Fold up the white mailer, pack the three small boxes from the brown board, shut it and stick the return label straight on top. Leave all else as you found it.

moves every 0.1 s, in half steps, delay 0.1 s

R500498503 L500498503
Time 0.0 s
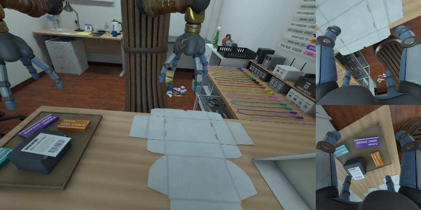C535 R387568365500600500595500532195t500390679i609500679m500609679r391500679e371504468 L536563400500600500405500468195t500610679i610500679m500390679r390500679e487497492

Lt500502499i502500499m500498499r498500499
Lt500510494i510500495m500490495r490500495
Lt500519488i520500489m500480489r480500489
Lt500522483i524500485m500476485r476500485
Lt500517486i519500487m500481487r481500487
Lt500510491
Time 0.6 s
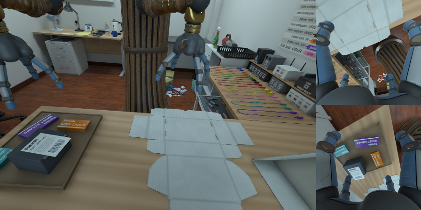C535 R387568365500600500595500532195t500390679i609500679m500609679r391500679e371504468 L536563400500600500405500468195t500632664i631500667m500369667r369500667e487497492

Lt500503497
hold
hold
B499503495
B497510482
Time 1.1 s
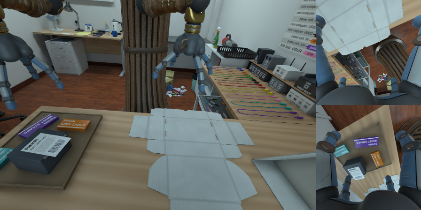C535 R387568365500600500595500532195t500390679i609500679m500609679r391500679e371504469 L536563400500600500405500468195t500637659i637500662m500363662r363500662e487497492

B495519465
B493527451
B492532442
B491535436
B491535436
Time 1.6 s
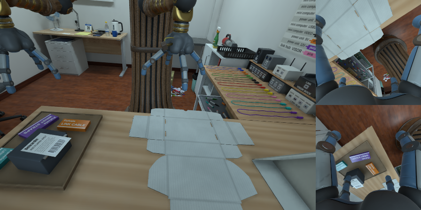C535 R369567397500600500599500513195t500390679i609500679m500609679r391500679e373504502 L522563403500600500401500487195t500637659i637500662m500363662r363500662e491497502

R501500498 B492532441
B494526452
B496519465
B498509482
hold
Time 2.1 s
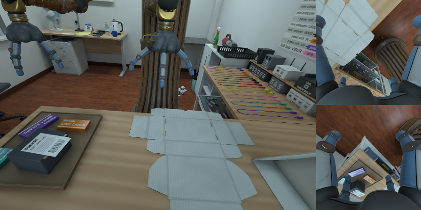C535 R359567425500600500600500497195t500390679i609500679m500609679r391500679e379504527 L511563406500600500400500503195t500637659i637500662m500363662r363500662e496497509

hold
hold
hold
hold
hold
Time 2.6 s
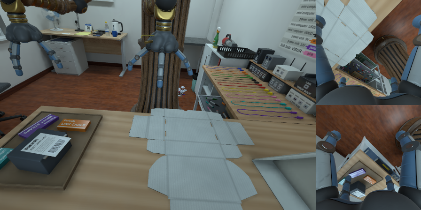C535 R358567425500600500600500497195t500390679i609500679m500609679r391500679e379504528 L510563406500600500400500503195t500637659i637500662m500363662r363500662e496497509

hold
hold
hold
R508496499 Lt500499501i499500500m500501500r501500500
R542486478500506493500t500506500i494500500m500494500r506500500 Lt500493506i493500504m500507504r507500504
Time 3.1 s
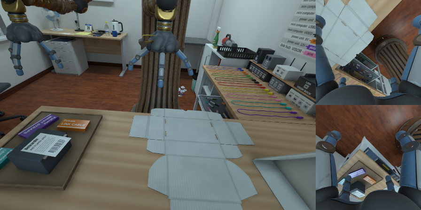C535 R359567425500600500600500497195t500390679i609500679m500609679r391500679e379504527 L510563406500600500400500503195t500637659i637500662m500363662r363500662e496497509

R577476456500514486500t500512500i489500500m500489500r511500500 Lt500488510i488500507m500512507r512500507
R592472445501516484500t500511500i489500500m500489500r511500500 Lt500489509i487500508m500513508r513500508
R593472443501516484500t500508500i489500500m500489500r511500500 Lt500491508i490500507m500510507r510500507
R591474444501516484500t500505500i489500500m500489500r511500500 Lt500491507i489500507m500511507r511500507
R591474447500516483500t500505500i489500500m500489500r511500500 Lt500491506i487500508m500513508r513500508
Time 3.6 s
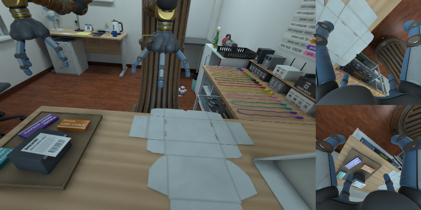C535 R383561410515599501597486482167t500405679i592500679m500592679r408500679e384506513 L510563406500600500400500503195t500621672i621500672m500379672r379500672e496497509

R591472447500514483500t500506500i489500500m500489500r511500500e517500448 Lt500490506
R591472447500514483500t500507500i489500500m500489500r511500500e515496447 Lt500492505i495500503m500505503r505500503
R591472447500516483500t500508500i489500500m500489500r511500500e520498448 Lt500501499i496500502m500504502r504500502
R592474445499516484500t500508500i489500500m500489500r511500500e524500448 Lt500490502i477500506m500523506r523500506
R592474445499516484500t500509500i489500500m500489500r511500500e526498450 Lt500499501i499500501m500501501r501500501
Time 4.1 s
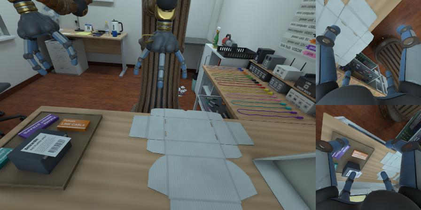C535 R409554394530595498590471467139t500416679i575500679m500575679r425500679e390506499 L510563406500600500400500503195t500611678i605500680m500395680r395500680e496497509

R591474447500516483500t500509500i489500500m500489500r511500500 Lt500493503i491500503m500509503r509500503
R591474447500516483500t500509500i488500500m500488500r512500500 Lt500502500i510500497m500490497r490500497
R593472448500516483500t500509500i488500500m500488500r512500500
R591472447498516482500t500510500i488500500m500488500r512500500 Lt500503499
R591474447497514483500t500512500i488500500m500488500r512500500
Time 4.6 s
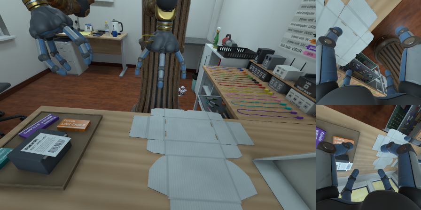C535 R435546379544589493578458454107t500431679i558500679m500558679r442500679e399506486 L510563406500600500400500503195t500609679i608500679m500392679r392500679e496497509

R593474448499516484500t500512500i494500500m500494500r506500500e525492457
R593474448500516483500t500512500i496500500m500496500r504500500
R591472447498516482500t500503499i494500499m500494499r506500499
R591474447497516483500t500512496i479500493m500479493r521500493
R591474447499516484500t500505500i500500499m500500499r500500499
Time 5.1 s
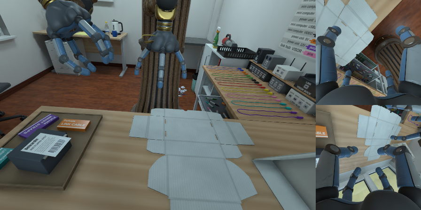C535 R461539363556581486563447443077t500447678i544500677m500544677r456500677e408504474 L510563406500600500400500503195t500610679i609500679m500391679r391500679e496497509

R585476452499516484500t500508499i493500498m500493498r507500498
R552484471t500499502i511500503m500511503r489500503
R516494492498504496500i507500502m500507502r493500502
R499496502
hold
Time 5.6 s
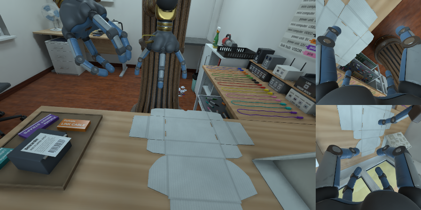C535 R473536356561577482554443438078t500450679i548500678m500548678r452500678e413503469 L510563406500600500400500503195t500610679i609500679m500391679r391500679e496497509

hold
hold
R505498503 L506498502
L507498505
hold
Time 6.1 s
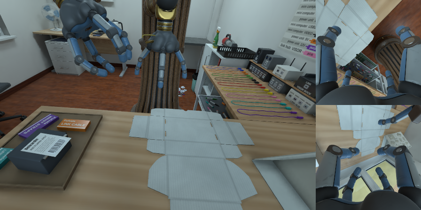C535 R473536356561577482554443438079t500450679i549500679m500549679r451500679e413504470 L511563406500600500400500503195t500610679i609500679m500391679r391500679e496497510

hold
L502498501
hold
hold
L503498500
L504494498498502499500
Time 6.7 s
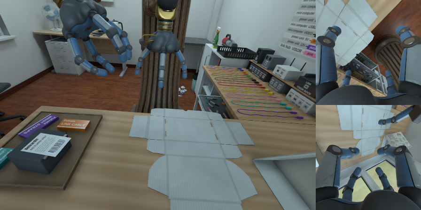C535 R473536356561577482554442438079t500450679i549500679m500549679r451500679e413504470 L511563406500600500400500503195t500610679i609500679m500391679r391500679e496497509

L505492493497504498500
L507488490497504498500
L506486487496506495500
L507484483495508494500
L509480480495508494500
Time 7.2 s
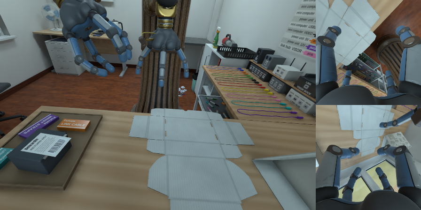C535 R473536356561577482554442438079t500450679i549500679m500549679r451500679e413504470 L512560403504600497400504508195t500610679i609500679m500391679r391500679e497498508

L511476478495510494500
L511472474493512493500
L512470472491512491500
L513468470491512489500
L513466468489514488500e514508480
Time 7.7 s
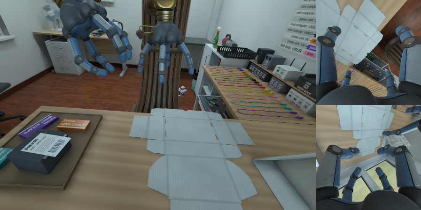C535 R473536356561577482554443438079t500450679i549500679m500549679r451500679e413504470 L515553395511599490402512518195t500610679i609500679m500391679r391500679e498498504

L514462466490516486500e515508479
L514458466490516486500e513506478
L514456463489518485500e512504476
L514454463490520483500e513504478
L513450465489520480500e514504476
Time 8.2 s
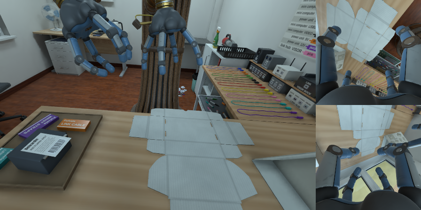C535 R473536356561577482554443438079t500450679i549500679m500549679r451500679e413504470 L518542384522595479409528532195t500610679i609500679m500391679r391500679e502500500

L513448465491520479500e514506476
Re495492494 L509448462491520479500e516506474
L506454460491522481500e521506473
L499468460494526488500e526510470
L492488460497530493500e531514466
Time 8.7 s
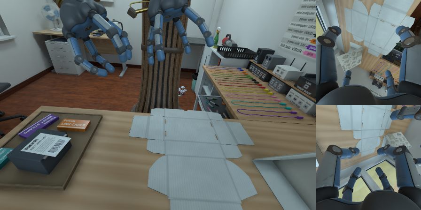C535 R473536356561577482554443438079t500450679i549500679m500549679r451500679e412503470 L520528372534588466425547546195t500610679i609500679m500391679r391500679e507502493

L486506461501530498500e535514464
L485520465504530505500e540514464
L485528470506532509500e541514465
L483534476508532510500e543514467
L482540480509532511500e545514468
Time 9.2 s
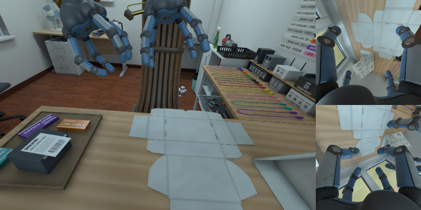C535 R473536356561577482554443438079t500450679i549500679m500549679r451500679e412503470 L515533361522590461441544568195t500610679i609500679m500391679r391500679e518507485

L483544486511534512500e546514469
L484548491511534512500e548516473
L485550497511534512500e550514474
L488552504512534514500e550514477
L489554512513534516500e551514480
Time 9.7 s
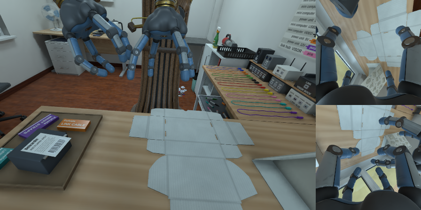C535 R473536356561577482554442438079t500450679i549500679m500549679r451500679e412503470 L510546358502595468463531588195t500610679i609500679m500391679r391500679e532511478

L492556519513534516500e551516482
L491552523513534516500e551512482
L491544523511534515500e548508480
L489528519508534516500e542504478
L488510514505532513500e538500473
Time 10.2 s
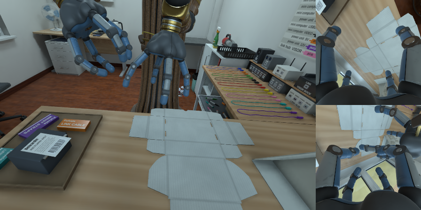C535 R473536356561577482554442438079t500450679i549500679m500549679r451500679e412503470 L506560363482597482491517598195t500610679i609500679m500391679r391500679e545515475

L487492505503532510500e535492468
L488482504501532508500e534488465
L492480504500532507500e534488465
L495484507498532506500e535488468
L500488510501532506500e536488469
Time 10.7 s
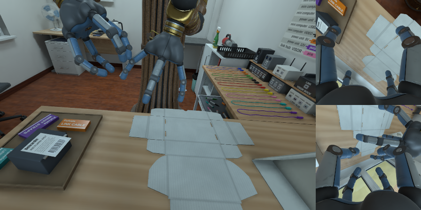C535 R473536356561577482554442438079t500450679i549500679m500549679r451500679e412503470 L501558365471595491521516596195t500609679i609500679m500391679r391500679e555514468

L505492513502532504500e538488470
L508496516502530504500e538488473
L513500519502530504500e539488476
L517506524505530503500e541488477
L520510527505528503500e541488477
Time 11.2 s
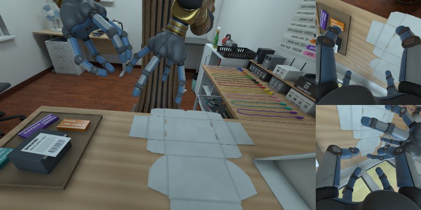C535 R473536356561577482554442438079t500450679i549500679m500549679r451500679e412503470 L503558369467594501549516586195t500610679i609500679m500391679r391500679e567512463

L525512527507528505500e541490480
L529510525506524502500e541488480
L535506517504520501500e543486481
L545498505501516498500e544484479
L553492494498510496500e544484479
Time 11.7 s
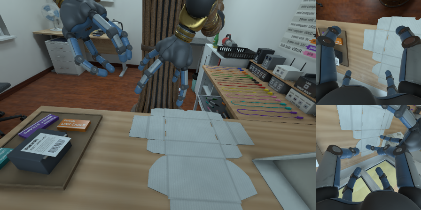C535 R473536356561577482554442438079t500450679i549500679m500549679r451500679e412504470 L510561375468594513567513573195t500609679i609500679m500391679r391500679e579511460

L558486484495506494500e544482479
L559482478493502493500e544478479
L562482478493500493500e544478482
L563484480493500493500e545480485
L563486483491500491500e544482487
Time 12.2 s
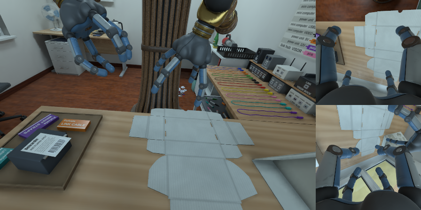C535 R473536356561577482554442438079t500450679i549500679m500549679r451500679e412504470 L527557370474596508571513570195t500609679i609500679m500391679r391500679e592507457

L562488488494500491500e544482489
L560490491494500491500e541480490
L559492493495500489500e540480492
L559496495497500490500e539482493
L557496499497500493500e538484495
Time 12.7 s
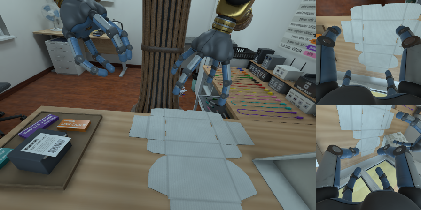C535 R473536356561577482554443438079t500450679i549500679m500549679r451500679e412504470 L544555366483599502572511569195t500609679i609500679m500391679r391500679e605504456

L554498499497500493500e537484496
L552500502499500492500e534484497
L550500506499500492500e531484497
L547500506499500492500e530486499
L544500507500500493500e527486500
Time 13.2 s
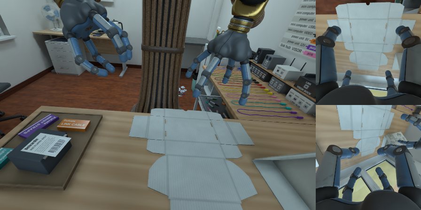C535 R473536356561577482554443438079t500450679i549500679m500549679r451500679e412504470 L559555366490600500572507569195t500610679i609500679m500391679r391500679e615501458

L541502507499500494500e524486500
L539502508499500494500e522488501
L536502508501500496500e520490499
L533502509501500496500e518490498
L529502508501500496500e516490499
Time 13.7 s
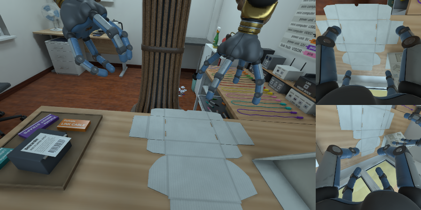C535 R473536356561577482554443438079t500450679i549500679m500549679r451500679e412504470 L570556368496600500573503569195t500609679i609500679m500391679r391500679e623499460

L526502508501500496500e513490499
L521500508501500496500e510490497
L517500507e508492496
L514502508500500497500e505494496
L511500505e502494497
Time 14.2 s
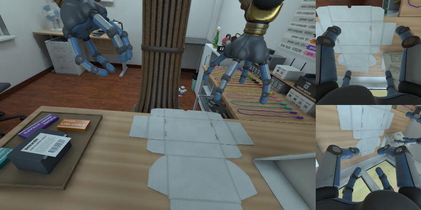C535 R473536356561577482554443438079t500450679i549500679m500549679r451500679e412504470 L576557369499600500573501569195t500609679i609500679m500391679r391500679e627498462

L507500505e499494494
hold
hold
hold
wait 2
L498496503
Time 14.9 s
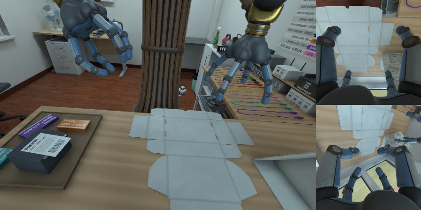C535 R473536356561577482554443438079t500450679i549500679m500549679r451500679e412503470 L578558370500600500573500569195t500609679i609500679m500391679r391500679e627497462

hold
hold
L499500504
R500502503e500502493 L499504504e496502492
R500512503e500510493 L500512503e496510492
R500524503e502522494 L502522501e494522491
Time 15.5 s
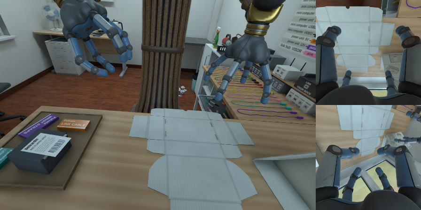C535 R473537356561577482554443438079t500450679i549500679m500549679r451500679e412505470 L577558370500600500573500569195t500609679i609500679m500391679r391500679e627499462

R500534503e503532492 L499534502e494532491
R500544503e502538494 L499544502e495538494
R500548503e503538495 L500548503e493540495
R500542503e503536495 L500544503e495538494
R500536503e503536492 L500538503e496536492
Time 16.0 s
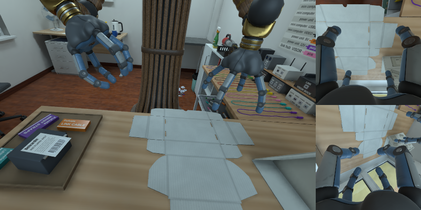C535 R473549356561577482554443438079t500450679i549500679m500549679r451500679e412516470 L577570370500600500573500569195t500609679i609500679m500391679r391500679e627510462

R499536502e500536493 L500536503e496536492
R500538503e500536493 L500538503e496536492
R499538502e502536494 L500538503e495536494
R500536503e503534492 L500536503e495536494
R500536503e502534494 L499536502e494536491
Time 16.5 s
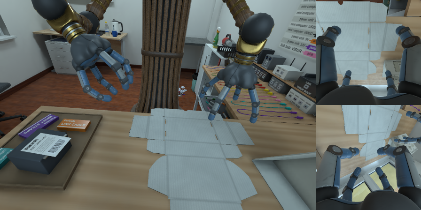C535 R473560356561577482554443438079t500450679i549500679m500549679r451500679e412527470 L577581370500600500573500569195t500609679i609500679m500391679r391500679e627521462

R500538503e500534493 L500538500e494536491
R499538502e500534493 L502538501e496536492
R499536502e502534494 L500536503e496536492
R500536503e502536494 L500536503e495536494
R500536503e502536494 L500536503e496536492
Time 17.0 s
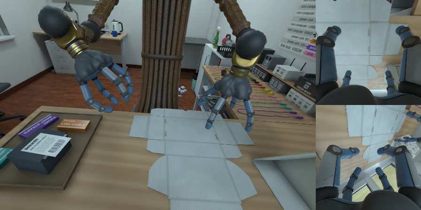C535 R473571356561577482554443438079t500450679i549500679m500549679r451500679e412538470 L577592370500600500573500569195t500609679i609500679m500391679r391500679e627532462

R500536503e502536494 L500536503e496536492
R500536503e502534494 L499536502e496536492
R500530503e500532493 L499530502e496534492
R499520502e499526492 L500520503e499528492
Re499512492 L500508503e499512492
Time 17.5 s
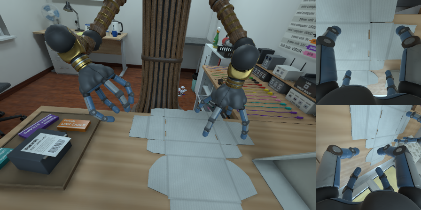C535 R473581356561577482554443438079t500450679i549500679m500549679r451500679e412548470 L577602370500600500573500569195t500609679i609500679m500391679r391500679e627542462

R500500503
hold
hold
hold
L497524500501500498500
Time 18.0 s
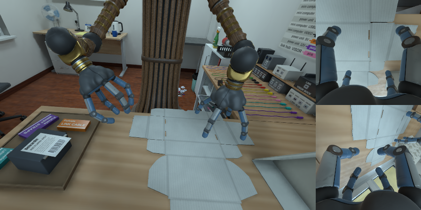C535 R473581356561577482554443438079t500450679i549500679m500549679r451500679e412549470 L577602370500600500573500569195t500609679i609500679m500391679r391500679e627543462

L493546500
L493550500
L496544499
L497534500
L497526505
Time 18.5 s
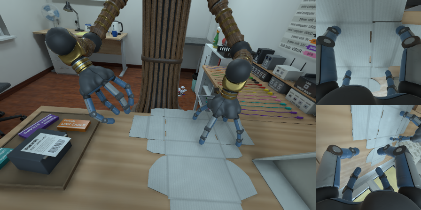C535 R473581356561577482554443438079t500450679i549500679m500549679r451500679e412549470 L576614369500600501573499569195t500609679i609500679m500391679r391500679e623545462

L479516519
L455514537
L434514549e480522511
L425514555i501500500m503500500
L421514560r504500502
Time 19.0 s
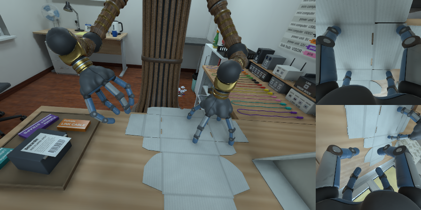C535 R473581356561577482554443438079t500450679i549500679m500549679r451500679e412549470 L566615376500600500572500569195t500611678i609500679m498390678r388500678e621550465

L424514559t500498501
L433512553m503501501r505499502
L446512543t500497501i500499500m503502501r506499502
L471514524500502500500m503502501
L494514508m503502501r506500502
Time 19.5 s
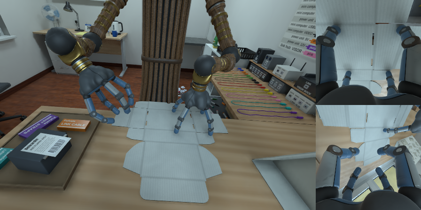C535 R473581356561577482554443438079t500450679i549500679m500549679r451500679e412549470 L550615388500600500573500569195t500611678i611500679m499389678r388500678e615555469

Lt500497501m503503501
Li499499500m503503501r506500502
Lt500496502i498499501r507500503
Lm503504502
R499506502 L499512504r507501503
R490540500500498490500 L500510507493502500500m503505502
R484576499500496483500 L499508509487502501500r507501502e511510522
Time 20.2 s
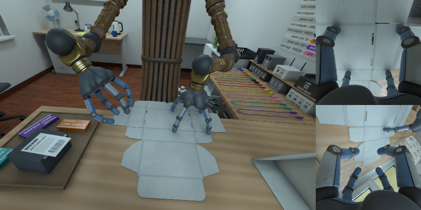C535 R472585356564575482553441439079t500450679i549500679m500549679r451500679e413550471 L550615388500600498572501569195t500610679i611500678m501389679r391500680e616555469

R490582498499498484500 L499508509484502501500t500496501i497499501
R501572498500500490500 L499506509482502502500
R512562501 L499506509480502501500m501505501r501500500
R516550499 L500506507480502501500r500501500
R511530498499500502500 L500506507480500501500i497500502m501505502r499500500
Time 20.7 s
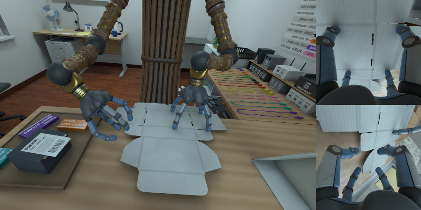C535 R473604355570569484548437439079t500450679i549500679m500549679r451500679e418553471 L550613389500599486573510568195t500610679i610499678m501390679r394500680e619558477

R504508501 L500506507480500501500i497501502r499500500
Lm500504502r498500500
L499510502491500499500i497501501r498500499
L499512502493500500500r498500499
hold
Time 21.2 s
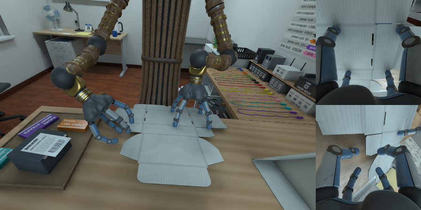C535 R473606355570569483548437440079t500450679i549500679m500549679r451500679e418553471 L550612389499598478573515567195t500610679i610499679m501390679r392500679e619561481

L500512500i497502501
hold
Lm500504501
R500498500
hold
Lm499503501
hold
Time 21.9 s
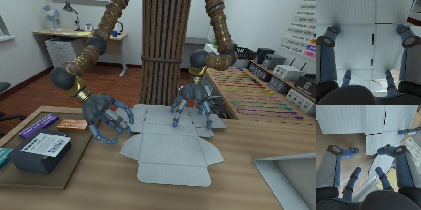C535 R473606355570569483548437440079t500450679i549500679m500549679r451500679e418553471 L550612389499598479573515567195t500610679i610500679m500391679r391500679e619560481

hold
R519500501
R536500501 Lt500495502i497502501
R544500499
R540500499
R524500500
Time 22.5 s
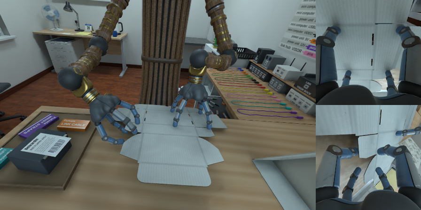C535 R482606355570570483549437440079t500450679i549500679m500549679r451500679e421554470 L550612389499598479573515567195t500610679i610500679m500391679r391500679e619560481

Lm499503502
hold
Li497503501
hold
L500512500496500499500
R499494502 L501516498503500500500m499502501
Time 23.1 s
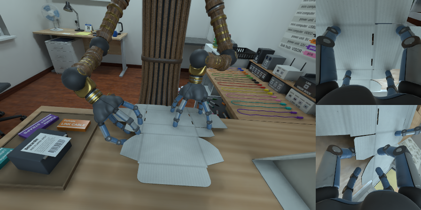C535 R483606355570569483548437440079t500450679i549500679m500549679r451500679e422554470 L550612389499598479573515567195t500610679i610500679m500391680r391500679e619560481

R499490502t500500499e491494496 L501520496513500499500i496503501
R497488500 L499520494516500499500t500495502m499503500
R500486500 L501520496516500499500
R522474496t500501500 L501520496516500499500m499502500
R545462492 L501520498513500499500i497503502
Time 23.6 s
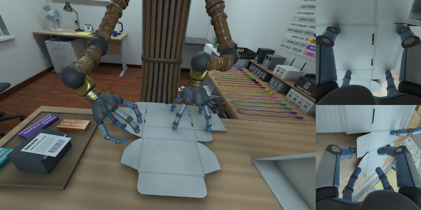C535 R483603355570569483548437440080t500449678i549500679m500549679r451500679e420553470 L550614388500600496573503568195t500610679i610500678m500391679r391500679e616556470

R561462494 L502516501506500499500t500494502
R567474498t500502500 Li497502502
R570494498 L502514501500500500500
R568510497
R562528499
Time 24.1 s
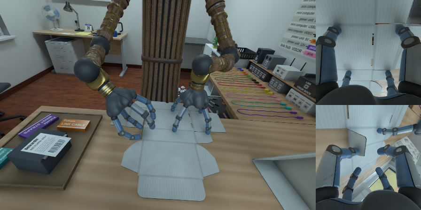C535 R500597353570570484549437440079t500450679i549500679m500549679r451500679e427552466 L550615388500600500573500568195t500609679i609501679m500391679r390500679e615555468

R552538500t500501500 Li498501500
R530526502 L500514503t500496501
R509508501 Li498500500
Li498500501
hold
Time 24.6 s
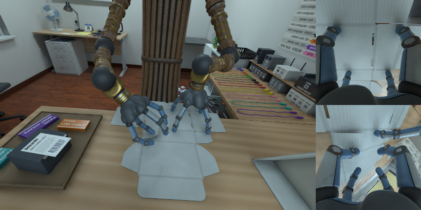C535 R509603353570570483549437440078t500451679i549500679m500549679r451500679e431553465 L550615388500600500573500568195t500609679i609501679m500391679r390500679e615555468

Rt500499500 Li498500501
R493486507499502502500e487496501 Lm500502502
R473448518496502509500 Li498499501
R455422529496504517500t500499500 L500508500
R457422541496504519500 L501492496m500501501
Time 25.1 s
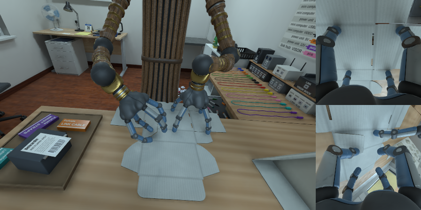C535 R504596355566572481551438440079t500451679i549500679m500549679r451500679e425554469 L550615388500600500573500568195t500609679i609501679m500391679r390500679e615555469

R470440557492504521500 L502482477
R491472586489506526500 L504484442t500501500i500499500
R506496607488508528500 L505496430t500503499i501500499m500499499e484456440
R511506613485510528500 L503510453t500503499i502500499
R512508611485510528500e539556594 L502518480t500502499
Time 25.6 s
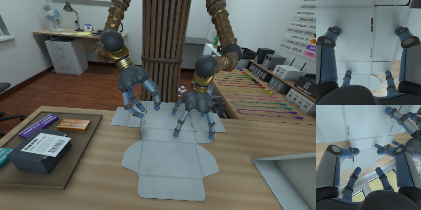C535 R499587376546583468560445442079t500450679i549500679m500549679r451500679e426567490 L550613376500600501573499568195t500608679i608500679m500391680r391500679e613547458

R512512604489508526500 L501522496m500499499
R512516591491508523500 L502526501
R509516560495508518500 L500528503
R505514531498504510500 L500528503
R503512517500502507500 Lm498499500
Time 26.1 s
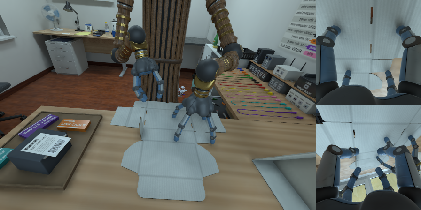C535 R501589398526586456566450443079t500450679i549500679m500549679r451500679e441577512 L551615374500600500573500568195t500610678i610500679m501391679r390500679e612547458

R501510516501502506500
R502508518499502504500 Lt500499501m497498500
R503506520498502506500 Li499499501
R503504517498504506500e523504523 Lt500498502
R501506516498504506500e508502520 Lm496499500
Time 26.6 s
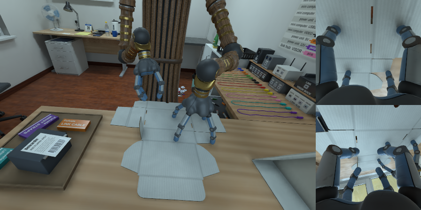C535 R501592403521586454567453442079t500450679i549500679m500549679r451500679e450580520 L550615374500600500573500568195t500611678i610501679m501390679r390500679e612547458

R500508517e503504520
R503504517498502503500e494502513 Lt500498501
R503502517497502505500e478500504 Li498499500
R503504517498502506500e465496497 Lt500497501r501499501
R504510525498504506500e446492496
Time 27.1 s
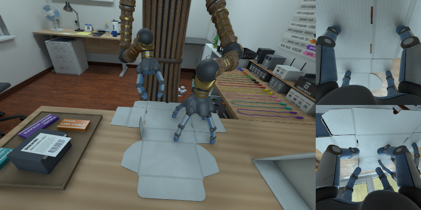C535 R502593407516586451567454442079t500450679i549500679m500549679r451500679e444580522 L550615374500600500573500568195t500611679i610500679m501390679r390500679e612547458

R507518549495506511500e422486499 Li499499501
R508526569492510519500 Lm496500500
R510538576492510519500
R510554576494508513500 Lt500496501
R506574561496504509500 Lr502499501
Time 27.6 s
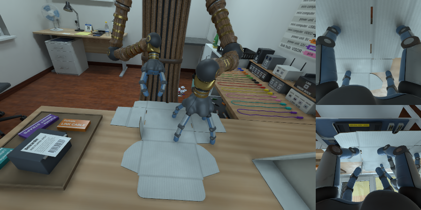C535 R503600423501583445568459440079t500450679i549500679m500549679r451500679e422575522 L550615374500600500573500568195t500611679i610500679m500390678r389500679e612547458

R503590534
R501574506 Li498499500
R501534481503500500500 Lt500496501r503500500
R500506468 Lm496501501
R500498466 Lt500495502r504500501
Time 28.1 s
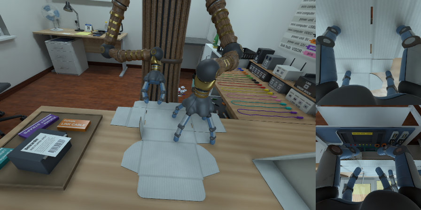C535 R503617427498583444569460439079t500450679i549500679m500549679r451500679e418573521 L550615374500600500573500568195t500611678i610500678m500389678r389500678e612547458

R500498473 Li498499501
R499498487
Lt500494502
Lm496502500
Lm496502501r504501502
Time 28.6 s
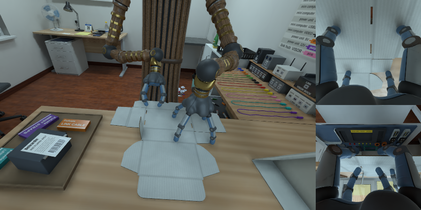C535 R503616422498583444569460439080t500450679i549500679m500549679r451500679e420574520 L550615374500600500573500568195t500611678i610500678m500389678r390499678e612547458

R501482496 Lt500494503
R500448490e523508502
R501428478e543514501 Lt500493503
R500426461t500503500 Li498500501m496503501
R501440454502500501500 Lr505501501
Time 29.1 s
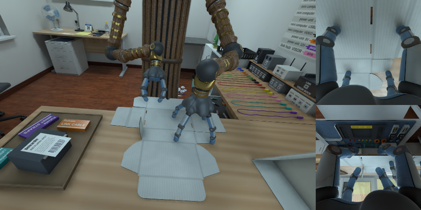C535 R503603417498583444569460439082t500448679i551498679m500549679r451500679e428576520 L550615374500600500573500568195t500610679i610499679m500389679r390500679e612547458

R501462454504500501500t500504499
R499478453504500501500t500505498
R499484456504500501500t500506498i497503499e615516520 Lm497504502
R501494464503500500500t500506499e632510534 Lt500493502r505500502
R500504473502502501500i496504499e630502535 Li498501501
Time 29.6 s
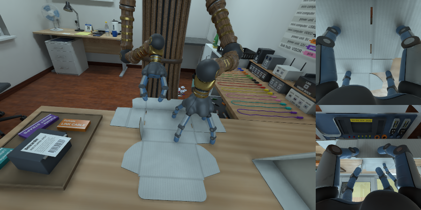C535 R503598406499586449569464437079t500450679i551498679m500549679r451500679e458580524 L550615374500600501573500568195t500610679i610499679m499389678r390500678e612547458

R498506474502502501500e619494522
R500508476504502501500i495504499e605488510 Lt500493502m498505502
R497506469502502501500i497504500e590484497 Lm498506502
R499506470502502501500t500499500e575482491
R499504480t500498500i496504500e547486492 Lt500492503r505501502
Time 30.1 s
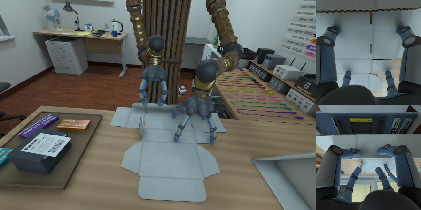C535 R503600399499589454569467435076t500453679i551499679m500549679r451500679e487577526 L550615374500600501573500569195t500610678i610499679m500389678r390500678e612547458

R500500490t500497500e515494496
Lm498507503r505501503
Li497502501
Ri496503499 Lr506502503
R496500502 Lt500492503
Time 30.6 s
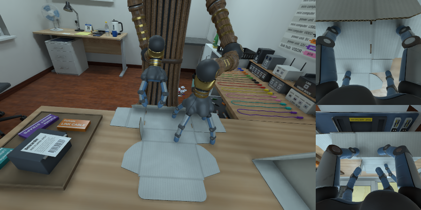C535 R503600398499589454569467435079t500450679i550500679m500549679r451500679e489576526 L550615374500600500573500569195t500610678i610500679m500389679r390500679e612547458

R490498510497500500500 Lm498508503r506502502
R485498514
R487498515497500500500
R486498517496500502500i497499500 Lt500491504
R486498517i498499500e444512507 Lm498508503
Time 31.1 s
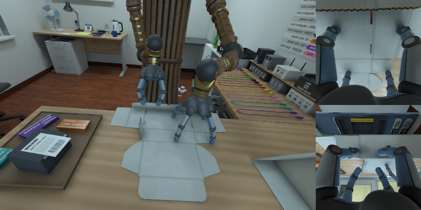C535 R500599402499588452569466436079t500450679i548503679m500549679r451500679e477579528 L550615374500600500573500569195t500610679i610500679m500389679r390500679e612547458

R488496514497500500500i498498500e472506512 Lt500491503r506501501
R490496515496500499500e495502521 Li497501502
R483500520497498498500i499499500 Lm498509503r505501501
R469506527497498498500i499499500
R459512530497500498500 Lt500490503
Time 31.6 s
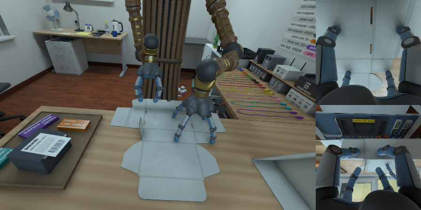C535 R495599408501586449570463439079t500450679i549500679m500549679r451500679e481579538 L550615374500600501573500569195t500610679i610500679m500389679r390500679e612547458

R454514531495498497500
R439514531496498495500e528488551
R424516528496498495500i501500500 Li497501501m498510503
R417516520496496495500
R428512513497496493500 Li497502500
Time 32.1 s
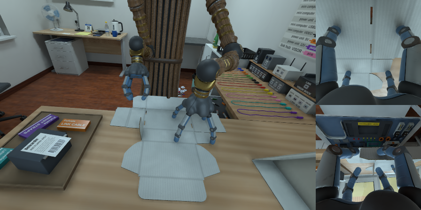C535 R477603415507584446569457443079t500450679i549500679m500549679r451500679e489575551 L550615374500600501573500569195t500610679i610500679m500389678r390500678e612547457

R459506506i501500500
Lm498511504
Lr505501502
Lt500489503
hold
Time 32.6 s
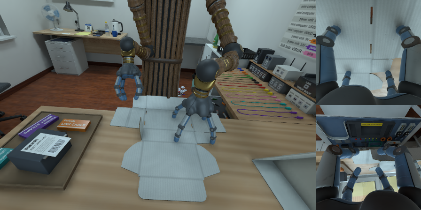C535 R472604416509583445569455443079t500450679i550500679m500549679r451500679e488575551 L550615374500600500573500569195t500610679i610500678m500389678r390500679e612547458

Li496501501
R498502499 Lm498512504
Li496501502r505501503
Lm498512505
hold
Lt500488504m498513505
R501500498
R499492480 Lr505501501
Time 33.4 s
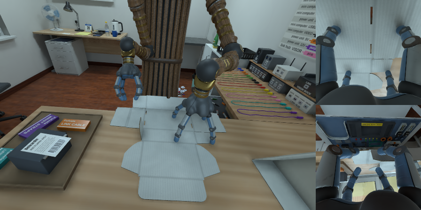C535 R472604416509583445569455443079t500450679i550500679m500549679r451500679e488575551 L550615374500600500573500569195t500610678i610500679m500390679r390500680e612547458

R497478456e458518451
R501474442e440520436
R508474440e428518435
R527476451 Lm498513504
R545476468i498502499
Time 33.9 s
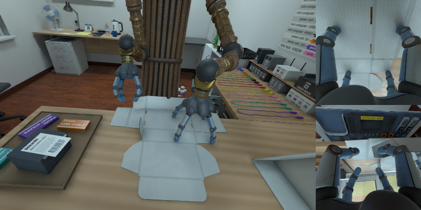C535 R473598403509584446569456443079t500450679i551499679m500549679r451500679e472580535 L550615374500600500573500569195t500610679i610500679m500390679r390500679e612547458

R559480490
R566484507 Lt500487504
R566496522i501503500 Lm498513504
R561508528i503503501
R542510524e534496529
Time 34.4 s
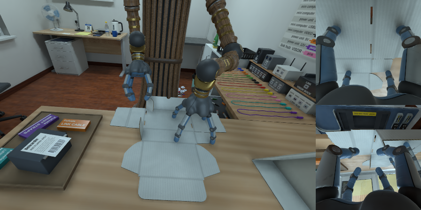C535 R489595403509583446569455443079t500450679i547500678m500549679r451500679e472580536 L550615374500600500573500569195t500610679i610500679m500390679r390500679e612547458

Ri504501501e520498514 Lm499514504
R502502501i504500501 Lt500487504
Li496501502
Ri503499501
Lt500486504
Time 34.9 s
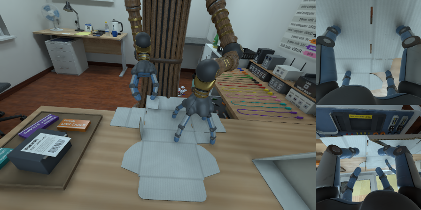C535 R493596405509583446569455443079t500450679i550502679m500549679r451500679e475580538 L550615374500600500573500569195t500610679i610500679m500390678r390500679e612547458

hold
Ri501499500
R478476507498502503500
R450442519498504506500i501498500
R427442527499508504500i500499500 Lm498515505
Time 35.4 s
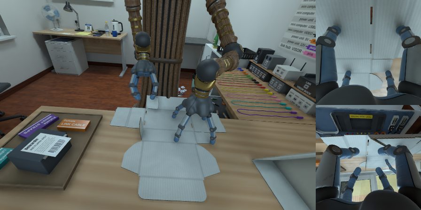C535 R490592406508583445569456443079t500450679i551501679m500549679r451500679e475580538 L550615374500600501573500569195t500610679i610500679m500390678r390500679e612547458

R410470527499512504500i499500500e518496513 Li496500501
R401494526501516506500e526494518
R396508522504522505500e522494513
R404534518502522501500i499500500 Lm499516505
R418562513497522498500
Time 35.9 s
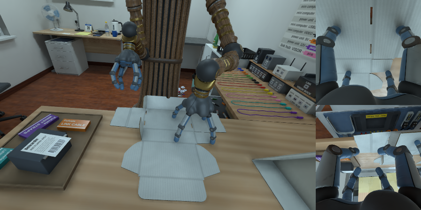C535 R463587413497583445562458433079t500450679i550500679m500549679r451500679e481578543 L550615374500600500573500569195t500610679i610500679m500389678r390500679e612547458

R428580508495522497500
R435588506495522494500 Lt500486505
R451596500496518495500e532490517 Li496501502
R474602492497510498500e523492509 Lm499517506
R491574481 Lt500486504
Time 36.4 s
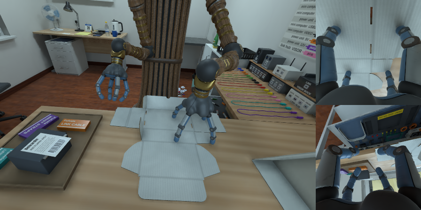C535 R446611414491582443547453425079t500450679i550500679m500549679r451500679e490575549 L550615374500600500573500569195t500610679i610500679m500390678r390500679e612547458

R498528472
R500502466 Li496501501m499517505
R500498466
R500498476
Lt500487504
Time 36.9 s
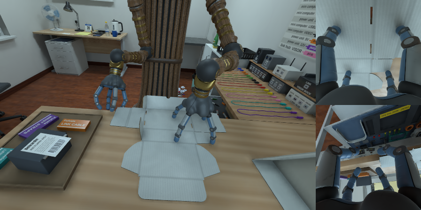C535 R445617406490581443546453425079t500450679i550500679m500549679r451500679e483577543 L550615374500600500573500569195t500610679i610500679m500390679r390500679e612547458

Lm499517505
hold
hold
R498478496499496492500 Lr505500501
R496448492498488479500
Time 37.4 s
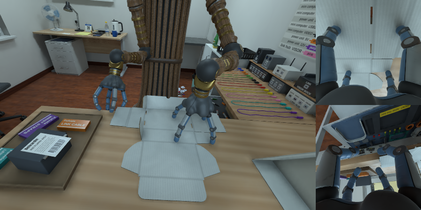C535 R445615405493581442546451426079t500450679i550499679m500549679r451500679e482578543 L550615374500600500573500569195t500610679i610500679m500390679r391500679e612547458

R502432490502482472500i500502499 Lt500487503
R513428485510482472500 Lr504500502
R527430480516484474500
R538434478520484475500i498502500
R546446476522480479500
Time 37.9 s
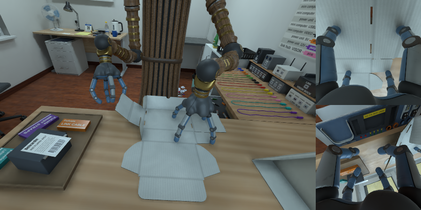C535 R452597401521585451545447428079t500450679i551499678m500549679r451500679e459581527 L550615374500600500573500569195t500610678i610500679m500390679r391500679e612547458

R552458475524476483500i498503500
R560466476524476487500i498503500e393476413
R569470478520476492500e410470412 Lm499518505
R577472478518474498500e430464412 Lt500487505r503500502
R585472477515472503500
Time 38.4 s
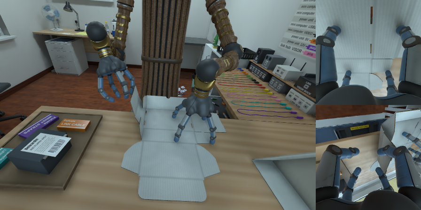C535 R470588395536590476557458430079t500450679i548501678m500549679r451500679e434574503 L550615374500600500573500569195t500610678i610500679m500390679r391500679e612547458

R589478482511482512500i502500500 Lr503500501
R593488489510496524500i502500501 Li496500502m499517505
R586480499508502530500i502500501 Li496499502
R568466504507504532500i502500501 Lt500487504r503499501
R548460504508504527500e484444411
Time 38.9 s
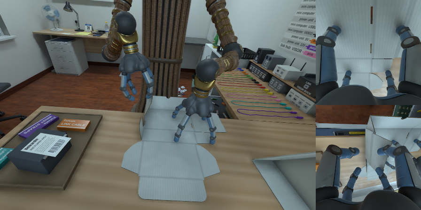C535 R492581394515598487569480430079t500450679i549500679m500549679r451500679e433563479 L550615374500600500573500569195t500610679i610500679m500391679r391500679e612547458

R533464506508502520500e448424410
R520468507508502516500i502500500e439414416
R513472506507502515500e454418426
R507484505504500508500e474450457 Li496499501r502499501
Ri499500500
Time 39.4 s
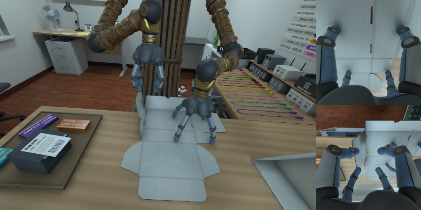C535 R497573395499600492569495428079t500450679i551500679m500549679r451500679e422544459 L550615374500600500573500569195t500610679i610500679m500390679r391500679e612547458

Ri499500500 Lt500488503r502499500
hold
Lm500517505
hold
R507500500500500493500t500495500i505500500m500506500r494500500e493496500 L504514505503498500500t500489504
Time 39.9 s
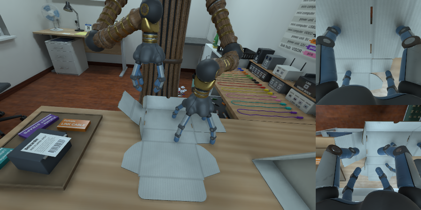C535 R497573396500600493569495428079t500450679i550500679m500549679r451500679e422544459 L550615374500600500573500569195t500610679i610500679m500390679r391500678e612547458

R522504501501500478500t500489500i511500500m500511500r489500500e474494506 L505484503504496501500
R530508502503500468500t500489500i512500500m500512500r488500500e462494515 L508462499511486505500r502500501
R533508506504498463500e472508527 L516456492521472512500t500502499i502501499m499504501r500501500
R534506507503498461500e490530539 L520462489527462517500t500508497m500489497r498501500
R535510505503498461500e502542546 L520470489531460519500t500509497i503500499m500486496
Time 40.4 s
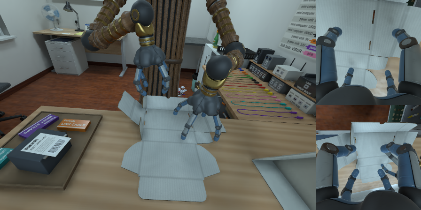C535 R506575396527596496566478428104t500438679i562500679m500562679r438500679e416546465 L553607372490598514558494581182t500604681i608500679m500402683r392500679e611544454

R535512503502498462500 L522472486529460521500t500506498m500488497
R535512503502500462500 L523472484529458521500i501500500m500494498
R532514503503500465500 L522472486531458519500
R527522504501500471500 L521472488531460519500
R519534504499500480500 L521472488531460519500
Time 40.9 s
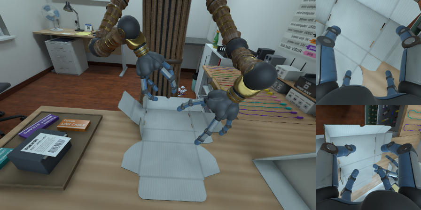C535 R516579396557582499556460428104t500438679i562500679m500562679r438500679e419558477 L558599369461586532525476594195t500610679i610500679m500391679r390500679e610538448

R510546502e527528528 L522474489531460519500
R506554502 L522474489528460520500
R505556503 L522472489528460520500
R503556502 L521472491531460519500
R502554501 L519474491531458519500
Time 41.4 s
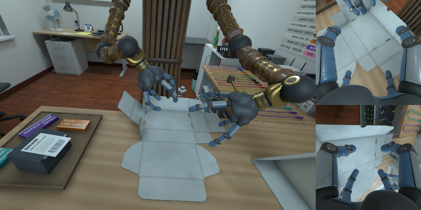C535 R519594396560580499555457428104t500438679i562500679m500562679r438500679e425564484 L564590365433566534495450587195t500610679i610500679m500390679r390500679e611534446

R500554503 L519474491529458518500
R500552503 L520474492529460518500e517500507
R502544504 L520474492529460521500
R502536501 L520474492529458521500
R499526504496500502500 L517474493529458521500
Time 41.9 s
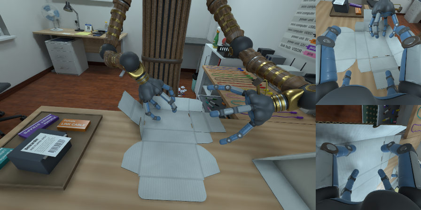C535 R519607396560580499555458428104t500438679i562500679m500562679r438500679e428567488 L569583361412543518476425562195t500610679i610500679m500390679r390500679e615539451

R499510509487500501500e499510522 L519472494529460521500
R499506509480500501500t500497501e504518537 L517474493528460520500
R499506509478500499500 L516478492528462520500
R501506508478500499500t500495502r499498501 L505498493521470515500
R501506508478500499500t500494502r499497501 L486532495510484507500
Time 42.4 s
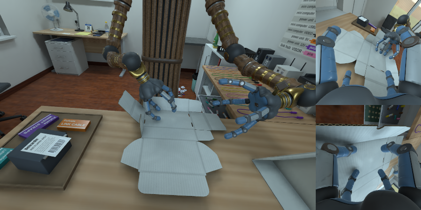C535 R519607398559580487556448435101t500442678i562500679m500562679r438502678e430571498 L573577358403525494474408530195t500610679i610500679m500390679r390500679e616550463

R500508507477500498500t500493502 L473558496
R500508507477500498500t500492502 L470566498
R501508506481500499500t500491502r498496500 L476552500
Rt500491502 L489526502
R500508497495498497500t500490502
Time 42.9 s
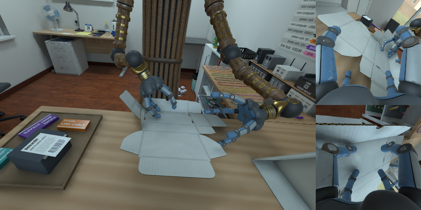C535 R519607400558577475556440443102t500441678i562500679m500562679r439501679e437577511 L567590357403524492475408529195t500610679i610500679m500390679r390500679e612551462

Rt500490502
R500510497t500490502r497497501 L497498500
Rt500490502 L481498499
Rt500489502 L450498494
L424498493
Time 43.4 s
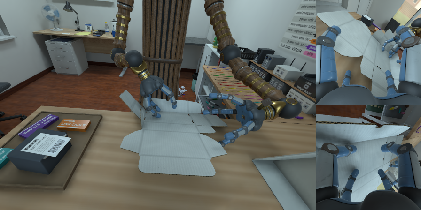C535 R519607400558577475556439444103t500440679i562500679m500562679r439500679e437577511 L562590356403524492474408529195t500610679i610500679m500390679r390500679e610552462

Rr496497501 L416498490
Rt500488502 L416498490e473504493
L418500491
R498514496504500498500t500487501 L436498494
R499516492514500498500 L467498499
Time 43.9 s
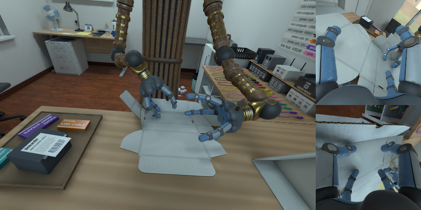C535 R519607400558578476556440442102t500440679i562500679m500562679r439500679e436576509 L541590353403525492474408529195t500610679i610500679m500390679r390500679e602554461

R498518486522498496500
R498520486527498497500t500485502r495496501 L500500500
R498522486529500496500
R499524487529498496500t500485502 L500498500
R500524490528498495500t500485502r491494502 Lm501500500
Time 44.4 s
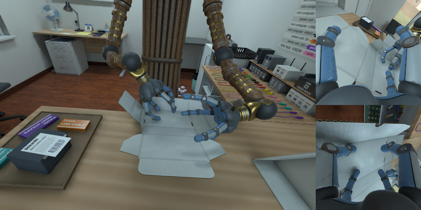C535 R518608397559581496555457428103t500439679i562500679m500562679r443503677e428567490 L540591353403524492474408528195t500610679i610500679m500391679r390500679e601554461

R500526490528498495500t500485501r489493503 L502496501
R502526494525496496500r487492503
Rr485491504
Rt500489501r481491504
Rt500498500i496500499m500496499r491495503 L499498502
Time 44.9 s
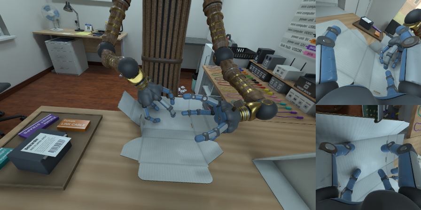C535 R518609394559581508555468423108t500434679i562500679m500562679r447502676e427562480 L541591353403524492475407528195t500610679i610500679m500390679r390500679e601554461

R504522508503498495500t500506499i489500498m500489498r501497501
Rt500511498i483500496m500483497r508497499 L499494509492502497500t500505497i505500497m501495497r495500497
Ri490500498m500490499r504496501 L497486525478506497500t500509495i509500495m501489494r491500495
Rt500505500i499500500m500499500r495495502 L497478539469508495500m501490494
Rt500499502i506500502m500506502r488495505 L496476544465510495500m501493496
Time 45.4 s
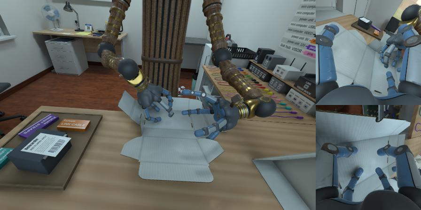C535 R518610394559580509555468423083t500445677i549500676m500549677r459504673e427562480 L540588358404525492474413542195t500617675i617500675m500379673r383500675e602559468

Rt500497502i508500502m500508502r484496505 L495478545465512495500
Rt500496501i507500501m500507501r483496505 L496484544467512491500m501501500
Rt500495501i505500501r482496506 L497490542466512489500m501504502
Ri504500500m500504500r482496505 L497494542468514487500m501506503
Rt500495501r481497505 L496498544472516485500m501507504
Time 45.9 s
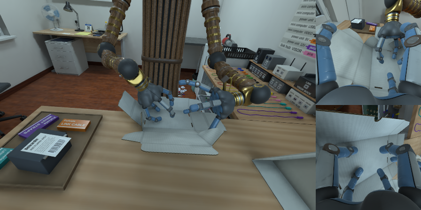C535 R518610394559580509555468423093t500445678i558500678m500558678r458503673e427562480 L540585370405531493473434570195t500619674i619500674m500375670r381500674e601566479

Ri502500500m500502500 L496500544473518483500m501508505
Rt500495501m500502500 L496502541472518480500m501509505
L499506536474518477500m501510506
Rt500494501i501500500 L501510533477520477500m501510505e510502507
L500512532477520477500m501510505e509500504
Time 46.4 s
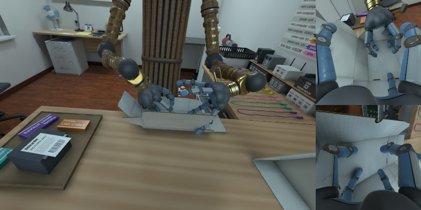C535 R518610395559580509555468423096t500445677i560500678m500560678r456503674e428562480 L540587380412547497475459587195t500619674i619500674m500378672r381500674e601569485

Rr483497505 L501512530478520475500m502510505
L503512531480520473500m502510505
L505512531480522473500
L507512525481522475500m502509504
L510514524482522473500m503508503
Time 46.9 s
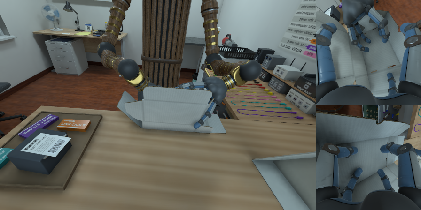C535 R518610395559580509555468423096t500445677i560500678m500560678r455503674e428562480 L543592387425566500483482597195t500619674i619500674m499382675r381500674e601570489

L510514524482524473500
L510516524481524475500
L512522525478522475500m504505502
L509526526474520477500m504504502
L509528526473520479500m503504501
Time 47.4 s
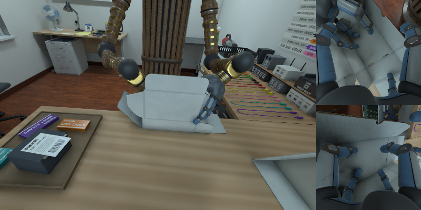C535 R518610395559580509555468423096t500445677i560500678m500560678r455503674e428562480 L549597393441581496499505600195t500619674i619500674m500383675r381500674e599573494

L506522523481516482500m503503501
L498512513491510489500
Lr499500499
L493504503
Lm504503502
L494504501502504501500
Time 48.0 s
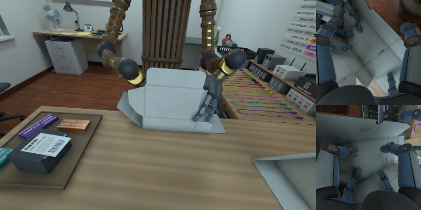C535 R518610395559580509555468423096t500445677i560500678m500560678r455503674e428562480 L550600395447584491506514599195t500619674i619500674m499383674r382500674e596575500

L495504494501506506500m504502502
L498504486502508511500m504502501
R504512505 L500506483501508516500
L498508482499508519500r500496501
L498510482497508522500m500500499
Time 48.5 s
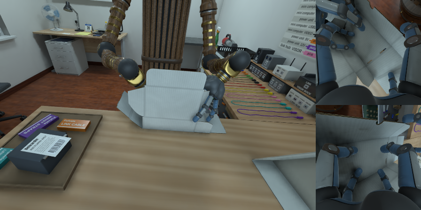C535 R518610395559580509555468423096t500445677i560500678m500560678r454503674e428562480 L551598393442581493507513599195t500619674i619500674m503384675r382506673e599573495

L499512484497506522500m499499499
L497516490499506519500m498498499
Lt500499500m498498499r497492499
Lm498498499r496491499
Lr495490498
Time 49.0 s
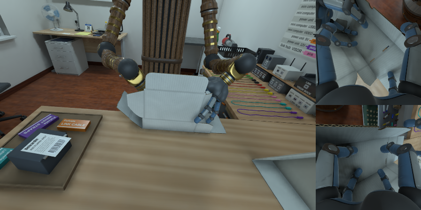C535 R518610395559580509555468423096t500445677i560500678m500560678r454503674e428562480 L552598390439579494508514599195t500619673i619500674m501382674r385505675e601572494

R504502505t500504500i483500498m500484498r506497502 Lm499499500r494489498
R504478505t500516497i467500492m500468492r521497496 Lt500499500r494489497
R498458503499500502500t500529491i455500483m500455483r538497485e487490491 Lr493488497
R484446501491500513500t500530488i459500480m500459480r540499479 L493516500m499500500r492489496
R474448502485500521500t500491505i515500508m500514508r485500508 Lr491489496
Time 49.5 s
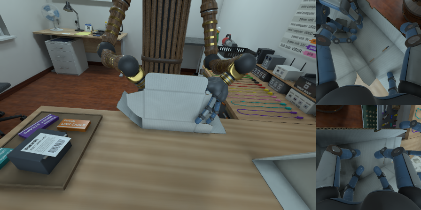C535 R517604395557582508556468424036t500467672i522500667m500523667r481500667e425561479 L552598390439579494508514599195t500618673i619500674m500381673r385501675e601572494

R482468502491502516500t500486509i523500515m500523515r474500515 Lr491489496
R494490501498500506500t500489508r474500514 Lm500501501r490491496
Rt500500502m500506504
R500500500500500500500t500503501 L500500500500500500500r490493495
Rt500512495i482500493m500482493r518500493 Lr489493495
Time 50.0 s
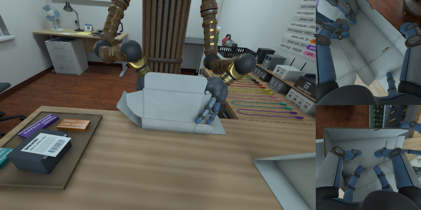C535 R514599395549587503559469425060t500459679i538500678m500539679r462500678e423560478 L551598390439579494507513599195t500618673i619500674m499381674r383496675e600572494

Rt500524489i466500483m500465482r534500483 Lm501501500r495501497
Rt500529484i459500475m500459474r541500475 Lr503505501
Rt500520489i474500483m500474483r526500483 Lr504506502
Rt500482511i526501514m500525514r474501514 Lt500500501r505507502
R499498502499500502500t500476512i531502515m500530515r469502515 Lr505505502
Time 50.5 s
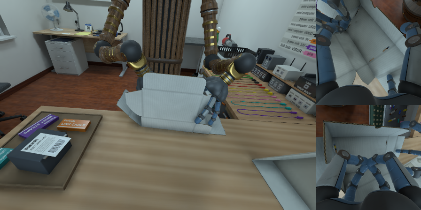C535 R514598395549587502558469425006t500485667i509498664m500510665r492498664e423560479 L551597390439579494508514599195t500619673i619500674m500382674r378495672e600572494

R492486501494500508500i528502512m500527511 L498510503499502509500r504505502
R483470503489500516500m500512503 L495518504499504516500r503504502
R475460504483502525500m500504501 L492520504499504516500t500498501m501500500
R469458503480502528500 L490522503
R454460499486502524500 Lr501502501
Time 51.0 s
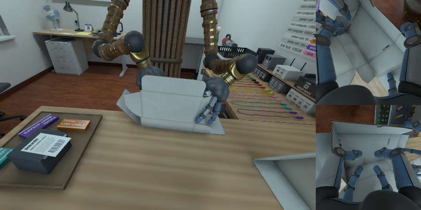C535 R509592395536593492562470428058t500461679i538500678m500538679r462500678e420557477 L552597390437578492509517598195t500619674i619500674m500382674r383501674e600573495

R440462499490500518500 L488522504t500499500
R420464500494500508500e455486512 L488526504r499501500
R405466499498500499500e448490525 L487530505
R400468500501498496500e450492529 L487530505r497500499
R400468500501498496500 L485530504t500499500m499500500r495500499
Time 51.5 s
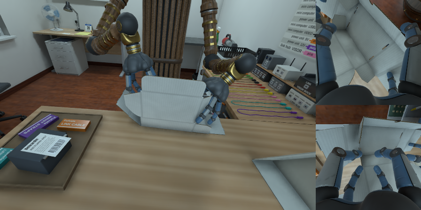C535 R488581395528595485564470430058t500461679i539500678m500539679r461500678e408555482 L553598390440579491509517598195t500619674i619500674m501381674r385501675e600573495

R398478499501500496500
R402494500502500494500 Lr494500499
R406520502502498490500 Lr493499498
R410544503500498486500e482516561 Lr492499498
R423566502498498482500 Lr491499497
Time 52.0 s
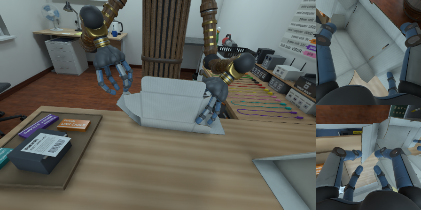C535 R460581395536592486563464431058t500461679i539500678m500539679r461500678e400557496 L552598390441580491509517598195t500618673i619500674m500381673r386501675e600573495

R443580501499498480500 Lt500500501r490499497
R490578500501498488500
R538562498 Lm501501501r490499496
R564522496 Lr490499495
R571476496e509500480 Lt500499500r489498495
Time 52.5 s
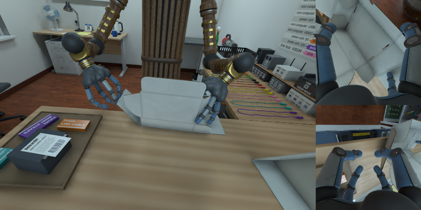C535 R456599395547587486559457432058t500461679i539500678m500539679r461500678e406563503 L552598390441580491509517598195t500619674i619500674m500381673r384501676e600573495

R576454497e505492469
R580450497499500504500e508490461 Lr488498494
R583456497499500504500e511490456 Lt500499500r487498494
R579466495499500504500e513490458
R553482498 Lr487498493
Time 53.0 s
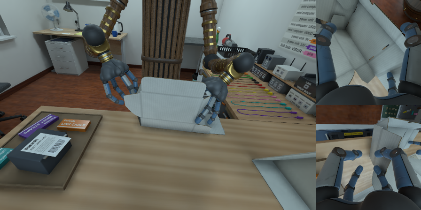C535 R477588394544589486561459432058t500461679i539500678m500539679r461500678e409561492 L552598390441580491508517598195t500619674i619500674m500381674r384500675e600573495

R520494499 Lr486498493
Lm500501500
hold
L490526503504506522500i497500502m500504502r491499497
L489522505504508512500i491500505m500509505r503500503
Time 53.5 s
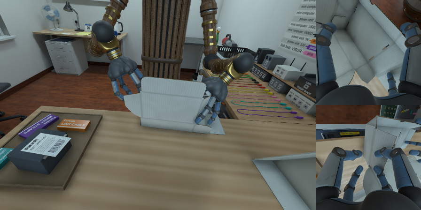C535 R482587394543589486561459432058t500461679i539500678m500539679r461500678e409561491 L552598390441580491508517598195t500619673i619500674m500382674r383500674e600573495

L487516505502508501500i487500505m500499500r509500505
L484506506501508496500i487500503m501499499r511500503
L485496507500508490500i489500501r511500502
L491492506497506493500i489500500r510500501
L497494505498504499500i489500500r511500500
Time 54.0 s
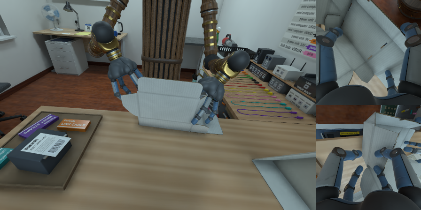C535 R482587393543589486561459432057t500461679i539500678m500538678r461500678e409561492 L549599390449586494515516598195t500618674i601500679m500381673r396500679e600572493

Rm500502501 Li489500500r512500500
Li496500500r511500500
Rm501503501 Li496500500r505500500
L500500500t500489506i496500500m500505502r504500500
Lt500485507i489500501m500511505r509500501
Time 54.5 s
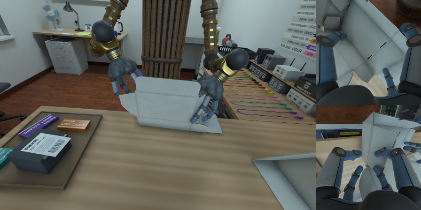C535 R482587393543589486561459432057t500461679i539500678m500538679r461500678e409561492 L549599391449586494515516598195t500618674i589500679m500381673r411500679e600572492

L499500502t500483507i484500501m501517507r515500501
Rm500503501 Lt500488504i485500500m501518506r515500501
L499502502t500490502i487500499m501519507r513500500
L500504503t500487500i488500499m502519506r512500499
Lt500486499i489500498m502518504r511500498
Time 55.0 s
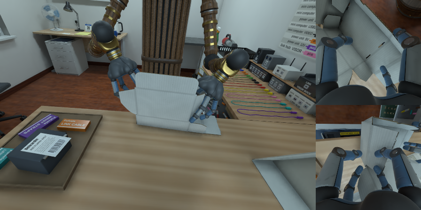C535 R482587394544589486561459432057t500461679i539500678m500538679r461500678e409561492 L549599390449586494515516598183t500600681i570500679m499397680r429500680e600572493

L499502502t500486499i489500498m502517501r511500498
Lt500488499m502514500
Rm501504501 Lt500490500i496500500m502510499
Lt500493500i500500501m502505499r500500501
Rm502504501 Lt500496500i503500501m502502499r497500501
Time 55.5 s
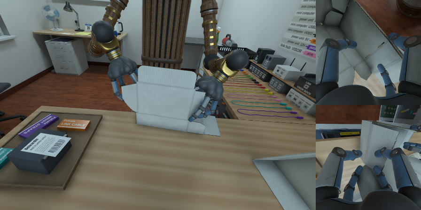C535 R482587394543589486561459432058t500461679i539500678m499538679r461500678e409561492 L549600390449586494515516598156t500586679i557500677m499410681r441500678e599572493

L500500503t500498500i504500501m502501500r496500501
Rt500502500i499500500m501500500r501500500 Lt500499500i504500501m502500500r496500501
R500500503500500497500t500505500i496500500m501496500r504500500 L499500504500498500500t500500499i504500500r496500500
R499500502500500493500t500505500m501495500 L498498506500494500500i503500500m502500500
R498502503500498493500t500504500i496500500m500496500r504500500 L500498507500492500500
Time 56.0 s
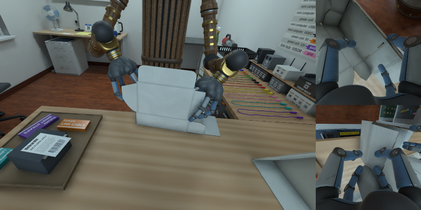C535 R482587393545588485560458432052t500464679i537500679m500536679r463500678e410561493 L549600391449586494514516598158t500586679i563500679m500408680r436500679e599573494

R499502504500498493500t500502499i497500499m500498499r503500499 L500500507500492500500m500500499
R498502503500498493500t500509496i488500495m501489495r512500495 L499498504500492500500t500499501i501500500r499500500
R498502503503498492500t500514493i480500491m501481491r520500491 L499498504500492500500
R499502502503498492500t500514494i481500491m501481491r519500491 L500500507500492500500
R499502502500498493500t500507498i490500496m501490496r510500496 L500500507498492499500
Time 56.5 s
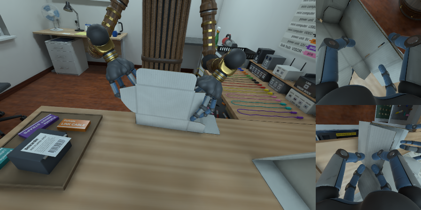C535 R481587394552585488558455432022t500478674i520500672m500520672r480500672e410563495 L549600392450586490506515599161t500587679i564500678m500406679r435500679e597574497

R510510502502498487500t500488506i515500508m500518509r485500508
R526520501503498482500m500525512
R522518501502498487500i515500507m500526511 Li501500500
R509506501i507500503m501519507r494500502 Lm502501501
Ri503500501m501515505 Lt500496500i497500500m503504501r503500500
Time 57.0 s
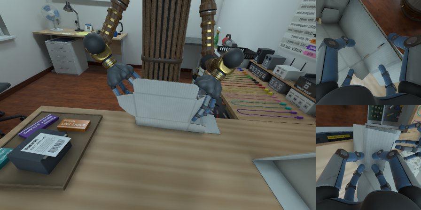C535 R485590394561578490553450432046t500468678i531500679m499534679r469500678e413565497 L549600392450586488503516599161t500587679i564500678m497406678r435500679e596575498

Rt500499500i501500500 L498498503499502502500
Rm501506501
Rm501503500
R500496503499502502500m501501500
R489478519501508516500m501499500
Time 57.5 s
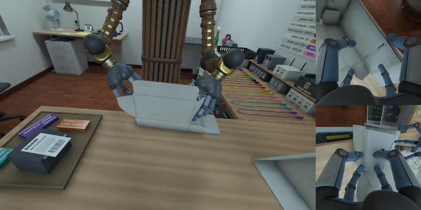C535 R485590394561578490553449432054t500467679i533500679m500541681r467500679e413565497 L549600392450586488503516599157t500584679i562500679m498408679r437500679e596575498

R476456537503516531500m502498500 Lm502503500
R483446535503516541500m502496499e469472468 Lm501503500
R498450523505510545500m501496499 Lt500497500i519500500m500510500r482500500
R516458511506506543500m500495498 Lt500503500i525500500m500503500r476500500
R517474504505504528500m499496498 Lt500505500i522500500m500499500r478500500
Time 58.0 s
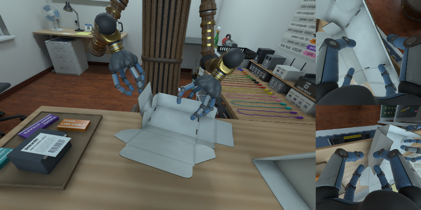C535 R481580401532594486558469425050t500467679i533500679m501537680r467500679e408557486 L549600393450586488504516599147t500582679i571500679m500415679r429500679e596575498

R509490501m499497499
R500496503 Lr496500500
Lt500501500i502500500
hold
R504496501499500504500e493486483
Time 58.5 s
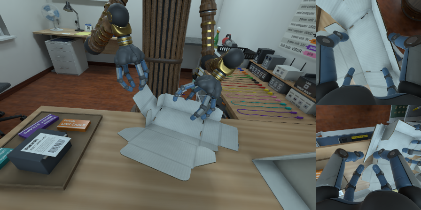C535 R483578401524596487560475424046t500467679i533500679m500533679r467500679e408556483 L549600392450586488504516599155t500587679i587500679m500412679r412500679e596575498

R512488501501500513500e481462457 L502496501500500497500
R534488500503500510500e478446441
R573500493505500496500e500456441 L502498501501498498500
R590524487505500482500e527496472
R581548486504498466500e535538520 L502498501500500500500
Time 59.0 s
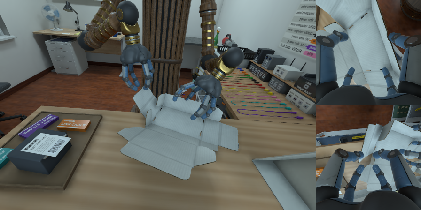C535 R494577399522597490560479423046t500467679i533500679m500533679r467500679e408547471 L549599392451586488503515599155t500587679i588500679m500412679r412500679e596575498

R569566485502498455500e536560552
R560576484502498452500
R543582484502500462500e547558558
R522586486e542542542
R510580490496500495500e527526524
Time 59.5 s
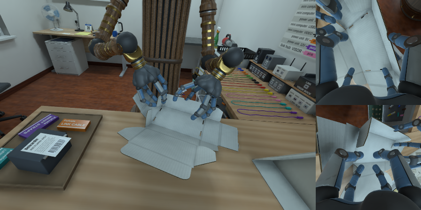C535 R511597395553584495551463423046t500467679i533500679m500533679r473502676e418561484 L549599392451586488503516599155t500587679i588500679m500412679r412500679e596575498

R501576491r489497505e518516515
R501556496r497500501e513510509
R500538500
R498524503500502500500
R499514502t500497502 L499498502
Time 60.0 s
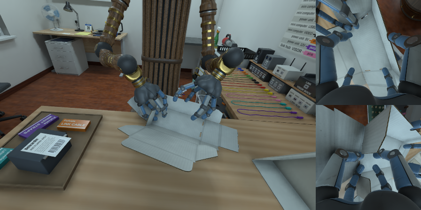C535 R512612393554584494551461423042t500471677i533500679m500533679r469501678e421564487 L549599392451586488503516599156t500588679i588500679m500412679r412500679e596575498

Rt500494503
Rt500493504r497497502
Rt500492504r496496502
Rt500491505
Rt500490505r495495503
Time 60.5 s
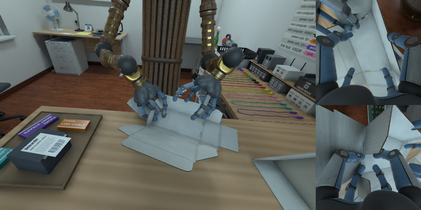C535 R512612393554584494550462422041t500472676i533500679m500533679r470502678e421564487 L549599392451586488504515599156t500588679i588500679m500412679r412500679e596575498

Rt500489505 L500500500
R502512501t500488505r494495503
Rt500487506
Rr493495503 L500498500
Rt500486506
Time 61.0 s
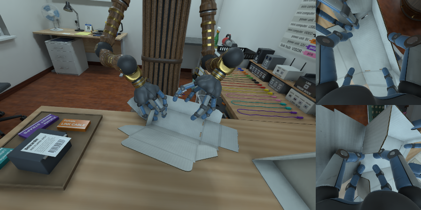C535 R512612393554584494550462423042t500471677i533500679m500533679r469501678e421564487 L549599392451586488503515599156t500588679i588500679m500412679r412500679e596574497

Rt500485506r493495503
R498510503r492495503 L502490501t500503500i504500500m500496500r496500500
R488492511t500484506 L512458504t500510499i510500500m500491500r490500500
R476476520t500483505 L529432501t500515499i514500500m500486500r486500500
R472462522r494499501 L549428483t500514501i516500500m500483500r483500500
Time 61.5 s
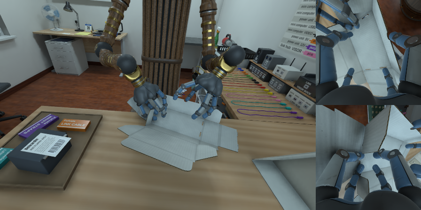C535 R510610394554584494551462423050t500464681i533500679m500533679r464496681e420565489 L551593392451586488503516599169t500595679i594500679m500406679r406500679e598573495

R475446519t500494501r500502500 L559438468503500502500t500511501i513500500m500487500r487500500
R483418507t500508497r504504498e475480483 L551456462510494507500t500507500
R496404499502502501500t500512496r505504498e475470463 L534472465519488511500i502500500m500498500
R515428496503512507500t500510497r505503498e492476460 L519482469526486516500t500501500
R530458492503520510500t500505498 L512490472529484518500
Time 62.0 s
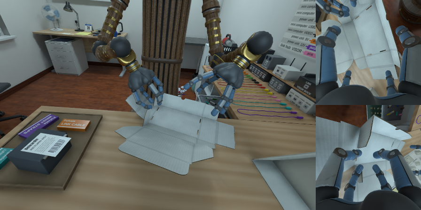C535 R506591396553585492549462421049t500464680i533500679m500533679r466499679e416561486 L564581384446584494496505600195t500610679i610500679m500390679r390500679e608565481

R540476492504526512500r501500500 L510494472532480517500e525466454
R544488489502528514500 L510492472532480517500e539460459
R556498486502524511500 L510492472531482519500e542460461
R567510481501518508500 L510494475531482519500e528464464
R577528478 L508494474531480519500e511470466
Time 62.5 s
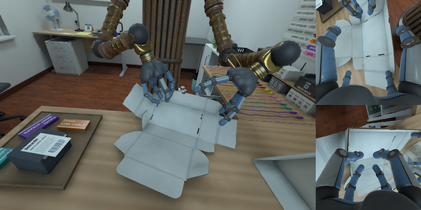C535 R519588392540590485533470410046t500467679i533500679m500533679r467500679e424557474 L566579376432573508481472594195t500610679i610500679m500390679r390500679e617555470

R574546478498502499500 L507492473531480519500
R544568489 L507494476531482519500
R513580499 L507492476529482518500
R502576504e508518523 L507492476530480516500
R500564503 L504492476532480517500
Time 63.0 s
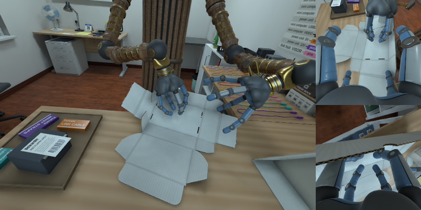C535 R532605388539591484531471410046t500467679i533500679m500533679r467500679e432559473 L568576368418555514474441576195t500610679i610500679m500390679r390500679e617548461

R498546503 L506494475531482519500
R498530503 L507494476529482518500
R496518502 L507494476530480516500
Rt500497502 L506496475532480517500
R498514499t500495503 L507496473532480517500
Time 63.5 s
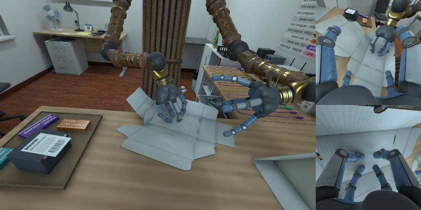C535 R532612389539591484531470410042t500471676i533500679m500533679r470502678e433561476 L570574361407535512475416549195t500610679i610500679m500390679r390500679e615541454

Rt500494504r496497502 L504494476526484516500
Rt500493504r496496502 L501496488514492508500
Rt500492504r495496502
Rt500491504
Rt500491505r494495503
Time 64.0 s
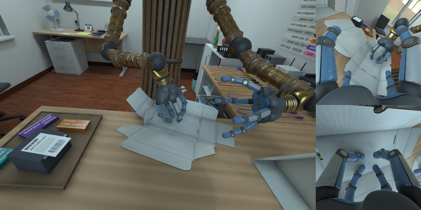C535 R532612389539591484531471410042t500471677i533500679m500533679r470502678e433561475 L571573356403524508480408532195t500610679i610500679m500390679r390500679e615539451

Rt500490505
Rt500489505r493495503
Rt500489505 L496498502
Rt500488505
Rr492495503
Rt500487505 L499498502500498500500
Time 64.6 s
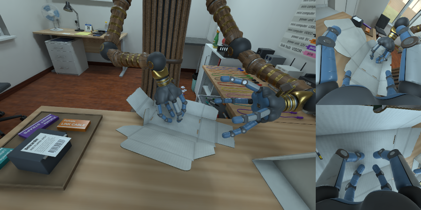C535 R532612389539591484531471410043t500470678i533500679m500533679r469500678e433561475 L571573357403524508479408533195t500610679i610500679m500390679r390500679e615539451

Rr491496503
Rt500486506r491496503
R489516502497494498500
R479516502496486492500t500486506r490496503
R470516501495482489500t500485506 L497502500500498500500
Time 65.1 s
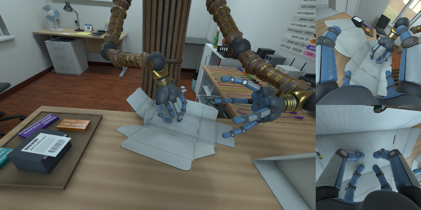C535 R532612389541590485534470411043t500470678i533500679m500533679r469499678e432561476 L571573356403524507479408532195t500610679i610500679m500390679r390500679e615540452

R469516503496482492500t500484506 L496510499500496500500
R471516504496484492500t500483506r490497504 L497514498500494500500
R472516505496484492500r490498504 L497514498500492500500
R472516505497482493500t500482505 L497514498500492500500
R473516503499482492500t500481505r490498503 L498514496500492500500
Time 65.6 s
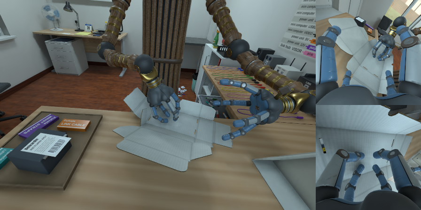C535 R525611389551585489544463418043t500470678i533500679m500533679r468500678e426562480 L570577355403524503478408531195t500610679i610500679m500390679r390500679e614542454

R471516504497480493500r490497503e481492496 L498512496500492500500
R466516503498476496500 L497514498498492499500
R476516503r490496504 L497514498498492499500
R492516501500500500500 L498512496500492500500
R502516504 L498508499500494500500
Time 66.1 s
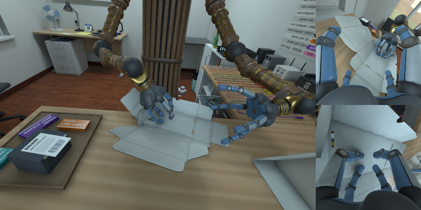C535 R520611389556583497554460426044t500469678i533500679m500533679r467501679e423560479 L570581354403524495475408530195t500610679i610500679m500390679r390500679e613546457

Rt500482506 L499504502
hold
hold
R499516504r489496504 L485500536
R499514504 L472500568e490568576
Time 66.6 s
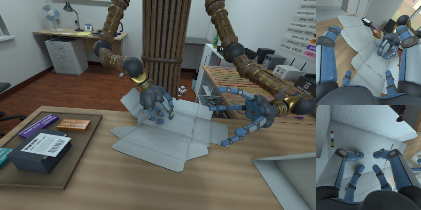C535 R520611389556583496553461425045t500468678i533500679m500533679r468500679e423560479 L570582354403524494475408530195t500610679i610500679m500390679r390500679e613550461

R501512506 L466498586e483574591
R501510506r489496503 L465496595e473568591
R501510506 L462500600e464562592
Rt500484505 L462500600
Rt500485505r490498503 L462506596
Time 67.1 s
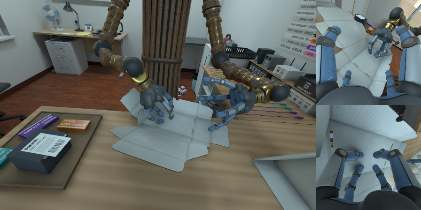C535 R520611389556583496554460425046t500467678i533500679m500533679r466499679e423560478 L561582379404525493474408529195t500610679i610500679m500390679r390500679e604570488

L465516585
Rt500486505r491498503 L469524579
L470528574
Rt500487505r492499503 L475524563
L488516545
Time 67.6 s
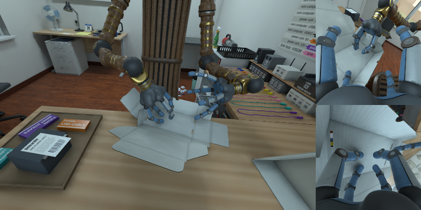C535 R520611389556583496554460425046t500467679i533500679m500533679r466499679e423560478 L552588401403525493474408530195t500610679i610500679m500390679r390500679e591578508

Rt500488505 L494508533
R500510503 L495502531
R500510500r493499503 L493500531
R500512500t500488504 L490500532
R500512500t500489504 L489502534
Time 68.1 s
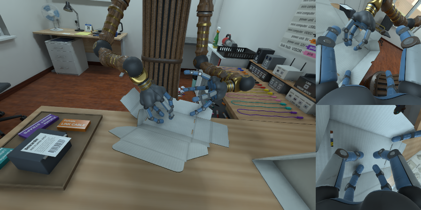C535 R520611389556583496553461425046t500467679i533500679m500533679r466499680e423559478 L549589410403525493475408530195t500610679i610500679m502391679r390500679e586580515

R500512497r494500502 L487500532m495499499
Rt500490503 L484502533m494498499
R501512496 L485502531
Rt500491503 L488502524m492495498
Rt500492503r495501502 L494502513m492494498
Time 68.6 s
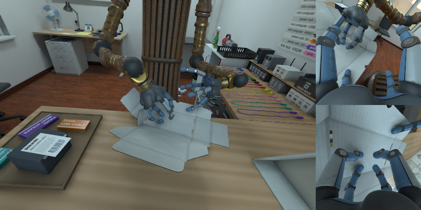C535 R520611388556583497553461425048t500465679i533500679m500533679r466499680e423559477 L546589418403525493474408531195t500610679i610500679m504394680r390500679e580581522

Rt500493503 Lm492494498
Rt500494502 Lm493494498
Rr496501501 Lm494494498
Rt500495502 Lm495494497
R498512499r496502501
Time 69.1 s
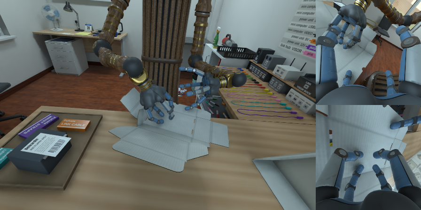C535 R520611388556583497553462425047t500466679i533500679m500533679r466499679e423559477 L545589419403524493475408530195t500610679i610500679m498391679r390500679e580581522

Rt500495503r497501501 Lm497495498
Rt500495503 L502498497m498495498
Rt500495503 L505488479503508500500
Rr498500501 L512478459503516500500m500495498
Rt500495502 L519484452500518500500
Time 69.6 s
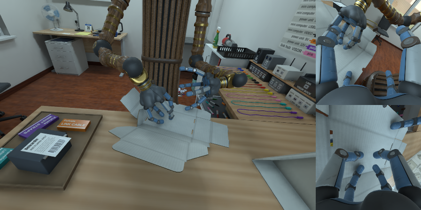C535 R520611389556583497553462425046t500467679i533500679m500533679r466501679e423559477 L546587416403524498476408530195t500610679i610500679m496388678r390500679e586580514

R500508497 L525494454500520500500m503501501
R500498497r498499501 L530502457500520500500m503503502
R497488490 L529508462500516500500m503504502
R491488479r501499500 L518508481500510500500
R483494469t500500501r502500499 L506504499498504499500
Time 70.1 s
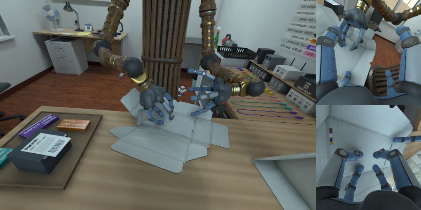C535 R519610386555583496553461425050t500463681i533500679m500533679r465500680e423558475 L553588405404523515483407534195t500610679i610500679m500389679r390500679e599574496

R480498466t500504499 L499504509498502499500m500501500e508496499
R481498467t500504498r502500499 L498506510
R487498476t500503498 L496506517501496498500
R495500489 L488504524501492498500
R500500497 L484498526498488499500
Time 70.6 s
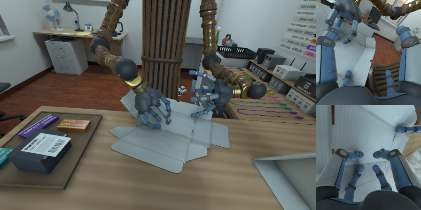C535 R515610378556583496554461425046t500467679i533500679m500533679r468500679e423554470 L553589407404524515482408534195t500610679i610500679m500391679r390500679e597575500

R500498497 L480498525500488500500
R500498497 L477500526500488500500
R500500497 L476500524499486502500
R500500497 L475500522500486503500
R498500496r499500501 L475500522502488501500
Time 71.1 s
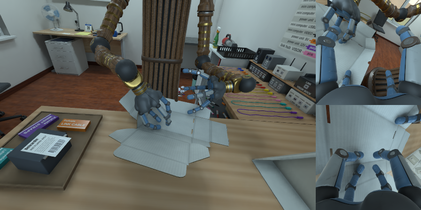C535 R515610376556583496554461425046t500467679i533500679m500533679r468500678e423553469 L547589413403524502478408532195t500610679i610500679m501391679r390500679e587579513

L475500522500488500500
Rr498500501 L476500520500488500500m498498499
L485500514502492501500m498498499
Rr498500500 Lm497497499
hold
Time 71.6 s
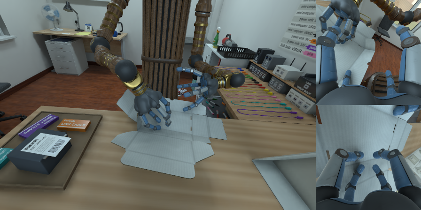C535 R515610376556583496553460425046t500467679i533500679m500533679r468500679e423553469 L542589417403524493475408529195t500610679i610500679m501392679r390500679e580581522

hold
Rr497500501
Lm498495498
R500498503
R499496504 Lm498494498
hold
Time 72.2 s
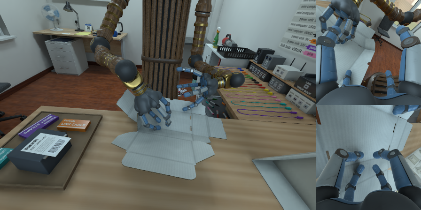C535 R515610376556583496553460425046t500467679i533500679m500533679r467500679e423553469 L542589417403524493475408530195t500610679i610500679m500392680r390500679e580581522

R499498502r500499500
Rr501500500
Lm498493497
hold
hold
hold
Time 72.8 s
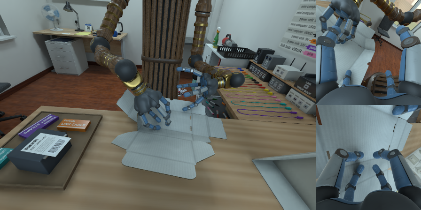C535 R515609376556583496553460425046t500467679i533500679m500533679r467500679e423553469 L542589417403524493475408530195t500610679i610500679m500392679r390500679e580581522

Lm498492497
hold
hold
Lm498492497
Lm498492496
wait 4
Lm498491497
hold
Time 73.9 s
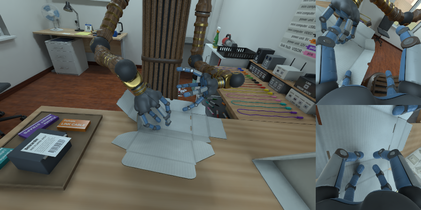C535 R515609376556583496553460425046t500467679i533500679m500533679r467500679e423553469 L542589417403524493475408530195t500610679i610500679m500391679r390500679e580581522

hold
hold
hold
R500500500r501500499 L491500506m498491496
R500500497 L482500512e504502512
R500498497 L478502514
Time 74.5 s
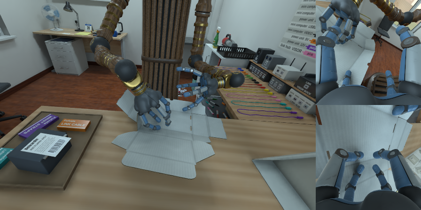C535 R515610376556583496553461425046t500467679i533500679m500533679r468500679e423553469 L541589417403524493475408530195t500610679i610500679m501389678r390500679e580581522

R500498497 L473502518m496494497
R500498497r499500501 L466502520
R501498498 L465498522502498501500
R500496503499498504500 L469480520502488501500m497495498
R500492507500498510500r499500500 L476460520502478501500
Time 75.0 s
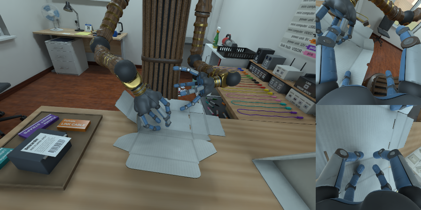C535 R515610375555583496554461425046t500467679i533500679m500533679r468500679e423552468 L536588419403524491474408529195t500610679i610500679m499386677r390500679e579581529

R499490512501496513500r499500500e497482480 L489452536500474500500m500502501
R500492514501496513500e495482482 L496460558500472500500m502506503
R501496533501496508500e495500504 L496474568500472503500
R502502553500498503500e492520529 L495486567499472504500
R503506566e489530544 L495504560499472502500
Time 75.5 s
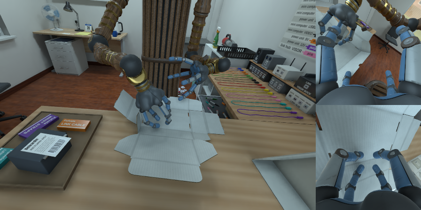C535 R515608380547588498560467427046t500467679i533500679m500533679r467500679e421552469 L533579432409525467467408521195t500610679i610500679m499389679r390500679e576577559

R502506563 L496522548499474502500
R502512538 L495540521499478502500
R501518513 L496546495500484500500
R500518500 L498530489500492500500
R501516498
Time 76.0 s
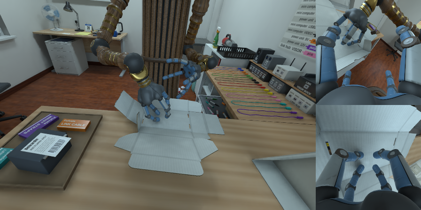C535 R515611391547588498559466427044t500469678i533500679m500533679r467500679e420557476 L532587437417525450464408514195t500610679i610500679m500390679r390500679e571572575

R502514501 L500500503
R502512501t500496502 L500500503
R503512500t500494503
Rt500493504r497498502
Rt500492504r497497502
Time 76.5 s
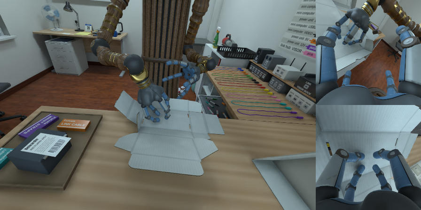C535 R515612391547588499560467427042t500471677i533500679m500533679r469502678e421557476 L532587437418524449464408514195t500610679i610500679m500390679r390500679e571572575

Rr496497502
Rt500491504r496497502 L502498501
Rt500490505r495497503 L504498501
hold
Rt500489505
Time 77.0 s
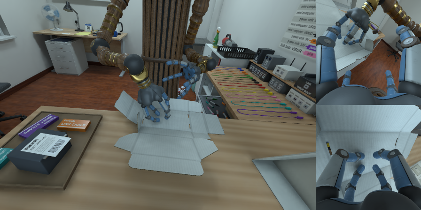C535 R515612391547588499560467427043t500471678i533500679m500533679r469501678e421557475 L533587437417524449464408514195t500610679i610500679m500390679r390500679e571572575

Rt500488505r494497503 L500500500
hold
Rt500487505r493497503 L502500494
L507502483500504500500
Rt500486505r492497502 L511502474500506500500
L513500470500508500500
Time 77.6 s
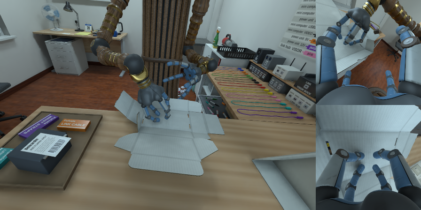C535 R515612391547588499560467427043t500470678i533500679m500533679r469500679e421557475 L534588434416524451464408515195t500610679i610500679m500390679r390500679e573574570

Rt500485505 L508492471
Rr492497503 L501472471500502500500
Rt500485505r492498503 L497460466
Rt500485506r491498503 L496460461m501501500
Rt500484506 L495470458
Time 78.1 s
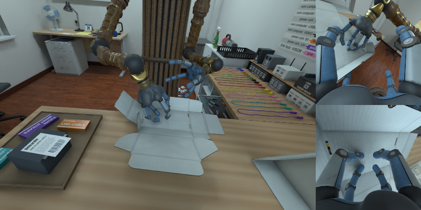C535 R515612391547588499560467427044t500469678i533500679m500533679r468499678e421557475 L534581424415524453465408516195t500610679i610500679m498388678r390500679e575578558

L495478455
Rr491499503 L502480477497502500500m503503501
Rt500483506 L512478518497506500500
L530468538498512499500m505505502
Rr490499503 L550452533498522499500m504504501
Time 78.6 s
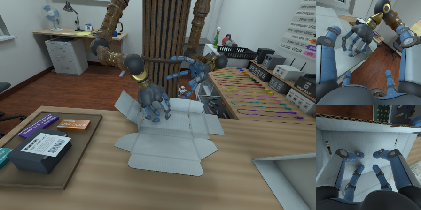C535 R515611391547588498560467427044t500469678i533500679m500533679r468499678e421557475 L537574423413525458465408517195t500610679i610500679m500390679r390500679e576579552

L564456496499526502500
Rr490500504 L566482448500524500500m499500500
R500516503500500500500 L565502418500522500500m498498500
L566508409500520500500
L566508407500520500500m499499500
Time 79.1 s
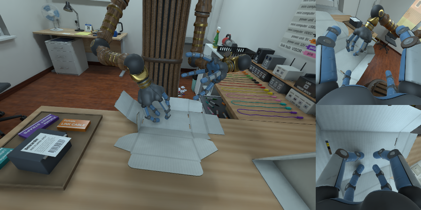C535 R515611390547588498560467427044t500469678i533500679m500533679r468499679e421557475 L555570410406523477471408525195t500610679i610500679m501391679r390500679e582580519

Rt500483505 L553516403501518498500
Rr490501504 L539526396500516497500
L530530399500516497500
L526528408501514496500
Rr490502504 L522526413501512496500e550444401
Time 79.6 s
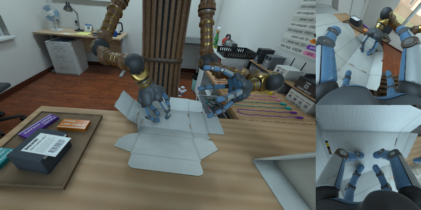C535 R515611390547588498560467427045t500468678i533500679m500533679r468499679e420557476 L566576383403522495477407530195t500610679i610500679m500391679r390500679e591569481

L514526414501508496500e558440414
L508526415
Rr489502504 L500524420498500496500
L494520432
Rr489503504 L493518441
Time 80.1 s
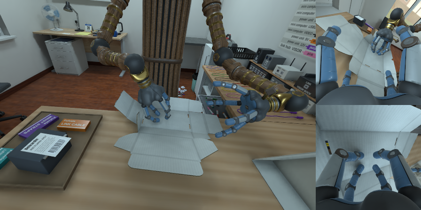C535 R515611390546589498560467427045t500468678i533500679m500533679r468499679e420557476 L569583361403523500479407531195t500610679i610500679m500391679r390500679e602551458

L492518445
L494514459
L497506480
hold
hold
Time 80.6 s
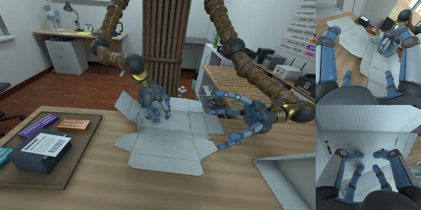C535 R515612390547589498560467427045t500469678i533500679m500533679r468500679e420557476 L568586352403524499477408531195t500610679i610500679m500391679r390500679e605539447

hold
hold
Rr489501504
L497498505
hold
hold
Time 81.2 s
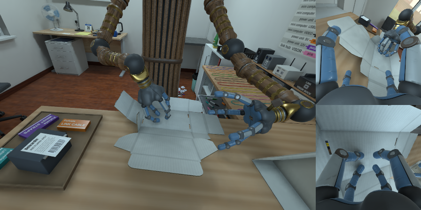C535 R515612390547588498560467427045t500469678i533500679m500533679r467500679e420557476 L568586352403524499477408531195t500610679i610500679m500391679r390500679e604541448

hold
R501518506494500498500r488501504 L465502505t500505497i505500497m500495497r495500497
R501518506488502499500 L433504509497500500500t500510493i511500493m500489493r490500493
R501520506487504498500t500483506 L420504510496502499500t500515490i515500490m500485490r485500490
R501520506487504498500r490499504 L423504509496502499500m500488492
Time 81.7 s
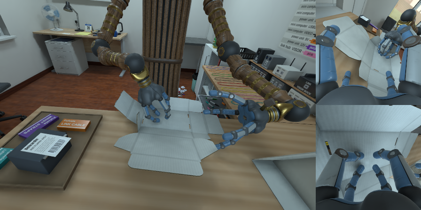C535 R515611391546588493559463428044t500469677i533500679m500533679r465502680e420560480 L558587353403524499477408532195t500617674i616500675m500384675r384500675e598546452

R502522504487504498500r492498503 L423506509494500501500t500506496
R503524502487504498500r494498502 L424506508494500501500
R503526502485502497500t500482507r495497502 L424506508
R504526501486502495500r497497501 L430504512494502501500
R506526499491502496500t500481508r499496500 L457494526482504502500
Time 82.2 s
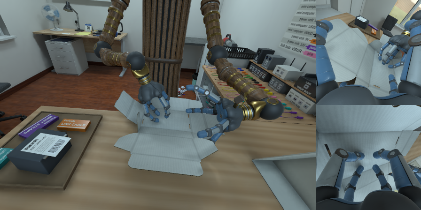C535 R515611392546587481556455431042t500471676i533500679m500533679r461502681e420564488 L537588355403525499477410536195t500626668i625500669m500375669r374500669e588553457

Rr501496500 L486482541470508498500
Rt500479509r502496499 L497476549465510497500
R507524497r503496499 L497478549466510500500
Rt500477509r503496499 L498488548466514496500
Rr503498499 L499496546468516490500
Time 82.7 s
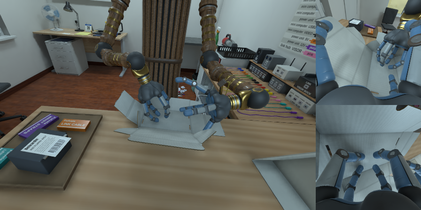C535 R515612392547586479556453431041t500472676i533500679m500533679r463499680e421565489 L533584367404527499478425562195t500626668i625500669m499373668r374500669e585564472

Rt500476509r503499499 L501500544469516488500
Rt500475509r503500499 L501502544469516488500m501502501
Rt500474509r502502499 L503506541470518487500
L504510537473520483500m502503502
Rt500473509 L506512533473520479500m502504503
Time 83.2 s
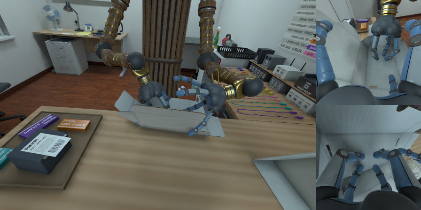C535 R514612391547586479556453431041t500472676i533500679m500533679r467499679e421565489 L534585379408540502480449584195t500626668i625500669m499372667r374500669e585569480

R507524500 L507514532473520479500
Rt500472509 L508512530474520477500m502505503
Rt500471510 L508514530474520477500m503506503
L512516528477522477500
Rt500471510 L517514521478522475500
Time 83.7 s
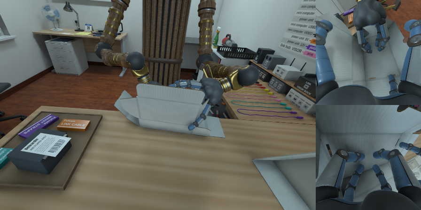C535 R514611391547586479556453431041t500472676i533500679m500533679r467500679e421565489 L537590387419558504487474596195t500626668i625500669m499373668r374500669e585571486

Rt500470509 L518514520480524473500m503505503
L519516521480524473500
Rt500470509 L519518521480522473500m503504502
Rt500469509 L519520521478520472500
L521524522478520472500m503504502
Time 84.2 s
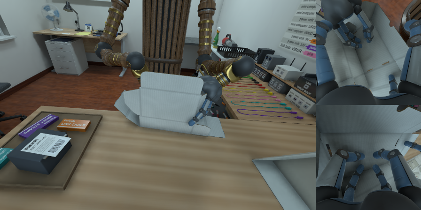C535 R514611391547586479556453431042t500471677i533500679m500533679r467500679e421565489 L543596393436576505501495600195t500626668i625500669m500375669r374500669e585573489

L519526521478518472500
L509530511478510475500
Rt500469509 L499530504479504481500
L495522504486502488500
Rt500468509 Lr497498498
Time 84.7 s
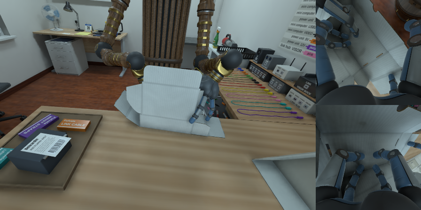C535 R514611391547586479556453432042t500471677i533500679m500533679r467500679e421565489 L547602395453588492509514599195t500626668i625500669m500374668r377501670e583576499

L497510500r496498498
L497510500502506501500r495498497
hold
Lt500497502i498500502m501502501r499498500
Rt500467510 L497506498500508500500t500491506i492500506m500501500r506499505
L497502493497512500500t500488508i488500508m500501500r509499507
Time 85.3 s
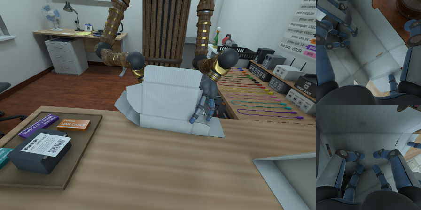C535 R515611391547586479556453432042t500471676i533500679m500533679r467500679e421565489 L547603395454589491509515599195t500624670i625500670m500373668r377501670e583576499

L497500490497514500500t500489507i487500508m501500500r511499507
L495496489497512500500t500492505i487500506m502499500r513499507
L497494490498510503500t500505497i492500503r513499505
L499492492500508507500m503500500r504500502
L499490492500508510500i497500500r504500500
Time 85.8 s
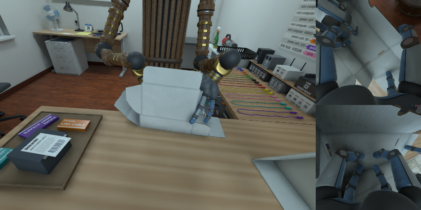C535 R515611391547586479556453432042t500471677i533500679m500533679r467500679e421565489 L547601393452587493515516598195t500617675i608500679m497372667r392500679e584575495

Rt500467509 L499488492500508510500t500492503i490500503m503510505r510500503
L500490490501506508500t500477508i469500506m502529511r533500506e514492480
L501494488501504508500t500464509i448500504m502548513r552500504
L500496486501504508500t500465507i449500500m502546510r551500500
Rt500467509 L499498487501506508500t500471504i464500494m501538507r536500494
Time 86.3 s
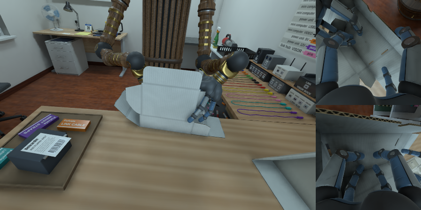C535 R515611391547586479556453432043t500471677i533500679m500533679r467500679e421565489 L547599390443582496517516597171t500593682i567500685m499403678r433500685e587573490

L498500489t500472498i471500484m501547498r530500485
Rt500466509 L498500489502504504500t500471493i490500490m501535498r510500490
L496502488502504504500t500479495i509500499m501522499r491500499
L498500486502504504500t500485497i524500506m501509500r476500506
Rt500466510 L499498487502502504500t500489499i523500505m501506500r477500505
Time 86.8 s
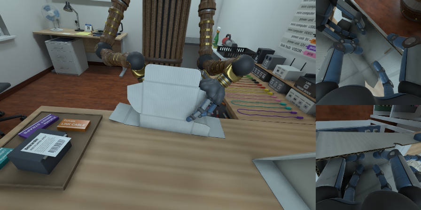C535 R515611391547586479556453432042t500471676i533500679m500533679r467500679e421565489 L546598387438579498518516597151t500584679i542500675m499414680r458500675e588572487

L500498490t500491500i517500502m500503500r483500502
L500496490503502502500t500492500i511500501m500501500r489500501
L500498490502502504500t500492501i508500501m500500501r492500501
L501500491503500507500t500493500i506500500m501499500r494500500
Rt500465510 L502500494503500510500i505500500m501499500r495500500
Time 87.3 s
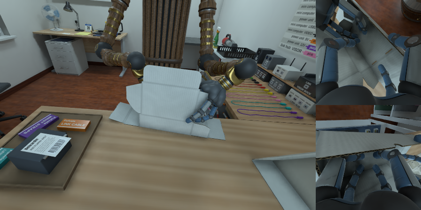C535 R515611390546586478556453432042t500471676i533500679m500533679r467500679e421565489 L546598385435576500520516597156t500587678i566500679m499411679r434500679e588571485

L502500494503500510500t500492501
L502500494503500510500t500492501
Lt500492501i502500500m500501500r498500500
L501500496500500503500t500492501m500501500
Lm500501500
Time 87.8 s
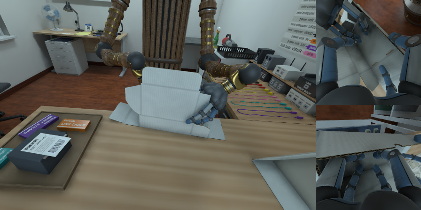C535 R515611390546586478556453432042t500471676i533500679m500533679r467500679e421565489 L546599385430571503519515597161t500589678i570500678m500409679r430500679e589570484

hold
L500500500500500500500
Rt500464510
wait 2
R503500502t500462509i501500500m500501500r498500500 Lt500494500
R500472500t500456508i507500500m500507500r493500500 Lt500497500m500501500
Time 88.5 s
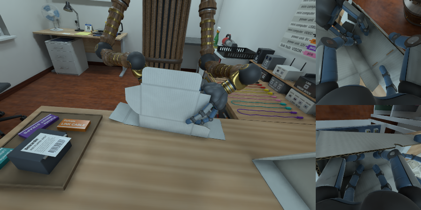C535 R515611390546586478556453432044t500470677i533500679m500533679r467500679e421564488 L546599385429571503520515597161t500589678i570500678m500408679r430500678e589570484

R488446504t500454503i513500500m500512500r487500500 Lt500501500m500499500
R475426507t500462498i515500500m500515500r485500500 Li501500500r499500500
R463416511497502500500t500484496e467480491 Lt500501500i503500500m499499500r497500500
R452418520494502508500t500505498 L500498503t500501500i504500500m499499500r496500500
R430442534488506521500t500526499 Lt500502500i506500500m500497500r494500500
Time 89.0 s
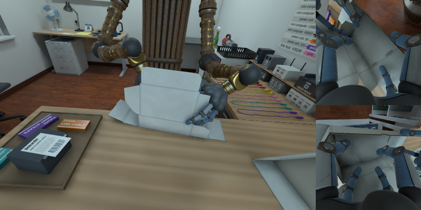C535 R508593392545586477555452432111t500418680i548500679m500548679r451500679e414561487 L546599384429571503520515597168t500592678i572500678m499405678r428500679e589571484

R409466543480510532500t500529499 Lt500505500i516500500m500491500r484500500
R401478550478512536500t500520498e457502558 L501500508498494499500t500509500i522500500m501484500r478500500
R398480551479514537500t500509499e445490554 L504498512498490499500t500513500i524500500m501479497r476500500
R402492553483516532500e423470546 L502498514500490500500t500516499i521500500m501478492r479500500
R408506555487518522500e425470555 L502502514500492500500t500508500m501484491r482501499
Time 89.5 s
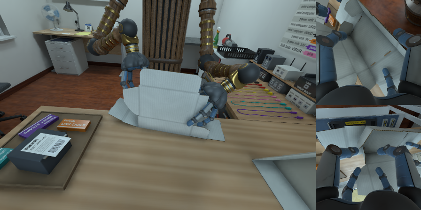C535 R482584403516588456561456434080t500449679i550500679m500550679r450500679e399559503 L547598386430571499515516598195t500608678i599500679m500382676r406499680e588572488

R407516557490520518500e441480573 L501506516500492500500t500501501m500490493r482503497
R407520557491522516500e451484583 L503508517502490501500t500496502m500496496r479505495
R414532550490522510500e456482587 L505508518503488502500t500495502m500500499r478506494
R423550536492520504500 L505508518503488502500t500495502m500509504r485507496
R432566523493516500500e452464564 L502510514t500486504i484500505m500525511r507507502
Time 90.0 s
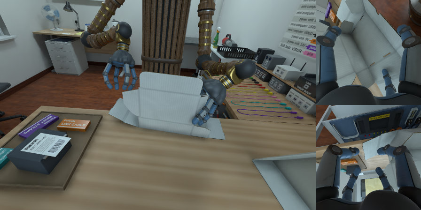C535 R456590416496583445553455428080t500450679i550500679m500550679r450500679e384554527 L547597389431572492507517598195t500611679i608500679m500371668r402493682e587575495

R441576515492514494500e434440534 Lt500474506i463500507m500543514r529507504
R460558508495510494500e448450512 Lt500466505i452500505m500550512r544505502
R485522507e478478499 L498504503t500477503i466500502m500536507r533502501
R499500504 L499502504502500501500t500487499i487500498m499523505r512501497
Lt500482494i489500491m498526497r509501490
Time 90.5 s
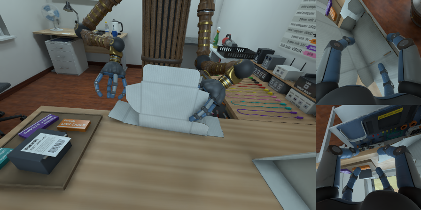C535 R445604419493581441545450426080t500450679i550500679m500550679r450500679e374544532 L547598390430571491504516599154t500583685i561500685m501409682r442500685e587576496

Lt500481494i499500493m498520497r500500493
Lt500487496i507500496m497513497r493500496
Lt500493498i514500500m497508499r486500500
R503500500 Lt500496500i513500501m498506501r487500501
Lt500497500i509500500m498505501r490500501
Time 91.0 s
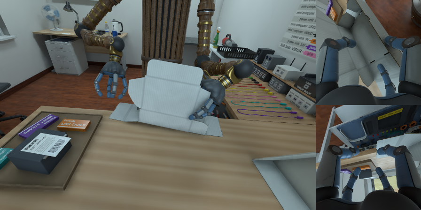C535 R445604419493581441545450426080t500450679i550500679m500550679r450500679e374544532 L547598390430571491504516599144t500576679i566500679m502413678r437500678e586576497

Lt500498500i506500500m498504501r493500501
Li505500500
Lt500497500m498505501r497500500
Lt500497500i503500500m498504501
Lr498500500
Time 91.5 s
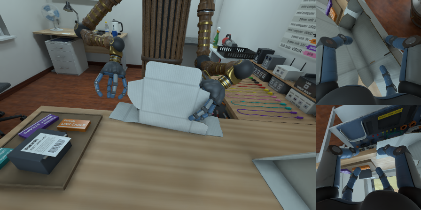C535 R445604419493581442545450426080t500450679i550500679m500550679r450500679e374544532 L547599390430571492505516599149t500579679i574500679m502410679r428500679e586575496

hold
hold
R511494471506510509500 Lt500497500m499505500
R521490442511522515500 Lt500499500m499502500
R528496429513522516500 L503500500t500501500m501500500
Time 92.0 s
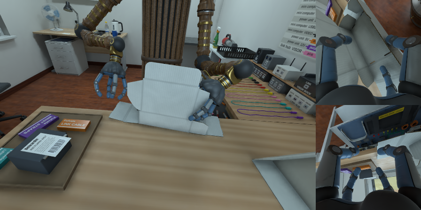C535 R446603414487582444543454422080t500450679i550500679m500550679r450500679e382550521 L547599390430571492505516599151t500580679i576500679m501409679r426500679e586575496

R525504430513516516500 Li501500500m501499500r499500500
R521510432511512515500 Lt500501500i502500500m500499501r498500500
R520516433508508513500 Li503500500m500499501r497500500
R514518452503504510500 Lt500502500i505500500m500498501r495500500
R505518479499500504500 Lt500507500i513500500m499493500r485500500
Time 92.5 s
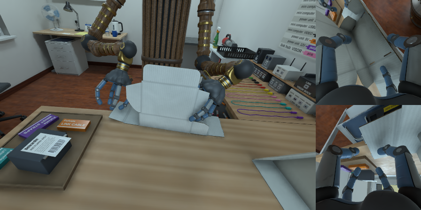C535 R451606395470585456538469413080t500450679i550500679m500550679r450500679e398557498 L547599390430571492505516599162t500585679i578500679m502404679r424500679e586575496

R499518494 Lt500514500i517500500m498487500r480500500
R498520499 Lt500517499i519500500m498482498r479500500
R500516500 L498498499500502500500t500520497i518500499m498479493r481500499
L496500495500508500500t500518496i518500498m499478488r474500496
Ri505498502 L495502494500512500500t500516493i518500495m500477483r465499489
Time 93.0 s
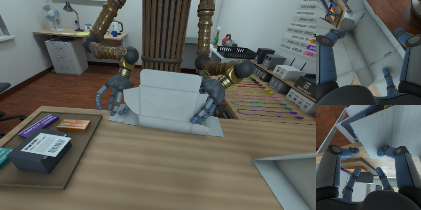C535 R452610394470584456539468413080t500450679i546502677m500550679r450500679e399558498 L547598390430571493506516599195t500611677i604500679m499379674r408501682e587575494

Ri506498503 L494504491500512500500t500512492i517500491m501476480r456497480
Ri507497503 L494506491499512502500t500510492i513500491m501479482r451495474
Ri508497503 L494508491499512502500t500506496r449494471
Ri509497504 L496510492498512503500t500501500m501487488r451494470
Ri510496504 L494512491498514503500t500498502i502500499r452494468
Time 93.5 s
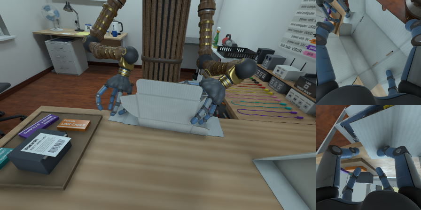C535 R452610394470585456538468413080t500450679i546501677m500550679r450500679e399558498 L545596388431573500516514598195t500629667i624500669m497357659r390503676e588572488

L493514495498514503500m504491491r454494468
Ri511496504 L494518498m505492491r456494465
R498508499i512496504 L493524500t500499500m506493492r460496463
Ri513496504 L495524504500508507500m506493492r468500467
Ri514495504 L495526504501510506500m507492492r473499471
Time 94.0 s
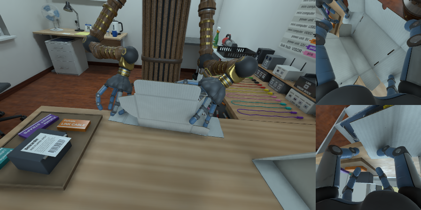C535 R452610394471585456538468413080t500450679i546501678m500550679r450500679e399558498 L544595387433574500518516597195t500626668i626500668m497360660r370498670e588572487

Lm507492492r477500474
Ri515495504 L495526504502512504500r480500477
L494526505m506493492r484500479
Ri516494504 Lr486501479
Ri517494504 L491524506504514505500m506493492r486501479
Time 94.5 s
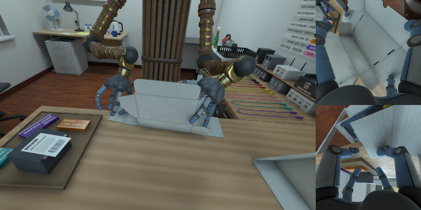C535 R452610394471585456538468413080t500450679i546501678m500550679r450500679e399558498 L544595387434575498517517597195t500626668i626500668m500361661r372498672e588572488

Ri518494504 L489526505505514503500m505492492r485501479
L488526506505512503500r485501479
Ri519494504 L487524508505512503500r484501478
Ri520494504 L487524508505514503500r484501478
Ri520494504 Lm503490491r485502479
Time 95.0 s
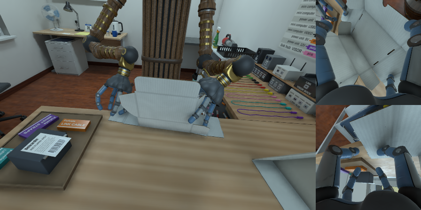C535 R452609394471585456538468413080t500450679i547501678m500550679r450500679e399558498 L543596387435576498518517597195t500626668i626500668m502363662r372498671e587572488

Ri520494504 Lm502489491r486502480
Ri520494504 Lr486502480
Lm501490491r486502480
Ri521494504 L495520504504508508500t500501500r486502480
R501510496502498504500 L497520508501506508500t500506495i506500496m501492492r482501475
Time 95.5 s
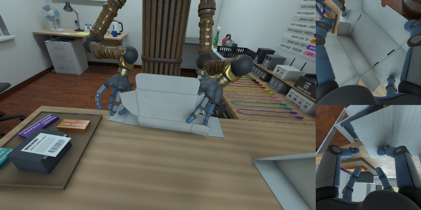C535 R451609394471585455538468413080t500450679i548501678m500550679r450500679e399558498 L543596387436577499519517597195t500626668i626500668m502361661r371500671e587572487

R501510488502494504500i522494504 L499520512500502507500t500511490i512500493m501492492r475501471
R500512483499492504500 L501520513500498507500m501492492r476501471
R498514479499492504500 L504518512500498507500m501491492r476504472
R497514476499494504500i522499505 L506518512499496504500i503500498r478505473
R496516475498494503500i521500505 L508516510499494504500r479506474
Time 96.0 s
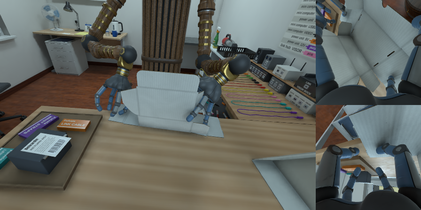C535 R452609391474585455543469416080t500450679i550494678m500550679r450500679e398556496 L543597389436577494516521596195t500637659i636500663m501362662r364495666e586574493

R497518476497492505500 L509514511499492504500m501491492r483507477
R496518475495494507500 L511512512499490504500r483507477
R496516478497494505500i521502505 L511512512501490506500i502500499r483508477
R494518477497494505500i521503506e496488485 L509510511500490503500m501492492r485508478
R495518479495496507500i521504506e499492487 L504508508500492503500m500492492r491508484
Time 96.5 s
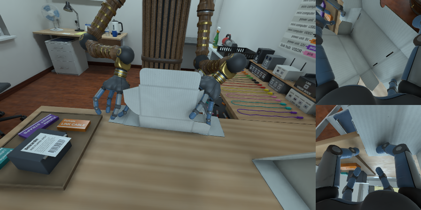C535 R452609385478586454550469419080t500450679i550493678m500550679r450500679e396553492 L544598391437576486511526596195t500637658i637500662m501361661r353498657e584577500

Ri521505506 Lr495505487
Ri521506506 L502506504504496505500m499491492r496504488
Ri521505505 Lm499490491r496503488
Lr496503489
L500506503502498504500r496503489
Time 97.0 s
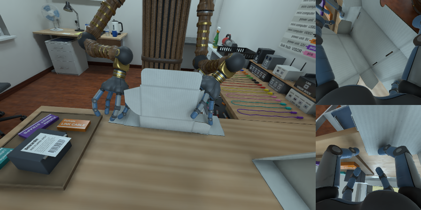C535 R452609384479585453551468420080t500450679i551504679m500550679r450500679e396552492 L544598392437576484509527596195t500637658i638500662m500363662r350502653e584577501

L502508504497498505500r496502489
Ri520497504 L502510504491500506500m500489491r496502489
Ri519496504 L502510504488500506500r496501489
R498514499i519494504 L502510501490500508500r496499489
Ri518492504 L500510493495502507500r496499489
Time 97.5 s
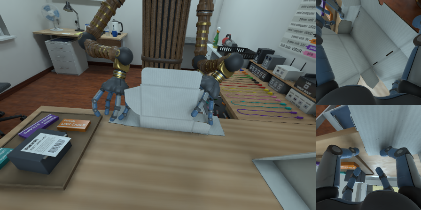C535 R452609383479585452551468420080t500450679i551509680m500550679r450500679e396553492 L545598392437575479508534594195t500637658i638500662m500360660r350504653e583578506

Ri518491503 L498510482r497498490
Ri518489503 L496510478502504504500m501493493r498498491
Ri517488503 L494510477t500499501r499497491
Ri517487503 L494508477504504505500m501493493r498497491
Ri517486503 L495508479m500493493r498497491
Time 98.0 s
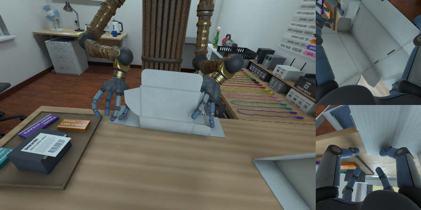C535 R452609383479585452551467420080t500450679i551508679m500550679r450500679e396553492 L544599387438576479509534594195t500637658i638500662m500361661r348502651e584577500

Ri517486503 L496508488t500499501r499497491
Ri517485503 L498508496501502506500r499498492
Ri517484503 Lr499498491
Ri517483503 Lr499498492
R498510503i516482503 Lm500490492r499498492
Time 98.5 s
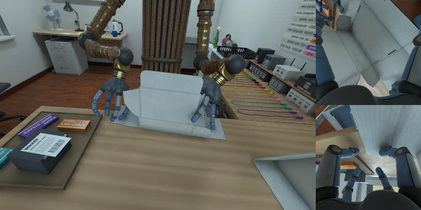C535 R452609383478585451550467420080t500450679i551506679m500550679r450500679e396553493 L544599385438576480509532594195t500637658i638500662m500363662r347500651e584576498

R495490507i516481503 Lr499499492
R493464510i516481502 Lt500498502m500491492r499499492
R489440516i512485501 Lr499500492
R483426527502498501500i500498499e472480505 Lm499493493r499500492
R479438544502498490500i488509498e463486535 Lt500499501r499500492
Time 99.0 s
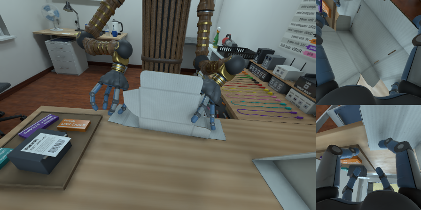C535 R450598386478585452551468420080t500450679i565486681m500550679r450500679e392550493 L544599385438576480510532594195t500637659i638500662m500362661r347499650e584576498

R477456560503498475500i486511498e461498570 Lr499500492
R477466567504496466500i489510498e464506592 L499506502t500499500r499500492
R480472564507496466500e473506594 Lr500501492
R488484541505498479500e485502556 Lm501491492r500501493
R498494513503500492500i499501500 Lr500501493
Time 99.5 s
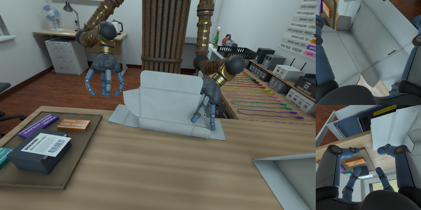C535 R445589402501589454544459420080t500450679i550499679m500550679r450500679e384551514 L544599385438576480510533594195t500636659i638500662m499362662r346499650e584576498

R502498501501500498500 Lr500501493
Lr500501493
R501504508499502502500 Lr499501492
R508530540493510507500 Lm501490492r499501492
R514558574486516512500 Lt500500499r499501492
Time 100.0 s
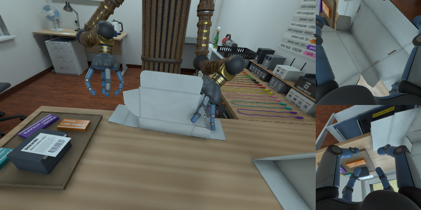C535 R445592405498588453542458420080t500450679i550500679m500550679r450500679e385553519 L544599385438576480510533594195t500636659i638500662m500361661r347500650e584576498

R517566588482520515500e512520584 Lr499501492
R516570582484520513500e484490547 Lm500494494r500501493
R510586549491512509500e465468495 Lt500501500r500501492
R505592511498504503500e480480476 Lm500495495r500501493
R499560484 Lr500501493
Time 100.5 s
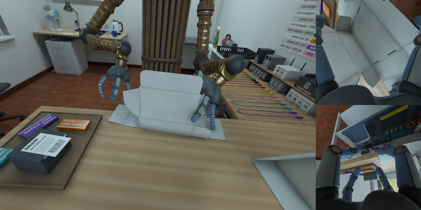C535 R447614420483581444536452420080t500450679i550500679m500550679r450500679e381551528 L544599385438576480510533594195t500637658i638500662m500361661r347500650e585576498

R496518471 Lm500494494r500500492
R494498467 Lt500499501r499500492
R496490468 Lm500494494r499500492
R496476478499494492500 Lt500499501r499500492
R497458490495488482500 Lt500499501r499500492
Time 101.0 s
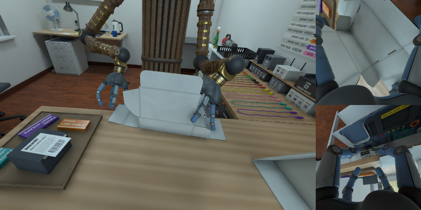C535 R446614412486582444536451420080t500450679i550500679m500550679r450500679e382551524 L544599385438576480510533594195t500637658i638500662m500363662r347500650e584576498

R496448495495488479500 Lr499500492
R502448494499488480500 Lr499501492
R510450490504488481500 Lt500499501r500501492
R514454488505490482500 Lm501491493r500501493
R510472492505494489500 Lr500501493
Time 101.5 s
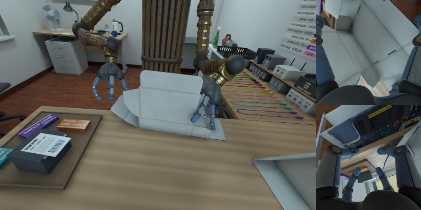C535 R448601409508583444534445424080t500450679i550499679m500550679r450500679e372542526 L544599385438576480510533594195t500637659i638500662m500362662r347500650e584576498

Lr499501492
Lm500494494r499501492
Ri499501500 Lr499501492
R506494499501498498500t500503500i497501500m500497500r503500500 Lr499501492
R521474488509492491500t500509500i492500500m500491500r508500500 Lm500494494r500501492
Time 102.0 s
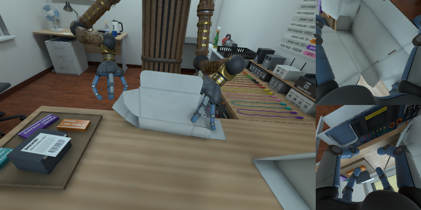C535 R449600409510583446535446423079t500451679i549500679m500549679r451500679e372540524 L544599385438576480510533594195t500637659i638500662m500362661r347500650e584576498

R539454476517484483500t500502500i499500500m500498500r501500500 Lr500501492
R552452468521480481500t500509497i486501496m500486496r513500496 Lt500499500r500501492
R556462466521476481500t500520492i470501488m500471488r529500488 Lm500492493r500501492
R557474467519474484500t500531486i457501478m500458478r543500478 Lr500501492
R558484470518472485500t500526487i465500480m500465480r536500480 Lr500501492
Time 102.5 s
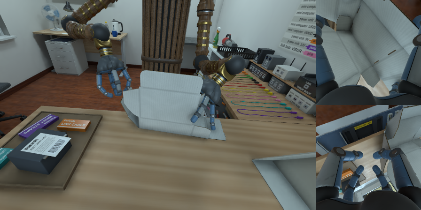C535 R462590401533588466542454422022t500476671i518500668m500518668r481500668e370531502 L544599385438576480510533594195t500637659i638500662m500363662r347500650e584576498

R560490471515472489500t500485508i523500512m500521511r480500511 Lm501491492r500501492
R558492473512476494500t500477512i537503519e524480421 Lr500501492
R558490480507488497500i541503517e525486432 Lr500500492
R556484486i528502508 Lr499500492
R535488493499500502500i516501503 Lm500490492r499500492
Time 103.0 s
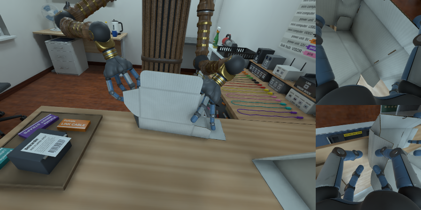C535 R479587395542589481552459425056t500462678i549500682m500537679r463499678e376526483 L544599385438576480510533594195t500637659i638500662m500363662r347500650e584576498

R511494498i507501501 Lr499501492
Ri501501499 Lr499501492
Ri496501498 Lr499501492
Ri493501498 Lm500494494r500501493
Ri492500498 Lr500501493
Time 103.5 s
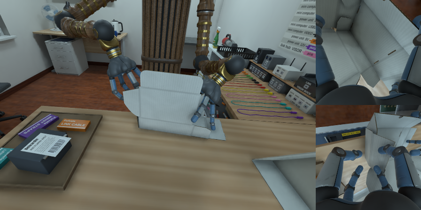C535 R480586395542589481553459425057t500461678i550501681m500538679r462500679e377526482 L544599385438576480510533594195t500636659i638500662m500360660r347500650e584576498

Ri492500498 Lr500501493
Ri492500498 Lm501493494r500501492
Ri494500499 Lr499501492
Ri495501499 Lt500500501m501494494r499501492
Lr499501493
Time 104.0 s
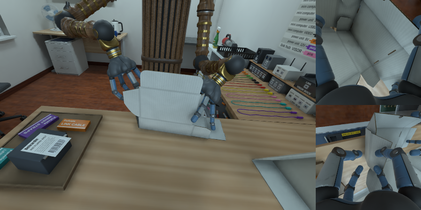C535 R480586395542589481553459425057t500461678i539500679m500538679r462500679e377526482 L544599385438576480510533594195t500637659i638500662m500362661r347500650e584576498

Ri498501500 Li499500501m500497497r507501500
L500500503i492500504m500499499r520500512
Ri499500500 L499492502i487500508m500499500r527500518
L498490503t500500499i488500507m499500500
R502498501500498500500i501500500 L501494506i490500506
R502498501500496500500 L505496506498500506500i490500506r510500506
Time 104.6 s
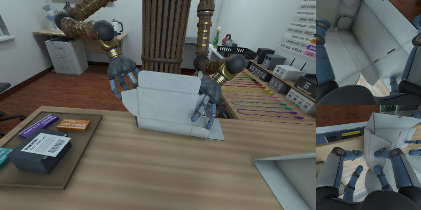C535 R480586395542589481553459425057t500461678i537500678m500538679r462500679e377526482 L544598385437575481510532594195t500637659i626500669m500362662r372500667e585576498

L504496508499500504500i487500508m501500500r513500508
R502498501500498500500 L503496507500500503500i489500507r512500508
R502498501500496500500i502500500 L504498505i489500505r510500507
Ri502500501 L505498506499500502500i489500503r510500505
R500500500499496502500 L504496508498498503500i490500501r512500503
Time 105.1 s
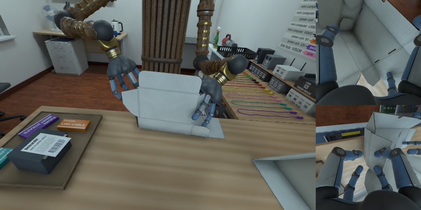C535 R480586394542589482555459427057t500461678i538500678m500538679r462500679e377526481 L544597386435573481509533594195t500637658i609500678m500362662r387500677e585577500

L503496507i488500500r512500501
R502498501500498500500 L503496507499500502500t500499501i496500500r512500500
R502498501500496500500 L504496505500500503500i496500500r504500500
R502498501500496500500 L505498506i497500500r504500500
R502500501500498500500 L504498508499500502500t500497503i496500501m500503503
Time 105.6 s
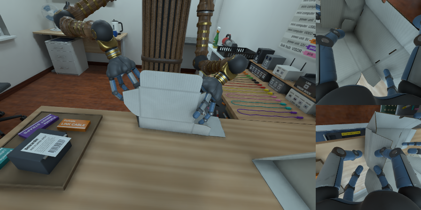C535 R480586394543589484558459429057t500461678i539500679m500538679r462500679e377525480 L545596387433572480507533594195t500637658i597500679m500362662r403500679e584577501

R500500500500496500500 L503496507t500494504i492500502m500507505r508500502
Ri500500499 L504496505499500502500t500492505i488500502m500511507r512500502
R502498501500498500500 L504496505499498502500
R503498500500496500500 L503498507499498502500t500492505i490500500m500511504r510500500
Rm500501500 L503498507t500489507i490500499m500512504r509500499
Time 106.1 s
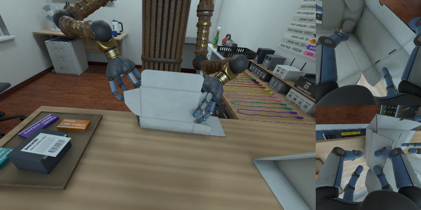C535 R480586394543589485560459431057t500461678i539500678m500538679r462500679e377524479 L546596389432571479506534594195t500630663i584500681m500372668r415500681e584578503

R502500501500498500500 L503498507499500502500t500489508i491500499m500511504r509500499
L502498504t500489508i491500499m500510505r509500499
Lt500485510i485500498m500517510r516500498
Lt500483510i485500498m500520511r515500498
Lt500483507i487500498m501520509r513500498
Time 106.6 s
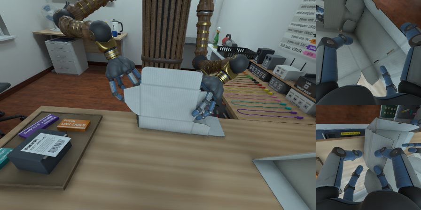C535 R480587394544589486561459432057t500461678i539500678m500539679r462500679e377524479 L546596389432570478505534594195t500613676i567500679m500388676r433500679e584578504

Lt500486503i491500499m501517504r509500499
Lt500493500i497500500m501513502r503500500
Rm501502501 Li502500501m500509501r498500501
Lt500500499i504500501m500505501r496500501
Li504500501m500503501r495500501
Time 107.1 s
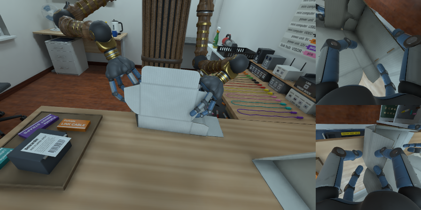C535 R480587394544589486561459432057t500461678i539500678m500538678r462500679e377524479 L546595389432570478505534594183t500601679i558500678m500398679r441500678e584578504

Lt500501500i504500500m500502500r496500500
L499504502504504501500
Rm501503501 L497508498512506504500r498500500
L497510498517508504500i501500500m500502501
L498510496517508504500i501500500
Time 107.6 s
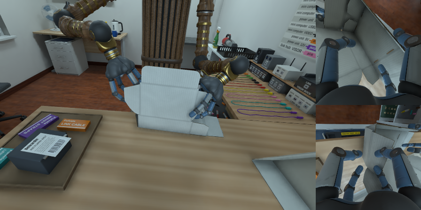C535 R480587394544589486561459432058t500461678i539500678m500539679r462500679e377524479 L545597389430570484507529596186t500603679i563500679m500397679r436500679e585576499

Rm500502501 L497512498515506506500r499500500
L500512500514504505500
L500510500514502505500
L501510498515502506500
L503512500515502506500t500499500i501500500
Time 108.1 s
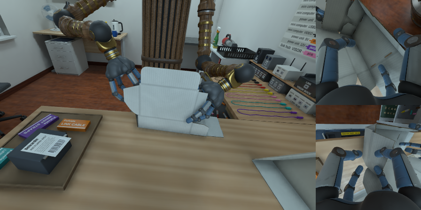C535 R480586394544589486561459432059t500461678i539500678m500540679r462500679e377524479 L545600389426567498510514599187t500603679i563500679m500396679r435500679e587574492

L503512500514502505500
Rm499500500 L502508501509502504500
Rm500500499
hold
L502500501500500500500
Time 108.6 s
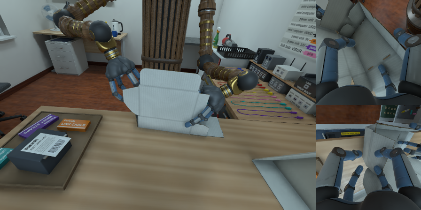C535 R480587394544589486561459432058t500461678i539500678m500539679r462500679e377524479 L545602389424564505511506599188t500603678i564500679m500396679r435500679e588572488

hold
Rm500500501
hold
Lt500496502i495500500m499508502r505500500
L500498500t500492502i490500499m499514503r510500499
Rm501500500 Lt500491502i489500498m499516503r511500498
L500500500500500497500t500489501i484500497m499521501r515500497
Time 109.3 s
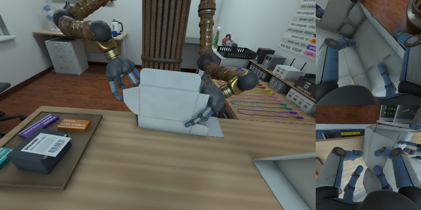C535 R480586394544589486561459432057t500461678i539500678m500539679r462500679e377524479 L545602388424564505511505599179t500600680i558500678m500401680r442500678e588572488

Rm501501500 L500500500t500486500i487500498m499519500r513500498
L500500500t500488500
L500500500500502500500t500491500i496500501m500510500r504500501
L500498500t500496500i501500502m500505500r499500502
L500498500t500497500i503500502m500503500r497500502
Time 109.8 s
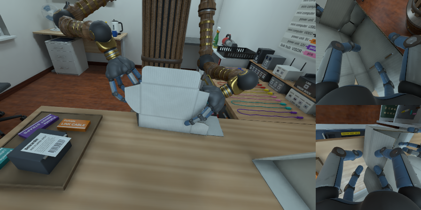C535 R480587394544589486561459432057t500461678i539500678m500538679r462500679e377524479 L545602388425565505511505599154t500588679i543500676m500414680r456500677e588572487

Lt500498500i504500501m500502500r496500501
Lt500499500m500502500
Li503500501m500501500r497500501
hold
hold
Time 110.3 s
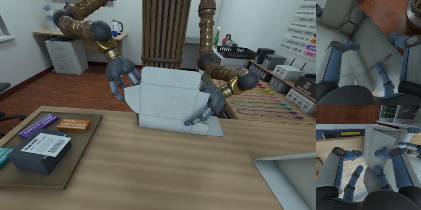C535 R480587394544589486561459432057t500461678i539500678m500538679r462500679e377524479 L545602388425565505511505599158t500589679i548500678m500411679r451500678e588572487

Lt500499500i501500500r499500500
L503498502m501502500
Lr499500500
L503498502
Rm500502500
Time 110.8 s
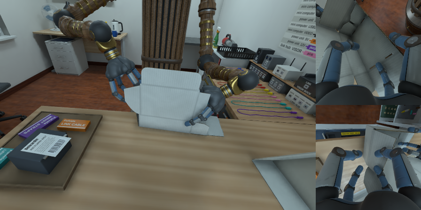C535 R480587394544589486561459432057t500461678i539500678m500538679r462500679e377524479 L545602388425565505511505599160t500589679i549500679m500409679r450500679e588572487

hold
R502498501500498500500 Li501500500
R501498498500496500500m499501501 L501498508500496500500
R502498494499494502500 L502498514500492500500
R502498494499492502500 L501498516498490499500
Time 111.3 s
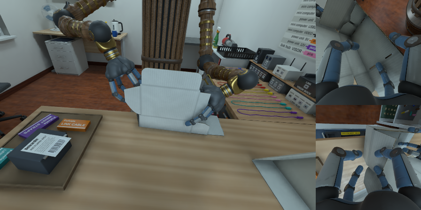C535 R480587393544589487563459434058t500461678i539500678m499539679r462500679e377524478 L545602389425566503508505600161t500589679i550500679m500409678r450500679e588573490

R502498494500492500500 L501498516497490500500
R500498493500492500500m501501500 L501500516499490502500
R500498493500494500500 L504500512500492503500
R502498497500496500500m501500500 L503504507501496506500
Rm501500500 L502510501500500510500
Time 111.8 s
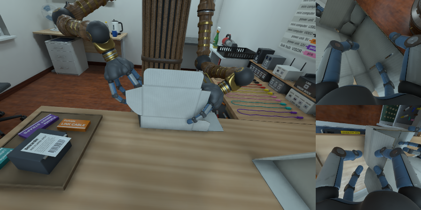C535 R480586391545589490567459438058t500461678i539500678m499539679r462500679e378522476 L545602392423564497500505600161t500590679i550500679m500409678r450500679e586575496

L501512498499504512500
L502512497500504510500
Rm501500500 L502512497500502510500
L501512498499502509500
L500510500
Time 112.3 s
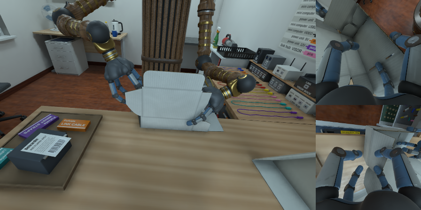C535 R480586391545589490567459438058t500461678i539500678m500539679r462500679e378522476 L546604391418557498502505600163t500591678i550500679m502409678r455500678e587575495

Rm501500500
hold
hold
R521502512503506485500t500503500i497500500m501496500r503500500
R538506522508512471500t500504500i496500500m500495500r504500500e510550539 L499508502
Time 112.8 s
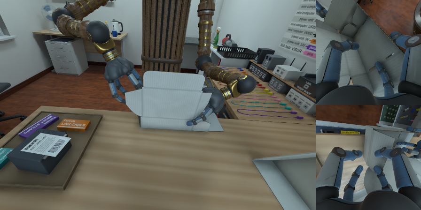C535 R482587392549587490564457436056t500462678i539500678m500538679r462500679e379525477 L546605391418557498502505600164t500592678i550500679m502409678r456501677e587575494

R539516518505508472500m500495500r505500500e515550535
R533524506501502478500t500503501i497500501
R524532500500500486500t500506498i493500497m500490496r509500496
R517536500500498490500t500514493i481500491m500479490r521500490
R509532501501500498500t500500501i501500502m500501501r499500501
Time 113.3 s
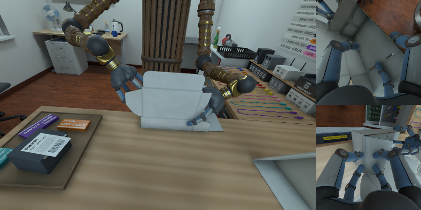C535 R490593394564576491553448433032t500472676i525500674m500524675r475500675e383536484 L546605391418557498502505600164t500592678i550500679m502409678r456501677e587575494

R508524503503502507500t500495503i509500506m500509504
R508522503505500511500i515500509m500515507
R507522505505500511500i516498508m500507503r493500503
R508520506i516496506m500501500r490499504
Ri515495505r487496506
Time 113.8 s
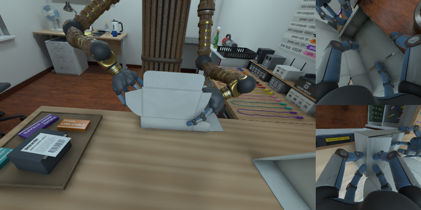C535 R489597394560580492555452431047t500467679i530503678m500534680r477504674e384536482 L546605391418558498502505600163t500592678i550500679m501409678r456500677e587575494

Rr485495507
Ri510494504r483494509
Rr481493509 Lt500497500m499503500r495500501
R507514505i507494503r479492510 L497504500t500499500m500501500r498500500
R504514505i505494502r477492510 L497502500t500501500m500499500r499500500
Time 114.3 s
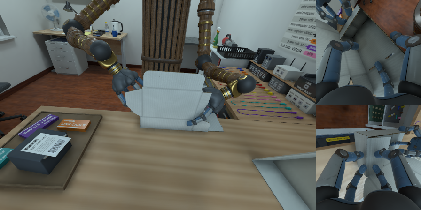C535 R489598394560580492555452431046t500467679i537502681m500533679r465499680e384536482 L546605391418557498502505600164t500592678i550500679m502409678r456500677e587575494

R499506504503498500500i503494501r496499501 L499500502t500501500i502500500m500498500r498500500
R495500504i502494501r508503497 L499496502t500502500i503500500m500497500r496500501
R499500504499500502500i499494500r510503496 L500494503t500502500i504500500m500497500r495500501
R507502505i497494499r507502497 L503490502t500503500i508500500m500495500r489500501
R509504504499500504500i496494498 L516478501501498496500t500505500i518500500m499490500r475500501
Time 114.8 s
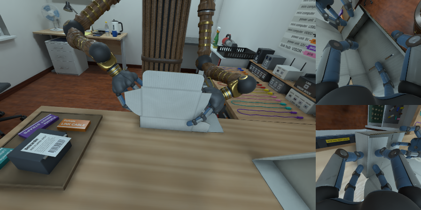C535 R490598394560579493554453431046t500467679i539500681m500533679r466499679e384537483 L546604391417556499502506600174t500597678i555500679m501404678r452500678e588575494

R510504502i496495498e504490483 L530468502499498487500t500507500i527500500m499484500r466500501
Ri496495498e502492487 L542464503497498483500t500512500i533500500m499483498r465500501
Ri495496498 L551464504497500483500t500511500i533500500m499486495r466500500
Ri494497498r501501500 L566466507493504485500t500511497i528500499m499487491r471500499
Ri494497498 L576468510490506486500t500509494i522500497m500485488r476500497
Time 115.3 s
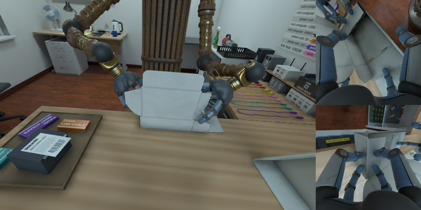C535 R491598394559580493555453430046t500467679i537499680m500533679r466499679e384535481 L559595392426567496503509600195t500613677i600500679m500381674r401500679e590574493

Ri493497498r502502500 L571474511492504487500t500514490i519500494m500481488r480500494
Ri492497498 L559478510494504488500t500519487i518500491r482500491
R500502503499498502500i491498498 L551480507494504491500t500517487i518500488r482500488e529492491
L534486504496504495500t500510492i519500488r481500488e528494495
Ri491498497 L515496503i515500491r485500491
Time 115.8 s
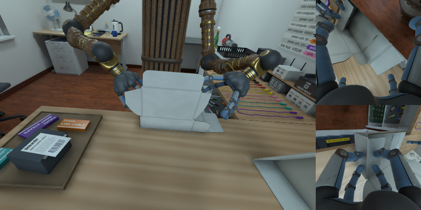C535 R491598395559580493555453431046t500467679i535499680m500533679r466499679e384535481 L574589394433574494507515599195t500636660i629500666m500363662r371500666e596573492

Rr503502499 Lt500501499
R502502501i492498497
Ri492498497r504502499 L500498503t500495504i498500501m500502501r502500501
Ri492498497 L502492518492506494500t500489509i491500505m500508504r509500505e507504515
L504486539482514487500t500487511i487500508m500513508r513500508e515508535
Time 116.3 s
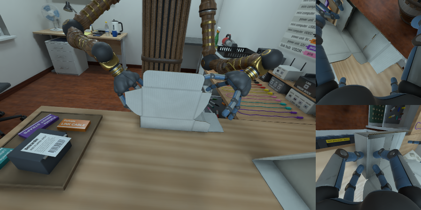C535 R491599394559580493555453431046t500467679i533499679m500533679r466500679e384535481 L575589395434575493510517598195t500632664i634500664m500365663r365500664e597573494

L503484548479518485500t500490508i488500508m500512508r512500508e516510543
Ri493498497 L502484546479518485500t500490507i491500506m500510507r509500506e516510540
Ri493498497r505502498 L502488543482516487500t500491506i489500507m500510507r511500507e514508536
Rr505501498 L503488541485514487500t500491505i486500508m500513508r514500508e512506535
L502488538485514487500t500492504i487500506m500514506r513500506e511504532
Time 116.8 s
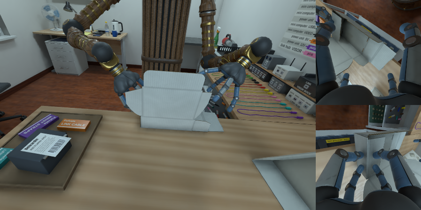C535 R491599395559580493555453431046t500467679i532500678m500533679r466500679e384535481 L576585407444582487528533590195t500615676i616500675m500383675r384500675e599576507

Rr505501498 L496486534485518490500t500493503i488500504m500515504r512500504e512504525
Ri494498498r505501498 L489484529485522490500t500494502i490500501m500512501r510500501e517500517
Ri495498498 L484484526485522487500t500495501i488500500m500511500r512500500e520498514
Rr505501498 L484486526485522487500t500495500i488500500m500511500r512500500e518498513
Rr505501498 L484486526486522488500t500493500i488500500m500512500r512500500e518498513
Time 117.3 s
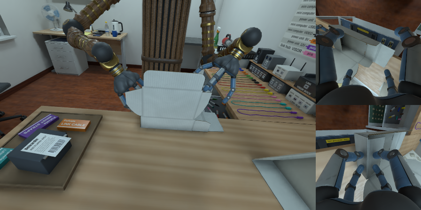C535 R491599395559580493555453431046t500467679i532500678m500533679r467500679e384535481 L573581415452586484549541577181t500605679i596500679m500404679r404500679e602577513

L486484527486522488500t500490500i488500500m500512500r512500500e518498513
Ri496498498r505501498 L486484527485524487500t500490500i488500500m500512500r512500500e518498513
L484484526485522490500t500490500i488500500m500512500r512500500e518498513
L469488517492514494500t500491500i488500500m500512500r512500500e528494505
L451492507498506499500t500491500i488500500m500512500r512500500e546486491
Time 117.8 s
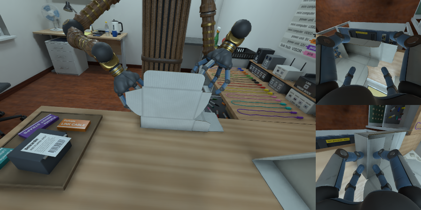C535 R491599395559580493555453431046t500467679i532500678m500533679r468500679e384535481 L567577421458589481567544560146t500589679i578500679m500423679r422500679e606577517

Ri496497499 L443496504t500490500i488500500m500512500r512500500e557480481
L440496502t500489500i488500500m500512500r512500500e559478475
Ri496497499 L441494500502500504500t500489500i488500500m500512500r512500500e559474468
L441494500t500490500i488500500m500512500r512500500e556470461
Ri497497499r503502499 L448502483502502504500t500490500i488500500m500512500r512500500e548468453
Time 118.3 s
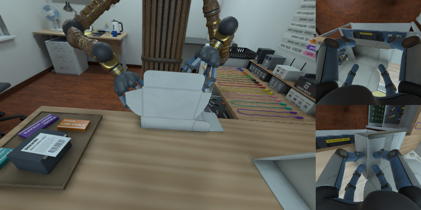C535 R491599394559580493555453431046t500467679i532500678m500533679r468500678e384535481 L551576421458589483567543560111t500572679i560500679m500441679r440500679e622570510

L458510463503502507500t500488500i488500500m500512500r512500500e524478448
L463516452t500488500i488500500m500512500r512500500e500488451
L464516450501500506500t500488500i488500500m500512500r512500500e491492454
L464514450501500506500t500487500i490500500m500505500r510500500e489490456
Ri497497500r502502500 L464516450500498507500t500487500i495500500m500506500r505500500e488488455
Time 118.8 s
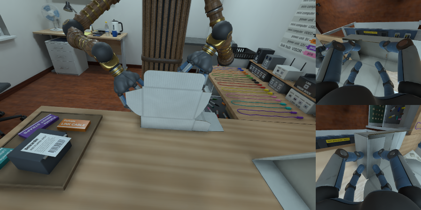C535 R491599394559580493555453431046t500467679i532500678m500533679r469500678e384535481 L539581408454588486567544560076t500553679i542500679m500458679r458500679e624565496

L464516450500498507500t500487500i497500500r503500500
L466514451501500506500t500497499i495500499m500506499r505500499
Ri498497499r501501500 L477508467t500490495i482500493m500518493r518500493
L490502486t500496500i500500501m500499500r500499500
Lt500492498i493500497m500508497r507500497
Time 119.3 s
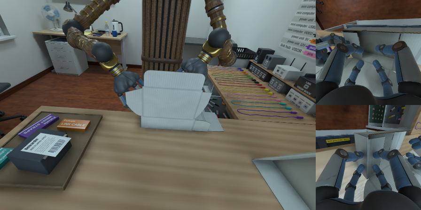C535 R491599394559580493555453431046t500467679i532500679m500533679r469500679e384535481 L532584398452587487565545561048t500538677i530500676m500470676r470500675e622562486

Rr500502500 Lt500504502i509500503m500491503r491500503
Rr500502500 Lt500502501
Rr499501500 Lt500502502r493500503
Ri499496500 L496504499502500501500
L464522492506498502500
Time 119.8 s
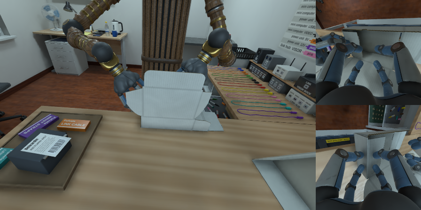C535 R491599395559580493555453431046t500467679i532500678m500533679r468500679e384535481 L532584398451586487565546561057t500539679i538500679m500462678r462500679e621563487

L430542485510496502500
L413552481513496502500
L418554481512498501500
Ri500497500r499501500 L451552490507498497500e472492470
R500500503498500499500 L483548500499498494500e487500494
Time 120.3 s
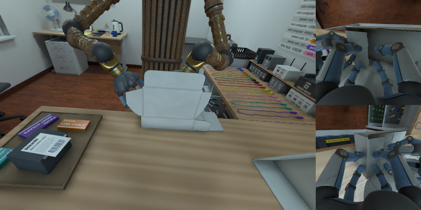C535 R491599394559580493555453431046t500467679i532500679m500533679r468501679e384535481 L513598394451587496564538567057t500538679i539500679m500461679r461500679e611561476

R498500503499498487500 L493536503497498493500
R495498504500496473500i500499500r500499500 L490524503
R492496501498496464500i500502500 L489520502498500496500
R492496501498498464500i501503500 L486522502499500494500
R492500501498498464500 L479522502
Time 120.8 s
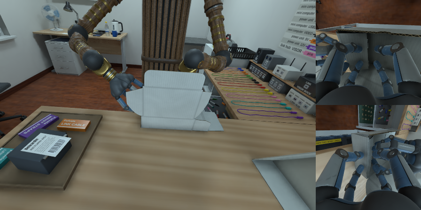C535 R490598395577563494544441432046t500467679i532499679m500533679r466499679e387545491 L510606394456590495565536567057t500538679i538500678m500461679r461500679e609561475

R493508503499498467500 L474522502i502501501
R494510501499498470500e533536516 L478516504499500502500
R496508502498498472500e531528507 L480506503499500504500i503500502
R500506503500498483500 L483502503499500504500
R505502503 L484500501499500504500i504499502m501499501
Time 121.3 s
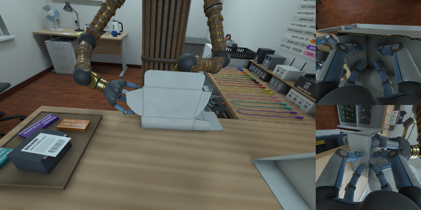C535 R488599395591541495528430434045t500468679i533500679m500533679r468500678e395554497 L504610394454589495564537567056t500538679i537502679m499463678r461500679e606562474

R509500501 L486498502i504498502
R512500501500500500500r499500501 L485496504i505496502m502496502
R513500502 L483494503i507494502m504495502
R517502504 L480494503m506493503
R519502504r499500502 L479492505i510493503m507492503
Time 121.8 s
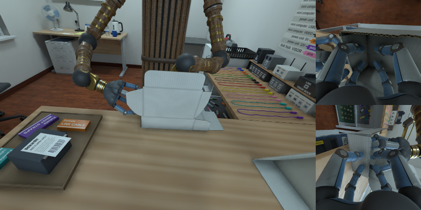C535 R487599394591541495528431434045t500468678i533500679m500533679r468500678e395554497 L502609393454588495564537567052t500538679i534505678m495467677r461500679e604562473

R522502503t500499501 L478492507i511492503m507490503
R524502504r498501502 L481494506i512491503m508489503
Li513490503m509487503
L485500507500500500500i514489504m510486504
Rt500498501r497504502 Li515489504m511485504
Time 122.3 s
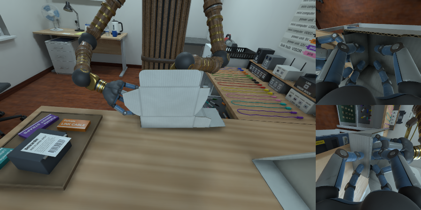C535 R487600394591542495528431434045t500468678i533500679m500533679r468497678e394554497 L500608393453588495563538567053t500539679i534505677m496466677r461500679e604561473

Rr498505502 Li516488504m511485504
Rt500499501r498506502 Li516487504m511484504
Rr500507501 Li516488504
Rr502508500 Li516488503m510485503
Lt500502501m510484504
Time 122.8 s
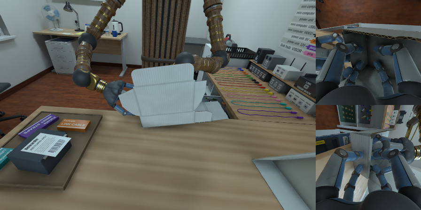C535 R487600394590542495528431433047t500466679i533500679m500533679r464497680e394554497 L501608393453588495563538567054t500537679i537501678m499464678r461500679e604562473

Rt500501501r503509499 L485502507i516488504
R523498506500498493500r504509499 L485506507i517488504m510484504
Rr505510498 L485512507t500503501m510483504
R524498504500498490500t500501500 L483516507i517488504
R521498505500498490500r506510498 L483518507t500505501i517488504
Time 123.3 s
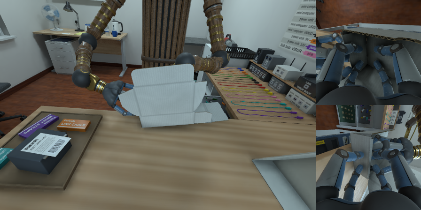C535 R487600394591540495527430434046t500467680i533500679m500533679r464498680e395554497 L501608393452588495563539567054t500536678i537500678m501462678r461500679e604562473

R515502506501498488500r507511498 L487518508i518489504m509484504
R511506505499498487500r508511498 L490518508t500507502
R511508505r508510498 Lm508485504
R510510502r508509498 Lt500509503i517491504m507486504
R510510502t500500499r507507498 L488514506t500510504m506487504
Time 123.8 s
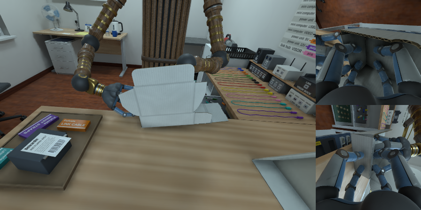C535 R486602394594535494523429434045t500468679i534501679m500533679r467503679e398557498 L501609393451587494562539568055t500534677i539498678m502460679r461500679e604562474

R509512504i498498500 Lt500511504i516492505m505487504
R509514504r505504499 Lt500512505i516493505
R509516504i495496499m498498500r503503499 Lt500514505i516494505m504488504
Ri494494498r502502500 Lt500515505m504489503
R509510504502496501500i492493497m495496499r500501500 Lt500516505i516495504m503489503
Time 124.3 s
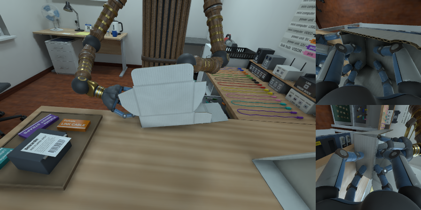C535 R486604394594534494521428434049t500468679i538505681m504537680r471507677e399557498 L501608394452587495563539568055t500534677i539497679m502459680r461500679e604562474

Ri491492497m494494498r499501501 Lt500517505
Ri490492497r498496502 L489516505i516496504m502489503
Ri489491496m493493498r498495502 Lt500518506m502490503
R509508504i488490496m492492498r497497503 Lt500519506i516496504
R511490505501498506500i488489495r497497502 Lt500520506i516497504m501490503
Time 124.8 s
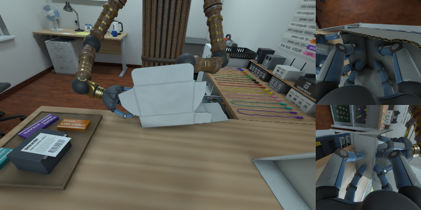C535 R486604394594533495521428434049t500468678i537504680m502536680r470504678e400557498 L501608393452587495563539568055t500535677i539498679m502461680r461500679e604562474

R514472505501498508500i487489495m492491497r496496502e479484492
R515472503500496510500i488490495r498497501 L490520508t500520505m501489502
R513480502500496507500m499497498 Lt500520505i517496504
R517488504499498504500t500501500i496497498m504503501r503502500 L487518508
R521490505499498504500i499497500m505505502r503504500 Lt500513503i512494502m504493501
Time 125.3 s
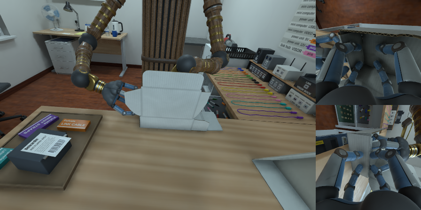C535 R487599394591541495527431433044t500465679i526493676m496528677r464496680e394554497 L501609393452587495563539568065t500543680i542501681m499458680r461500679e604562474

R521492505500498503500t500503500i501498501r504505500 L485516507t500511503i511494501m504493501
Rt500504499i505505502r505506498 Lt500510503i510493501m504494501
R518496505i506508502r506507498 Lt500509503
Rt500504499i506507502r507507497 Lt500501500i499496499m503501499r503500499
Rt500505499r508508497 Lt500494498i491498496m502508497r508500497
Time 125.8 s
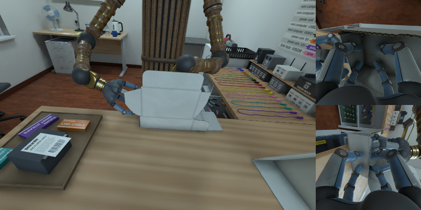C535 R487599394590544495530431434047t500465679i531499678m500532679r464496680e393553497 L501610393452587495563538567064t500543679i541501680m499459679r462500679e604562474

R517500504500500490500r508509498 Lt500490496i485499494m501513495r512500495
R511504505500498483500r508509498 L488510506t500488496i484499494m502515494r515500494
R504506505501498478500t500504499 Lt500493498i492498497m503508497r508500497
R499506504499498480500t500502499r507506498 L494500505t500506503i513498505m504487505r488500504
R500510503499498487500t500500499 Li519498507m504480508r485500506
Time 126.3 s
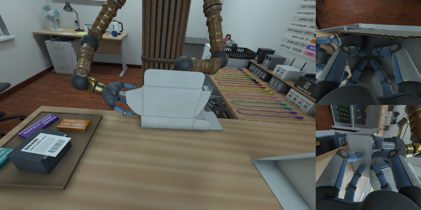C535 R486600395595532496521428434042t500471678i532500679m500532679r470503678e398557498 L500611394452588495563538567035t500531676i525502674m498476673r473500674e603563474

R505510503500498493500t500498500r503503499 Li521497507m504478508
R509506504r501501499 Lt500508503i518497505m504480506
Rt500497501r499500500 Lt500509503i516496504m505481505r497500501
R502498501500500500500t500496502r498499501 L502498501500500500500t500510504i515496504m505482505r497501501
Rt500496502r497499502 Lt500510504m506484504r497501501
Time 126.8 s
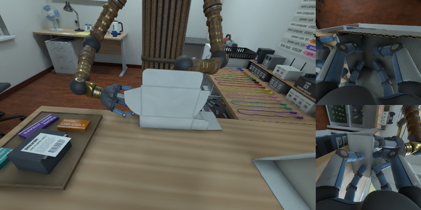C535 R485601394596528495518427434043t500469678i532500679m500532679r472504677e400558498 L500611394452588495563538568056t500535677i541501680m499459680r462500679e603563474

Rt500496502r497498502 Lt500510504i510496502r499500500
Rr496498502 Lt500510504i507496501m504492501
Rr496497502 Li505495500m504494500
Rt500498501r495498502 Lt500510504i503495500m504497500
R517502504r495498502 L494506505t500510503i501495500m504499499
R525506506502496501500 L488510506i500495500m504500499
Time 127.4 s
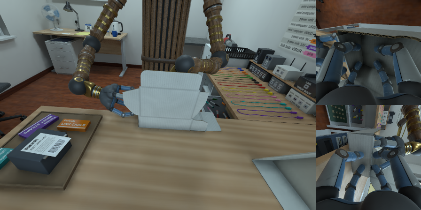C535 R484601394596528495518427434046t500467679i532500679m500532679r470501678e400558498 L501610394453588495563538568064t500537679i545501680m500454681r461500679e603562474

R528512505r494499503 L487512508498500499500t500510503i499495499m504501499
R527516507 L487512508i499494499m505502499
R524518504r493498504 Lt500510503i501494500
R521522505500498497500 Lm506499501
R521524505t500496502r490497505 Lm506500501
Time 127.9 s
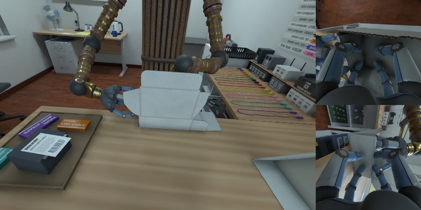C535 R485603394596528496519427434045t500469678i535503679m501533679r471501677e401558497 L500610394453588494563538568059t500538678i539501679m499459679r461500679e603562474

R521526505i497495500 Li502493501
R521526505t500496502i495494499m497497499r489497505 Lt500511504
Ri493493499m495495499r489498505
R524518504i491489498m494493498 Li503492501m506499500
Ri489487498m493492498
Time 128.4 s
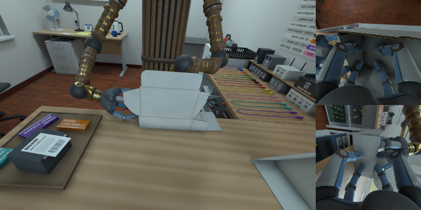C535 R484605394597526496517427434052t500466680i539508680m505538680r468499679e402559497 L500610394453588495563538567057t500538678i539501679m499461679r461500679e603562474

Rt500499500i488486497m492491497r490499503 Lm507499500
Ri487485497m491490497r491499503
Ri486484497m491489497r492500503 Li503491501
R523514506t500505500i492488498m493494498r501501501 L491508506t500516504i507491501m507494501r497500500
R520500507502498511500t500507500i495491499m495496499r506502500e488490496 L497498508t500523503i514491500m507487500r491500500
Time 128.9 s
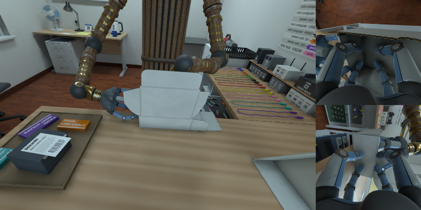C535 R484605394597526496517427434052t500465680i539507680m504537680r463498680e402559497 L500610394453588495563538567056t500538678i539501679m499462679r461500679e603562474

R515484506502498518500t500507499i496492499m496497499r508502499e473482500 L509478509t500529503i520491500m507481500r488500500
R510472507501500520500t500507496i488493496m496489496r512502495e469480503 L529448511t500528502i522492500m506479500
R504460508499502522500e463474501 L545422512t500518500i519495500m504481500
R503448507495502535500t500505498i491499497m500491497r507501497 L558410511t500494499i505502500m497497500
R504444505493504549500i495500498m500495498r504500498 L565418516500502497500t500486499i495506501m494505501
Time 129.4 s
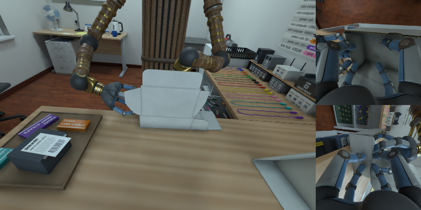C535 R485599395591542496529431434033t500475677i528500676m500528676r475500676e391552498 L508598396453588494563538567108t500568680i560493679m506440678r449500679e609562476

R512450504492506550500t500496503i505500503m500505503r495500503 L576452531498500489500t500486499i492506501m495507501
R510472502495504531500t500498501i502500502m500502502r498500502 L552484527i494504500m497505500
R504492501499500509500t500508496i489500495m500489495r511500495 L519498511501500496500
Rt500499500i499500501m500499501r499500501 Lt500498500
Rt500496502 Li499501500
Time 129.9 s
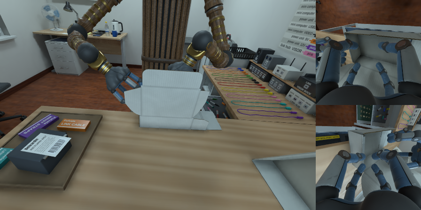C535 R486591395575566491546439436023t500479676i522500675m500522675r480500675e383542493 L519590400458590493565536567086t500553679i553500679m500447679r449500679e614562479

Rr492500504
R502496504 Li499500500
R503490502499502509500 L521496512498500496500
R507482500496504519500 L543494525499498492500
R538484498497504532500m500501500 L569494541498498486500
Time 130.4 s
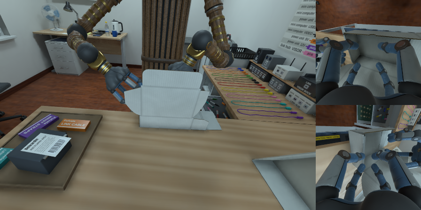C535 R486590395572569489548440436035t500473679i527500679m500527679r473500679e381539491 L522589402460591492566534567084t500551679i552500679m500448679r449500679e615563482

R578494494498506545500e536470403 L589498555495498479500e535512551
R596498489497506547500e575502401 L593500558494498477500e536508552
R588500489497508542500e589510408 L584500554496498478500e542500542
R579508492496508537500 L579500551498498479500e566476524
R569538495497504522500 L589506550502498477500e577468522
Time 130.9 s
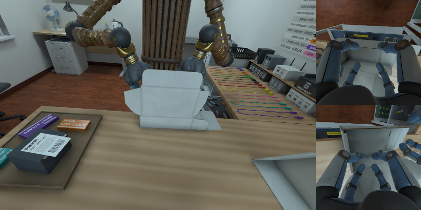C535 R505590392540590485564460434035t500473679i527500679m500528679r472500679e398535467 L545589416477596487570526567084t500551679i552500679m500448679r449500679e627563496

R558572497 L604512551504498473500e569472531
R536590501 L606516550504498473500e560476537
R515588503 L598524545506498475500e559472534
R502570504 L563556529506498485500e561462518
R498546503 L524582512e541472512
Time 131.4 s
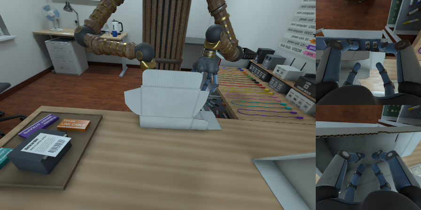C535 R516610392534593484566464434036t500473679i527500679m500528679r472500679e408542465 L572594428498599488572509569084t500551679i552500679m500448679r449500679e645555506

R496524502 L505558503
Rt500494503
Rt500491505 L500500500
Rt500489505
Rt500488506
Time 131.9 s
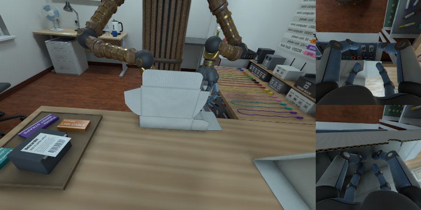C535 R515613392534593483565464433029t500479675i527500679m500528679r473501679e408543466 L574604429500599489572508569084t500551679i552500679m500448679r449500679e647554508

Rt500486506
Rt500485507
Rt500484507 L497500500
Rt500483508
Rt500481508
Rt500480509
Rt500479509
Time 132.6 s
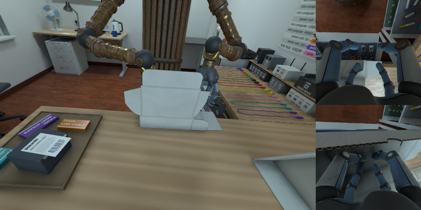C535 R516613392534593483565464433030t500478676i527500679m500528679r472500679e408543466 L573605429500599490572508569084t500551679i552500679m500448679r449500679e647554507

Rt500478509 L498498486
R499516502t500478509 L497498459
Rt500477509 L490498441
Rt500476509 L484500440
Rt500475509 L473500444
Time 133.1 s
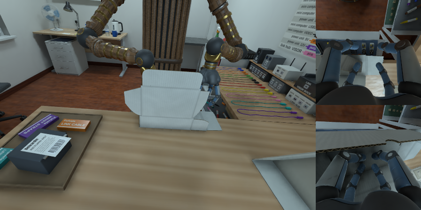C535 R516612392534593483566464433032t500476677i527500679m500528679r472500679e408543465 L572605418499600490572507569082t500551679i552500679m501449678r449500679e643554498

L462498454
Rt500474509 L450498467
L442500479m500498501
Rt500474509 L439500496
L439498511
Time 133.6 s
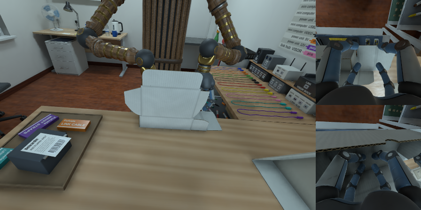C535 R516612392534593483566464433032t500476677i527500679m500528679r472500679e408543465 L558605410500600490572507570083t500551679i552500679m499448679r449500679e633556485

Rt500473509 L443498526
L449498538m501499500
L464500534
Rt500473509 L483500517500500500500m502499500
hold
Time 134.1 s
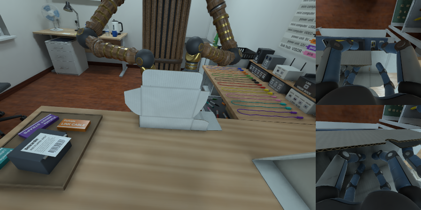C535 R516612392534593483565464434033t500475677i527500679m500528679r472500679e408543465 L547604416500599489571508570084t500551679i552500679m499447679r449500679e627559485

Rt500472509
Lm502500500
L505476496t500493500i494500500m501507500r506500500e521476473
L514438490t500488500i488500500m500512500r511500500e551434438
R498520503500500500500t500472509 L535430481497500505500t500492500i488500500m500513500r512500500e580408441
L564456472495502514500t500491497i487500496m500514496r513500496e594424495
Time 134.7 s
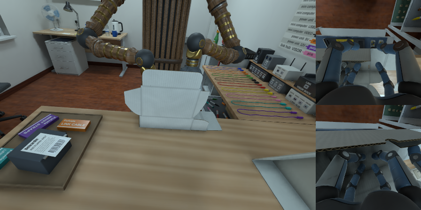C535 R516612391534593483565464434033t500475677i527500679m500528679r472500679e408543465 L549596414500599489571508569068t500543679i544500679m500455680r456500679e638547476

L585482467495504521500t500480492i473500488m500528488r527500488e586460551
L594494463494504523500t500499500i500500501m500501500r500500501
Rt500472509 L595496462491504523500t500499500i497500500m500503500r502500500
R495520504 L594498461491504523500t500509504i513500506m500487506r487500506e534514587
L574508450492504521500m500492503
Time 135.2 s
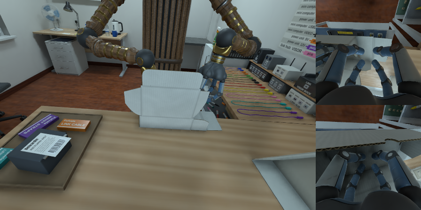C535 R516612391533593483566464434033t500475677i527500679m500528679r472500679e408542465 L573592404480596482570527566045t500534677i531500676m500469676r469500676e655542496

L540526433493502517500t500504502
L517538419491502513500
L509542414492502511500
L501540422493502510500
L483534441493502507500
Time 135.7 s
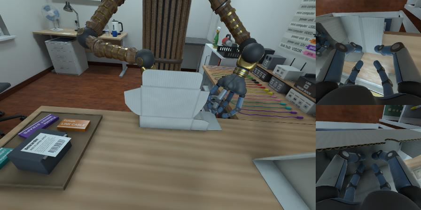C535 R516612391534593483566464434033t500475677i527500679m500528679r472500679e408542465 L582601384465591477567542562057t500538679i539500679m500462679r461500679e651545492

L463528462495500504500
L449522479e475508470
L455514491e482504477
L477506498
hold
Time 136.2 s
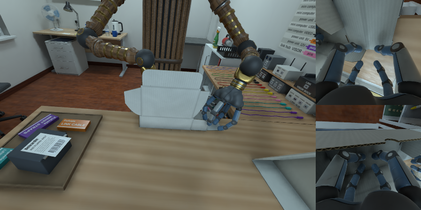C535 R516612391534593483566464434033t500475677i527500679m500528679r472500679e408543465 L573607375462589475566545560057t500538679i539500679m500461679r461500679e646547486

hold
hold
hold
hold
L496498499
hold
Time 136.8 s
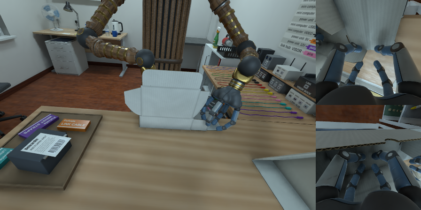C535 R516612391534593483566464434033t500475677i527500679m500528679r472500679e408543465 L573607375462589475566545560057t500538679i539500679m500461679r461500679e646547486

hold
L499500502
hold
L497498508
L489498529503500500500
L479498554506500499500
L467496560508500496500
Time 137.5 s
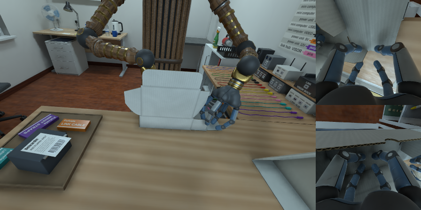C535 R516612391534593483566464434033t500475677i527500679m500528679r472500679e408543465 L572607380462590476566544561057t500538679i539500679m499461679r461500679e646548490

L460494557509498491500
Rt500472509 L448496546505498489500m502500500e490502490
L437498534498498486500e484504481
L429500518488498482500m503499500
L424500503482496480500m504499500
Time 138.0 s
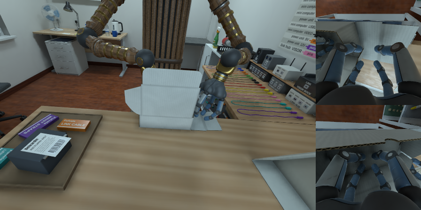C535 R516612391533593483566464434033t500475677i527500679m500528679r472500679e408543465 L559606392472593476568537563057t500538679i539500679m498462679r461500679e642551489

L427500485477494481500
L435500474474496482500m504498501
L455490473476500486500m503497501
L474476482480502491500m501497501
L490456503487508498500
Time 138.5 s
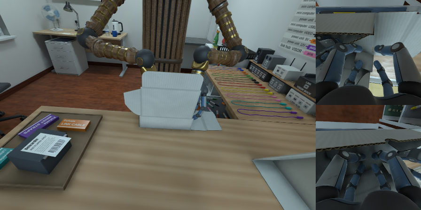C535 R516612391534593483566464434033t500475677i527500679m500528679r472500679e408543465 L545604386486589457572539558057t500538679i538500679m503462679r461500679e634553482

L501440523496514502500m498498500
L496442524500520503500m498499500
L480456518500526503500m498501500e525468481
L468472504500530503500
L460482487500532500500r500497500
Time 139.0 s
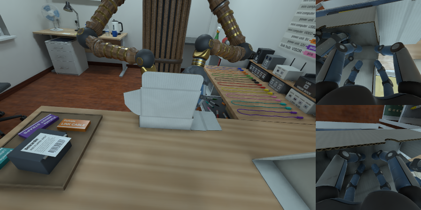C535 R516612391534593483566464434034t500475677i527500679m500528679r472500679e408542465 L541591391477587457580542543058t500538679i539500679m501461679r461502679e641547480

L464490468500532500500
L473494454500528500500r500496500
L486496468500518500500r499495500
hold
hold
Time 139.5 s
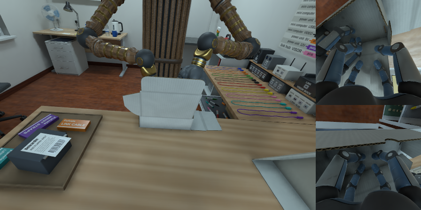C535 R516612391534593483566464434033t500475677i527500679m500528679r472500679e408542465 L534589383469588464588541524058t500538679i539500679m500461679r463501678e640540470

Lr497497501
L498500499
L505500511t500505500i505500500m500495500r491498501
L520500538t500510500i510500500m500490500r484498501
L534498563t500510500i510500500m500490500r482499501
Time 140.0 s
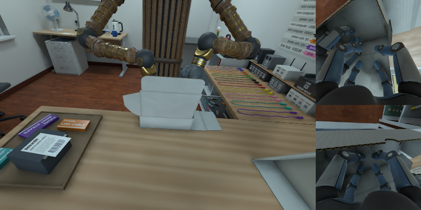C535 R516612391534593483565464434033t500475677i527500679m500528679r472500679e408542465 L535589385468587463588542523063t500541679i541500679m500459679r460498679e642541474

L539496576r485500500
L546496577500496500500r490501500e545506568
L559498569501486498500r500502500
L573498553500476497500r506502500
L584498534498464496500
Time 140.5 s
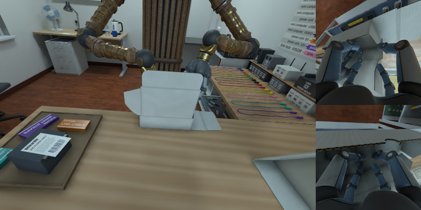C535 R516612391534593483565464434033t500475677i527500679m500528679r472500679e408543465 L549588404471587460586542529079t500550679i550500679m500451679r444499679e653544495

L592498526499458494500r505501500
L594498522499456494500
L593502521498456496500
L588510520496458495500
L581528517495462497500
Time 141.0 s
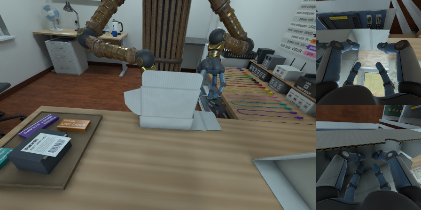C535 R516612391534593483566464434033t500475677i527500679m500528679r472500679e408543465 L575588410491586450569541559079t500550679i550500679m500450679r450500679e657548516

L571554513493468500500e514496564
L566570514492474501500e539464542
L563574515490476500500e551444521
L552578510492480501500e538454505
L527586500e522472479
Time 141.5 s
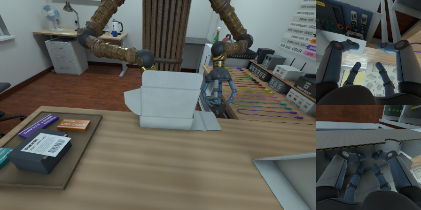C535 R516612391534593483566464434034t500474677i527500679m500528679r472500679e408542465 L595605414506582443551547572079t500550679i550500679m500450679r450500679e665539527

L508574486500498500500e505490465
L500534473e496502468
L497504469e493504471
L499496467e495502469
L497496473e496502475
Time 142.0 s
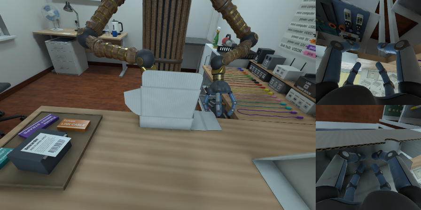C535 R516612391534593483566464434034t500475677i527500679m500528679r472500679e408543465 L597617408507581442549548573080t500550679i550500679m500450679r450500679e665539518

L496496488e496502488
Le498500496
hold
hold
L502472497499506512500
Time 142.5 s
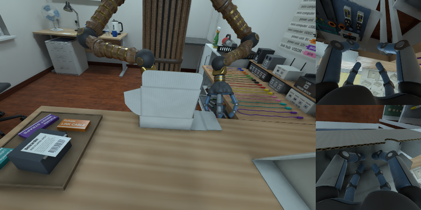C535 R516612391534593483566464434034t500475677i527500679m500528679r472500679e408542465 L597617405507581442549548573080t500550679i550501679m500450679r450500679e665538517

L503444492499514522500
L497434490504516525500
L486434488510514524500
L474432484513514524500
Rt500473508 L467434481517514521500i498497499
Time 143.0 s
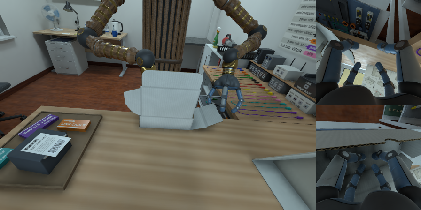C535 R516612391533593483566464434034t500475677i527500679m500528679r472500679e408542465 L595602403485583446548554570080t500550679i552502679m500450679r450500679e676521514

L458446480521516519500i497496499e521416417
L451460480521520515500e508424408
Rt500473509 L447466478521520512500i496495499e496438409
L449468479521518512500
L465480487513512509500i497495500
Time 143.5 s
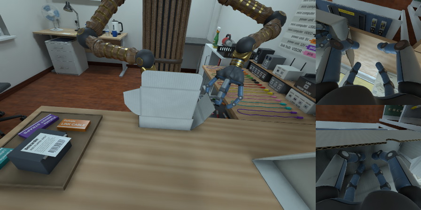C535 R516612391533593483566464434033t500475676i527500679m500528679r472500679e408543465 L582591398465588467552547571080t500550679i549500678m500450679r450500679e678503491

L485492497
hold
Rt500472510 Li501500500
hold
L490500498504504501500t500495500i496502501m500506500r505500500
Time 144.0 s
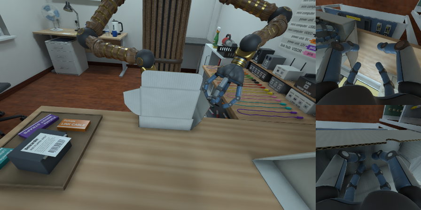C535 R516612391533593483566464434033t500475677i527500679m500528679r472500679e408543465 L579589397462588471553546571080t500550679i547497678m500450679r450500679e677502489

L470500487510514502500t500489500i490502501m500511500r511500500
L456500476515522503500t500488500i489502501m500513500r512500500
L450498474518526505500t500488500i493501500m500512500r512500500
L445494481514520508500t500492497i489500496m500512496r511500496e461498434
L437488492508510510500t500482491i473499487m500527487r526500487e471506458
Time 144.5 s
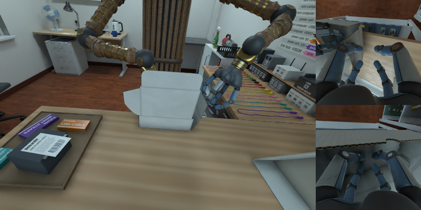C535 R516612391534593483566464434033t500475677i527500679m500528679r472500679e408543465 L570589393455588489563540566050t500535679i536501679m500465679r464500679e669500473

L436488501501504513500t500475487i463499479m500535479r535500480
L442496506499502516500t500482492i474499486m500524487r525500487
Rt500473509 L453506504500502517500t500514508i521500511m500478512r481500511
L460518501502500518500i524498513m501471515
L467528501500500517500m501469513
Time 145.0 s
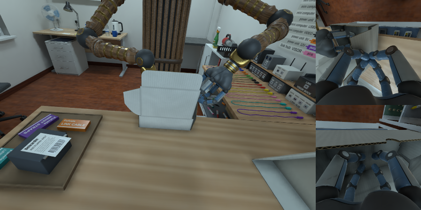C535 R516612391533593483566464434033t500475677i527500679m500528679r472500679e408543465 L554588393442581493560548564023t500523675i517501672m500481673r481501673e664510471

L476534503498502513500i514499506m501476508e484544508
L480534503501502506500i512500505m500480507
L486528502502500497500i510501503
L490526503504498491500i509502503m499498500
L494524505505498489500i508503503m500510497
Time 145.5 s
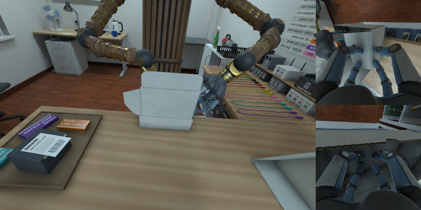C535 R516612391533593483566464434033t500475677i527500679m500528679r472500679e408543465 L550596392437578494557551565060t500533679i533497678m500453684r467500679e661515471

L495520507501500491500i507504503m500513496
Li505504502m500510497
Rt500473510 L498504503500500497500i502505501m500507497
Lm500504498r501499500
Li499505500m500503499
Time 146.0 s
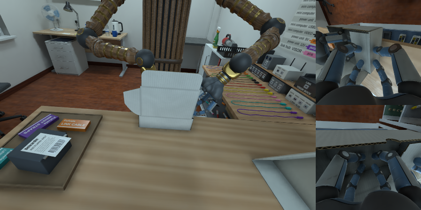C535 R516612391533593483566464434033t500475677i527500679m500528679r472500679e408543465 L549599393440580495558547566045t500533679i538498680m500468679r467501679e660515469

Li498505500
Li497505499
Li496505499m500499500
Rt500472509 Li495504498r502498500
R498516506 Li494504498m500498501
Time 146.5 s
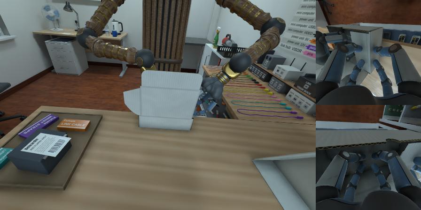C535 R516612391533593483566464434033t500475678i527500679m500528679r472500679e408543465 L549599393441580495558547566043t500533679i537500681m500470678r466501679e660515469

R498500510t500472508 Li494504498
R497478515t500473508 Li493503498m500497501
R500458517501500491500
R503442517503498482500t500489503 Li493502498
R505432518504498476500t500513497 Li493502497r502499499
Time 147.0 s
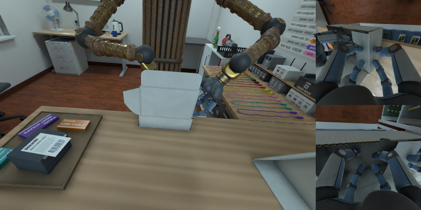C535 R516605394537591484564462433059t500449686i527500679m500528679r472500679e405543468 L549599393441580496559547566045t500533679i535501680m500468679r467500679e660515469

R508434516506498475500t500521494e481500521 Lm500499501
R526462508505498479500t500519494e501502506 Li494502498
R542492500508498486500 Li494502498r503499499
R550508498509498487500
R547512496508500489500 Lr503500499
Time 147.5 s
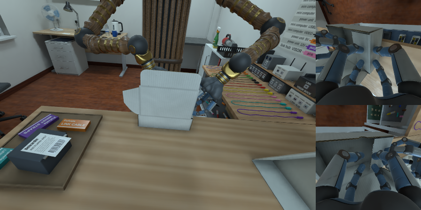C535 R524595396553584490558455432037t500471679i527500679m500528679r472500679e407544469 L549599393441580496559547566046t500533679i533501679m500467680r466499679e660515469

R528528498505500496500 Li495501498
R510542500502500504500 L500500503500500500500m500500499
R506538502498500506500 L503500502501502513500r503500499
R508526503498500506500 L506500502502502528500i500500501r501500499
R510522502e515498486 L509498501502502536500i503499501r499500500
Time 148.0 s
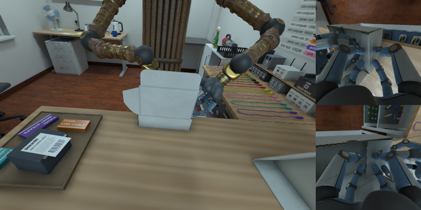C535 R530603395553584493558457431037t500472679i527501679m500528679r472500679e413546467 L549599393435576497556550566046t500533679i528502677m500467679r469500679e660521475

R514524500499502504500 L509496501499502536500i504498501
R522524501i502499501 L509502501499502536500
R528524502 L507508500501502533500e467564533
R524518500 L506510502501502530500e463554521
R520508502500500497500 L503510502499502529500e462550515
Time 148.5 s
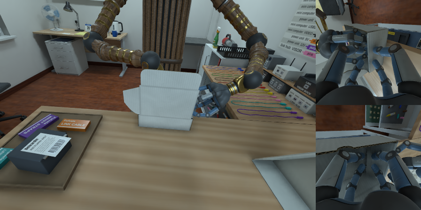C535 R536609395551586492558459430036t500472679i526500678m500527678r472500679e418547464 L552599393414550499537566565046t500532678i532500678m500467679r468500678e654539487

R518504503i503500501 L500506503499502519500
R518504503m501502501 L495502504501500506500
R518500503i505502502m502503502 L490500503t500501501
R518500503i506504503m503505503 L486500502
R520498502i508505504m505507504 L483502503
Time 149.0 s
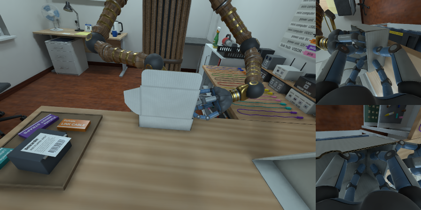C535 R539610395552585492558458430031t500472679i523495676m496522676r472500679e420547464 L553600393409541499530570565046t500532678i532500678m500467679r468500678e651543488

R522496503i510506505m506509505 L480502503
R524496504i512507506m507512506 L478502504r499500501
R525496506i514512506m508514506 L475502504
R523496506500498497500i516514507m509517507 Lt500502501
Ri518515508m509519508 Lt500502502
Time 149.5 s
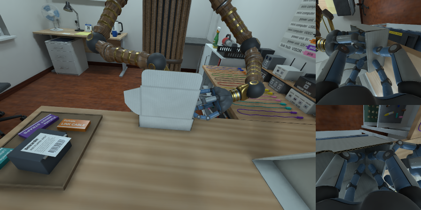C535 R542609394552585492558458430028t500472679i520492675m493519675r472500679e421547462 L553600393409542499531569565046t500532678i532500678m500467679r468500678e651542488

Ri519515507m510520507
Ri520513507m511520507 Lt500499500i497500499m500503499r502500500
Ri520514506m512519506 Lt500496498i492500497m500508497r507500497
Ri519513505m513518505 Lt500494497i490500496m500509496r510500496
Ri519513505m514518505
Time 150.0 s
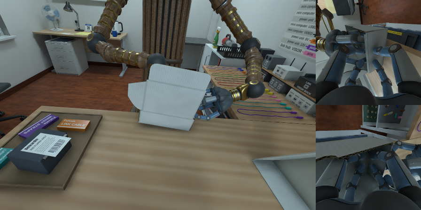C535 R542609394553585492558458430034t500472679i525498679m496526679r472500679e421548463 L553600392409542499531569565040t500531677i528500677m500472677r468500677e652542488

Ri519513505m514517504 Lt500494498i494500497m500506497r511500496
Lt500498500i500501500m500499501r504499499
R517502507m513516503 L474500506501502506500t500499501r503498500
R515508506500500500500i518511504m514515503 L476498503500502507500
R514514505 L476498503499502509500
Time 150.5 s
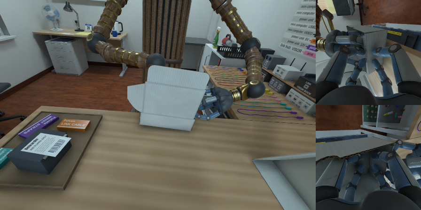C535 R541609394553584492557457430038t500472679i528501679m500530680r472500679e421548463 L554600392409542500531569565034t500530677i526499676m500476675r473502675e651543488

R512516504i516509504 L476496503500504510500
R513514506500502503500m509511502 L478496504502502511500t500497499i498500499m500501500r503496499
R513510506i512506503m507509502 L478500504501500513500t500496499
Ri511506502m506507502 L479502505501500516500t500497499i499500500m499500500r502496500
R513506506i510504502m505506502 L479504505501502516500i501500501
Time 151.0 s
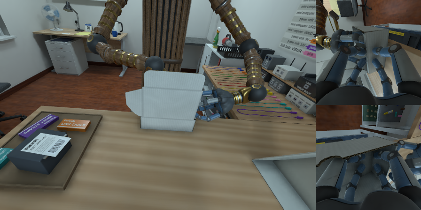C535 R541611393554584492556457429040t500474678i532504681m505533680r472500679e421549465 L554600392407535501528571565035t500530677i524500675m500476675r473503675e648546487

Ri509504502m505505502 L479508505501502513500t500498500i502500501m500498501r501497501
Ri508503502m504504502 L479512505
Rt500497501i507502502m503503502 L479516505t500501501i502500501m500498501r499498502
Ri506502501m502502501 L479518505500500503500t500503502i502501501m500497501r497499503
Ri506501501m501502500 L481520506i502502501m500497501r494501503
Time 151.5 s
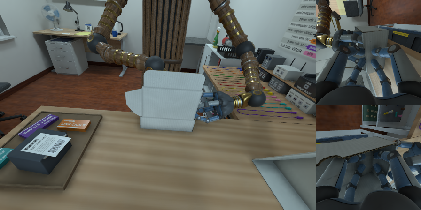C535 R541611393554584492556457429038t500474678i531503680m505532681r472500679e421549464 L555602392404529502523572565033t500526676i528498677m500473676r477499674e644548487

Ri505501501m500502500 L482522505t500505503m499497501r493501504
Rt500496502m500502500 L482524505500502500500i501505501e485506487
Rt500496502i505502502m500502501 L482526505500502500500r494500503e485506487
R508506506t500496502i505501502m500502501 L482526505t500504502m496500501e487506491
R508506506t500495502m499502501e507494490 Le490504493
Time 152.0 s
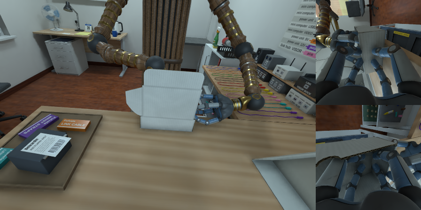C535 R541611393553584492557457430036t500474678i529501679m502529680r472500679e422549464 L555605392403526502520573565043t500529678i534490678m506466678r473500676e642550486

Lm493503500
Rt500494503i505502502m500501500 Lt500501500i495510500m493505499r498500501
Rt500493503i506502502m500503500r498500500
R505496503t500486503i512502502m500509500r493500500 L485506504501500488500i494510499r499500500
R499482502500498500500t500480502i518502501m500515500r489500500 L492490504500498483500t500498499i492510498m493507498r501500499
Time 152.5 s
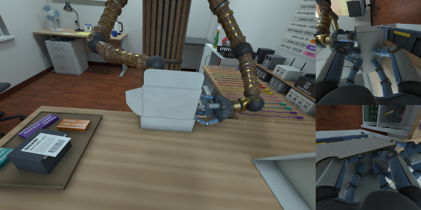C535 R541611394553585492557458430036t500473678i529500679m500529679r471500679e421548463 L555605392403525501520573565046t500531678i535490678m507466678r472500677e643549486

R482454502t500479502i519503501m501516500 L498476503499498480500t500502501i498505501m496501501r496500502
R461428507t500485501i516504501m501514501 L503468502499498480500i500506501m495499501e539462496
R461438507t500498500i506501500m500504500 L505472503498500482500i502507502m496498502
R482472505t500506499i495499499m500496500 Li501505500m498499500
Rt500509499i491498499 Li501501500
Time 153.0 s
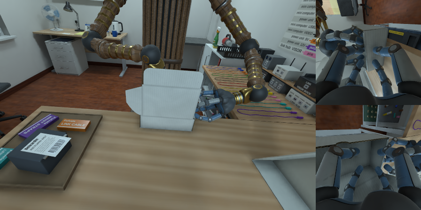C535 R535599394553584492557457430073t500452680i548502680m500545679r461500679e415545463 L556599392408539500530570565046t500533679i533500679m499467679r468500679e651543488

Rt500507499m500495500 Li500499500m501500500
L499498502
hold
R495494504 L499496504500500497500
R474466506 L499478519497498483500
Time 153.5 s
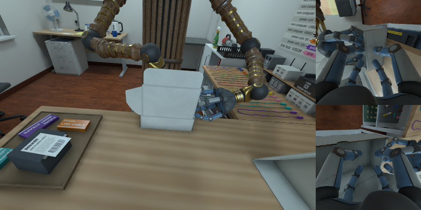C535 R535599394553585492558458430058t500461679i539500679m500539679r461500679e415545463 L556599392408540500531570565046t500533679i533500679m500467679r468500679e651542488

R448436508 L500458539493496465500
R418446506496500502500e442480520 L499446553489496456500
R394474504493500503500e432486538 L496446558489496453500e564416506
R382494500493500503500 L482464539487492452500e538426478
R378500500495500504500 L464482516487490452500e513424436
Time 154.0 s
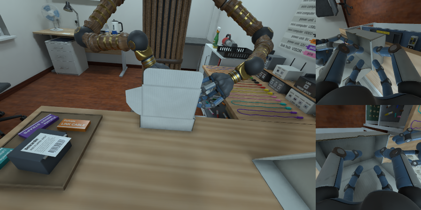C535 R515589395552585489558456432058t500461679i539500679m500539679r461500679e398542473 L557589403429569492551560561046t500533679i533500679m500467679r468500679e669521490

R377504494500498497500 L455490505487490452500e490432410
R377504487502498490500 L454494502486490454500
R378504485505498482500 L456492503486488454500
R381504482509498477500 L456492503485486452500
R397508462512498476500 L457494502485486452500
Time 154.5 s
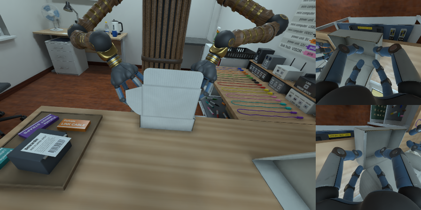C535 R481590391560580490554451432058t500461679i539500679m500539679r461500679e385542489 L546588404467591476568540561046t500533679i533500679m500467679r467500679e659509464

R420510439513498482500e504478459 L457496499486488454500e391504394
R459510430510500490500e515470433 L455506481485490465500e397534428
R491506433505500496500 L455520463484494481500e415540455
R532502461503500500500 L462534456486498492500
R559498490 L471542450490498498500
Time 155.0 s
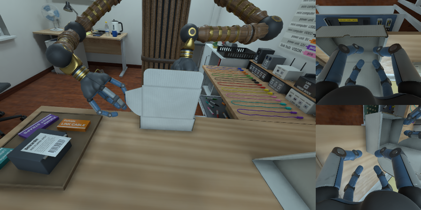C535 R468592375570571498549451428058t500461679i539500679m500539679r461500679e390537476 L534590397498592461573528562046t500533679i533500679m500467679r467500679e636515446

R547498503 L483554451
R518498503 L491566454497500500500
L497572466e477526501
L501572478e482524505
L504558491e487524508
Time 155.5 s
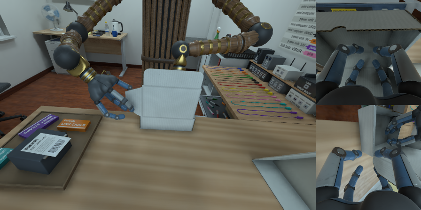C535 R475592375570572498549451428058t500461679i539500679m500539679r461500679e392538475 L530607385499591458573529562046t500533679i533500679m500467679r467500679e628522445

L506540499
L505522503
hold
L502516501t500505502i502502501
Lt500506503i503503502
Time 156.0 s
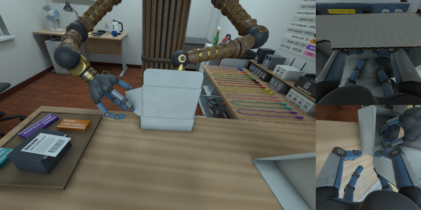C535 R476592375570572498549451428058t500461679i539500679m500539679r461500679e392538475 L530612384499591458573529562042t500529677i531498678m500467679r467500679e627524446

R500498503499500502500 Li504504502
R501496520493498510500 Lt500507504
R501494540486496520500 Lt500508504i505504502
R508492547483498527500e468492529 Lt500509505
R516492543482502529500e471488521 Li506505503
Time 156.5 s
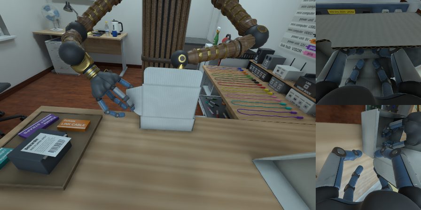C535 R475592380562578493555451432060t500461679i539500679m498540679r461500679e387537480 L530612384500591458573529562042t500529677i530499678m500467679r467500679e627524446

R525492534479504527500e481492513 Lt500510505
R534492529477504526500 Li506504503
R540490523476504527500 Lt500511505
R542490520474504526500m507501501 Li507503503
R545492512474506523500
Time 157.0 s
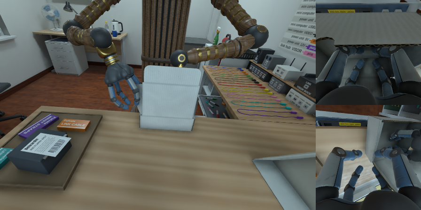C535 R481590387538588472564453439054t500461679i539500679m494535678r461500679e384537483 L530612384500591458573529562043t500530678i531500678m500467679r467500679e627524445

R552492502473506520500m508506502 Lt500512505i508503503
R557496491473506520500m509506501 Lt500512504
R557498479473506520500m509506501 Li508502502
R544498462477506516500m506506501 L503520502
R529500452483504510500e536500462 Lt500512504
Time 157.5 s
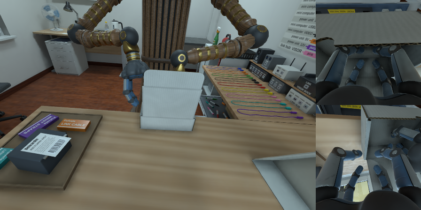C535 R493589384521583449568450447057t500461679i539500679m504538679r461500679e394542477 L530612384499591458573529562044t500531678i532501678m500467679r467500679e627524445

R514502466491502506500 Li508502503
R505500489 Lt500513505
R501500498m500504501
Rm499504501 Lt500513505i509501503
Rm498504501 L500500500500500500500
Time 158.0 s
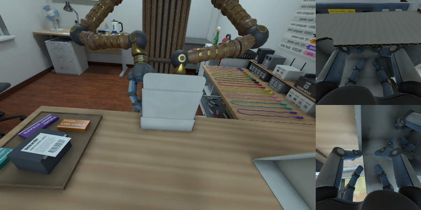C535 R495589378517581444569449449058t500461679i539500679m507539678r461500679e396541474 L530612384499591458573529562045t500532678i532501678m500467679r467500679e627523445

Rm497504501 Lt500514505
Rm496504501 L503504502
Rm495502501 Lt500508503i503500502
Rm495502501 Lt500506502i502500501
Rm494501501 Lt500505502i500500501
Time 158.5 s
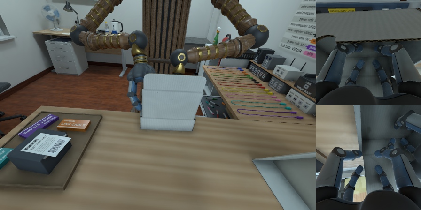C535 R495589378517581444569449449060t500461679i539500679m504541679r461500679e396541474 L530611383500591458573529562051t500538681i538501681m500467679r467500679e626523445

Rm494501501 Lt500503501i499500500
Rm494500500 L502498501500500500500t500502501i498500499
Lt500501501i498500499
Lt500499500i497499499
Rm501500500 L500502503t500495498i497500499
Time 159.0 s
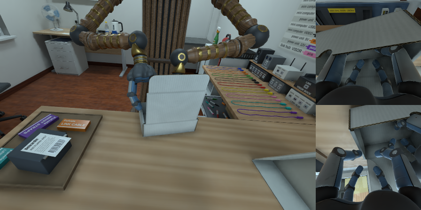C535 R495589377517581444569449449059t500461679i539500679m497540679r461500679e396541474 L530610383500591458573529562051t500539682i535500680m500467679r467500679e626523445

Rm501499500 Lt500495498i497500499
Rm502499500 Lt500496498
Li498500499
R500500510t500497500i503500500m502504500r497500500 Lt500502499i502500499m500497500r497500500
R499500536t500491500i509500500m502511500r491500500 L500498503t500508500i509500499m500491500r491500500
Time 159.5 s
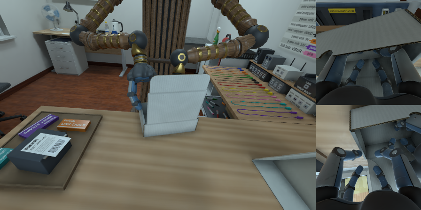C535 R495589378517581444569449448059t500460679i540500679m499539679r461500679e396541474 L530611383500591458573529562047t500534679i532500678m500467679r467500679e626523445

R495498563t500486500i514500500m502518500r486500500 Lt500513500i516500500m500486500r486500500
R488496580t500484500i517500500m501523499r483500500 Lt500513500i519500500m500486500r486500500
R482494585t500483500i518500500m500518500r482500500e469506547 L500500503t500509500i515500500
R477492584506500502500m500510500 L504506505t500506500
R469490579514502505500 L507512507500500503500t500505501i505500501
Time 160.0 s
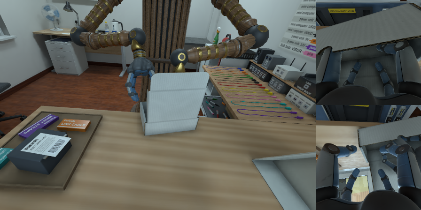C535 R491588399517581444569450448108t500437679i562500679m500565679r438500679e389544487 L530610384500591458573529562076t500547678i550500677m500451679r452500679e627523445

R457486565529504508500m499500500 L504504508r498500500
R448484554545504512500 L503496507t500507501r497500500
R443482550551504514500 L498494503t500507501i504501502
R443480550551504514500 L492494501497498500500
R443480553551504514500e487446452 L486492502498496499500t500501500i500501500m500502499r501500499
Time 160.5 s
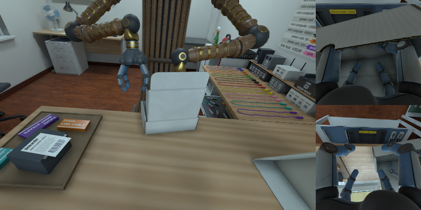C535 R477584416506597478571480432110t500435679i565500679m500565679r436500679e384537483 L529610385499591458572530562083t500553679i554500679m500451679r450500679e627524446

R448480546548502512500e479428446 L483492500500496500500t500492498i490500497m500510497r510500497
R469486527529502508500e486448461 L475496494t500485496i480499494m500519494r520500494
L468498490t500481494i474499491m500524491r525500491
Rm501500500 L470498487t500505502i505500503m500490503r491500503
L478498482i514500505
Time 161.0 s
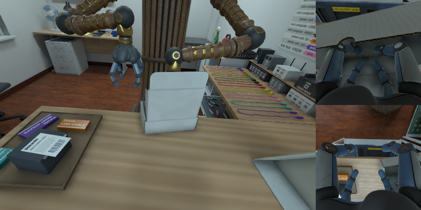C535 R469582423500600499570499429110t500435679i565500679m500565679r436500679e381527476 L522609382500591458571529564050t500538675i534500674m500469673r469500673e620524442

L490498476e482490487
L497498469r492500502
L500498461500502500500
L500500458
L499498456499502502500
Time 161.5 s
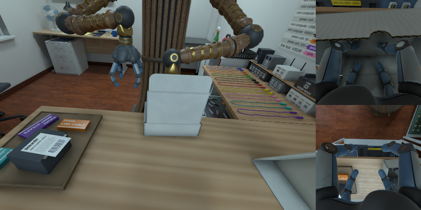C535 R469582422500600499570499429110t500435679i565500679m500565679r436500679e381527476 L520609372500591458572529563080t500550679i549500678m500450679r451500679e615522439

L499498456499502502500e485488487
L499496456
L499498460500502500500
L500498468
L502492480497502500500
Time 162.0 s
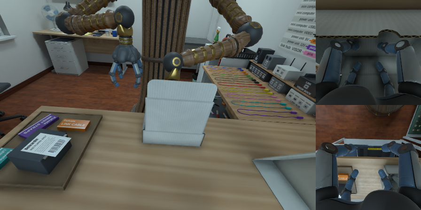C535 R469582422500600499570499429110t500435679i565500679m500565679r436500679e381527476 L520609361499591459573529562080t500550679i549500678m500450679r451500679e611520436

L502476501
L503460524502500501500
L502446543512500501500e514472490
L500438556521500498500
L501434562526500498500
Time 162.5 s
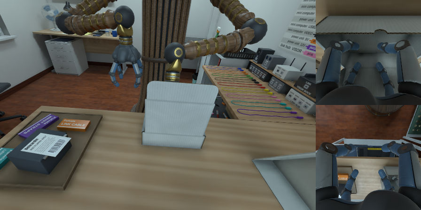C535 R469582423500600499570499429110t500435679i565500679m500565679r436500679e381527476 L520598368499594465573525563080t500550679i549500679m500450679r450500679e615514435

L508434562527500500500
L539444559524500497500
L570454557518500498500e560474515
L593462553514500500500
L606466550513500499500
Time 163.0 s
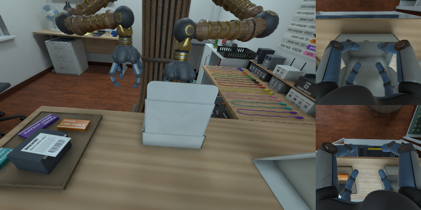C535 R469582422500600499570499429110t500435679i565500679m500565679r436500679e381527476 L533583384499598482573513567080t500550679i550500679m500450679r450500679e629508439

L610470545513500499500e584486547
L610472531511500498500e580478546
L612476498508500499500e568476543
L612478469e555474536
L613478457506498499500e547472531
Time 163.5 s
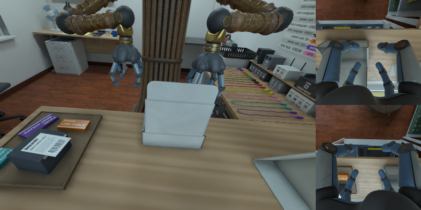C535 R469582423500600499570499429110t500435679i565500679m500565679r436500679e381527476 L563576387499599489574508567080t500550679i550500679m500450679r450500679e651502452

L613478454e541474529
L611478456503500500500e535476527
L611478456e530476523
L611476456501500498500e527476521
L600478462e518480513
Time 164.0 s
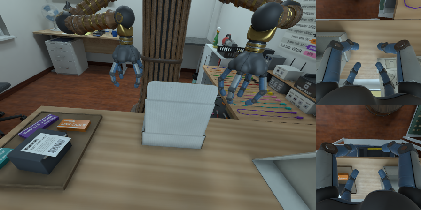C535 R469582423500600499570499429110t500435679i565500679m500565679r436500679e381527476 L595570375499600493574506568080t500550679i550500679m500450679r450500679e662495461

L557488479
L515496496
hold
hold
hold
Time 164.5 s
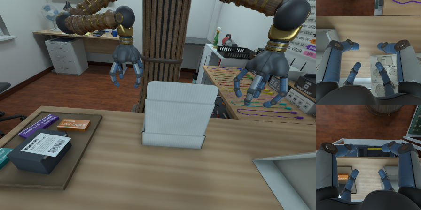C535 R469582422500600499570499429110t500435679i565500679m500565679r436500679e381527476 L603569372500600493573505568080t500550679i550500679m500450679r450500679e664494462

hold
R498498503
hold
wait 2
B503499501
B510495503
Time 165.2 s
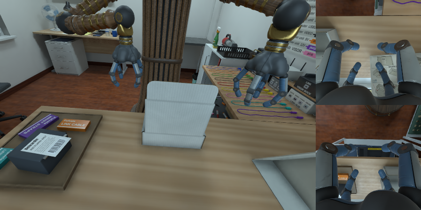C535 R469582423500600499570499429110t500435679i565500679m500565679r436500679e381527476 L603569372500600493573505568080t500550679i550500679m500450679r450500679e663494462

B519490506
L497500498 B527486508
B535483510
B540480511
B541479512
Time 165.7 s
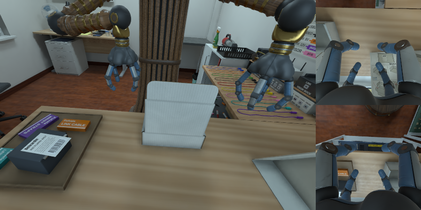C535 R466582407500600499572499431110t500435679i565500679m500565679r436500679e375527455 L601569360500600492571505570080t500550679i550500679m500450679r450500679e658494451

B541479513
B539480512
R499498504 B534483510
B528486508
R501498506500500500500 B520490506
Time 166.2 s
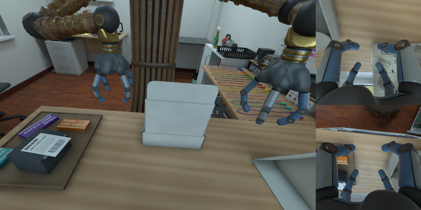C535 R460582384500600499575499434110t500435679i565500679m500565679r436500679e368527430 L597569343500600493568505573080t500550679i550500679m500450679r450500679e652493437

L501496506500500500500 B511494504
L501496506
hold
hold
hold
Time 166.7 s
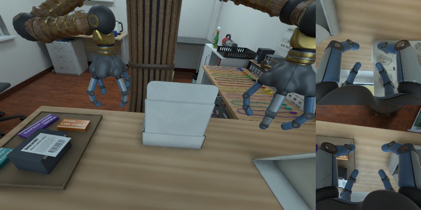C535 R460581380500600499576499435110t500435679i565500679m500565679r436500679e367527426 L597568341500600493568505574080t500550679i550500679m500450679r450500679e651493435

hold
hold
R499498502
hold
hold
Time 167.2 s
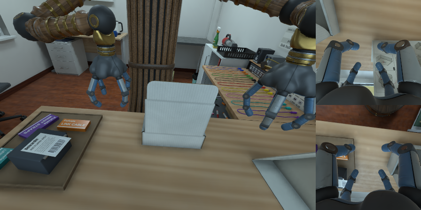C535 R460582379500600500576500435110t500435679i565500679m500565679r436500679e367527426 L597569340500600493568505574080t500550679i550500679m500450679r450500679e651493435

hold
R462502495500478500500t500498500i502500500m500502500r498500500
R425506489500456500500
R412506487500452500500
R412506487500452500500
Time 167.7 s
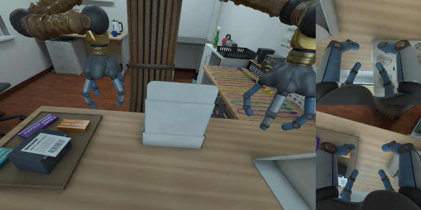C535 R450583378500600500588500452113t500434679i566500679m500566679r434500679e358521432 L597569340500600493568505574080t500550679i550500679m500450679r450500679e651493435

R414506486500450500500
R414504486500450500500
R414504486500452500500e459450530
R416506487500452500500
R414506486499450502500
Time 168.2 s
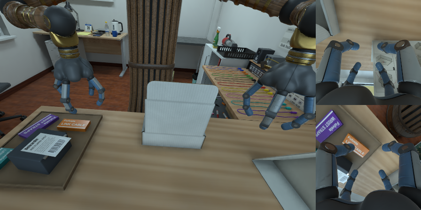C535 R426585373500600500600500498113t500433679i566500679m500566679r434500679e345508442 L597569340500600493568505574080t500550679i550500679m500450679r450500679e651493435

R416506487499450502500
R417504486500452500500
R417508486500456500500
R425522489499474502500
R434534490
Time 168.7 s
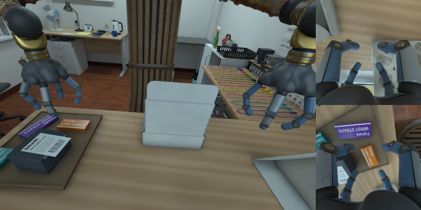C535 R402588369500600500591500542113t500433679i566500679m500566679r434500679e339500451 L597569340500600493568505574080t500550679i550500679m500450679r450500679e651493435

R435540491
R436540490e498504510
R435540491e500506507
R441536490
R466522496
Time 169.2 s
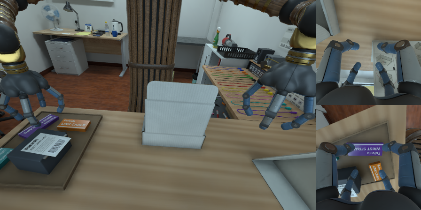C535 R384599365500600500590500543113t500433679i566500679m500566679r434500679e338503456 L597569340500600493568505574080t500550679i550500679m500450679r450500679e650493435

R490506500
hold
hold
hold
hold
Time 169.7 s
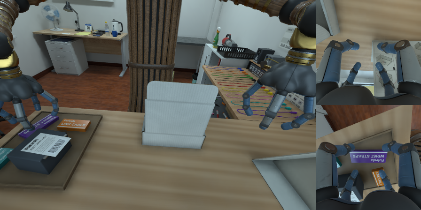C535 R381601365500600500591500542113t500433679i566500679m500566679r434500679e338503456 L597569340500600493568505574080t500550679i550500679m500450679r450500679e650493435

hold
R503496502
hold
R502498501
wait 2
R504520501t500506500i494500500m500494500r506500500
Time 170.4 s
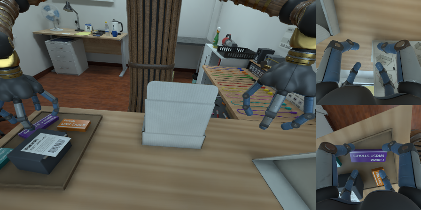C535 R381601365500600500591500542113t500433679i566500679m500566679r434500679e338503456 L597569340500600493568505574080t500550679i550500679m500450679r450500679e650493435

R506538499t500511500i489500500m500489500r511500500
R506538499t500512500i488500500m500488500r512500500
R503526500t500512500i488500500m500488500r512500500
R500514503500498500500t500513500i487500500m500488500r512500500
R500504503t500513500i487500500m500488500r512500500
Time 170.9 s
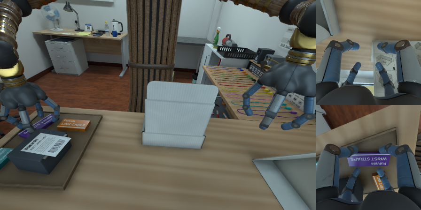C535 R382609364500600500590500543084t500449679i552500679m500552679r448500679e340508455 L597569340500600493568505574080t500550679i550500679m500450679r450500679e650493435

R500502503t500506500i489500500m500488500r511500500
Rt500502499i497500499m500498499r503500499
R500506503t500505497i494500497m500494497r507499497
R500508503t500507497i492501496m501493497r508498496
R500508503t500506498i493501497m501494498r507498497
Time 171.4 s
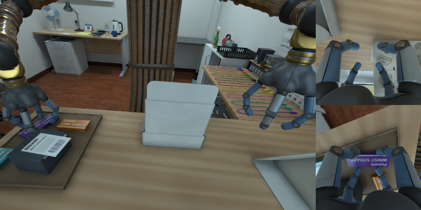C535 R382610364500600500590500543072t500454679i545499679m499546678r454501679e340508455 L597569340500600493568505574080t500550679i550500679m500450679r450500679e650493435

R500510503i494502498
Rm502494498
hold
Rt500506498i493503498m502493498r508497498
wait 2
R499500502500500500500
Rm503493498r508496498
hold
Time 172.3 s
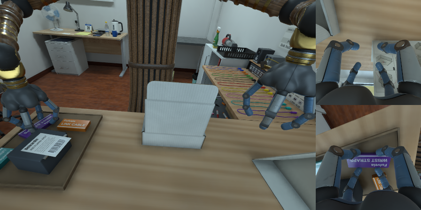C535 R382610364499600500590501543071t500455678i545500678m499546678r454501678e340508455 L597569340500600493568505574080t500550679i550500679m500450679r450500679e650494435

R500500503
R500498503
Ri493504498r508495498
Rt500505499i495504499m503495499r506495499
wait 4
Rm504494499
hold
Rt500503499i497502499m503496499r504497499
Rt500501500i499500500m500499500r501500500
Rt500499500i501500500m500501500r499500500
Rt500498500i502500500m500502500r498500500
Rt500498500i503501500m501503500r498499500
Rt500497500i503501500m501503500r497499500
Rt500492500i508501500m501508500r492499500
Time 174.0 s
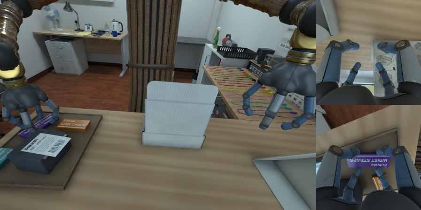C535 R382610364500600500590500543077t500453679i547499679m499549679r452502679e340508455 L597569340500600493568505574080t500550679i550500679m500450679r450500679e650493435

Rt500492500r492498500
Rt500495500m501504500r496499500
Rt500499500m501500500
hold
hold
R502508501t500504500i496500500m500496500r504500500
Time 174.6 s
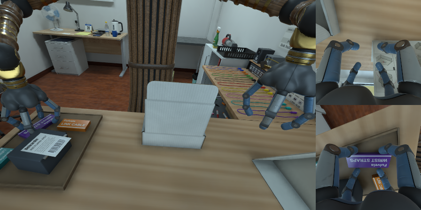C535 R382610364500600500590500543090t500445679i555500679m500555679r445500679e340508455 L597569340500600493568505574080t500550679i550500679m500450679r450500679e650493435

R503518502501502498500t500510500i490500500m500491500r510500500
R502514504t500512500i489500500m500489500r512500500
Rt500512500i488500500m500489500r512500500
Rt500501500i499500500m500499500r506500500
Rt500502498i495501498m501494497r507500497
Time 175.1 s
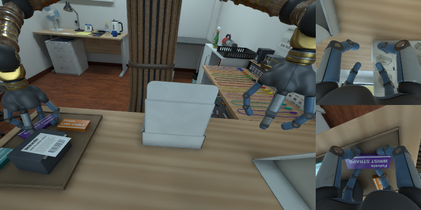C535 R383611364500600499591500542073t500455680i548499680m499548680r449500680e340509455 L597569340500600493568505574080t500550679i550500679m500450679r450500679e650493435

R500506503t500505497i490501496m501490496r511500496
R500486503i491501497m501491497
R500458503
R503428502i492502498m502492498
R506410502r507498498
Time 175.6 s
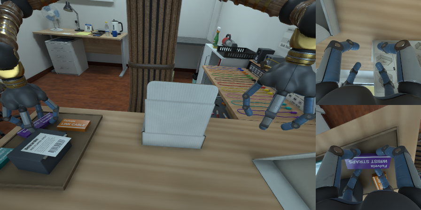C535 R382606364500600500591500542072t500455679i546499678m499546678r452502678e339505456 L597569340500600493568505574080t500550679i550500679m500450679r450500679e650493435

R515412506500504500500e489456492
R529424508500510500500
R568456518500524500500
R604486529501540498500i493503498m503492498r507497498
R621500533501546498500
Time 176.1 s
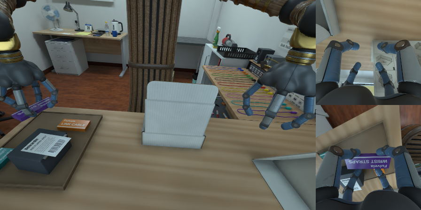C535 R394588367500600499596500529072t500455679i546499678m499546678r452501678e338502454 L597569340500600493568505574080t500550679i550500679m500450679r450500679e650493435

R622500535502546501500e530542457
R621500536502546501500e536544452
R621500536501548498500e542552454
R621498536501548498500
R621498536500546500500i492504498m504492498
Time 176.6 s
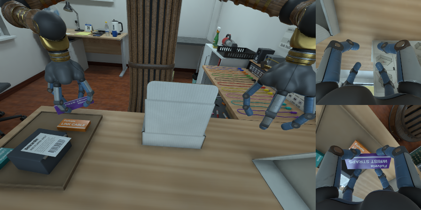C535 R428588377500600500599500483072t500455679i546499678m499546678r452501678e349515442 L597569340500600493568505574080t500550679i550500679m500450679r450500679e650493435

R620500535500546500500
R620500535501546498500
R620500535501546498500
R620500535500546500500e581538437
R616500530500542500500i492504498m505492498r506496499e569484409
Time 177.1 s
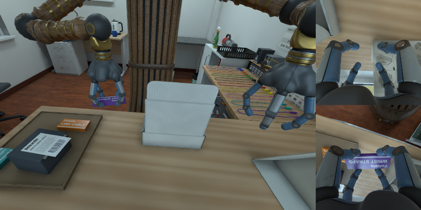C535 R461588387500600500581500442072t500455678i546499678m499546678r452501678e370531427 L597569340500600493568505574080t500550679i550500679m500450679r450500679e650493435

R614500522498534499500e572480411
R609500508500518497500e587506432
R606502499e593516443
R602504491e594510449
R602502491e595506455
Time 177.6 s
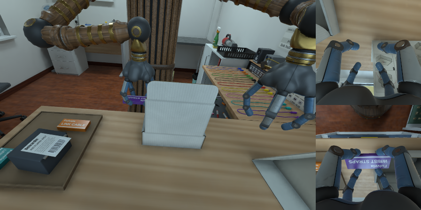C535 R493589390500600500568501427072t500455679i546499678m499546678r452501679e394531408 L597569340500600493568505574080t500550679i550500679m500450679r450500679e651493435

R602502491e596504457
R598502486e592500462
R577504464i492505497m505492497e575492470
R554506440e557484474
R542508429e549482476
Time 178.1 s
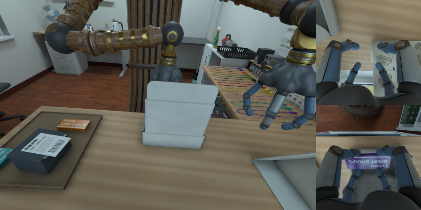C535 R519590384499600501568501427072t500455679i546499678m499546678r452501679e418529398 L598569340500600493568505574080t500550679i550500679m500450679r450500679e650493435

R536508428e544482479
R520514433e529486486
R501518442e513490492
R493512465
hold
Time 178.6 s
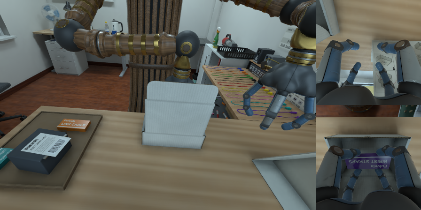C535 R526594367500600501568501427072t500455679i546500678m499546678r452501679e425526394 L597569340500600493568505574080t500550679i550500679m500450679r450500679e651493435

hold
hold
hold
Ri493505498r506495498
R496498499
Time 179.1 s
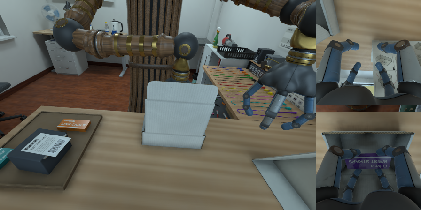C535 R525594366500600500568500427072t500455679i546500678m499546678r452501679e425526395 L597569340500600493568505574080t500550679i550500679m500450679r450500679e651493435

hold
hold
hold
R498530503
R498560506499500502500
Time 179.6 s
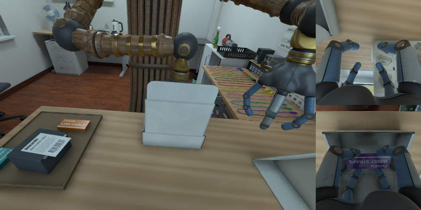C535 R525597366500600500568500427072t500455679i546500678m499546678r452501678e424528395 L597569340500600493568505574080t500550679i550500679m500450679r450500679e651493435

R498572506
R498566503e511522512
R498550503e507514507
R499530502
R499512502
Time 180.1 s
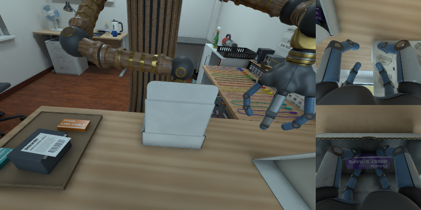C535 R525613366499600500568500427072t500455679i546500678m499546678r452501678e426533399 L597569340500600493568505574080t500550679i550500679m500450679r450500679e651493435

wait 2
R497498500
Rt500504499i494504499m504494499r504496499
Rt500501500i498501500m501498500r501499500
Rt500499500i501500500m500501500r499500500
Rt500499500r499500500
Rt500498500i502501500m501502500r498499500
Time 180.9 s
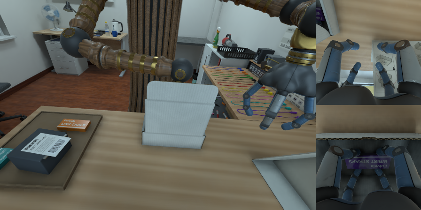C535 R525614366500600500568500427075t500453679i548499678m499548678r450502679e426533399 L597569340500600493568505574080t500550679i550500679m500450679r450500679e651493435

Rt500498500i503501500m501502500r498499500
Rt500493500i506501500m501506500r494499500
Rt500489500i511501500m501511500r490499500
Rt500492500i508501500m501508500r493499500
Rt500496500r497499500
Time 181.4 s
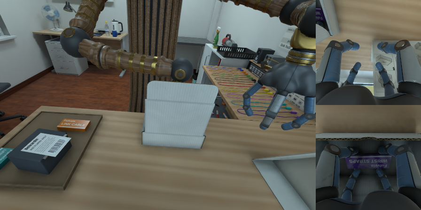C535 R525613366500600500568500427095t500443679i557500679m500557679r442500679e426533399 L597569340500600493568505574080t500550679i550500679m500450679r450500679e651493435

Ri501500500
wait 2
R498470503t500494500i505500500m500506500r495500500
R498440503t500489500i511500500m500511500r489500500
R499420502t500489500i511500500m500511500r489500500e497468480
R499412509i508500500e498466479
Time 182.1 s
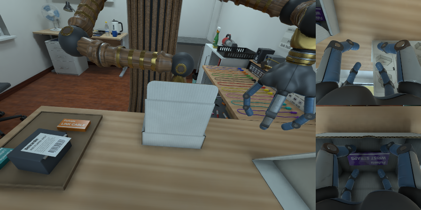C535 R525605366500600499568500427111t500434679i565500679m500565679r434500679e425530397 L597569340500600493568505574080t500550679i550500679m500450679r450500679e651493435

R492422539e490482490
R485444573e479498502
R464464587m500501500e460512516
R440480585e442520527
R418492565e425516533
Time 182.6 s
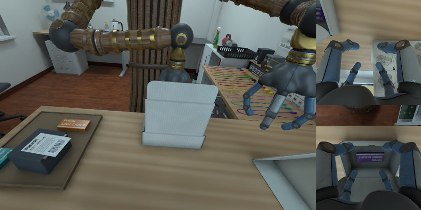C535 R519588381500600499568499427120t500430679i570500679m500570679r430500679e414530399 L597569340500600493568505574080t500550679i550500679m500450679r450500679e651493435

R404496540e411488523
R395498524e400464518
R390498513e399470529
R385498500e399480544
R380498489e401478550
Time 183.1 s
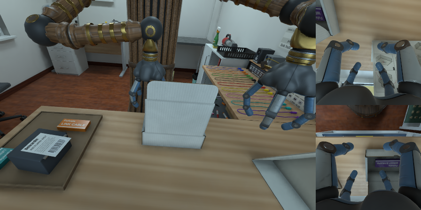C535 R492587389500600499568499427121t500430679i570500679m500570679r430500679e386525408 L597569340500600493568505574080t500550679i550500679m500450679r450500679e651494435

R378498478e405474555
R377498470e411470557
R378498465e420468559
R378498465e427468559
R379496467e434468559
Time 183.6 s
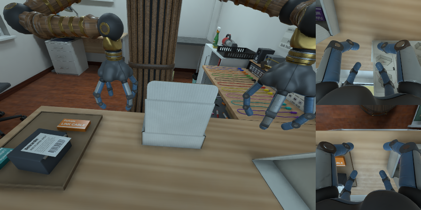C535 R458587381500600500568500427121t500430679i570500679m500570679r430500679e361516425 L597569340500600493568505574080t500550679i550500679m500450679r450500679e651493435

R382498466e442468555
R400514472
R418532477
R431540481e488520538
R434542483e492524536
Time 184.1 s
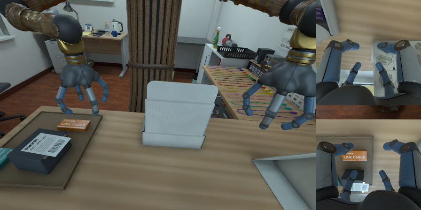C535 R430591372500600500568500427121t500430679i570500679m500570679r430500679e349514440 L597569340500600493568505574080t500550679i550500679m500450679r450500679e651493435

R434544483e492514529
R438540484e493506520
R462522491e497502508
R491506499
hold
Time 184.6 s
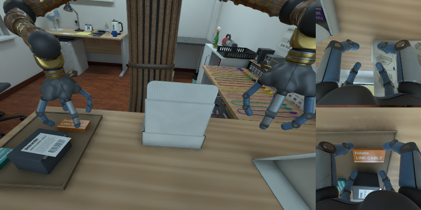C535 R416601368500600500568500427121t500430679i570500679m500570679r430500679e347516445 L597569340500600493568505574080t500550679i550500679m500450679r450500679e651494435

hold
R500498503
hold
hold
R500498503
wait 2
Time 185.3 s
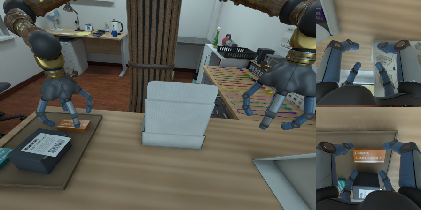C535 R416601368500600500568500427121t500430679i570500679m500570679r430500679e347516446 L597569340500600493568505574080t500550679i550500679m500450679r450500679e651494435

R504528498t500503500i497500500m500497500r503500500
R505556496t500508500i492500500m500492500r508500500
R504550498t500512500i488500500m500488500r512500500
R501528498t500512500i488500500m500488500r512500500
R502512504t500512500i488500500m500488500r512500500
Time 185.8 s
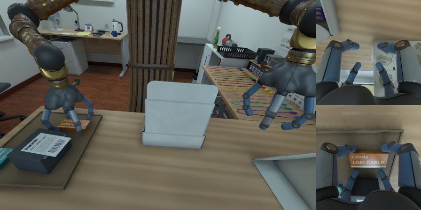C535 R417611367500600500568500427098t500442679i560500679m500559679r440500679e350521445 L597569340500600493568505574080t500550679i550500679m500450679r450500679e651494435

Rt500512500i488500500m500488500r512500500
Rt500512500i488500500m500488500r512500500
Rt500501500i498500500m500499500r501500500
Rt500503498i497501498m501496498r505499498
Rt500505497i493501497m501492497r509498496
hold
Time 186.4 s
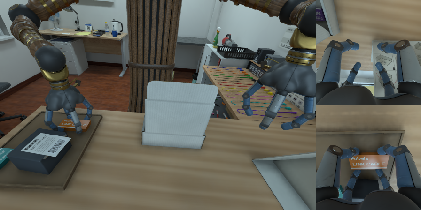C535 R417611368500600500568500427080t500451679i550499678m499550678r449501679e350521445 L597569340500600493568505574080t500550679i550500679m500450679r450500679e651494435

Rm501493498r508497498
R499494502
R500472500i494502499
R502446501
R503424502e488464486
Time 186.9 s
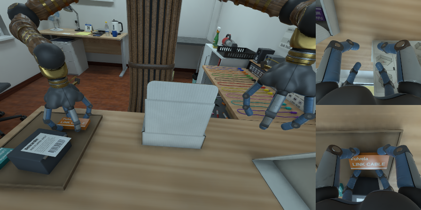C535 R417605367500600500568500427079t500451678i550499678m499550678r450501678e349519445 L597569340500600493568505574080t500550679i550500679m500450679r450500679e651494435

R508410503e488458482
R521414508m502494499r508496498e495466479
R540432516e504478473
R574462530e519500462
R607488543e536522452
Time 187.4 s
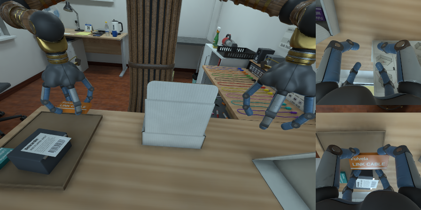C535 R427586371500600499568500427079t500451678i550499678m499549678r450501678e348512440 L597569340500600493568505574080t500550679i550500679m500450679r450500679e650493435

R622500549e549532444
R622500552i494503498m503494498r508495498e557536443
R621500551501500498500e564536440
R621500551e573536438
R621500551e581536437
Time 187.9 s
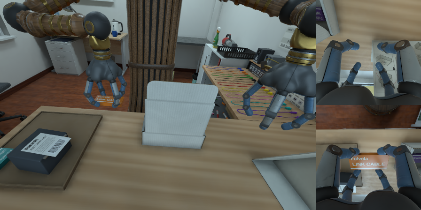C535 R461587385500600500568500427079t500451678i550499678m499549678r450500678e365521424 L597569340500600493568505574080t500550679i550500679m500450679r450500679e651493435

R620500545e588534437
R613502523e594528439
R609504501e599520440
R609504491e601514444
R609502491e602510449
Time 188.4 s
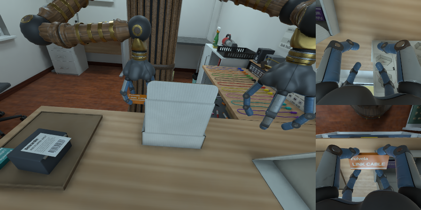C535 R494588390499600500568501427079t500451678i550499678m499549678r450500678e392528407 L597569340500600493568505574080t500550679i550500679m500450679r450500679e650493435

R606502491e601506456
R602502486e598502461
R585504467e582494467
R563506444m504495499
R551506431
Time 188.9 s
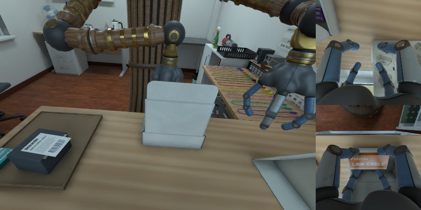C535 R520589382499600501568501427079t500451678i550499678m499549678r450500678e417527396 L598569340500600493568505574080t500550679i550500679m500450679r450500679e651493435

R542508427
R522514430
R501518440e513488492
R492510463
hold
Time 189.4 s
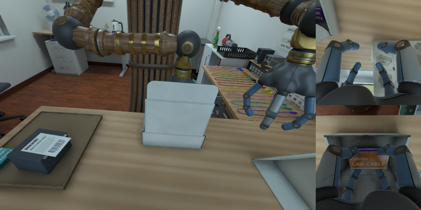C535 R526593366500600501568501427079t500451678i550499678m500549678r450500678e425524393 L597569340500600493568505574080t500550679i550500679m500450679r450500679e651493435

hold
hold
hold
hold
R496498499
R496498499
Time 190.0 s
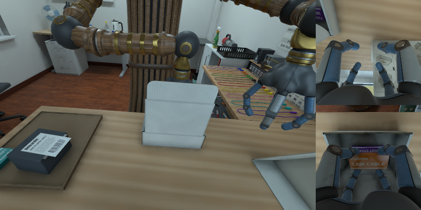C535 R526593366500600500568500427079t500451678i550499678m500549678r450500678e425524393 L597569340500600493568505574080t500550679i550500679m500450679r450500679e651493435

hold
hold
R499526502
R498552499
R499560502
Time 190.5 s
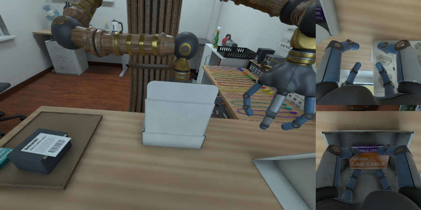C535 R525598365500600500568500427079t500451678i550499678m500549678r450500678e425527395 L597569340500600493568505574080t500550679i550500679m500450679r450500679e651493435

R499556502i494504498m505495498e509518509
R498542503
R498524503
R498510503
R497502500
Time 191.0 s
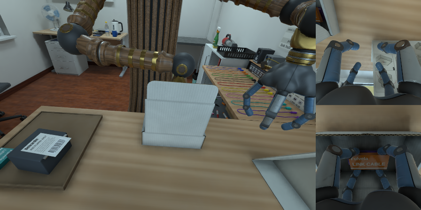C535 R526610366500600500568500427079t500451678i550500678m500549678r450500678e426530397 L597569340500600493568505574080t500550679i550500679m500450679r450500679e651493435

R497498500
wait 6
Rt500503499i497502499m502497499r504497499
Rt500501500i499500500m500499500r501500500
Rt500499500i501500500m500501500r499500500
Rt500498500i502500500m500502500r498499500
Rt500497500i503501500m501503500r498499500
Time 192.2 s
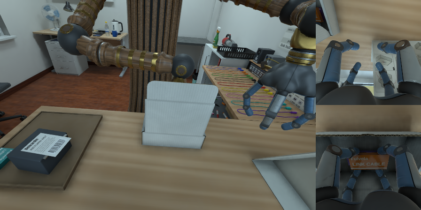C535 R525610365500600500568500427082t500449679i552499678m499551678r448501679e426530397 L597569340500600493568505574080t500550679i550500679m500450679r450500679e651493435

Rt500497500i503501500m501503500r497499500
Rt500491500i509501500m501509500r491499500
Rt500491500m500509500
Ri506500501m500507501
Ri503500501r497500500
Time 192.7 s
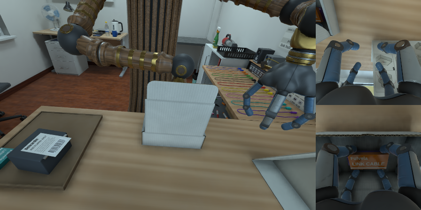C535 R525610365500600500568500427103t500439679i561500679m500561679r439500679e426530397 L597569340500600493568505574080t500550679i550500679m500450679r450500679e651493435

Rt500499500
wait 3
R499470502t500496500i504500500m500504500r496500500
R499440504
R499422516e494472484
R497422532e493474485
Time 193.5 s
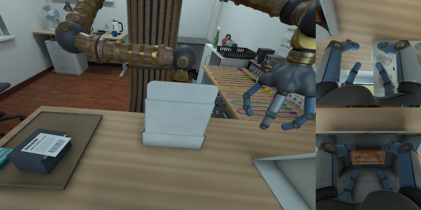C535 R526599367500600500568500427111t500435679i565500679m500565679r435500679e424527395 L597569340500600493568505574080t500550679i550500679m500450679r450500679e651493435

R483436556e481488496
R466458579e463506511
R447476585e448516522
R430486578e436516528
R410492552e420510534
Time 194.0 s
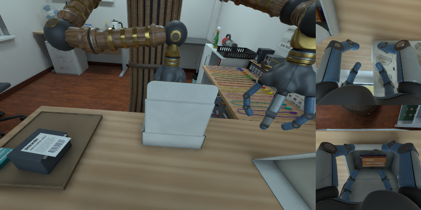C535 R515588385501600499568499427112t500434679i566500679m500566679r434500679e411528399 L597569340500600493568505574080t500550679i550500679m500450679r450500679e651493435

R395498524e408504538
R388500514e403498544
R387498508503496502500e403490547
R383498493502480501500e401470543
R378498475502462501500e399450539
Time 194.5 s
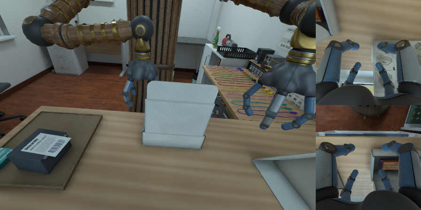C535 R484587388501600499573499432112t500434679i566500679m500566679r434500679e382526411 L597569340500600493568505574080t500550679i550500679m500450679r450500679e651493435

R377496467502454501500e404442540
R378496465500452503500e411440543
R377498467500452503500e419440546
R378496465502454501500e424440549
R378496465500454500500e433442551
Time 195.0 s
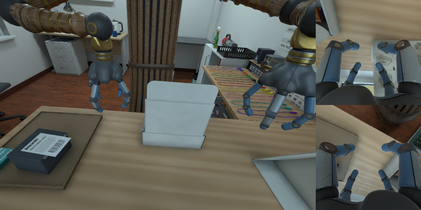C535 R450587378500600500596500471112t500434679i566500679m500566679r434500679e357509425 L597569340500600493568505574080t500550679i550500679m500450679r450500679e651493435

R378496465500452500500e441444549
R378496465500452500500e451448546
R378496465499454502500e457450543
R379496467499454502500
R383496462499454502500
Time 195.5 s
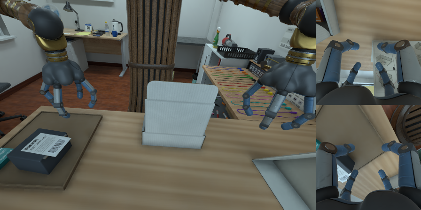C535 R416586367501600500599499517112t500434679i566500679m500566679r434500679e343494439 L597569340500600493568505574080t500550679i550500679m500450679r450500679e651493435

R395500441499458502500
R408504418499464502500
R414506410499466502500e516486463
R415506409499466502500e520488458
R417504410497466500500e525496454
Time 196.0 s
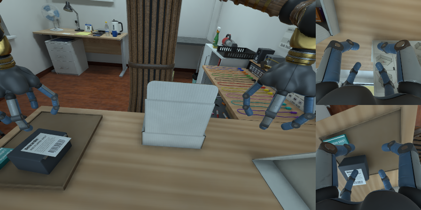C535 R389587345500600501586499551112t500434679i566500679m500566679r434500679e343489435 L597569340500600493568505574080t500550679i550500679m500450679r450500679e650493435

R422508413497470500500e531504449
R441524424499478502500
R466542434498486503500
R484554442
R494556452
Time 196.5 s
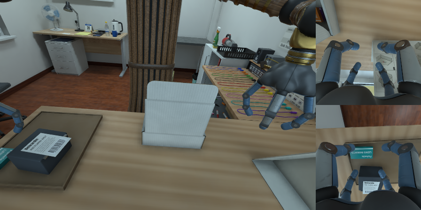C535 R374596324501600501575499566112t500434679i566500679m500566679r434500679e353494422 L597569340501600493568505574080t500550679i550500679m500450679r450500679e651493435

R501536474
hold
R503498502
hold
R504504501t500503500i497500500m500497500r503500500
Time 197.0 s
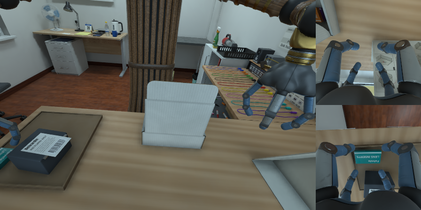C535 R374601321500600500575500566112t500434679i566500679m500566679r434500679e357497419 L597569340500600493568505574080t500550679i550500679m500450679r450500679e651493435

R510522500t500505500i495500500m500495500r505500500e518512485
R514540498498498499500i495500500m500495500e523520482
R510540500t500505500i495500500m500495500r505500500
R506528502t500501500i499500500m500499500r501500500
R506512502t500504499i494500499m500494499r506500499
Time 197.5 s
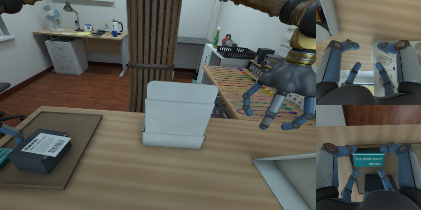C535 R376610320500600500575500567100t500440679i560500679m500560679r440500679e360502417 L597569340500600493568505574080t500550679i550500679m500450679r450500679e651493435

R510504502t500502500i497500500m500497500r502500500
R510504502t500502500i496500499m500496499r503500500
R509504501t500505500i492500499m500493499r507500499
Rt500509499i488500498m500488498r512500498
Rt500507498i491500498m500492498r509500498
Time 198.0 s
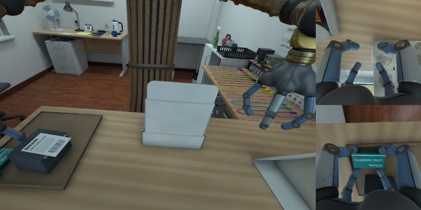C535 R378611320500600499575501567085t500447678i551500678m500551678r449500678e361502417 L597569340500600493568505574080t500550679i550500679m500450679r450500679e651493435

Rt500505499i495500499m500495499r505500499
Rt500502500i498501500m501498500r501500500
Rt500501501i499501501m501499501r499499501
Rt500500501i500502501m501500501
Rt500503499i496502499m501496499r503499499
Rt500504499i494502498m501494498r506499499
R500488503t500506499i492501498m501492498r508499499
R498464506
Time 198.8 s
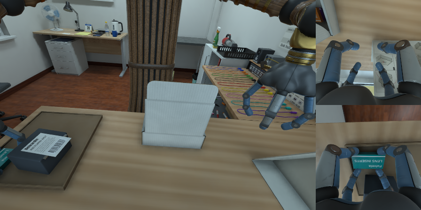C535 R378611320500600500575500567081t500449678i549499678m499549678r451500678e361502417 L597569340500600493568505574080t500550679i550500679m500450679r450500679e651493435

R496438512
R498422523500502500500i493502498e471458517
R506420543500510500500m502493499e463454525
R517424566500518500500e456458542
R540444582501526498500e459472547
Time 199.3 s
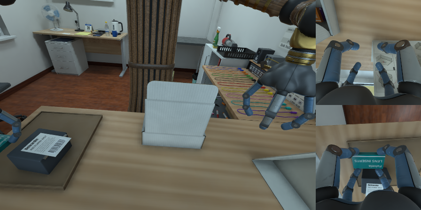C535 R379593327500600499578501563079t500450679i549499678m499549678r451500678e349491426 L597569340500600493568505574080t500550679i550500679m500450679r450500679e651493435

R570472591501534498500
R591490593503538500500
R597494592504540498500
R597494592502540497500e494512515
R597494592501538498500
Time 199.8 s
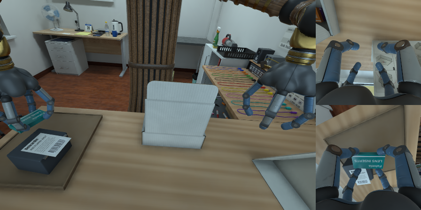C535 R400587352500600499595501533079t500450679i549499678m499549678r451500678e342491437 L597569340500600493568505574080t500550679i550500679m500450679r450500679e651493435

R600496587501540498500
R609500579502544497500i493503499m503493498
R614502570504546498500
R615502566503546500500e536546462
R616500562501548498500
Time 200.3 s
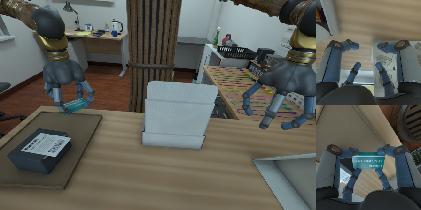C535 R429586374500600499600500491079t500450679i549499678m500549678r451501678e347501435 L597569340500600493568505574080t500550679i550500679m500450679r450500679e650493435

R615500559501548498500
R616502550501550498500
R617502538500552500500
R616502533500552500500e587564442
R616500530501552498500e594562446
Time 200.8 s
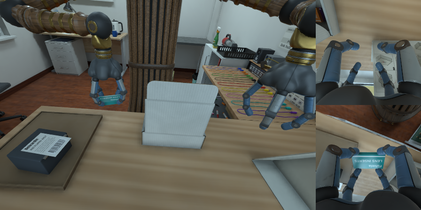C535 R461587388499600499584500445079t500450679i549499678m500549678r451501678e366519421 L597569340500600493568505574080t500550679i550500679m500450679r450500679e650493435

R615500520501540498500e598554447
R613502506501518498500i493504498r507498498e601536444
R608504495498504499500e599520442
R606504491498500499500e600512445
R609504491e601508451
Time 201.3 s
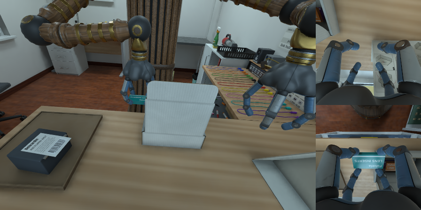C535 R493588390499600500568500427079t500450679i549500678m500549678r451501678e395528406 L597569340500600493568505574080t500550679i550500679m500450679r450500679e650493435

R609502491e603504458
R595502479e590498466
R573506456e571490472
R556508437e557486474
R548506428e553482476
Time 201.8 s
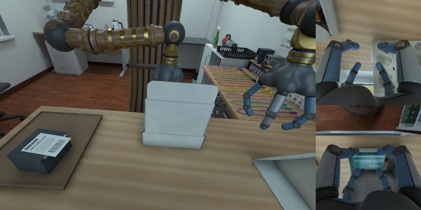C535 R520590383499600500568501427079t500450679i549500678m500549678r451501678e419527396 L598569340500600493568505574080t500550679i550500679m500450679r450500679e650493435

R532510430e540484482
R513516433e521488491
R498516450e508494496
R493506475
hold
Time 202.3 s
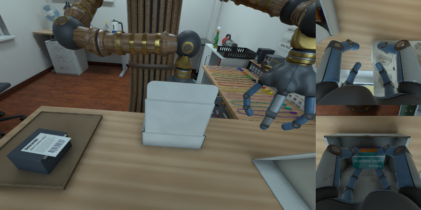C535 R526594367499600501569501427079t500450679i549500678m500549678r451501678e425524393 L597569340500600493568505574080t500550679i550500679m500450679r450500679e651493435

hold
Ri492505498m504492498r506497498
hold
R496500499
R494518498
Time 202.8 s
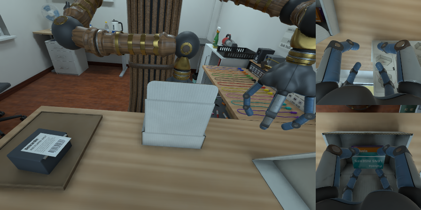C535 R526594366500600500569500427079t500450679i549500678m500549678r451500678e425524393 L597569340500600493568505574080t500550679i550500679m500450679r450500679e651493435

R494538498
R496544499
R497538500
R499528502
R498518503
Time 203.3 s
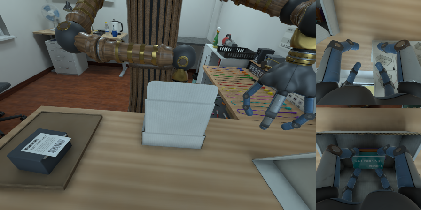C535 R525604366500600500569500427079t500450679i549500678m500549678r451500678e425529396 L597569340500600493568505574080t500550679i550500679m500450679r450500679e651493435

R498508503
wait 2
Rt500503499i494503498m503494498r505498498
Rt500501500i498501500m501498500r502499500
Rt500499500i501500500m500501500r499500500
Rt500498500i501500500m500501500r499500500
Rt500498500i502501500m501502500r498500500
Rt500498500i503501500m501502500r498499500
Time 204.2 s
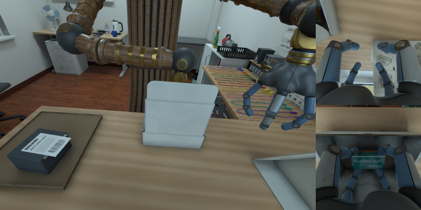C535 R525606366500600500569500427083t500448679i551499679m499551678r450501678e425530397 L597569340500600493568505574080t500550679i550500679m500450679r450500679e651493435

Rt500494500i507501500m501507500r494499500
Rt500491500i511500500m501511500r490499500
Ri508500500m500509500r491500501
Rm500505500
Rm500501500
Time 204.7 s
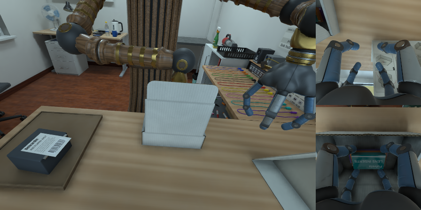C535 R525606366500600500569500427103t500439679i561500679m500561679r439500679e425530397 L597569340500600493568505574080t500550679i550500679m500450679r450500679e651493435

Rr499500500
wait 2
R497472500t500505500i495500500m500495500r506500500e500484490 L480484511503502500500t500505500i506500500m500494500r494500500
R498446506t500511500i489500500m500489500r512500500e499476484 L462472520503504500500t500511500i511500500m500489500r489500500
R499432526t500512500i488500500m500488500r512500500e496480488 L454466524503504500500t500515500i516500500m500484500r484500500
R496432551t500512500i488500500m500489500r512500500e490488493 L454466524504504501500t500517500i518500500m500483500r483500500
R476450569t500512500i488500500m500489500r512500500e471500507 L457468523504506501500t500517500i518500500m500482500r482500500
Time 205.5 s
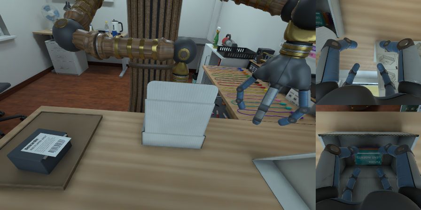C535 R525594369500600499569499427081t500450679i550500679m500551679r450500679e423525394 L590563344500600495569503572106t500563679i562500679m500438679r437500679e650490432

R454474580501502498500t500511500i488500500m500489500r512500500e449514520 L457470523506504499500t500517500i518500500m500482500r482500500
R443490577500504493500t500512500i488500500m500488500r512500500 L455468522506504499500t500517500i518500500m500482500r482500500
R444496566498506486500t500512500i488500500m500488500r513500500 L453468521504504501500t500515500i516500500m500484500r484500500
R452502547496510475500t500512500i488500500m500488500r513500500e400518552 L449476518504504501500
R463508532495514465500t500512500i488500500m500488500r513500500e386500554 L441486515r495500499
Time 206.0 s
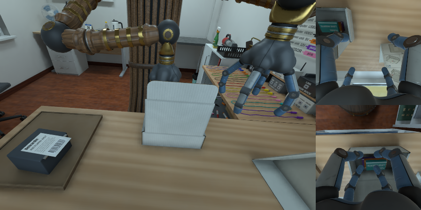C535 R513588388509600497565491425045t500469679i533500679m500534679r468500679e401531405 L578555350500600499572501569160t500590679i590500679m500411679r411500680e646487427

R466510525494514459500t500505500i489500500m500488500r506500500e382494564 L431492511
R466510525494514459500t500505500i494500500m500494500r507500499e382492574 L424496508
R464510526494516459500t500501500i498500499r502500499e387490584 L419498507
R464510526493516458500t500506497i492500496m500493496r509500496e392486595 L415498509
R464510526491516457500t500501499i499500499m500498499r501500499e399486602 L409498512
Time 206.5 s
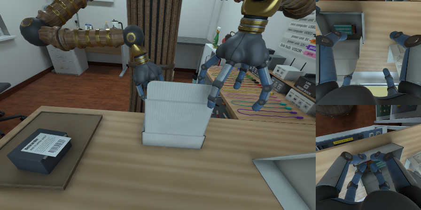C535 R505591394544589486545465418024t500479679i521500679m500522679r479500679e369529426 L557554352500600500573500569164t500592679i592500679m500408679r408500679e637488417

R466514527492518455500t500505497i492500496m500492496r508500496e409488609 L403498513
R472522522493522461500t500509495i486500492m500486492r514500492e435502606 L400500513
R492538514496528478500t500515492i478500487m500478487r521500487e486546593 L402498514
R513550502497530493500t500511494i484500490m500484490r515500490 L409500514
R523546492498526499500t500505498i492500496m500491496r508500496 L426500514e444504465
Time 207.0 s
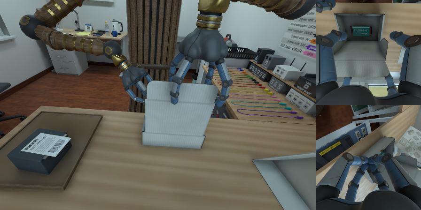C535 R500597399564570469513450414003t500488674i509500673m500511673r490500673e359539454 L530554355501600500573499569164t500592679i592500679m500408679r408500679e620489403

R521536488500518500500t500499501i500500501m500500501r500500501 L448500512e458502476
R512518494t500491505i511500506m500510506r489500506 L474498509e481500489
R503504500500502503500t500493504i510500505m500509505r490500505
R500500503 L502498501
Rm500502501r498500502
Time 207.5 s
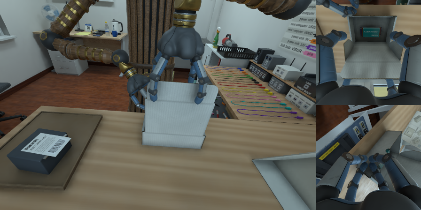C535 R504604396560571462504450413019t500480679i519499678m500519678r481499678e364546459 L520554356500600500573500569164t500592679i592500679m500408679r408500679e614488400

Ri501501501
hold
R502500501 L503498502
hold
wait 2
R501500498m499501501 L502502514
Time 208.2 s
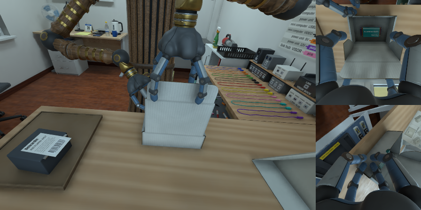C535 R504604396559571462504450414020t500480679i520500679m500519679r480499679e364547459 L521554356500600500573500569164t500592679i592500679m500408679r408500679e615488400

R501500498500502500500 L503506527500502500500
Rm499502501 L502508538
R502500501 L503510548
L504514554
L504520554e514514512
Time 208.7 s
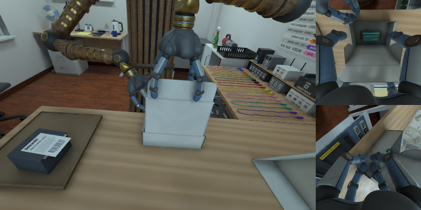C535 R504604396559571461503450413020t500480679i520500679m500520679r480499679e365547460 L521556365500600500573500568165t500592679i592500679m500407679r408500679e619492403

L503530556e514516512
L504538557m500501500
L503548556504500501500
R498498503m499501500 L503554551507500500500
R474498509504494505500 L503558544510500500500m501502500
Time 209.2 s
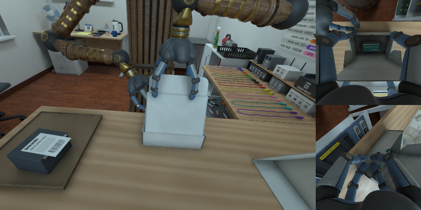C535 R504604396559571461503450414020t500480679i520500679m500520679r480499679e365547460 L521567380500600501573500568166t500592679i592500679m499407679r407500678e622500408

R448496515508486513500 L502558538511500498500r501500501e498532510
R431488508511478522500m500499500e455424449 L500558534513500499500e496530509
R421482494514470529500e466426444 L500558527513500499500e495532511
R430482475515464530500e478404406 L502558521510500500500r501500500e491532509
R444484448515460528500e494380369 L502554514507500500500
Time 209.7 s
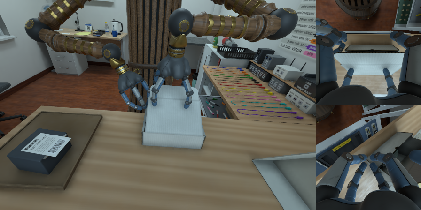C535 R487602397550584479528461413020t500480679i520500679m499520679r481499679e354526445 L522583390500599511573492568165t500592679i592500679m500408679r407500679e621509411

R468486414514458522500 L503546500503500500500
R486488388511458515500 L500538486496500499500
R497490376514462508500 L500524473490500500500
R502494379518468503500 L501514467487500501500m499499500
R506496394520474497500 L500506476
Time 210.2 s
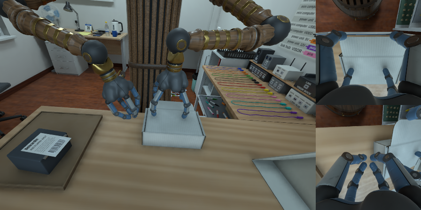C535 R480600370540591508564478426020t500480679i520500679m499519679r481499679e367504411 L522594386500600508573494568164t500592679i592500679m501409679r408500679e620512412

R508500413520482492500 L499502492497500500500
R507504420521486491500 L500500500r499499500
R513504429520488489500e586524450 L500500503500500500500m499498500
R524502441518490488500e589520453
R530502447517492490500e598524459
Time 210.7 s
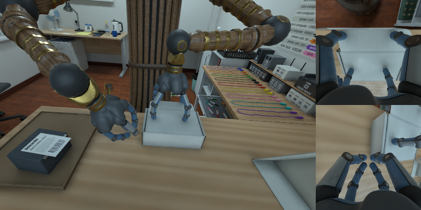C535 R483600347544583533575487435020t500480679i520500679m499519679r481499679e389510398 L522594383500600505573496568164t500592679i592500679m500408679r408500679e620513412

R533504453517494490500e606520460
R539502462515496489500e606516464
R545502471512498489500e606516471
R548502477512500489500e610512475
R553502484510500490500
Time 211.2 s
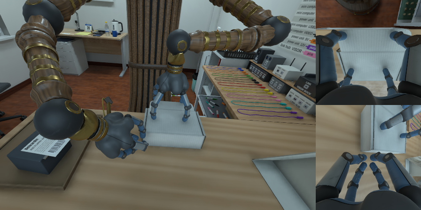C535 R494600336551571549576489437020t500480679i520500679m499519679r481499679e418514389 L522594383500600505573497568165t500592679i592500679m500408679r408500679e620512412

R568502497506502492500 Lr499500500
R579502509502504494500
R582500511502504494500
R572500512501504496500
R540500509500502497500 Lr499500499
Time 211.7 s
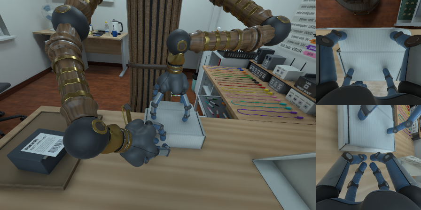C535 R515601336557564552574487435020t500480679i520500679m499519679r481499679e435517389 L522594383500600505573496568165t500592679i592500679m500407679r408500679e620512412

hold
hold
Lm500501500
Lr501500501
R499496504
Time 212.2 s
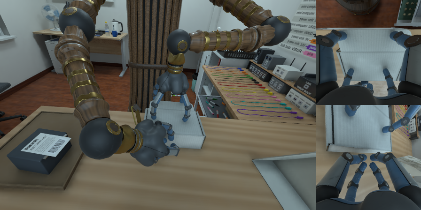C535 R518601336558564551574486434020t500480679i520500679m499519679r481499679e436518389 L522594383500600505573497568165t500592679i592500679m500407679r407500678e620512412

R498496506
R498496506 Lr501501500
hold
hold
R502498514e501496498 L503508495490500500500t500504500i504500500m500496500r496501500
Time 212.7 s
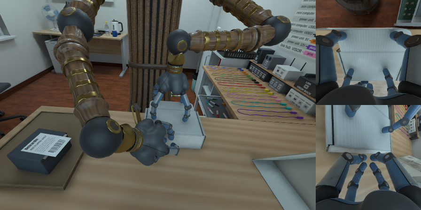C535 R518601337558564551574486434020t500480679i520500679m499519679r481499679e435518389 L522594383500600505573497568165t500592679i592500679m500407679r408500679e620512412

R506498523500498500500 L508514489477498501500t500510500i510500500m500489500r489501500
R502498521 L506518492470498501500m500488500r488500500
R501498513 L502520494466498500500i506499500m500494500r494499500
R500498507 L499520484463500501500m500501500r500499500e508508510
R498498506 L498516474466500500500i501498500m500502500
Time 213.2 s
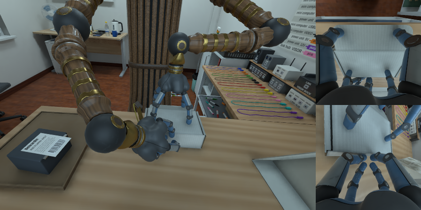C535 R519601340557564552575486435020t500480679i520500679m499519679r481499679e431518389 L523598380499598481573514567187t500603679i603502679m500396679r396500679e624514416

R499498509 L498510479476500500500t500499500
R500498510 L499502494i499496500
L503488520493500500500t500496500
Rt500496502 L509474543t500496501i498494501
R501498506 L513462551503500500500t500497501i498496501
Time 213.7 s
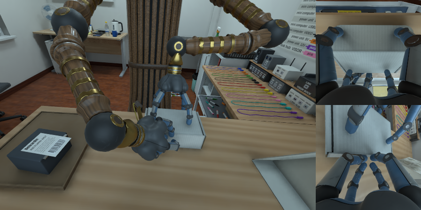C535 R519601341557564552575486435017t500483678i520501679m499519679r481499679e430518389 L523598380499595469573522565184t500602678i603500678m500398679r398500679e626515419

R500496500t500497502 L518456544513500499500
R498498496 L518450523524500497500t500501500
R498498496t500499500 L514450505528500498500t500501500i499502500e501460481
Rt500501499 L505466496520500499500
Li500502500
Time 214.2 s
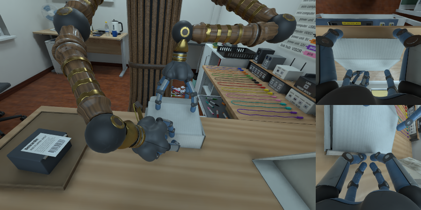C535 R519601340557563552574486435021t500479680i520501679m499519679r481499679e432518389 L528586387499599485573511568184t500601679i601498679m500398679r398500679e630508417

hold
hold
Rt500501500
hold
hold
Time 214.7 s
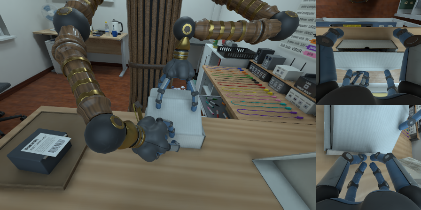C535 R519601340557564552574486435019t500480679i520501679m499519679r481499679e431518389 L528585387499599487573510568184t500602679i602500679m500398679r398500679e629508417

L496498502
hold
hold
hold
L501504498506500499500t500499501i498500501m500503501r503500501
R498498506500502500500 L501508496513500499500t500492502i489500503m500512503r512500503
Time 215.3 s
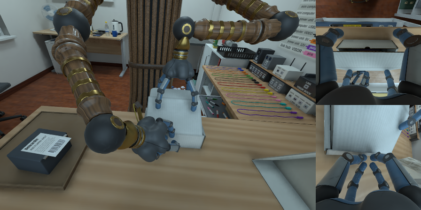C535 R519601340557564552574486435019t500480679i520501679m499519679r481499679e431518389 L527586387500599488573508568183t500601679i601500679m500398679r398500679e629508417

R499498509 L500510493514502500500t500485503i478500504m500523504r523500504
R496498509 L499508492513502499500t500480502i470500503m500531503r531500503
R498498510 L499504487i478500501m500522501r523500501
R500498514 L499502477t500511497i514498496m501484496r484501496
R503498520t500495502i500498500 L499500470500498500500t500516496i520495495m501473495r474502495
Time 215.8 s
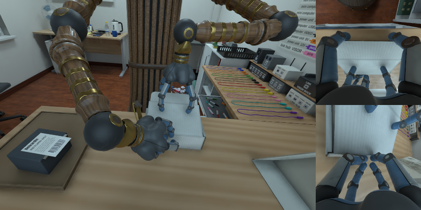C535 R518601341558564551574486434013t500486676i519503678m499519679r481499679e428518390 L527587385500600497574502567153t500592681i587505681m499420682r419499682e627508415

R506498523t500492504 L499500467497498500500t500513497i520494495m501470494r471502494
R504498522t500491504i501496501 L499500470t500505498i511494497m500492498r484501495
R501500523t500491504i502496501 L498498472i505493498m500503500r493501497
R502500518t500490504 L496502471t500499500i501492500r505500502
R502502514 L496506471t500497500i497492501m500504501r509499503e488496489
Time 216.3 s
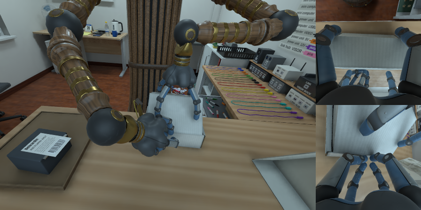C535 R519601344558564551574486434017t500483677i519499679m499519679r481499679e424519391 L527587377500600496574503567188t500606677i610501675m500399678r391501676e625507413

Rt500491504 L496508471t500496501i494494502r509499503
R500504510t500491504i501500500 L493506471t500493503i486500505m500508502r510500503
Ri501501500 L492506473t500487504i475503506m500518503r518500504
R500502510i500501500 L495508472500498500500t500481504i466503506m500528503r527500504
R499502509t500493503i500501500 L497508473t500483502i470500504m500524501r524500502
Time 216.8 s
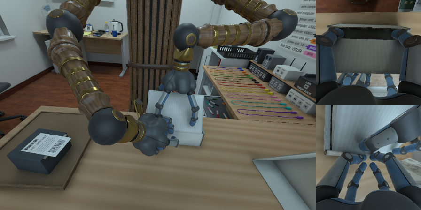C535 R519601345558564551574486434021t500479679i520499679m499519679r481499679e424520391 L525589369500600497574503568154t500591681i592502680m500417681r415500682e622507411

R499502509t500494503 L498506474t500509498i509498498m500483497r485500497
L499504484i521498496r477500496
Li523498495
Rt500496502 Lt500504499i513497497
R499498502 L499498502500500500500t500502500i507498498m500498500
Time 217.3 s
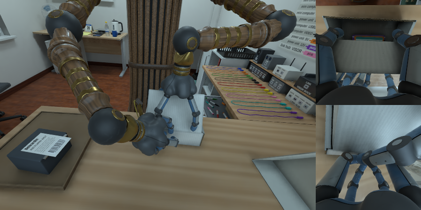C535 R519601345558564551574486434022t500478680i520499679m499519679r481499679e424520391 L525591366499600496573503568180t500600679i605500677m500401679r401500679e620508410

Lt500502500i503498499
R499498504t500498501 Lt500500499i499499500
Li496499501
Rt500499500 Lt500498500i495499502
Rt500499500 Li494499502
R503500507t500500499 Li493499502
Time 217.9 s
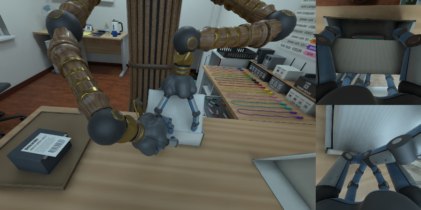C535 R519601345558564551574486434022t500478680i520499679m499519679r481499679e424520391 L525590366499600497574503567180t500600678i607500677m500400679r401500679e620507410

R503502510 L500500500498498499500i492499502
R503500510t500500501 Li492499502
R503500507 Li492499502
Li493499502
Rt500498501 Li493499502
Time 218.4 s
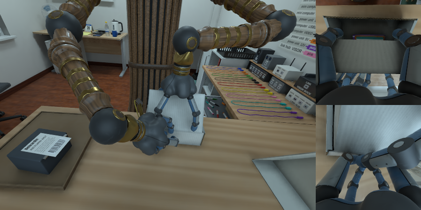C535 R519602346558564551574486434019t500481679i520499679m499519679r481499679e424521391 L525590366499600496574503568180t500600678i601500678m500400679r401500679e620508410

Li494499502
Rt500497501 L500496507498500499500t500497500i496500501m500503500r504500500
L504480532488500499500t500492500i498500501m500509500r510500500
L510466559478502499500t500489500i499500500m500512500r513500500
R500496503500502500500t500497501 L514460571476502500500t500491500m500512500r513500500
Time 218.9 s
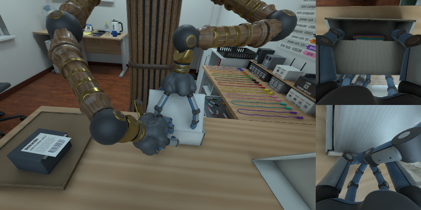C535 R519602346558563552574486434019t500481679i520499679m499519679r481499679e424521391 L526588370499599490574507567168t500594679i599500679m500406679r408500679e625507413

R500494497500504500500 L511458571477502501500t500506500m500512500r513500500e536488525
R499494494498504499500 L509454570484502501500m500512500r513500500
R499496494498504499500t500501500 L508450562i501500500m500512500r506500500
L505448535514500498500t500502500m500505500r505500500
Rt500502499 L500450507528500495500t500495500i498500500m500501500r501500500
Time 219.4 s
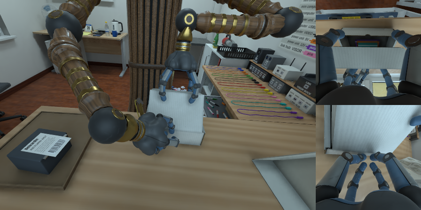C535 R520601345559563550572486432021t500479680i520499679m499519679r481499679e423521392 L529575387498597476575517564153t500598679i599500679m500425679r424500679e632503418

L496466488528500498500t500478501i475500503m500520498r523500498
L495482482523500499500t500491500i497500500m500502500r502500500
L497486480518500498500t500493499i498500499
L497488483514500498500t500494500i499500498e484488481
L499492492t500488500i491500499e491490489
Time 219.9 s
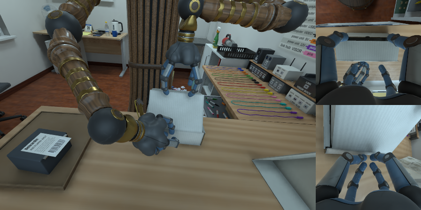C535 R520601344559563550572486432019t500480679i520499679m499519679r481499679e423521392 L529568384500600498575501566135t500583679i590500679m500429679r430500679e628498412

Lt500495500i489500500e496496495
L499498502500500500500t500496500i488500500
Lt500491499i487500500m500514499r513500499
L499504504t500498500i499500500m500499500r499500500
R499498504 L501524513494502501500t500498500i496500500m500501500r501500500
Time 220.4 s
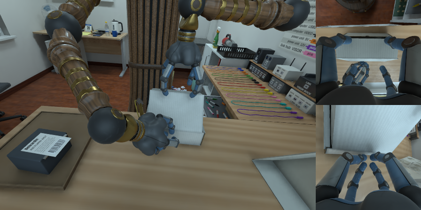C535 R520601344559563549572486432019t500480679i520499679m499519679r481499679e422521392 L529567383501600500575500566117t500570678i572500679m500434679r433500678e628498412

L502544521489502502500t500503500i501500500m500493500r493500500
R500498507 L503548524t500502500i499500500r496500500
L502544518
R498498506 L499542502503500500500e493516503
R498498506500502500500 L498538489506500499500
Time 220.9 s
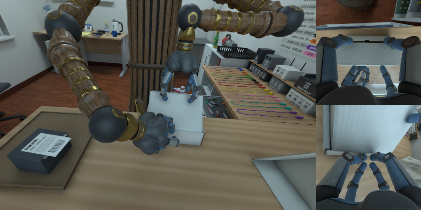C535 R520601345559563549572486432019t500480679i520499679m499519679r481499679e422521392 L529579388500600495575503566125t500573679i572500679m500428679r427500678e630505416

L497524490500500500500
R498498506 L498510496490500500500
L498510496484500501500
R500498507 L499516492482500502500
R500498507 L499518487482500502500
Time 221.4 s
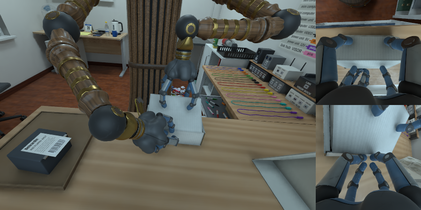C535 R520601346560564549571486431019t500481678i520499679m499519679r481499679e420521393 L529585384499599489575508565126t500573679i573501679m500427679r427500678e630507417

R500498507 L499518487484500501500
R500498507t500498501 L498516486487500501500
R500498510 L499516484490500500500
R500498510 L497516483493500500500
R500498510t500497502 L499514484t500499500i498498500
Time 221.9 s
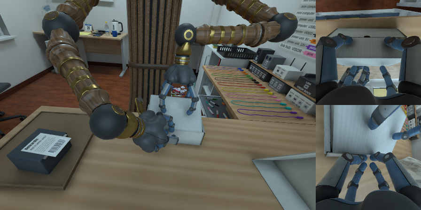C535 R520601347560564549571485432018t500482678i520499679m499519679r481499679e419522393 L529590380499597478576516564127t500574679i574501679m500427679r427500678e630510419

L499508492
Rt500496502 L500502497i497497500
Lt500498500
Rt500495502
Li497497500
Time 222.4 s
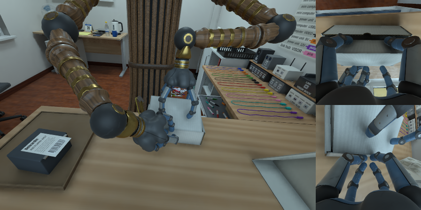C535 R520601348560564549571485432018t500482678i520499679m499519679r481499679e419522393 L529592378499597477576516563127t500574679i574501679m500427679r427500678e630511419

Rt500494503 L501502508502500501500t500497500
L502504514506500499500i497496500
L503506517511500498500i497497500e496494492
Rt500495502 L501506516518500498500
L502508514526500498500
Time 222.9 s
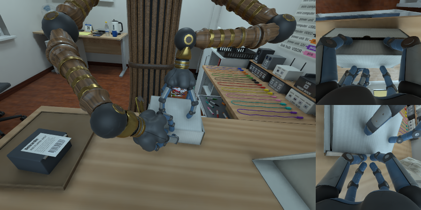C535 R520601348560564549571486432020t500480679i520499679m499519679r481499679e419522393 L529593381499599483576512564126t500572679i573499679m499426678r426499678e629510418

R498500503 L502512511531500497500t500500501m502502501r502502501
R495500497 L500514507534500497500i496498500m503504501
R493498493t500497501 L498516506532500496500r504505501
R492498490500502500500t500501500 L499512504521500498500m505506501r505505501
R492496487t500503499 L500506507511500498500t500500499i501501500m503505501r503502500
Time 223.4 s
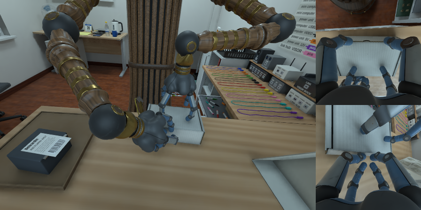C535 R519601347560563549571486431024t500476681i520499679m499519679r481499679e419522393 L529595382501600506576495564127t500572680i571498679m499426679r426500679e625510415

R494496488t500504499 Li502502500
R494496491t500502499
R495498497t500501499 Lm504505500r502500500
Lm504506500
R499498502
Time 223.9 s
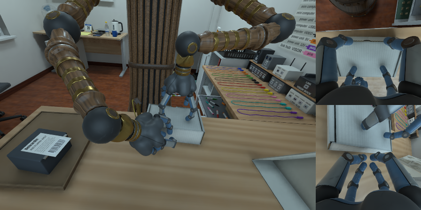C535 R517601344560563549571486431020t500480679i520499679m499519679r481499679e421521392 L529595382500600507576495565126t500572679i572500679m500426679r427501679e625510415

Lr502500501
R492494501t500497500i503501500m501503500r497501500 L500504507t500497500i497500500m501506501r505500501
R465478497t500491500i508501500m501509500r491501500e477484498 L500486507t500491500i491500500m499509500r510500500
R437462495t500488500i512500500m500513500r487500500 L501468506t500488500i488500500m499512500r512500500
R424456493500502500500 L506458499504500505500t500488500i488500500m499512500r512500500
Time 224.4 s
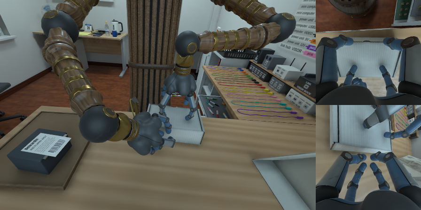C535 R512598343560564548571486431031t500474679i525500679m500524679r476500679e414519393 L530593383501600509576494564113t500566679i567500679m501434679r433500679e625508414

R426458494500504503500m500506500r494500500 L516460494504504512500t500488500i488500500m499512500r512500500e532482517
R439468494498514513500 L537472482504508522500t500488500i488500500m499512500r512500500
R450478494494524525500e433462509 L555482470504510532500t500488500i488500500m500512500r512500500
R457484495493532531500e436452504 L562488468505510538500t500488500i488500500m500512500r512500500
R460484494493536534500e443444504 L562488468504510539500t500488500i487500500m500512500r512500500
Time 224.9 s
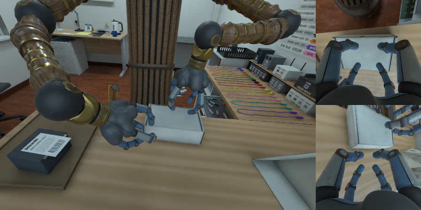C535 R495590340557573538562492422045t500468679i533500679m500532679r468500679e393510396 L538585378482598513580507559075t500547679i548500679m500452679r451500679e640508428

R461486492493536534500e456440501 L559488468502510538500t500488500i487500500m500512500r512500500
R460486491493536534500 L560488466504510537500t500488500i487500500m500512500r513500500
R460486491492536536500 L557490467504510537500t500488500i487500500m500512500r513500500
R460486491492536536500 L557488467504510537500t500488500i487500500m500513500r513500500
R461486492493536534500 L557488467504510537500t500494500i492500500m500512500r512500500
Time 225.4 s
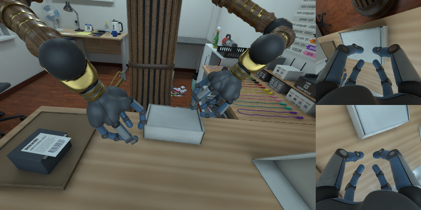C535 R483587336538592514531501405045t500468679i533500679m500533679r467500679e383491395 L554581369449584519578535552037t500527679i529500680m500470679r470500679e646517444

R461488492493536534500e516430477 L551490472503510534500t500495499i493500499m500506499r507500499
R461488492492536536500e524426476 L529496486501506520500i496500498
R461486492492536536500e536434474 L507498497t500493497i490500495m500508495r508500495
R461488492492536536500 Lt500499500i498500500m500502500r502500500
R461488492492536536500 Lt500497498i494500497m500506497r507500497
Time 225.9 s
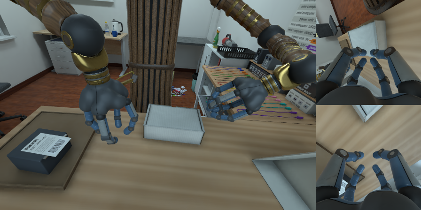C535 R472584333507600498496498400045t500468679i533500679m500533679r467500679e389471390 L562579364434572524572550549016t500518677i517500677m500482677r482500677e645521445

R462490491493536534500 Lt500492495i488500493m500513493r513500493
R462490491493536534500 Lt500502501i503500501m500497501r497500501
R461490490494536537500e567476474 Lt500500501i500500501m500500501r500500501
R461490490494536537500 Lt500502501i501500501m500499501r499500501
R462488491492536536500 Lt500494497i491500495m500509495r509500495
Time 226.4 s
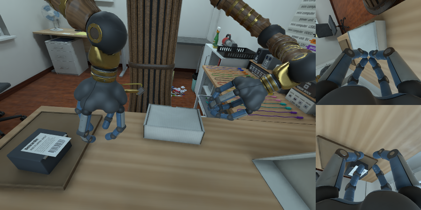C535 R460582329472596494464484408045t500468679i533500679m500533679r467500679e404464384 L562579364435572524572549549012t500517677i515500676m500485676r485500676e645522445

R462490491492536536500 Lt500503502i506500503m500495503r494500503
R461492490492536536500 Lt500505503
R461494490494536537500 Lt500505503
R461494490494536537500e580530483
R462500491493534534500
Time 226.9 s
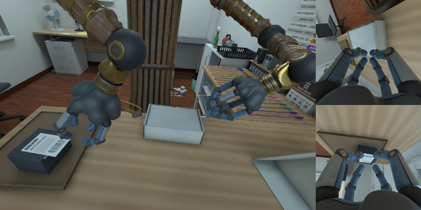C535 R448579326441581503444462427045t500468679i533500679m500533679r467500679e421467379 L562579364435572524572549549019t500520679i519500678m500481678r481501679e645521445

R469524495496524524500
R476552503498512513500
R480570503498504506500
R485572504
R492544504
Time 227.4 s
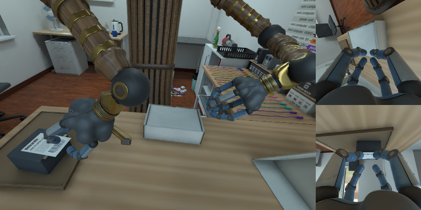C535 R441590325430571511440450437045t500468679i533500679m500533679r467500679e429482379 L562579364435572524572549549020t500520679i520500679m500481679r480501679e645521445

hold
R499498504498500499500
hold
hold
hold
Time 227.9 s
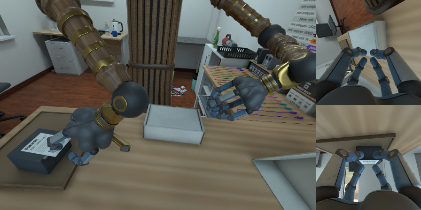C535 R440594325430571510440450438045t500468679i533500679m500533679r467500679e429483379 L562579364435572524572549549020t500520679i520500679m500481679r480501679e645521445

hold
R499500502
hold
R499500502
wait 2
R494500501
R483504500
R472508502
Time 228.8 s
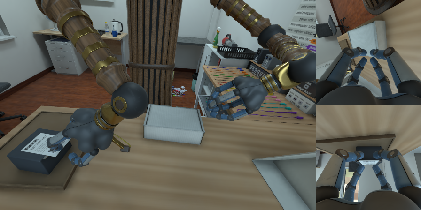C535 R440594325430571510440450437045t500468679i533500679m500533679r467500679e429484379 L562579364435572524572549549020t500520679i520500679m500481679r480501679e645521445

R468506504500498500500
R472502505e479514505
R474498506500500500500e477520506
R477500506e481516506
R485500504e493512503
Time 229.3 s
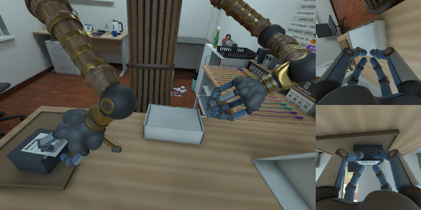C535 R432595325430571510441450437045t500468679i533500679m500533679r467500679e421485380 L562579364435572524572549549020t500520679i520500679m500481679r480501679e645521445

hold
hold
hold
Rt500503500i497500500m500497500r503500500
Rt500505500i495500500m500495500r506500500
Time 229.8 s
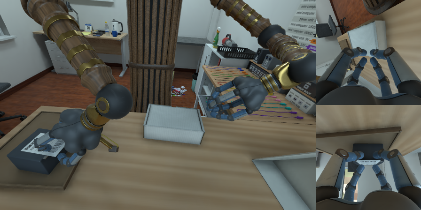C535 R431596325430571510441450437045t500468679i533500679m500533679r468500679e421486380 L562579364435572524572549549020t500520679i520500679m500481679r480501679e645521445

Rt500505500i495500500m500495500
Rt500505500i494500500m500495500r506500500
Rt500505500i494500500m500495500r506500500
Rt500505500i494500500m500495500r506500500
Rt500505500i494500500m500494500r506500500
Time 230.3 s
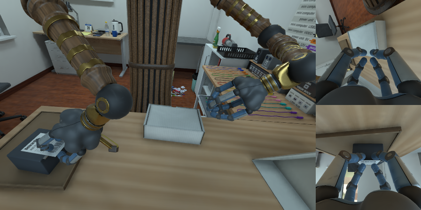C535 R431596325430571510441450437030t500476679i524500679m500525679r476500679e421486380 L562579364435572524572549549020t500520679i520500679m500481679r480501679e645521445

Rt500505500i494500500m500494500r506500500
Rt500505500i494500500m500494500r502500500
Rt500506500i494500500m500499500r501499499
Rt500502499i493500499
Ri492500498
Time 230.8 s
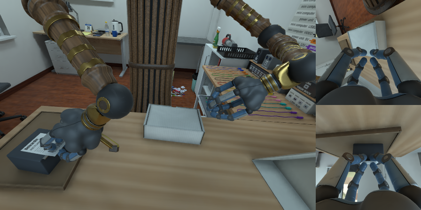C535 R432595325430571510441450437021t500480681i518500681m499521680r480501680e421486380 L562579364435572524572549549020t500520679i520500679m500481679r480501679e645521445

Rt500503498i495500498m501498499r502500499
Rt500510496i489500494m501490496r509500496
hold
hold
Rt500507497
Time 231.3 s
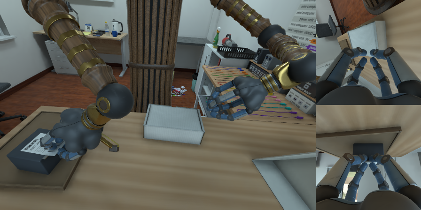C535 R432595325430570510441450437015t500483679i515501679m498518679r483502678e421486380 L562579364435572524572549549020t500520679i520500679m500481679r480501679e645521445

hold
Rt500506497i491499495m502492495r507498496
R496502502t500507497i490500495m502491495r508498496
R490492503t500508496i489500494m502490494r509498495
R483482503i488500494m502490495r510498495
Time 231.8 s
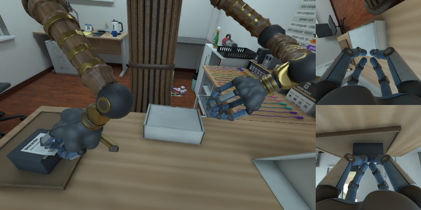C535 R431595325429570510441450437011t500486678i513501678m498516678r484502678e420485380 L562579364435572524572549549020t500520679i520500679m500481679r480501679e645521445

R478474504t500507496i487499493m502491495r509499495
R475468504t500507496i487499492m501491495r509500495
R475464504t500508496i486499492m500491495r509500495
R474460506t500508495i486499491m501490494r510500494
R472460505t500509495i486498492m500489494r510500494e480470503
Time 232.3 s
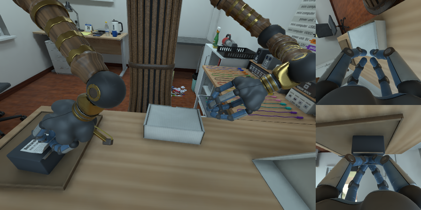C535 R426587326430571510441450437003t500488677i510501677m499511675r489500675e412478381 L562579364435572524572549549020t500520679i520500679m500481679r480501679e645521445

R475460504t500507496i488500493m501491495r508500495
R474456506
R473450508
R483440503e488464504 Le496498492
R501438506500498500500e496460502
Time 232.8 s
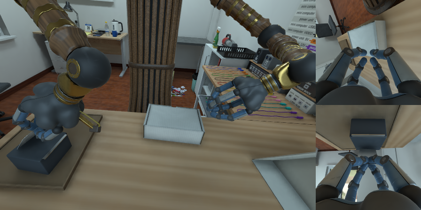C535 R419574327430571510441450437003t500488677i510501677m499511675r489500675e405467383 L562579364435572524572549549020t500520679i520500679m500481679r480501679e645521445

R537456524500482500500e506466499
R571478545502466501500m501490494r509500495e514472498
R591494559502454501500i489500493m501491494r508500495e523476494
R596502565500448500500e533480491
R597504568500448500500i488500493m501490494r509500495e539484490
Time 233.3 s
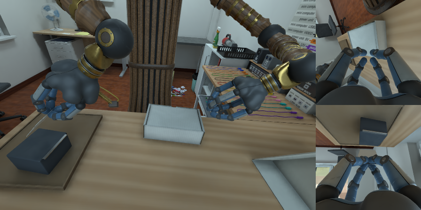C535 R436567336430571489462450422003t500488677i510501677m499511675r489500675e408457383 L562579364435572524572549549020t500520679i520500679m500481679r480501679e645521445

R595506569502448501500t500509494i486500491m501488492r511500493e544490489
R594508568502448501500t500508495i488500493m501490494r509500495e552496488
R597506568501448498500t500509495i486500492m502488493r511500494e550498488
R597506568501448498500t500510494i484500490m502486491r513500492e557500489
R597506568500448500500t500511493m502485490r514500491e564502489
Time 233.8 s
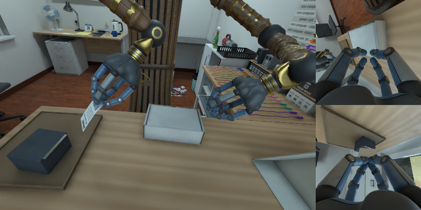C535 R464568354445570456505450414003t500489677i510501677m499511675r489500675e422455380 L562579364435572524572549549020t500520679i520500679m500481679r480501679e645521445

R595506567500448500500e567504491
R595506567501448498500e563502493
R595506567501448498500e567504496
R593504566500448500500e570504498
R592504564500448500500e566504500
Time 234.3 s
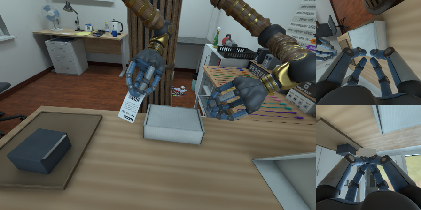C535 R492570372473570434547450427002t500489677i510501677m499511675r489500675e443456378 L562579364435572524572549549020t500520679i520500679m500481679r480501679e645521445

R591508559501452498500e564506503
R581516535501470498500e557514503
R567522508e551526504
R563524498t500508495i487501492m502488492r511500493e548528504
R557522499t500507496i489501494m502490494r509500495e543530505
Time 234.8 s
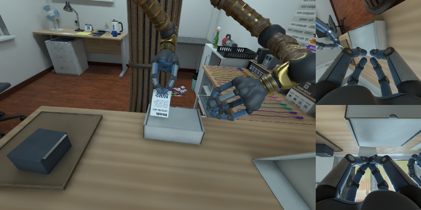C535 R516574381493570429566450444002t500489677i510501677m499511675r489500675e460461380 L562579364435572524572549549020t500520679i520500679m500481679r480501679e645521445

R534512500e522518503
R509504501t500506496i490501494e504506501
Rr509500495
hold
Ri490501495
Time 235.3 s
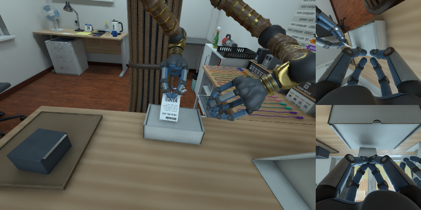C535 R522577381493571430565450443003t500488677i510501677m499511675r489500675e463463380 L562579364435572524572549549020t500520679i520500679m500481679r480501679e645521445

hold
R499504502500498500500t500504498i494502497m502494497r506500497
R499514504500496500500t500503499i496502498m502496498r503500498
R498522506500494500500t500501500i498502499m502497499r502500499
R499524504500494500500i499501499m502498499r501499499
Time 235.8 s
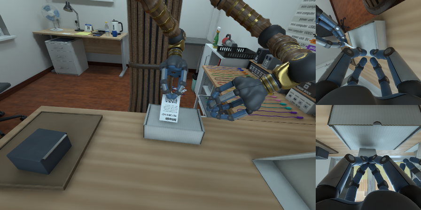C535 R523579381495571430567450445004t500488677i511501678m499512676r488500675e463465380 L562579364435572524572549549020t500520679i520500679m500481679r480501679e645521445

R500524507500496500500t500500499m502499499r499500500e507512500 L482504502
R500524507t499500500m502500500r499500501 L452510503
R499522509i499501500r499501501 L426516504e472512473
R498522510 L411520506e467512467
R498522513 L403522505500500500500e461518465
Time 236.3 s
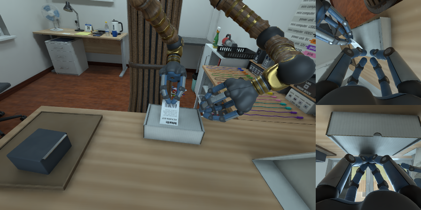C535 R523586383496571429568450446005t500488677i511501678m499513676r486500677e466470381 L551582364435572524572549549020t500520679i520500679m500481679r480501679e640524440

R500520514 L401522506e458524466
R501514513 L425516506
L465506505
hold
R499498502 L502498501
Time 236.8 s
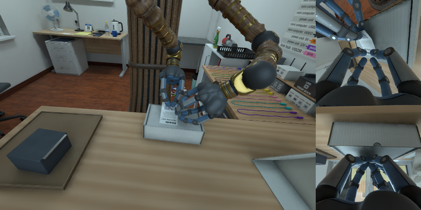C535 R523590385496571429568450446006t500487678i511501678m500513676r486500677e467474381 L532587364435572524572549548020t500520679i520500679m500481679r480500679e634527436

hold
R497500500500498500500 L489500502
R496500502 L472502505
R496500502500498500500 L461506507
R498500503 L459506506
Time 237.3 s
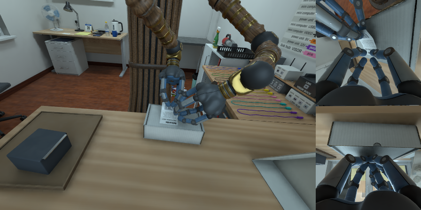C535 R523591385497571430569450447006t500487678i512501678m500513676r486500677e467474381 L529587365435572524572549549020t500520679i520500679m500481679r480500679e632529434

R498500503500498500500 L459510506e480506483
L459518506e480506483
L472524505
L486524502
L497522500
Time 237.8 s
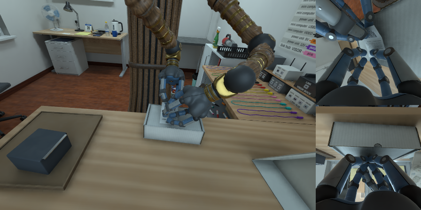C535 R523591385497571430570451448006t500487678i512501678m500513676r486500677e467474381 L520592366435572524572549549020t500520679i520500679m500481679r480500679e627531432

L500520503
L498520503r498501501
Lt500506503
L496514502t500508504r494504503
Lt500510505r492505504
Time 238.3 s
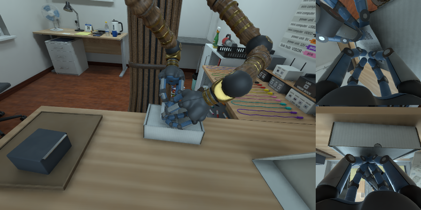C535 R523591385497571430569451448006t500487678i512501678m500513676r486500677e467474381 L520595365435572524572549549013t500513675i520500679m500481679r486497676e627532432

Lt500512506r491506505
R500498500t499500500i500501500m501499500 Lt500513506r490507505
R501498498i499500500m500499500 Lt500514507r489507506
Rt500499500i501500500m500501500r499500500 Lt500515507r488508506
Rt500498500i502500500m500502500r498500500 Lt500516508r487508506
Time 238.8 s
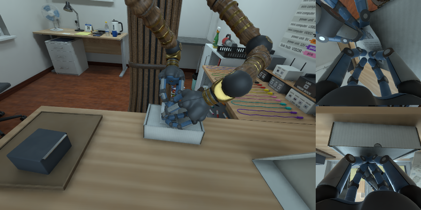C535 R523591385497571430569451448007t500486678i512500678m499513677r486500677e467474381 L520595365434572524572550549014t500514676i520500679m500481679r486497676e627532432

Rt500497500i503501500m500503500r497500500 Lt500517508r485508506
Rt500497500i504501500m500504500r496500500 Lt500518508
Rt500489501i515501501m500510501r490500501 Lt500519509r483509507
Rt500485501i519502501m501511502r490500502 Lt500520509
Rt500483502i521503502m501508502r493500502 Lt500521509r482509507
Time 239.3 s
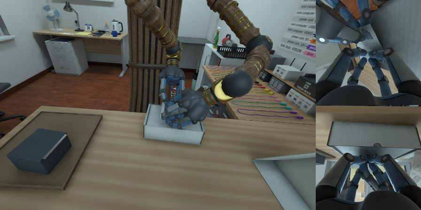C535 R523591385497571429569451448017t500483676i514497675m499520677r479500677e467474381 L520594365434572524572550548015t500515676i520500679m500481679r485499677e627532432

Rt500484503i522505504 L499516504t500522509r481508508
R497498505t500490503i506501503m500502501 Lt500522509r480508508
Ri497499501r499500500 Lt500523509r479507508
Rt500496501i499499500m500499500r501500500 Lt500523509r478507508
R499498512t500505498i497500497m500496498r504500498 Lt500524508r477506508
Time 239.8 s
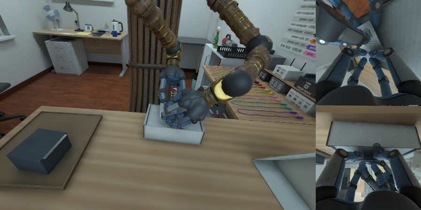C535 R523591385498571430569451448041t500465680i531500679m500526679r474500679e467474381 L519594365434571524572550549016t500516677i520500679m500481679r484501677e627532432

R501500523t500504499i497500500m500501500r499500500
R500500527t500505500i496500501 Lt500524509r476506509
R500498527t500504500e512508504 Lr475505509
R500490534501500498500t500501500i498500499m500499500r501500500e512502504 Lr474505509
R498484538503498495500t500502499i496500498m500496499r504500499e498496499 Lr473505509
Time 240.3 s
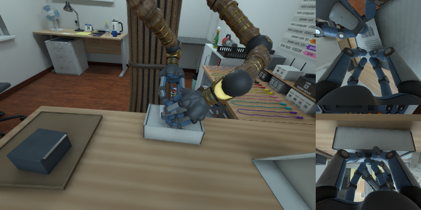C535 R524591392498571430569451448035t500472679i527500679m500526679r474500678e470476382 L519594365434571524572550549018t500518677i520500679m500481679r484501677e627532432

R483486517514494483500t500501500i498500499m500499500r501500500e447466485 Lt500524509
R466492493526490474500t500503499i496500499m500497499r502500499e389440473 Lr472505510
R455492483531488470500t500500501i502500501m500503501r497500501e348436476 Lr472505510
R457492482532486469500t500500501e330444488 Lt500523509r472505510
R460494484532486469500e325454502 Lr471504509
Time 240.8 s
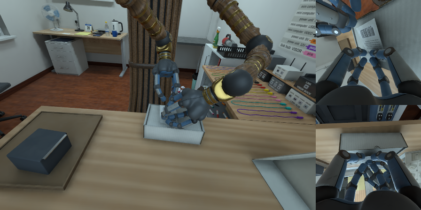C535 R518588394518582445563448443032t500473679i525500678m500525678r475500678e441464378 L519594365434571524572550549018t500519678i520500679m500481679r483501678e627532432

R460492484532486469500e326460517
R460494484532486469500e334468530 Lr470504509
R461500472527488472500e363478536
R465508463519492479500 Lt500522509r470504510
R472518460511496488500 Lr469504510
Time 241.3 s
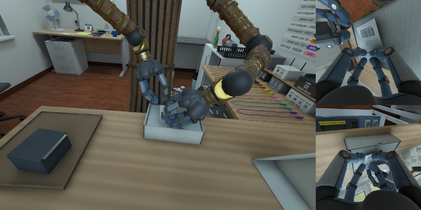C535 R509587389545585471556448435034t500473679i527500679m500527679r474500679e403457384 L519594365434572524572550549019t500519678i520500679m500481679r482501678e627532432

R478528462 Lt500521508
R487532476 Lr469504510
R496532492
R500520500 L501518508r468504510
L503514517
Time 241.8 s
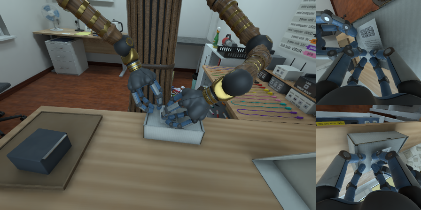C535 R505594383548584475555449434028t500479676i527500679m500527679r474500679e399462385 L520594365434572523572550549019t500519678i520500679m500481679r481500679e627532433

R501508496500500500500t500492504 L504516529t500519507
Rt500490505 L505518542
Rt500489505 L503520551t500515505r477509506e513510526
Rt500487506 L500520556t500514505r483511505
Rt500486506 L500520556t500514505r488515504
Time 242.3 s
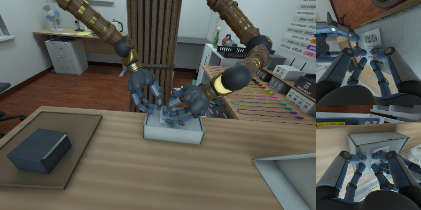C535 R505594383548584476556449434027t500479676i527500679m500527679r474500679e399462385 L521593373434572522571551548022t500522679i520500679m500481679r467488683e632533440

Rt500485507 L500520556t500513505r492517503
Rt500484507 L503518556t500512505r495519503
Rt500483507 L503516551t500510504r497521502
Rt500482508 L500516534t500509504r498521502
Rt500482508 Lt500508504r498519501
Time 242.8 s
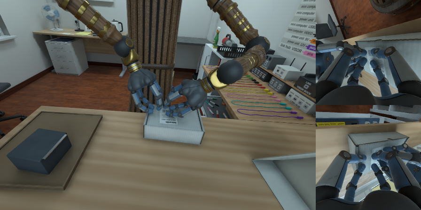C535 R505594383548584475556449434029t500478676i527500679m500527679r474500679e399462385 L522593385434572522571551548023t500523680i520500679m500481679r472494682e636536449

Rt500481508 Lt500508504r497520501
Rt500481508 L499514509t500507503r496519500
Rt500480508 Lt500507503r495517501e499498492
Rt500479508 L501514506t500507503r494515501
Rt500478508 L507514505t500506503r493512502
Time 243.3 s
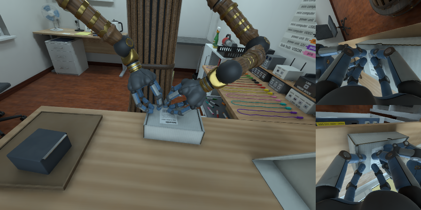C535 R505594383548584475556449434029t500478676i527500679m500527679r474500679e399461385 L522594386435572523572550548021t500522680i520500679m500481679r481504679e636535448

Rt500478509 L509514504
Rt500477509 L512512501r491510503
Rt500476509 L513512499t500507503r490510504
L513512499r489509504
Rt500476509 L514510498r487508505
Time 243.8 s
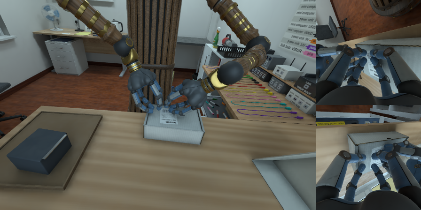C535 R505594383548584475556449434030t500477677i527500679m500527679r474500679e399461385 L524594386434571524572550548019t500519679i520500679m500481679r484505677e637535448

Rt500475509 L514510498r486507505
hold
Lr485506506
L506510499r484505506
Rt500475508 Lr483504506
Lt500508503r483503506
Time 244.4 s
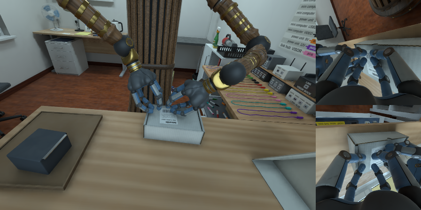C535 R505594382548584475556449435030t500477677i527500679m500527679r474500679e399461385 L525594385434571524572550549019t500519679i520500679m500481679r484505677e637535449

R500500500500500500500t500474508 Lr482502507
Lr482501507
Lr481501507
Rt500480507 Lr480500507
Rt500477506i503500500m500503500r497500500 L503506500t500511503i502500500m500497500r477500507
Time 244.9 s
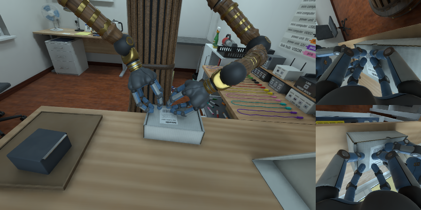C535 R506593382548584475556449435036t500471679i527500679m500527679r474500679e399460385 L526594385434572524572549549019t500519678i520500679m500481679r483502677e637535449

Rt500471505i509500500m500508500r491500500 L502484501t500518503i508500500m500492500r471500507
R497506505t500464504i514500500m500513500r486500500 L504456501t500524502i513500500m500487500r464501505
R495482507t500459503i515500500m500515500r485500500 L526446498t500520500i517500501m500483501r464501501
R491458506t500460503 L552450495t500511499i518500501m500481501r485499497e529468508
R463456496t500472501 L576458490t500503498i513500500m500487500r504498496e534464514
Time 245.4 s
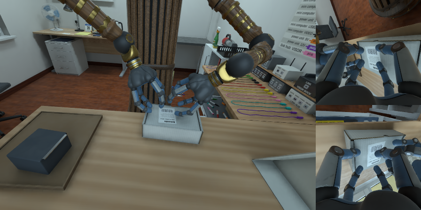C535 R505588382548584475556449434084t500438681i542500679m500542679r458500679e399455386 L532584384435572524572549549064t500546680i537500679m500463679r443502682e642530450

R433462485t500491499 L590464483t500499499r512498498
R416466480t500507500m500501500 L595468479r510499499
R415468479t500522499e429458548 L594468478t500499500
R415468479t500523499e430462551 L595470479e524466507
R415468479t500516498e439458552 L597470477e522464503
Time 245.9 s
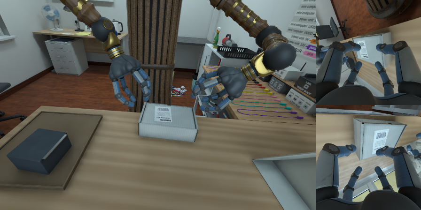C535 R484578376548584475556449435077t500448680i544500679m500544679r456500679e380441398 L559575379435572524572549549070t500545679i545500679m500456679r455500679e651521456

R417466479 L597470477e519466501
R422468479t500503500 L591470481e516470499
R449480489 L557480489
L518494495
hold
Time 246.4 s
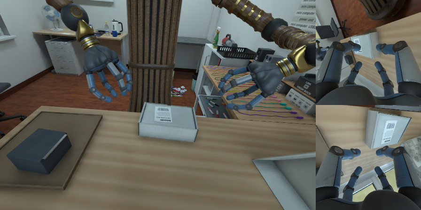C535 R468571372548584475556449435069t500455679i544500679m500544679r456500679e372430408 L578569374435572524572550549070t500545679i545500679m500456679r455500679e654515457

hold
L498500503
hold
hold
L497500505
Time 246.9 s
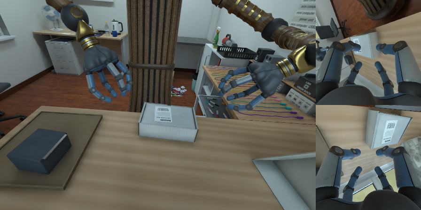C535 R468572372548584475556449435069t500455679i544500679m500544679r456500679e373430408 L577569374435572524572549549070t500545679i545500679m500456679r455500679e654515457

hold
hold
hold
hold
hold
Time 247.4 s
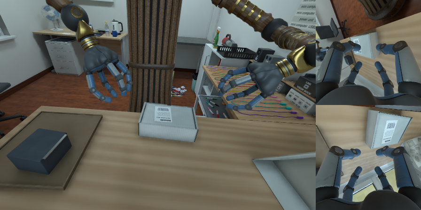C535 R468572372548584475556449434069t500455679i544500679m500544679r456500679e373430408 L577569375435572524572549549070t500545679i545500679m500456679r455500679e654515458

hold
hold
hold
hold
hold
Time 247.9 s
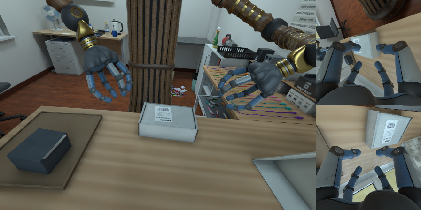C535 R468572372548584475556449434069t500455679i544500679m500544679r456500679e373430408 L577569375435572524572549549070t500545679i545500679m500456679r455500679e654515458

done
